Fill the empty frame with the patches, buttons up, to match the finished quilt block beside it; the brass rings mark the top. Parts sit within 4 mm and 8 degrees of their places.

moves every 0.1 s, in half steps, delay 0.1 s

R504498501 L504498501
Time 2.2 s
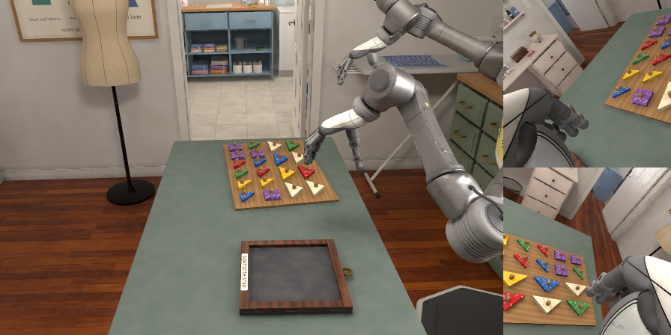C526 R585600601500600500408500539104t509490633i525612635m507613635r489613631e650563666 L549619496500600500592500461104t509510633i525388635m506387635r489387631e607620423

L502496489
L500494470500498500500
L499492448501496501500
L497490424499496501500
L495488405499494501500
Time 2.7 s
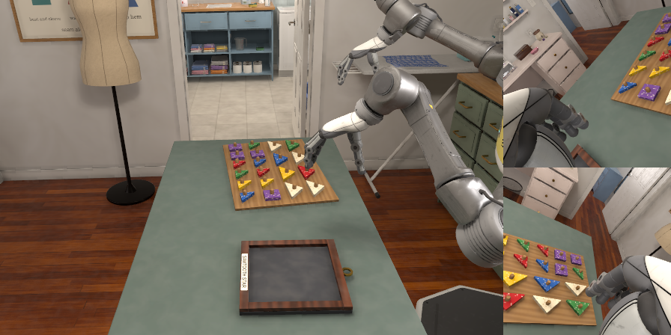C526 R586600601500600500408500539104t509490633i525612635m507613635r489613631e650563666 L548618487500600501593500463104t509510633i525388635m506387635r489387631e611621420

L494486397500494500500
L494488394499494499500e549488464
L494486394497492500500e548486465
L494484394499492501500
L493486393497494500500
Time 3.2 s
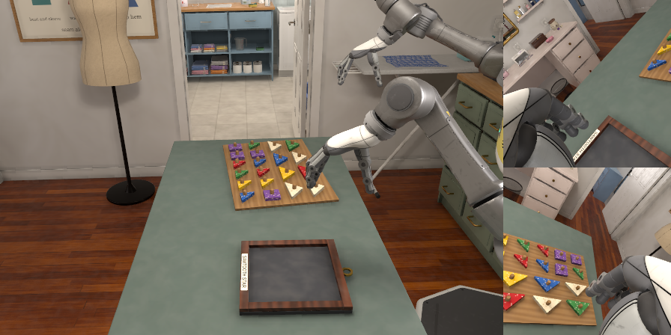C526 R586600601500600500408500539104t509490633i525612635m507613635r489613631e650563667 L546615459500600501595501469104t509510633i525388635m506387635r489387631e624621411

L493486393497494500500
L493486393497492500500
L494486391499492499500
L494486391499494499500
L494486394497494500500
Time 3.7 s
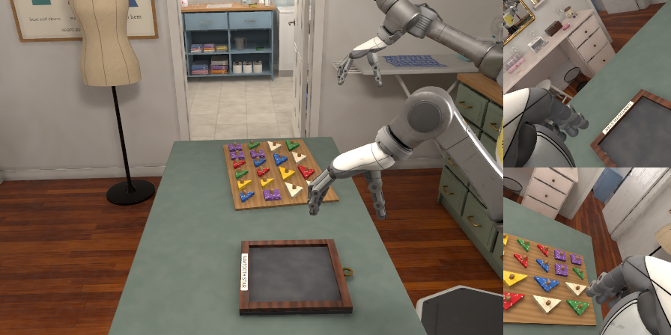C526 R586600601500600500408500539104t509490633i525612635m507613635r489613631e650563667 L544612428500600501597500474104t509510633i525388635m506387635r489387631e630621408

L493486396497492500500
L493486393499492501500
L493486393499492501500
L493486393497494500500
L493486393496494502500
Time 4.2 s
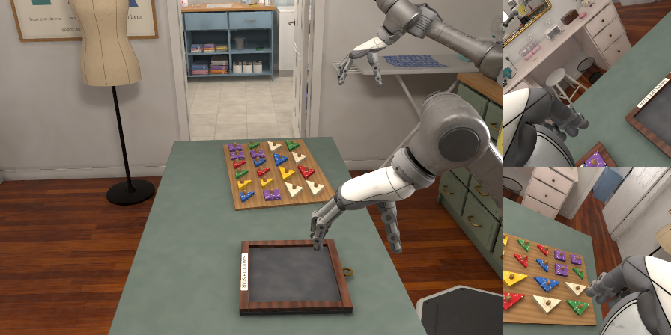C526 R586600601500600500408500539104t509490633i525612635m507613635r489613631e650563667 L541609398500600502598500480104t509510633i525388635m506387635r489387631e631615406

L494486397496492502500
L495486405
L495488422497494500500
L496490442
L500492465
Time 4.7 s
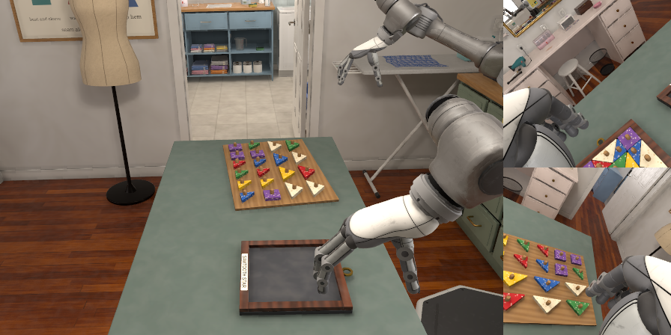C526 R586600601500600500408500539104t509490633i525612635m507613635r489613631e650563667 L539606373501600501599500486104t509510633i525388635m506387635r489387631e627600407

L504494487499498501500
hold
hold
L503498503
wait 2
L506496505
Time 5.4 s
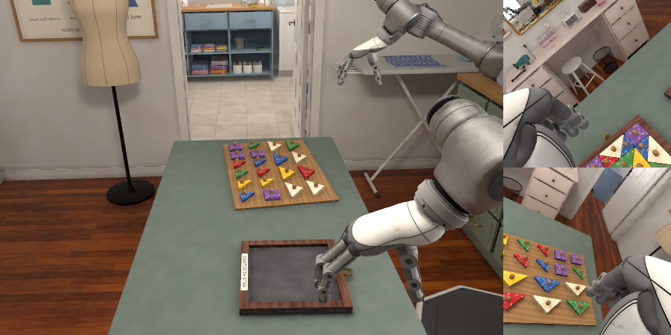C526 R586600601500600500408500539104t509490633i525612635m507613635r489613631e650563667 L539606370500600500599500486104t509510633i525388635m506387635r489387631e626596407

hold
L506496503
hold
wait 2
B504496504
B511488510
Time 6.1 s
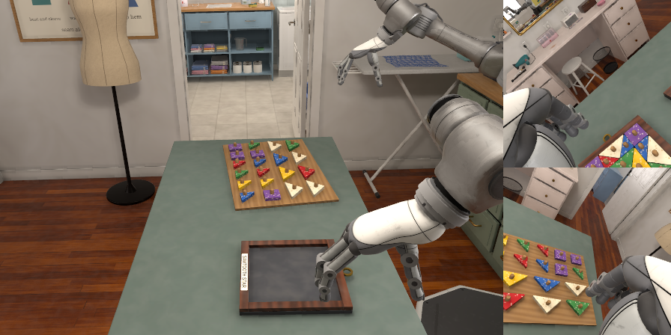C526 R586600601500600500408500539104t509490633i525612635m507613635r489613631e650563667 L539606370500600500599500486104t509510633i525388635m506387635r489387631e626596407

B519479518
B527470525
B534464531
B539459536
B542456539
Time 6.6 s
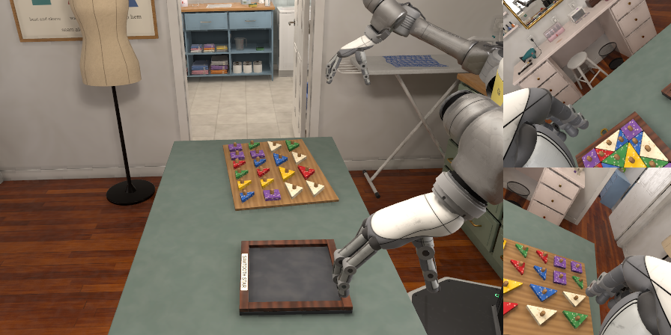C526 R575600607500600500405500532104t509490633i525612635m507613635r489613631e635564678 L546605374500600500600500494104t509510633i525388635m506387635r489387631e631596417

B543454539
B542455539
B540457537
B537461534
B531467529
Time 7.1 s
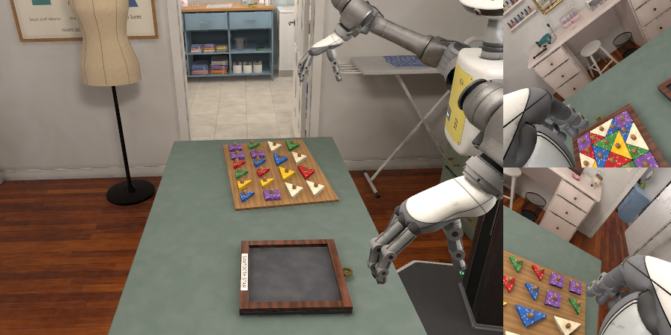C526 R554600618500600500402500518104t509490633i525612635m507613635r489613631e602563696 L560605382500600500600500509104t509510633i525388635m506387635r489387631e637596438

B524474523
B516482515
B507492507
hold
hold
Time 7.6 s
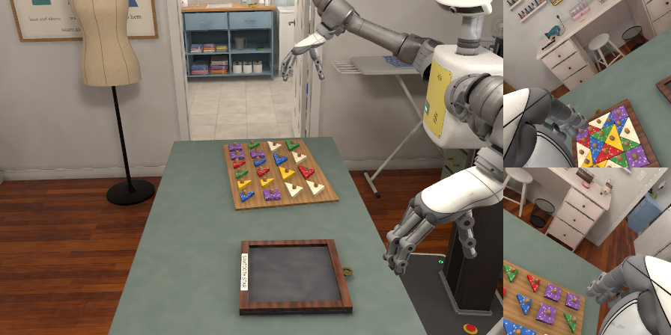C526 R542600621500600500401500510104t509490633i525612635m507613635r489613631e585563703 L566605387500600500599500516104t509510633i525388635m506387635r489387631e639596448

hold
hold
hold
hold
hold
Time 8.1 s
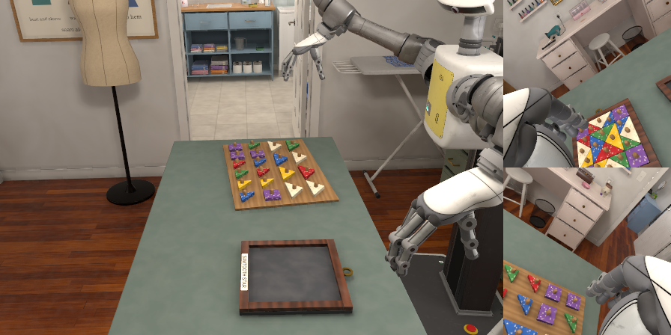C526 R542600621500600500401500510104t509490633i525612635m507613635r489613631e585563703 L566605387500600500599500516104t509510633i525388635m506387635r489387631e639596448

hold
hold
hold
Li499500500m500503500
Li497500500m499521497r499514501
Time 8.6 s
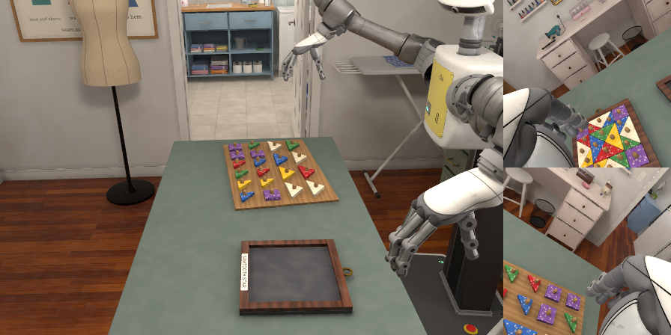C526 R543600621500600500401500510104t509490633i525612635m507613635r489613631e585563703 L566606387500600500599500516104t509510633i525388635m506387635r489387631e639596448

Li494500500m499551481r499542493
Li493500500m500559454r500565465
Lm501541451r501552445
Lm501515466r502526453
hold
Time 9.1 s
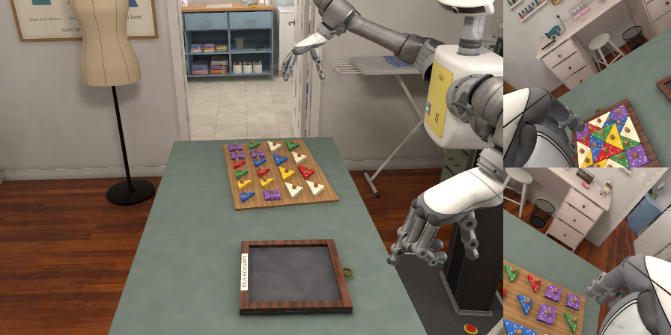C526 R543600621500600500401500510104t509490633i525612635m507613635r489613631e585563703 L566606387500600500599500516074t509510633i518388635m506451594r488452599e639596448

Lm500500496r501501493
Lm500500498r500500495
R506498511
R511498521499502501500
R516498533
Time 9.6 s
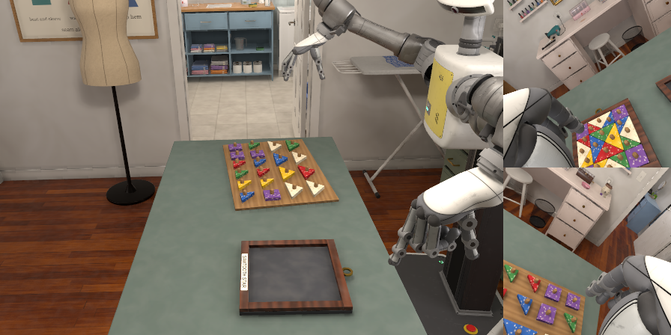C526 R543600621500600500401500510104t509490633i525612635m507613635r489613631e585563704 L566606387500600500599500516073t509510633i517389635m506453580r489457572e639596448

R519498542500504500500
R522498550500506500500
R525498556500506500500
R528500561500506500500
R531500567501506499500
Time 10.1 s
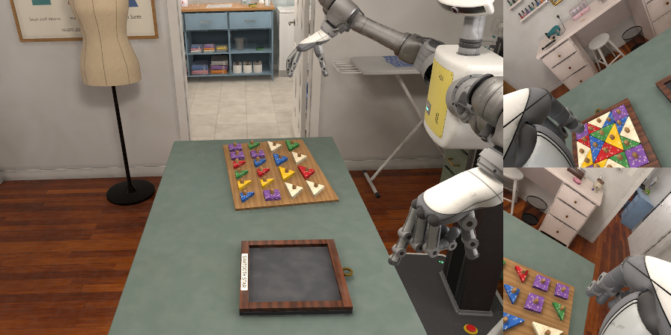C526 R548600633499600500401499515104t509490633i525612635m507613635r489613631e592564714 L566606387500600501599500516073t509510633i517389635m506453580r489457572e639596448

R531498569501506499500
R530498568500506500500
R528498567499506499500
R527498563501506499500
R525498556501504499500
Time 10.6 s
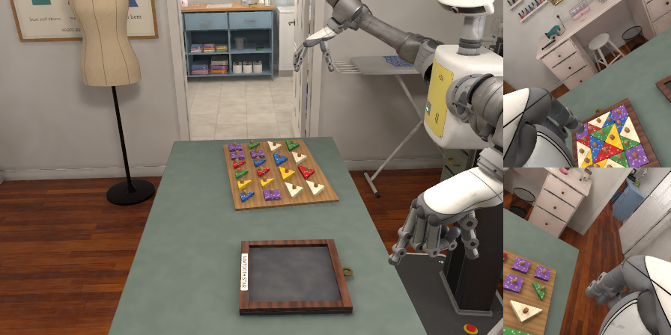C526 R555600651499600499402500520104t509490633i525612635m507613635r489613631e605565729 L566606387500600501599500516073t509510633i517389635m506453580r489457572e639596448

R523498549500504500500
R519500542500504500500
R514500532
R509498519
R505498507500502500500
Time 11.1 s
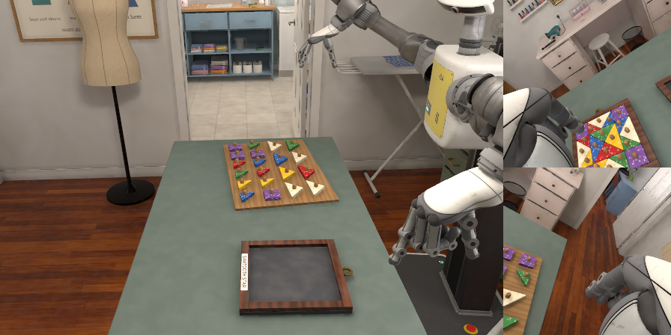C526 R560600663500600500403500523104t509490633i525612635m507613635r489613631e617566738 L566606387500600500599500516073t509510633i517389635m506453580r489457572e639596448

hold
R501500501
hold
hold
R504498504
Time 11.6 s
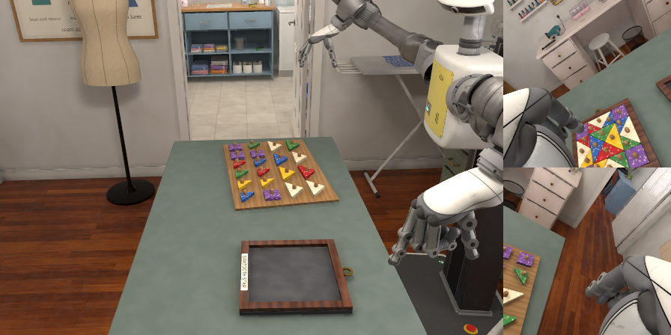C526 R560600664500600500403500524104t509490633i525612635m507613635r489613631e617566738 L566606387500600500599500516073t509510633i517389635m506453580r489457572e639596448

R504498504
R504498504
hold
hold
hold
L499504507503498500500
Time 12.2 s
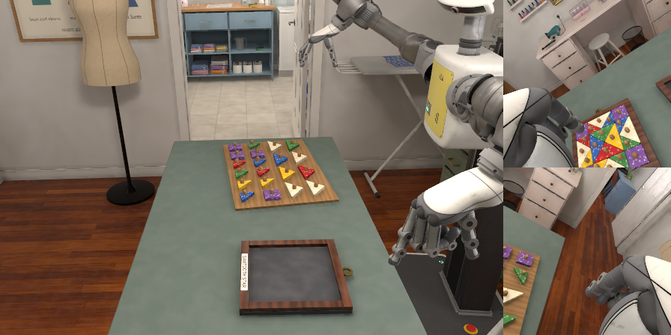C526 R561600665500600500403500524104t509490633i525612635m507613635r489613631e618566738 L566606387500600500599500516073t509510633i517389635m506453580r489457572e639596448

L488518516508496500500
L473538529517494499500
L455556549527492497500
L438572568535490494500e459550509
Re497500497 L420582593541488491500e447560516
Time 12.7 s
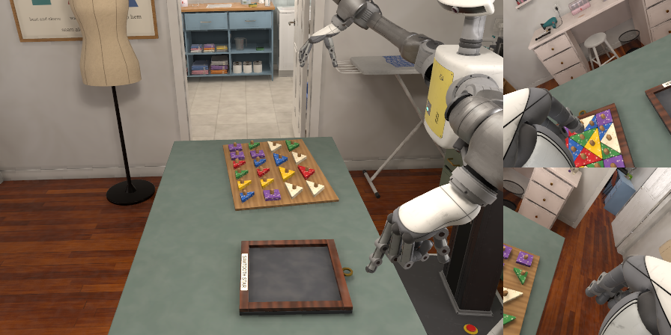C526 R561600665500600500403500524104t509490633i525612635m507613635r489613631e618566738 L558616396501599517598495522073t509510633i517389635m506453580r489457572e636601449

L400586620546486488500
L383582651549486485500
L371580688550488478500
L361564725550492472500e394560563
L360544759545494468500e386550577
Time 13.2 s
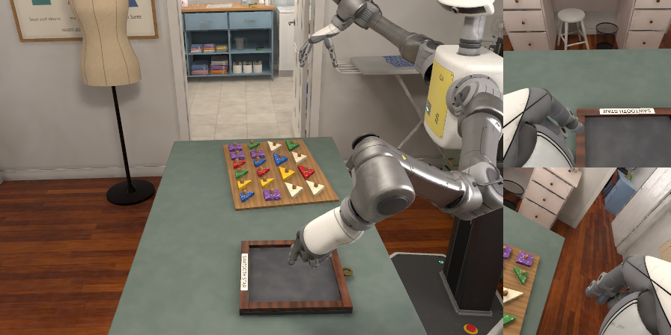C526 R561600664500600500403500524104t509490633i525612635m507613635r489613631e618566738 L527639438512580558591468525073t509510633i517389635m506453580r489457572e617619456

L370522793539498463500e377538596
L385500821530502462500e369524616
L403484840517508467500e370506633
L423478844502518480500e376490650
L441480837490528499500e389472659
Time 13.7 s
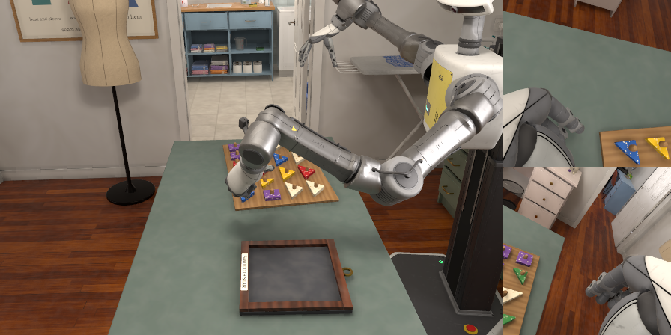C526 R561600665500600500403500524104t509490633i525612635m507613635r489613631e618566738 L497642513535555576576436512073t509510633i517389635m506453580r489457572e584627484

L452488812481536521500e408462665
L462494780475544539500e429456666
L472494749471548552500e449452656
L482492717470550559500e466452643
L491488690469552561500e483456631
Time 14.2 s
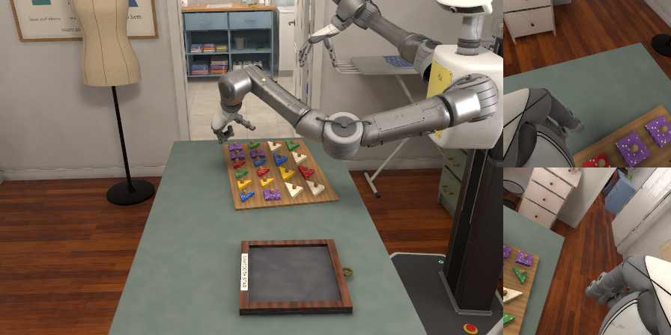C526 R561600665500600500403500524104t509490633i525612635m507613635r489613631e618566738 L484640594544576547588453493073t509510633i517389635m506453580r489457572e560616527

L498482661469550558500e492456618
L503480636471544552500e500462603
L506478612478536545500e504468585
L506480585483530536500e508476562
L505484556487522526500
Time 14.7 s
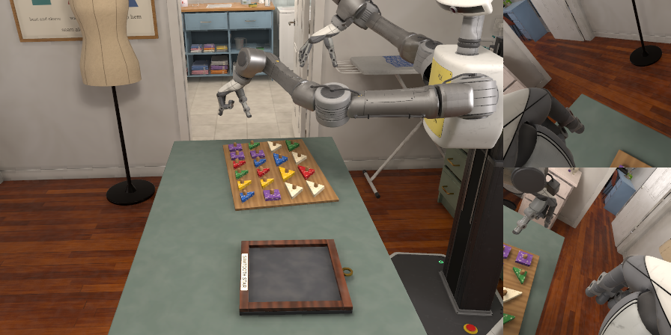C526 R561600665500600500403500524104t509490633i525612635m507613635r489613631e618566738 L481636638510599506590493457073t509510633i517389635m506453580r489457572e558604557

L506490529492512517500
L505494510498506509500
L501498499
hold
hold
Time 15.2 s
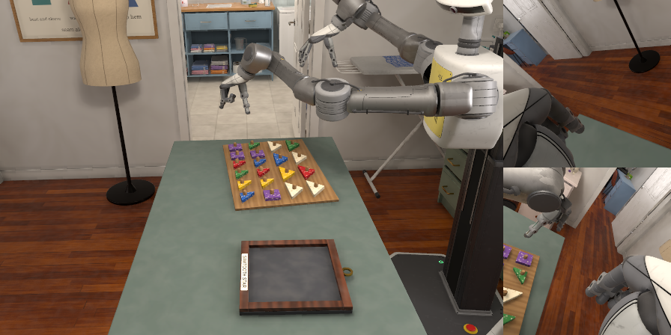C526 R561600665500600500403500524104t509490633i525612635m507613635r489613631e618566738 L481634644500600500586500450073t509510633i517389635m506453580r489457572e559601563

hold
hold
L504498496
L504498493
L502498491
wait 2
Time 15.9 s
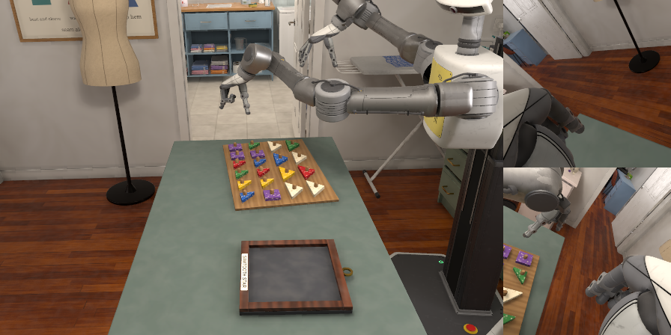C526 R561600665500600500403500524104t509490633i525612635m507613635r489613631e618566738 L481635643500600500586500450073t509510633i517389635m506453580r489457572e559602562

hold
L502504491t501495501i500503501
L501512487t501492501i499506501
L499516483t501490500i499509500
L499520486t502490500i500510500
L500528489t502490500i500509499
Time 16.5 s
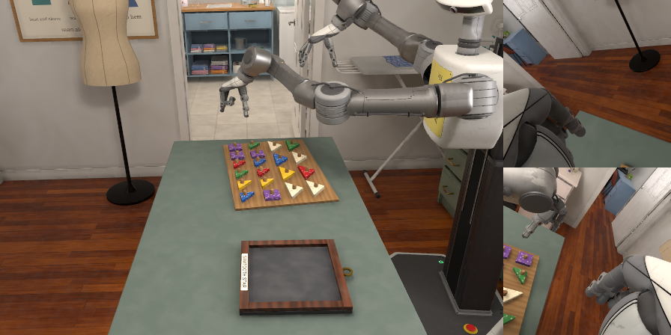C526 R561600665500600500403500524104t509490633i525612635m507613635r489613631e618566738 L481637641500600500586500450061t510502634i516396636m506453580r489457572e558604560

L502536491t502490500i500510500
L502540491t502489500i500510500
L501540493t502489500i500511500
L501542493t502490500i500511500
L503542494t502491500i500511500
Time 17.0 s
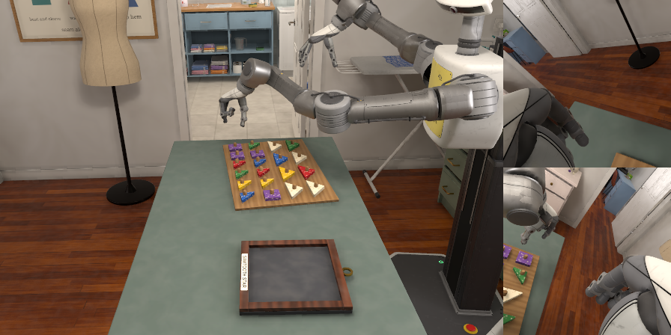C526 R561600665500600500403500524104t509490633i525612635m507613635r489613631e618566738 L480647639500600500586500449038t513486634i516412636m506453580r489457572e559610558

L503536497t501492500i500511500
L503532497t501493500i500511500
L503528497t501493500i500506500e503512506
L503526497t500502500i500502500e503510506
L503518497t500490498i501513497m500500499r500500498e502506507
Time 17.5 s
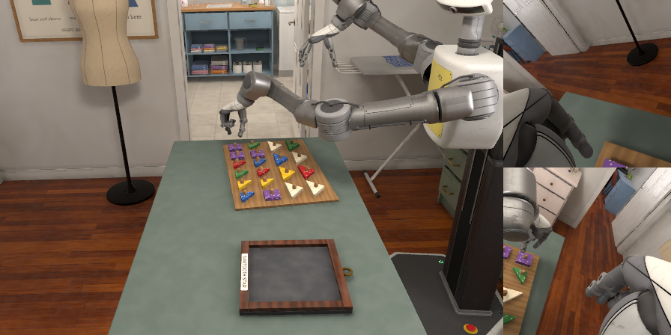C526 R561600665500600500403500524104t509490633i525612635m507613635r489613631e618566738 L480658639500600500586500449017t515474634i517428636m506453580r489457572e560616558

L503512497t500501500i500502500m500500501r500500499
L503508497t500497500m500500501
L503506497t500499500i500499500m500500501
L503502497t501483496i502516495m500500497r500499498
Lt500500501i499498500m500500499r500500501
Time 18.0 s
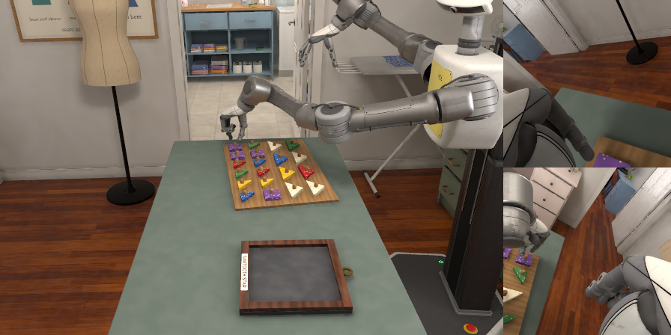C526 R561600665500600500403500524104t509490633i525612635m507613635r489613631e618566738 L480662639500600500586500450013t515471634i517431635m507453581r489457571e560617558

Lt499503501i499495501r500500501
Lt499507502i499489503
Lm500500501
L501502499i499498500
L501506499500498500500i499499500
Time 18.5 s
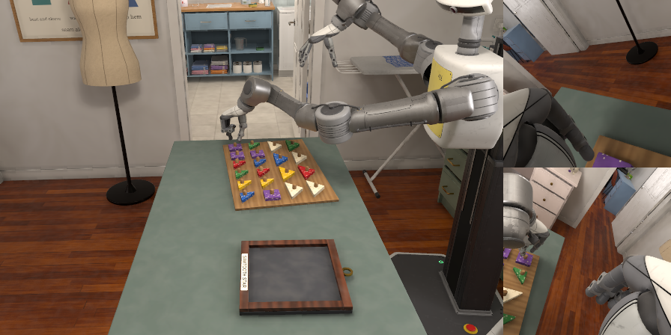C526 R561600665500600500403500524104t509490633i525612635m507613635r489613631e618566738 L480662638500600500586500449011t515469634i517431635m507453580r489457571e560617558

L503510497
L503510497
L503508497
L503508497
L503510497
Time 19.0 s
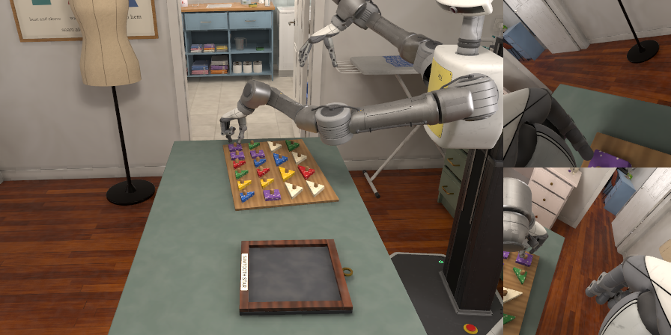C526 R561600665500600500403500524104t509490633i525612635m507613635r489613631e618566738 L480665638500600500587500450012t515469634i516430635m507453581r489457571e560619558

L501510499
L501510499
L504510498
L506510497
L503498497
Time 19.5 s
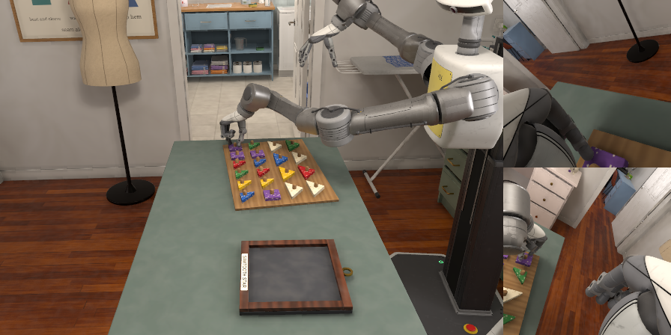C526 R561600665500600500403500524104t509490633i525612635m507613635r489613631e618566738 L480667639500600500587500450011t515469634i516430635m507453581r489457571e561620559

hold
hold
hold
hold
hold
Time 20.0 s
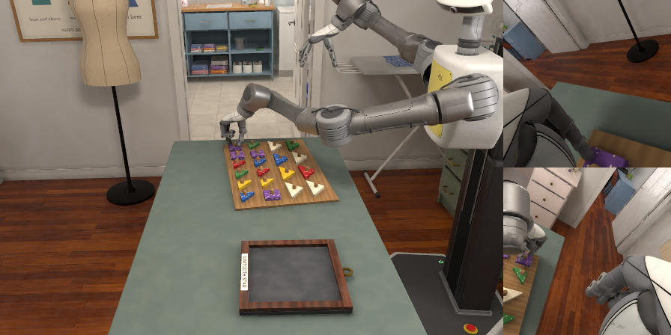C526 R561600665500600500403500524104t509490633i525612635m507613635r489613631e618566738 L480667639500600500587500450011t515469634i516430635m507453581r489457571e561620559

Lt500499500i500501500
Lt501496500i501505500
hold
Lt501496500i501505500
Lt500497500i500505500
Lt500501500i500505500
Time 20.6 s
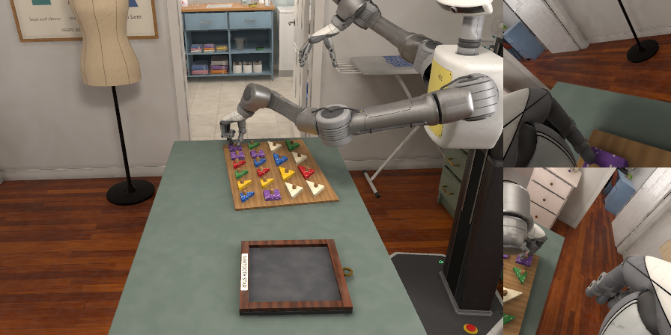C526 R561600665500600500403500524104t509490633i525612635m507613635r489613631e618566738 L480667639500600500587500450006t516466634i517434636m507453580r489457571e561620559

Li501506500
Li501506500
Lt500499500i500503500
Lt501494499i501506498m500500499r500500499
Lt501489497i502510495m500500496r500500497
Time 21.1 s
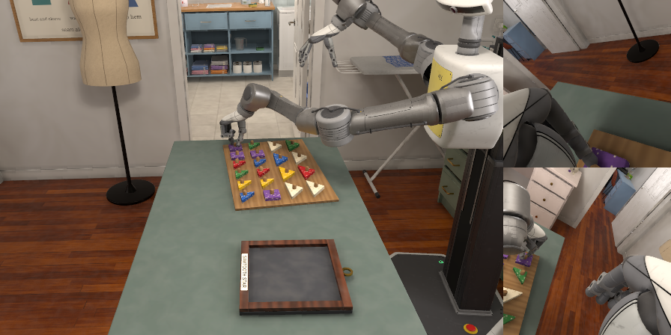C526 R561600665500600500403500524104t509490633i525612635m507613635r489613631e618566738 L480667639500600500587500450004t516467634i517440636m507453580r489457571e561620559

Lt501486496i502513494
L504496498t501487496i502512495m500500497r500500497
L504482498t501487497m500500497r500500497
L504464496t501487497i502512496m500500497r500500497
L504446487500496500500t501487497m500500497r500500497
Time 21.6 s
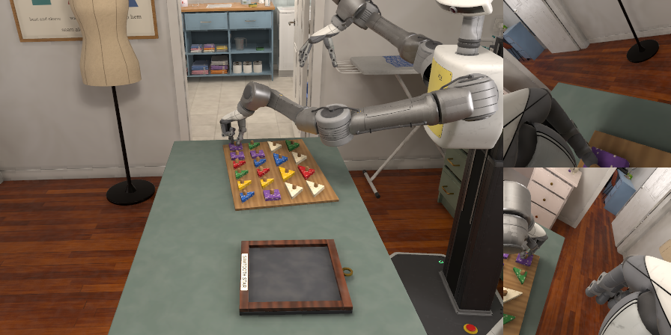C526 R561600665500600500403500524104t509490633i525612635m507613635r489613631e618566738 L480665638500600500587500450002t516465634i518441635m507452575r489456567e561620559

L505438474501492499500t501488496i502513495m500500497r500499497
L508448444501486499500t500488496m500500497r500499497
L510466412500482500500t500488496m500500497r500499497
L511484393500480500500t501487496m500500497e499508409
L514494390500480500500t501487496m500500497r500499498e506512408
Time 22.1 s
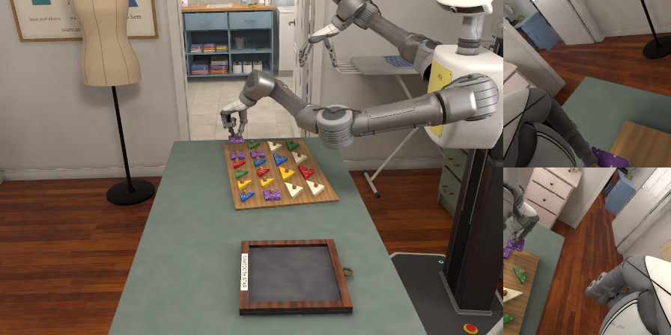C526 R561600665500600499403500524104t509490633i525612635m507613635r489613631e618566738 L482653624500600500592500461002t516465634i518441635m507452571r489455562e559617546

L514498390499480499500t501487496m500499497e511512415
L514500393500480497500t501487496r500498499e515512419
L512500392500478497500t501487496e518510421
L512500389499478499500t501487496i502512496e521508424
L514500390499480499500t501487496e525508425
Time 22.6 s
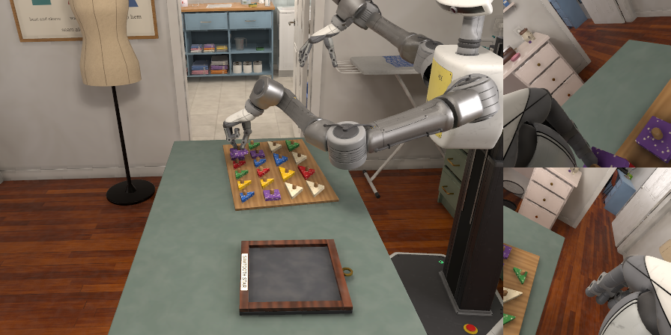C526 R561600665500600500403500524104t509490633i525612635m507613635r489613631e618566738 L485653595500600501598500480002t516465634i518441635m507451568r489453560e562620521

L514500390500480500500t501487496e527504427
L514500390499478499500t500488496i502513495
L512500392500480497500t500488496
L512500392499480499500t500488496
L512498395500478500500t500487496
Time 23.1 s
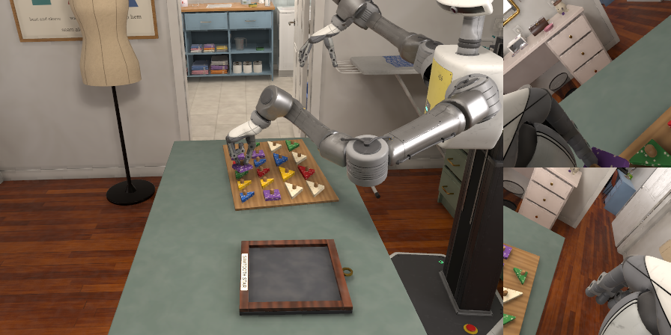C526 R561600665500600500403500524104t509490633i525612635m507613635r489613631e618566738 L488653565500600501600500499002t516465634i518441636m507451568r489453560e571621500

L514498396500480500500t500487496e534492442
L514500393499480499500t500487496e536486443
L512500392499480499500t500487496
L512498395500480500500t500487496
L514498396500478500500t500487496
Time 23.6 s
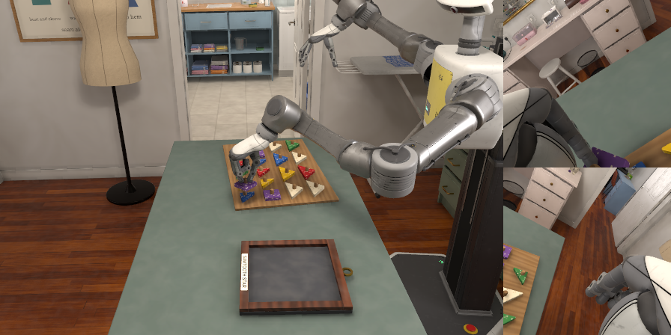C526 R561600665500600500403500524104t509490633i525612635m507613635r489613631e618566738 L492653536500600501598500519002t516465634i518441635m507451568r489453560e582619483

L514498396499478499500t500487496
L514500396499480499500t500487496
L512498395500480500500t500487496e537484463
L512498395500480500500t500487496e538482464
L514498396499480499500t500487496e533482470
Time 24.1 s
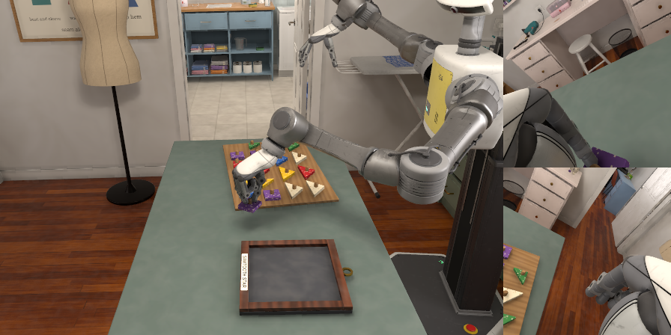C526 R561600665500600500403500524104t509490633i525612635m507613635r489613631e618566738 L495653509500600501593500536002t516465634i518441635m507451568r489453560e594616470

L513498398499480499500t500487496e531484475
L511496396499478501500t500487496
L514498396499478501500t500487496
L514498396499480501500t500487496
L514498396499480499500t500487496
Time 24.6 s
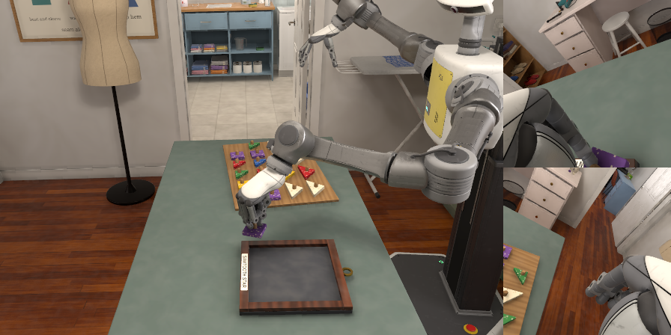C526 R561600665500600500403500524104t509490633i525612635m507613635r489613631e618566738 L498653477500600501583500555002t516465634i518441635m507451568r489453560e604611462

L514498396499480499500t500487496
L514498396499480501500t500487496
L514502399499478501500t500487496e508492494
L513508403499478501500t500487496e503494497
L512516413497480500500t500487496
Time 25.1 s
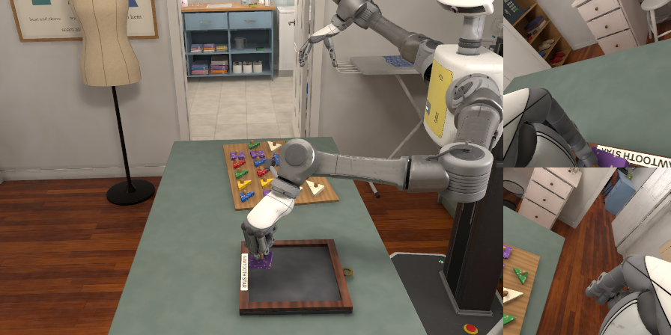C526 R561600665500600500403500524104t509490633i525612635m507613635r489613631e618566738 L502654448500600501571499571002t516465634i518441635m507451568r489453560e610608458

L509526440497484500500t500487496
L506534470499488501500t500487496
L502530491499492501500t500487496
L503518500t500487496
L503506503t500487496
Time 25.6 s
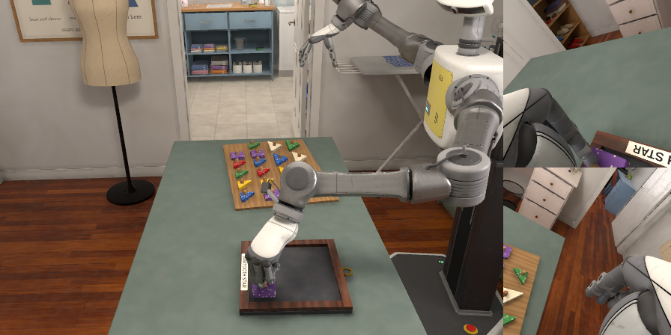C526 R561600665500600500403500524104t509490633i525612635m507613635r489613631e618566738 L503662436500600500562500579002t516465634i518441635m507451568r489453560e609611459

Lt500487496i502512496
Lt500487496
Lt500487496
Lt500487496i502512495
Lt500487496
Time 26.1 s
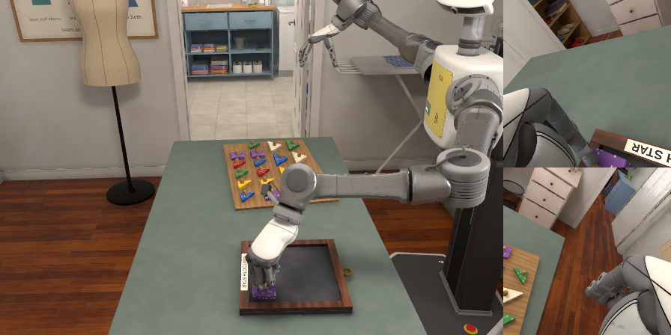C526 R561600665500600500403500524104t509490633i525612635m507613635r489613631e618566738 L503663437500600500562500579002t516464634i518441636m507451568r489453560e610612459

L502496504t500487496
L502496507t500487496
Lt500487496
Lt500487496
Lt500487496
Lt500487496
L501496501t500487496
L497498500500498500500t500487496
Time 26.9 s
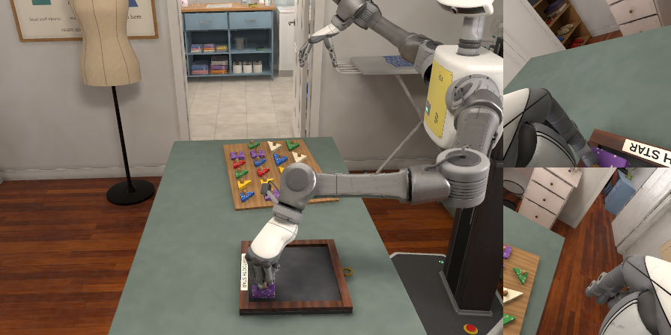C526 R561600665500600500403500524104t509490633i525612635m507613635r489613631e618566738 L503663437500600500562500579002t516464634i518441635m507451568r489453560e609612459

L494498500t500487496
L496502502t500487496
L500506500t500487496
L503508500t500487496
L500506500t500487496
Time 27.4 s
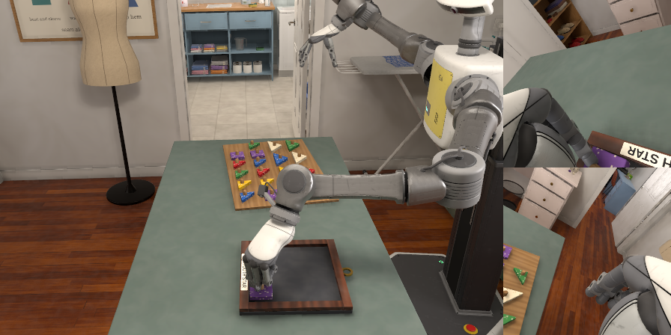C526 R561600665500600500403500524104t509490633i525612635m507613635r489613631e618566738 L502664437500600500561500579002t516464634i518441635m507451568r489453560e608613460

L499506499t500487496
L499504499t500487496
L500504500t500487496
Lt500487496
Lt500487496i501511496
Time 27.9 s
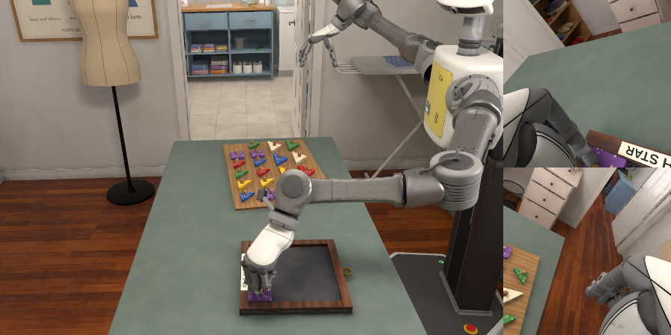C526 R561600665500600500403500524104t509490633i525612635m507613635r489613631e618566738 L501666436500600500561500579002t516464634i518441635m507451568r489453560e607614461

Lt500487496
Lt500487496
Lt500486496
Lt500487496
L504498501t500487496
Lt500487496
L503500500t500487496
Lt500487496
Lt500486496
Lt500486496
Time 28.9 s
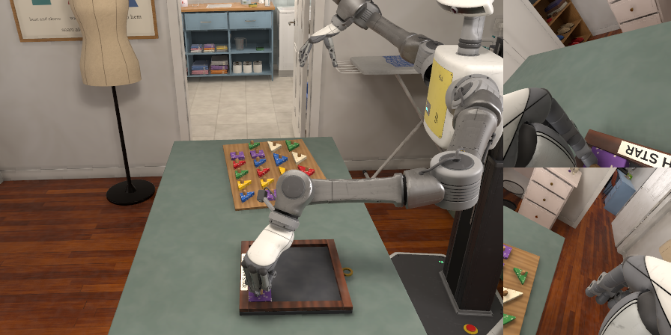C526 R561600665500600500403500524104t509490633i525612635m507613635r489613631e618566738 L501666436500600500561500579002t516465634i517441635m507451568r489453560e607614460

Lt500491498i501507498
Lt500498499i500502499
L503498500500498500500t500501500i500499500
hold
Li500499500
L503496503t500501500i500498500
L503494503t499503500i499495500
L501490501t499506500i498490500m500501505r500502504
L501482501t499504500m500501504r500503507
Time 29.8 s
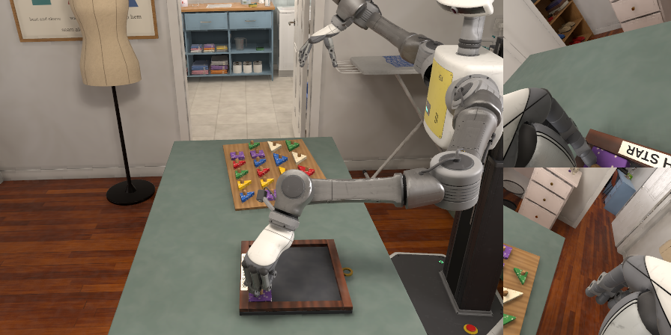C526 R561600665500600500403500524104t509490633i525612635m507613635r489613631e618566738 L501666436500600500560500580008t515468634i517437635m507451568r489453560e607614460

L503470503t500501500m500501508r500503507
L502458513500502500500i500499500m500500505r500501506
L500454535500508500500t500498500m500499504r500500504
L497458560500516500500t500498500m500500502r500500503
L494470584500524500500m500500502
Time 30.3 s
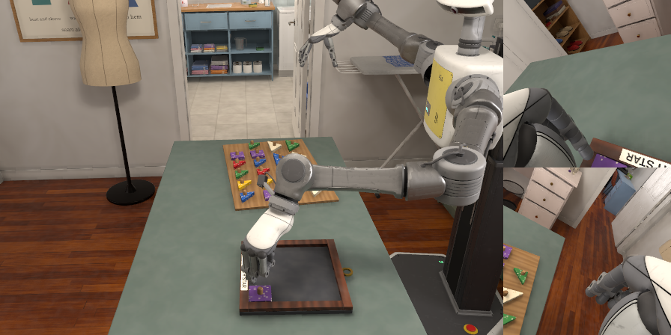C526 R561600665500600500403500524104t509490633i525612635m507613635r489613631e618566738 L501657441500600500564500577013t515470634i516429635m507452576r489456570e607611460

L493484599501528499500m500500502e494492503
L492492607501530499500m500500502
L492494607500530500500m500500502
L493496608500530500500
L493498605503530500500m500500502
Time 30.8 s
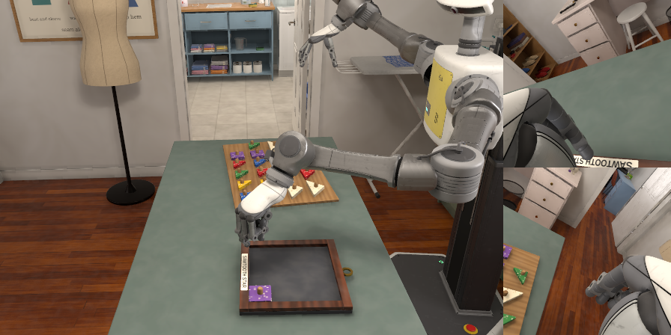C526 R561600665500600500403500524104t509490633i525612635m507613635r489613631e618566738 L498654468500600499582500557012t515469634i516430635m507453579r489456571e606610460

L493498605503530500500
L492496607500532500500
L493496605500530500500
L493498605503530500500e464512527
L492498607503530500500e466510528
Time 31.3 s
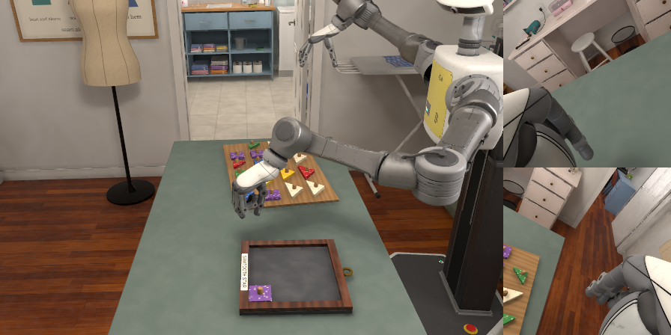C526 R561600665500600500403500524104t509490633i525612635m507613635r489613631e618566738 L495654497500600499595500531011t515469634i516430635m507453580r489456571e600614465

L493498605501530501500
L493498605500530500500
L492496604500530500500
L492498604501530501500
L493498605501530501500
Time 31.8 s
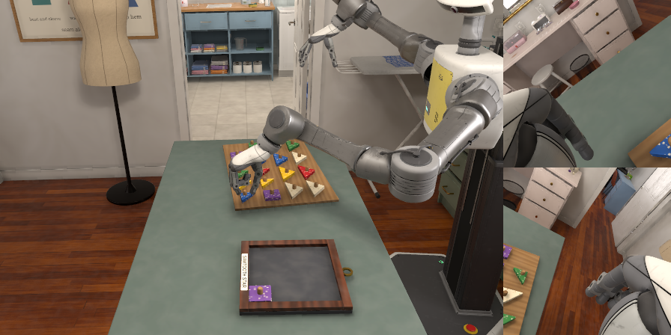C526 R561600665500600500403500524104t509490633i525612635m507613635r489613631e618566738 L492654526500600500600500503011t515469634i516430635m507453580r489456571e590617474

L495496604500530500500
L493496605500530500500e454502553
L493498605503530500500
L493498605503530500500
L492498604501530501500
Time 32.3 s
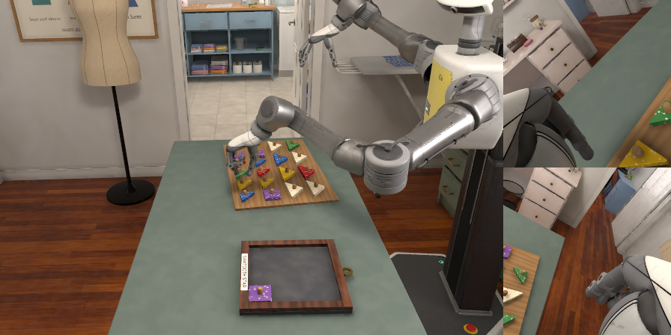C526 R561600665500600500403500524104t509490633i525612635m507613635r489613631e618566738 L489654556501600500597499474011t515469634i516430635m507453580r489456571e579619487

L492498604501530501500
L493496605501530501500
L495496604501530501500
L493498602500530500500
L492498604500530500500
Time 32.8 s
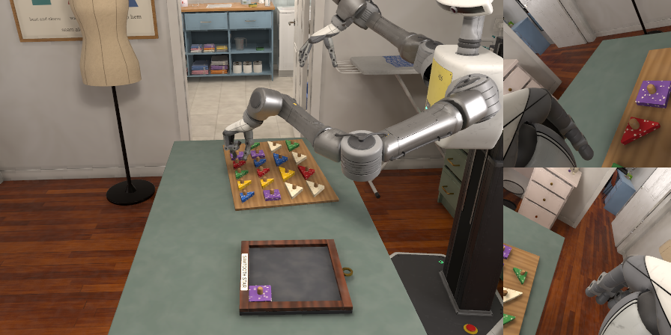C526 R561600665500600500403500524104t509490633i525612635m507613635r489613631e618566738 L487654585501600500585499447011t515469634i516430635m507453580r489456571e568620505

L493498602501530501500e471488582
L494500601501530501500e475486583
L494508595501530501500
L494514584501528501500
L496522561501522501500
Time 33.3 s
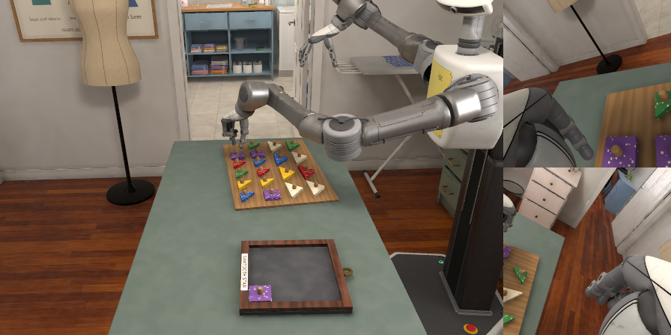C526 R561600665500600500403500524104t509490633i525612635m507613635r489613631e618566738 L484655610501600500568499427011t515469634i516430635m507453580r489456571e560617527

L499524537501516501500
L502520515
L503512503
L503506497
hold
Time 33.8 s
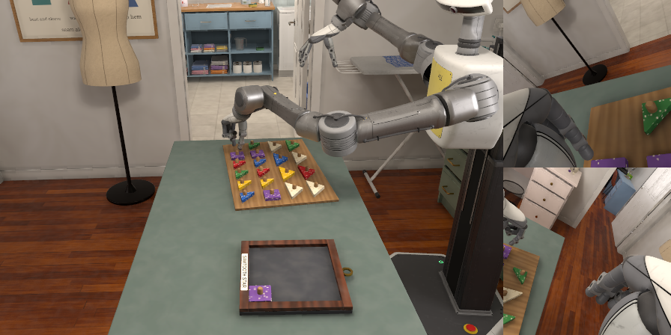C526 R561600665500600500403500524104t509490633i525612635m507613635r489613631e618566738 L483661620501600500559499419011t515469634i516430635m507453580r489456571e559618538

hold
L501498499
hold
L503502497
L503516497
L503528497
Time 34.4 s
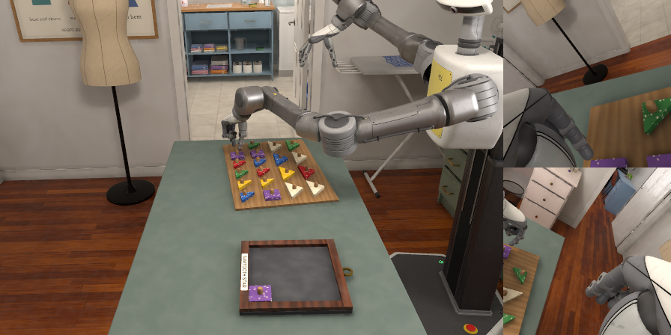C526 R561600665500600500403500524104t509490633i525612635m507613635r489613631e618566738 L483662620501600500559500419011t515469634i516430635m507453580r489456571e559619538

L503524497
L503512497
hold
hold
hold
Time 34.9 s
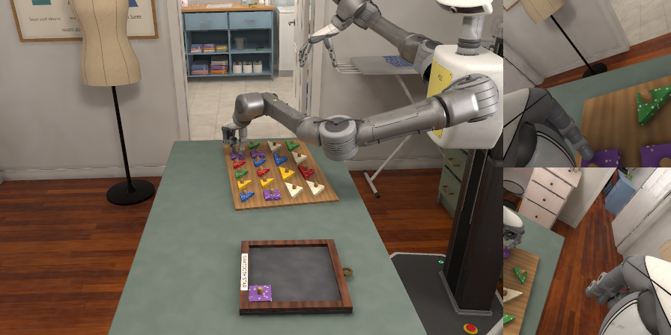C526 R561600665500600500403500524104t509490633i525612635m507613635r489613631e618566738 L483667620501600500559500419011t515469634i516430635m507453580r489456571e560621538

L501498499
Lt500498500i500502500
Lt501495500i500505500
hold
Lt501495500i501505500
Lt501496500i501505500
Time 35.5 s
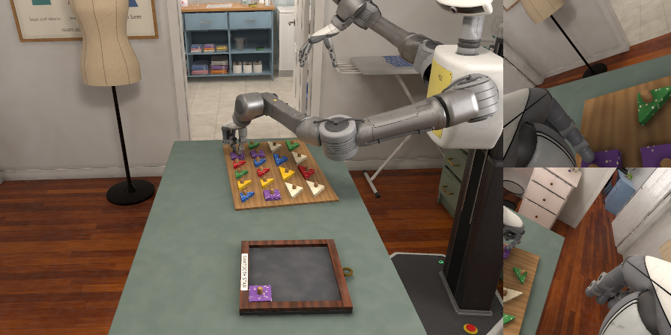C526 R561600665500600500403500524104t509490633i525612635m507613635r489613631e618566738 L483667620501600500559500419006t516465634i517434636m507453580r489456571e560621538

Lt501496500i501505500
Lt500499500i500502500
Lt500495498i500506498m500500499r500500499
Lt501490496i502510496m500500496r500500497
Lt501487495i502512495
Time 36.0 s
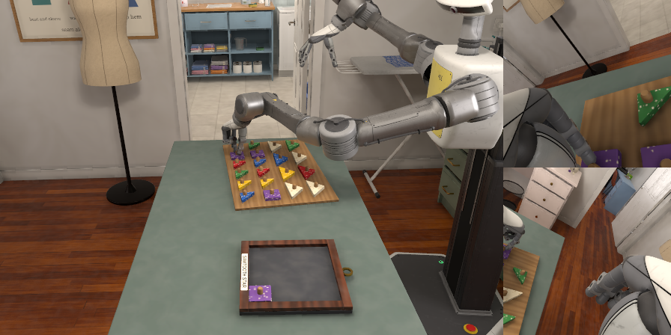C526 R561600665500600500403500524104t509490633i525612635m507613635r489613631e618566738 L483667620501600500559500419002t516463634i517437636m507453580r489456570e560621538

L503494497t501487496m500500496r500500497
L504478498t501487496i502512496m500500497r500500497
L504458496500500503500t501488496i502512496m500500497r500500497
L505442486t501488496m500500497r500500497
L511440467500502500500t501488497m500500497r500499497
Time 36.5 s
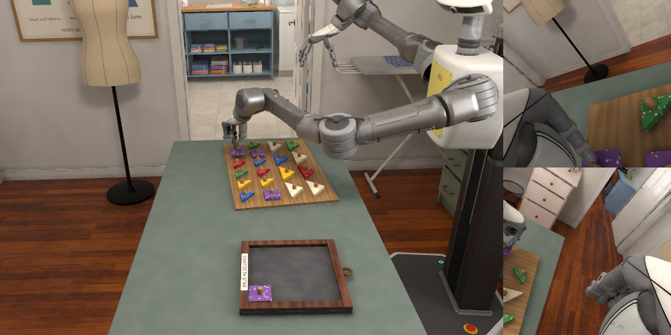C526 R561600665500600500403500524104t509490633i525612635m507613635r489613631e618566738 L483663620500600500559500419000t517462634i518438635m507452575r489456566e560620537

L521456435t501488497m500500497r500499497e504484439
L529474407t501488497m500500497r500499497e513494412
L531488395501502499500t501488496m500500497r500499498e521498403
L532496394501504499500t501488496m500500497e527506408
L532498394t501488496m500499498r500498499e532506412
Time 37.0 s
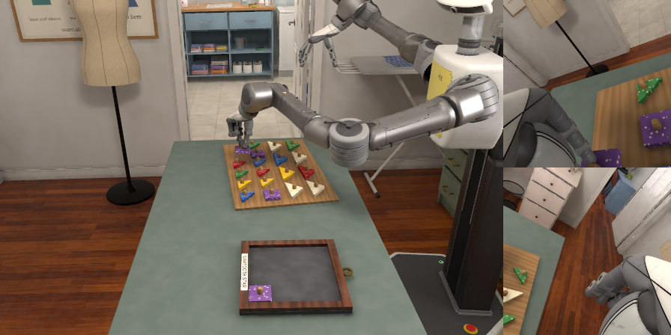C526 R561600665500600500403500524104t509490633i525612635m507613635r489613631e618566738 L489653602499600500558501418001t517462634i517438635m507452570r489455561e562616517

L532500397499502499500t501488496e536502416
L532500397499502499500t501488496e539498419
L531500395500502497500t501488496
L532500394500504497500t501488496
L532500394t501488496
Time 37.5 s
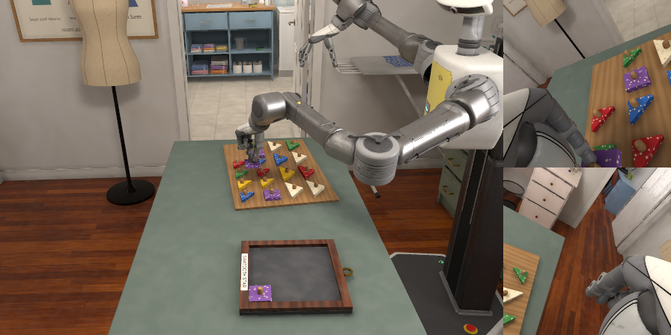C526 R561600665500600500403500524104t509490633i525612635m507613635r489613631e618566738 L498653571499600500556501417001t517461634i517438635m507451568r489453560e574616493

L532500397t501488496
L532500397499502499500t501488496
L531500398499504499500t501488496
L531498398t501488496
L532498397501502499500t501488496
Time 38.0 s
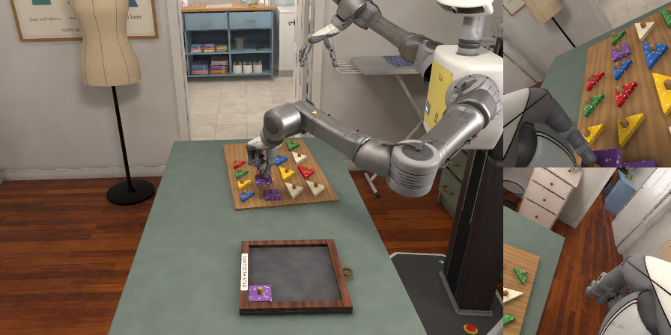C526 R561600665500600500403500524104t509490633i525612635m507613635r489613631e618566738 L506653543499600500554500416001t517461634i517438635m507451568r489453560e589613473

L532500397t501488496e556476454
L532500397499502499500t501488496e553474459
L531498398499502499500t501488496e547474467
L530498400t501488496e547474470
L531498401500502500500t501488496
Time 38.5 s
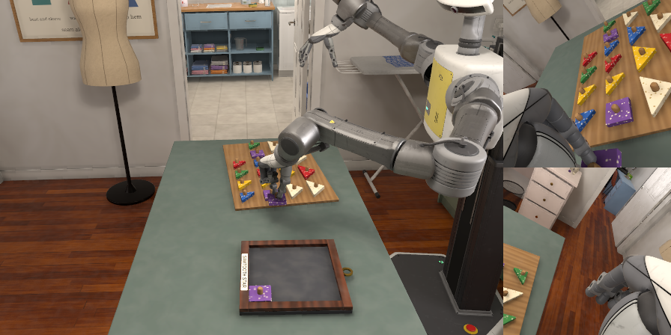C526 R561600665500600500403500524104t509490633i525612635m507613635r489613631e618566738 L514653517500600500552500415001t517461634i517438635m507451568r489453560e606606460

L533498400500504500500t501488496
L533498400t501488496
L533498400499502499500t501488496
L533498400499502499500t501488496
L531498401499502499500t501488496
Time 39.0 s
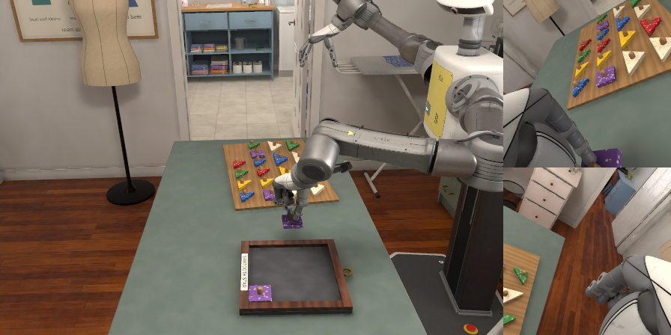C526 R561600665500600500403500524104t509490633i525612635m507613635r489613631e618566738 L524653486499600501550501413001t517461634i517438635m507451568r489453560e619599453

L531498401499502499500t501488496
L533498400499502499500t501488496e513488495
L531498401499502499500t501488496e507492498
L531500401499502499500t501488496
L531504404499502499500t501488496
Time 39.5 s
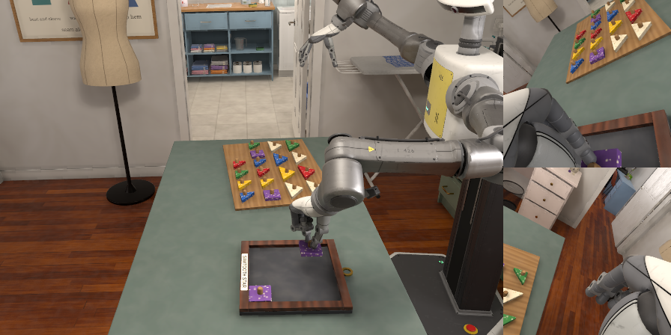C526 R561600665500600500403500524104t509490633i525612635m507613635r489613631e618566738 L532653458499600501548501413001t517461634i517438635m507451568r489453560e626595451

L530512411499502499500t501488496
L526520424499502499500t501488496
L516532453499502499500t501488496
L509536478t501488496
L504528496t501488496
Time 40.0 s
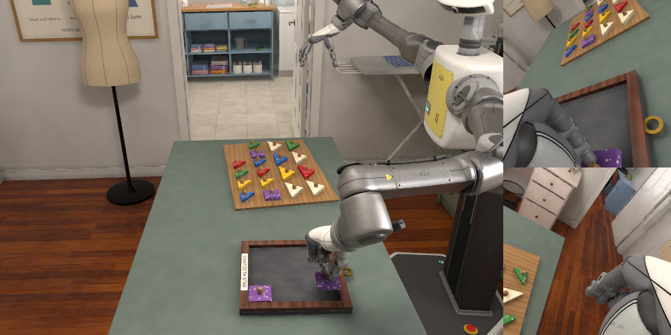C526 R561600665500600500403500524104t509490633i525612635m507613635r489613631e618566738 L538659438500600501547501412001t517461634i517438635m507451568r489453560e624600452

L501514501t501488496
Lt501488496
L503498503t501488496
Lt501488496
Lt501488496
Lt501488496
Lt501488496
L502496504t501488496
Lt501488496
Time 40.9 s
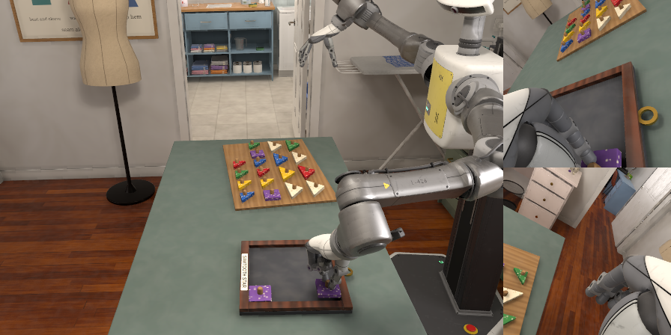C526 R561600665500600500403500524104t509490633i525612635m507613635r489613631e618566738 L538662438500600500547500412001t517461634i517438635m507451568r489453560e623602452

Lt501488496
Lt501488496
Lt501488496
Lt501488496
L501498501t501488496
L501500501499498501500t501488496
L503502503t501488496
L503504503t501488496
L501508501t501488496
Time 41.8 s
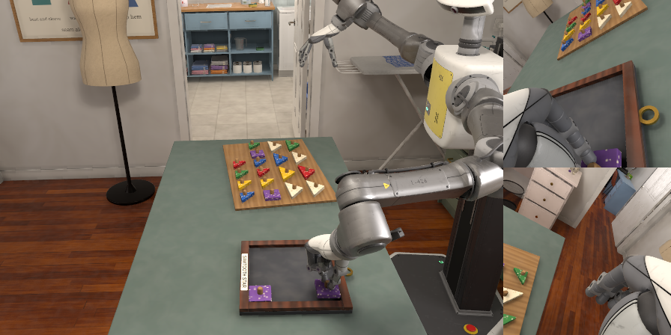C526 R561600665500600500403500524104t509490633i525612635m507613635r489613631e618566738 L538663438500600500547500412001t517461634i517438635m507451568r489453560e624602452

L503508500t501488496
L507506498t501488496
L507506498t501488496
L506504500t501488496
L504502501t501488496
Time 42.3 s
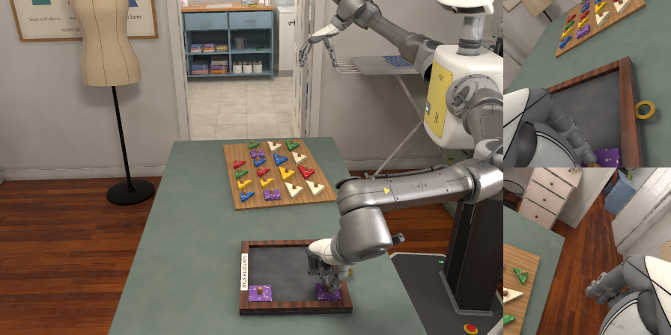C526 R561600665500600500403500524104t509490633i525612635m507613635r489613631e618566738 L538666437500600500548500412001t517461634i517437635m507451568r489453560e624604452

Lt501488496
L501498501t501488496
Lt501488496
Lt501488496
Lt500494498i501507498
Lt500501500i500501500
Li500499500
hold
L503496500t500501500i500499500
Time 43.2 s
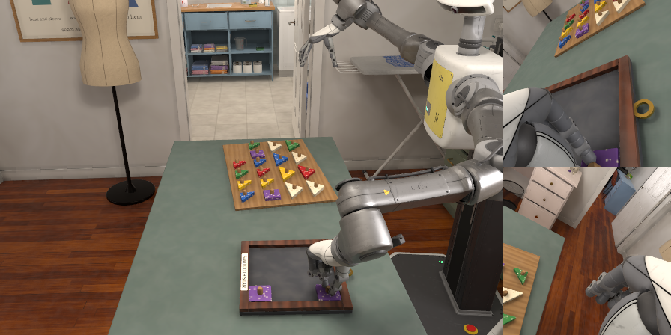C526 R561600665500600500403500524104t509490633i525612635m507613635r489613631e618566738 L539666437500600500548500412003t516463634i517436636m507451568r489453560e624604452

L501494501i500499500
L503492503t499505500i499495500m500500501
L503488503t499505500i499495499m500499504r500502505
L503480503i499496500m500502507
L502468504m500504506r500501506
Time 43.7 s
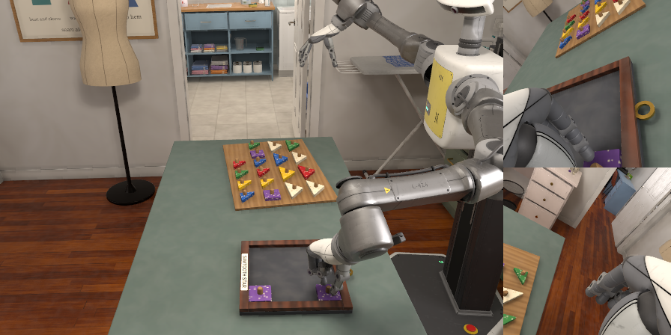C526 R561600665500600500403500524104t509490633i525612635m507613635r489613631e618566738 L539665437500600500548500412009t516467634i517432635m507451569r489454561e624603452

L497458519t500501500m499501506r500501506e499478499
L492456541500502500500m499500505r500501505e501476499
L484464567500506500500r500501504e497482500
L477474587500508500500
L474486596500508500500m500500502
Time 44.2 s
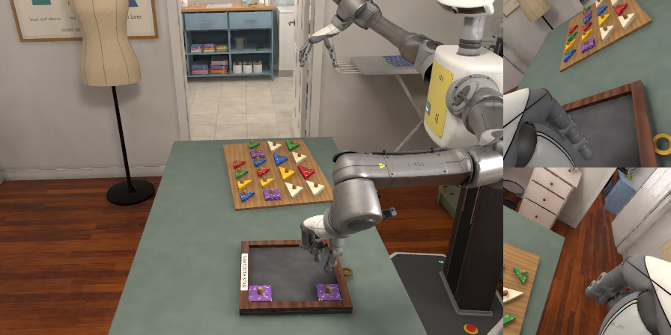C526 R561600665500600500403500524104t509490633i525612635m507613635r489613631e618566738 L535655448500600499545499411011t515469634i516430636m507453579r489456571e625597451

L474494599501508501500
L476496600503508500500
L476496603501510501500
L476496600501510501500
L477498601501508501500e465520514
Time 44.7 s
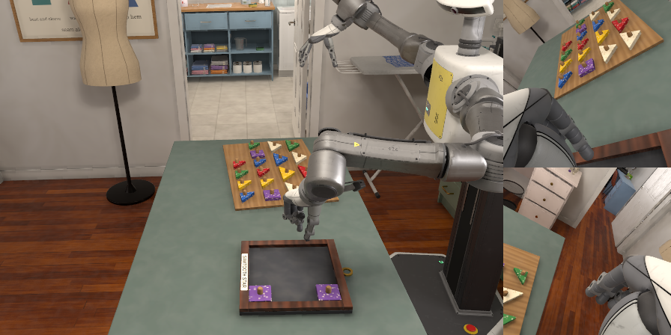C526 R561600665500600500403500524104t509490633i525612635m507613635r489613631e618566738 L528654475500600499537499407011t515469634i516430636m507454580r489456571e621600453

L477498601501508501500e460516517
L480496601500510500500
L480498601500510500500
L480498601501508501500
L482498600501508501500
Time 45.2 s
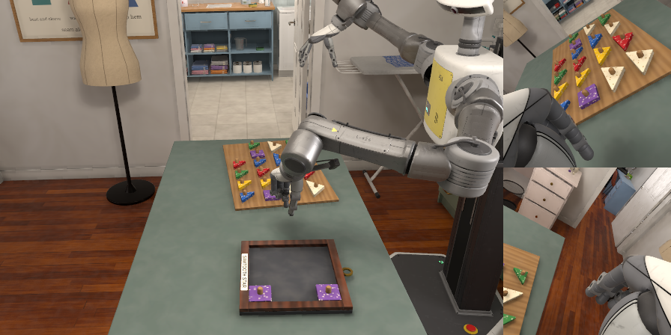C526 R561600665500600500403500524104t509490633i525612635m507613635r489613631e618566738 L521654503501600499529499404011t515469634i516430636m507454580r489456571e610605458

L483496601501508501500
L485498603501510501500
L483498601501510501500
L484504600500508500500e445516545
L487510594499508501500e451518545
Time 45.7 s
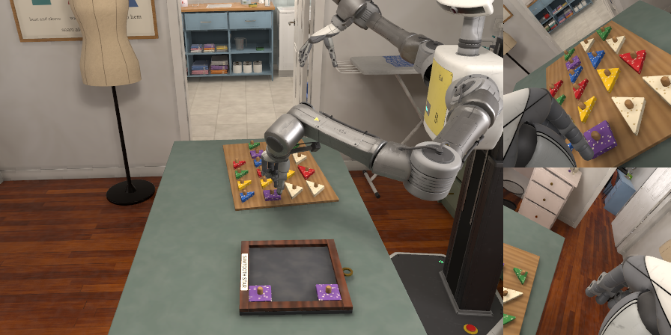C526 R561600665500600500403500524104t509490633i525612635m507613635r489613631e618566738 L515655531500600500521500402011t515469634i516430636m507454580r489456571e597612467

L491516578500508503500
L495524555501506501500
L497524533501504501500
L499518513
L502510504
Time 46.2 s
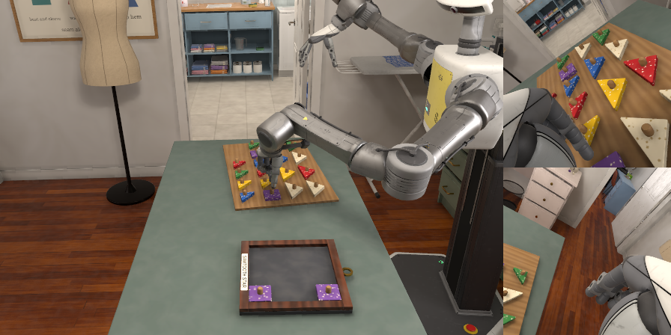C526 R561600665500600500403500524104t509490633i525612635m507613635r489613631e618566738 L512661547500600500515500401011t515469634i516430636m507453580r489456571e587617476

hold
hold
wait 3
L503500497
hold
hold
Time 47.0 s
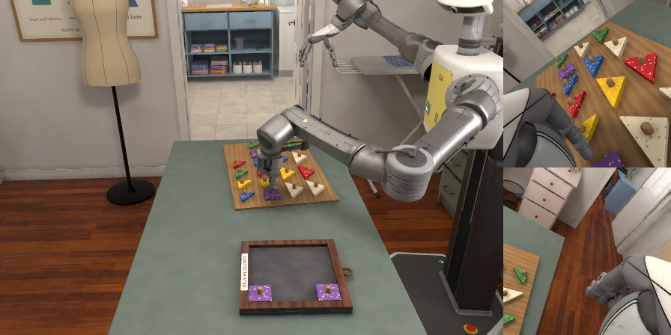C526 R561600665500600500403500524104t509490633i525612635m507613635r489613631e618566738 L512662547500600500515500401011t515469634i516430636m507453580r489456571e588618476

hold
L501514501
L500528503
L500524503
L500514500
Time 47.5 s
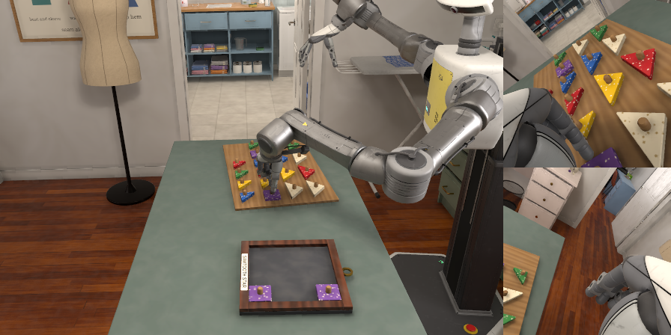C526 R561600665500600500403500524104t509490633i525612635m507613635r489613631e618566738 L512665547500600500515500401011t515469634i516430636m507453580r489456571e588620477

L503506500
hold
hold
hold
Lt500497500i500505500
Lt501496500i501506500
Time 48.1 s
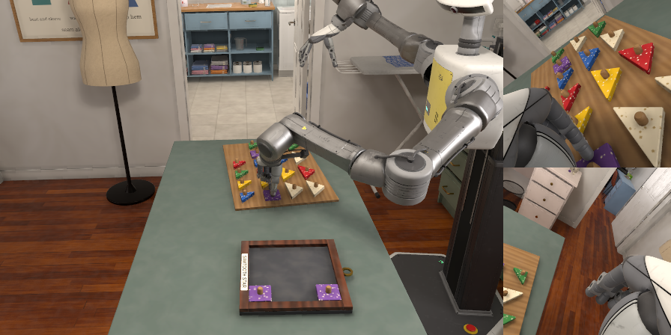C526 R561600665500600500403500524104t509490633i525612635m507613635r489613631e618566738 L512667547500600500515500401011t515469634i516430636m507453580r489456571e588621477

Li501506499
Lt501496500i501507499
Li500505500
Lt501497500i500502500
Lt500497499i500502499m500500499
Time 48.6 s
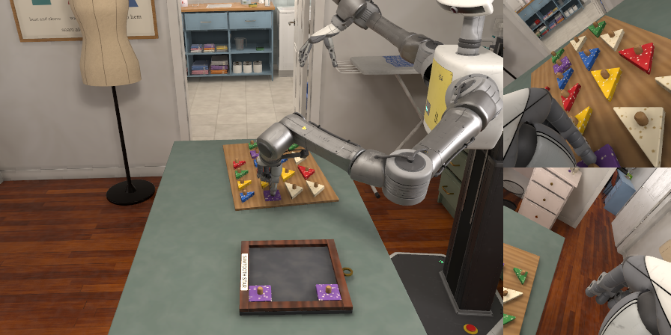C526 R561600665500600500403500524104t509490633i525612635m507613635r489613631e618566738 L512667547500600500515500401003t516464634i517438636m507453580r489456571e588621477

Lt500492498i501507497m500500497r500500497
Lt501488496i502511496m500500496
Lt501489496i502511496r500500497
L503488500t501488496i502512496m500500497r500500497
L503472500t501488497m500500497r500500497
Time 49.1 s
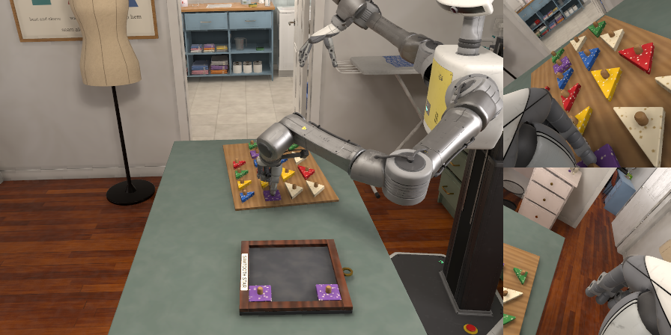C526 R561600665500600500403500524104t509490633i525612635m507613635r489613631e618566738 L512667547500600500515500401001t516463634i517438635m507453577r489456568e588621477

L501454496t501488497m500500497r500500497
L502440486500502500500t501488497m500500497r500499497
L505444462t501488496m500500497r500499497
L508460432500502500500t501488496m500500497r500499497
L515478410500504500500t501488496m500500497r500499497e528476469
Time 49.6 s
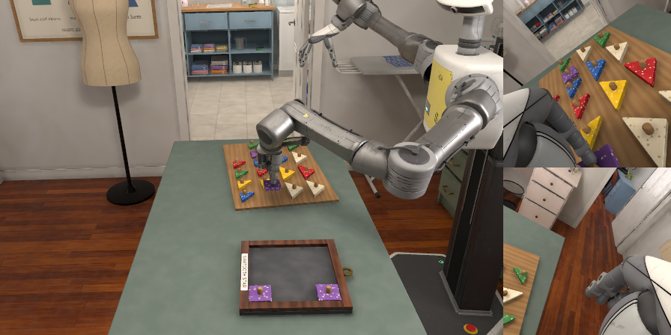C526 R561600665500600500403500524104t509490633i525612635m507613635r489613631e618566738 L512656543499600500514500401001t516463634i517439635m507453573r489455563e588615474

L517490404500504497500t500489496m500500497e530478470
L521496406500504497500t500489497m500499497r500499499e531482472
L524498408500504500500t500488497
L529498410t500488497
L532498409499504499500t501488496
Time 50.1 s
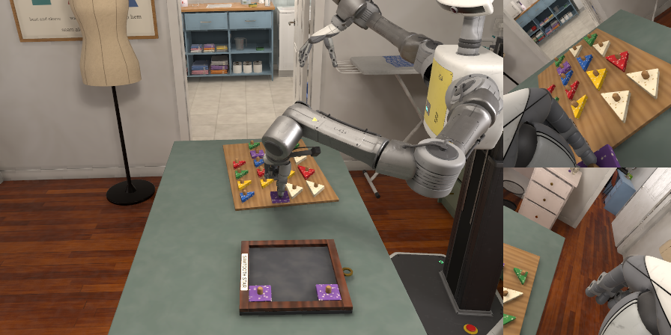C526 R561600665500600500403500524104t509490633i525612635m507613635r489613631e618566738 L517653517500600501511501401001t516463634i517439635m507452568r489454561e599609465

L536498411499504499500t501488496
L537498412499504499500t500488496
L542500413t500488496
L545502416500504500500t500488496
L549506420t500488496e540476480
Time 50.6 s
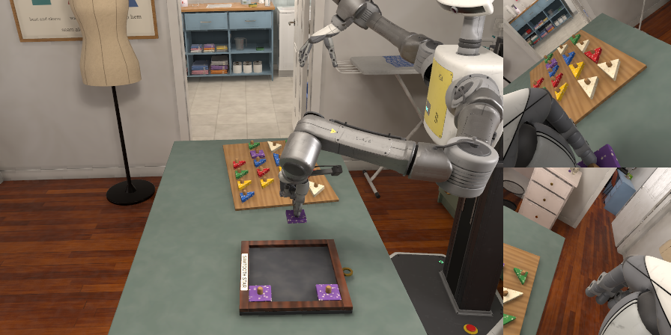C526 R561600665500600500403500524104t509490633i525612635m507613635r489613631e618566738 L527653492500600500508500400001t516463634i517439635m507452568r489454561e611604457

L549514423499504499500t500488496
L541524440t500488496
L525534466499502499500t500488496
L512534487t500488496
L504524498t500488496
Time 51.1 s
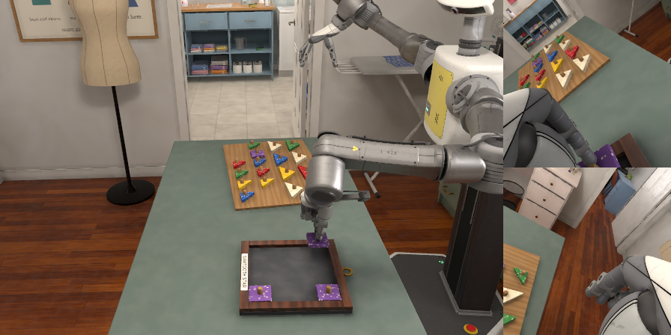C526 R561600665500600500403500524104t509490633i525612635m507613635r489613631e618566738 L538659475500600500505500400001t516463634i517439635m507452568r489454561e621601453

L501512501t500488496
Lt500488497
Lt500488497
Lt500488496
Lt500488496
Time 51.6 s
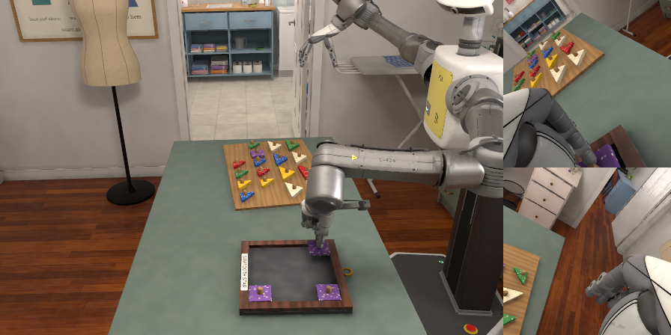C526 R561600665500600500403500524104t509490633i525612635m507613635r489613631e618566738 L538662474500600500504500400001t516463634i517439635m507452568r489454561e621602453

Lt500488496
L503498503t500488496
L502496504t500488496
L502496504t500488496
Lt500488496
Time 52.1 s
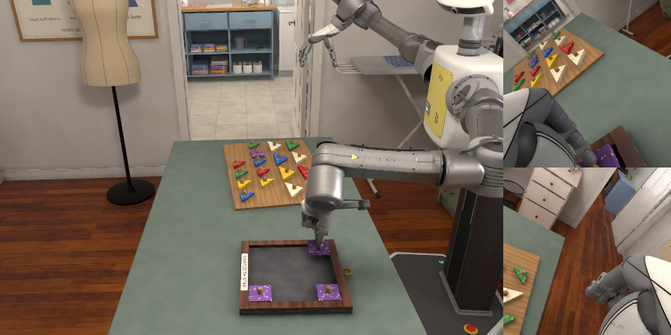C526 R561600665500600500403500524104t509490633i525612635m507613635r489613631e618566738 L538662474500600500504500400001t516463634i517439635m507452568r489454561e621602453

Lt500488496
Lt500488496
Lt500488496
L503498503t500488496
L503500506t500488496
L502504504t500488496
L503508503t500488496
L504508501t500488496
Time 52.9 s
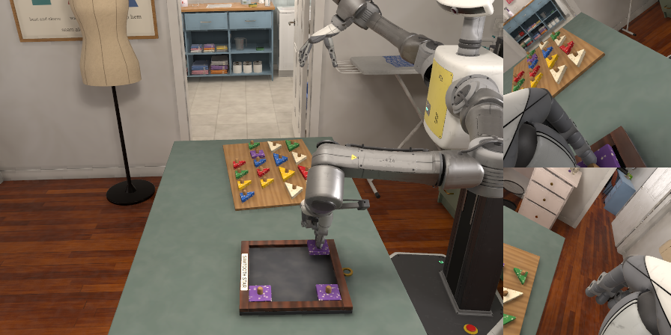C526 R561600665500600500403500524104t509490633i525612635m507613635r489613631e618566738 L538663475500600500504500400001t516463634i517439635m507452568r489454561e621603453

L504506504t500488497
L506506505t500488497
L506506505t500488496
L504504504t500488496
Lt500488496
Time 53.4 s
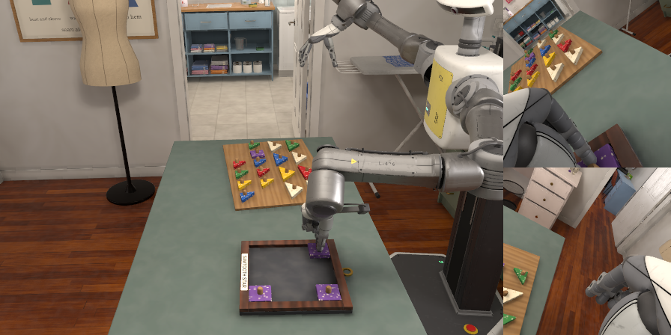C526 R561600665500600500403500524104t509490633i525612635m507613635r489613631e618566738 L538666475500600500504500400001t516463634i517439635m507452568r489454561e621604453

Lt500488496
Lt500488496
Lt499488496
Lt500490497i502510496
Lt500496499i501504499
Lt500501500i500499500
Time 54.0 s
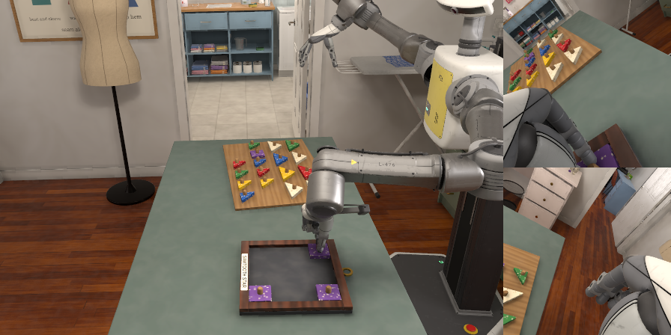C526 R561600665500600500403500524104t509490633i525612635m507613635r489613631e618566738 L539666476500600500504500400001t516463634i517439635m507452568r489454561e621604453

hold
hold
L501496501t500501500i500499500
L501494501t500502500i500498500
L501490501t499506500i499493500m500500502r500501502
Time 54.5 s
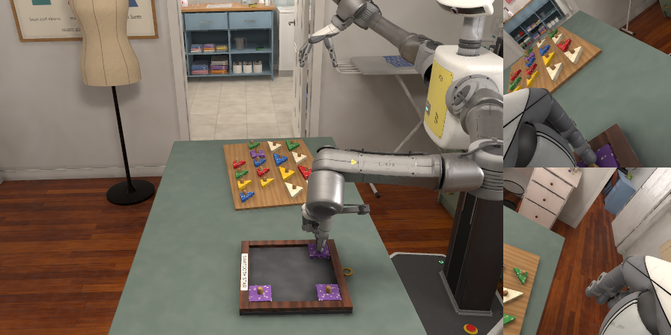C526 R561600665500600500403500524104t509490633i525612635m507613635r489613631e618566738 L538666475500600500504500400004t516465634i517437635m507452568r489454561e621604453

L504486501t500504500r500501505
L503476503m500501508r500501506
L502466504m500501504r500501506
L494460524500496500500m500503506r500501505
L484458547500492500500m500501504r500501504
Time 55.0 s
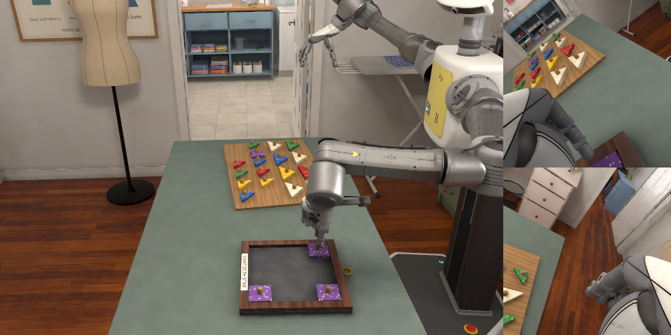C526 R561600665500600500403500524104t509490633i525612635m507613635r489613631e618566738 L538660476500600500505500400012t515469634i517430635m507453574r489456568e622602453

L473466573500488500500m500501504
L466478591500482500500e475506510
L465488598500480500500m500499502r500500501e469506513
L466494602501478501500e468512514
L468498603501478501500e465522517
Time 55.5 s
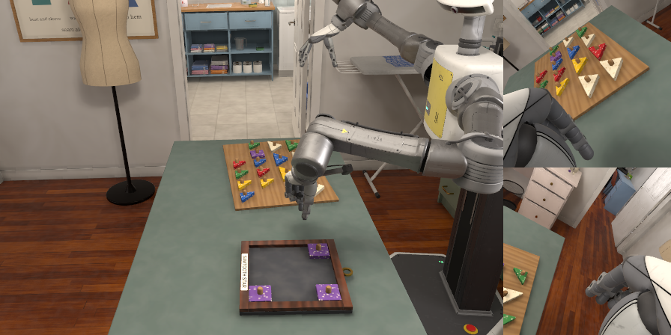C526 R561600665500600500403500524104t509490633i525612635m507613635r489613631e618566738 L529654498501600499520499402011t515469634i517430635m507454579r489456571e616601455

L468498603500478503500m499499501
L469496605500480503500
L471498606501480501500
L471498606501478501500
L472500605501478501500
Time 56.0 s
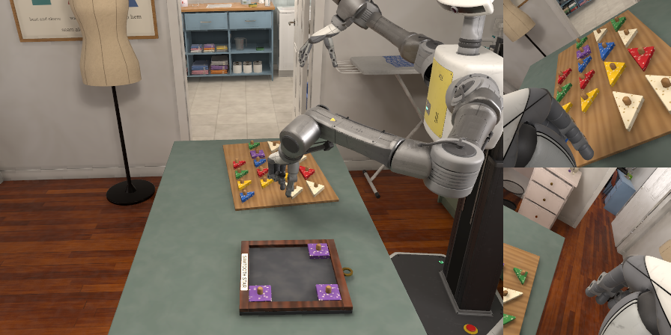C526 R561600665500600500403500524104t509490633i525612635m507613635r489613631e618566738 L520654526501600500539499408012t515469634i517430635m506453580r489456571e605607461

L473498606500480503500
L475498607500480503500
L476498606500478503500
L478500604501478501500
L481500607501480501500
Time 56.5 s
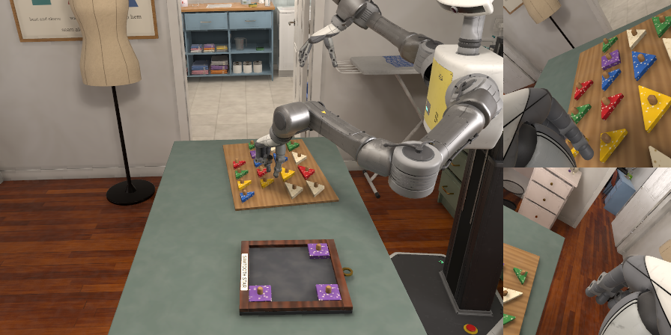C526 R561600665500600500403500524104t509490633i525612635m507613635r489613631e618566738 L512654555501600500557499418012t515469634i517430635m506453580r489456571e590614473

L481500607500478503500
L482498606500478503500
L483500607500480503500
L485500608499480501500e449514589
L486500607500478500500
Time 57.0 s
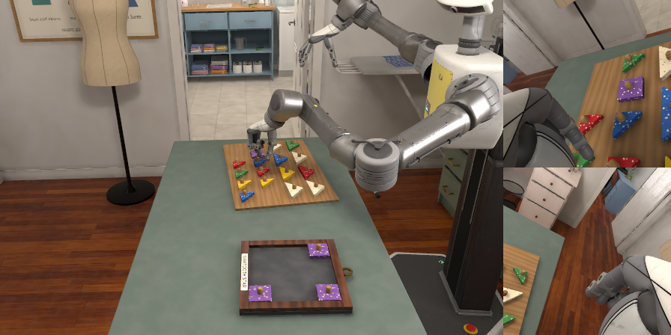C526 R561600665500600500403500524104t509490633i525612635m507613635r489613631e618566738 L506654584500600500572500430012t515469634i517430636m506453580r489456571e575620493

L489500607501478501500
L489502607500478503500
L492508601499478501500
L493514594500480503500
L496522572500482503500
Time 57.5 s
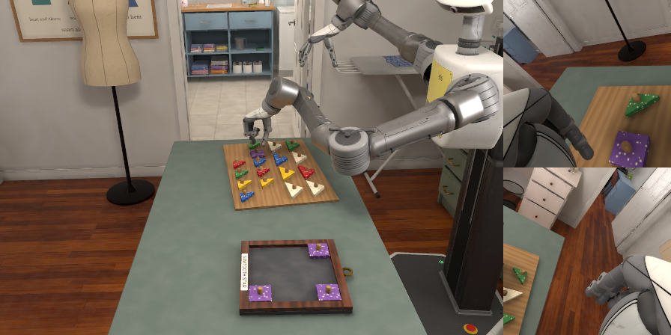C526 R561600665500600500403500524104t509490633i525612635m507613635r489613631e618566738 L502655613501600500584499446012t515469634i517430635m506453580r489456571e564623519

L498526547500486500500
L501526523500492500500
L502520507
hold
L501502499
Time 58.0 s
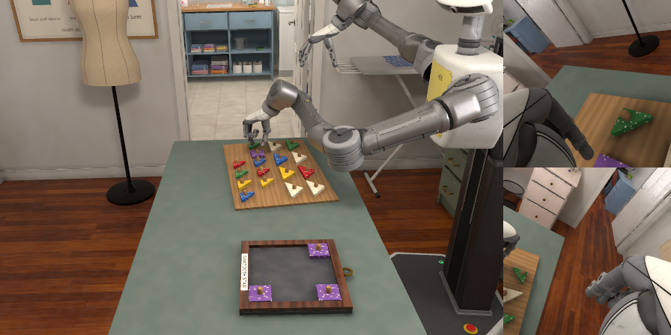C526 R561600665500600500403500524104t509490633i525612635m507613635r489613631e618566738 L502661623501600500589499454012t515469634i517430635m506453580r489456571e562627532

hold
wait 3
L501498496
L501498493
hold
hold
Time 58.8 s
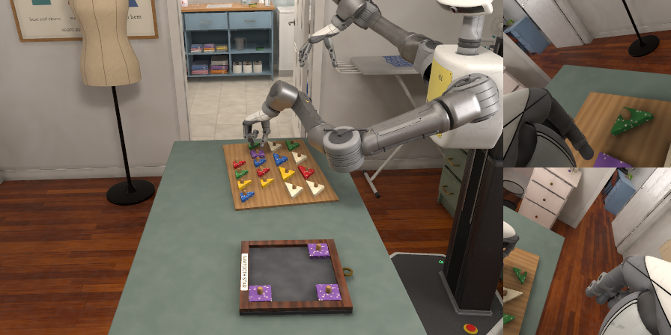C526 R561600665500600500403500524104t509490633i525612635m507613635r489613631e618566738 L501662622500600500589500454012t515469634i517430635m506453580r489456571e563628531

L503498497
hold
L501500499
L501514499
L503526497
L503524497
L501516499e501504501
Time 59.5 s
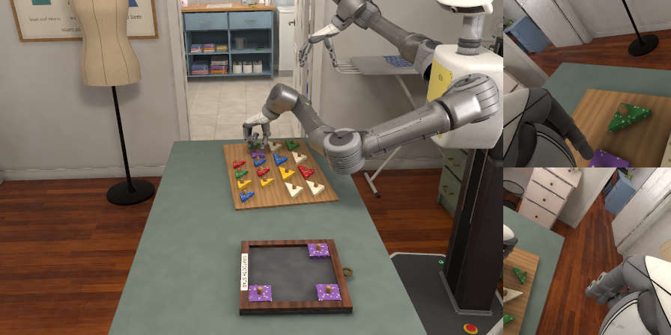C526 R561600665500600500403500524104t509490633i525612635m507613635r489613631e618566738 L502665622500600500589500454012t515469634i517430636m506453580r489456571e563629531

hold
hold
hold
Lt500498500i499502500
L503500497t501495500i500505500
Li500505500
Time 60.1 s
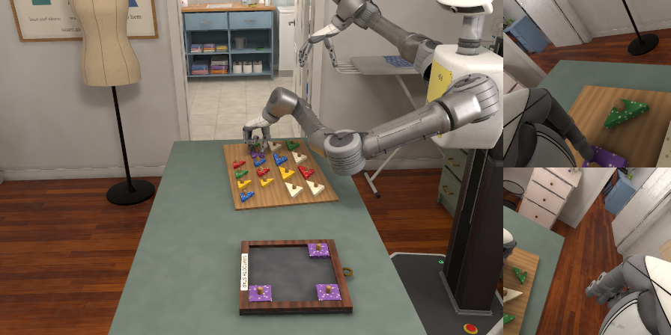C526 R561600665500600500403500524104t509490633i525612635m507613635r489613631e618566738 L501667622500600500589500454010t515468634i516430636m506453580r489456571e563630531

Lt501496500i501506500
Lt501496500i501506500
Li501506500
Lt501496500i500501499
Lt500496499i500505498
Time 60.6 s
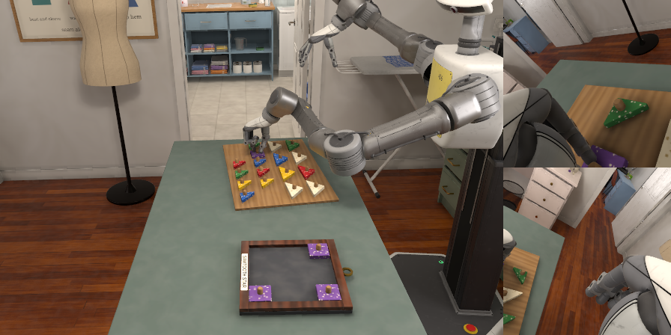C526 R561600665500600500403500524104t509490633i525612635m507613635r489613631e618566738 L502667622500600500589500454002t516463635i517437636m506453580r489456571e563630531

Lt500492497i501510496m500500497r500500497
Lt501488495i502514495
L501494499t501490496i502511496m500500496r500500497
L501480499t500494498i501506498m500500497r500500497
L503462497t500495499i501505499m501500497r500500497
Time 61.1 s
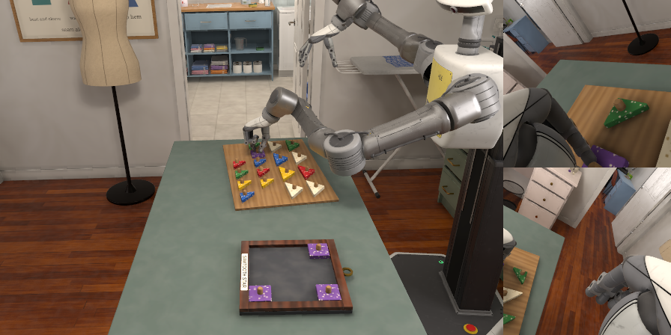C526 R561600665500600500403500524104t509490633i525612635m507613635r489613631e618566738 L502667622500600500589500454001t516463634i517439635m506453577r489456568e563630531

L502446489t500495499m501500497r500500497
L502438472t500495499m500500497r500499497
L502450439500502500500m500500497
L500470405500504500500t500494498
L501486390500504500500t501492498i501507498m500500498r500499499e523488404
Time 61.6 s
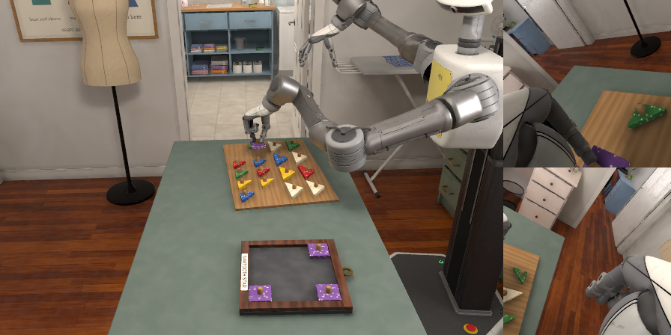C526 R561600665500600499403500524104t509490633i525612635m507613635r489613631e618566738 L502654615500600500588500453002t516463634i517438636m507452573r489455564e563624525

L501492387500504500500t501491497i501508497m500500497r500499498
L501496387t501490497i501510496
L501498390501504499500t501489497i502511496m500499497r500499498
L501500390t501490497i502509497
L501498390499502499500t500491498i501508498
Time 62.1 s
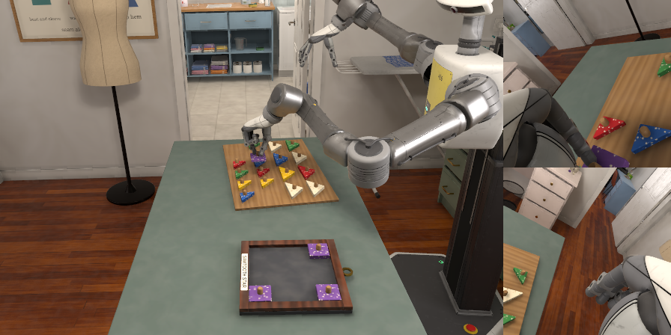C526 R561600665500600500403500524104t509490633i525612635m507613635r489613631e618566738 L502653582500600501586501450001t516463634i518439635m507452569r489454561e571622499

L499498388499504499500t500493498i500506498
L501498390t500495499i500505499m500501501
L501498390500502500500i501506498m500501502r500501501
L501498392500504500500i501505498
L501498390t500494498i501507498e546470447
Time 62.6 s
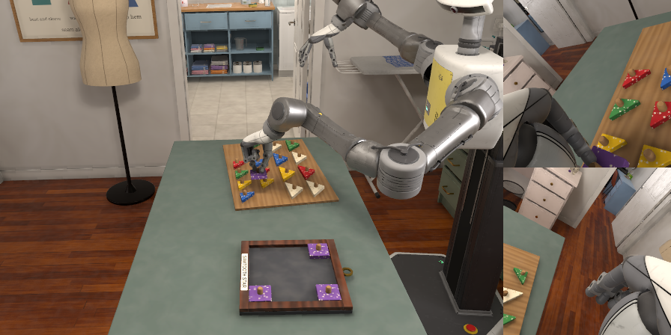C526 R561600665500600500403500524104t509490633i525612635m507613635r489613631e618566738 L501653551500600500585500447002t516463634i517438636m507452569r489454561e585618479

L501498390499502499500i501506498m500500501r500500501
L501498390500504500500i501505498
L501498392500504500500t500494498i501507498
L500498391t500492498i501508498m500500499r500500499
L500498391499502499500t500491497i501509497
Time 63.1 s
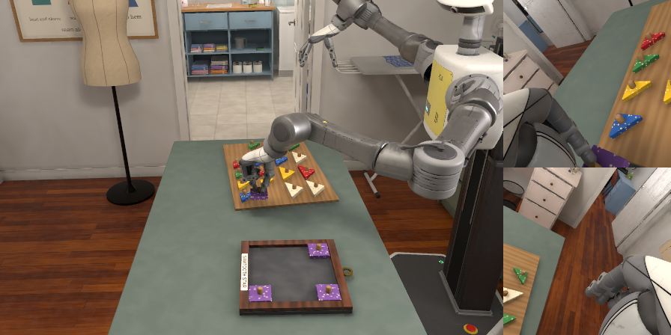C526 R561600665500600500403500524104t509490633i525612635m507613635r489613631e618566738 L501653521500600500583500444001t516463634i517438635m507452570r489454562e598610466

L502498391t501490497i502511496m500499498r500499498
L501498392499504501500t501488497i502512496
L500500391t501488496
L501502392500502500500t501488496
L501510401499504499500t501488496
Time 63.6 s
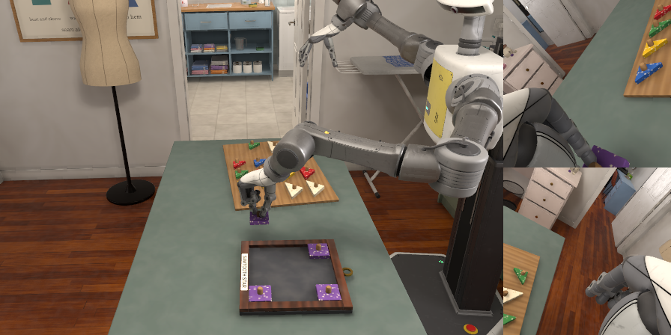C526 R561600665500600500403500524104t509490633i525612635m507613635r489613631e618566738 L501653490500600500582500442001t516462634i517438636m507451568r489453560e607606460

L502518415t501488496
L502528445t501488496
L502534472499502501500t501488496m500500499
L502528491t501490497i502510496
L503516500t500494499i501506498e494502503
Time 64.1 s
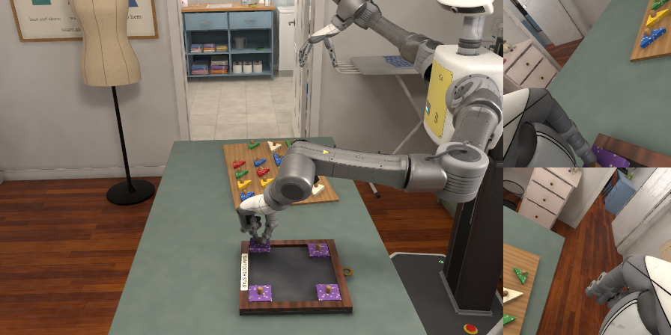C526 R561600665500600500403500524104t509490633i525612635m507613635r489613631e618566738 L501660474500600500580500440001t517462634i517438636m507451568r489453560e607609460

L503506503t500496499i501505498m500501501r500501501e492498503
Lt500495499m500501502r500501502
Lt500495498m500501503
Lt500495498
hold
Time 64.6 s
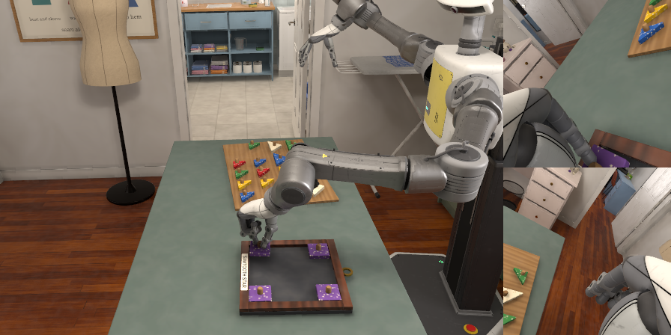C526 R561600665500600500403500524104t509490633i525612635m507613635r489613631e618566738 L501662473500600500580500440001t516463634i518438635m507452570r489454562e607609460

hold
L502496504
L502496507
L503496506
L504496504
hold
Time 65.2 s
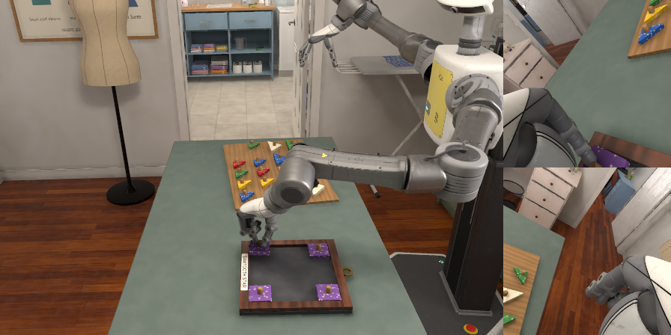C526 R561600665500600500403500524104t509490633i525612635m507613635r489613631e618566738 L501662474500600500580500440002t516463634i518438635m507452570r489454562e607609460

hold
hold
L501498501500494500500
L500500503500490500500
L503504503
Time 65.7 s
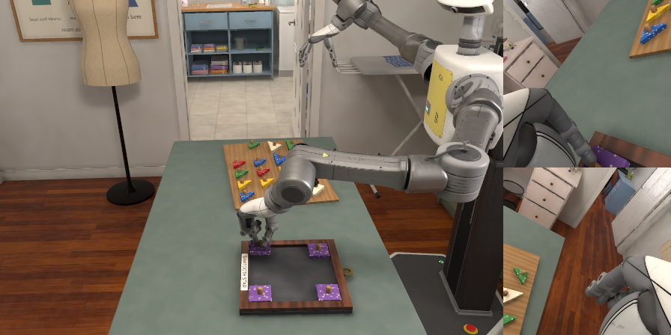C526 R561600665500600500403500524104t509490633i525612635m507613635r489613631e618566738 L501662474500600500582500442002t516463634i518438635m507452570r489454562e608609459

L503508503500498500500
L501508501
L500508503
L500506506
L500506506
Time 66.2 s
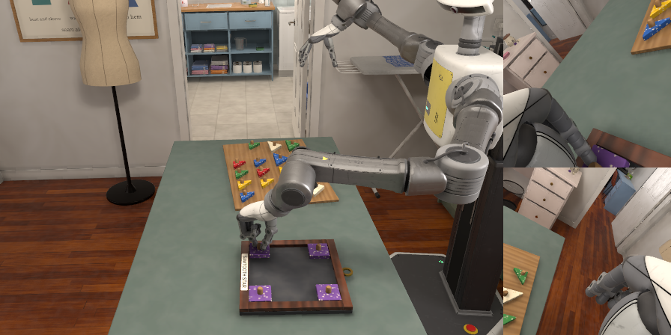C526 R561600665500600500403500524104t509490633i525612635m507613635r489613631e618566738 L501665474500600500583500444002t516463634i518438635m507452570r489454562e608610459

L502504504
hold
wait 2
Lt500497499i500503499
Lt500499500i500501500
Lt500501500i500499500
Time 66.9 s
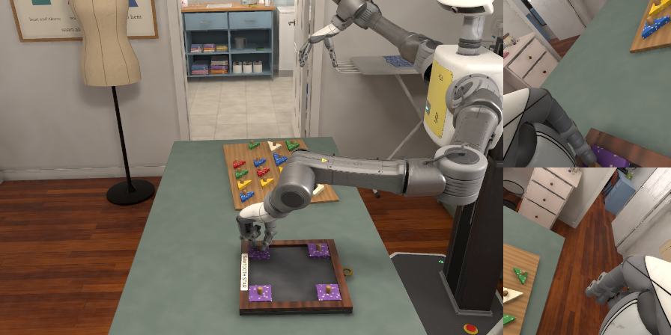C526 R561600665500600500403500524104t509490633i525612635m507613635r489613631e618566738 L501666475500600500583500444002t516463634i518438635m507452570r489454562e608610460

hold
L501494501t500501500i500499500
Lt500501500i500499500
L501490501t499504500i499496500
L504484501i499496500
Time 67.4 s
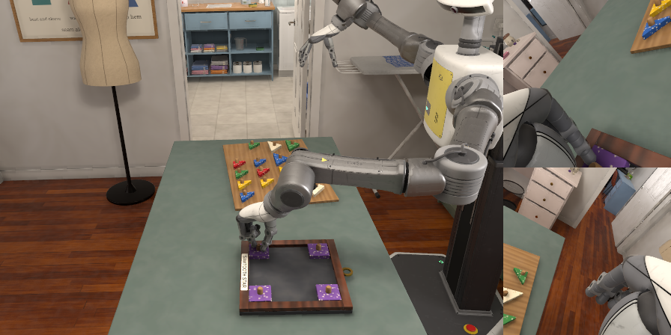C526 R561600665500600500403500524104t509490633i525612635m507613635r489613631e618566738 L501666475500600500583500444004t516465634i517436635m507452571r489454562e607610460

L503472503i499495500m500501503r500501504
L506462508500498500500m500502505r500501506
L514458529i500497500m500503505r500502507
L521458551500496500500m500501504r500501505
L529468572500492500500
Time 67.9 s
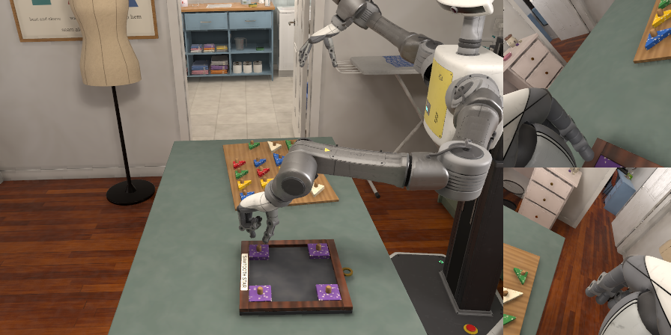C526 R561600665500600500403500524104t509490633i525612635m507613635r489613631e618566738 L502659477500600500583500445010t515469634i517431635m507455575r489456568e609607459

L533480585500490500500m499499502
L535492589501490501500m499499502r500500501
L535496589501490501500
L536498590501490499500m500499502
L536498590501490499500
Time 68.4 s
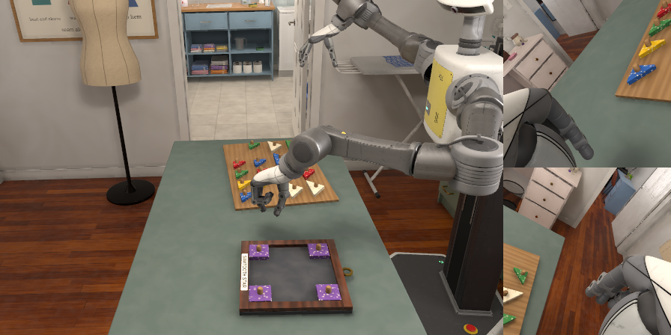C526 R561600665500600500403500524104t509490633i525612635m507613635r489613631e618566738 L510654500499600499588500452011t515469634i517429635m507454578r489456571e614603456

L536498590501490499500
L536500590501488499500
L535498589500488500500e472522515
L535498589501490501500
L535500589501490501500
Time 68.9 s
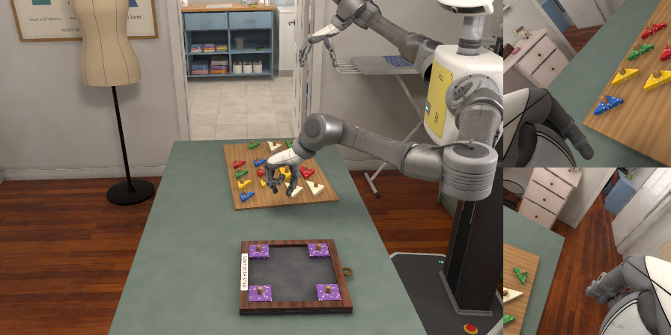C526 R561600665500600500403500524104t509490633i525612635m507613635r489613631e618566738 L519654524500600499593500462011t515469634i517429635m507453580r489456571e611607458

L535502589501490499500
L536508588501490499500
L533514582500490500500
L525522564500492500500
L517524543500494500500
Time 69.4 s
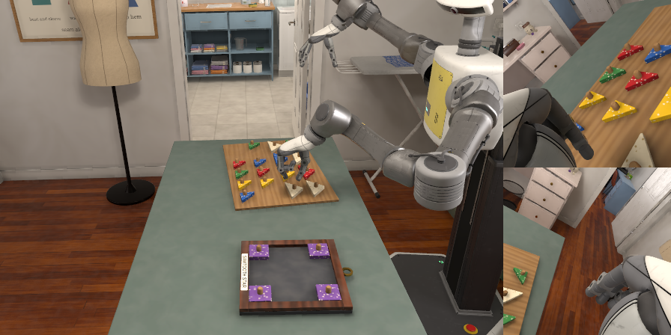C526 R561600665500600500403500524104t509490633i525612635m507613635r489613631e618566738 L528656548500600500596500472011t515469634i517429635m507453580r489456571e600618466

L511522521
L505516507
L501508501
L503502500
hold
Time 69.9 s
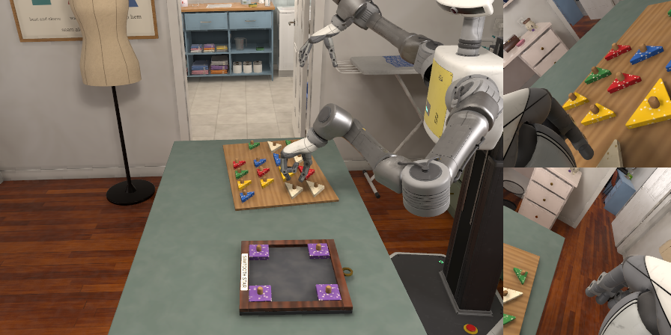C526 R561600665500600500403500524104t509490633i525612635m507613635r489613631e618566738 L530661555500600500597500474011t515469634i517429635m507453580r489456571e597624470

hold
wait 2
L500498497
hold
L501500499
hold
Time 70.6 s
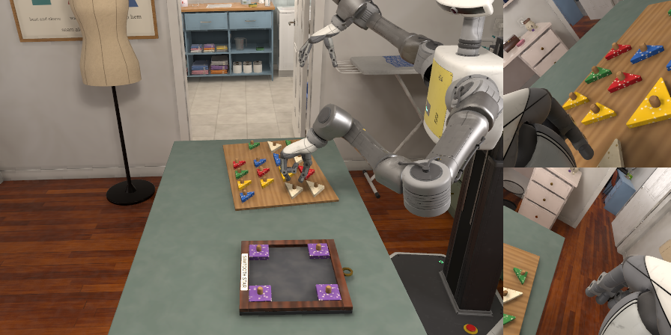C526 R561600665500600500403500524104t509490633i525612635m507613635r489613631e618566738 L530662554500600500597500474011t515469634i517429635m507453580r489456571e597624470

L503498500
hold
L503506500
L501522501
L500526500
L503520500
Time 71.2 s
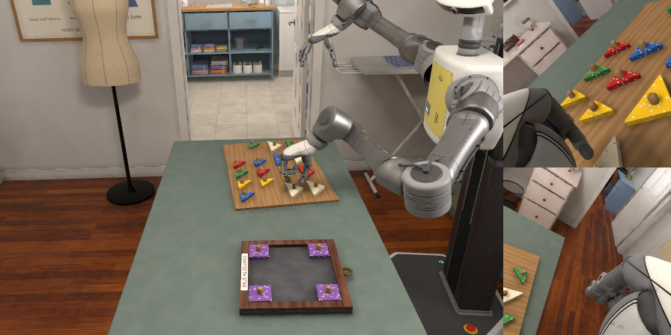C526 R561600665500600500403500524104t509490633i525612635m507613635r489613631e618566738 L530663554500600500597500474011t515469634i517429635m507453580r489456571e598626470

L503510500
hold
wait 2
Lt501498500i500503500
Lt501496500i500505500
Li500505500
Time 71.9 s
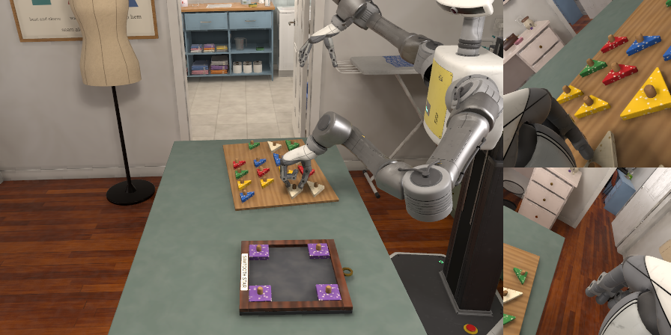C526 R561600665500600500403500524104t509490633i525612635m507613635r489613631e618566738 L530667554500600500597500474011t515469634i517430636m507453580r489456571e598628470

Lt500497501i500505500
Lt500497501i500505500
Lt500497500i500505500
Lt501494500i501506500
Lt501496499i501504499
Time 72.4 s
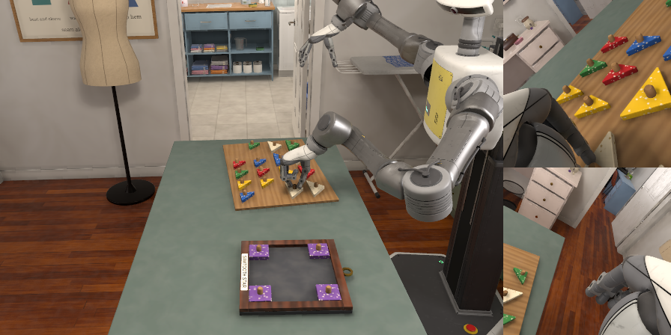C526 R561600665500600500403500524104t509490633i525612635m507613635r489613631e618566738 L530667554500600500597500474002t516464635i517437636m507453580r489456571e598628470

Lt501491497i502508497m500500498r500500498
Lt501487495i502512495m500500496r500500497
L501490501t501486495i502513495r500500497
L501474501t501486496m500500497r500500497
L501454496t501487496i502513495m500500497r500500497
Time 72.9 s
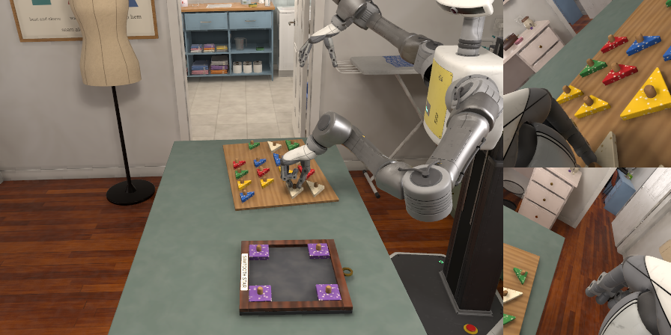C526 R561600665500600500403500524104t509490633i525612635m507613635r489613631e618566738 L530666554500600500597500474000t516462634i518438636m507453576r489456569e598627470

L498440485500502500500t501487496m500500497r500500497
L490444461t501487496m500500497r500500497
L481460431500504500500t502487496m500500497r500499497
L475478412500504500500e545446460
L472488404500504500500t502487496m500500497r500499497
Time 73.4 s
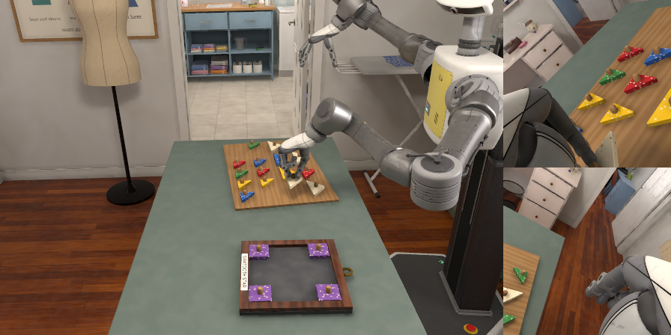C526 R561600665500600500403500524104t509490633i525612635m507613635r489613631e618566738 L527654546500600500596500472000t516462634i518438635m507453572r489456564e601617464

L473494405500504500500
L473498405500504500500
L472498406500504500500t502487496m500499498r500499499
L472498406499504501500
L473498405499504501500
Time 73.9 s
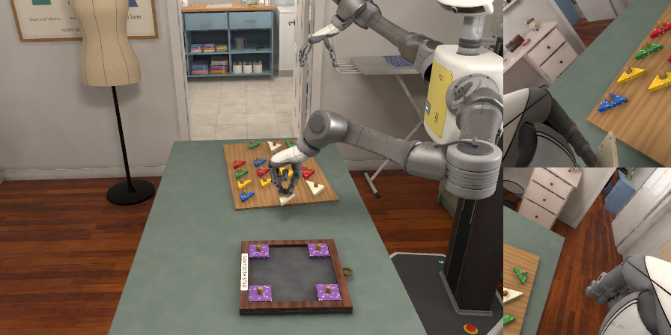C526 R561600665500600500403500524104t509490633i525612635m507613635r489613631e618566738 L519653519501600500595500468000t516462634i518438635m507453569r489455561e614605456

L473496405499504501500
L475498406500504500500
L473498405500504500500
L472498406499504501500
L473496408499504501500
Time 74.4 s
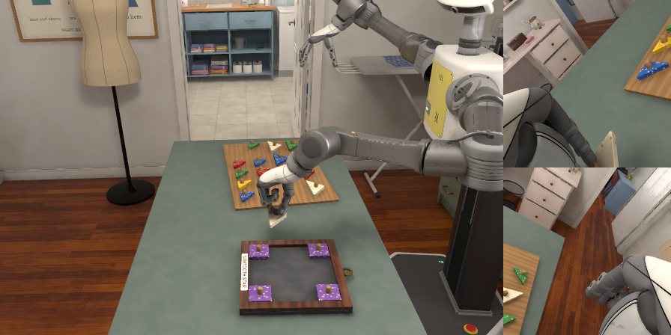C526 R561600665500600500403500524104t509490633i525612635m507613635r489613631e618566738 L512653492501600501593500464001t516462634i518438635m507452568r489454561e618600454

L473498408
L473500408499504501500
L473504408499504501500
L475512415497504500500
L480524433497504500500
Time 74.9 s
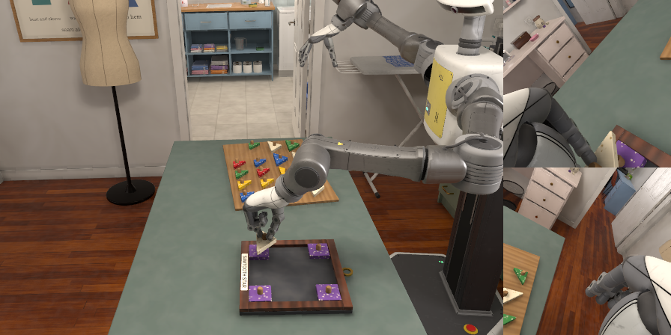C526 R561600665500600500403500524104t509490633i525612635m507613635r489613631e618566738 L504654466500600501592501461001t516462634i518438635m507452568r489454561e614603456

L490534461
L498532485
L501520496
L503510500
hold
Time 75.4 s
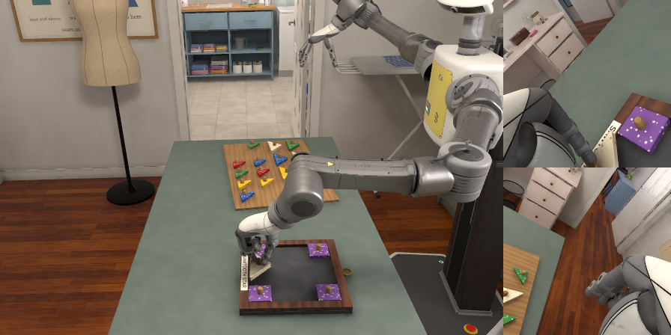C526 R561600665500600500403500524104t509490633i525612635m507613635r489613631e618566738 L500662456500600501591500459001t516462634i518438635m507452568r489454561e608608459

hold
hold
hold
L503496503500502500500
L503494506
hold
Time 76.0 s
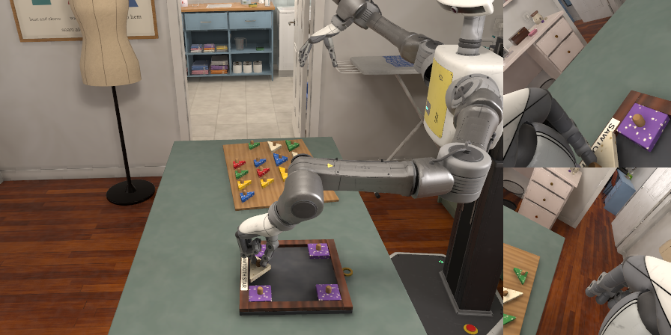C526 R561600665500600500403500524104t509490633i525612635m507613635r489613631e618566738 L500662456500600500591500458001t516462634i518438635m507452568r489454561e608609459

hold
hold
L501498501500498500500
L501500501500496500500
L501502501500496500500
L504506501
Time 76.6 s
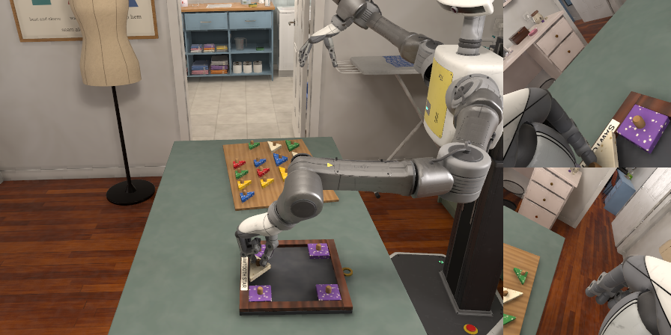C526 R561600665500600500403500524104t509490633i525612635m507613635r489613631e618566738 L500662456500600500591500460001t516462634i518438635m507452568r489454561e608609459

L503508503
L500508503e493498505
L499506501e492500506
L499504501
L501504501
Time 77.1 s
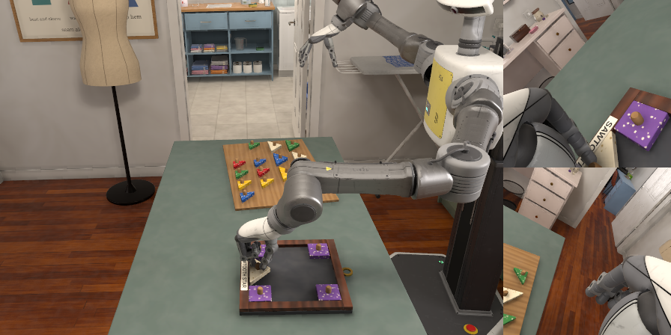C526 R561600665500600500403500524104t509490633i525612635m507613635r489613631e618566738 L500665456500600500592500460001t516462634i518438635m507452568r489454561e608609459

L501502501
hold
hold
hold
Lt502493498i501507498
Lt500501500i500501500
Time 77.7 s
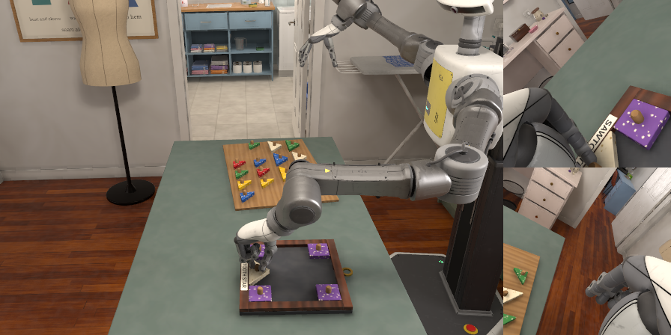C526 R561600665500600500403500524104t509490633i525612635m507613635r489613631e618566738 L500666456500600500592500460001t516462634i518438635m507452568r489454561e608610460

Li500499500
hold
L503494503t500500499i500499500
Lt500501500i500499500
L501490501t499505500i499495500m500500501r500500501
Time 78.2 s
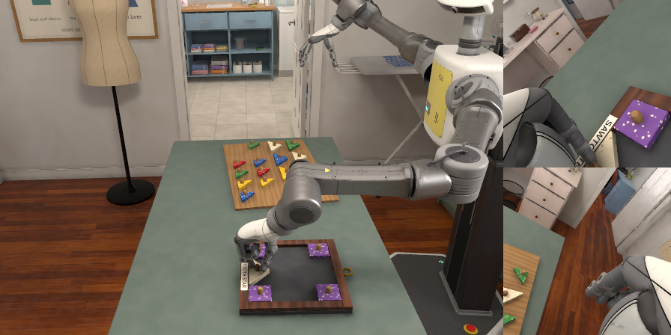C526 R561600665500600500403500524104t509490633i525612635m507613635r489613631e618566738 L500666456500600500592500460004t516464634i518436636m507452568r489454561e608610460

L501484501t499506500i499493499m500502504r500502505
L503472503t499504500i499495500m500501508r500501506
L506462508m500500505r500501506
L513456528499506501500m500500503r500501506
L519456553499516501500m500500502
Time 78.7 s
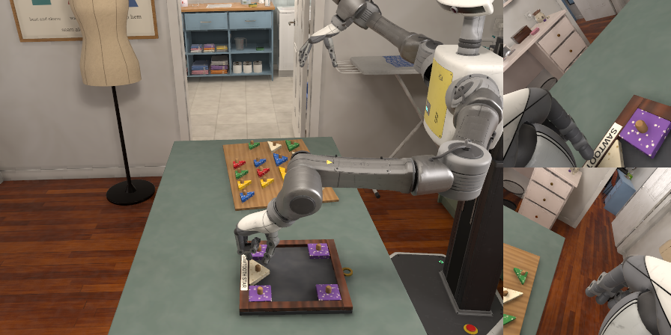C526 R561600665500600500403500524104t509490633i525612635m507613635r489613631e618566738 L500660457500600500592500460012t515469634i517430636m507453574r489456567e608607459

L527468577500528500500
L534482591501536499500m500500502r500500501
L538492597501538499500m500500502
L538496597501538499500m500500502
L541498597501538499500m500500502e496498502
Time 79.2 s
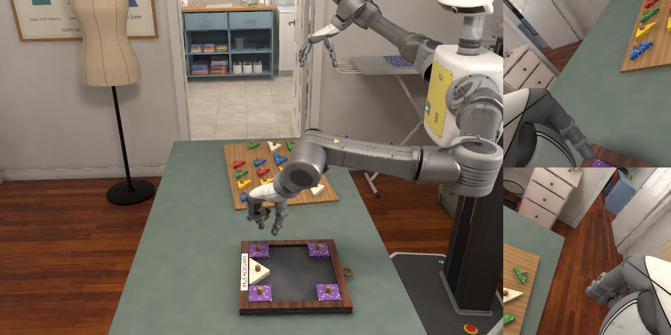C526 R561600665500600500403500524104t509490633i525612635m507613635r489613631e618566738 L508654479500600499576500435011t515469634i517430636m507454577r489457571e613604457

L542498596501540499500m499500502
L545498596501540501500m499499502
L545498596503538500500
L546498594501538499500
L546498594501540499500
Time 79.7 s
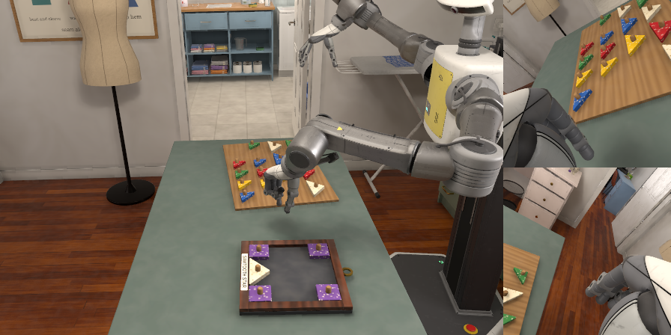C526 R561600665500600500403500524104t509490633i525612635m507613635r489613631e618566738 L519654505500600499548500412012t515469634i517430636m506453580r489457571e613604456

L549498594501540499500
L549498594501538499500
L551498593501538499500e470516518
L553500593501540499500e468516520
L552500591501540499500
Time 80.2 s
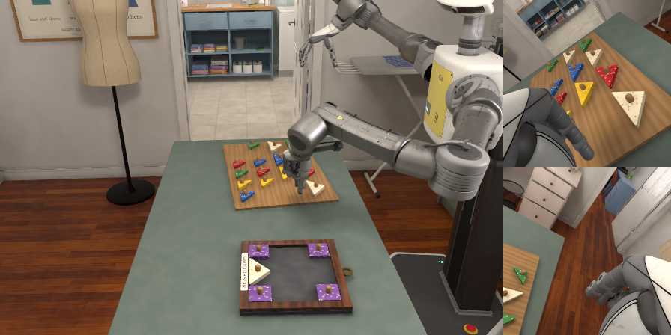C526 R561600665500600500403500524104t509490633i525612635m507613635r489613631e618566738 L532654530500600499514499401012t515469634i517430636m506453580r489457571e607608460

L552502588501538499500
L552508586503538500500
L550514579501538501500
L539520558500530500500
L526524537501522499500
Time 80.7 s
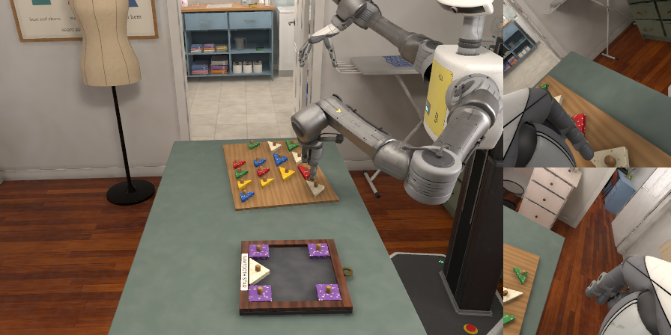C526 R561600665500600500403500524104t509490633i525612635m507613635r489613631e618566738 L545657553499600500478499403012t515469634i517430636m506453580r489457571e598614467

L514522521501512499500
L506516508
hold
L503500500
hold
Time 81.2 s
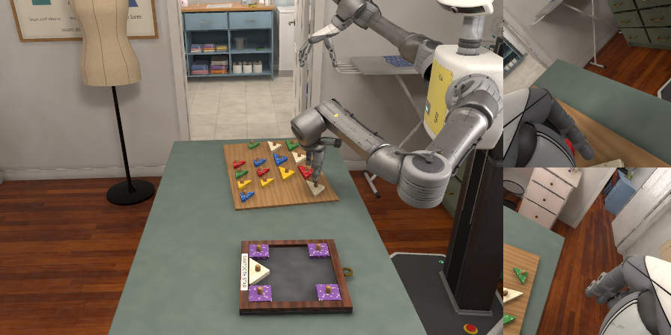C526 R561600665500600500403500524104t509490633i525612635m507613635r489613631e618566738 L548661557500600500470500404012t515469634i517430636m506453580r489457571e595619470

hold
hold
hold
L501500499
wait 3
L503514500
L503528500
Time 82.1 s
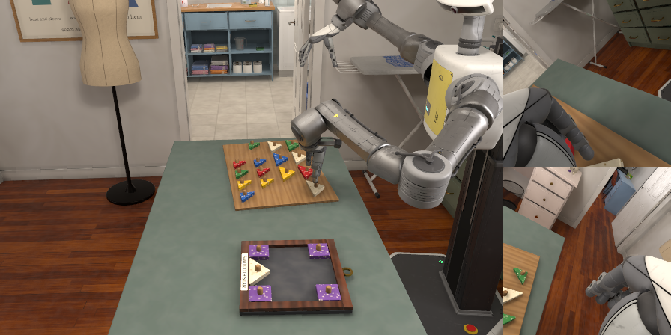C526 R561600665500600500403500524104t509490633i525612635m507613635r489613631e618566738 L547662557500600500471500404012t515469634i517430636m506453580r489457571e595619470

L503526500
L500516500
L500506500
hold
L503498500
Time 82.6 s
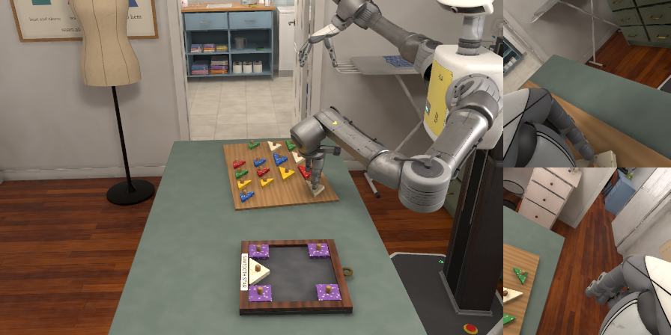C526 R561600665500600500403500524104t509490633i525612635m507613635r489613631e618566738 L547667557500600500470500404012t515469634i517430636m506453580r489457571e596622470

hold
Lt500498500i500503500
Lt501495500i500506500
Li500507500
Lt501495500i501507500
Lt500498500i501507499
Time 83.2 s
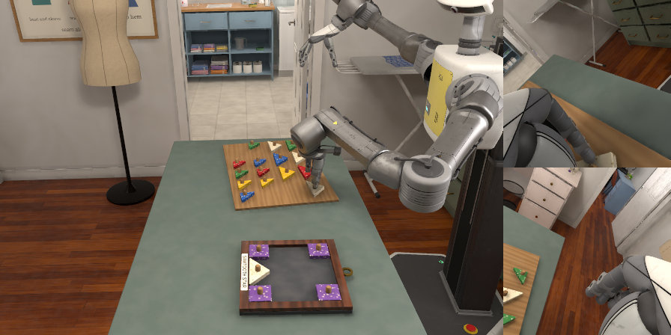C526 R561600665500600500403500524104t509490633i525612635m507613635r489613631e618566738 L547667557500600500471500404005t516466634i517435636m506453580r489457571e596622470

Lt500501500i501507500
Lt500497499i500505498
Lt501491498i501508497m500500498r500500498
Lt502484496i502511495m501500496r500500497
Lt502485495r500500497
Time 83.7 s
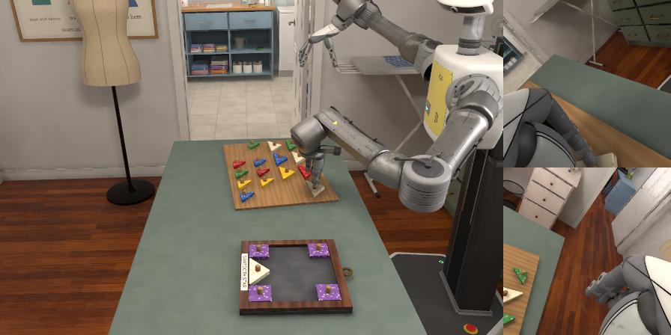C526 R561600665500600500403500524104t509490633i525612635m507613635r489613631e618566738 L547667557500600500471500404002t516465634i517440636m506453579r489457570e596622470

L503496500t501486495i502513495m500500497r500500497
L503480500t501486496i502514495m500500497r500500497
L501462499t501487496m500500497r500500497
L497448492500494500500t501487496m500500497r500500497
L491442478500486500500t501487496m500500497r500499497
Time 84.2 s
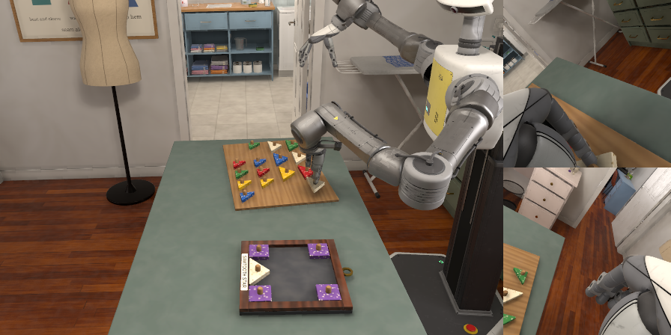C526 R561600665500600500403500524104t509490633i525612635m507613635r489613631e618566738 L547662556500600500471500404001t516463634i517440636m507452574r489456565e595620470

L478452450500478500500t501487496m500500497r500499497
L467470424500472500500t501487496m500500497e535464467
L461486410500470500500t501487496m500500497r500499498e537464469
L462492408500470500500t501487496m500499497e534472474
L463496407500470500500t501487496r500499499
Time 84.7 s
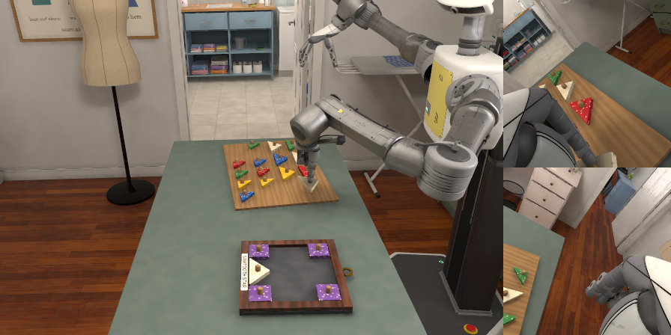C526 R561600665500600500403500524104t509490633i525612635m507613635r489613631e618566738 L539653538500600500495500400001t516463634i517440636m507452569r489455561e603610462

L466498409499470501500t501487496r499498499
L468498408499470501500t501487496
L468498408499470501500t501487496
L471500408497470500500t501487496
L473498405497468500500t501487496
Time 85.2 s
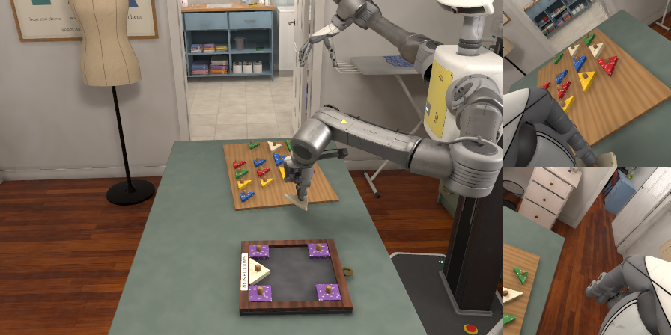C526 R561600665500600500403500524104t509490633i525612635m507613635r489613631e618566738 L530653515500600501521501402002t516463634i517440636m507451568r488453560e613604456

L476496405500468500500t501487496
L479498405500470500500t501487496
L480498406499470501500t501487496e513486495
L482498405499470501500t501487496e511486494
L485496404497470500500t501487496e506490497
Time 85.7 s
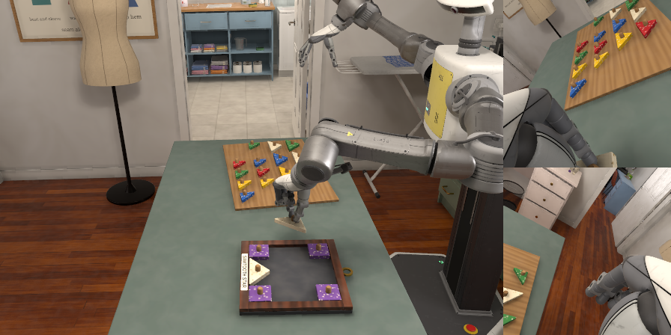C526 R561600665500600500403500524104t509490633i525612635m507613635r489613631e618566738 L523653485500600501551501414002t516463634i517440636m507451568r488453560e619600454

L486498403497470500500t501487496
L489498403499470501500t501487496
L493498404499470501500t501487496
L497498402497468500500t501487496
L502500404497468500500t501487496
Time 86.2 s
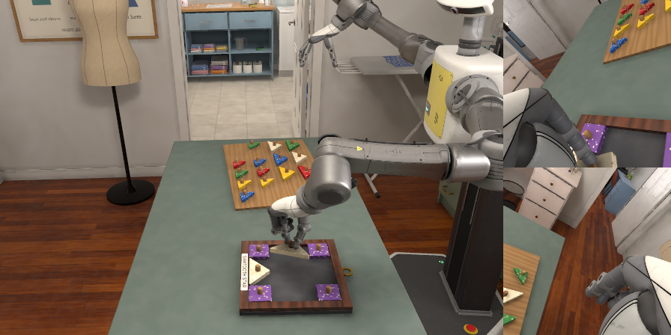C526 R561600665500600500403500524104t509490633i525612635m507613635r489613631e618566738 L519653458500600501573500432002t516463634i517440636m507451568r488453560e621599453

L505510409499470501500t501487496
L505520418499470501500t501487496
L505532447497476500500t501487496
L505536477499482499500t501487496e501508499
L503530494t501487496e500506500
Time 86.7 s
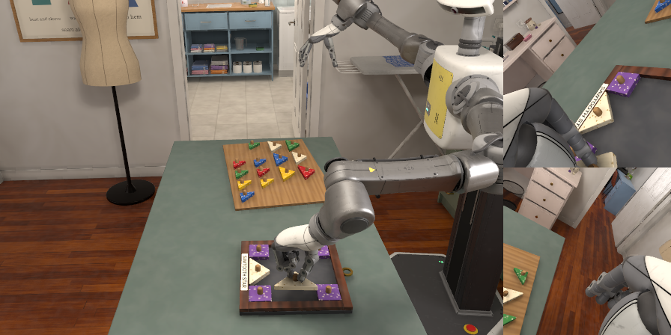C526 R561600664500600500403500524104t509490633i525612635m507613635r489613631e618566738 L520659437500600500589500454002t516463634i517440636m507451568r488453560e623600452

L503518500499498501500t501487496
Lt501487496
Lt501487496
Lt501487496
Lt501487496
Lt501487496
Lt501487496
L502496504t501487496
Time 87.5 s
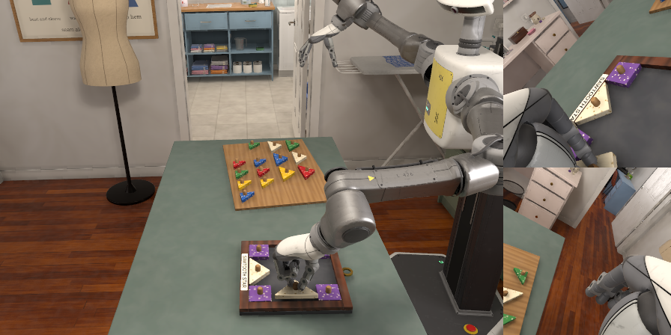C526 R561600665500600500403500524104t509490633i525612635m507613635r489613631e618566738 L520663436500600500590500456002t516463634i517440636m507451568r488453560e623601452

L503496506t501487496
Lt501487496
Lt501487496
Lt501487496
Lt501487496
L500498503500498500500t501487496
L497498503500496500500t501487496
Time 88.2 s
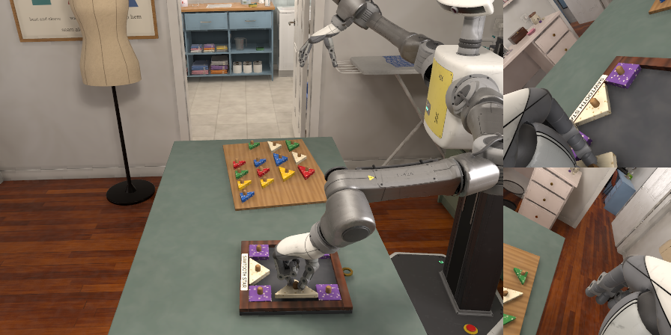C526 R561600665500600500403500524104t509490633i525612635m507613635r489613631e618566738 L520663437500600500590500456002t516463634i517440636m507451568r488453560e623601452

L499502504500496500500t501487496
L501506501t501487496
L503508500t501487496
L503508500t501487496
L501506499t501487496
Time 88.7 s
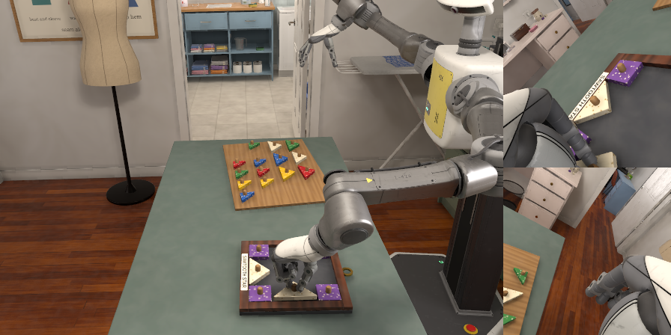C526 R561600665500600500403500524104t509490633i525612635m507613635r489613631e618566738 L519665437500600500591500458002t516463634i517440636m507451568r488453560e623602452

L501504499t501487496
L503504500t501487496
L503502503t501487496
Lt501487496
Lt501487496
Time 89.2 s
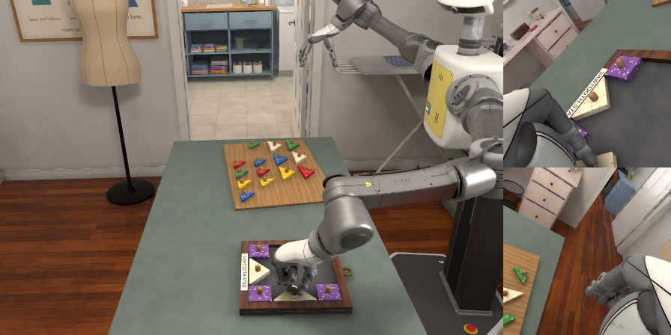C526 R561600665500600500403500524104t509490633i525612635m507613635r489613631e618566738 L519666436500600500591500458002t516463634i517440636m507451568r488453560e622603452

Lt501487496
Lt501487496
Lt500493498i501507498
Lt500499500i500501500
Lt500501500i500499500
hold
Lt500501500i500499500
L501494501
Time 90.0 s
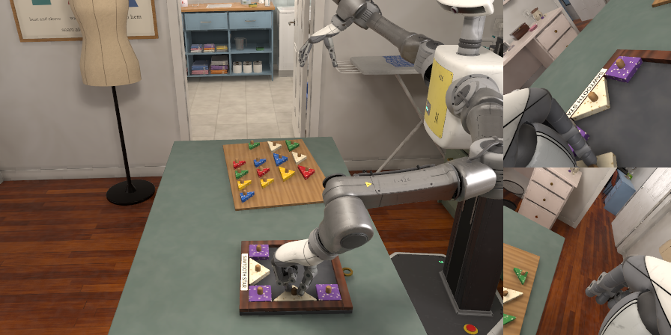C526 R561600665500600500403500524104t509490633i525612635m507613635r489613631e618566738 L519666437500600500591500458004t516465634i517438636m507451568r488453560e622603452

L503492503t499505499i499495499m500500501
L503488503t499506500i499491499m500499504r500502505
L503478503t499505500i499492500m500502507r501503507
L503466503t500501500i500496500m500502508r501501506
L499458516500502500500t500499500m500501506r500501506
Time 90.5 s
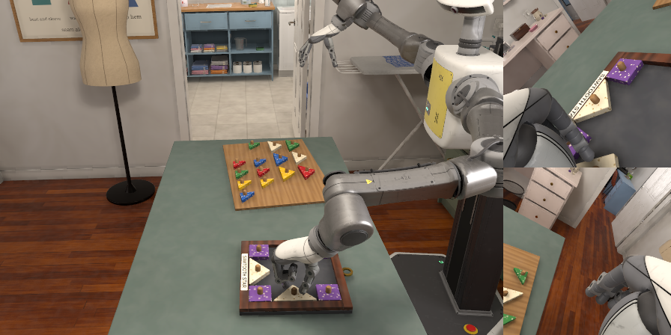C526 R561600665500600500403500524104t509490633i525612635m507613635r489613631e618566738 L519664437500600500591500458014t515471634i516430635m507451572r489455564e623602452

L493456540500506500500t500498500r500501505
L490462567500512500500m500500502
L487474588499518501500m499500502
L487484600500522500500
L489492604500522500500m500500502
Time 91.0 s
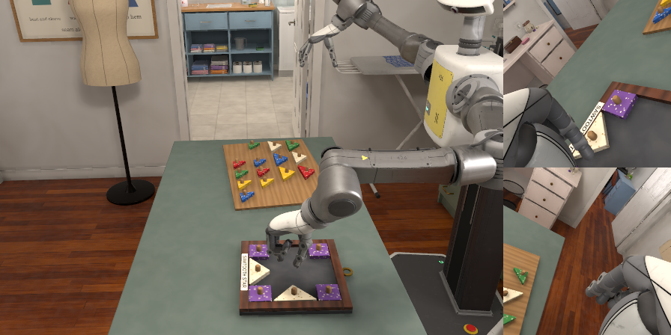C526 R561600665500600500403500524104t509490633i525612635m507613635r489613631e618566738 L517655450500600499587500450011t515469634i517430635m507453578r489456571e623598452

L492496604501522501500e479508508
L495498604503522500500m500500501e475510510
L495498604500522500500e474518511
L497498603500522500500e469518513
L500498606503522500500
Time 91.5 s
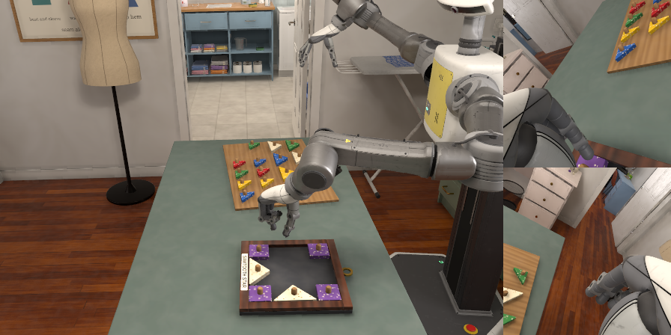C526 R561600665500600500403500524104t509490633i525612635m507613635r489613631e618566738 L514654478500600499574499433011t515469634i517430635m507453580r489456571e618600454

L503496603501522501500
L504496605500522500500
L506496603500520500500
L509498606503520500500
L511498603503522500500
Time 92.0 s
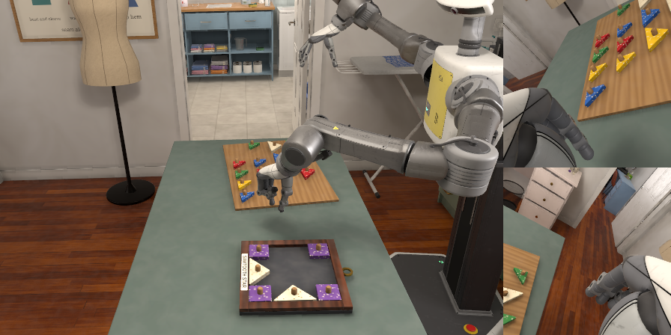C526 R561600665500600500403500524104t509490633i525612635m507613635r489613631e618566738 L514654507500600499559499419011t515469634i517430635m507453580r489456571e609605458

L513498601500522500500
L516498604500522500500e455518532
L517498603501522501500e456518533
L520496602501522501500e458520534
L521498601500522500500e452520540
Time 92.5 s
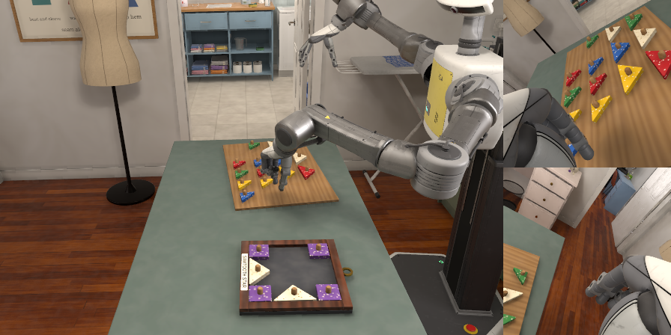C526 R561600665500600500403500524104t509490633i525612635m507613635r489613631e618566738 L516654535500600500541500409011t515469634i517430635m507453580r489456571e599610465

L523498600500522500500
L525498599501522499500
L527498598501520499500
L530498601501522501500
L530496601501522501500
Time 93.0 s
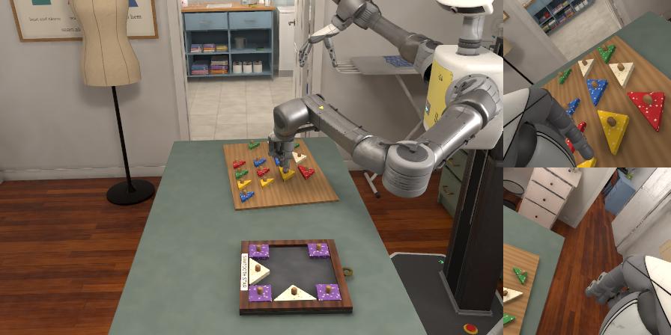C526 R561600665500600500403500524104t509490633i525612635m507613635r489613631e618566738 L522654563501600499521499402011t515469634i517430635m507453580r489456571e586615477

L532498598500522500500
L535498598500522500500
L535500598501520501500
L537500596501520501500
L538504592501522499500
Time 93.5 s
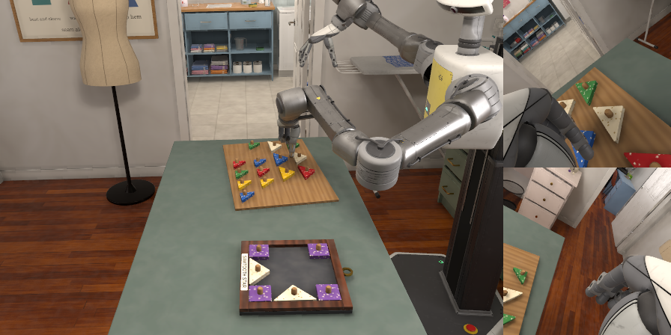C526 R561600665500600500403500524104t509490633i525612635m507613635r489613631e618566738 L531654591500600499500499400011t515469634i517430635m507453580r489456571e574620493

L536510585501522499500e469508566
L531518572501520501500
L523524551501516501500
L515524530
L509518511500504500500
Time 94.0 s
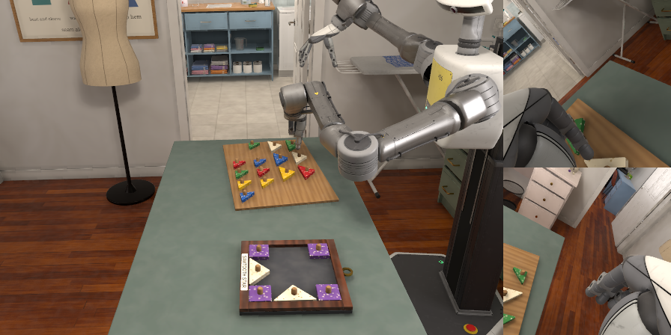C526 R561600665500600500403500524104t509490633i525612635m507613635r489613631e618566738 L539658611500600499482499402011t515469634i517430635m507453580r489456571e567623510

L504510501
hold
L501500499
hold
hold
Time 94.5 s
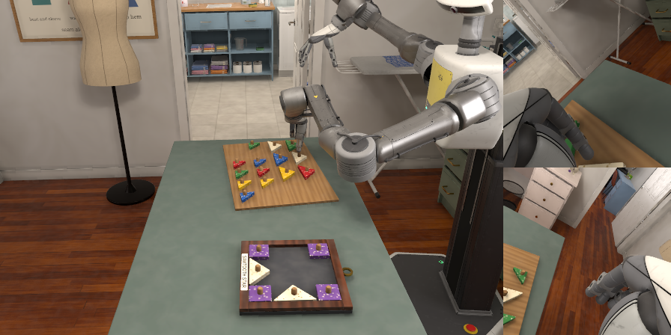C526 R561600665500600500403500524104t509490633i525612635m507613635r489613631e618566738 L540662614500600499479499402011t515469634i517430635m507453580r489456571e566624511

hold
L503498497
L503498494
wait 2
L501500499
hold
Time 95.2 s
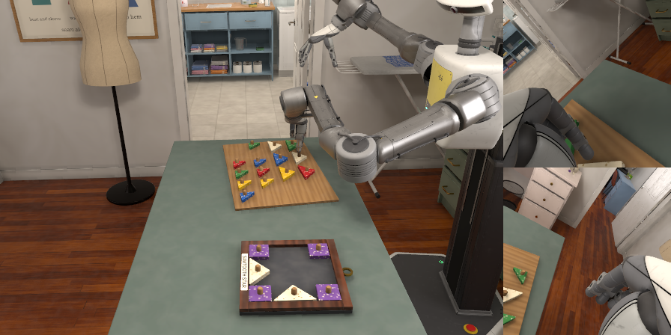C526 R561600665500600500403500524104t509490633i525612635m507613635r489613631e618566738 L540662613500600499479499402011t515469634i517430635m507453580r489456571e567624511

L501500499
L501512499
L500526497
L500526497
L501516499
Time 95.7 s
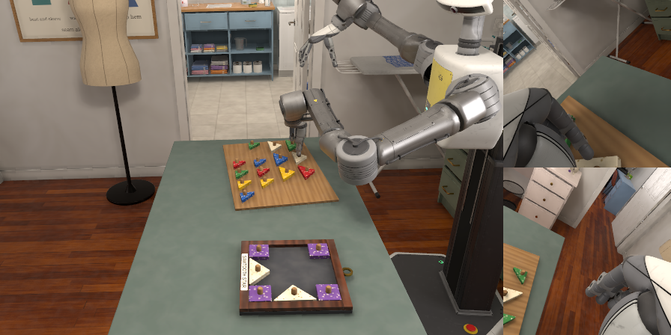C526 R561600665500600500403500524104t509490633i525612635m507613635r489613631e618566738 L539666613500600499479499402011t515469634i517430635m507453580r489456571e567626511

L503506500
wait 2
Lt500498500i499501500
Lt501495500i500504500
hold
Lt501496500i501505500
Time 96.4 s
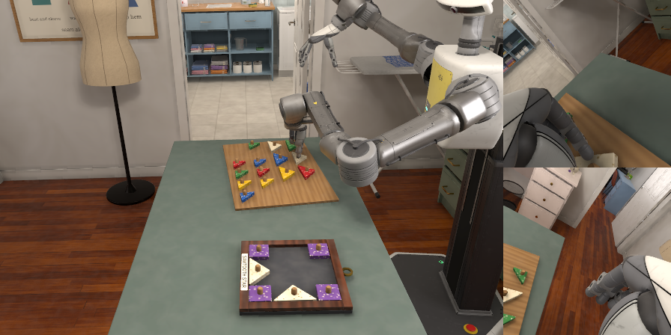C526 R561600665500600500403500524104t509490633i525612635m507613635r489613631e618566738 L540667613500600499479499402010t515468634i516430635m507453580r489456571e568627511

Lt500496500i500505500
Lt501496500i500505500
Lt500496500i500505500
Lt500497499i500504499
L503500497t500492497i501508497m500500498r500500498
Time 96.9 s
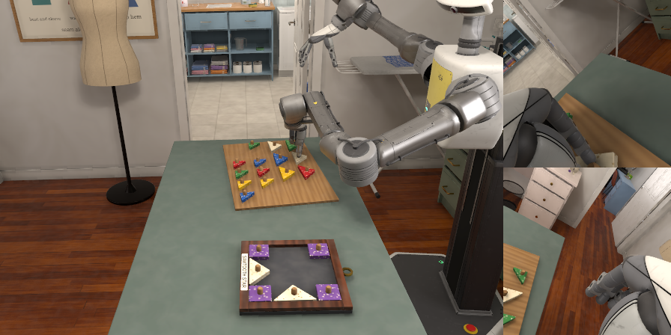C526 R561600665500600500403500524104t509490633i525612635m507613635r489613631e618566738 L540667613500600499479499402002t516463635i517436636m507453580r489456571e568627511

Lt501488495i502512495m500500496r500500497
L501496499t501487496r500500497
L501480499t501487496i502512496m500500497r500500497
L501464499501498501500t501487496m500500497r500500497
L498448490501492501500t501487496m500500497r500500497
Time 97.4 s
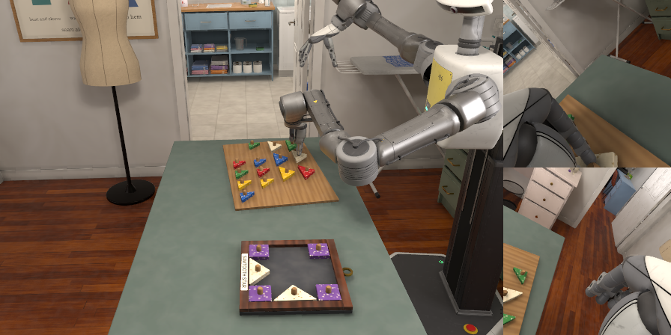C526 R561600665500600500403500524104t509490633i525612635m507613635r489613631e618566738 L539665613500600500480500402000t517462634i517438635m507453576r489456567e567627511

L492442479500484500500t501487496m500500497r500499497
L480454460500472500500t501487496m500500497r500499497
L471472443501466499500t501488496m500500497r500499497
L469484436501464499500t501488496m500500497r500499497
L469490433500462500500t501488496m500500497
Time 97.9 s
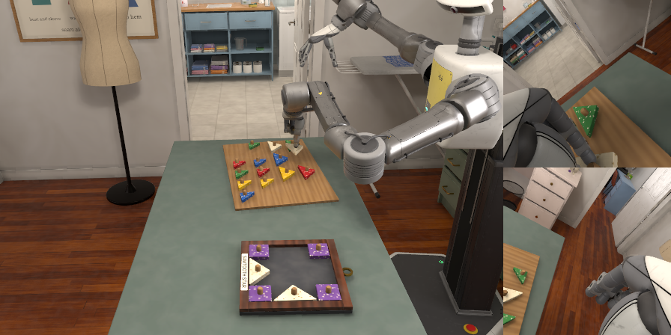C526 R561600665500600500403500524104t509490633i525612635m507613635r489613631e618566738 L535654605500600500499500400000t517461634i517437635m507452572r489455563e569621503

L469494433500462500500t500488496m500500497r500499498
L472496433500462500500t500488496m500499498r500499499
L474500433500462500500t500488496
L474498433499464501500t500488496
L476498432499464501500t500488496
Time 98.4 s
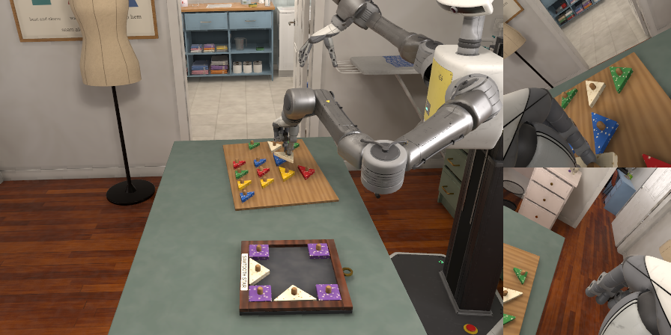C526 R561600665500600500403500524104t509490633i525612635m507613635r489613631e618566738 L526653585500600501538500408001t517461634i517437635m507451568r489454560e577620488

L477500430500462500500t500488496
L479500429500462500500t500488496
L481498429499462501500t500488496
L484498428497462500500t500488496
L486500430499462499500t500488496
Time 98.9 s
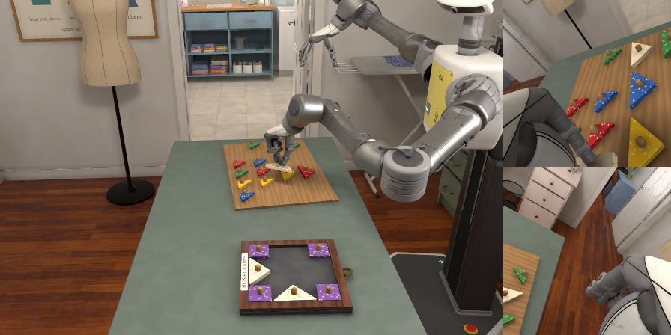C526 R561600665500600500403500524104t509490633i525612635m507613635r489613631e618566738 L520653566500600500568500427001t517461634i517437635m507451568r489454560e587619477

L487498428500464500500t500488496
L488498427499464501500t500488496i502513495
L491498427499462501500t500488496e531490472
L494498429500462500500t500488496e529488475
L497498429500462500500t500487496i502512496
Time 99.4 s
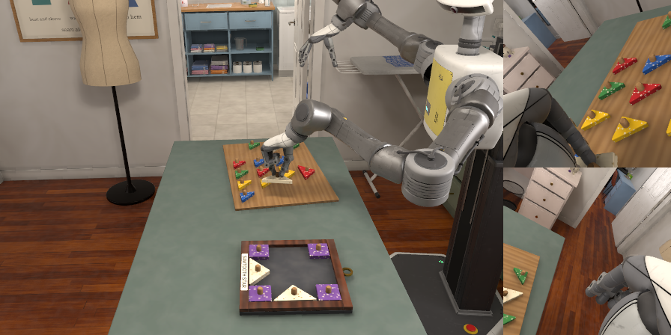C526 R561600665500600500403500524104t509490633i525612635m507613635r489613631e618566738 L516653545500600500590500456001t517462634i517438635m507451568r489454560e596617468

L498498428497462500500t500487496
L500498429497464500500t500487496
L503498429500464500500t500488496
L505498426500462500500t500488496
L507500428499462501500t500488496
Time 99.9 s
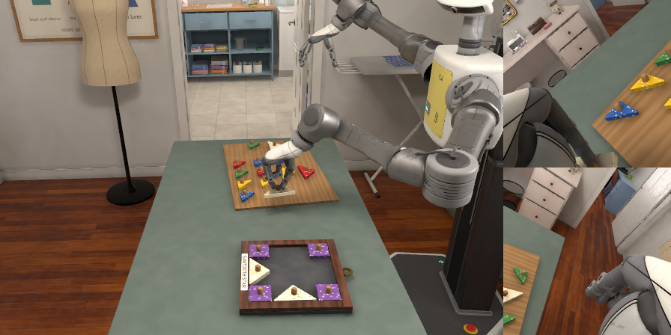C526 R561600665500600500403500524104t509490633i525612635m507613635r489613631e618566738 L516653525500600501600500490001t517462634i517438635m507451568r489454560e605614462

L510498427497462500500t500488496
L512498427499462499500t500488496
L515498430500462500500t500488496
L515498430499462501500t500488496
L518498430497464500500t500488496
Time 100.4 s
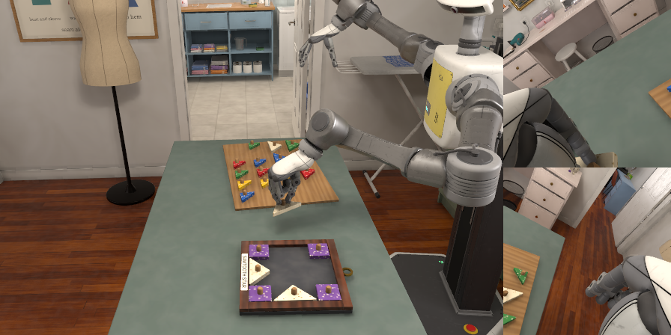C526 R561600665500600500403500524104t509490633i525612635m507613635r489613631e618566738 L518653507500600501597500523001t517462634i517438635m507451568r489454560e614610457

L521498430499464499500t500488496e521480489
L524498432499462499500t500488496e521474489
L527498432499462499500t500488496e519480491
L528498434500462500500t500488496
L528498434500462500500t500488496
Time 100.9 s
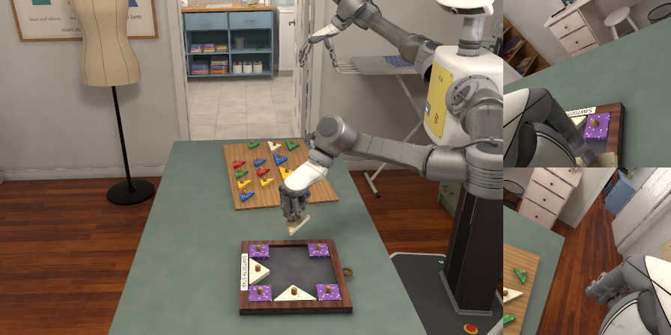C526 R561600665500600500403500524104t509490633i525612635m507613635r489613631e618566738 L524653486500600500581500559001t517462634i517438635m507451568r489454560e621604453

L531498434499464499500t500488496
L533498435499464499500t500488496
L534500436499462499500t500488496i502513495
L537504436499462499500t500488496
L537510439497462500500t500488496
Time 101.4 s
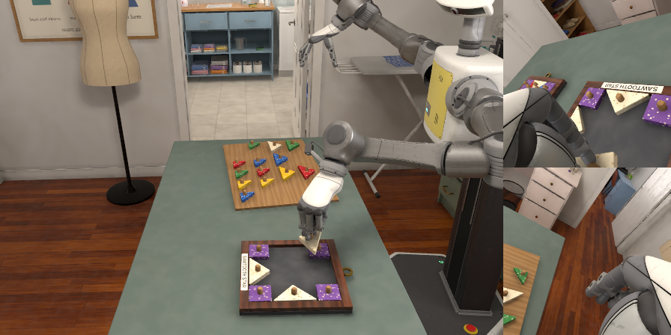C526 R561600665500600500403500524104t509490633i525612635m507613635r489613631e618566738 L533653467500600501555499583001t517462634i517438635m507451568r489454560e628598450

L536516443497464500500t500488496
L528528461500470500500t500487496i502512496
L517534478500476500500t500487496
L507528493499488499500t500487496
L503518500t500488496
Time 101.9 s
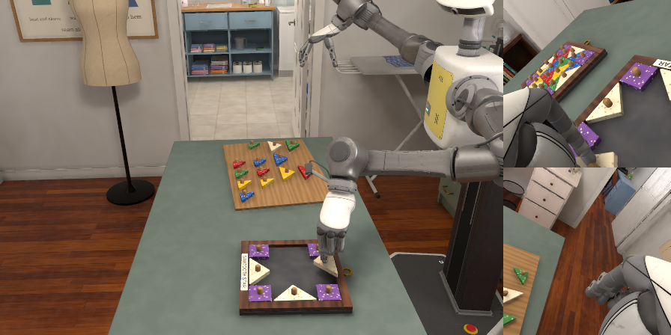C526 R561600665500600500403500524104t509490633i525612635m507613635r489613631e618566738 L540661456500600500530500595001t517462634i517438635m507451568r489454560e632597450

L503506503t499488496
Lt499488496
Lt499488496
Lt499488496
L501498501t499488496
Lt499488496
Lt499488496
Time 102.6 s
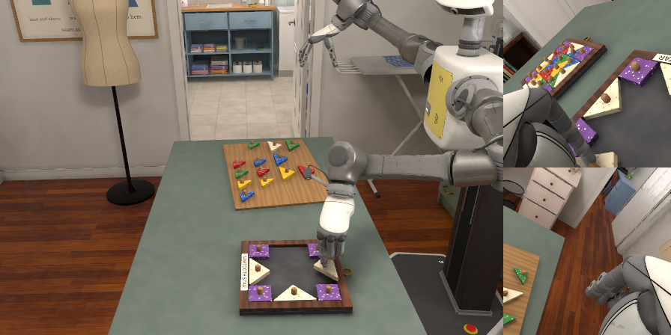C526 R561600665500600500403500524104t509490633i525612635m507613635r489613631e618566738 L540663456500600500530500596001t517462634i517438635m507451568r489454560e631599450

L502496504t499488496
Lt499488496
Lt499488496
Lt499488496
Lt499488496
Lt499488496
L501500501500502500500t499488496i502513495
L499502501500504500500t499488496
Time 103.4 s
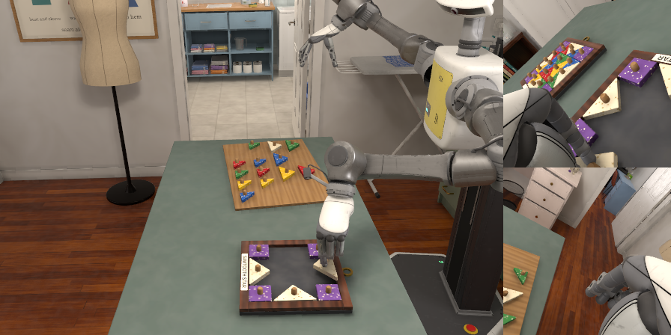C526 R561600665500600500403500524104t509490633i525612635m507613635r489613631e618566738 L539662456500600500530500595001t517462634i517438635m507451568r489454560e631599450

L501506501t499488496
L501508501t499487496
L504508501t499487496i502512496
L506506503t499487496
L507506504t499487496
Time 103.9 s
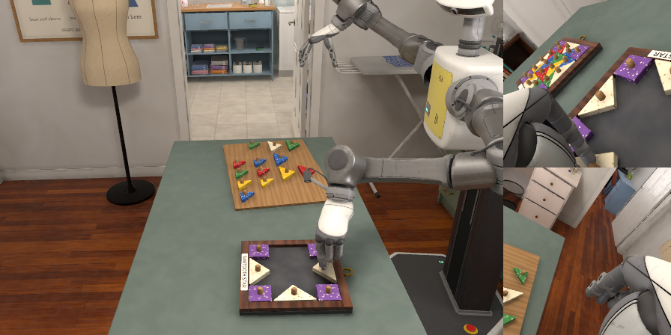C526 R561600665500600500403500524104t509490633i525612635m507613635r489613631e618566738 L539665456500600500531500595001t517462634i517438635m507451568r489454560e631601450

L506504503t499488496
L504502501t499488496
Lt499488496
Lt499488496
Lt499488496
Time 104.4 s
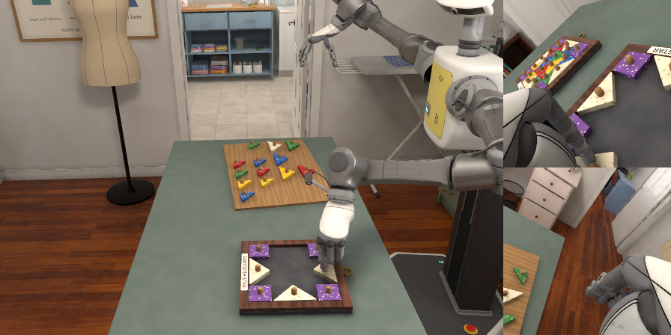C526 R561600665500600500403500524104t509490633i525612635m507613635r489613631e618566738 L540666457500600500531500595002t516463634i517437636m507451568r489454560e631601450

Lt499488496
Lt499494498i501507498
Lt500499500i500501500
Lt500501500i500499500
L501496501
Lt500501500i500499500
L501496501i500499500
L501492501t499505500i499495500m500500501
L501488501t499505500i499494500m500499504r500502505
L503478503m500502507
L503466503m500504506r500500507
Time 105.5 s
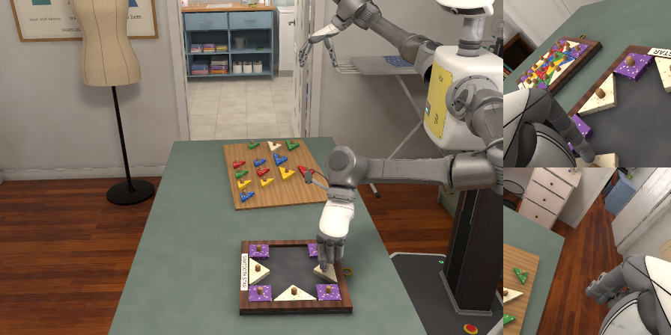C526 R561600665500600500403500524104t509490633i525612635m507613635r489613631e618566738 L540666456500600500531500595007t516466634i517433636m507451569r489454560e631601450

L495460517500502500500m500501506r500501506
L485458540500506500500m500500505r500501505
L476466565500514500500r500501504e464518510
L468476585500520500500
L465486598500524500500m500500501r500500501
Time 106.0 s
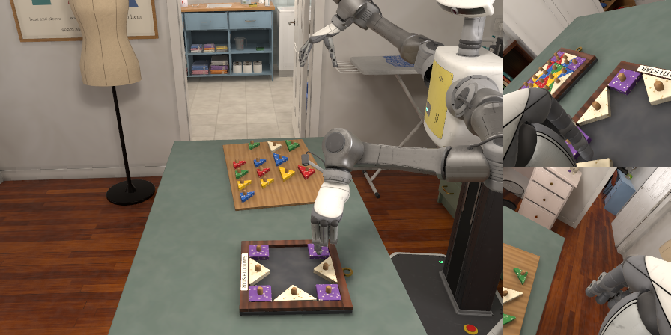C526 R561600665500600500403500524104t509490633i525612635m507613635r489613631e618566738 L536656464500600500536500593011t515469634i516429636m507453579r489456570e627600451

L463494602500526500500
L465496603501526501500
L468496603501524501500
L472498602500524500500
L473498603500526500500e438530541
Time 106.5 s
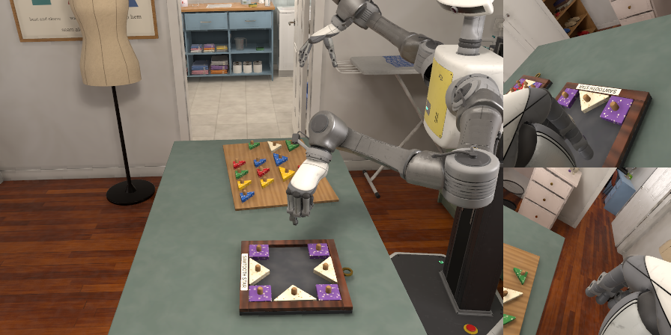C526 R561600665500600500403500524104t509490633i525612635m507613635r489613631e618566738 L526654492500600500557500582011t515469634i516429636m507453579r489456571e611612458

L473498603501526501500e437522545
L475498604501524501500
L479498603501524501500
L480498604500524500500
L483498604500524500500
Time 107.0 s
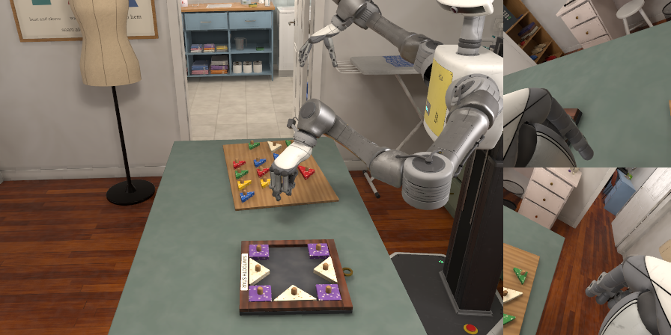C526 R561600665500600500403500524104t509490633i525612635m507613635r489613631e618566738 L519654518500600500573500568011t515469634i516429636m507453580r489456571e595620470

L485498605501526501500
L488498605501526501500e451508556
L490498605501524501500
L492498604503524500500
L493498605503524500500
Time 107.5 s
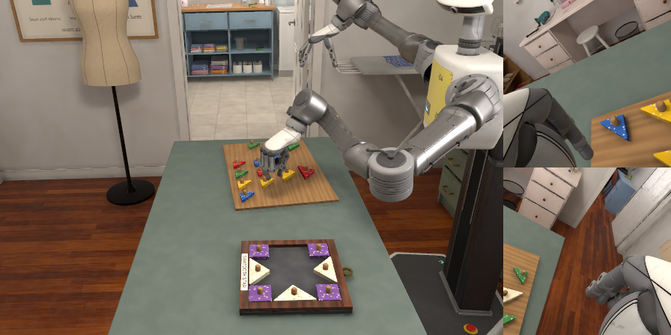C526 R561600665500600500403500524104t509490633i525612635m507613635r489613631e618566738 L513654550500600499588501547011t515469634i516429636m507453580r489456571e580623486

L496498605500524500500
L499498605500526500500e462500568
L500498606501526501500e466498567
L502498605501524501500e470500568
L504498605501524501500e472500572
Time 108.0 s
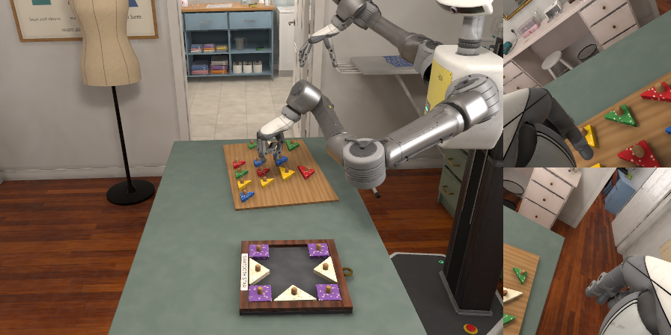C526 R561600665500600500403500524104t509490633i525612635m507613635r489613631e618566738 L512654579500600499597500525011t515469634i516429636m507453580r489456571e569625505

L507498604501524501500e476500570
L510498604503524500500e479498570
L513498604503526500500
L514498603501526501500
L517500603501524501500
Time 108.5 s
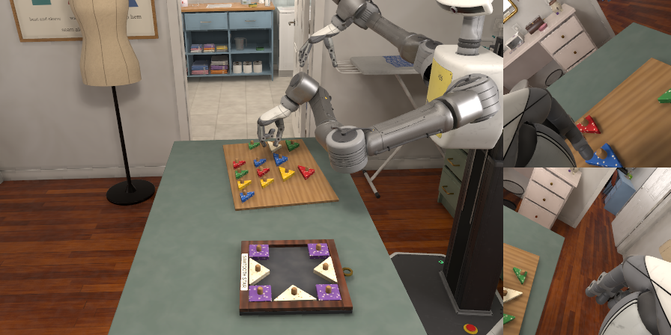C526 R561600665500600500403500524104t509490633i525612635m507613635r489613631e618566738 L513654609501600500600499501011t515469634i516429636m507453580r489456571e562624525

L520502600501524501500
L519510591501524501500e496498561
L517518573501522501500e499500548
L513524550503518500500
L508524527503512500500
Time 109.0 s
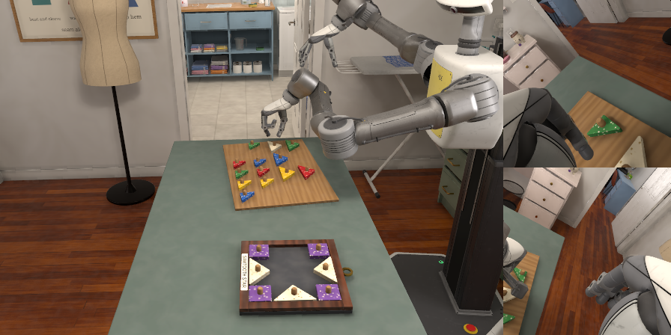C526 R561600665500600500403500524104t509490633i525612635m507613635r489613631e618566738 L517657635500600499598500479011t515469634i516429636m507453580r489456571e560623544

L505520510
L501512501
hold
hold
hold
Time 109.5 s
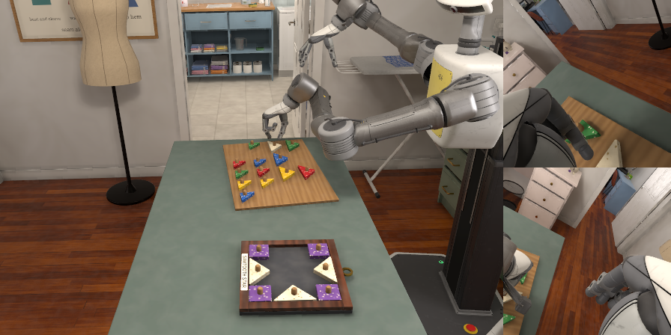C526 R561600665500600500403500524104t509490633i525612635m507613635r489613631e618565738 L518662640500600500596500474011t515469634i516429636m507453580r489456571e561626546

hold
hold
L503498494
L501498493
hold
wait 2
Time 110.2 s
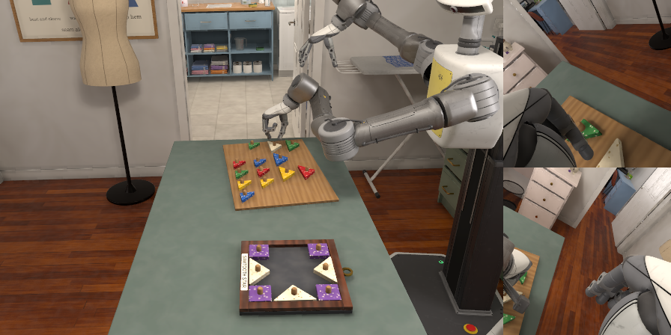C526 R561600665500600500403500524104t509490633i525612635m507613635r489613631e618566738 L518662639500600500596500474011t515469634i516429636m507453580r489456571e561626545

L503514497
L503526497
L501524499
L501514499
L501506499
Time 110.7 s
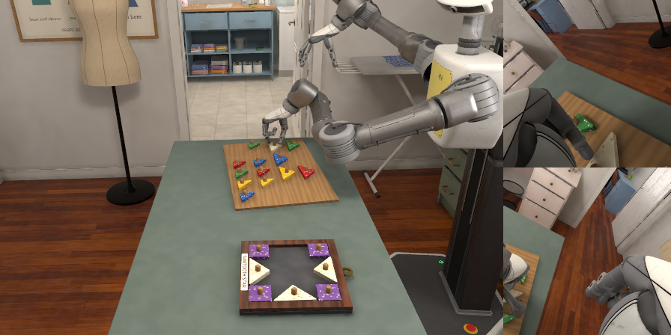C526 R561600665500600500403500524104t509490633i525612635m507613635r489613631e618566738 L518666639500600500596500474011t515469634i516429636m507453580r489456571e562628545

hold
hold
L503498497t500498500i500503500
Lt501495500i501506500
Li501506500
Lt501495500i501506500
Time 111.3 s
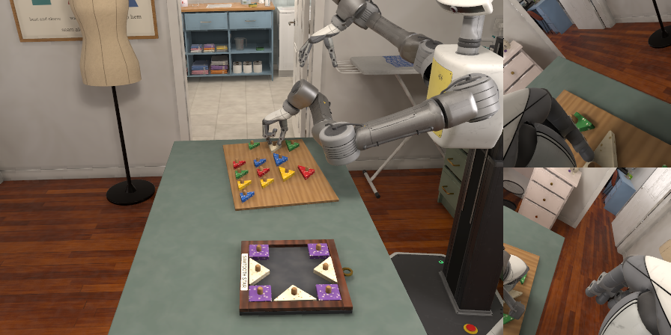C526 R561600665500600500403500524104t509490633i525612635m507613635r489613631e618566738 L518667639500600500596500474006t516466634i517433636m507453580r489456571e562629545

Lt500496500i500506500
Lt500496500i500506500
Lt500498499i500504498
Lt500493498i501508497m500500499r500500498
Lt501488496i502512495m500500496r500500497
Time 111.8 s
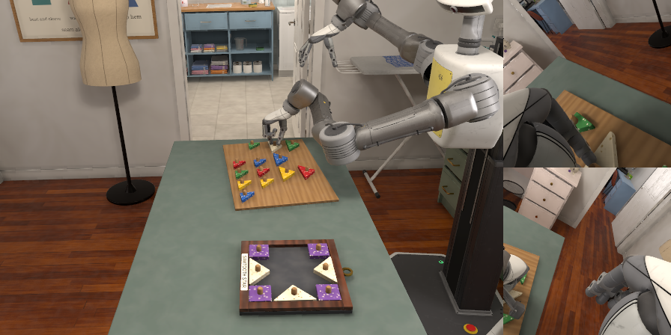C526 R561600665500600500403500524104t509490633i525612635m507613635r489613631e618566738 L518667639500600500596500474002t516464635i517438636m507453580r489456571e562629545

Lt501487496r500500497
L501494499t501486496i502513496m500500496r500500497
L501480499t501487496m500500497r500500497
L503464497t501487496m500500497r500500497
L501446487500506500500t501487496i502513495m500500497r500500497e490468488
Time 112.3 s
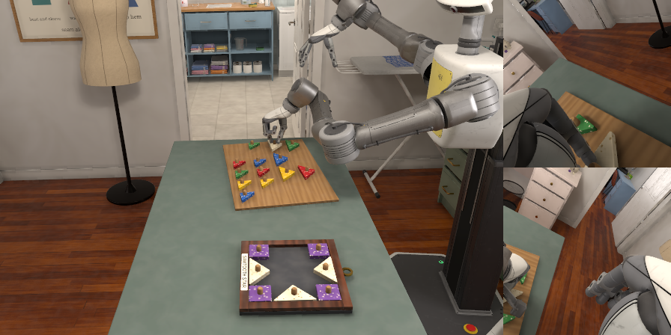C526 R561600665500600500403500524104t509490633i525612635m507613635r489613631e618566738 L518665639500600500596500474000t516462634i517438636m507453574r489456566e562628545

L500438473500514500500t501487496m500500497r500499497e489462468
L495452441500520500500t501487496m500500497r500499497e494472435
L492470411500526500500t501487496m500500497r500499497
L490484396500530500500t501487496m500499497r500499498
L491492394501530499500t500487496r500499498
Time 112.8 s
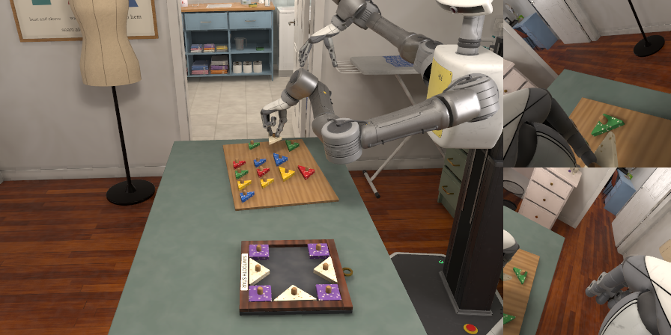C526 R561600665500600500403500524104t509490633i525612635m507613635r489613631e618566738 L517653624499600500590500457000t516462634i517439636m507453570r489455562e561621531

L494498394501530499500t500487496m500499498r500499499
L494498394500530500500t500487496r500499499
L494498394499528499500t500487496e537476401
L494498394499528499500t500487496
L496498395501530499500t500487496
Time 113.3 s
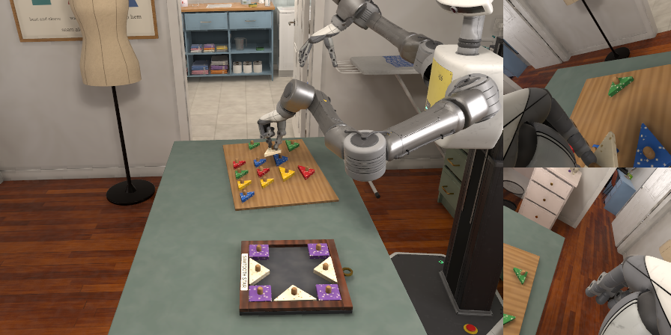C526 R561600665500600500403500524104t509490633i525612635m507613635r489613631e618566738 L515653595499600500575500434001t516462634i517439636m507452568r489454560e569618501

L498500395501530499500t500487496
L498498395500528500500t500487496
L498498395499528499500t500487496
L500498397499530499500t500487496
L500498397500530500500t500487496
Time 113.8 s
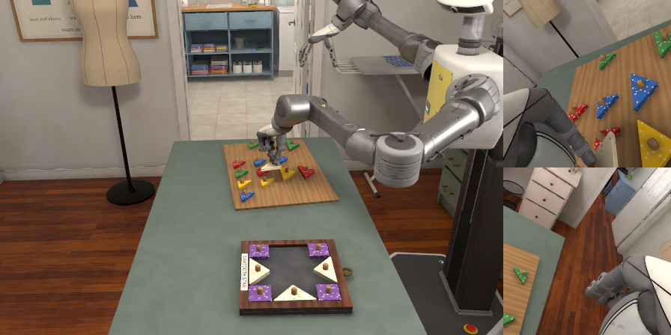C526 R561600665500600500403500524104t509490633i525612635m507613635r489613631e618566738 L514653566500600500553500415001t516462634i517439636m507452567r489454560e582611480

L501498395500528500500t500487496
L504500395499528499500t500487496
L504500398499530499500t500487496
L503498397499530499500t500487496
L505498396499530499500t500487496
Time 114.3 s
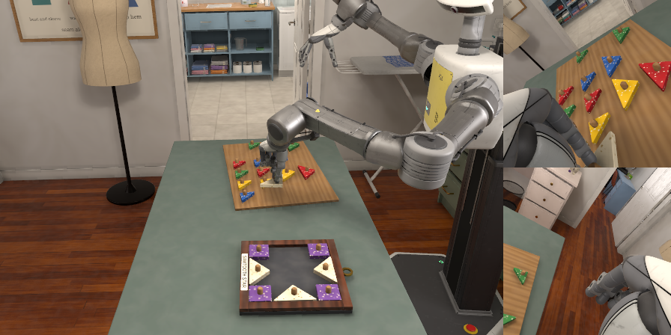C526 R561600665500600500403500524104t509490633i525612635m507613635r489613631e618566738 L514653538499600501528501404001t516462634i517439636m507452567r489454560e593606469

L507500398499530499500t500487496
L508500396499530499500t500487496e503492497
L508500396497530497500t500487496
L508498396496530499500t500487496
L510500398497530497500t500487496
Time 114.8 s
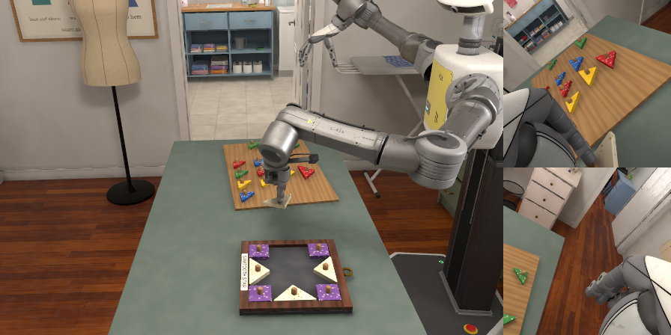C526 R561600665500600500403500524104t509490633i525612635m507613635r489613631e618566738 L516653509499600501500501400001t516462634i517439636m507452567r489454560e598604465

L513502398497530497500t500487496
L511506399497530500500t500487496
L511512405497530500500t500487496
L512520416497528497500t500487496
L509532446496524496500t500487496
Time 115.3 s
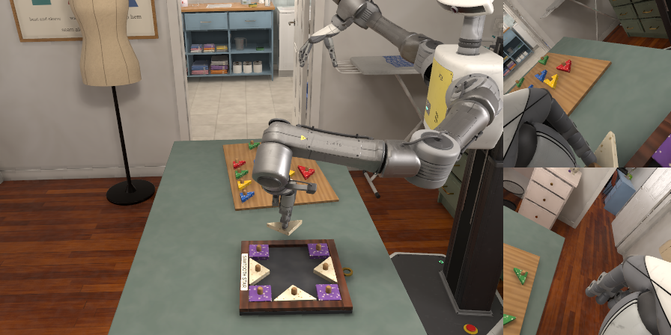C526 R561600665500600500403500524104t509490633i525612635m507613635r489613631e618566738 L519654481499600502472501404001t516462634i517439636m507452567r489454560e595605468

L507538474494518497500t500487496
L504530493496510499500t500487496
L503518500t500487496
L503508503t500487496e489502509
Lt500487496e492496506
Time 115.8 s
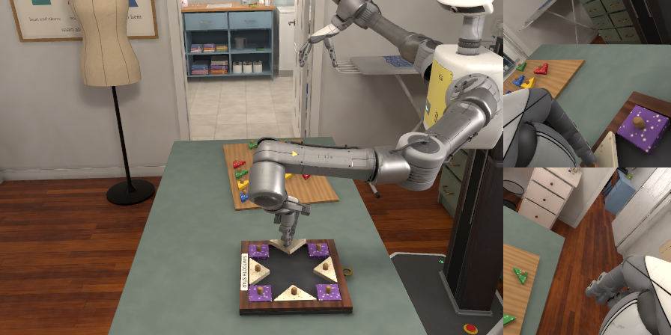C526 R561600665500600500403500524104t509490633i525612635m507613635r489613631e618566738 L519662475500600501462501407001t516462634i517439636m507452567r489454560e590608472

Lt500487496
Lt500487496
Lt500487496
Lt500487496
L504498504t499487496
L505498507t499487496
Lt499487496
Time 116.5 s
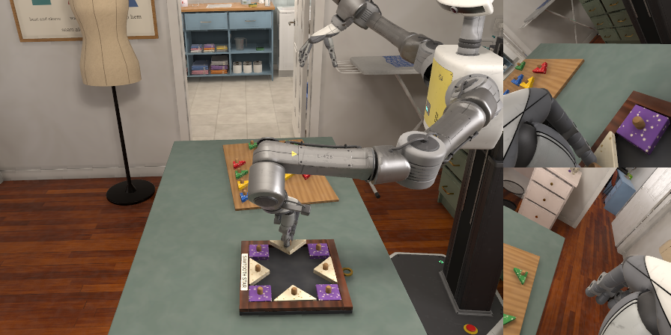C526 R561600665500600500403500524104t509490633i525612635m507613635r489613631e618566738 L520662476500600500462500407001t516462634i517439636m507452567r489454560e590607472

Lt499487496
Lt499487496
Lt499487496
Lt499487496
L503498503500502500500t499487496
L503500503t499487496
L504504501t499487496
L504508501t499487496
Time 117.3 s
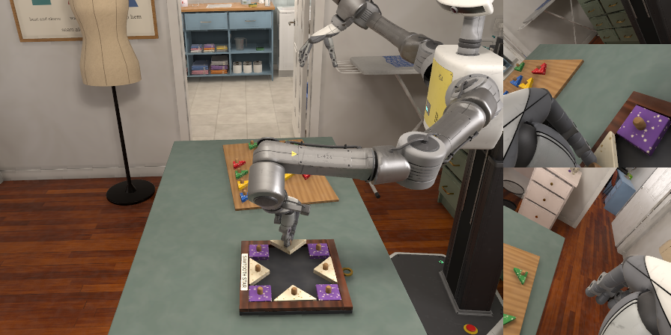C526 R561600665500600500403500524104t509490633i525612635m507613635r489613631e618566738 L520663476500600500461500408001t516462634i517439636m507452567r489454560e590607472

L503508503t499487496
L502508504t499487496
L502506504t499487496
L503504503t499487496
L503504503t499487496
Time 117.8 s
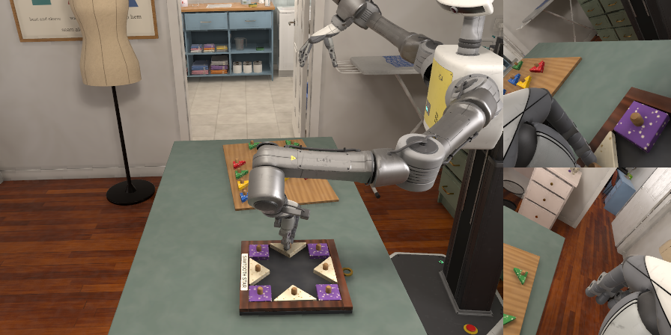C526 R561600665500600500403500524104t509490633i525612635m507613635r489613631e618566738 L520665476500600500461500408001t516462634i517439636m507452567r489454560e590609472

Lt499487496
Lt499487496
Lt499487496
Lt499487496
Lt499491497i501509497
Lt500497499i501503499
Lt500501500i500499500
hold
L504496501t500501500i500499500
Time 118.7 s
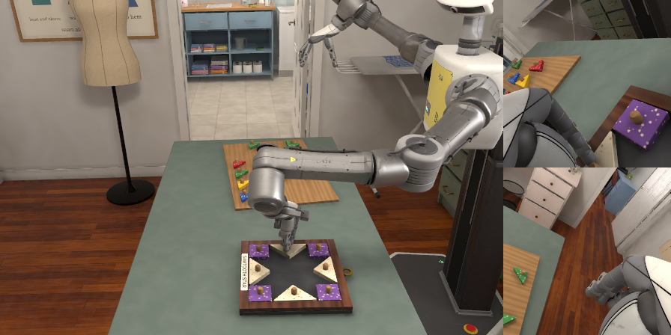C526 R561600665500600500403500524104t509490633i525612635m507613635r489613631e618566738 L520666477500600500461500408003t516464634i517437636m507452567r489454560e590609472

L504494501
L503494503t499503500i499497500
L503490503t499506500i499493500m500500502r500501504
L503484503t499505500m500501508r500503507
L503472503t500502500m499500506r500502508
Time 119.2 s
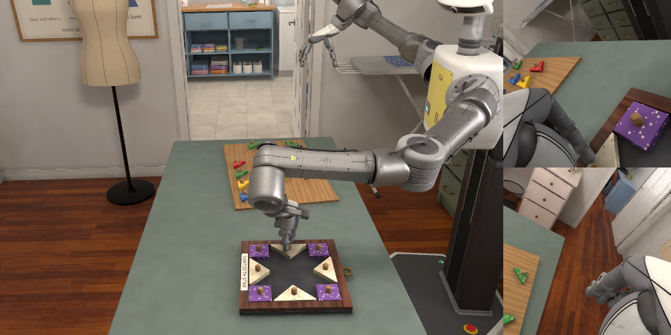C526 R561600665500600500403500524104t509490633i525612635m507613635r489613631e618566738 L520665477500600500461500408010t515468634i517432636m507452569r489454562e590609472

L502462510m500503506r500501506
L499456534500498500500m500502504r500500504
L494458560500494500500m500501504
L492470585500492500500r500500502
L490482602500492500500m500499502e495498506
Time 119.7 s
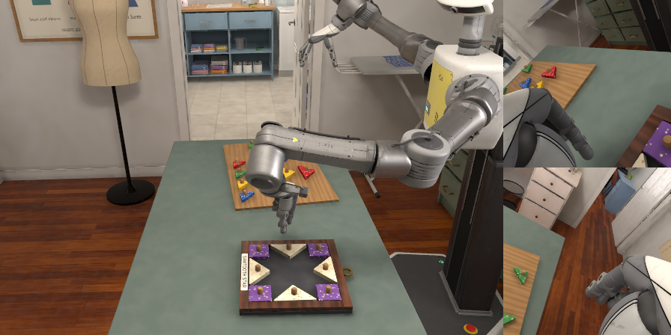C526 R561600665500600500403500524104t509490633i525612635m507613635r489613631e618566738 L518656486500600500464500407011t515469634i516429636m507454577r489456570e591606471

L488492611501490501500m500499502e488502510
L488496611501490501500e482510516
L489498612501490501500m499499502e478514521
L489498612501490501500e474512525
L488498611503490500500
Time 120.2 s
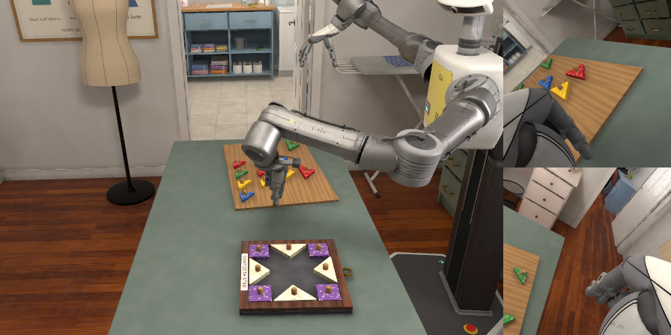C526 R561600665500600500403500524104t509490633i525612635m507613635r489613631e618566738 L514654515500600499472499404012t515469634i516429636m507453580r489456571e589607473

L488498611503490500500
L488498611501490501500
L488498611501490501500
L488498611501490501500e462508547
L488498611501490501500
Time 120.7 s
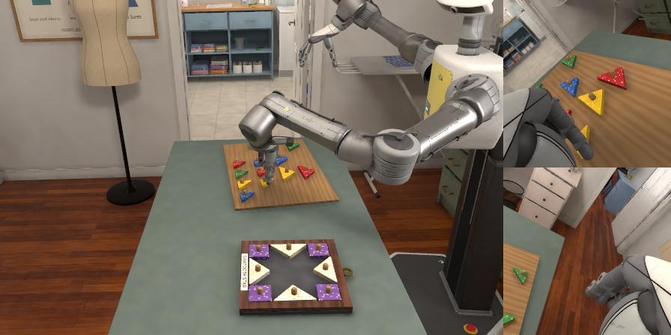C526 R561600665500600500403500524104t509490633i525612635m507613635r489613631e618566738 L510654546501600500482500402012t515469634i517429636m506453580r489456571e580610482

L488498611501490501500
L488498611501490501500
L488500611500490503500
L489498609500490503500
L489498609501490501500e463498572
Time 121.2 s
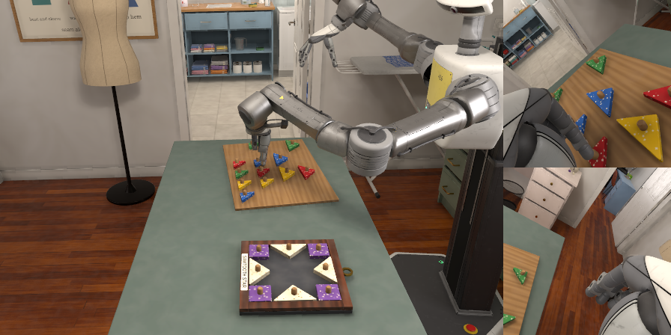C526 R561600665500600500403500524104t509490633i525612635m507613635r489613631e618566738 L506654576500600499491500400012t515469634i517429636m506453580r489456571e570612497

L488498608501490501500
L486498610501490501500
L486500610500490503500
L486500610500490503500
L486498610501490501500
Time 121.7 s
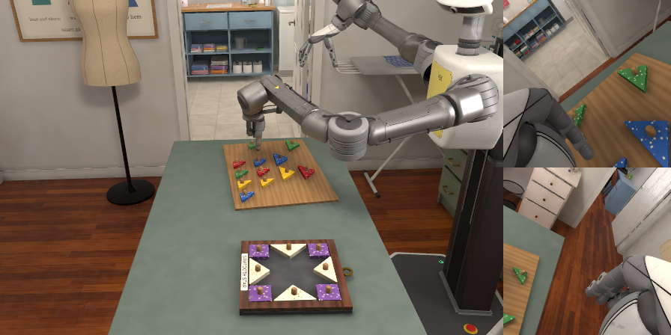C526 R561600665500600500403500524104t509490633i525612635m507613635r489613631e618566738 L502654606501600500500500400012t515469634i517429636m506453580r489456571e562612518

L488500608501490501500
L489502607500490503500e489488601
L489508598500490503500
L489516585500490503500
L493524561500492503500
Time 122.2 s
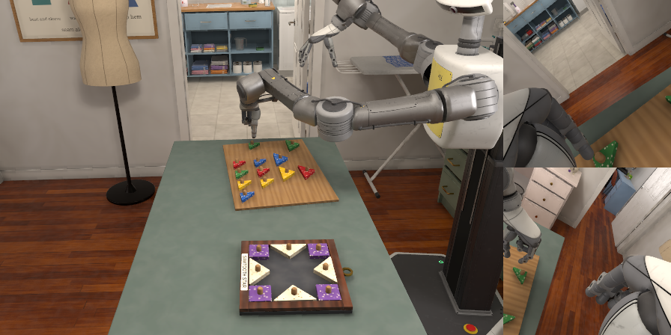C526 R561600665500600500403500524104t509490633i525612635m507613635r489613631e618566738 L498656635501600500509500400012t515469634i517429636m506453580r489456571e558610544

L496526540500494503500
L498524517
L500516503
L501508499
hold
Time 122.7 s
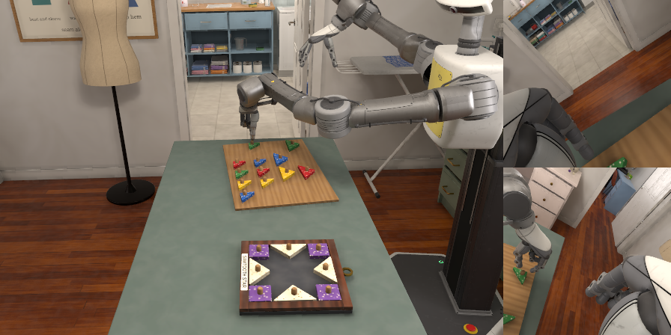C526 R561600665500600500403500524104t509490633i525612635m507613635r489613631e618566738 L497662643500600499513499401012t515469634i517429636m506453580r489456571e559612555

hold
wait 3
L503498494
L502496491
hold
L503498497
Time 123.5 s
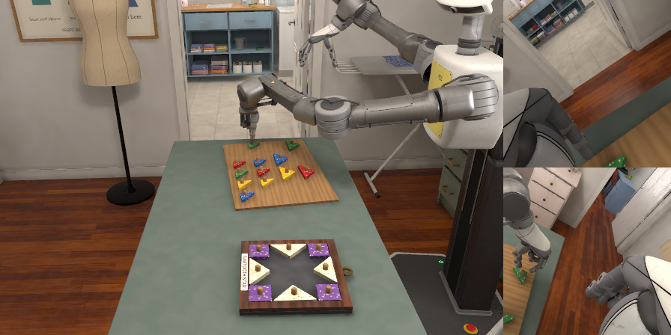C526 R561600665500600500403500524104t509490633i525612635m507613635r489613631e618566738 L497662643500600499513500401012t515469634i517429636m506453580r489456571e559612555

hold
hold
L503508497
L503522497
L503526497
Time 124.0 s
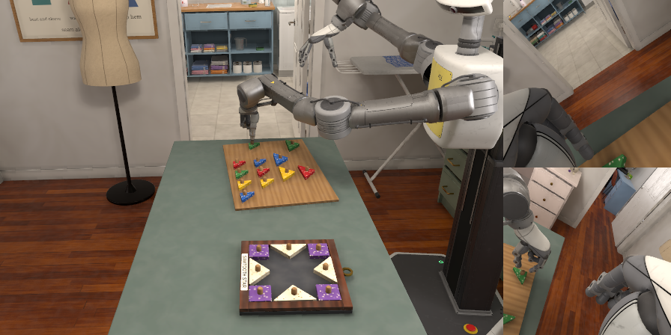C526 R561600665500600500403500524104t509490633i525612635m507613635r489613631e618566738 L497663643500600499513499401012t515469634i517429636m506453580r489456571e559613555

L503518497
L503508497
hold
hold
Lt500499500i500502500
Lt501495500i500506500
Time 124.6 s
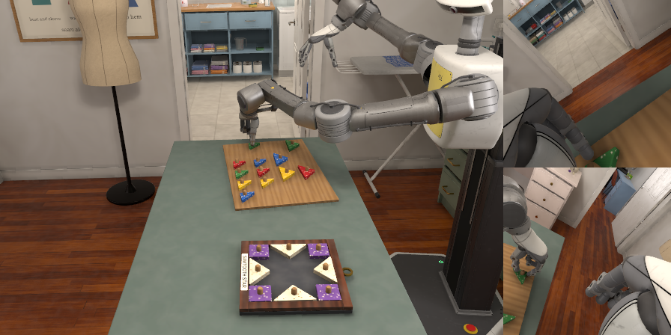C526 R561600665500600500403500524104t509490633i525612635m507613635r489613631e618566738 L497667643500600499513499401012t515469634i517429636m506453580r489456571e559615555

Li501507500
Lt501495500i501507500
Lt501495500i501507500
Li501507500
Lt500497499i500505498
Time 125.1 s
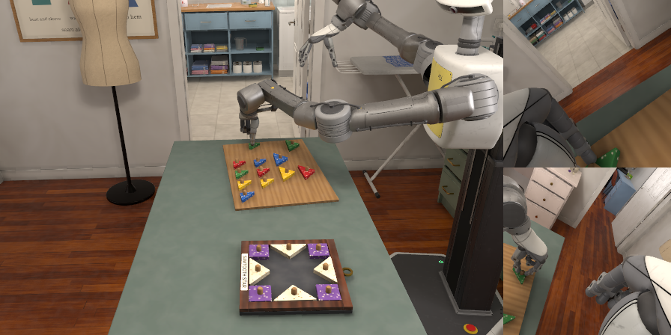C526 R561600665500600500403500524104t509490633i525612635m507613635r489613631e618566738 L497667643500600499513500401003t516464635i517437636m506453580r489456571e559615555

Lt501492497i501509496m500500498r500500498
Lt501487495i502513494m501500496r500500497
L504486498t501486495r500500497
L504468498t501486496m500500497r500500497
L502450491500494500500t501487496i502513495m500500497r500500497
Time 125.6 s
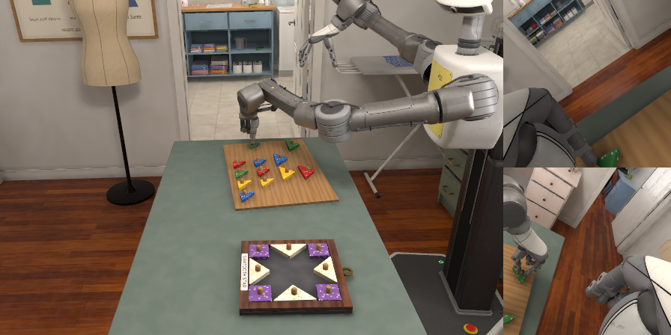C526 R561600665500600500403500524104t509490633i525612635m507613635r489613631e618566738 L497666643500600499513499401001t516463634i517439636m507453577r489456569e559615555

L503438479500486500500t501487496m500500497r500500497e493470469
L505446456500476500500t501487496m500500497r500500497e493478439
L505464429501466499500t501487496m500500497r500499497e496490412
L505482415501464499500t501487496m500500497r500499497e504502404
L503490411500464500500t501487496m500500497r500499497
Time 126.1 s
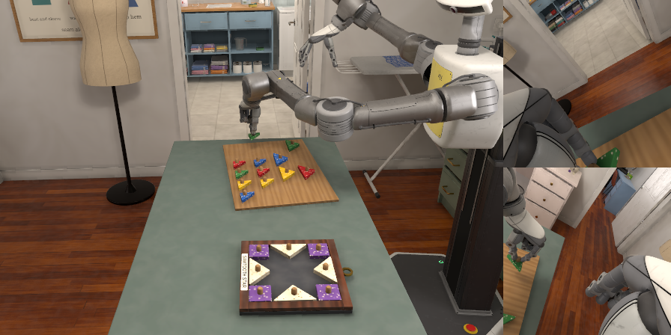C526 R561600665500600499403500524104t509490633i525612635m507613635r489613631e618566738 L497654634500600500530500405001t516463634i517439635m507452573r489456564e558610541

L505498412500462500500t501487496m500500497
L506498413501462499500t501487496m500500497r500499498
L506498413501464499500t501487496m500499497
L505500412499464499500t501487496r500499499
L505500412499462499500t501487496
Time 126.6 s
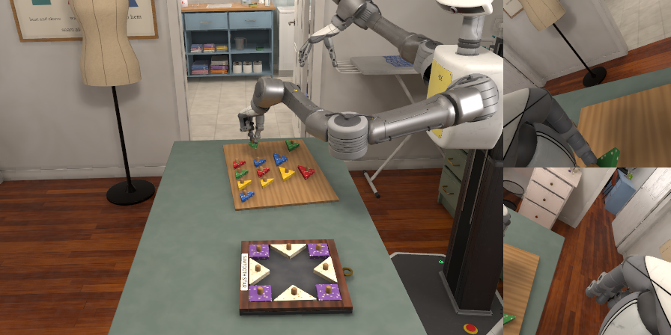C526 R561600665500600500403500524104t509490633i525612635m507613635r489613631e618566738 L498652610500600501562501421001t516463634i517439635m507452568r489454560e562612516

L506498413500462500500t500487496
L506498413500464500500t500487496
L505498412499464499500t500487496
L505500412499462499500t500487496
L503500414499462499500t500487496e526494454
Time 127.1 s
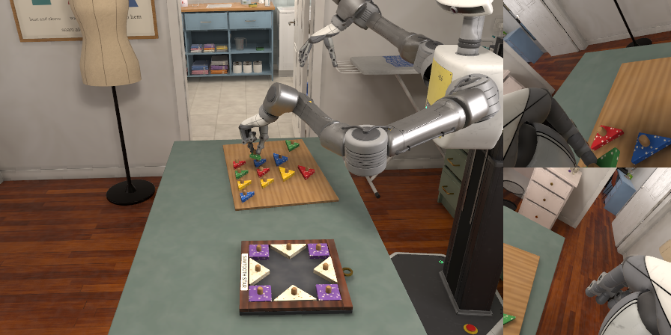C526 R561600665500600500403500524104t509490633i525612635m507613635r489613631e618566738 L499652588499600501583501445002t516463634i517439635m507451568r489454560e570614498

L503498414499462499500t500487496
L506498413500462500500t500487496
L506500413500464500500t500487496
L505498412497464500500t500487496
L505498412499462499500t500487496
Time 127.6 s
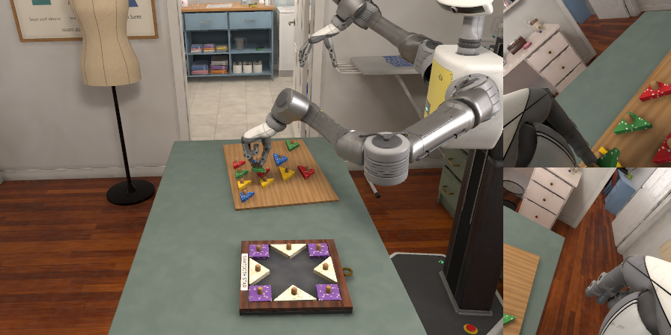C526 R561600665500600500403500524104t509490633i525612635m507613635r489613631e618566738 L501653562500600501598500482002t516463634i517439635m507451568r489454560e579613485

L505498415499462499500t500487496
L505498418499464499500t500487496e522488474
L505500415499464499500t500487496
L505498415499462501500t500487496
L506498413499462501500t500487496
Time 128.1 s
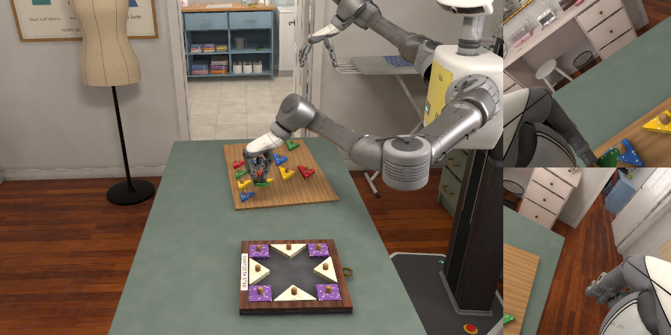C526 R561600665500600500403500524104t509490633i525612635m507613635r489613631e618566738 L502653538500600501598500517002t516463634i517439635m507451568r489454560e587611475

L505498415499462499500t500487496
L503498414499462499500t500487496
L505500415499464499500t500487496e518488484
L506498413500462500500t500487496
L506496416499462501500t500487496
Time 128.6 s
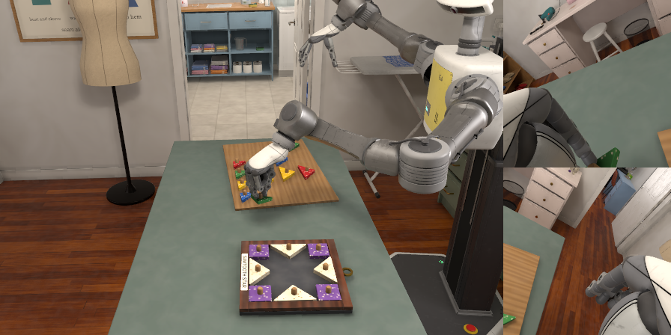C526 R561600665500600500403500524104t509490633i525612635m507613635r489613631e618566738 L502653514500600500586499551002t516463634i517439635m507451568r489454560e594608469

L505498415497462500500t500487496
L505498415499464499500t500487496
L505498415500464500500t500487496
L505498415499462501500t500487496
L505498415497462500500t500487496e501492499
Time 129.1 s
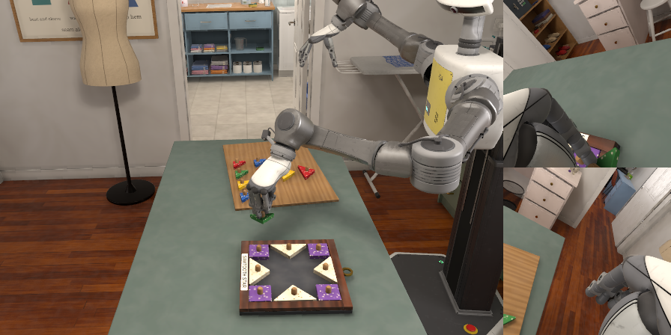C526 R561600665500600500403500524104t509490633i525612635m507613635r489613631e618566738 L504653490500600501562499578002t516463634i517439635m507451568r489454560e598607465

L506498416499462499500t500487496
L505496415500462500500t500487496
L505498415499462501500t500487496
L506502416497462500500t500487496
L506508419499464499500t500487496
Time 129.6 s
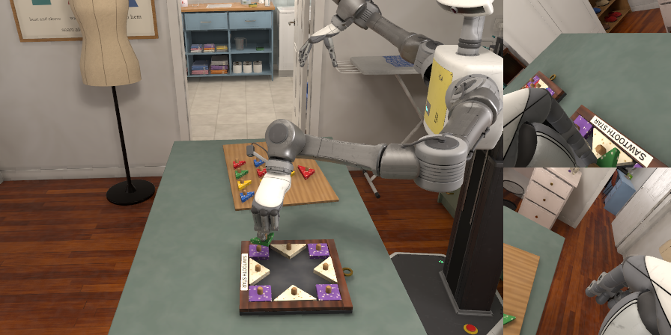C526 R561600665500600500403500524104t509490633i525612635m507613635r489613631e618566738 L505653466500600501530499595002t516463634i517439635m507451568r489454560e599606464

L505516421499464499500t500487496
L503526440497468500500t499487496
L503534467499474501500t499487496
L502530489499486501500t499487496
L503520500t499487496e490508507
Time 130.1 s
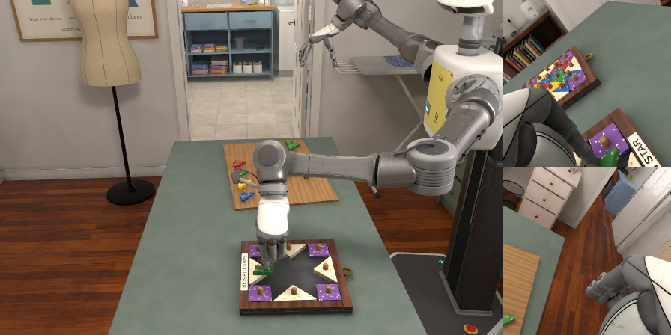C526 R561600665500600500403500524104t509490633i525612635m507613635r489613631e618566738 L506659447500600501499499600002t516463634i517439635m507451568r489454560e595610468

L503508503t499487496
L503500503t499487496
Lt499487496
L501498501t499487496
Lt499487496
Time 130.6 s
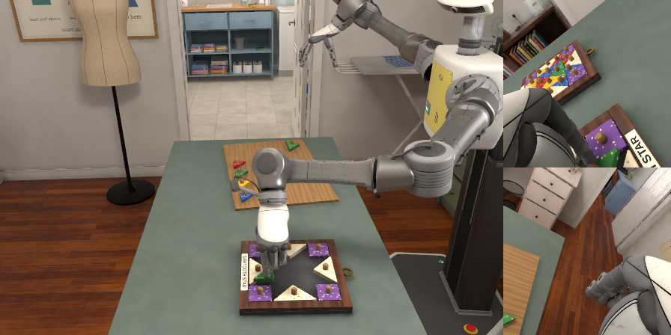C526 R561600665500600500403500524104t509490633i525612635m507613635r489613631e618566738 L505662447500600500497500600002t516463634i517439635m507451568r489454560e595610468

Lt499487496
L500498500t499487496
L500502500t499487496
L501506501t499487496i502513496
L503508500t499487496
L500506500t499487496
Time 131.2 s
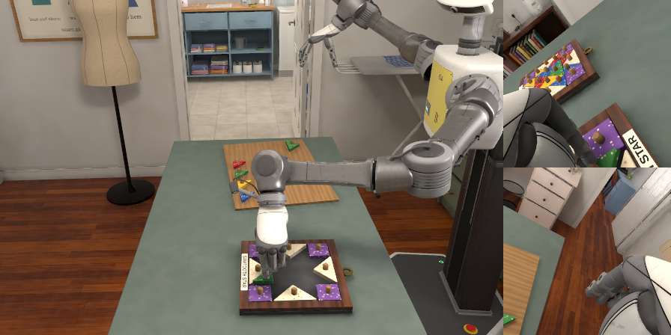C526 R561600665500600500403500524104t509490633i525612635m507613635r489613631e618566738 L505664447500600500497500600002t516463634i517439636m507451567r489454560e595611468

L497504500t499487496
L496504499t499487496
L497504500t499487496
L499502501t499487496
L501500501t499487496
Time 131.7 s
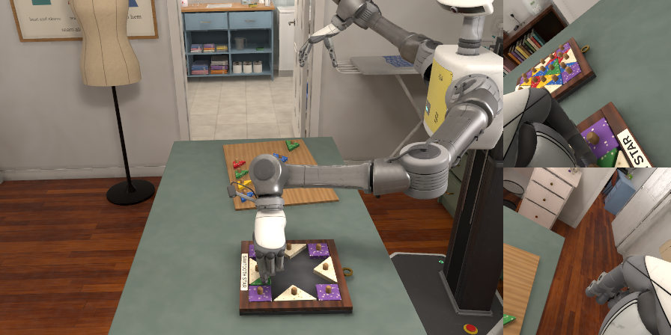C526 R561600665500600500403500524104t509490633i525612635m507613635r489613631e618566738 L504666446500600500497500600002t516463634i517439636m507451567r489454560e594612469

Lt499487496
Lt499487496
Lt499487496
Lt499487496
Lt499487496
Lt499487496
L503496506t499487496
Lt499487496
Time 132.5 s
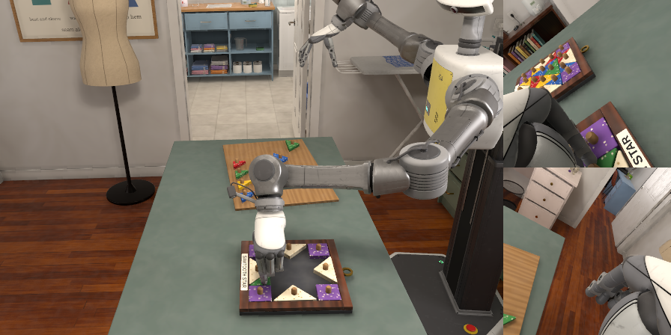C526 R561600665500600500403500524104t509490633i525612635m507613635r489613631e618566738 L504666446500600500497500600002t516463634i517439636m507451567r489454560e594613469

Lt499487496
Lt499487496
Lt499487496
Lt499492498i501508497
Lt500499500i500501500
Lt500501500i500499500
hold
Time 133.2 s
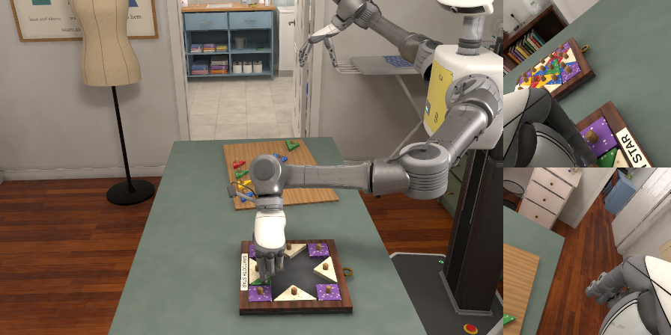C526 R561600665500600500403500524104t509490633i525612635m507613635r489613631e618566738 L504666447500600500497500600002t516463634i517439636m507451567r489454560e594613469

Lt500501500i500499500
L503494500
L503492500t499504500i499496500
L503488503t499506499i499492499m500500502r500502504
L503482503t499505500i499493499m500502508r500503507
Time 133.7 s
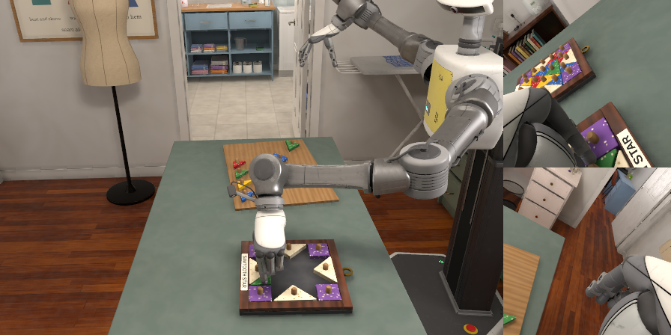C526 R561600665500600500403500524104t509490633i525612635m507613635r489613631e618566738 L504666447500600500497500600006t516466634i517436636m507451567r489454560e594612469

L502470504t500502500m500501505r500503507
L501460514500502500500t500499500i500499500m500501508r500501506
L499456537500506500500m500500506r500500505
L496462564500512500500t500499500
L492474588500520500500e490492507
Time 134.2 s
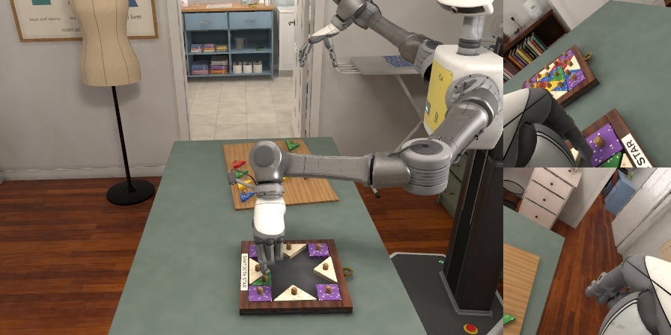C526 R561600665500600500403500524104t509490633i525612635m507613635r489613631e618566738 L503658450500600500499500600012t515469634i516429635m507453577r489457569e594609469

L489484601500524500500m499500502
L489490604500524500500
L490496605500524500500
L490498605501524499500
L490498605501524499500e470508530
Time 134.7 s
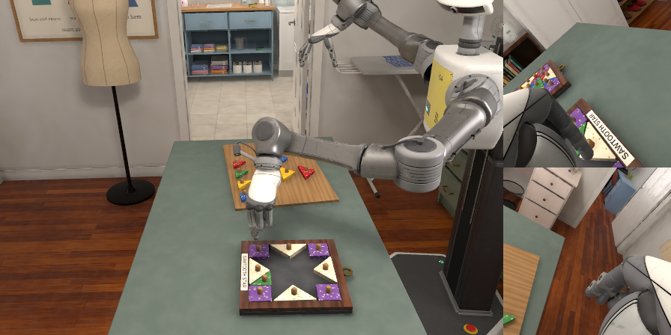C526 R561600665500600500403500524104t509490633i525612635m507613635r489613631e618566738 L500654477499600499520501598012t515469634i516429635m506453580r489457571e590610472

L489498604500524500500e467504533
L489498604500526500500
L490498605501526499500
L490498605503524500500
L490498605501524501500
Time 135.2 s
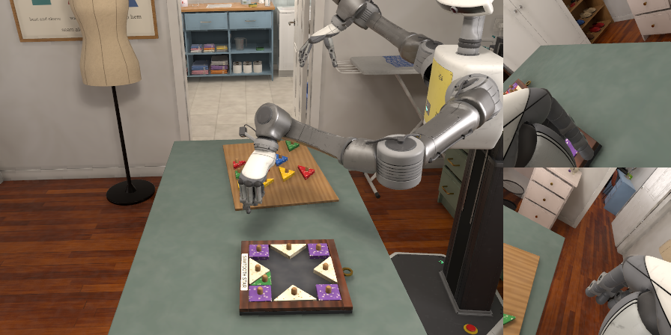C526 R561600665500600500403500524104t509490633i525612635m507613635r489613631e618566738 L496654506500600499543501590012t515469634i516429635m506453580r489457571e582612480

L489498604500524500500e462504550
L489498604500524500500
L490496605501526501500
L490498605503526500500
L489498604501524499500e467502559
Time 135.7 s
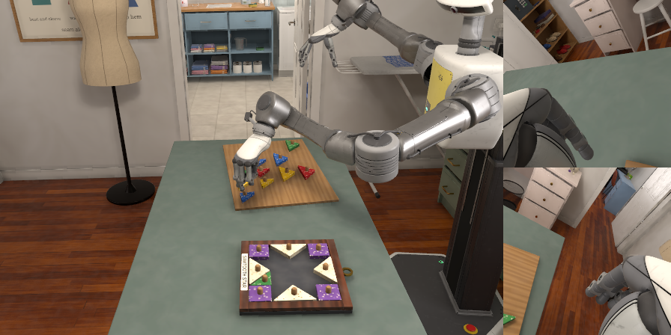C526 R561600665500600500403500524104t509490633i525612635m507613635r489613631e618566738 L493654535500600499563501578012t515469634i516429635m506453580r489457571e573614493

L489498604500524500500e467496562
L490498602501524501500
L490500602501524501500
L490502600501524501500
L490508594501524501500
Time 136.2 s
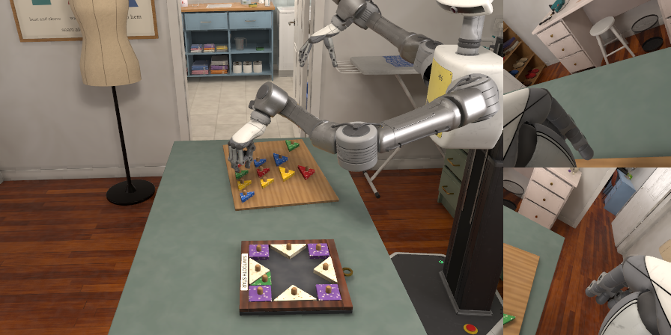C526 R561600665500600500403500524104t509490633i525612635m507613635r489613631e618566738 L489654564501600500579500561012t515469634i516429635m506453580r489457571e565615510

L492516580501522501500e485504552
L495524558501520501500
L499526534501514501500
L501520514
L502514504
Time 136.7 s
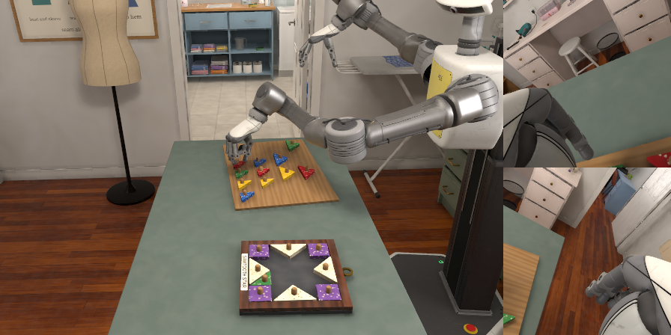C526 R561600665500600500403500524104t509490633i525612635m507613635r489613631e618566738 L486660583500600500589500545012t515469634i516429635m506453580r489457571e561617522

hold
hold
hold
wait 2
L501500496
L503500494
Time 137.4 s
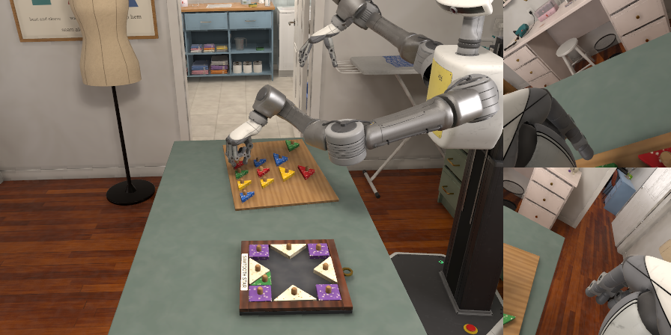C526 R561600665500600500403500524104t509490633i525612635m507613635r489613631e618566738 L486662584500600500590500544012t515469634i516429635m506453580r489457571e562618522

L501498496
hold
hold
L504514498
L503528497
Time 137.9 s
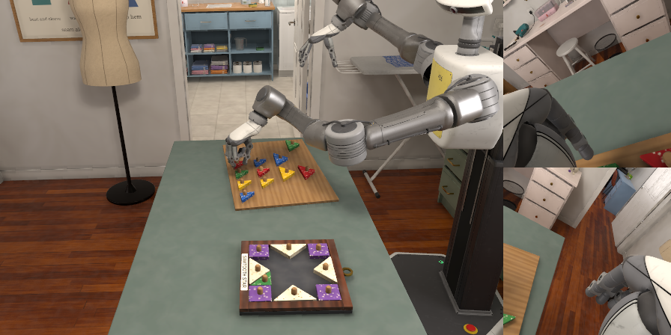C526 R561600665500600500403500524104t509490633i525612635m507613635r489613631e618566738 L486662584500600500590500545012t515469634i516429635m506453580r489457571e562618522

L501526499
L501514499
hold
L503500497
hold
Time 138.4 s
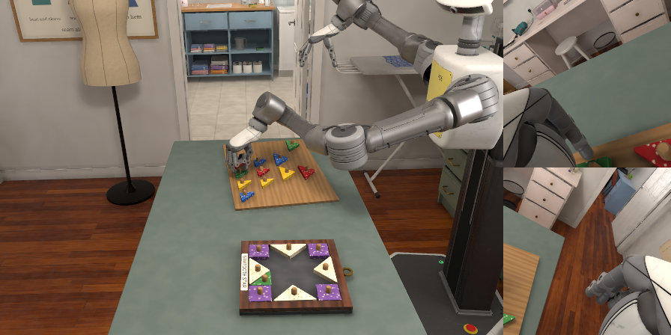C526 R561600665500600500403500524104t509490633i525612635m507613635r489613631e618566738 L486667584500600500590500545012t515469634i516429635m506453580r489457571e562621522

hold
Lt500499500i500502500
Lt501496500i500505500
L503498500
Lt501496500i501506500
Lt501496500i501505500
L501498499i501505500
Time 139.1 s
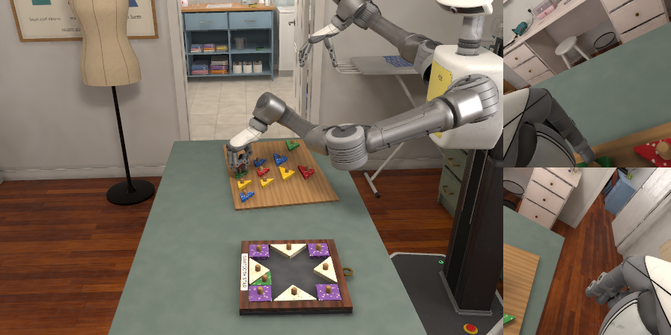C526 R561600665500600500403500524104t509490633i525612635m507613635r489613631e618566738 L486667584500600500590500545006t516466634i517434636m506453580r489457571e562621522

Lt500496500i500506500
Lt500497499i500504498
Lt501492498i501508497m500500497r500500498
Lt501487496i502512495r500500497
L501496499t501487496m501500496r500500497
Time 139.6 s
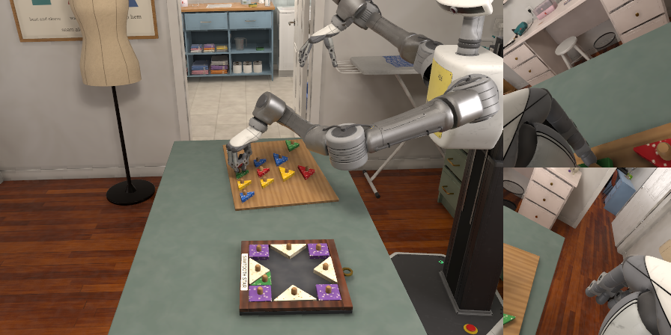C526 R561600665500600500403500524104t509490633i525612635m507613635r489613631e618566738 L486667584500600500590500545002t516464634i517438635m506453580r489457571e562621522

L501480499t501487496i502513496m501500497r500500497
L503462497t501487496m500500497r500500497
L505446488t501487496m500500497r500500497e495470493
L506440473t501487496m500500497r500499497e498464479
L513450441500502500500t501487496m500500497r500499497
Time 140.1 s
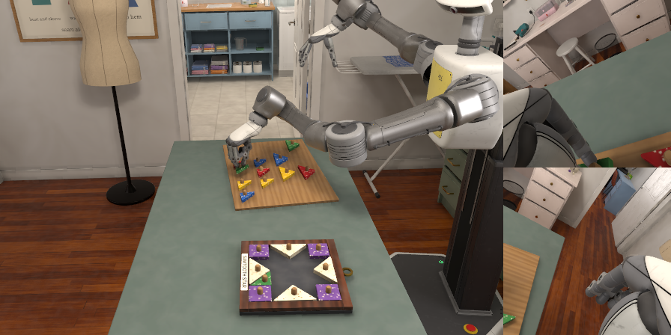C526 R561600665500600500403500524104t509490633i525612635m507613635r489613631e618566738 L486660583500600500589500545001t516463634i517439636m507453575r489457566e562617521

L519470409t501487496m500500497r500499497
L519484393500502500500t501487496m500500497r500499497
L519494390500504500500t500487496m500500497e539492411
L519498393t500487496m500500497r500499498e543490415
L519498393500502497500t500487496m500499498r500498499e546490420
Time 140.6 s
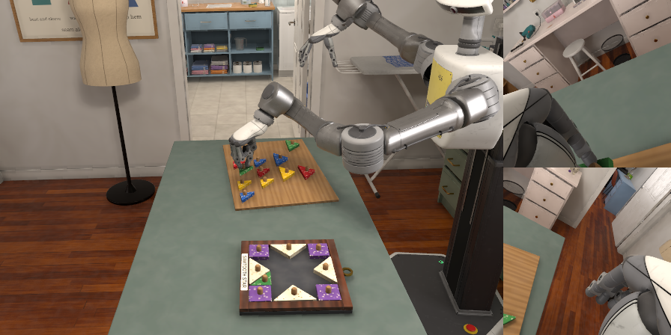C526 R561600665500600500403500524104t509490633i525612635m507613635r489613631e618566738 L490653563499600500590501543001t516463634i517439636m507452571r489455561e569613500

L519498393t500487496m500499498e551492424
L520498396500502500500t500487496e552488428
L521498394500502500500t500487496e555484431
L521498394500502500500t500487496e555480437
L519498393500502500500t500487496
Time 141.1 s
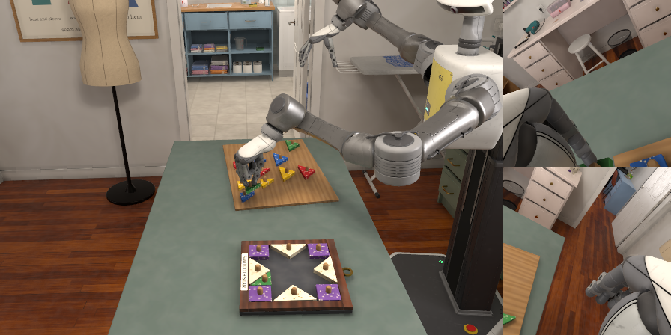C526 R561600665500600500403500524104t509490633i525612635m507613635r489613631e618566738 L496653530500600500591500541001t516463634i517439636m507451568r489453560e584609478

L521498394500502500500t500487496
L521498394500502500500t500487496
L520498396t500487496
L518498394500502500500t500487496
L521498394t500487496
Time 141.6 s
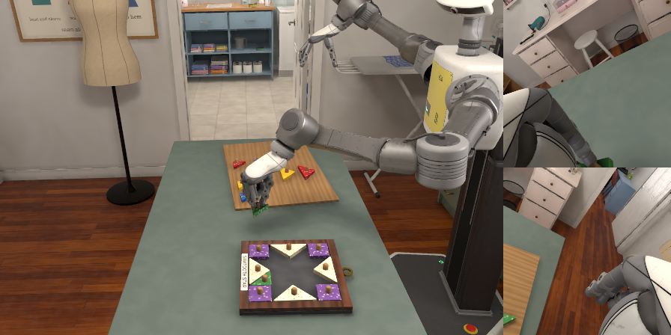C526 R561600665500600500403500524104t509490633i525612635m507613635r489613631e618566738 L501653501500600500592500539001t516463634i517439636m507451567r489453560e601603463

L522498396499502501500t500487496e552470469
L520496396499502501500t500487496e544468478
L520498396500502500500t500487496e540468483
L521500394500502500500t500487496e538474486
L520496396499502501500t500487496e529482489
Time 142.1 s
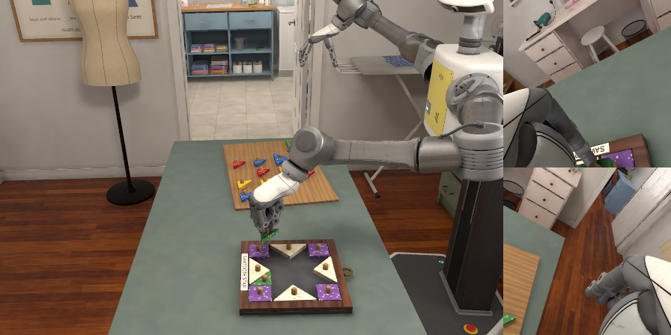C526 R561600665500600500403500524104t509490633i525612635m507613635r489613631e618566738 L506653474500600500593500537001t516463634i517439636m507451567r489453560e616594455

L520500399t500487496
L520510404500502500500t500487496
L518518416t500487496
L512528446499502501500t500487496
L506534473t500487496
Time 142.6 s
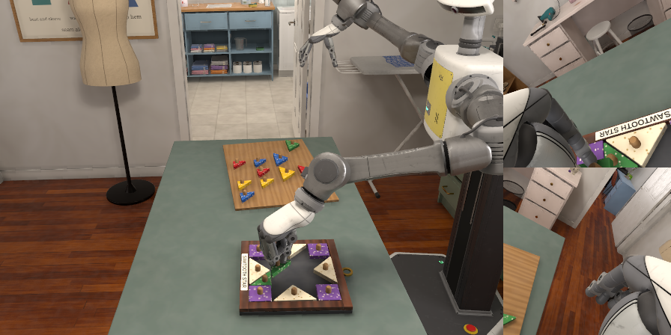C526 R561600665500600500403500524104t509490633i525612635m507613635r489613631e618566738 L511656444500600501594500535001t516463634i517439636m507451567r489453560e623590452

L504528493t500487496
L503518500499500499500t500487496
Lt500487496
Lt500487496
Lt499487496
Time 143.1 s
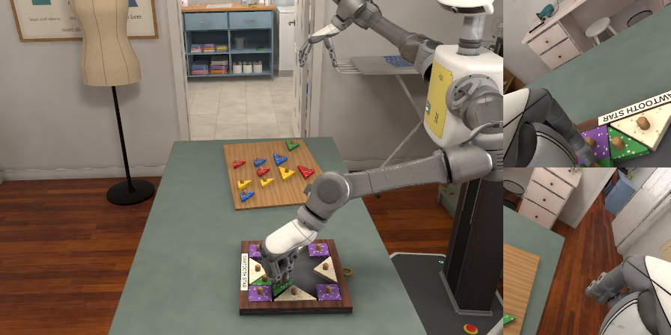C526 R561600665500600500403500524104t509490633i525612635m507613635r489613631e618566738 L512662441500600500594500534001t516463634i517439636m507451567r489453560e623593452

Lt499487496
Lt499487496
Lt499487496
L502498504t499487496
L503496506t499487496
L503496506t499487496
Lt499487496
Lt499487496
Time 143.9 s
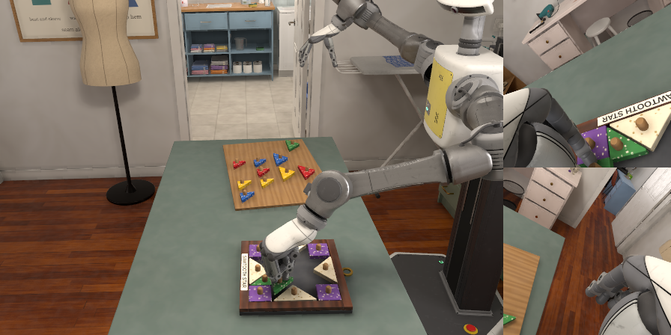C526 R561600665500600500403500524104t509490633i525612635m507613635r489613631e618566738 L512662441500600500594500534001t516463634i517439636m507451567r489453560e623593452

Lt499487496
Lt499487496
L500498500t499487496
L500500500500498500500t499487496
L501504501t499487496
L501508501t499487496
L503508500t499487496
L500506497t499487496
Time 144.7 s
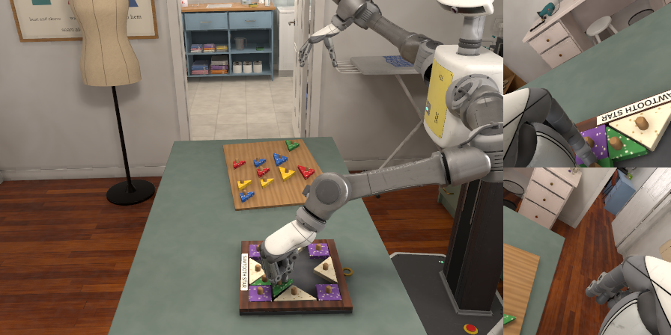C526 R561600665500600500403500524104t509490633i525612635m507613635r489613631e618566738 L511663441501600500594500535001t516463634i517439636m507451567r489453560e623594452

L498504496t499487496
L498504496t499487496
L501502499t499487496
L501500501t499487496
L501498501t499487496
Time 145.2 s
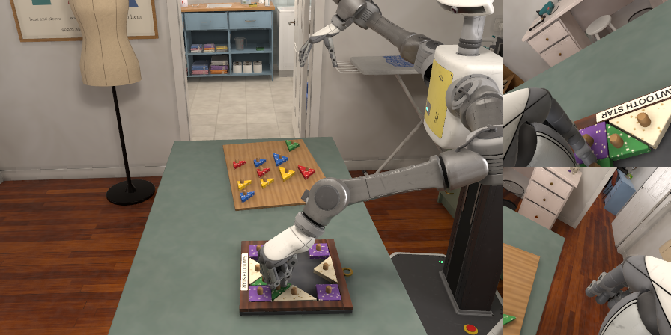C526 R561600665500600500403500524104t509490633i525612635m507613635r489613631e618566738 L511666440501600500594499535001t516463634i517439636m507451567r489453560e622596453

Lt499487496
Lt499487496
Lt499487496
Lt499493498i501507498
Lt500501500i500501500
Li500499500
hold
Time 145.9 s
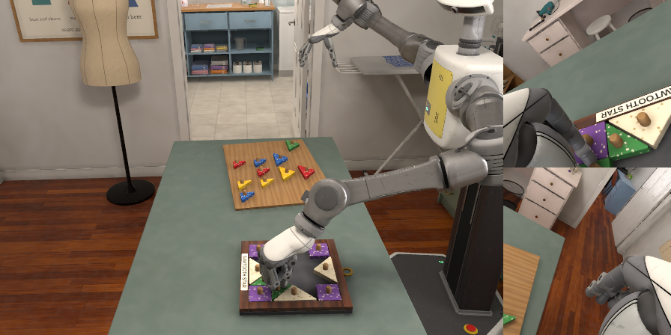C526 R561600665500600500403500524104t509490633i525612635m507613635r489613631e618566738 L511666440500600500594500535002t516463634i517438636m507451567r489453560e622596453

Lt500500499i500499500
L503494503t500501500i500499500
L503490503t499505500i499495500m500500501
L501488501t499506500i499492499m500500502r500502505
L501480501t499504500m500502508
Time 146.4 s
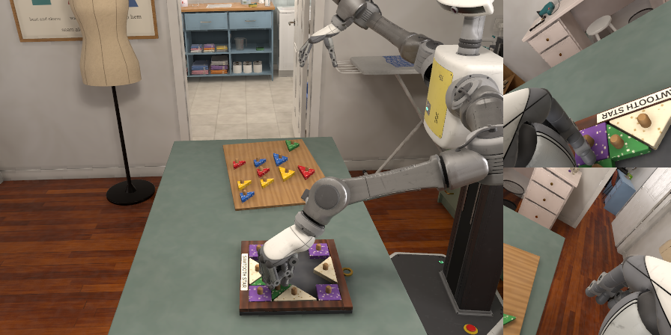C526 R561600665500600500403500524104t509490633i525612635m507613635r489613631e618566738 L511665440500600500594500535008t516467634i517435636m507451568r489453560e622596453

L503468503t500501500i500496500m500501505r500501506
L502458518t500499500i500499500m500501507r500501506
L496456543m499500505r500501505
L490462567500498500500m499500506r500502504
L487476586500496500500m500500502r500501502
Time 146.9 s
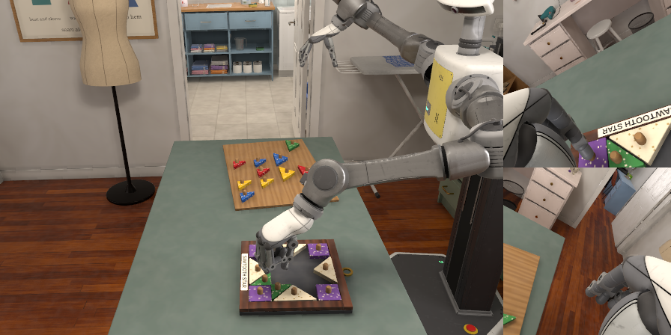C526 R561600665500600500403500524104t509490633i525612635m507613635r489613631e618566738 L510656446500600500594500535012t515469634i517429635m507453577r489456570e622592453

L486486595500496500500m500500502
L484494597500496500500e467514513
L484496597500496500500e462522514
L486496598500496500500e458530516
L487498597500496500500e454528520
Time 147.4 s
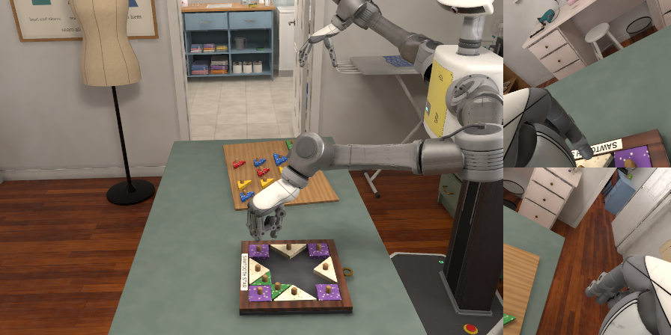C526 R561600665500600500403500524104t509490633i525612635m507613635r489613631e618566738 L505654472500600500592500539012t515469634i517429635m507453580r489457571e616595455

L486498598e447528525
L484498600500498500500e445528531
L484496597500496500500
L484496597503496500500
L487500597501496499500
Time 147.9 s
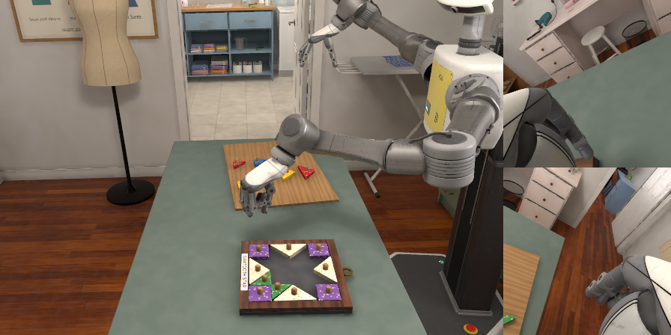C526 R561600665500600500403500524104t509490633i525612635m507613635r489613631e618566738 L500654498500600500591500542012t515469634i517429635m507453580r489457571e603602462

L487498597500496500500
L486498595500496500500
L484498597500496500500
L484500597e440518562
L486504595500496500500e443514565
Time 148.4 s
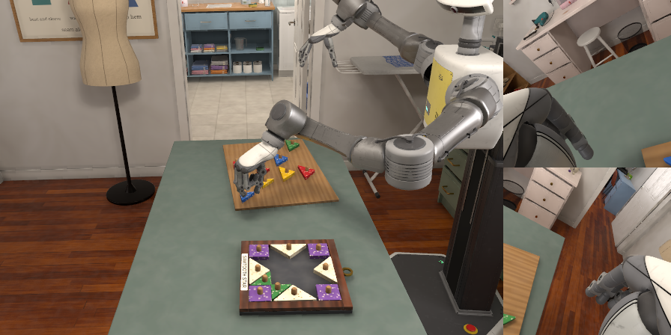C526 R561600665500600500403500524104t509490633i525612635m507613635r489613631e618566738 L495654525500600500589500546012t515469634i517429635m507453580r489457571e587610475

L487510591500496500500
L491518578
L494524554500498500500
L496524531
L501520514
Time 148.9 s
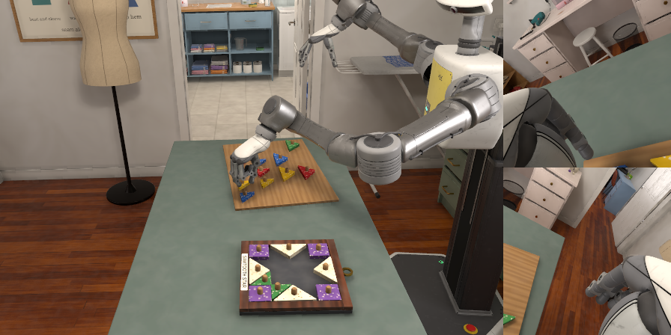C526 R561600665500600500403500524104t509490633i525612635m507613635r489613631e618566738 L492659545501600500588499548012t515469634i517429635m507453580r489457571e575615490

L502512504
hold
hold
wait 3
L503500497
hold
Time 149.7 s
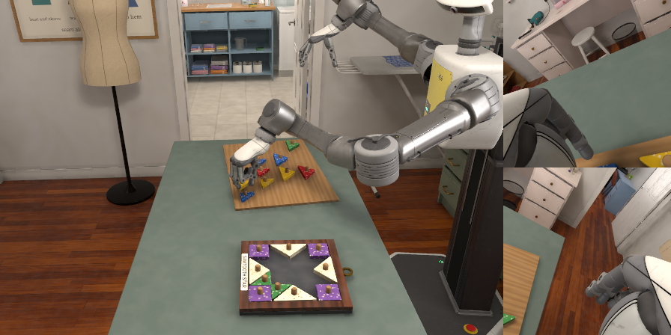C526 R561600665500600500403500524104t509490633i525612635m507613635r489613631e618566738 L491661546500600500588500548012t515469634i517429635m507453580r489457571e574617492

L503498497
hold
hold
L501514501
L501528501
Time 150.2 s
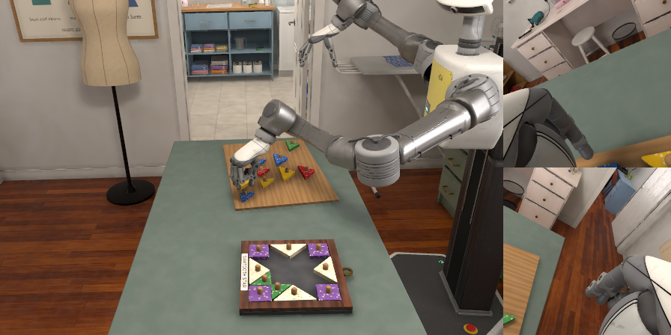C526 R561600665500600500403500524104t509490633i525612635m507613635r489613631e618566738 L491662546500600500588500548012t515469634i517429635m507453580r489457571e575617492

L501526499
L501514499
hold
L503500500
hold
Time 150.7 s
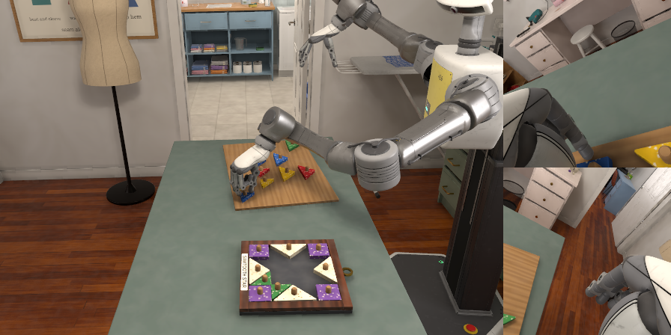C526 R561600665500600500403500524104t509490633i525612635m507613635r489613631e618566738 L491667546501600500588500548012t515469634i517429635m507453580r489457571e575620492

hold
Lt500499500i500501500
Lt501495500i500504500
hold
Lt501496500i500505500
Lt500496500i500505500
Li500505500
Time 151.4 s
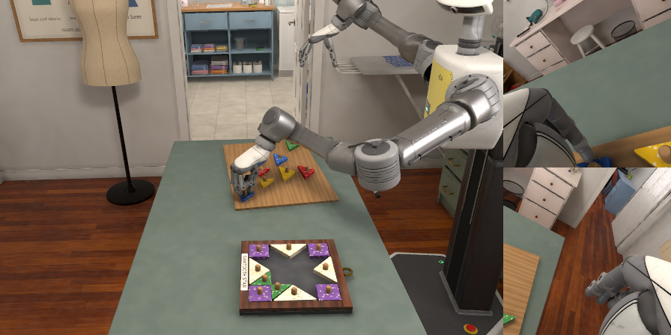C526 R561600665500600500403500524104t509490633i525612635m507613635r489613631e618566738 L491667546500600500588500548005t516465634i517433635m507453580r489457571e575620492

Lt501496500i501505500
Lt500499499i500502499
Lt500494498i501507498m500500499r500500499
Lt501489496i502511496m500500496r500500497
L503496500t501487496i502512496
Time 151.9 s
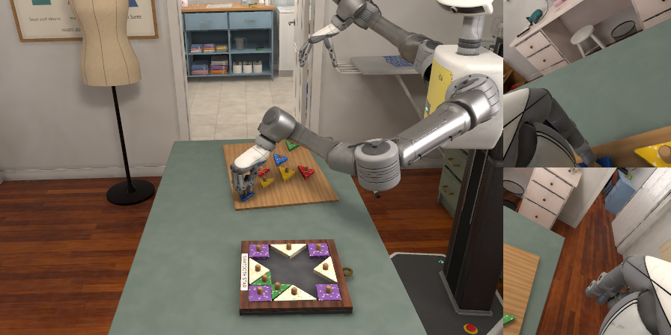C526 R561600665500600500403500524104t509490633i525612635m507613635r489613631e618566738 L491667546500600500588500548001t516463634i517437635m507453580r489457571e575620492

L503480500t501487496m500500496r500500497
L501462499t501488496m500500497r500500497
L505446491499508501500t501488496m500500497r500500497e501466487
L510438477499516501500t501488496m500500497r500500497
L521450451500526500500t501488497m500500497r500499497
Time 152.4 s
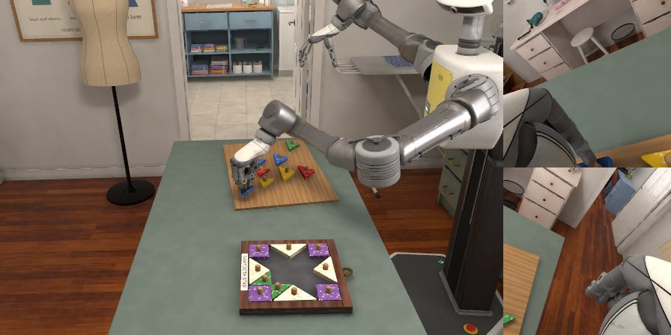C526 R561600665500600500403500524104t509490633i525612635m507613635r489613631e618566738 L491660545500600500589500546000t517462634i517438635m507453574r489457566e575616490

L527472429501534499500t501488497i502512496m500500497r500499497
L529486418501536499500t501488497m500500497r500499497
L530492414500538500500t501488496m500500497r500499498
L530496417501538501500
L530496417503538500500t501488496m500499498r500498499
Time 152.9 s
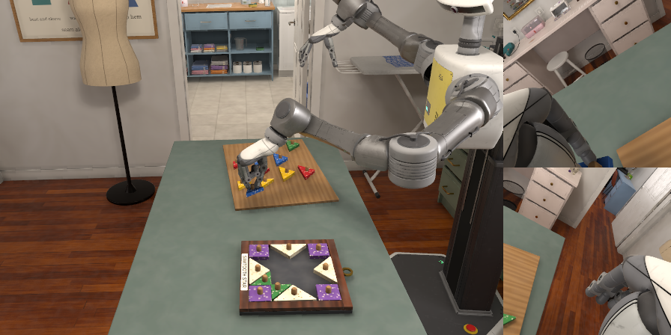C526 R561600665500600500403500524104t509490633i525612635m507613635r489613631e618566738 L498653527500600499599500517000t517461634i517438635m507453570r489455561e590607471

L530498417501536499500e571458449
L530498417500536500500
L529498418500536500500
L530496417500538500500
L530496417500538500500
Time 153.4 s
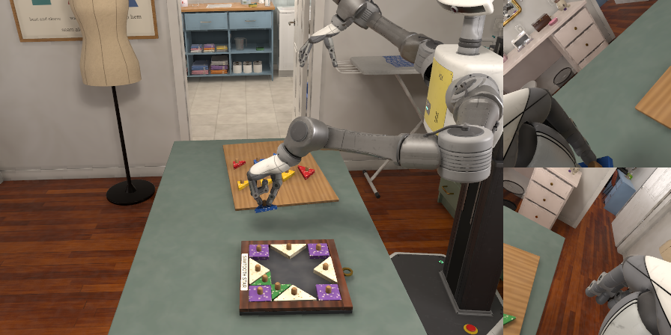C526 R561600665500600500403500524104t509490633i525612635m507613635r489613631e618566738 L506653504500600500598500482001t517461634i517437635m507452568r489453560e610596458

L531498419500536500500
L531498419500536500500
L530498417499538499500
L531498419499538499500
L532498421501538499500
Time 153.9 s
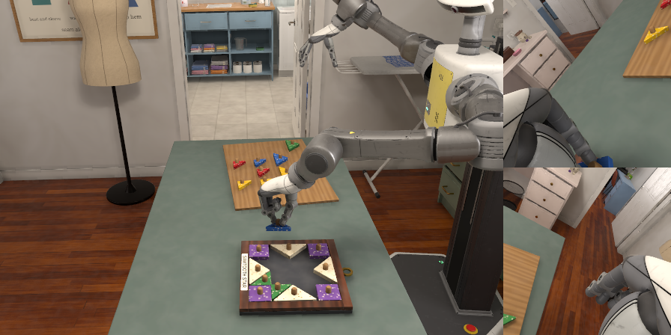C526 R561600665500600500403500524104t509490633i525612635m507613635r489613631e618566738 L514653481500600500586500449001t517461634i517437635m507452568r489453560e621589454

L532498421501538499500
L531498419499538499500
L531500419499538499500
L531504419499540499500
L531512419499540499500
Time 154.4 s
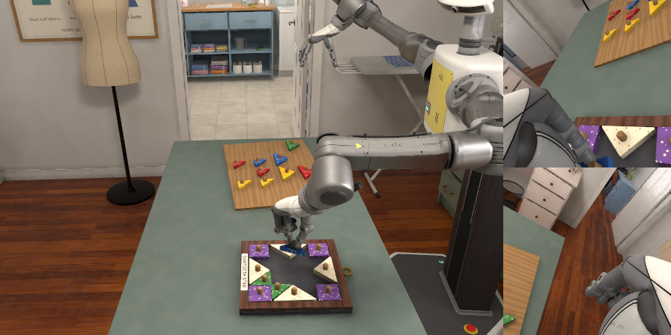C526 R561600665500600500403500524104t509490633i525612635m507613635r489613631e618566738 L522653458499600500563501422001t517461634i517438635m507452568r489453560e620592453

L529522427499536499500
L522534452498530496500
L512538478498524496500
L507530495497514497500
L504518501
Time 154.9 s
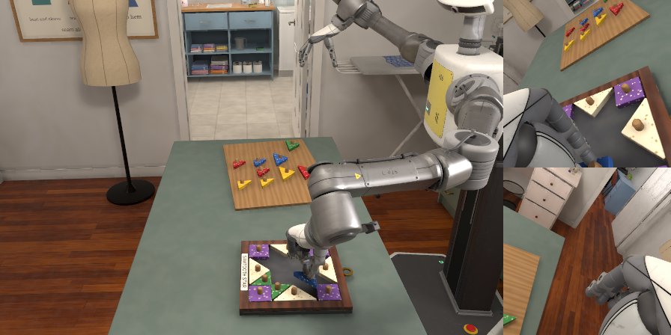C526 R561600664500600500403500524104t509490633i525612635m507613635r489613631e618566738 L528660441499600501536502407001t517461634i517438635m507452568r489453560e608601459

L506508503
hold
hold
hold
hold
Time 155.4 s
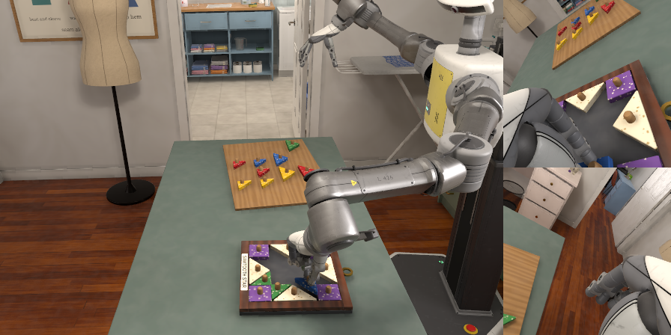C526 R561600665500600500403500524104t509490633i525612635m507613635r489613631e618566738 L528662441500600500534500406001t517461634i517438635m507452568r489453560e608603459

hold
L503496506
Le496492502
hold
hold
L503496503
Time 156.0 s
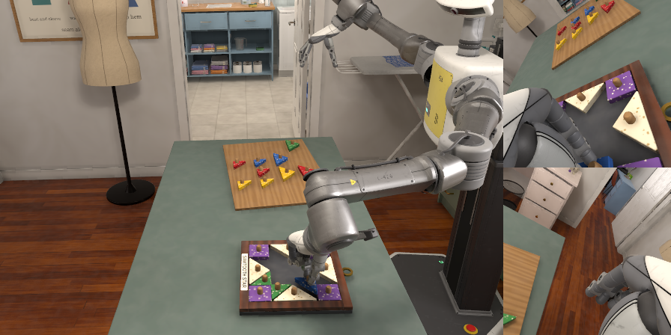C526 R561600665500600500403500524104t509490633i525612635m507613635r489613631e618566738 L528662442500600500534500406001t517461634i517437635m507452568r489453560e608601459

hold
hold
L501500501
L501502501
L501506501
L503508503
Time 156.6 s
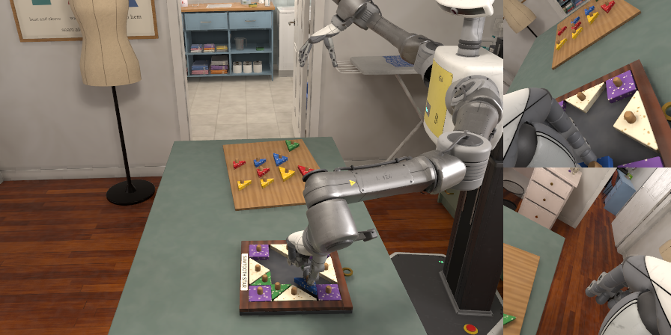C526 R561600665500600500403500524104t509490633i525612635m507613635r489613631e618566738 L528663441500600500534500406001t517461634i517438635m507452568r489453560e607602459

L503508500
L506506497
L505504494
L504502496
L503502500
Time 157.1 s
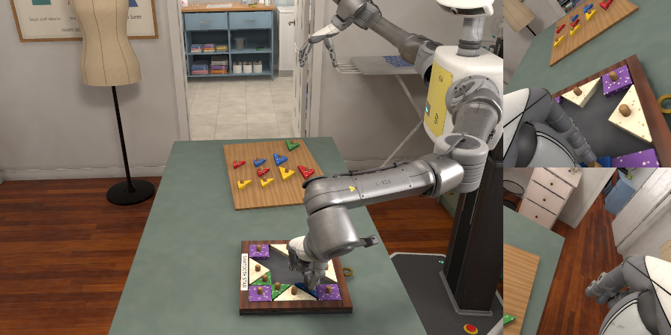C526 R561600665500600500403500524104t509490633i525612635m507613635r489613631e618566738 L528666440500600500534500406001t517461634i517438635m507452568r489453560e606603460

hold
hold
Lt501490497i502511496
Lt501495499i501505499
Lt500501500i499500500
Li500499500
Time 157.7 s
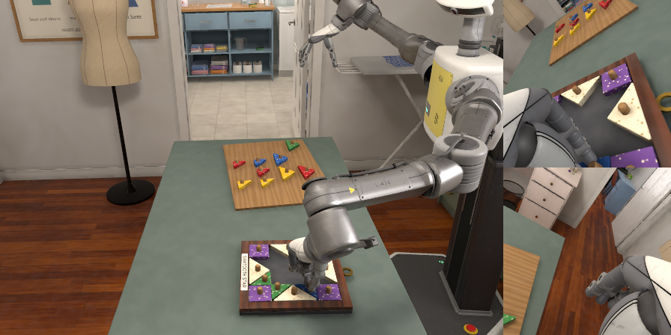C526 R561600665500600500403500524104t509490633i525612635m507613635r489613631e618566738 L528666440500600500534500406001t517462634i518437636m507452568r489453560e606603460

L503496503t500501500
L503494503i500499500
L503490503t500501500i500498500
L503484503t499506499i499494499m500500502r500501502
L503472503t499506500r500502505
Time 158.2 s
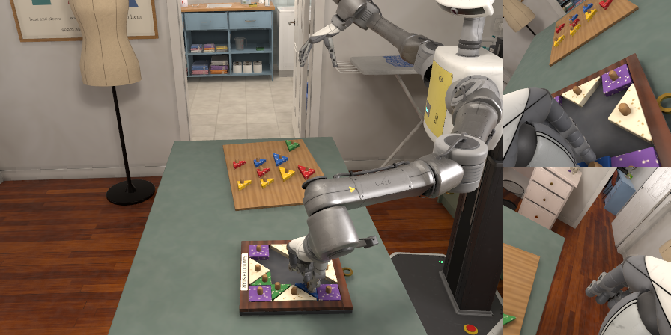C526 R561600665500600500403500524104t509490633i525612635m507613635r489613631e618566738 L528665440500600500534500406004t516464634i517435636m507452568r489453560e606603460

L503462508t499504500i499496500m500501507r500503507
L499458531500504500500m500501504r500502507
L494458557500508500500m500503505r500501505
L489468583500514500500m500502504r500500504
L487480602500518500500m500501504
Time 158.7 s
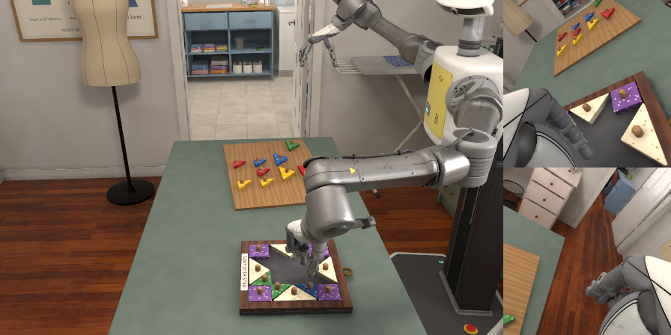C526 R561600665500600500403500524104t509490633i525612635m507613635r489613631e618566738 L527657446500600500532500405011t515469634i516429636m507453574r489457569e610599458

L486490610500520500500
L485496611503520500500m500499502e482502511
L485498611503520500500
L486496610501520501500m500499502
L486498610501520501500
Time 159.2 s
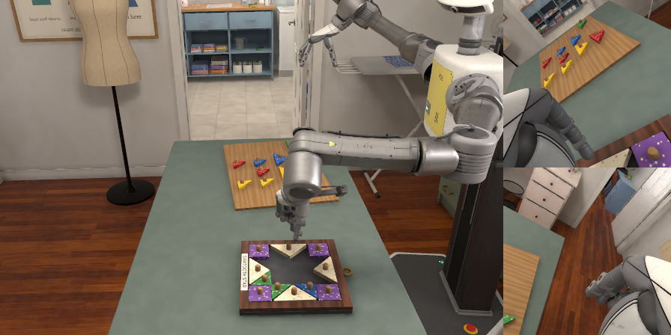C526 R561600665500600500403500524104t509490633i525612635m507613635r489613631e618565738 L523654475500600499514499401011t515469634i516429636m507454578r489456571e608598459

L485496611501520501500
L485498611500522500500
L486498610501520499500e448516536
L486496610501520501500e449512538
L486496610501520501500e447516543
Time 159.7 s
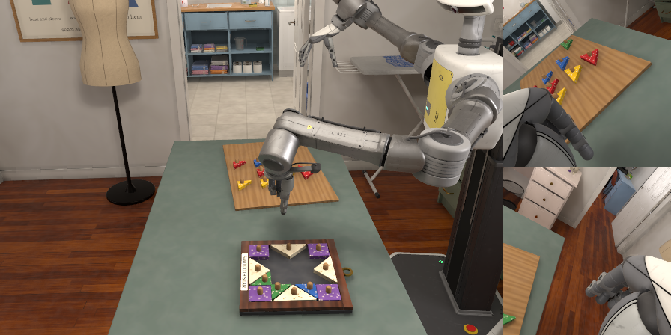C526 R561600665500600500403500524104t509490633i525612635m507613635r489613631e618566738 L518654505500600500494500400011t515469634i516430636m507454580r489456571e597602465

L486496610500520500500e443516551
L486498610500520500500
L486498610501520501500
L486498610501520501500
L486498610500520500500
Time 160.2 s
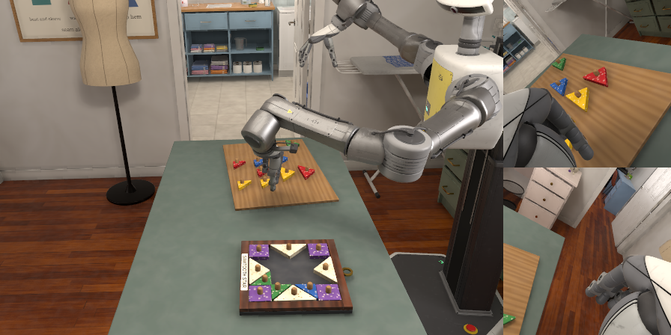C526 R561600665500600500403500524104t509490633i525612635m507613635r489613631e618566738 L513654535500600500475500403011t515469634i516430636m507454580r489456571e583606479

L488498608500520500500e443506580
L486498610501520501500e448504583
L486498610501520501500e449504591
L488498608500520500500e453502598
L488496608500520500500
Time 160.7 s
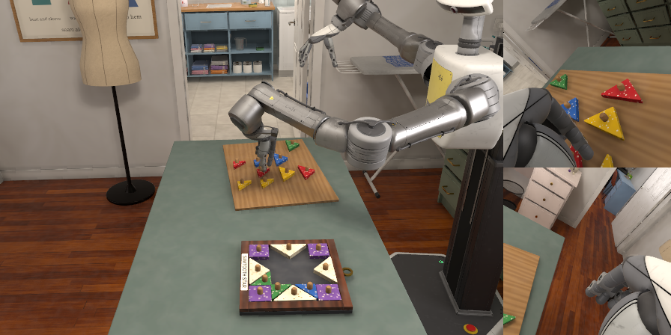C526 R561600665500600500403500524104t509490633i525612635m507613635r489613631e618566738 L508654566500600500456500410011t515469634i516430636m507454580r489456571e568608500

L486498607500520503500
L488502605500520503500
L489508598501520501500
L491514590501518501500
L494520565500514503500
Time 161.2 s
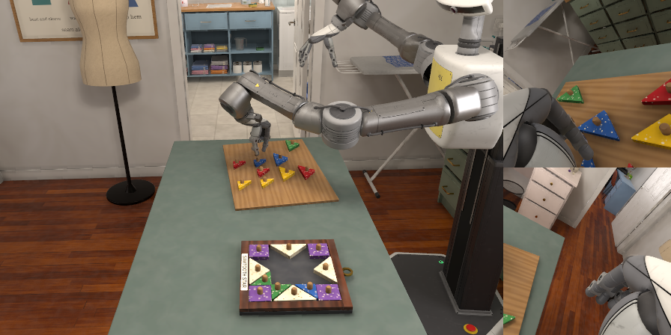C526 R561600665500600500403500524104t509490633i525612635m507613635r489613631e618566738 L504655595501600500439501420011t515469634i516430636m507454580r489456571e558608531

L498526541499512501500
L501522520
L502514504
L503506497501500501500
hold
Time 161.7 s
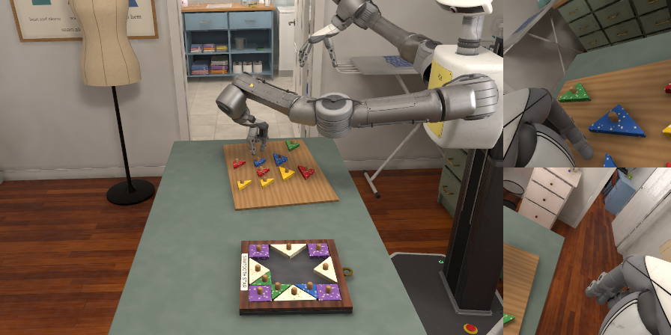C526 R561600665500600500403500524104t509490633i525612635m507613635r489613631e618566738 L502661606500600499433500426011t515469634i516430636m507454580r489456571e557608547

hold
hold
hold
hold
L504500493
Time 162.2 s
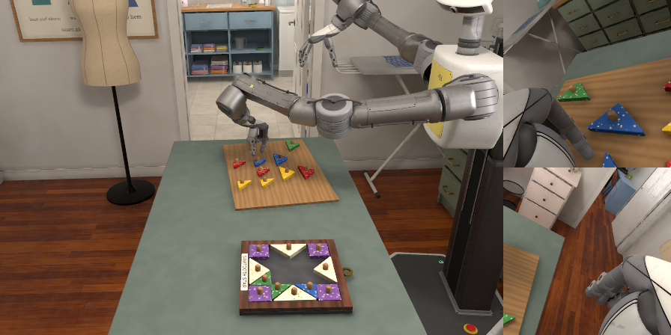C526 R561600665500600500403500524104t509490633i525612635m507613635r489613631e618566738 L502661606500600500433500426011t515469634i516430636m507454580r489456571e557609547

hold
L503498494
hold
hold
hold
L504514498
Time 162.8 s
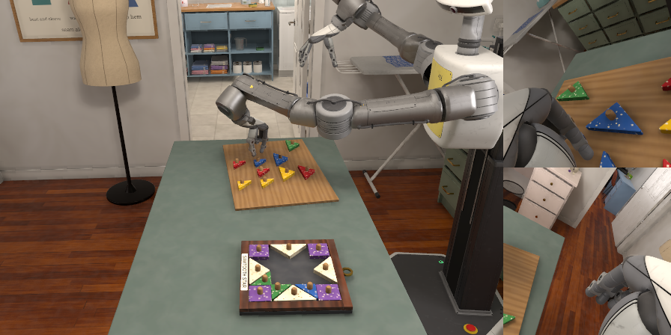C526 R561600665500600500403500524104t509490633i525612635m507613635r489613631e618566738 L502662605500600500433500426011t515469634i516430636m507454580r489456571e557609546

L504528498e502506515
L504526498
L503512497
L504504496
L506500497
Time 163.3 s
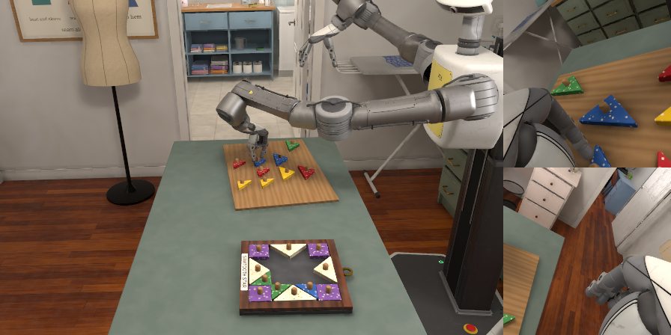C526 R561600665500600500403500524104t509490633i525612635m507613635r489613631e618566738 L502667605500600500433500426011t515469634i516430636m507454580r489456571e558610547

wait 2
Lt500499500i500502500
Lt501495500i501505500
Li501506500
Lt501496500i501506500
Lt501496500i500505500
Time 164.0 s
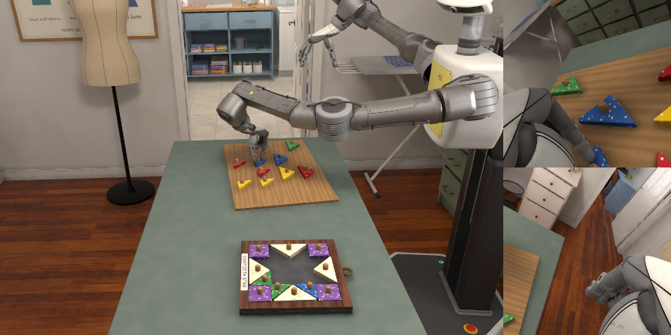C526 R561600665500600500403500524104t509490633i525612635m507613635r489613631e618566738 L502667605500600500433500426005t516465634i517434636m507454580r489456571e558611547

Li500505500
Lt500500499i500502500
Lt500495499i501506498r500500499
Lt501490497i502510496m500500497r500500497
Lt501487496i502512495
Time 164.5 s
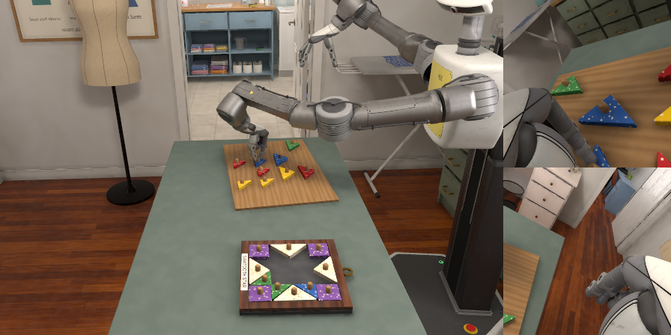C526 R561600665500600500403500524104t509490633i525612635m507613635r489613631e618566738 L502667605500600500433500426002t516464634i517438636m507453580r489456571e558611547

L503494497t501487496m500500496r500500497
L503480497t501487496i502512496m500500497r500500497
L504462496t501487496m500500497r500500497
L507446487500494500500t501487496m500500497r500500497
L506440473500488500500t501487496m500500497r500499497
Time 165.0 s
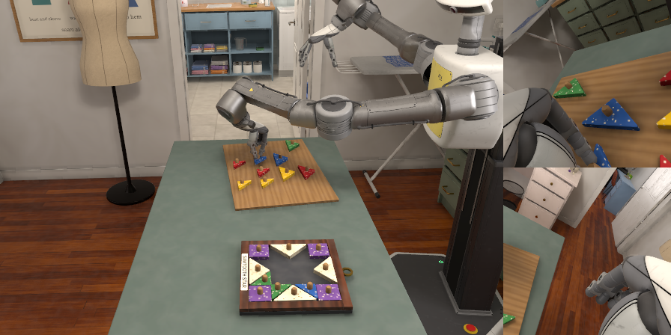C526 R561600665500600500403500524104t509490633i525612635m507613635r489613631e618566738 L502665605500600500433500426000t516463634i518438635m507453575r489456567e558609546

L509452437500482500500t501487496m500500497r500499497
L513468403500476500500t501487496m500500497r500499497e512496383
L514484388501474499500t501488496m500500497
L515494386501474499500t501488496m500499497r500499498
L516500387501472499500t501488496
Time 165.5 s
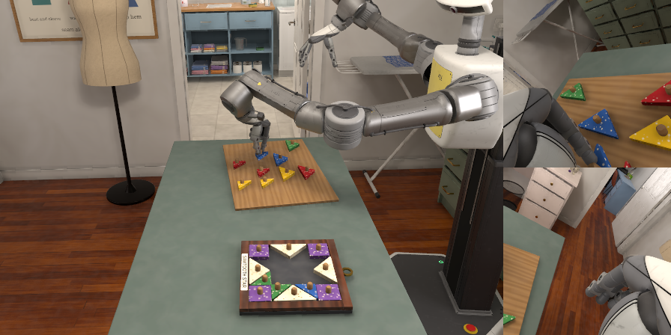C526 R561600665500600500403500524104t509490633i525612635m507613635r489613631e618566738 L504653587500600500447499415000t516462634i518438636m507453570r489455562e560607520

L518500389501472499500t501488496i501513495m500499499r500499499
L519498390500474500500t501488496m500499499e546496406
L519498390500474500500t501488496e547490413
L519498390501474499500t501487496r500499500
L519500390501474499500t501487496i502512496
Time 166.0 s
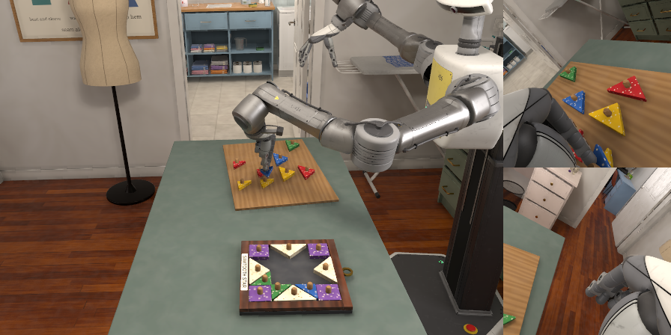C526 R561600665500600500403500524104t509490633i525612635m507613635r489613631e618566738 L509653556499600500471500404001t516463634i517439635m507451568r489454560e574607490

L521498392499474499500t501487496
L522498393499474499500t501487496
L522498393500474500500t501487496e557484444
L525498393500474500500t501487496e559480448
L526500391499474499500t501487496e560476452
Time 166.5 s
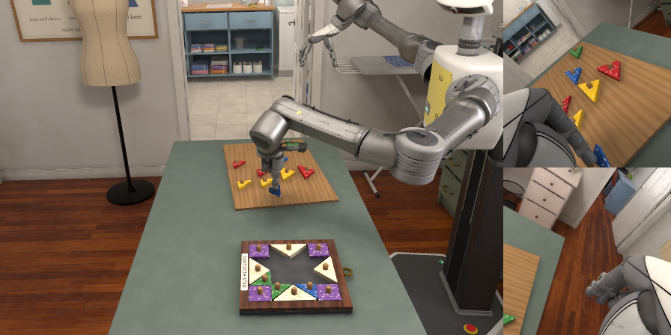C526 R561600665500600500403500524104t509490633i525612635m507613635r489613631e618566738 L514653526500600500496500400001t516462634i517438635m507451567r489453560e591604470

L525500393500474500500t501488496
L527498394500474500500t501488496
L528496395499474499500t501488496
L528498395499474499500t500488496
L529498394500474500500t500488496
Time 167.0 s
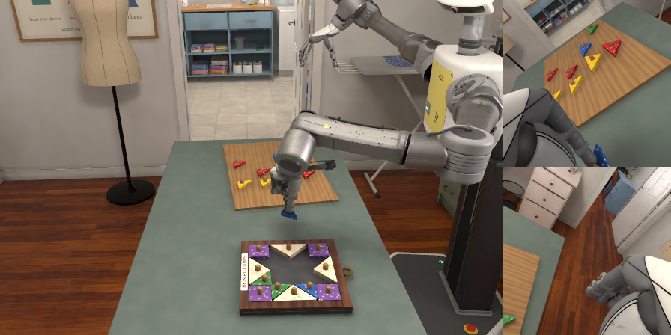C526 R561600665500600500403500524104t509490633i525612635m507613635r489613631e618566738 L521653496500600500521500402001t516462634i517438636m507451567r489453560e609597458

L531498395500474500500t500488496e547472481
L532498397499474499500t500488496e543472485
L532500397497474500500t500488496i502513495e538474488
L534504398500474500500t500488496
L533510405500474500500t500488496
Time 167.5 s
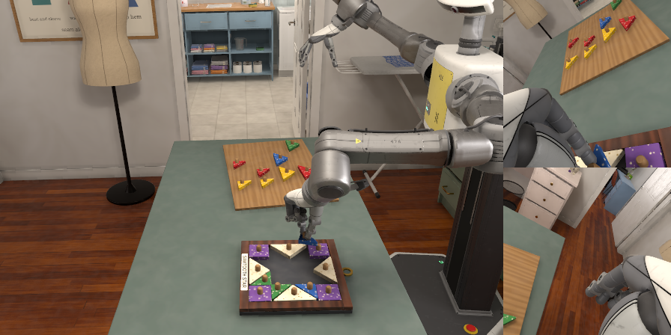C526 R561600665500600500403500524104t509490633i525612635m507613635r489613631e618566738 L530653467500600500545500411001t516462634i517438635m507451567r489453560e623589453

L528518420499474499500t500487496i502512496
L519528447497478500500t500487496
L510534474499484501500t500487496
L504528493t500487496
L503518500499498499500t500487496
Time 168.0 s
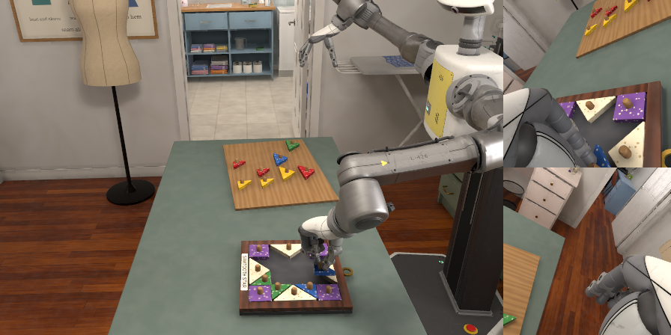C526 R561600665500600500403500524104t509490633i525612635m507613635r489613631e618566738 L535660448500600500563500423001t516463634i517439635m507451567r489453560e629588451

L503506503t500487496
L503500503499500501500t500487496
Lt500487496
Lt500487496
Lt500487496
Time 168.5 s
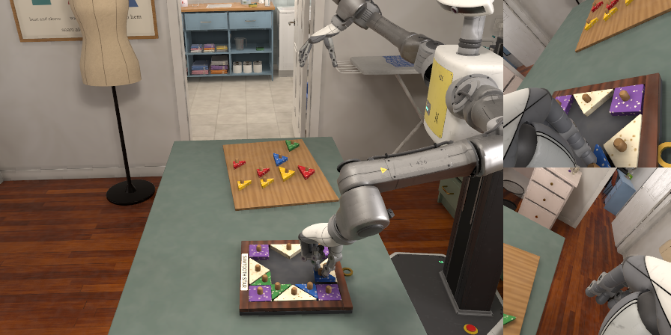C526 R561600665500600500403500524104t509490633i525612635m507613635r489613631e618566738 L536663448500600499564500423001t516463634i517439635m507451567r489453560e629589451

Lt500487496
L502496504t500487496
L502496507t500487496
Lt500487496
Lt500488496i502513495
Lt500488496
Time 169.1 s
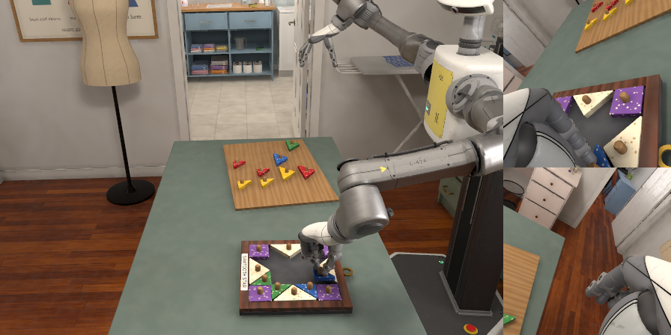C526 R561600665500600500403500524104t509490633i525612635m507613635r489613631e618566738 L535662448500600499564500423001t516462634i517439635m507451567r489453560e629588451

Lt500487496
L500498503501498501500t500487496i502512496
L500498503501494501500t500487496
L500500503500492500500t500487496
L502504504t500487496
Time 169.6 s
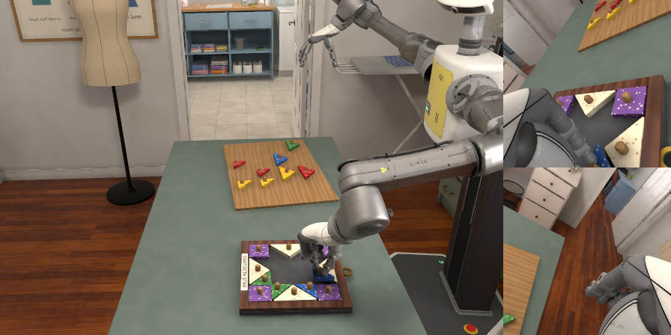C526 R561600665500600500403500524104t509490633i525612635m507613635r489613631e618566738 L535663448500600500566500425001t516463634i517439635m507451567r489453560e629588451

L503508503500498500500t500487496
L503508500t500487496
L504506498t499487496
L507504498t499487496i502513495
L510502498t499487496
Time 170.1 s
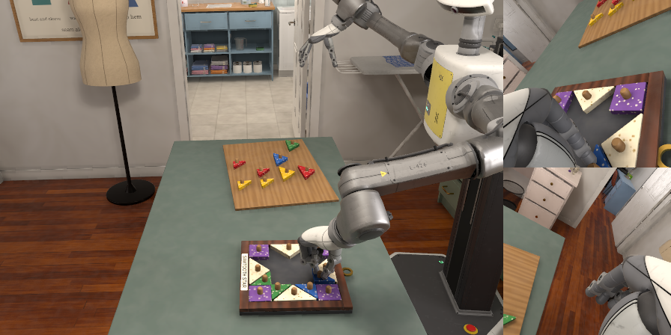C526 R561600665500600500403500524104t509490633i525612635m507613635r489613631e618566738 L535665448500600500567500426001t516463634i517439636m507451567r489453560e629589451

L508502500t499487496
L504502501t499487496
Lt499487496
Lt499487496
L501498501t499487496
Lt499487496i502512496
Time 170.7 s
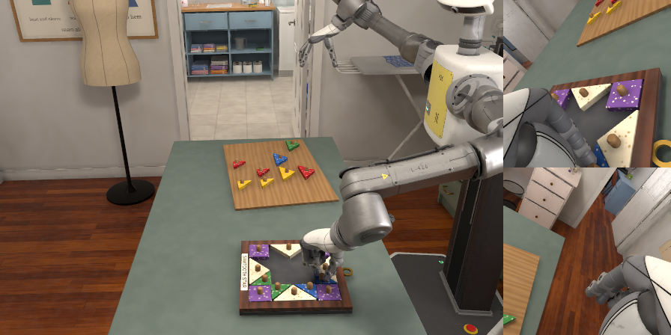C526 R561600665500600500403500524104t509490633i525612635m507613635r489613631e618566738 L536666448500600500567500426001t516463634i517439635m507451567r489453560e630589451

Lt499492498i501507498
Lt500499500i500501500
Lt500501500i500500499
L503496503i500500499
Lt500501500i500499500
L501494501i500499500
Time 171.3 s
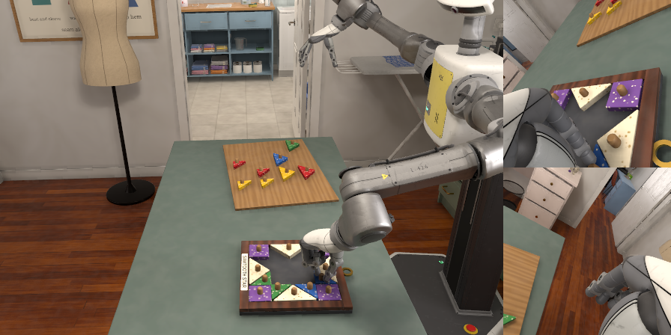C526 R561600665500600500403500524104t509490633i525612635m507613635r489613631e618566738 L536666448500600500567500426004t516465634i517438635m507451567r489453560e630589451

L501492501t499504499i499496500
L503490503t499505500i499494500m500500502r500502504
L503482503i499494500m500502508r500501505
L503470503t500501500m500501506r500501506
L499460513m499501508r500501506
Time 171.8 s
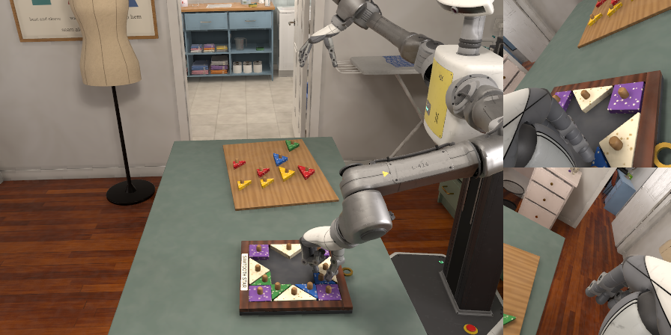C526 R561600665500600500403500524104t509490633i525612635m507613635r489613631e618566738 L536664448500600500567500426011t515469634i516432635m507452570r489455564e630588451

L492456536500504500500m499500505
L481460562500508500500m499500505r500502504
L474472585500510500500
L470484598500512500500m500500502
L469492602500514500500e465516509
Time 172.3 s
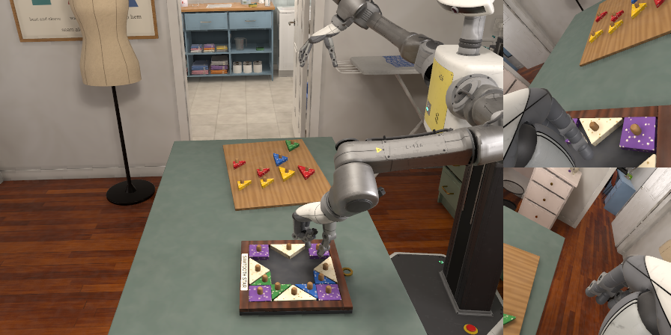C526 R561600665500600500403500524104t509490633i525612635m507613635r489613631e618566738 L532655460500600500564500423011t515469634i516430635m507453579r489457571e629586451

L468496603500514500500
L468496603501514501500
L470498603501512501500
L470498603501512501500
L469496602499514501500
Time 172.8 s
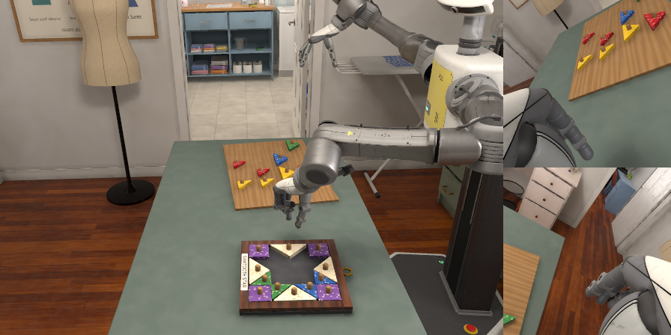C526 R561600665500600500403500524104t509490633i525612635m507613635r489613631e618566738 L522654488501600500553500415011t515469634i516430635m507453580r489457571e619592454

L469496602499514501500
L468498603501514501500
Re497504500 L469498605501514501500e434526540
L470498603500512500500
L469496602501512501500
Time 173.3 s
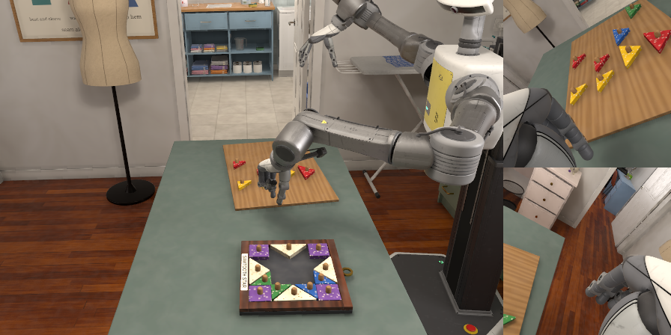C526 R561600665500600500403500524104t509490633i525612635m507613635r489613631e618566738 L513654516500600500541500409011t515469634i516430635m507453580r489457571e602600462

L469496602501514501500
L470498600500514500500
L469498602499514501500
L469496602500512503500e435514571
L469496602501512501500e439510575
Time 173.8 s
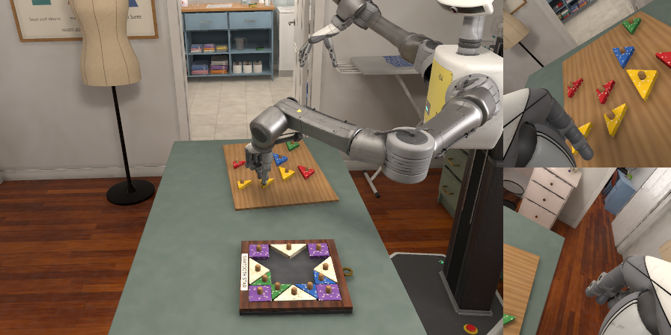C526 R561600665500600500403500524104t509490633i525612635m507613635r489613631e618566738 L504654541501600500531499405011t515469634i516430635m507453580r489457571e584606477

L469498602501514501500e441510582
L469498602501514501500e442510590
L469498602499512501500e445502596
L469498602499512501500
L470498600500514503500
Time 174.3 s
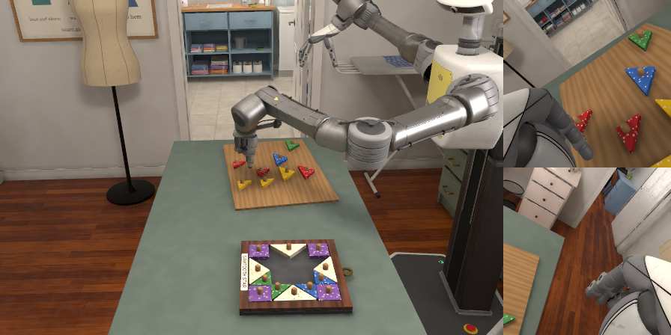C526 R561600665500600500403500524104t509490633i525612635m507613635r489613631e618566738 L494654573501600500517500401011t515469634i516430635m507453580r489457571e568608500

L470502598501514501500
L473510592501512501500
L476516579500512503500
L484522556500510503500
L491524533500506503500
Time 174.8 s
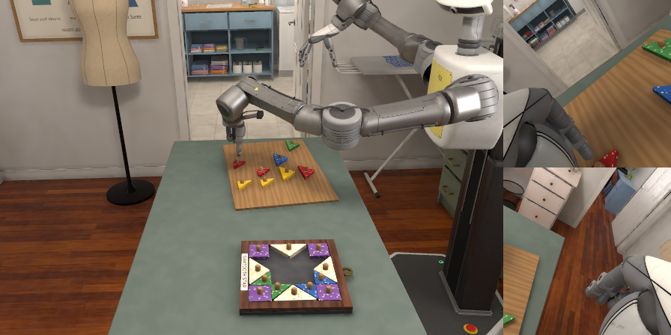C526 R561600665500600500403500524104t509490633i525612635m507613635r489613631e618566738 L485657599501600500504500400011t515469634i516430635m507453580r489457571e558608530

L496520513
L501514501
hold
hold
hold
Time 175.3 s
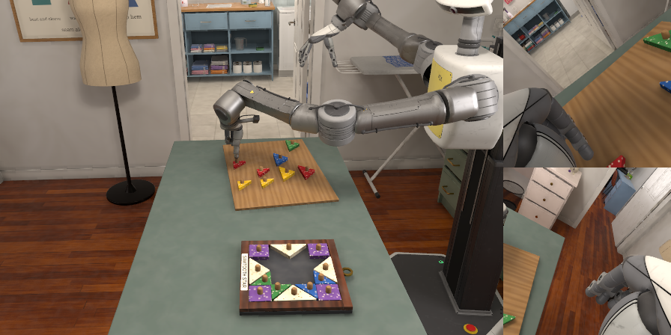C526 R561600665500600500403500524104t509490633i525612635m507613635r489613631e618566738 L483662603500600500501500400011t515469634i516430635m507453580r489457571e558610537

hold
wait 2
L504498496
L504498493
hold
hold
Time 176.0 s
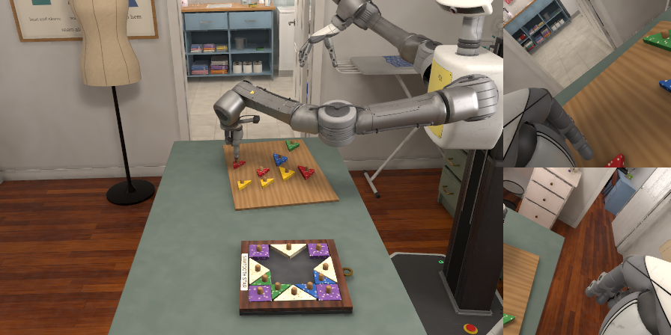C526 R561600665500600500403500524104t509490633i525612635m507613635r489613631e618566738 L483662603500600500501500400011t515469634i516430635m507453580r489457571e558610537

L504500498
L504512498
L504526498
L503524497
L503516497
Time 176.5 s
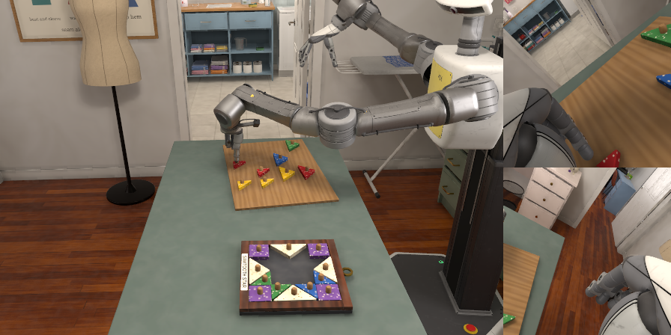C526 R561600665500600500403500524104t509490633i525612635m507613635r489613631e618566738 L484666603500600500501500400011t515469634i516430635m507453580r489457571e558612537

hold
L504500498
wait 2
Lt500498500i500503500
Lt500497500i500505500
Lt500497500
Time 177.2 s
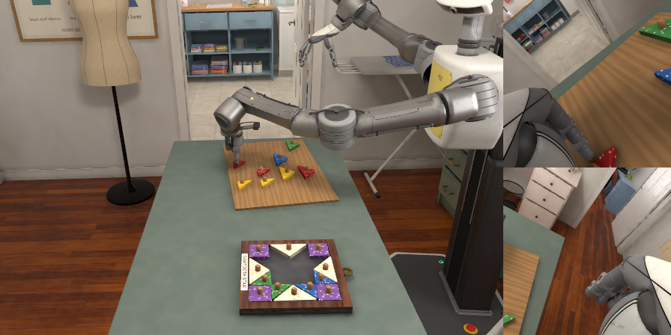C526 R561600665500600500403500524104t509490633i525612635m507613635r489613631e618566738 L484667603500600500501500400009t516468634i516431635m507453580r489457571e558613537

Lt501497500i501505500
Lt501497500i501505500
Li500505500
Lt500497501i500505500
Lt500499500i500503499
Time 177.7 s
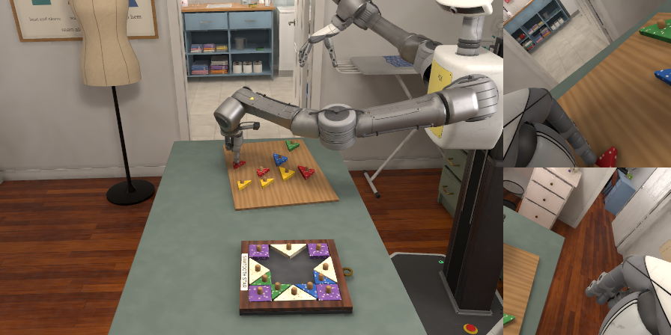C526 R561600665500600500403500524104t509490633i525612635m507613635r489613631e618566738 L484667603500600500501500400003t516464634i517437636m507453580r489457571e558613537

Lt500493498i501507497m500500498r500499498
Lt501488496i502511495m500500496r500500497
L503490497t501488496i502511496r500500497e496484510
L504472498t501487496i502512496m500500497r500500497e495480509
L507452493t501488496m500500497r500500497e496480499
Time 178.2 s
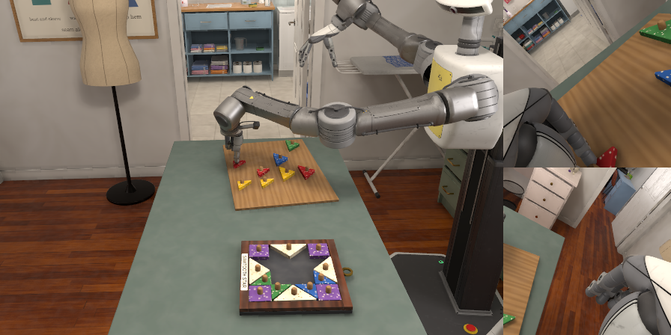C526 R561600665500600500403500524104t509490633i525612635m507613635r489613631e618566738 L483666603500600500501500400001t516463634i517439635m507453576r489457568e558612537

L509440484t501488496m500500497r500500497e497476486
L517442458500502500500t501488496m500500497r500499497e501476457
L528460425t501488497m500500497r500499497
L538478402501502499500t501488497m500500497r500499497
L542490392501502499500t501488497m500500497r500499497
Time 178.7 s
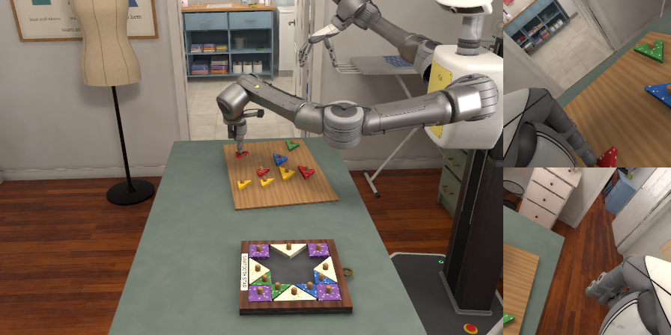C526 R561600665500600499403500524104t509490633i525612635m507613635r489613631e618566738 L488653591499600499500499400001t516463634i517439635m507453572r489455563e559606524

L541496394t501488496m500500497
L541498396500504497500t501488496m500499497r500499499e536500416
L541500396t501488496r500499499e539498422
L541500394t501488496e543500423
L539500395501502499500t501488496e542498430
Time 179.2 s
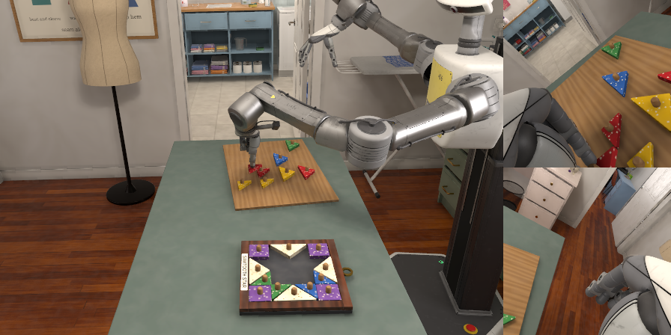C526 R561600665500600500403500524104t509490633i525612635m507613635r489613631e618566738 L498652566499600500498500400001t516463634i517439635m507452568r489454561e570607497

L541500396501504499500t500488496
L541500396t500488496
L541500396499502499500t500488496
L539500395499502499500t500488496
L539500395t500488496e545488454
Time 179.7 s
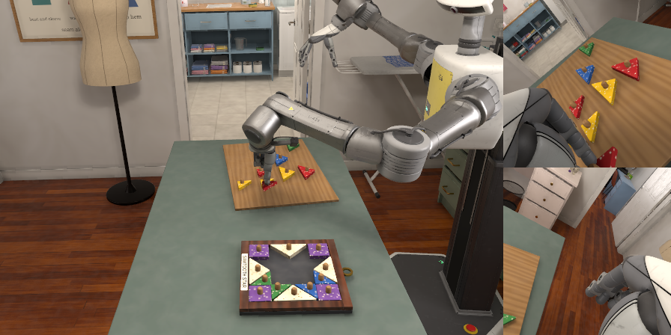C526 R561600665500600500403500524104t509490633i525612635m507613635r489613631e618566738 L509652534499600500496500400001t516463634i517439635m507452568r489454560e584606477

L541500396500504497500t500488496e548480457
L541498396t500488496e546482461
L540498398t500488496
L540500398499502499500t500488496
L540500398t500488496
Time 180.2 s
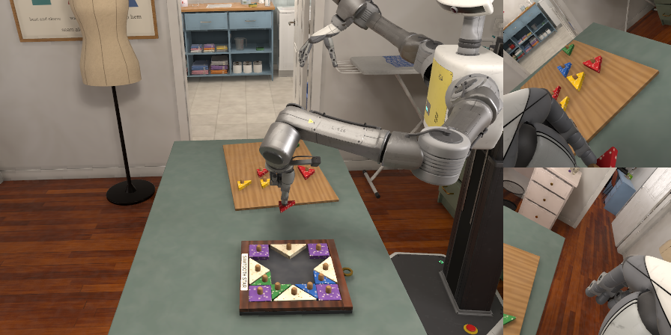C526 R561600665500600500403500524104t509490633i525612635m507613635r489613631e618566738 L520653506500600500494500400001t516463634i517439635m507452568r489454560e599601464

L540498401500502500500t500488496
L540498401500504500500t500488496
L540500401t500488496
L538506402499502499500t500488496e522486491
L534514412499502499500t500488496
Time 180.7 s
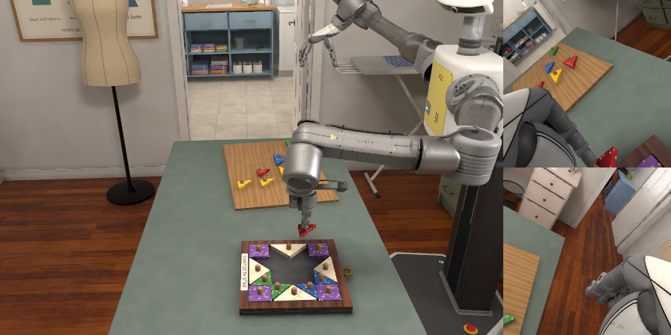C526 R561600665500600500403500524104t509490633i525612635m507613635r489613631e618566738 L531653477499600501492501400001t516463634i517439635m507452568r489454560e610598458

L527524435499502499500t500488496
L517534461t500488496
L509534484t500488496
L503522497t500488496
L503512503t500488496
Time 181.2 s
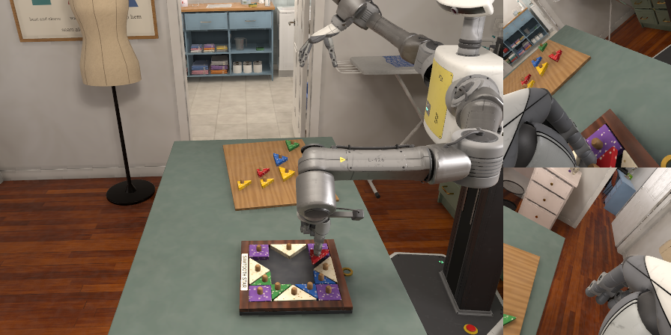C526 R561600665500600500403500524104t509490633i525612635m507613635r489613631e618566738 L536661464500600501491501400001t516463634i517439635m507452568r489454560e613599456

Lt500488496
Lt500488496
L501496501t500488496
Lt500488496
L500498503t500488496
L502500504t500488496
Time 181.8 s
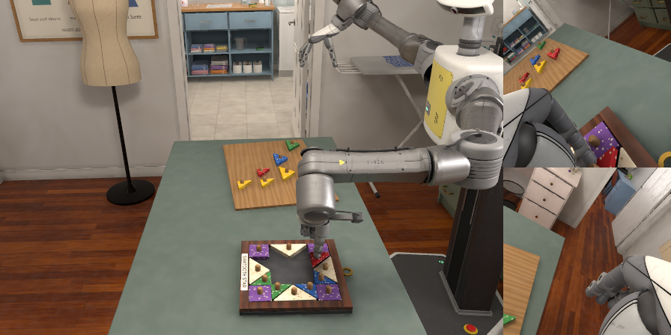C526 R561600665500600500403500524104t509490633i525612635m507613635r489613631e618566738 L536662464500600500491500400001t516463634i517439635m507452568r489454560e613600456

L502502504t500488496
L501506501t500488497
L501508501t500488497
L506506503t500488496
L510504504t500488496
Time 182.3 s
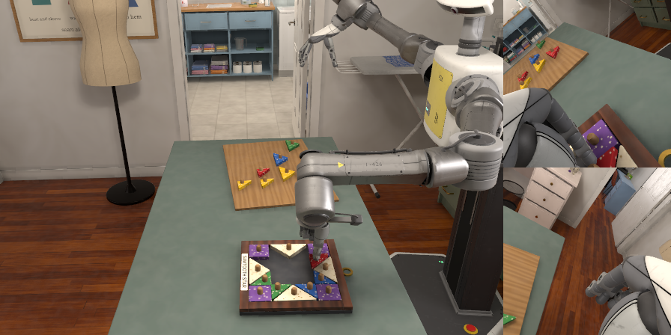C526 R561600665500600500403500524104t509490633i525612635m507613635r489613631e618566738 L535664465500600500491500400001t516463634i517439635m507452568r489454560e612601457

L510504504t500488496
L507504504t500488496
L506504503t500488496
L504502501t500488496
Lt500488496
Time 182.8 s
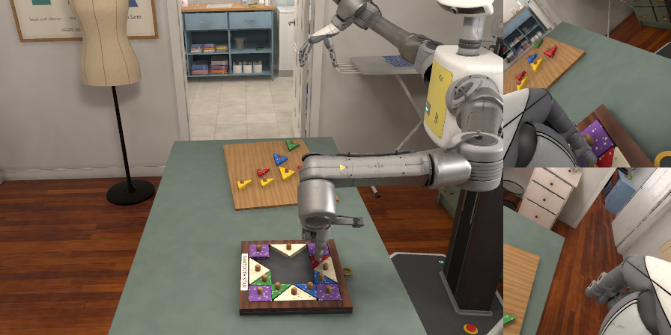C526 R561600665500600500403500524104t509490633i525612635m507613635r489613631e618566738 L537666465500600500491500400001t516463634i517439635m507452568r489454560e614601456

Lt500488496
Lt500488496
Lt500488496
Lt500488496
L504496501t500488496
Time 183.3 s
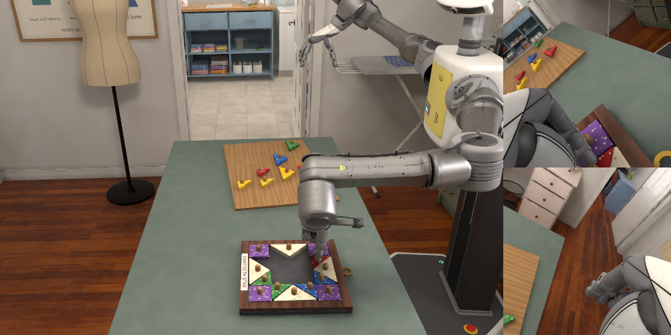C526 R561600665500600500403500524104t509490633i525612635m507613635r489613631e618566738 L537666465500600500491500400001t516463634i517439635m507452568r489454560e614601456

L504496501500498500500t499488496
Lt499488496
Lt499488496
L504500501t499488496
Lt499488496
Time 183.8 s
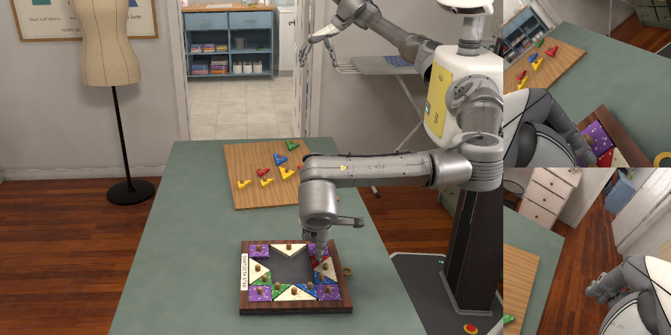C526 R561600665500600500403500524104t509490633i525612635m507613635r489613631e618566738 L537666465500600500492500400001t516463634i517439635m507452568r489454560e614601456

Lt499488496
Lt499488496
Lt499488496
L503498503t499488496
Lt499488496
Lt499488496
Lt499488496
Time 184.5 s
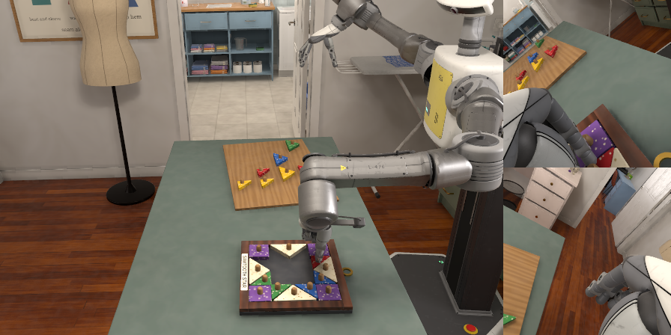C526 R561600665500600500403500524104t509490633i525612635m507613635r489613631e618566738 L537666465500600500492500400001t516463634i517439635m507452568r489454560e614601456

Lt499488496
Lt499488496
Lt499488496
Lt499488496
Lt499488496
Lt499493498i501507498
Lt500499500i500501500
L503498500t500501500i500499500
hold
Lt500501500i500499500
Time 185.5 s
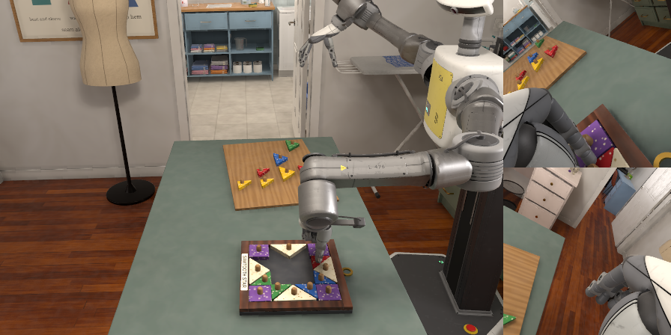C526 R561600665500600500403500524104t509490633i525612635m507613635r489613631e618566738 L537666465500600500492500400003t516464634i517438636m507452568r489454560e614601456

L503496503
L503492503t499504500i499496500
L501488501t499505500i499493500m500500502r500502504
L501482501m500501508r500501506
L503470503t500502500m500501506r500501507
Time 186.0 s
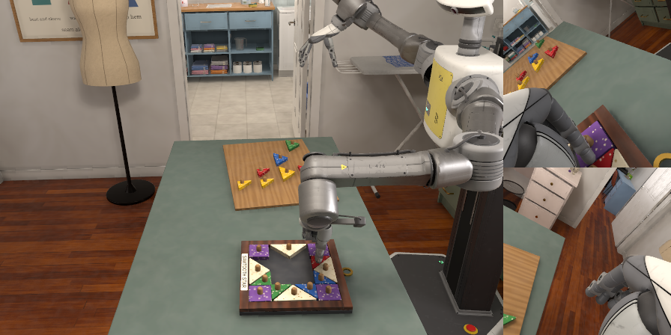C526 R561600665500600500403500524104t509490633i525612635m507613635r489613631e618566738 L537665465500600500492500400007t516467634i517435636m507452568r489454560e614600456

L498460514t500499500m500503506r500501506
L486456536499502501500t500499500m500501504r500501505
L476462559500504500500
L467474581500506500500m500500502
L463486594500508500500m500499502r500500501
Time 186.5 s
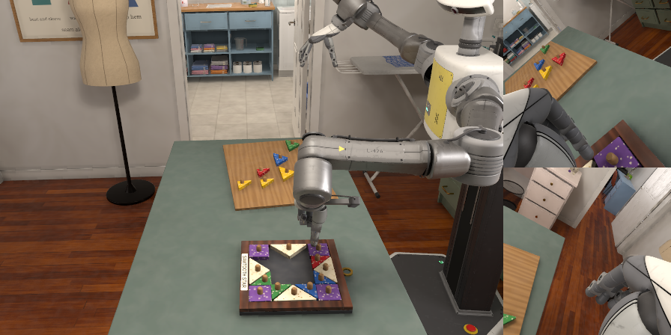C526 R561600665500600500403500524104t509490633i525612635m507613635r489613631e618566738 L534656472500600500490500400011t515469634i516429636m507454577r489456570e612598456

L463492599500510500500e450516528
L465496598500510500500e446512532
L466496599501508501500m499499502e446520535
L469496599501508501500e446524538
L470498600501508501500e447518541
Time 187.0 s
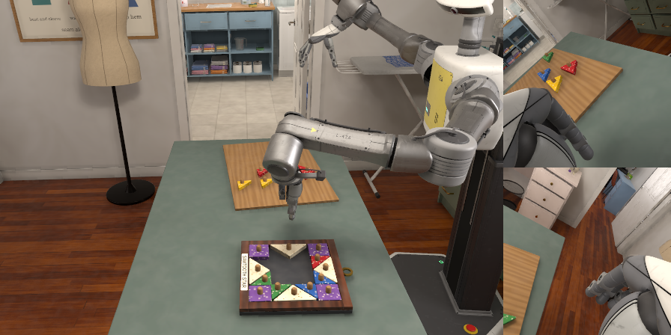C526 R561600665500600500403500524104t509490633i525612635m507613635r489613631e618566738 L523654498501600500482500402011t515469634i516429636m507453579r489456571e600602464

L472498602501508501500
L475498602499510501500
L476496603499510501500
L477498601501508501500
L480498601501508501500
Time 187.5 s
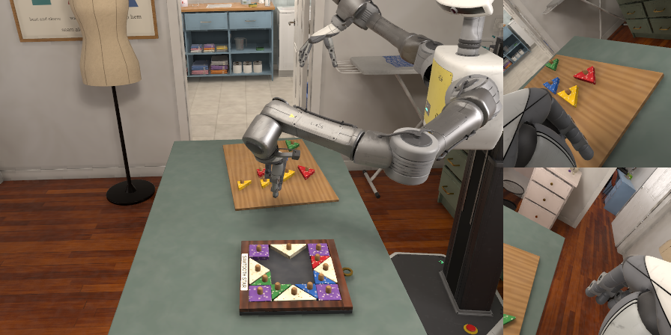C526 R561600665500600500403500524104t509490633i525612635m507613635r489613631e618566738 L514654526500600499473499404011t515469634i516429636m506453580r489456571e586606476

L482498603501508501500e449504562
L483498601501508501500e452504564
L485496603500508500500e455508570
L489498604500508500500e454506574
L489500604500510503500
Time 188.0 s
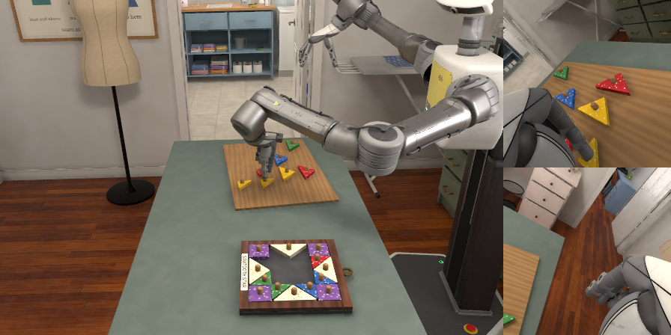C526 R561600665500600500403500524104t509490633i525612635m507613635r489613631e618566738 L509654552500600500466500406011t515469634i516429636m506453580r489456571e573609492

L492502601500510503500
L494508595501508501500
L496516581501508501500
L500524559501506501500
L502524537501504501500
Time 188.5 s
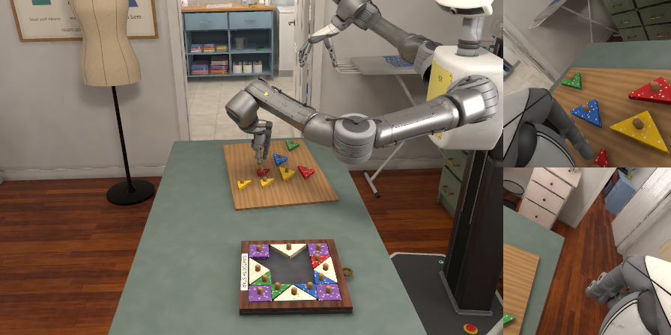C526 R561600665500600500403500524104t509490633i525612635m507613635r489613631e618566738 L505657581500600500458500409011t515469634i516429636m506453580r489456571e563611512

L502520515
L502512504
hold
hold
hold
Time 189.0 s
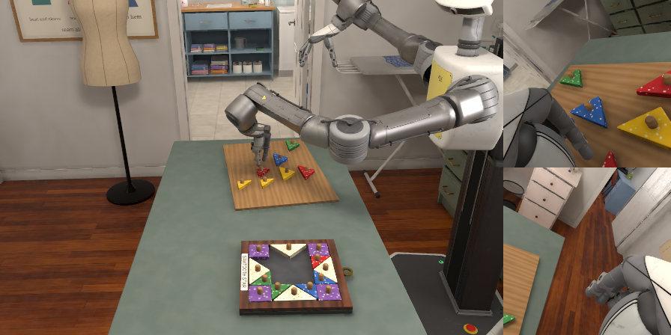C526 R561600665500600500403500524104t509490633i525612635m507613635r489613631e618566738 L505661587500600500456500410011t515469634i516429636m506453580r489456571e562614516

L503514497
L503528497
L501528499
L501516499
hold
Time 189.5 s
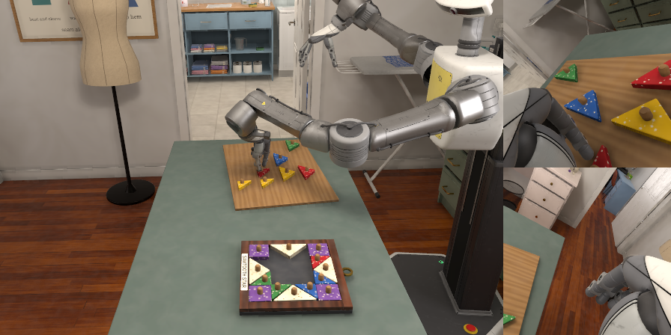C526 R561600665500600500403500524104t509490633i525612635m507613635r489613631e618566738 L505667586500600500456500410011t515469634i516429636m506453580r489456571e562616517

hold
hold
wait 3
Lt500497500i500505499
Lt501496500i501507499
Lt501496500i501506500
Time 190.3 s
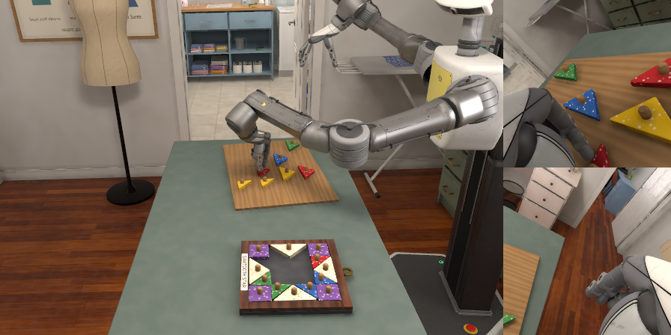C526 R561600665500600500403500524104t509490633i525612635m507613635r489613631e618566738 L505667586500600500456500410009t516467634i516432635m506453580r489456571e563617517

Lt500496500i500504500
Lt500497500i500504500
Lt500496500i500505500
Lt500499500i500502500
Lt500494498i501506498m500500498r500500499
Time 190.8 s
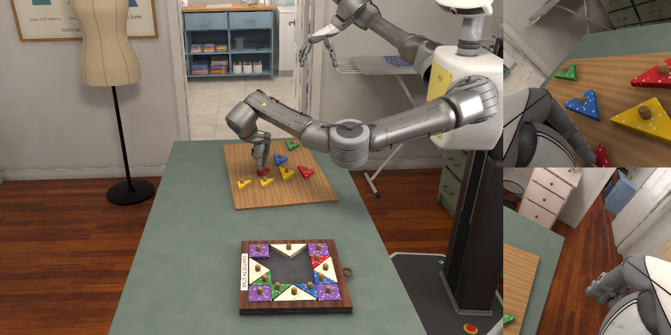C526 R561600665500600500403500524104t509490633i525612635m507613635r489613631e618566738 L505667586500600500456500410002t516463635i517437636m506453581r489456571e563617517

L501500499t501489496i502510495m500500496r500500497
Lt501487495i502512495
L503490500t501487496i502512496m500500497r500500497e496488507
L503472500t501488496m500500497r500500497
L503456497500496500500t501488496m500500497r500500497
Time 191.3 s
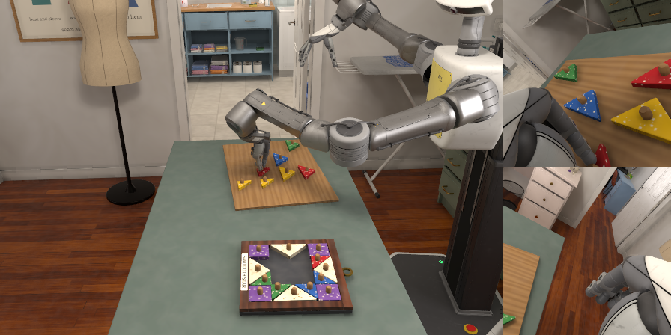C526 R561600665500600500403500524104t509490633i525612635m507613635r489613631e618566738 L505666586500600500456500410001t516462634i517439635m506452577r489456568e562616517

L504450496500488500500t501488497m500500497r500500497
L505454486500478500500t501488497m500500497r500499497
L506464467500470500500t501488497m500500497r500499497
L507476454500466500500t501487496m500500497r500499497
L508484447500464500500t501487496m500500497
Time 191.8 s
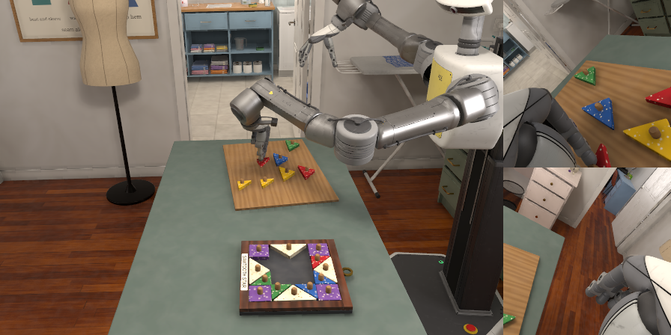C526 R561600665500600500403500524104t509490633i525612635m507613635r489613631e618566738 L505655583500600500470500405001t516463634i517439635m506452572r489455563e564611509

L508488447501464499500t501487496m500500497r500499498
L509492449501464499500t501487496m500499497e531490439
L509496449500464500500t501487496r500499499e536492440
L510498447500464500500t501487496e539496443
L510496447501464501500t501487496
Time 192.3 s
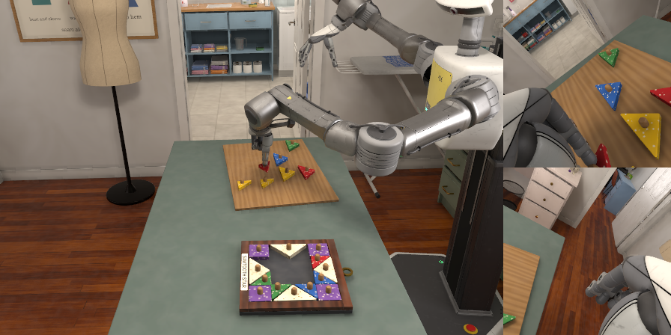C526 R561600665500600500403500524104t509490633i525612635m507613635r489613631e618566738 L507653569500600500505500400001t516463634i517439635m507451568r489454560e574609490

L510498447500464500500t501487496
L509498449500464500500t501487496
L509500449500464500500t501487496
L509500449500464500500t501487496
L509498449500464500500t501487496
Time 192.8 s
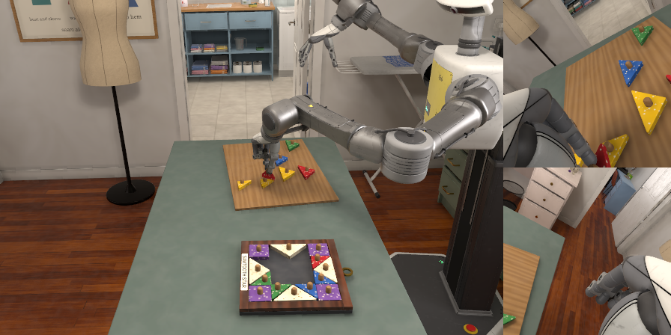C526 R561600665500600500403500524104t509490633i525612635m507613635r489613631e618566738 L510653553500600500542500409001t516462634i517439635m507451568r489454560e585606476

L512498449500464500500
L512498449500462500500
L512498449500462500500
L512498449500464500500
L511498450499464501500
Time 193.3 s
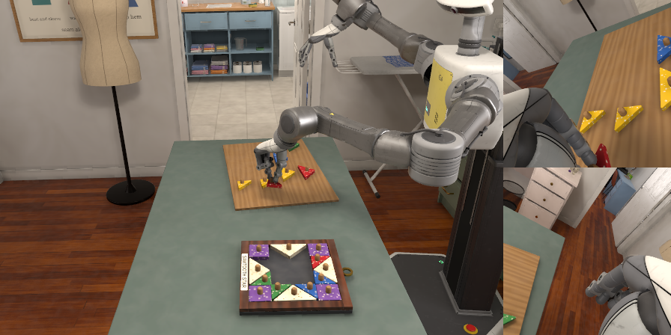C526 R561600665500600500403500524104t509490633i525612635m507613635r489613631e618566738 L512653538500600500571500430001t516462634i517439635m507451568r489454560e597603466

L511500450499464501500
L512498449500464500500
L513498450500464500500
L513498450500464500500e528488485
L512498449500464500500e526486486
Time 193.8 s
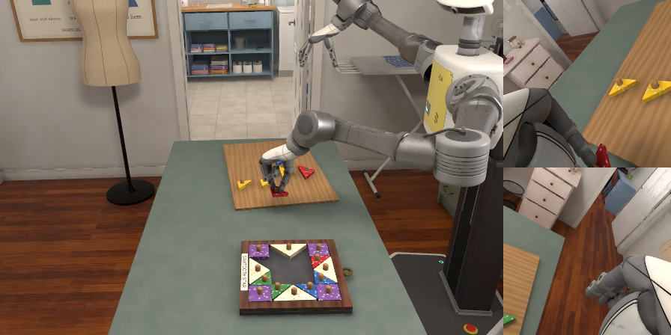C526 R561600665500600500403500524104t509490633i525612635m507613635r489613631e618566738 L515653524500600500591500459001t516462634i517439635m507451568r489454560e607600459

L511500450499464499500e521488489
L513500450499462499500
L513496450500464500500
L513498450500464500500
L513498450499464501500
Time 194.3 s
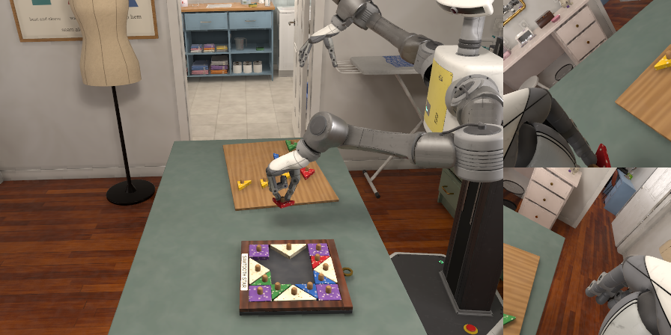C526 R561600665500600500403500524104t509490633i525612635m507613635r489613631e618566738 L518653511500600501599500489001t516462634i517439635m507451568r489454560e615596455

L513498450497464500500
L515498451499464499500
L514498453500462500500
L513498450500464500500
L515498451499464499500
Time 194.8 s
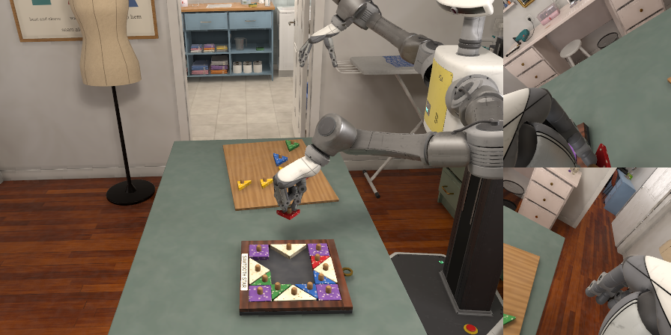C526 R561600665500600500403500524104t509490633i525612635m507613635r489613631e618566738 L521653496500600501596500528001t516462634i517439635m507451568r489454560e621593453

L515498451499464499500
L515500451500464500500
L516502450499462501500
L515504451497462500500
L515506451499464499500
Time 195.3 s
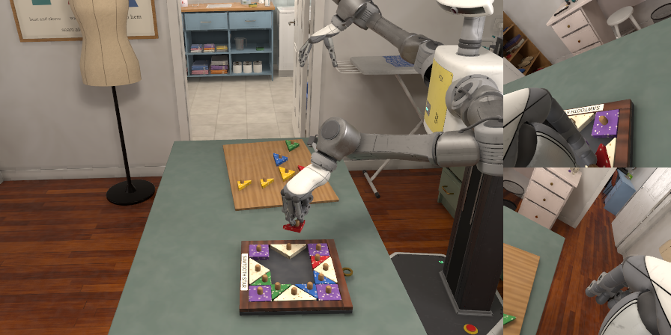C526 R561600665500600500403500524104t509490633i525612635m507613635r489613631e618566738 L525653482499600500580500559001t516462634i517439635m507451568r489454560e624591452

L515512454499464499500
L514520461499468499500
L510530474500474500500
L507532487500484500500
L504524496
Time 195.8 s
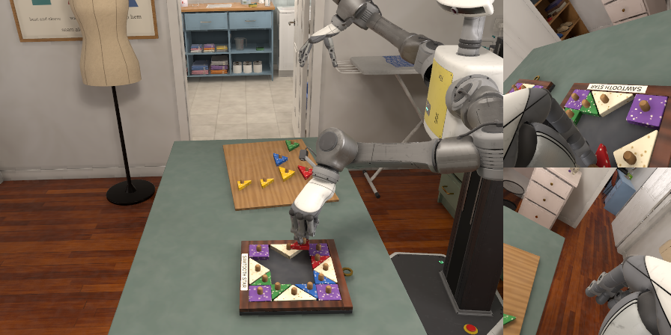C526 R561600665500600500403500524104t509490633i525612635m507613635r489613631e618566738 L528659471500600501560500580001t516462634i517439635m507451568r489454560e624593452

L503512500497498500500
hold
L503498503500500500500
hold
hold
hold
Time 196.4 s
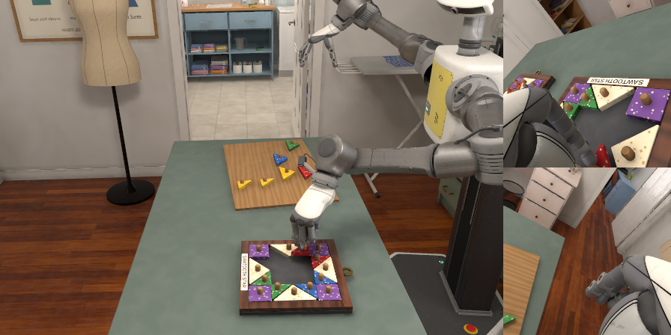C526 R561600665500600500403500524104t509490633i525612635m507613635r489613631e618566738 L528662471500600500558500581001t516462634i517439635m507451568r489454560e623595452

hold
L499496504
hold
L503498503
hold
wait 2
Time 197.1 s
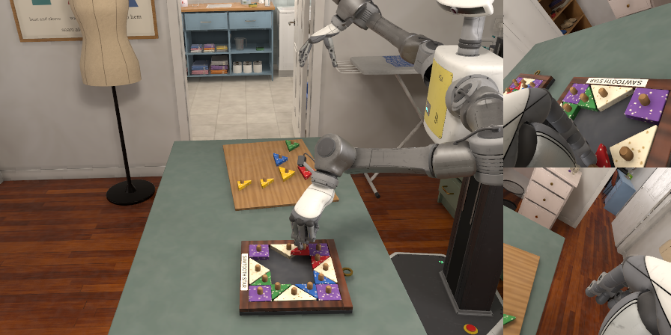C526 R561600665500600500403500524104t509490633i525612635m507613635r489613631e618566738 L528662471500600500558500581001t516462634i517439635m507451568r489454560e623596452

L500498500500498500500
L500500500
L501504501500498500500
L501508501
L501508501
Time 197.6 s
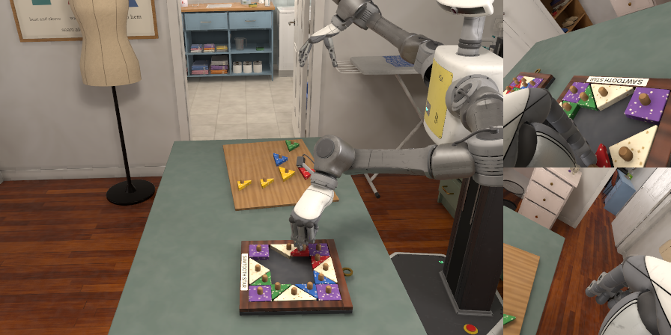C526 R561600665500600500403500524104t509490633i525612635m507613635r489613631e618566738 L528663471500600500557500582001t516462634i517439635m507451568r489454560e622596452

L503506506
L506506508e496502502
L506504508499498501500e492500503
L503502506e493504502
L503502503e497508500
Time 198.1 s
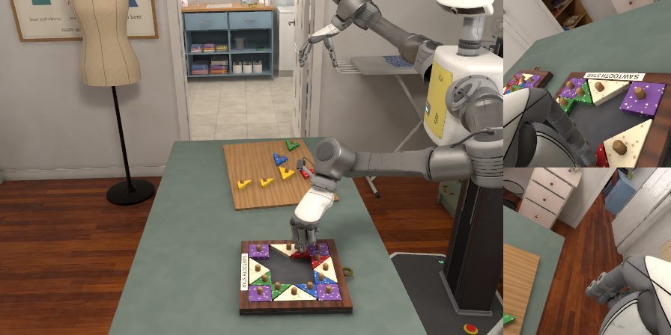C526 R561599665500600500403500524104t509490633i525612635m507613635r489613631e618566738 L528665472500600500557501582001t516462634i517439635m507451568r489454560e622597453

Le494508503
hold
L501498501
hold
Lt501491498i501507498
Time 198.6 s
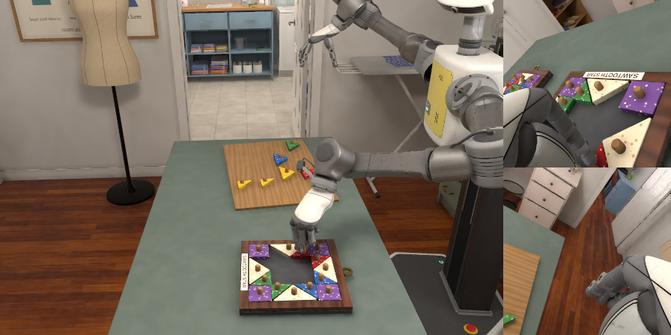C526 R561600665500600500403500524104t509490633i525612635m507613635r489613631e618566738 L528666473500600500556500583001t516462634i517439635m507451568r489454560e621597453

Lt500498499i500502499
Lt500501500i500499500
hold
Lt500501500i500499500
L501496501t500501500
L501492501t499504500i499496500
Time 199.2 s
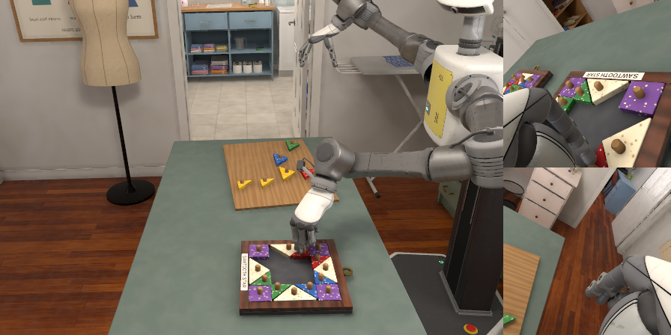C526 R561600665500600500403500524104t509490633i525612635m507613635r489613631e618566738 L528666473500600500557500583004t516464634i517437636m507451568r489454560e621597453

L503488500t499506500i499493500m500502503r500502504
L501484501t499504500i499494500m500501504r500503507
L502472504m500501508r500502508
L499460513500502500500m500500505r500501506
L493456534500510500500r500500504
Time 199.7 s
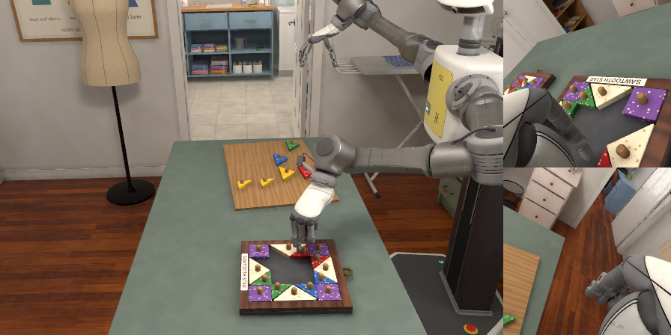C526 R561600665500600500403500524104t509490633i525612635m507613635r489613631e618566738 L528661473500600500557500582012t515469634i516430636m507453574r489457568e622596453

L485462557500518500500m500500502
L478472577500528500500m500500502
L476484592500536500500m500500502r500500501
L476492594500538500500m500500502
L477496596500538500500m500500502
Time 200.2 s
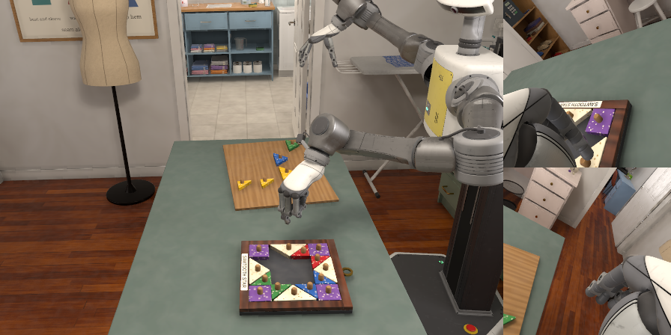C526 R561600665500600500403500524104t509490633i525612635m507613635r489613631e618566738 L522654492500600499575500566012t515469634i516430636m507453577r489457571e615598455

L480498596501538501500m500500502
L480496596501538501500m500500502
L480498596500538500500m500500502e450522530
L480498596500536500500e453520530
L483498596503536500500e452522535
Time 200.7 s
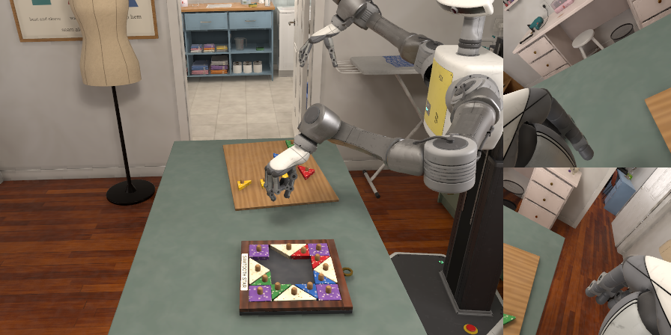C526 R561600665500600500403500524104t509490633i525612635m507613635r489613631e618566738 L516654516500600499592500539012t515469634i516430636m507453579r489457571e603605462

L483498596503538500500e455520534
L484498594501538501500
L486498595501538501500
L487498597501538501500
L489502595501538501500
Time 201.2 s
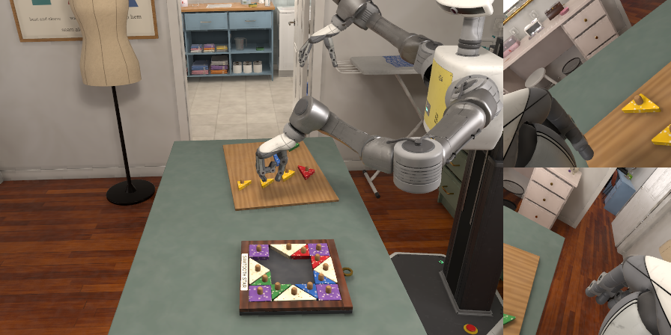C526 R561600665500600500403500524104t509490633i525612635m507613635r489613631e618566738 L511654545500600500600500500012t515469634i516430636m507453580r489457571e591610471

L488508593500538500500
L491514584501534501500
L494522563501528501500e476516532
L497526538501520501500
L501520517501510501500
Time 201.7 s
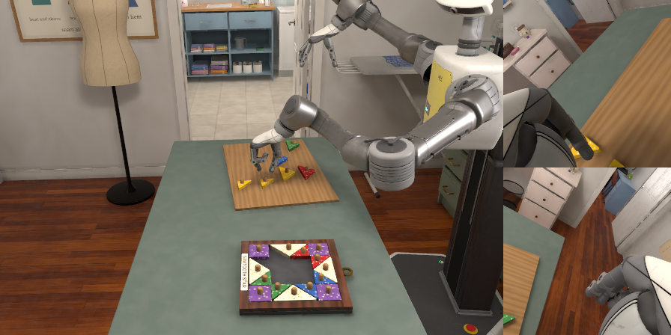C526 R561600665500600500403500524104t509490633i525612635m507613635r489613631e618566738 L507659566500600499595500469012t515469634i516430636m507453580r489457571e580615483

L502516504
hold
hold
hold
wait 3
L503498497
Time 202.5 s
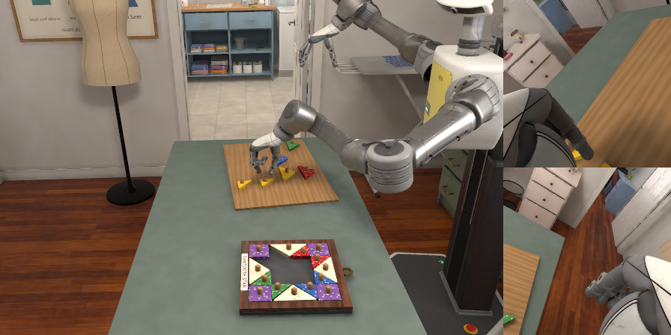C526 R561600665500600500403500524104t509490633i525612635m507613635r489613631e618566738 L507662568500600500594500467012t515469634i516430636m507453580r489457571e580617484

hold
hold
L503514500
L503528500
L501526499
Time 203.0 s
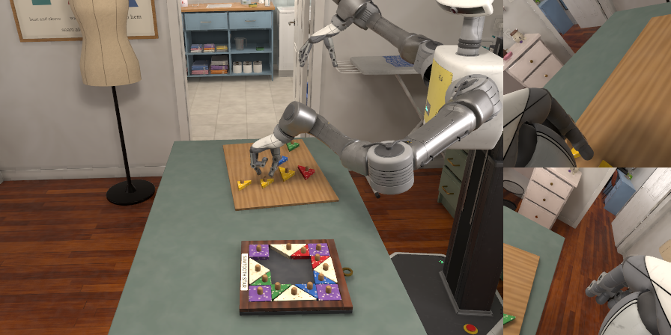C526 R561600665500600500403500524104t509490633i525612635m507613635r489613631e618566738 L507664568500600500594500467012t515469634i516430636m507453580r489457571e580618484

L500516500
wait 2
L503498500
hold
Lt500498500i500502500
L503498500t501495500i501506500
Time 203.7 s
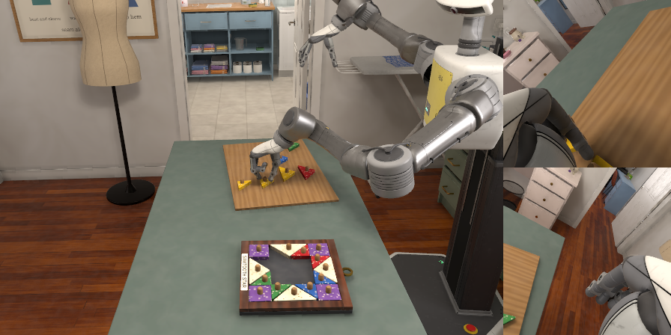C526 R561600665500600500403500524104t509490633i525612635m507613635r489613631e618566738 L507667567500600500594500467012t515469634i516430636m507453580r489457571e581620484

Lt501495500
Lt501495500i501506500
Lt501495500i500506500
Lt501496500i500506500
Lt500498499i500503499
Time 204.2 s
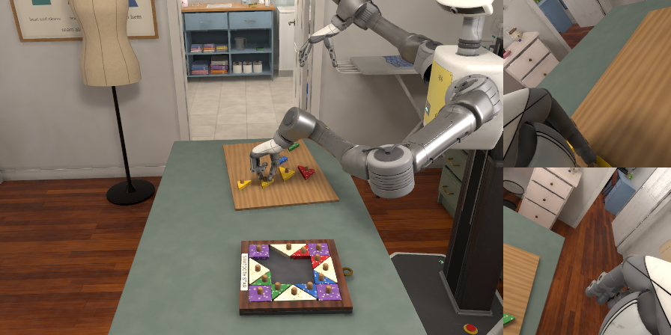C526 R561600665500600500403500524104t509490633i525612635m507613635r489613631e618566738 L507667567500600500594500467002t516464635i517437636m507453580r489457571e581620484

Lt500494498i501507497m500500499r500500499
Lt501488496i502511495m500500496r500500497
Lt501486495i502512495
L503496500t501486496i502512496m500500496r500500497
L503480500t501487496m500500497r500500497
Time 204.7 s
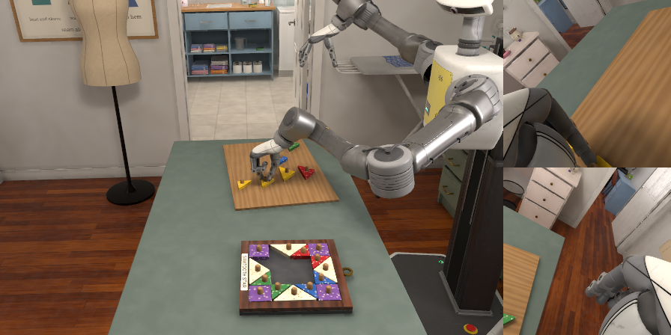C526 R561600665500600500403500524104t509490633i525612635m507613635r489613631e618566738 L507667567500600500594500467000t516462634i517438635m507453577r489457569e581620484

L501462499500498500500t501488496m500500497r500500497
L502446489500492500500t500488496m500500497r500500497
L503438476500484500500t500488496m500500497r500499497
L505452447500474500500t500488496m500500497r500499497e512470478
L504470422500466500500t500488496m500500497r500499497e525470464
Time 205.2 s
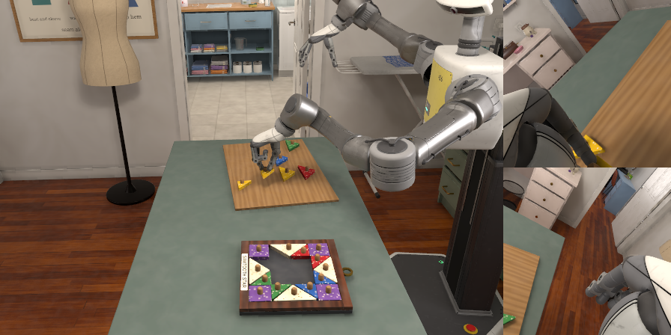C526 R561600665500600500403500524104t509490633i525612635m507613635r489613631e618566738 L507655564499600500597501475001t516462634i517438635m507453572r489456564e581615483

L505486409499464499500t500488496m500500497e530482465
L506492408499464499500t500488496m500499497r500499498e532488465
L506498408500462500500t500487496
L506498408500462500500t500487496r500498499
L506498408499464499500t500488496
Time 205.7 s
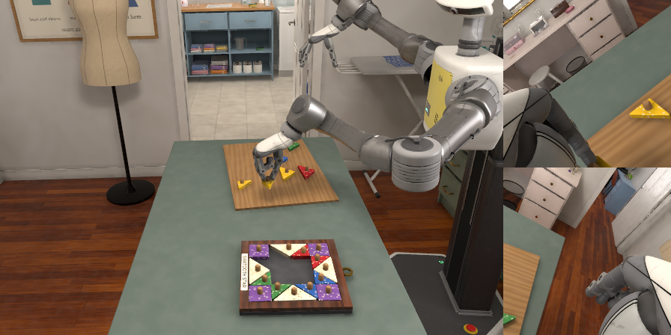C526 R561600665500600500403500524104t509490633i525612635m507613635r489613631e618566738 L509653539500600501599500511001t516462634i517438635m507452568r489455561e590610472

L504498406499462499500t500488496
L504498406500462500500t500488496
L506498408499464501500t500488496e529482478
L507498409497464500500t500488496
L506498408499462499500t500488496
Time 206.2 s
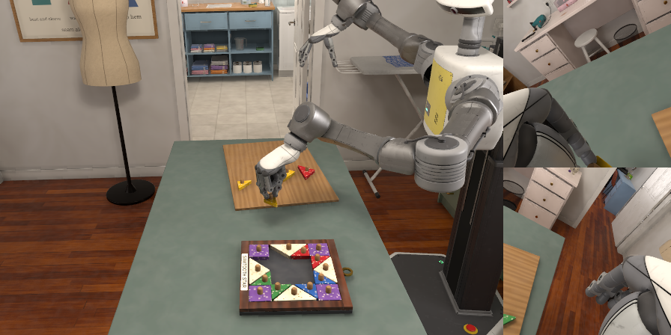C526 R561600665500600500403500524104t509490633i525612635m507613635r489613631e618566738 L510653513500600501590500544001t516462634i517438635m507452568r489453560e600606464

L505500409499462499500t500488496
L505498409497462500500t500488496
L506500411499464501500t500488496
L507502409500464500500t500488496
L507508409500462500500t500488496i502513495
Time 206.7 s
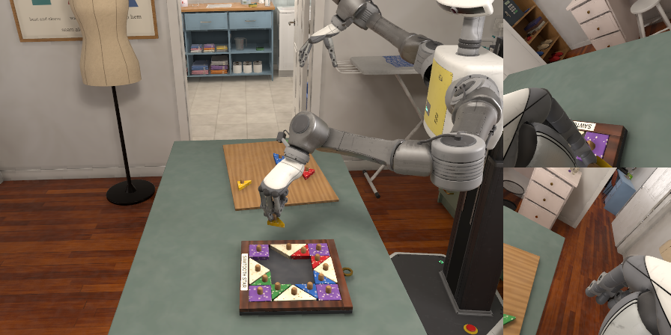C526 R561600665500600500403500524104t509490633i525612635m507613635r489613631e618566738 L511653490500600500571500571001t516462634i517438635m507452568r489453560e606603460

L505520418499464499500t500488496e500504500
L503530443497470500500t500488496e493512505
L503534473497478500500t500487496i502512496e488518508
L502530491499488501500t500487496e492520506
L501516501t500487496
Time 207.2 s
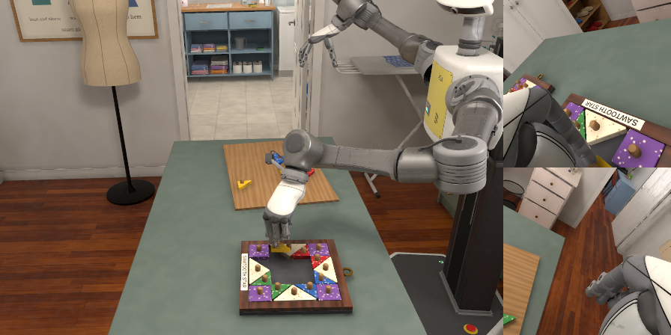C526 R561600665500600500403500524104t509490633i525612635m507613635r489613631e618566738 L512661471500600500546500589001t516463634i517439635m507452568r489453560e607604459

L503504503t500487496
Lt500487496
L501498501t500487496
Lt500487496
Lt499487496
Lt499487496
L503496503t499487496
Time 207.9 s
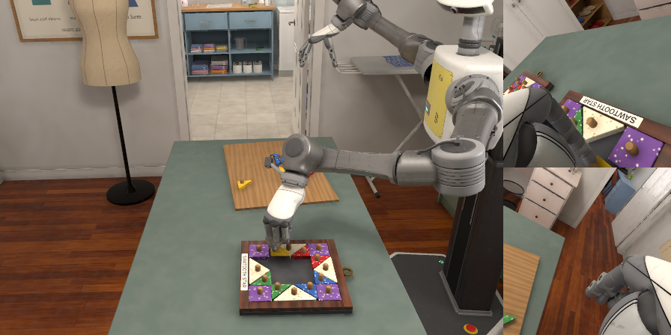C526 R561600665500600500403500524104t509490633i525612635m507613635r489613631e618566738 L512662471500600500545500589001t516463634i517439635m507452568r489453560e607606459

Lt499487496
L503496503t499487496
Lt499487496
Lt499487496
Lt499487496
L501498501t499487496
L499500501500498500500t499487496
L499502501t499487496
L501506501t499487496
L501508501t499487496
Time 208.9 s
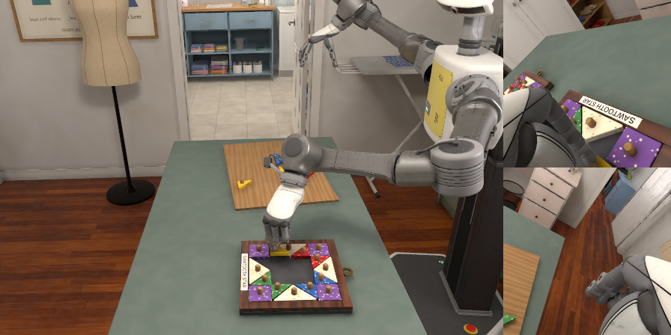C526 R561600665500600500403500524104t509490633i525612635m507613635r489613631e618566738 L511663471500600500544500590001t516463634i517439635m507452568r489453560e607606460

L502508504t499487496
L500506506t499487496
L499504510500498500500t499487496
L499502507t499487496
L502502504t499487496
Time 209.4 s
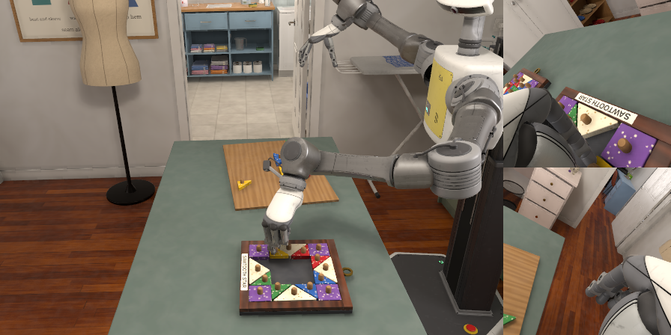C526 R561600665500600500403500524104t509490633i525612635m507613635r489613631e618566738 L511665472500600500544500590001t516463634i517439635m507452568r489453560e606608460

Lt499487496
L503500500t499487496i502513495
Lt499488496
Lt499487496
Lt499489497i502511496
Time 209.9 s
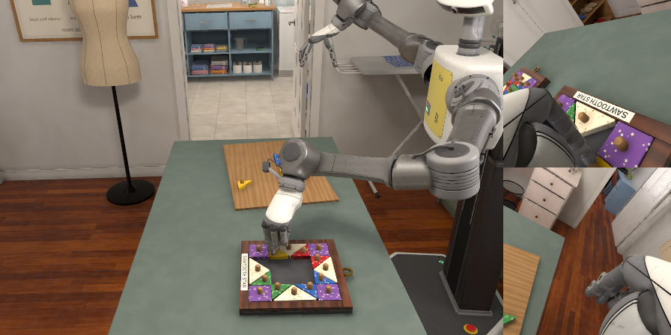C526 R561600665500600500403500524104t509490633i525612635m507613635r489613631e618566738 L511666472500600500543500590001t516463634i517439635m507452568r489453560e605608461

Lt500495499i501505499
Lt500499500i500499500
L501496501t500500499
Lt500501500i500499500
L503496503
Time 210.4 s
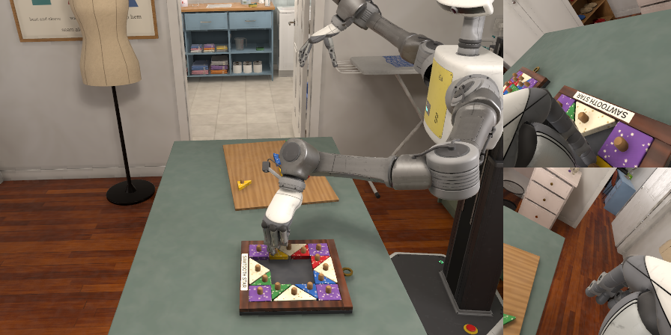C526 R561600665500600500403500524104t509490633i525612635m507613635r489613631e618566738 L511666472500600500543500590003t516464634i517437636m507452568r489453560e605608461

L503494503t500502500i500498500
L503490500t499505500i499494500m500500502r500501502
L503486500m500500504r500502505
L501478501t500503500i499495500m500501504r500503507
L502466504m500501507r500502507
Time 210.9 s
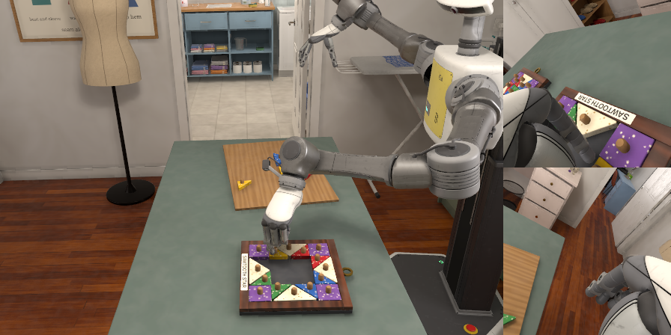C526 R561600665500600500403500524104t509490633i525612635m507613635r489613631e618566738 L511665472500600500543500590010t515469634i517432636m507452570r489454562e606608461

L498458523500502500500m500500505r500501506
L492458547500506500500m499499504
L485466576499512499500m499500502
L480478596499516499500m500500502r500500501e449508535
L476490606500518500500m500500502
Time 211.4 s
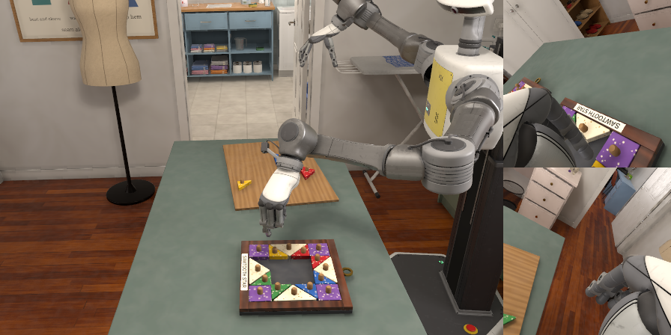C526 R561600665500600500403500524104t509490633i525612635m507613635r489613631e618566738 L509655482500600500548500588012t515469634i516430636m507452577r489456571e601606463

L478494610500518500500m500500502
L479498608500518500500m500500502
L476498609501518501500
L476498609501518501500m500500501e446514556
L478498607500518500500e449512559
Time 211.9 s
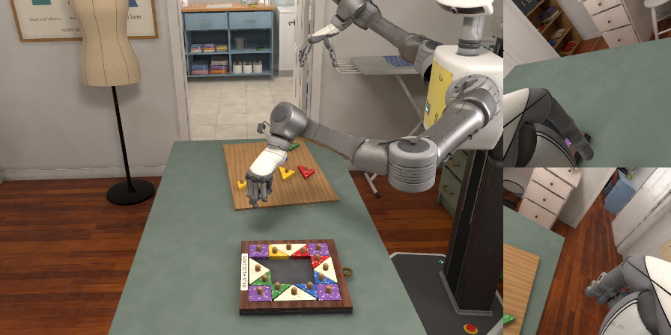C526 R561600665500600500403500524104t509490633i525612635m507613635r489613631e618566738 L501654512500600500562500578012t515469634i516430636m507453580r489457571e587611475

L478496607500518500500e449514564
L478498607500518500500e449508567
L478500607501518501500
L478500607501518501500
L480504601501518501500
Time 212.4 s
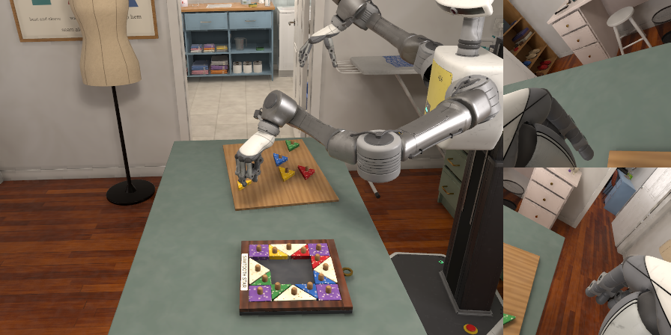C526 R561600665500600500403500524104t509490633i525612635m507613635r489613631e618566738 L494654541500600499574500567012t515469634i516430636m507453580r489457571e573614492

L481512591501518501500
L485520573500516500500
L491526549500512500500e487506535
L495524526501508501500e495506517
L500516508
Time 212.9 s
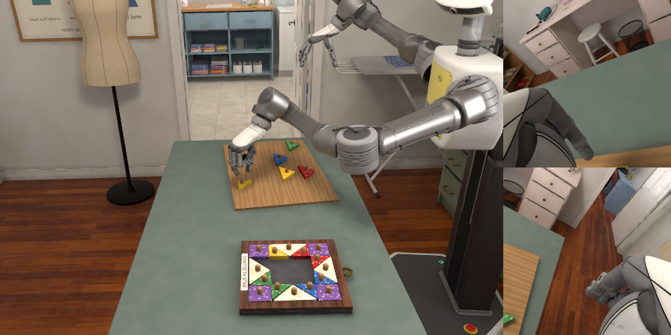C526 R561600665500600500403500524104t509490633i525612635m507613635r489613631e618566738 L489659564501600499584500555012t515469634i516430636m507453580r489457571e566616507

L503510500
hold
hold
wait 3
L503498497
L501500496
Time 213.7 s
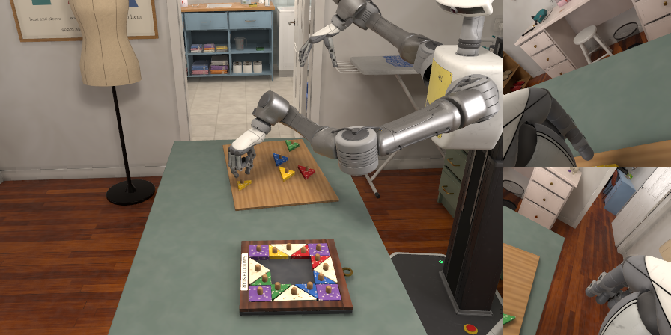C526 R561600665500600500403500524104t509490633i525612635m507613635r489613631e618566738 L489662565500600500584500553012t515469634i516430636m507453580r489457571e566618508

hold
hold
L503512500
L503526500
L501526499
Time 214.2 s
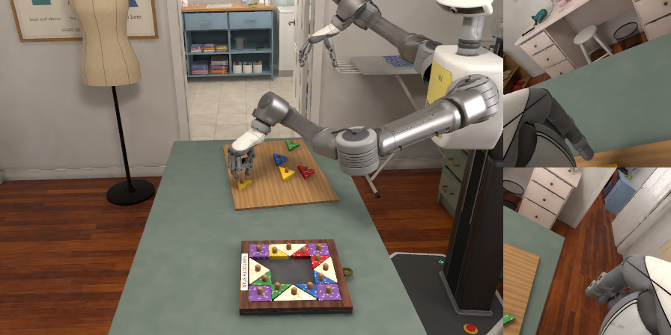C526 R561600665500600500403500524104t509490633i525612635m507613635r489613631e618566738 L489662565500600500584500554012t515469634i516430636m507453580r489457571e566618508

L501516499
hold
hold
hold
Lt500497500i500505500
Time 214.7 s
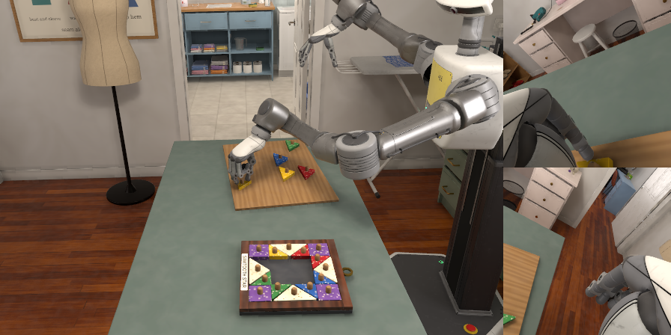C526 R561600665500600500403500524104t509490633i525612635m507613635r489613631e618566738 L489667565500600500584500553012t515469634i516430636m507453580r489457571e567621508

Lt501495500i501506500
Li501506500
Lt501496500i501506500
Lt500496500i500506500
Li500506499
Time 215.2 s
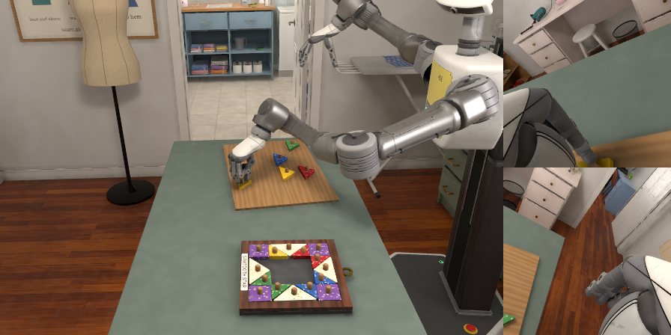C526 R561600665500600500403500524104t509490633i525612635m507613635r489613631e618566738 L489667565500600500584500554003t516464634i517437636m507453580r489457571e567621508

Lt500497499
Lt501492497i502509496m500500498r500500498
Lt501487496i502513495m500500496r500500497
Lt501487496i502512495r500500497
L501490499t501487496i502512496m500500497r500500497
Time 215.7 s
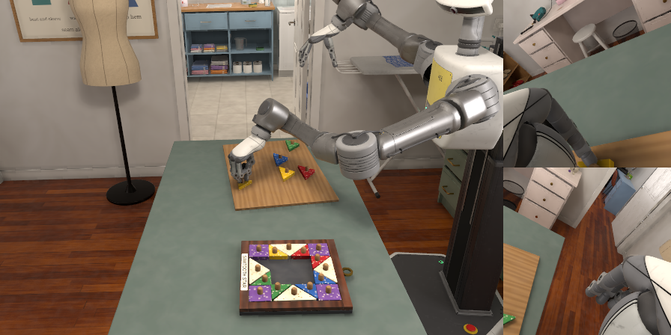C526 R561600665500600500403500524104t509490633i525612635m507613635r489613631e618566738 L489667565500600500584500554001t516464634i517439635m507452577r489456569e567621508

L501472499t501487496m500500497r500500497
L504454493500504500500t501487496m500500497r500500497
L506440484500510500500t501487496m500500497r500500497
L507442466500520500500t501487496m500500497r500499497
L510462442500530500500t501487496m500500497r500499497e530468429
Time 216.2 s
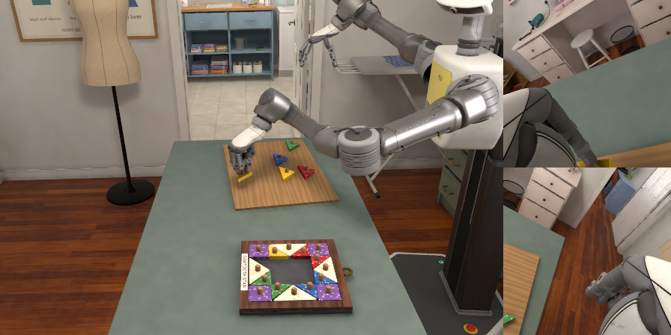C526 R561600665500600500403500524104t509490633i525612635m507613635r489613631e618566738 L489657562500600500587500549001t516463634i518439636m507452573r489456564e567617505

L514480423500536500500t501487496m500500497r500499497
L515488419500536500500t501487496m500500497r500499498
L514494420501536499500t501487496m500499497
L514498420501536499500t501487496r500498499
L514498420501536501500t501487496
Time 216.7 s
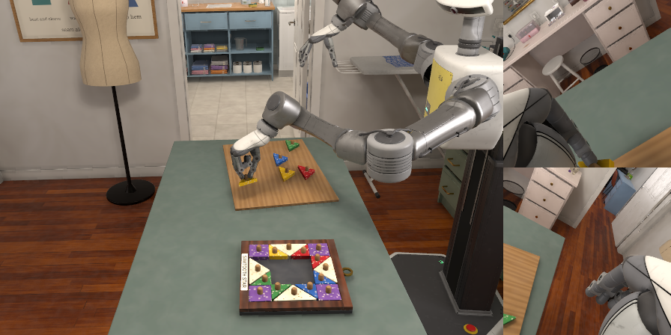C526 R561600665500600500403500524104t509490633i525612635m507613635r489613631e618566738 L492653542500600499599500517001t516463634i518439636m507452568r489455561e579610484

L516498420501536501500t501487496
L515496419500536500500t501487496
L514498420500536500500t501487496
L514498423501536499500t501487496e545466463
L515498422501536499500t501487496
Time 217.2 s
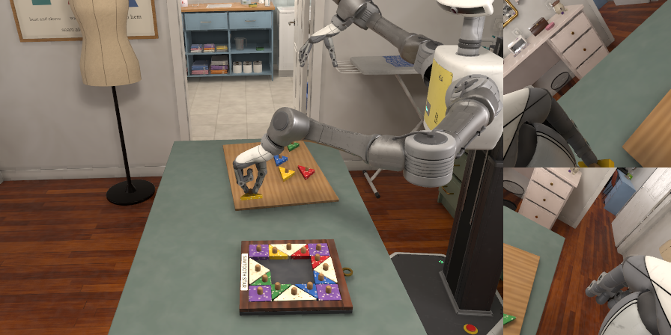C526 R561600665500600500403500524104t509490633i525612635m507613635r489613631e618566738 L496653520500600499598500482002t516463634i518439636m507451568r489453560e595604468

L514496420500536500500t501487496
L514498420500536500500t501487496
L515498422500536500500t501487496
L515498422500538500500t501487496
L515498422500538500500t501487496
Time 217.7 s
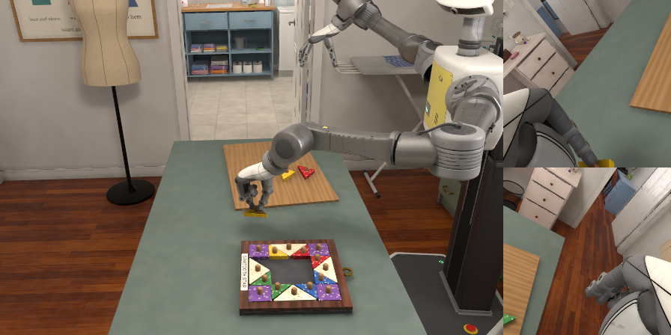C526 R561600665500600500403500524104t509490633i525612635m507613635r489613631e618566738 L500653498500600500586500450002t516463634i518439636m507451568r489453560e605597461

L514498423500536500500t501487496
L514498423499536499500t501487496
L515500424499538499500t501487496
L515506424500538500500t501487496
L514514426497538500500t501487496
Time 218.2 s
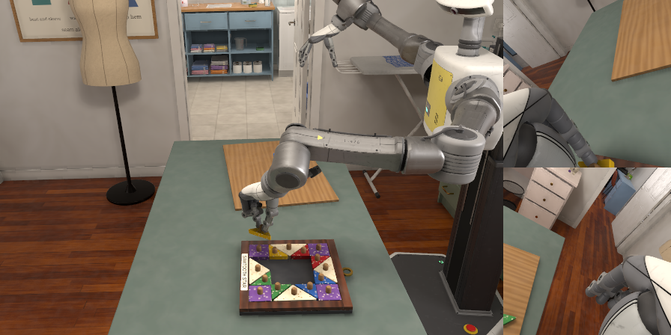C526 R561600665500600500403500524104t509490633i525612635m507613635r489613631e618566738 L503653476500600501564501423002t516463634i518439636m507451568r489453560e604599461

L510524442497534500500t501487496
L507534466499526499500t501487496
L507534487499516499500t501487496
L504524498t501487496
L504512501t501487496
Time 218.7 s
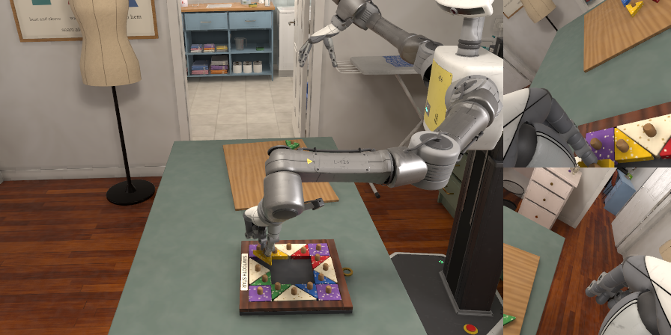C526 R561600665500600500403500524104t509490633i525612635m507613635r489613631e618566738 L505661464500600501544501410002t516463634i518439636m507451568r489453560e595605467

Lt501487496
Lt501487496
Lt501487496
Lt501487496
Lt501487496
Lt501487496
L503496506t501487496
Lt501487496
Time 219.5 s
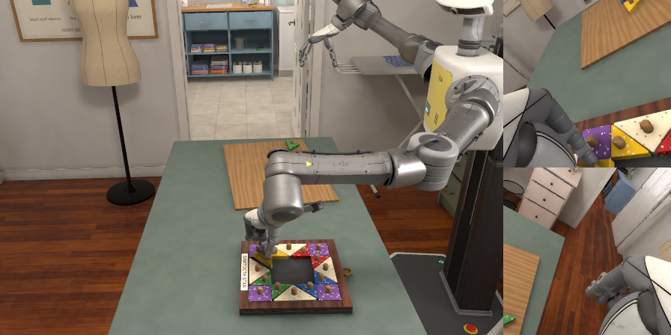C526 R561600665500600500403500524104t509490633i525612635m507613635r489613631e618566738 L505662464500600500544500410002t516463634i518439636m507451568r489453560e595606468

Lt501487496
Lt501487496
Lt501487496
Lt501487496
L503498503t501487496
L502500504500498500500t501487496e493494505
L502504504t501487496e492498506
L503506503t501487496
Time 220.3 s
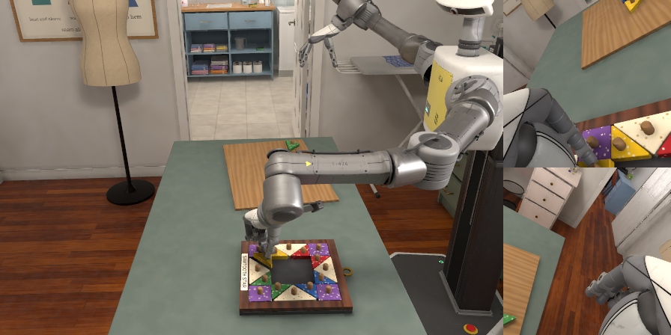C526 R561600665500600500403500524104t509490633i525612635m507613635r489613631e618566738 L505663465500600500545500410002t516463634i518439636m507451568r489453560e595605467

L503508503t501487496
L500506503t501487496
L496504504t501487496
L495504506t501487496
L497504506t501487496
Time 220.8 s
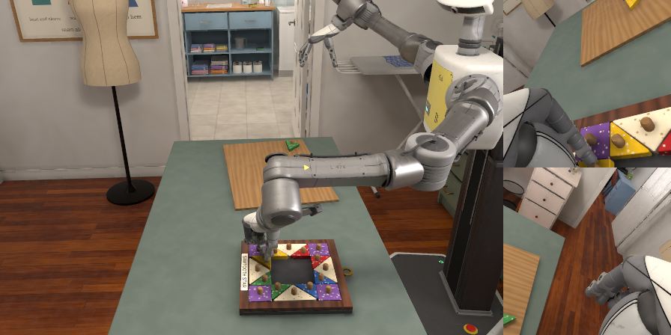C526 R561600665500600500403500524104t509490633i525612635m507613635r489613631e618566738 L504665465500600501545500411002t516463634i518439636m507451568r489453560e594606468

L501502501t501487496
Lt501487496
Lt501487496
Lt501487496
Lt501487496
Lt500492497i501508497
Lt500498499i500502499
Lt500501500i500499500
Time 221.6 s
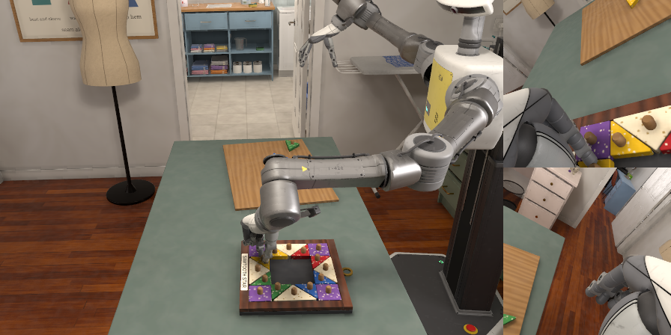C526 R561600665500600500403500524104t509490633i525612635m507613635r489613631e618566738 L503666465500600500545500411002t516463634i518439636m507451568r489453560e593607469

hold
L503496503t500501500i500499500
L503494503t500501500i500499500
L503492503t499504500i499496500
L503490503t499505500i499492500m500502503r500502504
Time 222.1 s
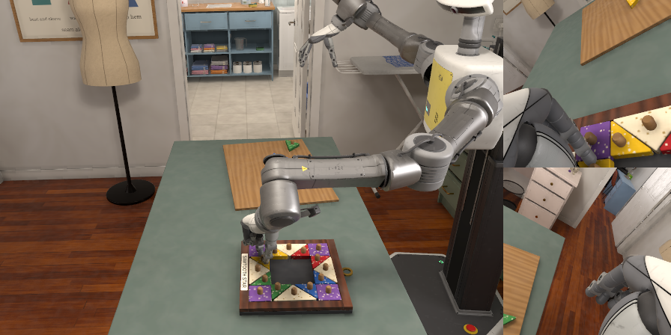C526 R561600665500600500403500524104t509490633i525612635m507613635r489613631e618566738 L503666465500600500545500411005t516465634i517437636m507451568r489453560e593607469

L503482503i499493500m500501504r500501505
L503470503t500502500m500501508r500501506
L503460511500498500500t500499500m500499505r500501506
L506456535m500500503r500501505
L508460562500498500500m500500502r500502504
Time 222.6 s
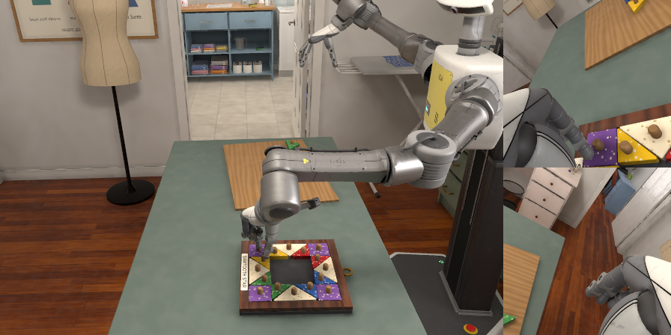C526 R561600665500600500403500524104t509490633i525612635m507613635r489613631e618566738 L503660466500600500545500411013t515470634i516429636m507453575r489455567e594604468

L512470584500496500500m500500502e527482479
L514482600500494500500m500500502e525484482
L519492607m499500502e522492485
L522496607501496501500m499500502e515494489
L523498608501494501500m500500502
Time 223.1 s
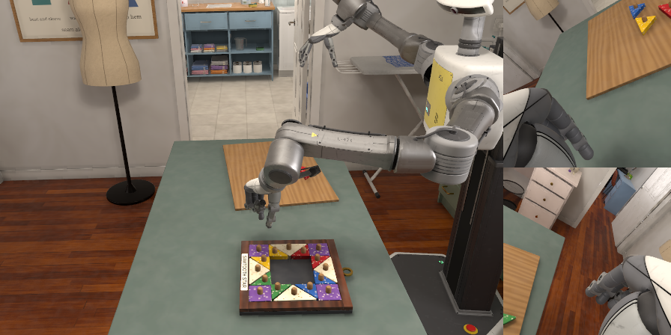C526 R561600665500600500403500524104t509490633i525612635m507613635r489613631e618566738 L506654489500600499548499412012t515469634i516429636m507453577r489457571e602600462

L527498606503494500500m500500502
L530498606503496500500m500500502
L531498605501496501500
L534498602500494500500
L537498602e485502511
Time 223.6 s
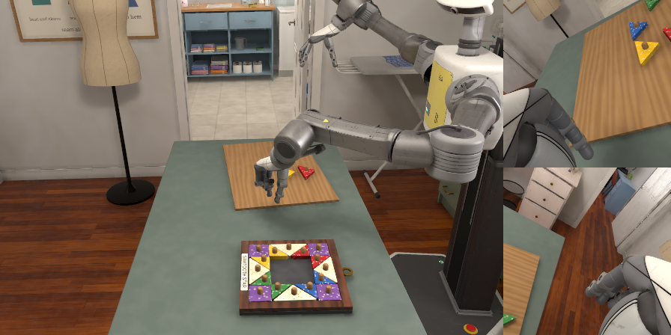C526 R561600665500600500403500524104t509490633i525612635m507613635r489613631e618566738 L513654518500600499553500415011t515469634i516429636m507453580r489457571e604599461

L540498602503496500500e482502511
L540498599501494501500
L544498597501494501500
L545498599
L548498596501496499500
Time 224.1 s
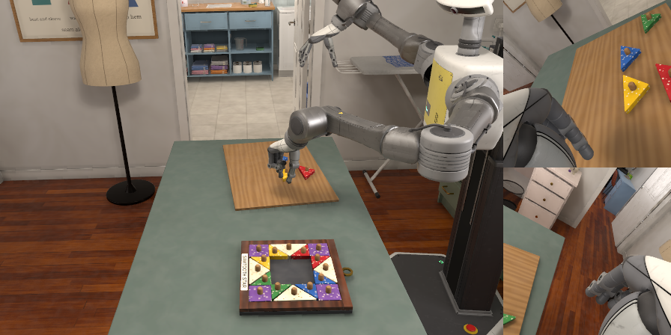C526 R561600665500600500403500524104t509490633i525612635m507613635r489613631e618566738 L523654546500600499557500418011t515469634i516429636m507453580r489457571e600600464

L548500596501494499500
L549500594500494500500
L552504591500496500500
L552510586501496501500
L546516574501496501500
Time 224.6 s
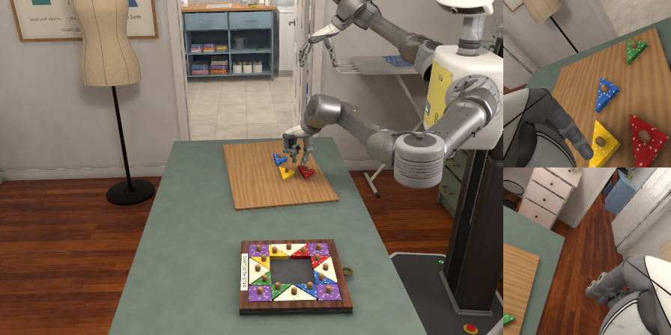C526 R561600665500600500403500524104t509490633i525612635m507613635r489613631e618566738 L536655572500600499561499420011t515469634i516429636m507453580r489457571e590608472

L534522555501496499500
L523524537
L512522516500498500500
L507516504
hold
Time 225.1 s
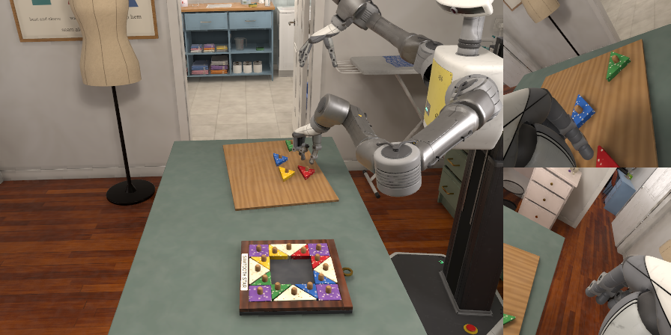C526 R561600665500600500403500524104t509490633i525612635m507613635r489613631e618566738 L543660585500600500563500423011t515469634i516429636m507453580r489457571e583618480

L501500499
hold
hold
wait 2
L500498497
hold
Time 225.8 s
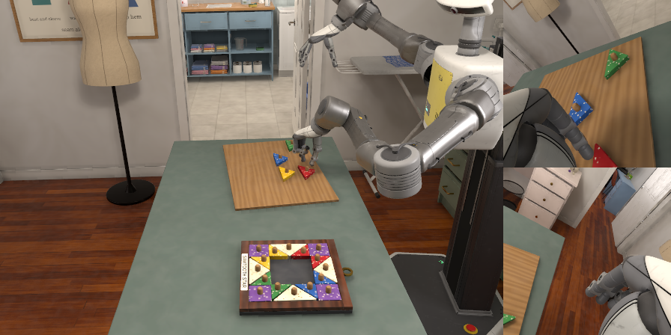C526 R561600665500600500403500524104t509490633i525612635m507613635r489613631e618566738 L544662585500600500563500423011t515469634i516429636m507453580r489457571e583619480

hold
L501514499
L501528499
L503526500
L503516500
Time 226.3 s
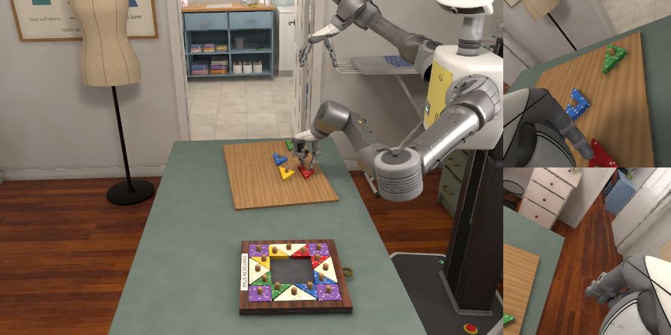C526 R561600665500600500403500524104t509490633i525612635m507613635r489613631e618566738 L543666585500600500563499423011t515469634i516429636m507453580r489457571e584621480

L503508500
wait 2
Lt500499500i500503499
Lt500496500i500506499
Li500506500
Lt500496500
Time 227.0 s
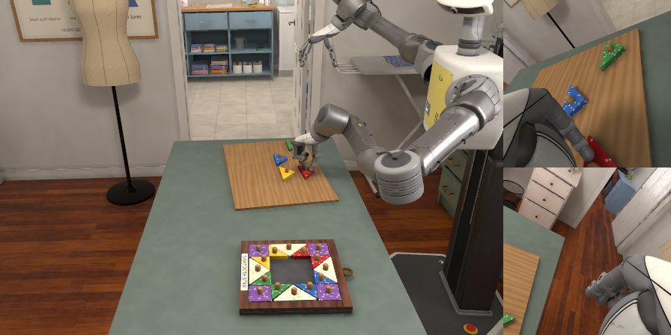C526 R561600665500600500403500524104t509490633i525612635m507613635r489613631e618566738 L543667585500600500563500423008t516467634i517433635m507453580r489457571e585622480

Lt500496500i500504500
Li501505500
Lt501496500i501505500
Lt500498499i500503499
Lt501493498i501507497m500500498r500499499
Lt501488496i502511495m500500496r500500497
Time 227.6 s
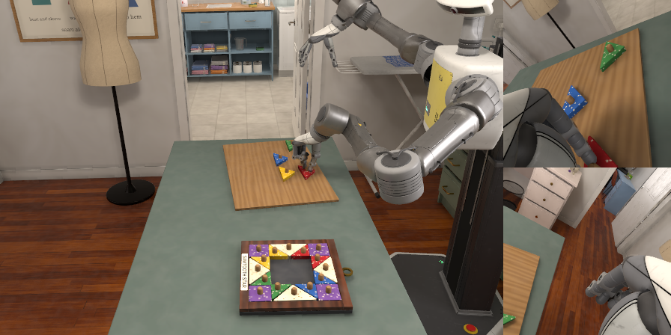C526 R561600665500600500403500524104t509490633i525612635m507613635r489613631e618566738 L543667585500600500563500423002t516463635i517437636m507453580r489457571e585622480

L501496501t501487496i502511496
L501480501t501487496i502511496m500500497r500500497
L501462499t501488496m500500497r500500497e493468496
L497448489500502500500t501488496m500500497r500500497
L489440476t501488496m500500497r500500497
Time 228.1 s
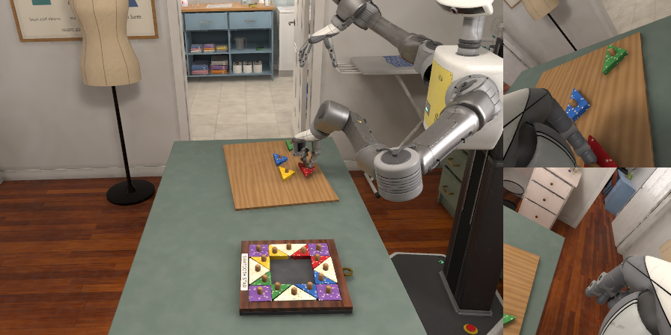C526 R561600665500600500403500524104t509490633i525612635m507613635r489613631e618566738 L543665585500600500563500423001t516462634i518438635m507453576r489457567e584619480

L472452447500502500500t501488496m500500497r500499497
L457468420500504500500t501488496m500500497r500499497
L452484404
L452492402500502500500t501488496m500500497r500499498
L455496401500504500500
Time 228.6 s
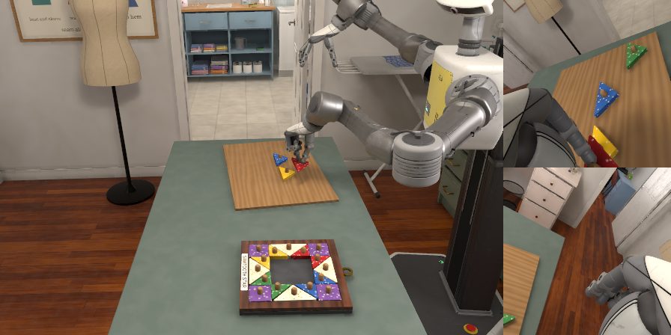C526 R561600665500600500403500524104t509490633i525612635m507613635r489613631e618566738 L536653571500600500561500421001t517462634i518438635m507452571r489456563e591606470

L456498403
L458498401500502500500t501488497m500499498r500499499
L460498398499504501500
L466498398499504501500
L467498397
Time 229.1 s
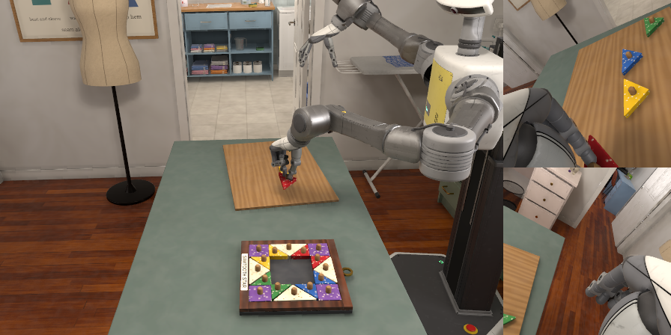C526 R561600665500600500403500524104t509490633i525612635m507613635r489613631e618566738 L522653541500600500558500419001t516462634i518438635m507451568r489454561e602598462

L472498398499502501500e517484491
L474496395499504501500
L477496395499504499500
L480498395499504499500
L486500394
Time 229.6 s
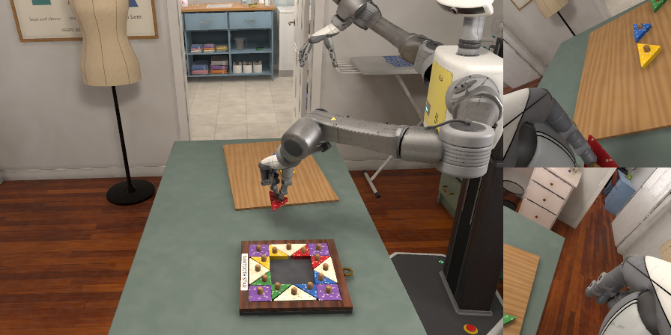C526 R561600665500600500403500524104t509490633i525612635m507613635r489613631e618566738 L514653512500600501556500417001t516462634i518438635m507451568r489454560e608595459

L488498394499504501500
L493498393
L497498394497504500500
L501498395e486504506
L504502395499504499500e481506512
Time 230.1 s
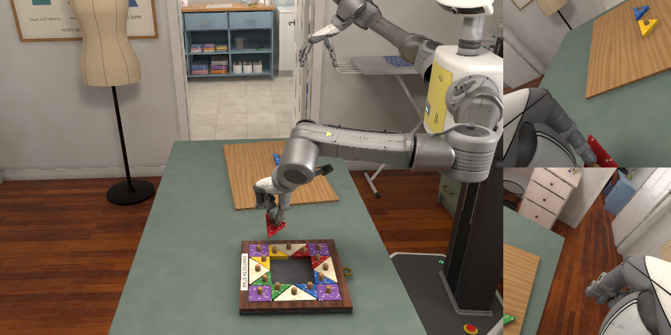C526 R561600665500600500403500524104t509490633i525612635m507613635r489613631e618566738 L511653482500600501553501415001t516462634i518438635m507451568r489454560e609597458

L509508402
L512520416497502500500
L510532444497502500500
L506536476
L503530494497502500500
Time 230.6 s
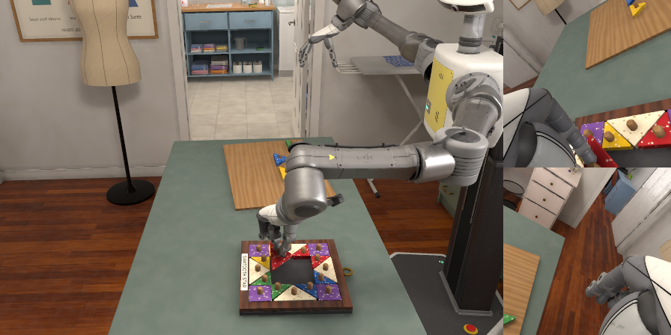C526 R561600665500600500403500524104t509490633i525612635m507613635r489613631e618565739 L513657457500600501551501414001t516462634i518438635m507451568r489454560e605600460

L501518501
hold
hold
hold
hold
hold
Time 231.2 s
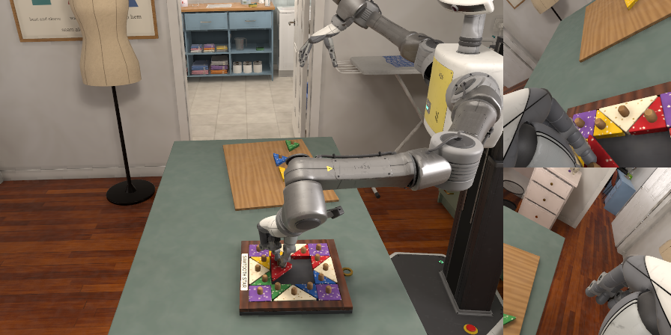C526 R561600665500600500403500524104t509490633i525612635m507613635r489613631e618565739 L513662456500600500550500413001t516462634i518438635m507451568r489454560e604603461

L504496504
hold
hold
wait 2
L502498504500498500500
L502500504
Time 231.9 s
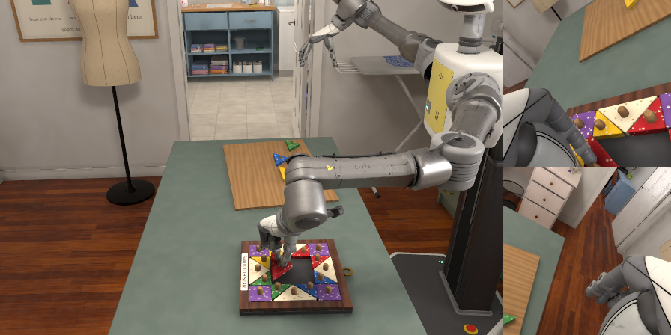C526 R561600665500600500403500524104t509490633i525612635m507613635r489613631e618565738 L513662456500600500550500413001t516462634i518438635m507451568r489454560e605603461

L503504503500498500500
L504508501
L503508500
L500506500
L497504500500502500500
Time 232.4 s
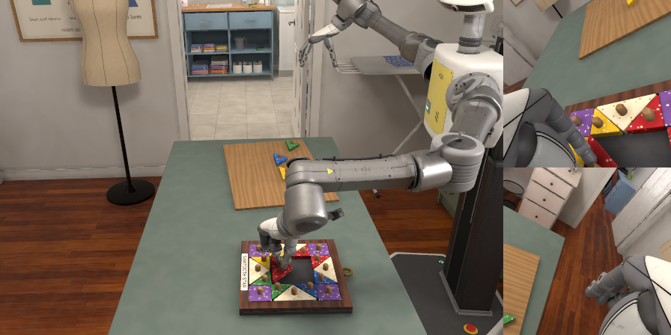C526 R561600665500600500403500524104t509490633i525612635m507613635r489613631e618565738 L513665457500600500551500414001t516462634i518438635m507451568r489454560e605604461

L497504500
L500504500
L503502503
Lt503487496
hold
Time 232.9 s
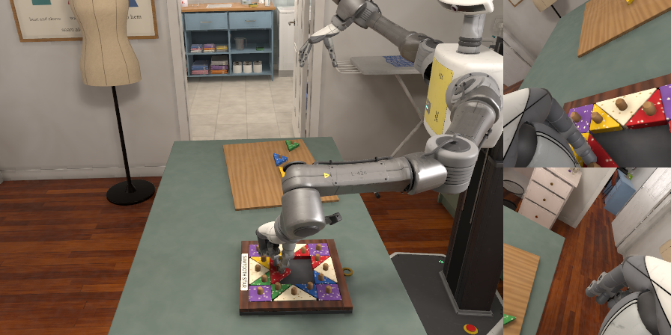C526 R561600665500600500403500524104t509490633i525612635m507613635r489613631e618565738 L512666456500600500550500414001t516462634i518438635m507451568r489454560e603605462

hold
Lt502492498i501507498
Lt500499500i500501500
Lt500501500i500499500
hold
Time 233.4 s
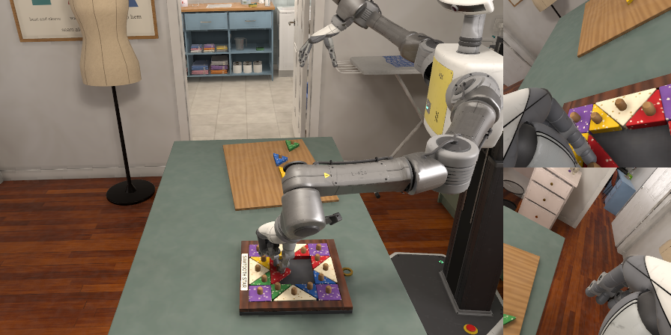C526 R561600665500600500403500524104t509490633i525612635m507613635r489613631e618565738 L512666456500600500550500414002t516463634i517437636m507451568r489454560e603605462

L503494500t500501500
L503492500t500501500i500499500
L503490503t499504500i499496500
L503486503t499506500i499494500m500500502r500502504
L503472503t499504500m500502508r500503507
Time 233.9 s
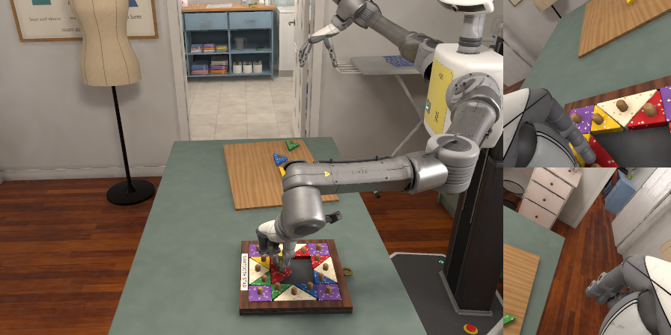C526 R561600665500600500403500524104t509490633i525612635m507613635r489613631e618565738 L512665456500600500550500414007t516466634i517434635m507451568r489454560e603604462

L503462508m500501505r500503507
L503456532500504500500m500501508r500501506
L502458557500510500500m500500506r500500504
L504468582500518500500r500499503
L503480600500522500500e494492503
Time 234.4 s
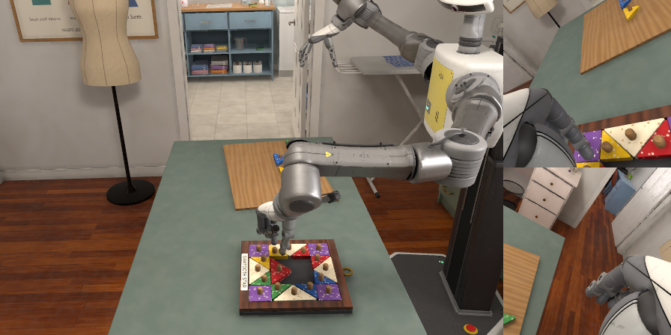C526 R561600665500600500403500524104t509490633i525612635m507613635r489613631e618565739 L512656465500600500546499411011t515469635i517430636m507453578r489457570e605601460

L506490606501522501500m500500502
L507494607501524501500
L507496607501524499500
L509498609501524499500
L509498609501524501500e472508518
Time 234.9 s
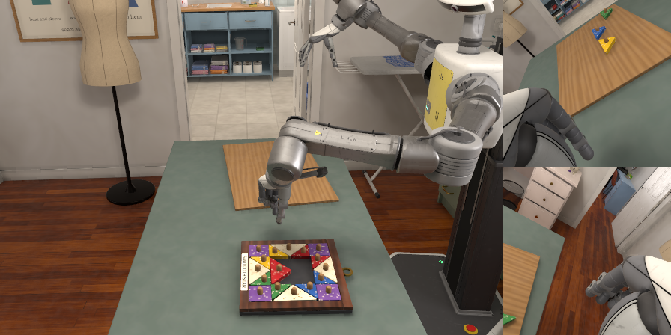C526 R561600665500600500403500524104t509490633i525612635m507613635r489613631e618565738 L513654494500600499525499403011t515469635i517430636m507453580r489456571e603600461

L512498606501524501500
L514496606501524499500
L514498606501522499500
L515498608500522500500
L516498607501524501500
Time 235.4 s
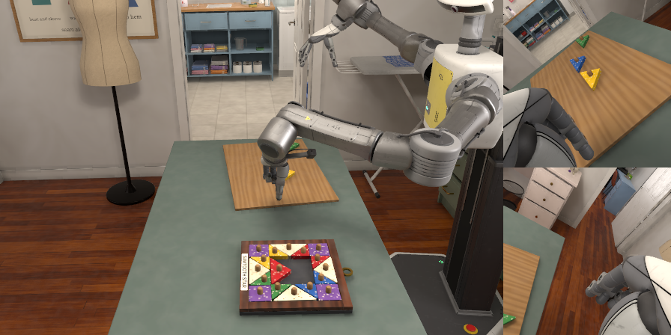C526 R561600665500600500403500524104t509490633i525612635m507613635r489613631e618566738 L516654523500600499503499400011t515469635i517430636m507453580r489456571e595603467

L517496605501524501500e454512542
L520498605501524499500e452508546
L520498605501524499500
L520500605500524500500
L520498605501522501500
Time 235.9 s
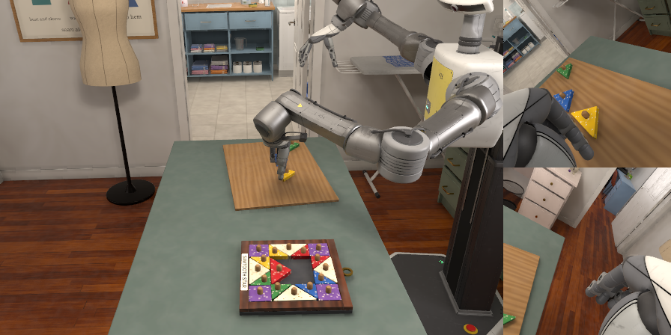C526 R561600665500600500403500524104t509490633i525612635m507613635r489613631e618565738 L520654549500600500482500402011t515469635i517430636m507453580r489456571e584607478

L523500605501522501500
L523508597500524500500
L522514585500524500500e462516563
L517520564501518501500e472512548
L512524543501514501500
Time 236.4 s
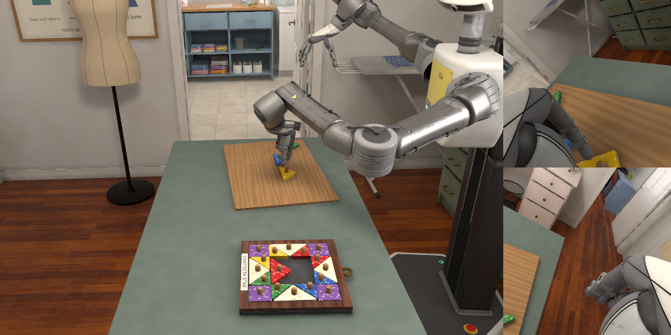C526 R561600665500600500403500524104t509490633i525612635m507613635r489613631e618565738 L525657579500600499458499409011t515469635i517430636m507453580r489456571e572611494

L508522521
L505516507
L503508500
hold
hold
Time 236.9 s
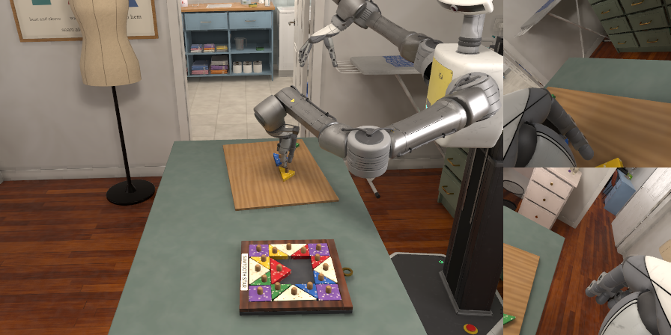C526 R561600665500600500403500524104t509490633i525612635m507613635r489613631e618565738 L526662583500600500454500411011t515469635i517430636m507453580r489456571e570614498

hold
hold
hold
L501500496
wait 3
L503512500
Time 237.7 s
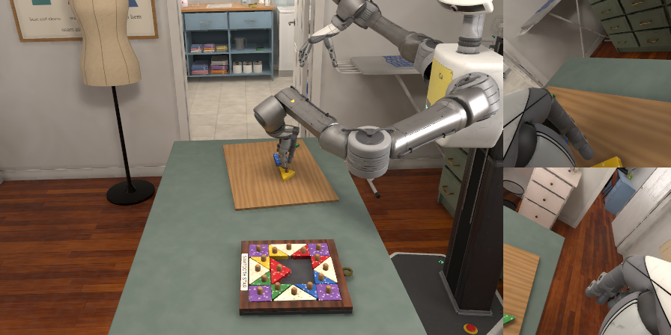C526 R561600665500600500403500524104t509490633i525612635m507613635r489613631e618565738 L526662583500600500454500411011t515469635i517430636m507453580r489456571e570614498

L501526499
L501526499
L501516499
L503506500
hold
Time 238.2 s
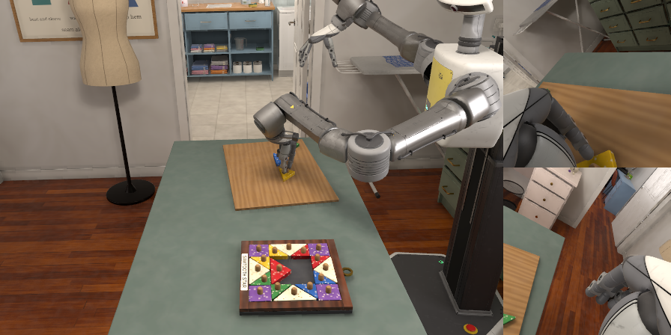C526 R561600665500600500403500524104t509490633i525612635m507613635r489613631e618565738 L526667582500600500454500411011t515469635i517430636m507453580r489456571e571617498

hold
hold
Lt501496500i500504500
Lt501494500i500505500
Li500505500
Lt501495500i501506500
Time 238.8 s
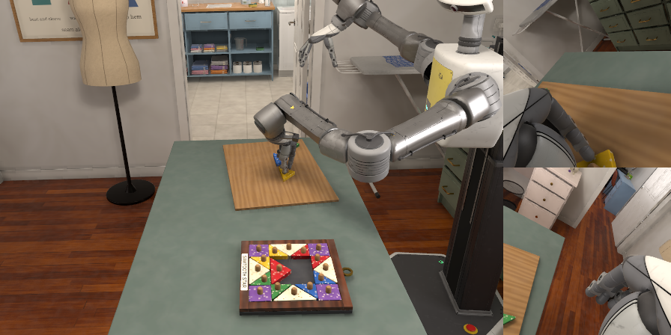C526 R561600665500600500403500524104t509490633i525612635m507613635r489613631e618565738 L526667583500600500454500411007t516466635i517433636m507453580r489456571e571617498

Lt501495500i501505500
Lt501495500i501506500
Lt500496498i500505498m500500499
Lt501491496i501509496m500500497r500500497
Lt501487495i502513495m500500496
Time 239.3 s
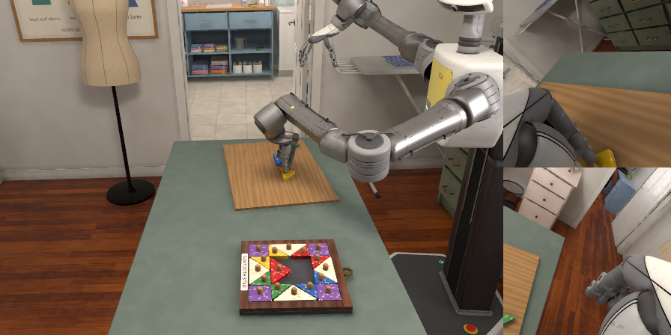C526 R561600665500600500403500524104t509490633i525612635m507613635r489613631e618565738 L526667583500600500454500411001t516462635i517437636m507453580r489456571e571617498

Lt501487496r500500497
L503490500t501487496m500500497r500500497
L503472500t501487496m500500497r500500497
L500454494500496500500t501488496m500500497r500500497
L496442483500490500500t501488496m500500497r500499497
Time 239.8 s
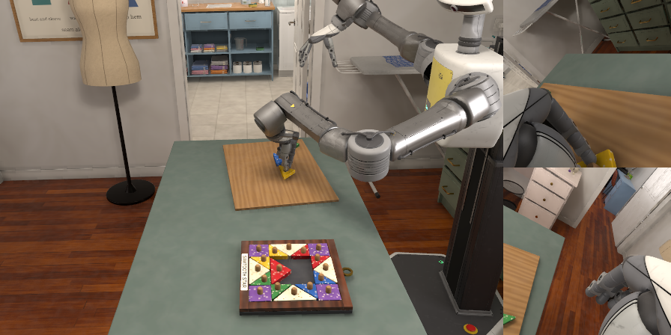C526 R561600665500600500403500524104t509490633i525612635m507613635r489613631e618565738 L526665583500600500454500411000t517462634i517438636m507453575r489456566e571616498

L493444458501482499500t501488496m500500497r500499497
L485460424501474499500t501488496m500500497r500499497e529474448
L480480400500470500500t501488496m500500497e540476436
L481490393500470500500t501488496m500500497r500499498
L483496395500468500500t501488496m500499497
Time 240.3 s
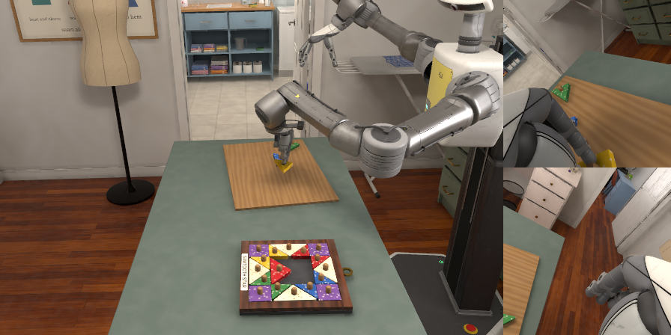C526 R561600665500600500403500524104t509490633i525612635m507613635r489613631e618565739 L523653567500600500473500404000t517462634i517438636m507453571r489455562e577608486

L481498393500468500500t501488496r499499499
L485498392500470500500t501488496
L488498394500468500500t501488496e549482453
L490498393497468500500t501488496r500499500e546480458
L493500393497468500500t501488496e545480463
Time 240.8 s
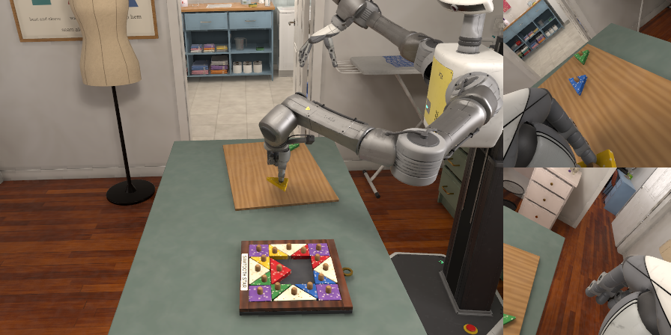C526 R561600665500600500403500524104t509490633i525612635m507613635r489613631e618565739 L518653538500600501503501400001t517461634i517438636m507452568r488454560e592604470

L494498394500468500500t501488496e545480466
L494498394500470500500t501488496e544484470
L495498393499470501500t501488496e540484474
L500498394499468501500t501488496e540482474
L503498394499468499500t501488496e535484480
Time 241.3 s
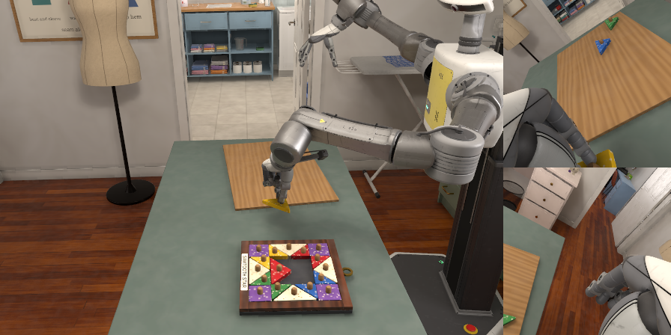C526 R561600665500600500403500524104t509490633i525612635m507613635r489613631e618565738 L516653508500600500532500405001t517461634i517438636m507452568r489453560e605599460

L504496392499468499500t501488496e532486483
L505498394499468501500t501488496e533482484
L507498395499468501500t501488496
L511498393499468501500t501488496
L512500395500470500500t501488496
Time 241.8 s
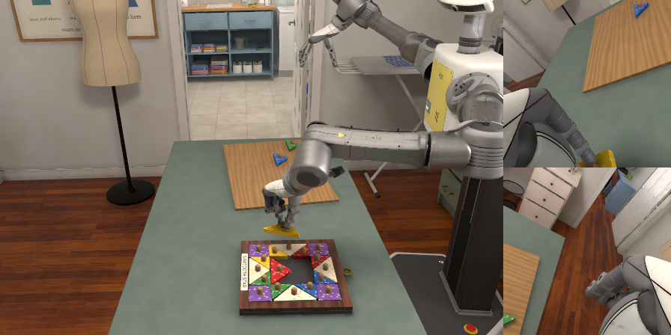C526 R561600665500600500403500524104t509490633i525612635m507613635r489613631e618565738 L517653477500600500560500420001t517461634i517438636m507452568r489453560e616593455

L514506399499470499500t501488496
L516514409497468500500t501488496
L514524431499472501500t501488496
L508532461499478501500t501488496
L504534484497486500500t501488496
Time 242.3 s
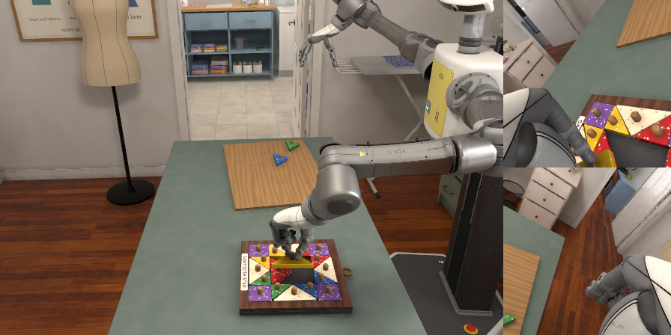C526 R561600665500600500403500524104t509490633i525612635m507613635r489613631e618565739 L520656451500600501580500440001t517461634i517438636m507452568r489453560e623592453

L503524497499494499500t501488496
L503512503500498500500t501488496
Lt501488496
Lt501488496
Lt501488496
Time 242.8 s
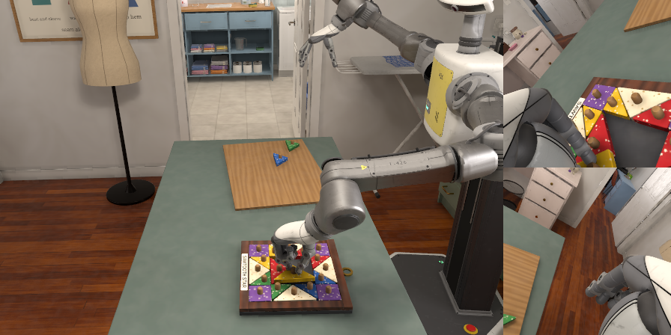C526 R561600665500600500403500524104t509490633i525612635m507613635r489613631e618565739 L520663449500600500584500446001t517461634i517438636m507452568r489453560e623593452

Lt501488496
Lt501488496
Lt501488496
L502496504t501488496
Lt501488496
L502496504t501488496
Lt501488496
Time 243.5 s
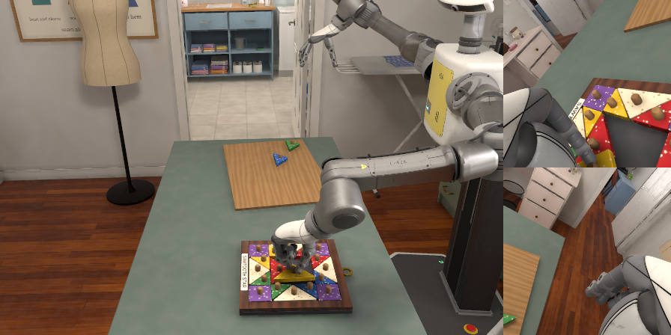C526 R561600665500600500403500524104t509490633i525612635m507613635r489613631e618565738 L520662450500600500584500446001t517461634i517438636m507452568r489453560e623593452

Lt501488496
Lt501488496i502513495
L503498500t501488496
L503500500t501488496
L501504501t501488496
L501508501t501488497i502512496
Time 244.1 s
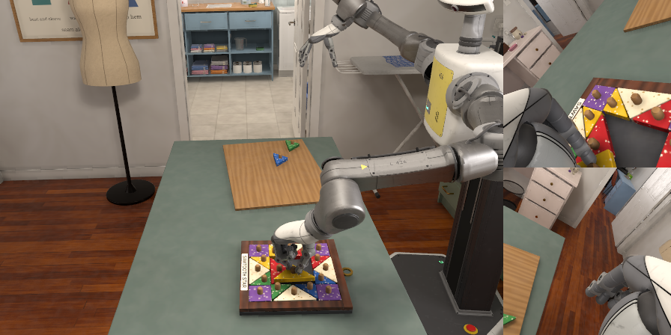C526 R561600665500600500403500524104t509490633i525612635m507613635r489613631e618565738 L520663449500600500584500446001t517462634i517438635m507452568r489453560e623593452

L501508501t501488497
L503508500t501488496
L503508500t501488496
L501506501t501488496
Lt501488496
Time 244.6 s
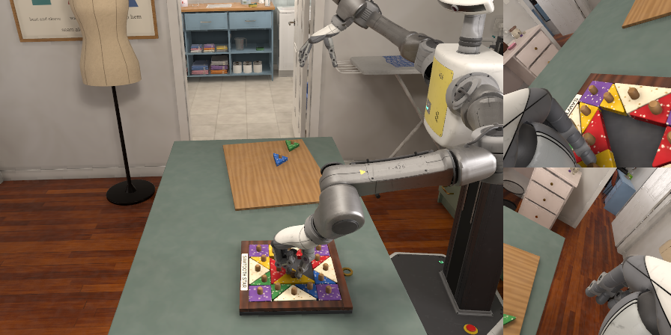C526 R561600665500600500403500524104t509490633i525612635m507613635r489613631e618565738 L520666449500600500584500446001t517462634i517438635m507452568r489453560e623595452

Lt501488496
Lt501488496
Lt501488496
Lt500492498i501508497
Lt500498500i500502500
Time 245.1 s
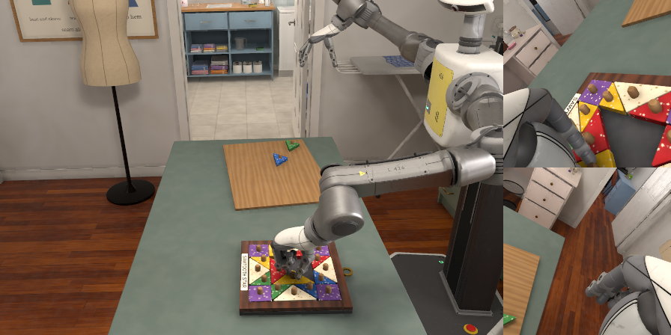C526 R561600665500600500403500524104t509490633i525612635m507613635r489613631e618565739 L520666449500600500584500446001t517462634i517438635m507452568r489453560e622595452

Lt500501500i500499500
hold
Lt500501499i500499499
L501496501i500499500
L501492501t499503500i499496500
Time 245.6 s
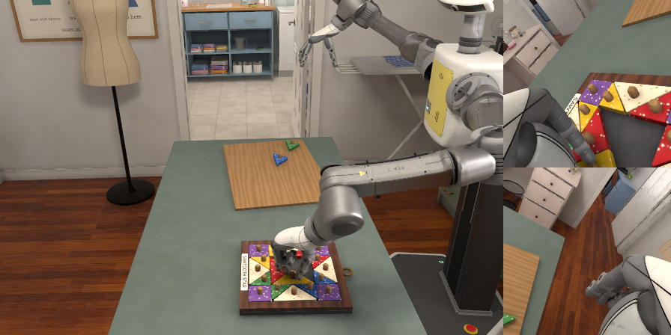C526 R561600665500600500403500524104t509490633i525612635m507613635r489613631e618565738 L520666449500600500584500446004t516464634i517436635m507452568r489453560e622595452

L503488503t499505500i499494500m500501504r500502504
L503482503r501503507e496492502
L503472503m499501508r501503507e496486502
L500460511m499500506r500501506
L496456534500506500500r500500504
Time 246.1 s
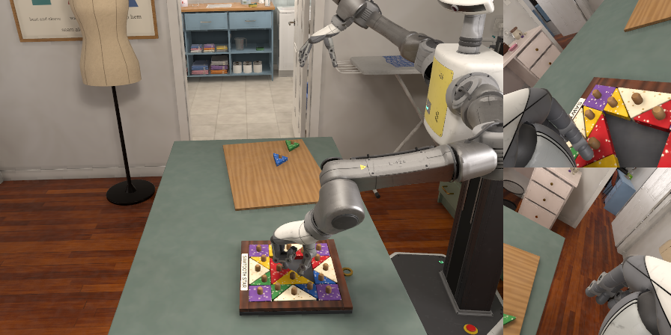C526 R561600665500600500403500524104t509490633i525612635m507613635r489613631e618565738 L520662450500600500584500446011t515469634i516429635m507453574r490456567e623593452

L491460560500512500500m500499504r500500503
L488472584500518500500
L486484598500522500500
L485490605500522500500m500500502
L488496605500522500500e467514513
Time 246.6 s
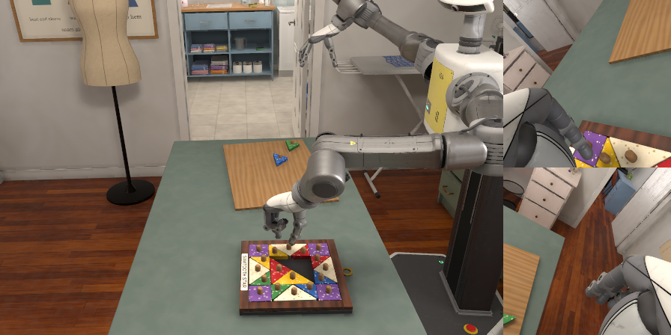C526 R561600665500600500403500524104t509490633i525612635m507613635r489613631e618565738 L516654470500600500575500434012t515469634i516429635m507452579r489456571e620591453

L490496605501524501500e465514514
L492496607501524501500
L495498606500522500500
L496498608500524500500
L497498606501524501500
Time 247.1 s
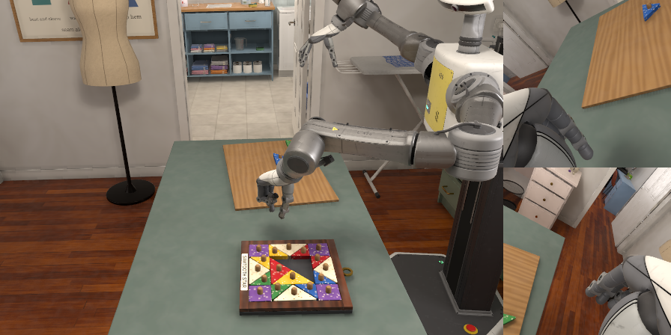C526 R561600665500600500403500524104t509490633i525612635m507613635r489613631e618565738 L513654499500600499559499419012t515469634i516429635m507453580r489456571e612595457

L499498605503522500500
L502496605501522499500e450516530
L503498606500524500500
L504498605500524500500
L507498607501524501500
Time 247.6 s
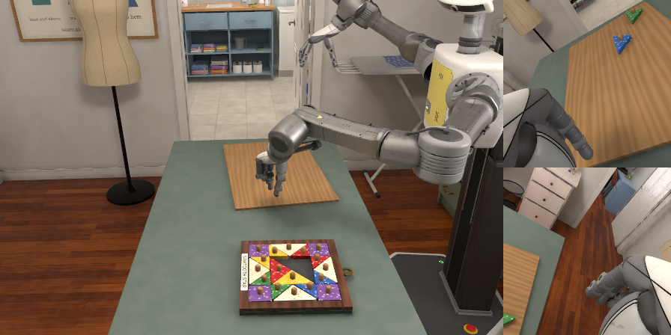C526 R561600665500600500403500524104t509490633i525612635m507613635r489613631e618565738 L512654528500600500539500408012t515469634i516429635m507453580r489456571e599601464

L509496606501522501500
L510496604500522500500
L513498604500522500500e447514552
L514498606501524501500e451514553
L517498603501524501500e449512559
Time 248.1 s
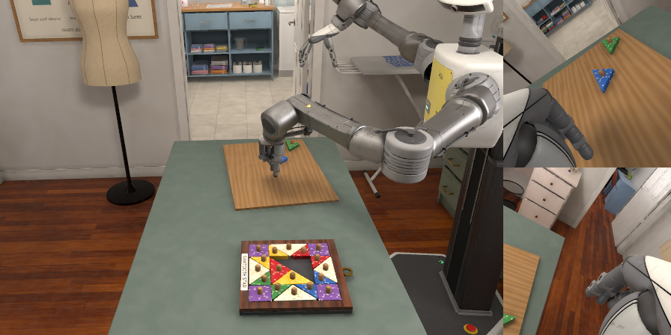C526 R561600665500600500403500524104t509490633i525612635m507613635r489613631e618565738 L514654557500600500518500402012t515469634i516429635m507453580r489456571e586606476

L518498601500522500500
L520498602500522500500
L521496604501524501500
L523498602501524501500
L524498601501522499500
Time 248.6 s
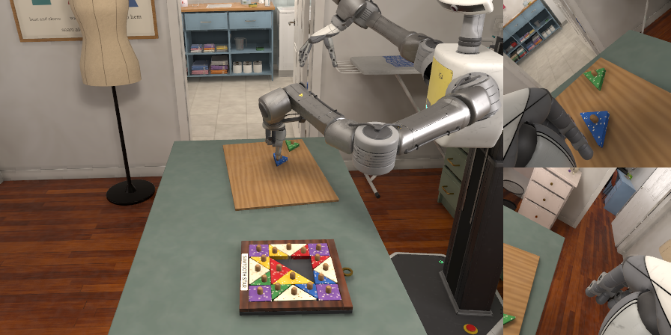C526 R561600665500600500403500524104t509490633i525612635m507613635r489613631e618565738 L519654586500600500495500400012t515469634i516429635m507453580r489456571e573609493

L527498601501522499500
L530498598500522500500e465502582
L531498599501522501500e468500585
L533498601501522501500e473504589
L534500599501524501500e478504589
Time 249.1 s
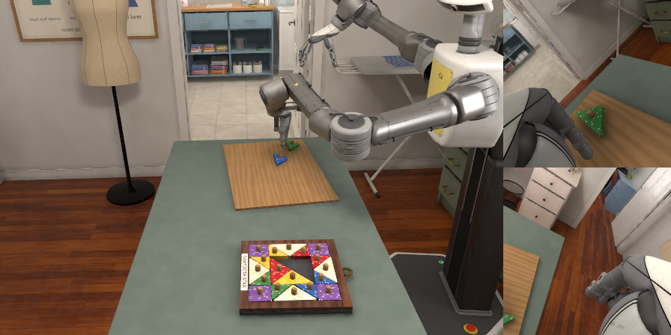C526 R561600665500600500403500524104t509490633i525612635m507613635r489613631e618565738 L525654611500600500476500403012t515469634i516429635m507453580r489456571e563611514

L535502595501524501500
L535508589501522501500
L532516578501520501500
L524522557500518500500
L516524533500512500500
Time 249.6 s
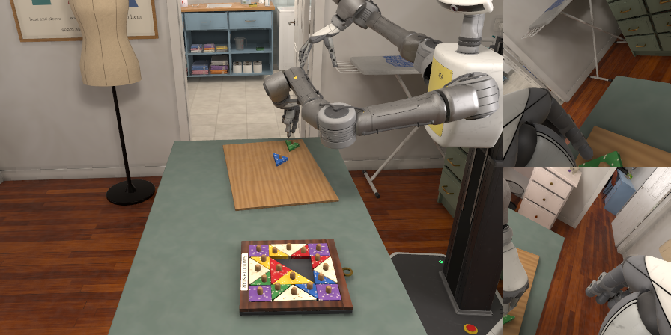C526 R561600665500600500403500524104t509490633i525612635m507613635r489613631e618565738 L535657639500600500454500411012t515469634i516429635m507453580r489456571e558612538

L508520515501506501500
L503514503
hold
hold
hold
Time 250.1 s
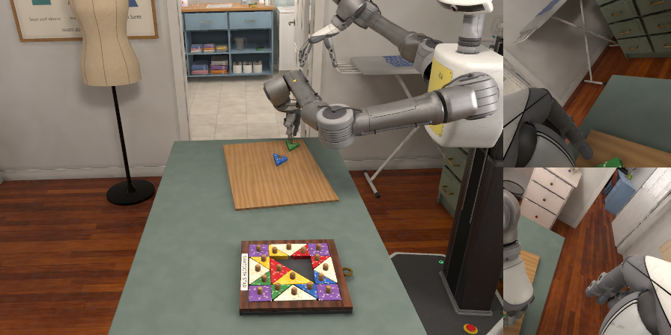C526 R561600665500600500403500524104t509490633i525612635m507613635r489613631e618565738 L536662642500600500450500413012t515469634i516429635m507453580r489456571e559615544

hold
L503498497
L503498494
hold
L501498496
hold
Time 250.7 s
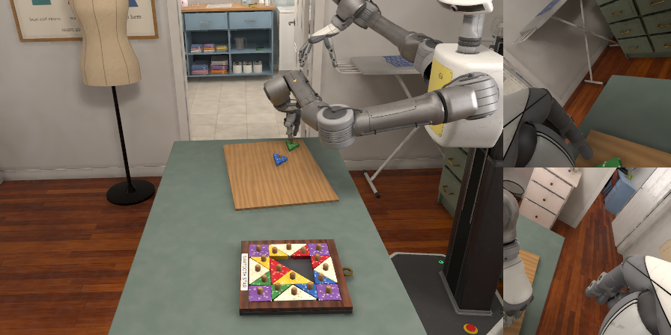C526 R561600665500600500403500524104t509490633i525612635m507613635r489613631e618565738 L536662642500600500450500413012t515469634i516429635m507453580r489456571e559615543

hold
L503514497
L503528497
L501526499
L501516499
hold
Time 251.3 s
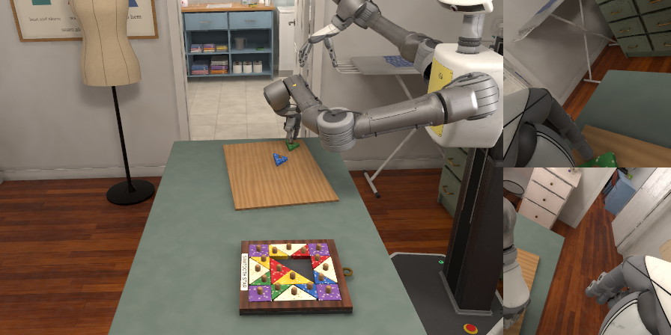C526 R561600665500600500403500524104t509490633i525612635m507613635r489613631e618565738 L536666642500600500450500413012t515469634i516429635m507453580r489456571e559618544

L503500497
hold
hold
Lt500499500i500502500
Lt501496500i501505500
hold
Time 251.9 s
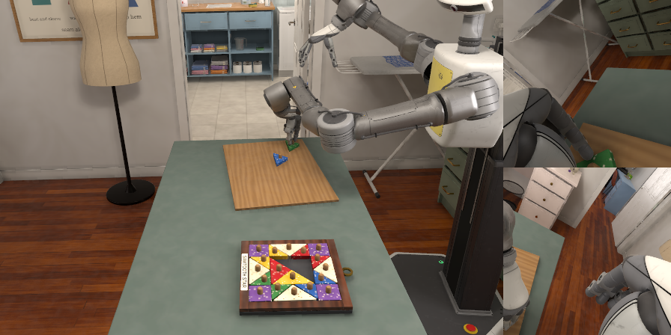C526 R561600665500600500403500524104t509490633i525612635m507613635r489613631e618565738 L536667642500600500450500413011t515468634i516430635m507453580r489456571e559618544

Li500505500
Lt500497500i500505500
Li500505500
Lt501497500i501505500
Lt500501500i501506500
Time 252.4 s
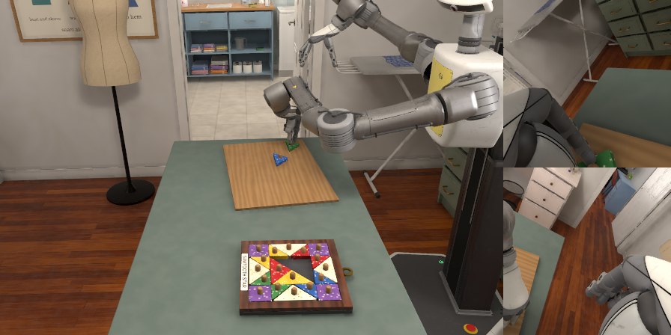C526 R561600665500600500403500524104t509490633i525612635m507613635r489613631e618565738 L536667641500600500450500413003t516464634i517437636m507453580r489456571e559618544

Lt500497499i501505498m500500499
Lt501491497i502509496m500500497r500500497
L501496499t502485496i502511495
L501480499t501486496m500500497r500500497
L501462496500498500500t501487496m500500497r500500497
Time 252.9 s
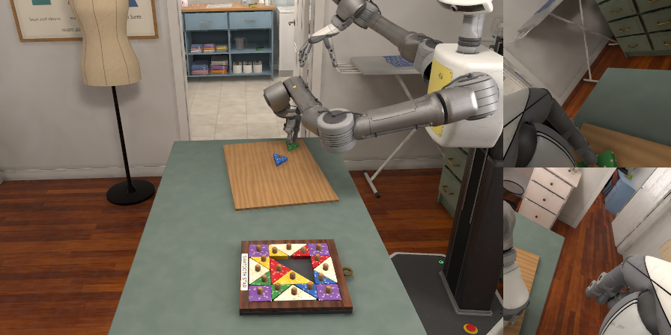C526 R561600665500600500403500524104t509490633i525612635m507613635r489613631e618565738 L536667642500600500450500413001t516464634i518439635m507453578r489456568e559618544

L498446487500492500500t501488496m500500497r500500497e494468486
L495440476500484500500t501488496m500500497r500500497e494466471
L484452453500474500500t501488497m500500497r500499497e499474445
L473472432501466499500
L471486422501462499500t501488497m500500497r500499497
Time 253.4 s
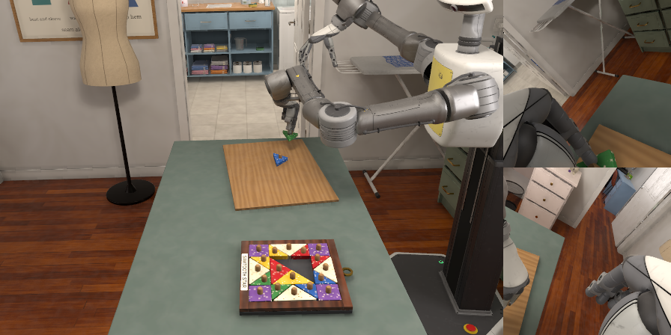C526 R561600665500600499403500524104t509490633i525612635m507613635r489613631e618565738 L533654634500600500464500407001t516463634i518439635m507452573r489456564e558611536

L473492420500462500500
L474496419500462500500t501488496m500500497r500499498
L475496420500464500500
L474498419500464500500m500499497r499499499
L477498419500462500500
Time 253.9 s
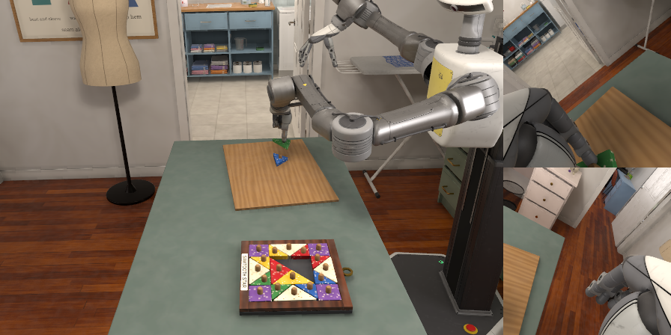C526 R561600665500600500403500524104t509490633i525612635m507613635r489613631e618565739 L525653612500600500500500400001t516463634i518439635m507452569r489454561e563610513

L478500417500462500500
L480500419500464500500e530492438
L481500417500464500500
L484498417500462500500
L485498419499462499500
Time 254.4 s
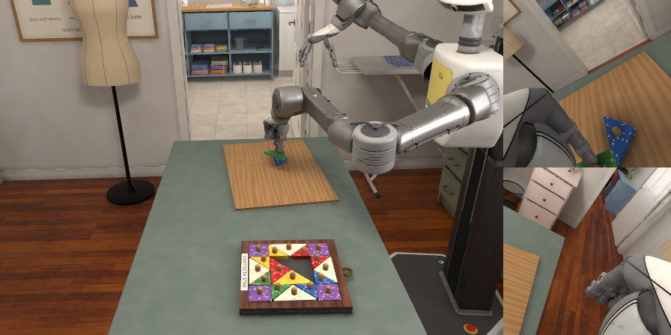C526 R561600665500600500403500524104t509490633i525612635m507613635r489613631e618565739 L519653590500600501535501406002t516463634i518439635m507451568r488454561e572609493

L487500417499462499500
L488498418499464501500
L489498417499464501500
L491498418500462500500
L494498418500462500500
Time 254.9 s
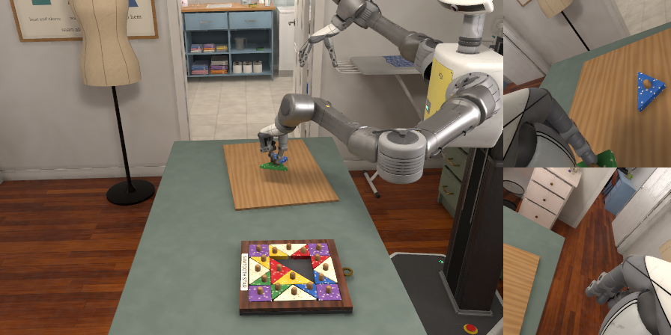C526 R561600665500600500403500524104t509490633i525612635m507613635r489613631e618565739 L515653567500600500566500425002t516463634i518439635m507451568r488454561e583608478

L495500417500464500500
L495500417499462499500e538486464
L496498418497462500500
L499498418499464501500
L502498418500464500500
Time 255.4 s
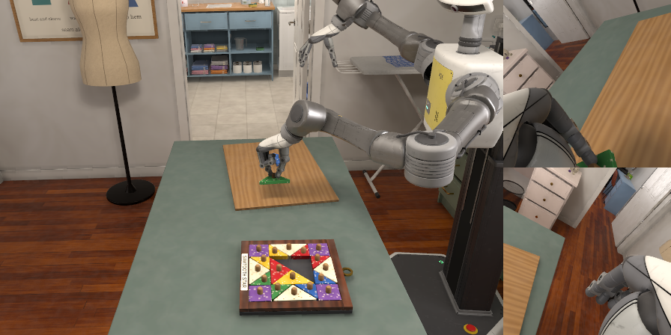C526 R561600665500600500403500524104t509490633i525612635m507613635r489613631e618565738 L513653544500600500589500454002t516463634i518439635m507451568r488454561e595605467

L504498416500462500500
L504498416497462500500
L505500418499462499500
L506498419500462500500
L511498417499462501500
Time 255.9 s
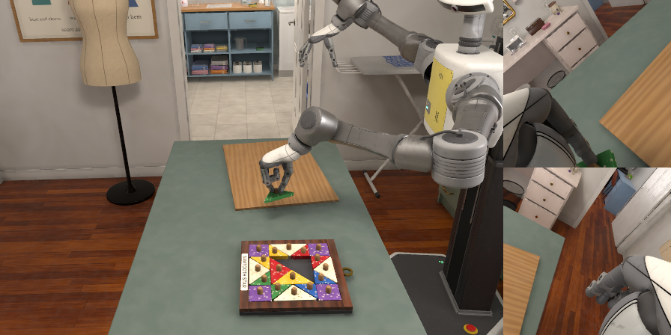C526 R561600665500600500403500524104t509490633i525612635m507613635r489613631e618565738 L514653520500600501599500488002t516463634i518439635m507451568r488454561e607601460

L512498416497464500500
L512498419499464499500e528478485
L514498420500462500500
L515498419500462500500
L518498419499462499500
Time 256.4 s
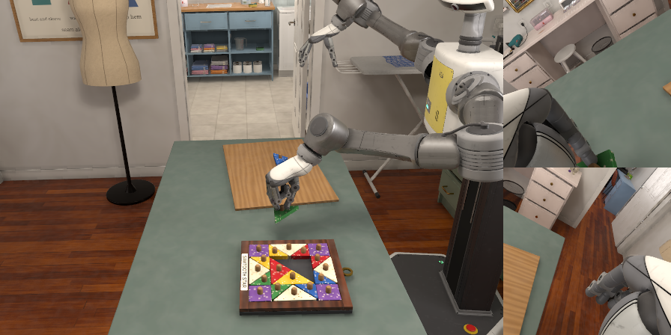C526 R561600665500600500403500524104t509490633i525612635m507613635r489613631e618565739 L517653497500600501597500524002t516463634i518439635m507451568r488454561e617595455

L518498419497462500500
L519498420497462500500
L522498420500462500500
L524500421500464500500
L524502421497464500500
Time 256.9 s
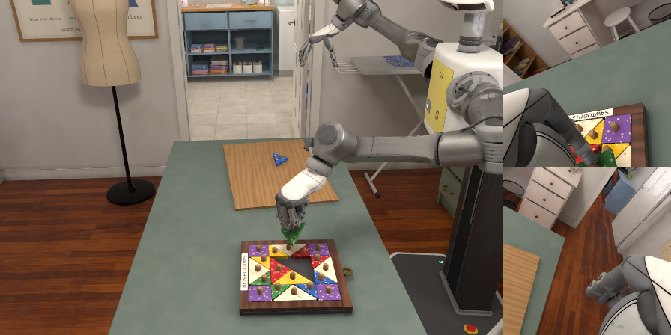C526 R561600665500600500403500524104t509490633i525612635m507613635r489613631e618565739 L522653474500600501582500557002t516463634i518439635m507451568r488454561e624590452

L525510422499462499500
L524520430499462499500
L518530451497470500500
L510536477499478501500t503488496i501510496r500499500
L505530494500488500500
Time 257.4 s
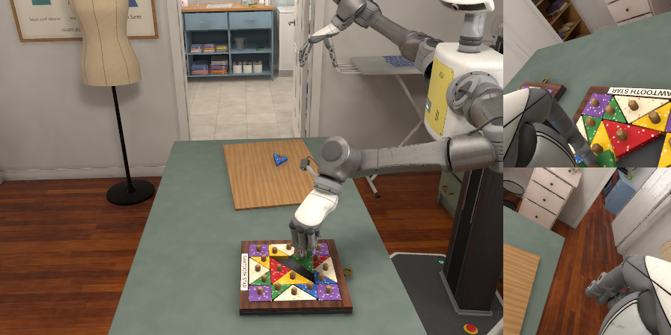C526 R561600665500600500403500524104t509490633i525612635m507613635r489613631e618565739 L527659457500600500560500580002t516463634i518439635m507451568r488454561e628589451

L503516500
L503506503e492502503
L503500503
hold
hold
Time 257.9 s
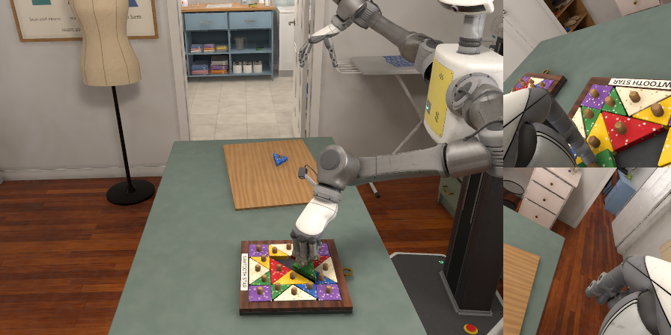C526 R561600665500600500403500524104t509490633i525612635m507613635r489613631e618565738 L527663456500600500558500582001t517462633i517438635m507451568r488453561e626591451

hold
hold
L502496504
L503496506
hold
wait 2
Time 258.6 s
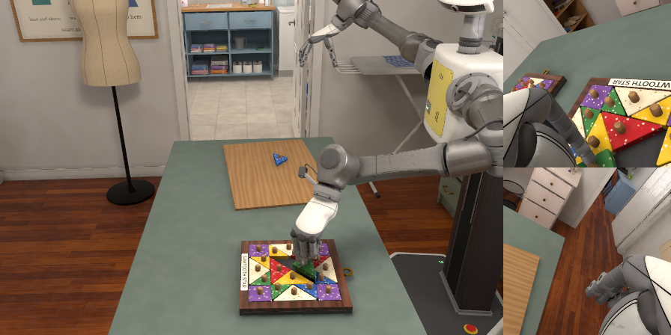C526 R561600665500600500403500524104t509490633i525612635m507613635r489613631e618565738 L527663457500600500558500582001t517462633i517438635m507451568r488453561e626591451

L501498501
L499498501500504500500
L499502501500506500500
L501506501
L503508500
L503508500
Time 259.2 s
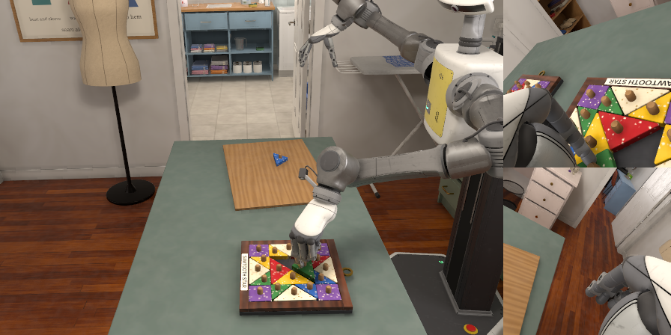C526 R561600665500600500403500524104t509490633i525612635m507613635r489613631e618565738 L527664457500600500560499580001t517462633i517438635m507451568r488453561e626591451

L504506498
L504506498
L503504500
L501502501
hold
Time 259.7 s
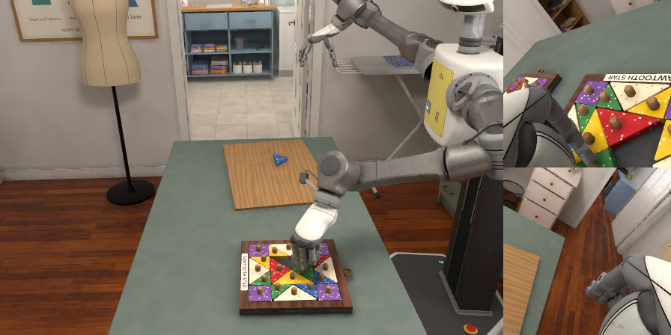C526 R561600665500600500403500524104t509490633i525612635m507613635r489613631e618565738 L527666456500600500560500580001t517462633i517438635m507451568r488453561e626592451

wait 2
Lt502495498i501506498
Lt500501500i500501500
Li500499500
hold
L501496501t500500499i500499500
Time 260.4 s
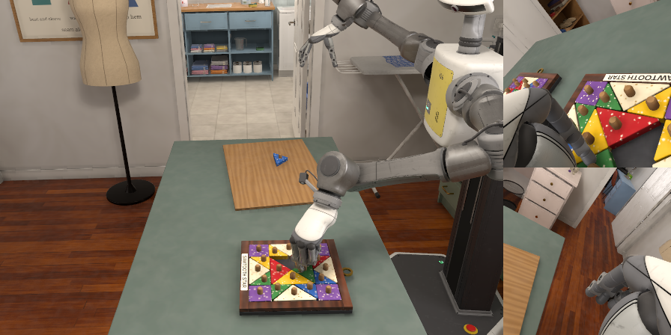C526 R561600665500600500403500524104t509490633i525612635m507613635r489613631e618565738 L527666456500600500560500580004t516464634i517437635m507451568r488453561e626592451

L503494500t500501500i500499500
L504490501t499504500i499495500m500500501
L503484503t499505501i499493500m500499504r500502505
L502472504m500501507r500501505
L499462507t500501500i500497500m500504506r500501506
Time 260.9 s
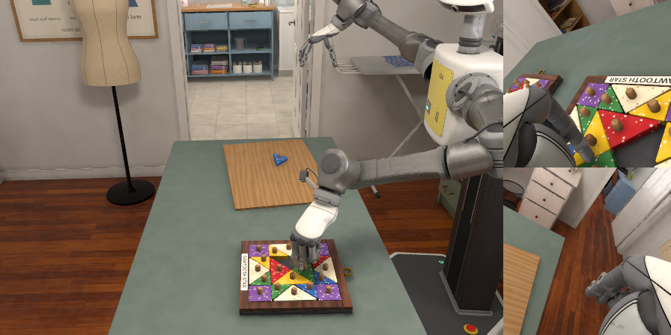C526 R561600665500600500403500524104t509490633i525612635m507613635r489613631e618565738 L527664456500600501560500580011t515468634i516431635m507451570r489454563e627592451

L494456527500504500500m500502506r501501505
L487458553500508500500m500500506r501501505
L481470577499512501500r501502504
L477480593500514500500r500501502
L477490599500516500500
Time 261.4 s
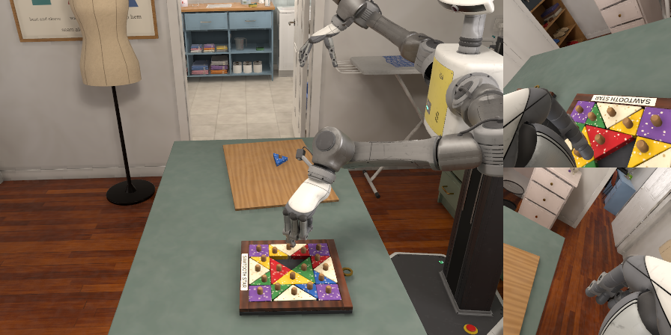C526 R561600665500600500403500524104t509490633i525612635m507613635r489613631e618565738 L523655469500600500565500576011t516468634i517429635m507453579r490456571e624591452

L480496601500516500500t500501501
L483498601500516500500e446536524
L483496601500516500500e442530528
L486498601500516500500
L487498600500518500500
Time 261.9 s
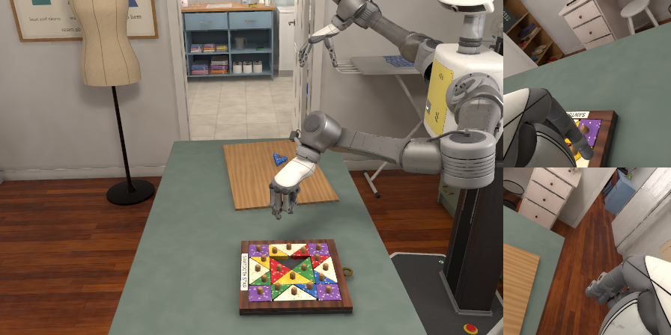C526 R561600665500600500403500524104t509490633i525612635m507613635r489613631e618565738 L517654497500600500576500565012t515469635i517429635m507453580r489457571e610600458

L489496601500518500500
L493498602503516500500
L495498604503516500500
L496498602500516500500e444524549
L497498601500516500500e446518550
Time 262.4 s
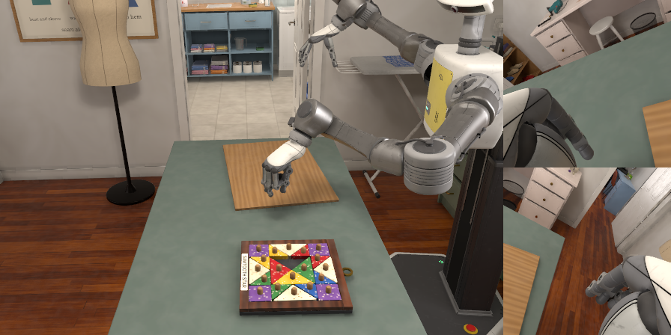C526 R561600665500600500403500524104t509490633i525612635m507613635r489613631e618566738 L514654525500600500585500552012t515469635i517429635m507453580r489457571e595609468

L500498600500516500500e447520555
L503500600500516500500e450520555
L503498603501518501500
L507498602500518500500
L509496600500516500500
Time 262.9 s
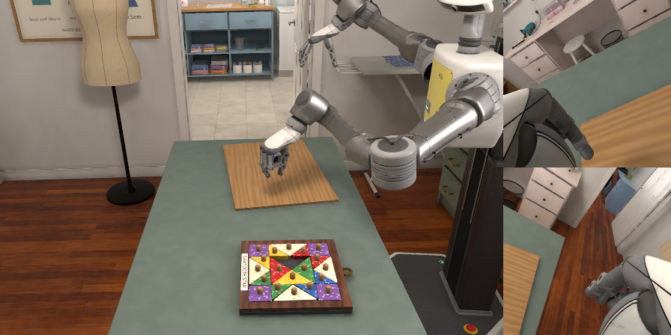C526 R561600665500600500403500524104t509490633i525612635m507613635r489613631e618565738 L514654550500600500592500540012t515469635i517429635m507453580r489457571e581614482

L511498600500516500500
L513498601503516500500e460506567
L514498600503516500500
L517498600500516500500
L518500598500516500500
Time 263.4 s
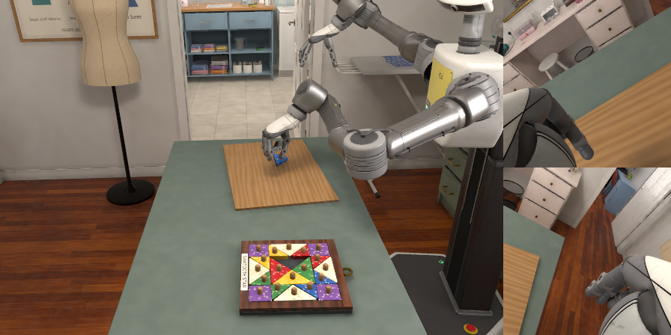C526 R561600665500600500403500524104t509490633i525612635m507613635r489613631e618565738 L517654581500600500597500523012t515469635i517429635m507453580r489457571e569617501

L518502598501518501500
L521508593501518501500e479506567
L521514584501516501500
L517520564503512500500
L513526542501510499500
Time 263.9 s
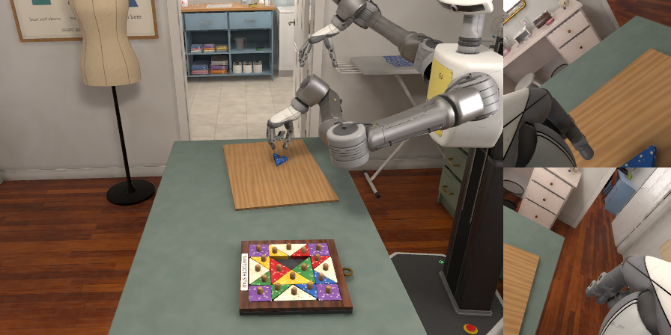C526 R561600665500600500403500524104t509490633i525612635m507613635r489613631e618565738 L521657607500600499600500508012t515469635i517429635m507453580r489457571e563619520

L508522518
L504516504
L501508499
hold
hold
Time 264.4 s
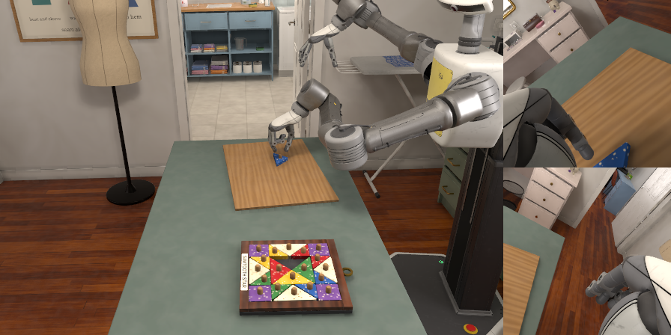C526 R561600665500600500403500524104t509490633i525612635m507613635r489613631e618565738 L522662611500600500600500505012t515469635i517429635m507453580r489457571e562623525

hold
hold
L501498496
L501498493
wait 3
L501514499
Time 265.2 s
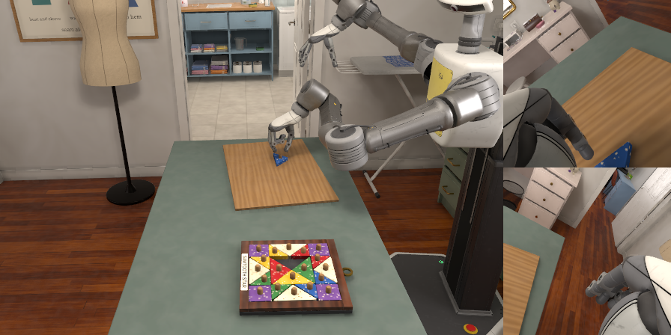C526 R561600665500600500403500524104t509490633i525612635m507613635r489613631e618565738 L522662610500600500600500505012t515469635i517429635m507453580r489457571e563623524

L501528499
L501526499
L501516499
hold
hold
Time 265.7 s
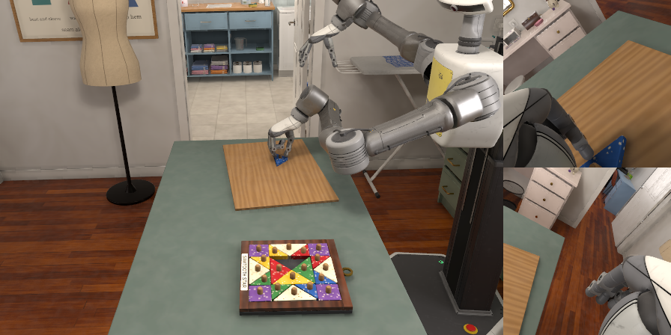C526 R561600665500600500403500524104t509490633i525612635m507613635r489613631e618565738 L522667611501600500600499505012t515469635i517429635m507453580r489457571e564626524

hold
Lt501495500i500503500
Lt501494500i500505500
Lt501494500i500505500
Lt501494500i500505500
Lt501495500i501505500
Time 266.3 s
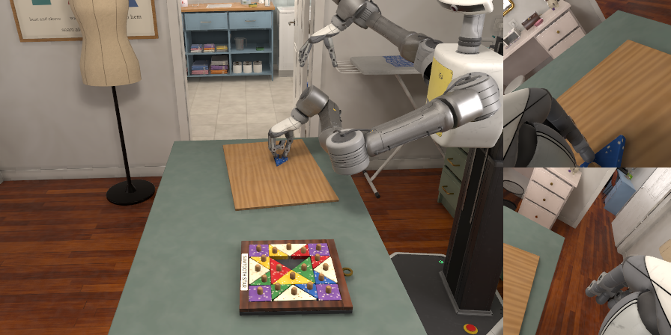C526 R561600665500600500403500524104t509490633i525612635m507613635r489613631e618565738 L522667611500600500600500505004t516464635i517434636m507453580r489457571e564626524

Lt501495500i501505500
Lt501496498i501505498
Lt501491496i501509496m500500497r500500497
Lt501487495i502513495
Lt501487496i502512496m500500496r500500497
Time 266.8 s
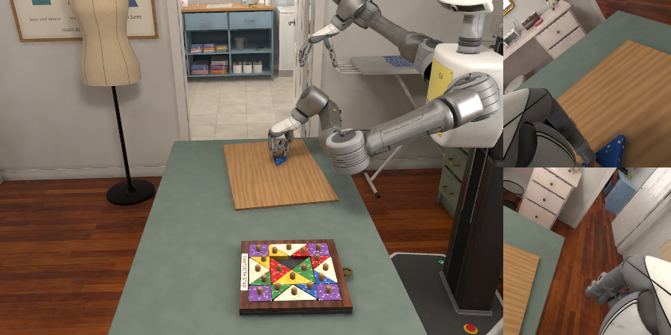C526 R561600665500600500403500524104t509490633i525612635m507613635r489613631e618565738 L522667611500600500600500505001t517461634i517436635m507453579r489456570e564626524

L503490497t501487496m500500497r500500497
L503472497t501488496m500500497r500500497e494482500
L501454493500504500500t501488496m500500497r500500497e493470493
L498440485500510500500t501488496m500500497r500499497e495462479
L493444458500518500500
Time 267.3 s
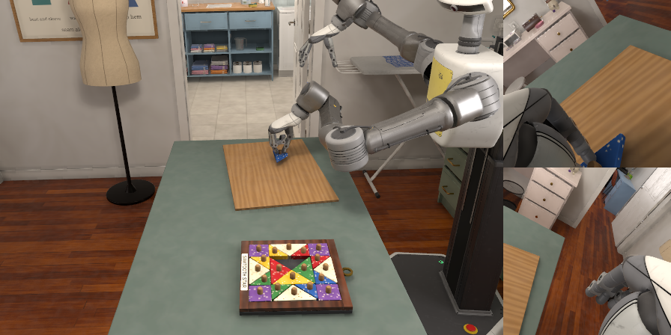C526 R561600665500600500403500524104t509490633i525612635m507613635r489613631e618565738 L522662610500600500600500504000t517461634i517437635m507452574r489456565e563622523

L485460421500528500500t501488496m500500497r500499497
L481478396500532500500
L483488389501534501500t501488496m500500497r500499498e549474379
L484496387503534500500
L485498389501532499500t501488496m500499498r500499499
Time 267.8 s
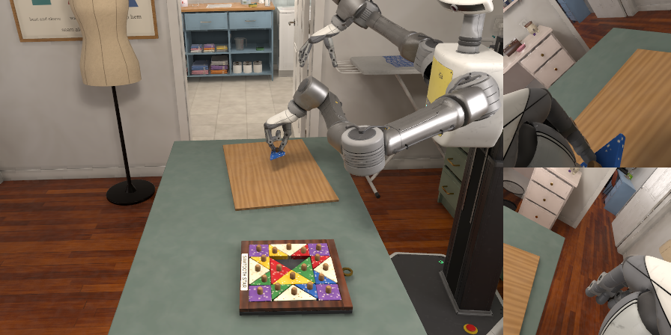C526 R561600665500600500403500524104t509490633i525612635m507613635r489613631e618565739 L518653592500600499598500482000t517461634i517436635m507452570r489455562e570614499

L488498392500532500500
L490498390500534500500
L491498389500534500500
L492498390500532500500
L492498390500532500500
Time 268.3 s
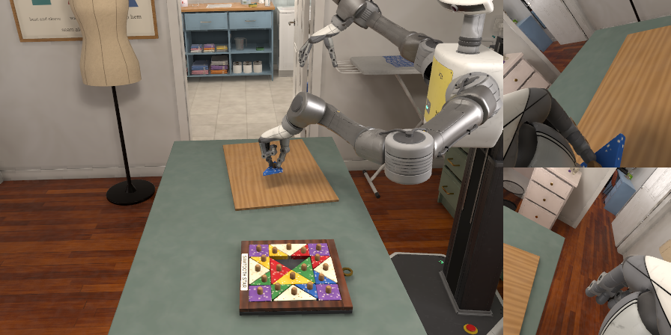C526 R561600665500600500403500524104t509490633i525612635m507613635r489613631e618565739 L515653559500600500586500448000t517460634i517436635m507451568r489454560e588606473

L497498391500532500500
L498498390500534500500
L500498391499534499500
L501498392499532499500
L504498392500532500500
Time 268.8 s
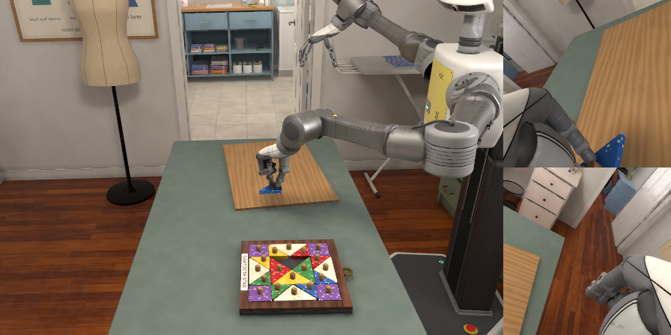C526 R561600665500600500403500524104t509490633i525612635m507613635r489613631e618565739 L513653531500600500568500427000t517460634i517436635m507451568r489454560e603596462

L507498392500534500500e511492494
L508498393499536499500
L511498393499534499500
L514498393499534499500
L515500392499534499500
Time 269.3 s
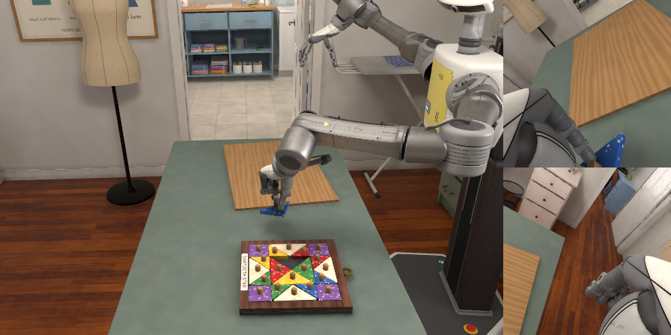C526 R561600665500600500403500524104t509490633i525612635m507613635r489613631e618565738 L515653498499600501539501408000t517460634i517436635m507451568r489454560e607594459

L515502395499534499500
L517508399497534497500
L517516407496534499500
L514526431496532499500e449520535
L510538463497526497500e453518536
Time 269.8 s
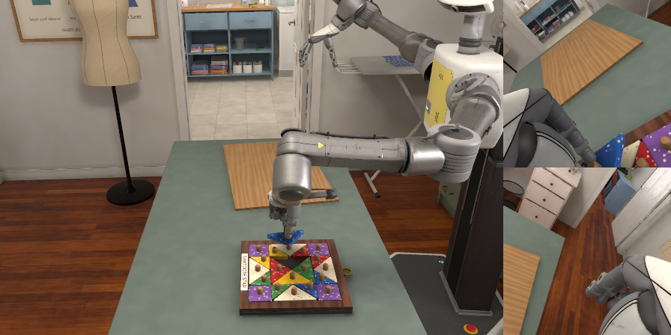C526 R561600665500600500403500524104t509490633i525612635m507613635r489613631e618565738 L519654469499600501508501400000t517460634i517436635m507451568r489454560e601599463

L507536487497516497500
L504526498
L504512501
hold
L503498503
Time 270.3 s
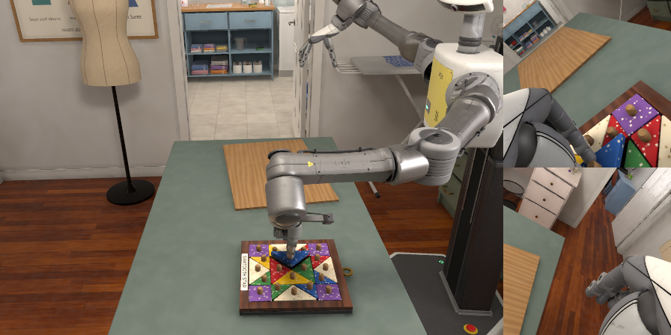C526 R561600665500600500403500524104t509490633i525612635m507613635r489613631e618565739 L520662463500600501496501400000t517460634i517436635m507451568r489454560e595603467

hold
hold
hold
hold
L503496506
L505496507
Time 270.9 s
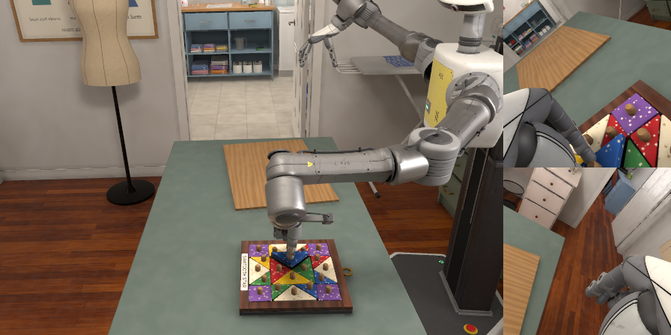C526 R561600665500600500403500524104t509490633i525612635m507613635r489613631e618565739 L520663463500600500496500400000t517460634i517436635m507451568r489454560e595603467

hold
hold
hold
L501498501
L501500499
L501502499
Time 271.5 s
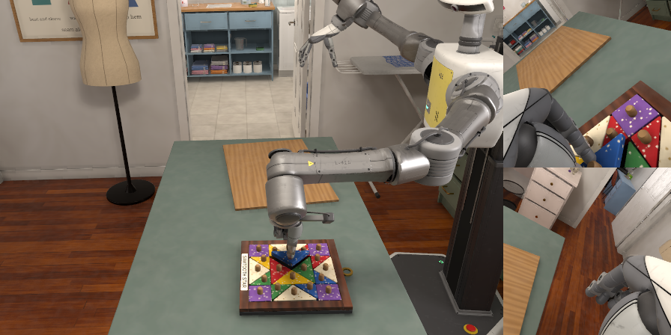C526 R561600665500600500403500524104t509490633i525612635m507613635r489613631e618565739 L520663464500600500496500400000t517460634i517436635m507451568r489454560e596603467

L501506501
L503508503
L504508501
L504506501
L503506503
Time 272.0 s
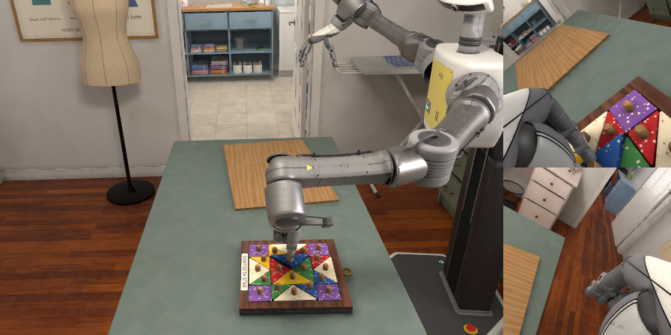C526 R561600665500600500403500524104t509490633i525612635m507613635r489613631e618565739 L520665463500600500496500400000t517460634i517436635m507451568r489454560e595604468

L503504503
hold
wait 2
Lt501494498i501507498
Lt500499500i500501500
L501496501t500501500i500499500
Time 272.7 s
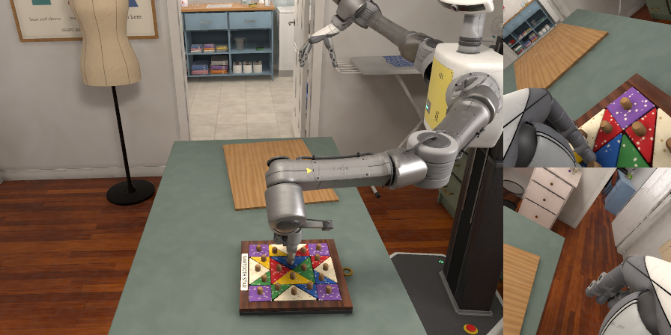C526 R561600665500600500403500524104t509490633i525612635m507613635r489613631e618565739 L520666463500600500496500400001t517461634i517436635m507451568r489454560e595605468

hold
L503496503t500501500i500499500
L503494503i500499500
L503490503t499504500i499496500
L503484503t499506500i499495500m500502504r500502505
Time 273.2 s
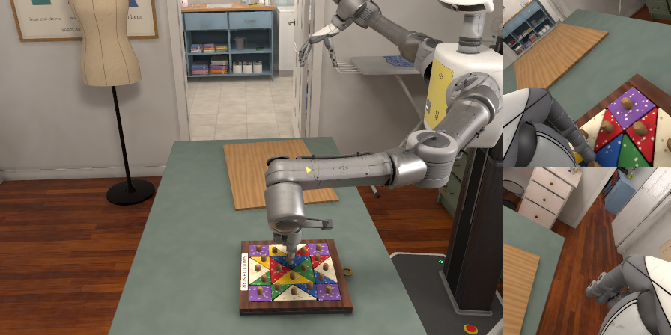C526 R561600665500600500403500524104t509490633i525612635m507613635r489613631e618565739 L520666463500600500496500400004t516463634i517434636m507451568r489454560e595605468

L504472501i499496500m500501504r500501506
L504460501500498500500m499501508r500501507
L504446498500492500500r500501506
L504436498500484500500m500500503
L507434493500476500500m500500502r500501503
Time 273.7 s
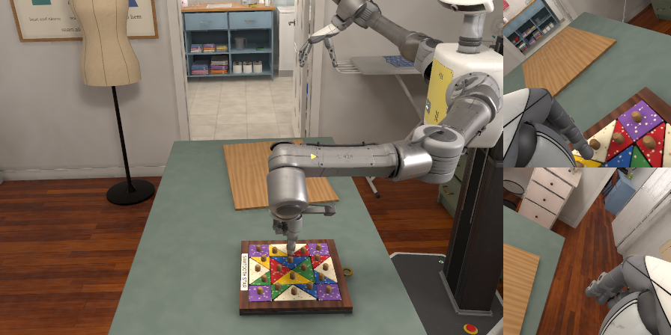C526 R561600665500600500403500524104t509490633i525612635m507613635r489613631e618565739 L520656463500600500500500400011t515468634i516429636m507453576r489456569e596601466

L508434486500470500500m500500502
L509438478500466500500r500500501e530462482
L511444470501466501500m500500502
L514452458501466501500m500500502
L516462453500466500500m500500502
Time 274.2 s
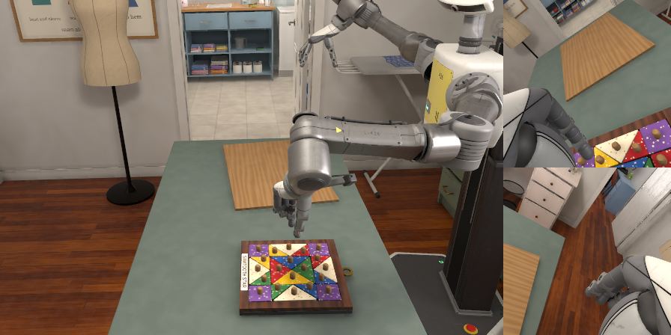C526 R561600665500600500403500524104t509490633i525612635m507613635r489613631e618565738 L522640456500600500530500404011t515469634i516429636m507453578r489457571e606591460

L517474445500466500500
L519484441499468501500
L519492438499468501500
L519496438500468500500
L520498440500472500500
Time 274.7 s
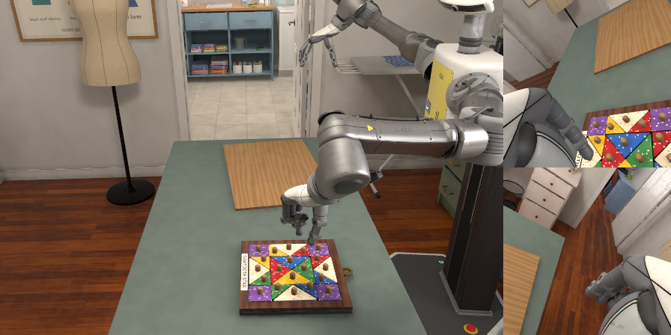C526 R561600665500600500403500524104t509490633i525612635m507613635r489613631e618565738 L526635440500600500558500419011t515469634i516429636m507453580r489457571e614587456

L519500441499480501500
L516498450499490501500
L513498463
L506498481
L504496496
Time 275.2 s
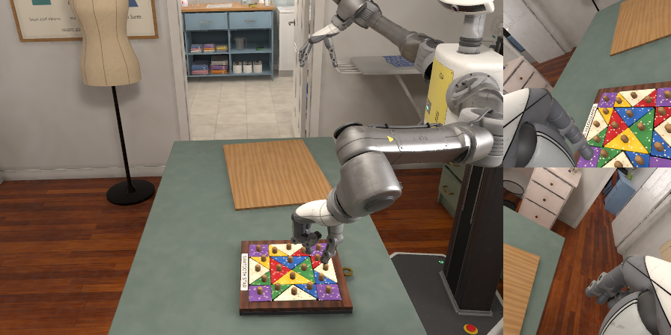C526 R561600665500600500403500524104t509490633i525612635m507613635r489613631e618565739 L529635426500600501568501427011t515469634i516429636m507453580r489457571e614587456

hold
hold
hold
hold
hold
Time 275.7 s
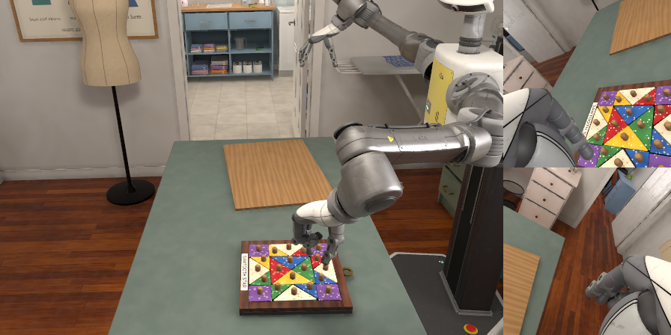C526 R561600665500600500403500524104t509490633i525612635m507613635r489613631e618565739 L530635426500600500568500427011t515469634i516429636m507453580r489457571e613587457

hold
hold
hold
hold
hold
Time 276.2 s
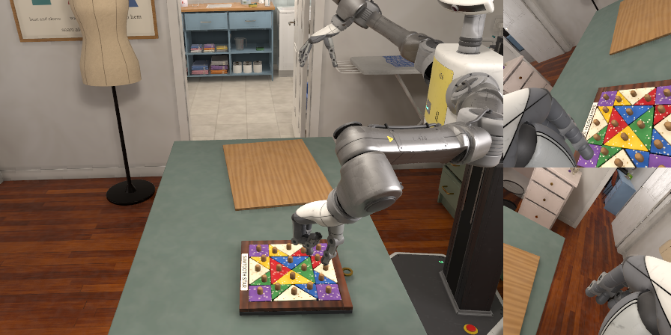C526 R561600665500600500403500524104t509490633i525612635m507613635r489613631e618565739 L530635426500600500568500426011t515469634i516429636m507453580r489457571e613587457

done
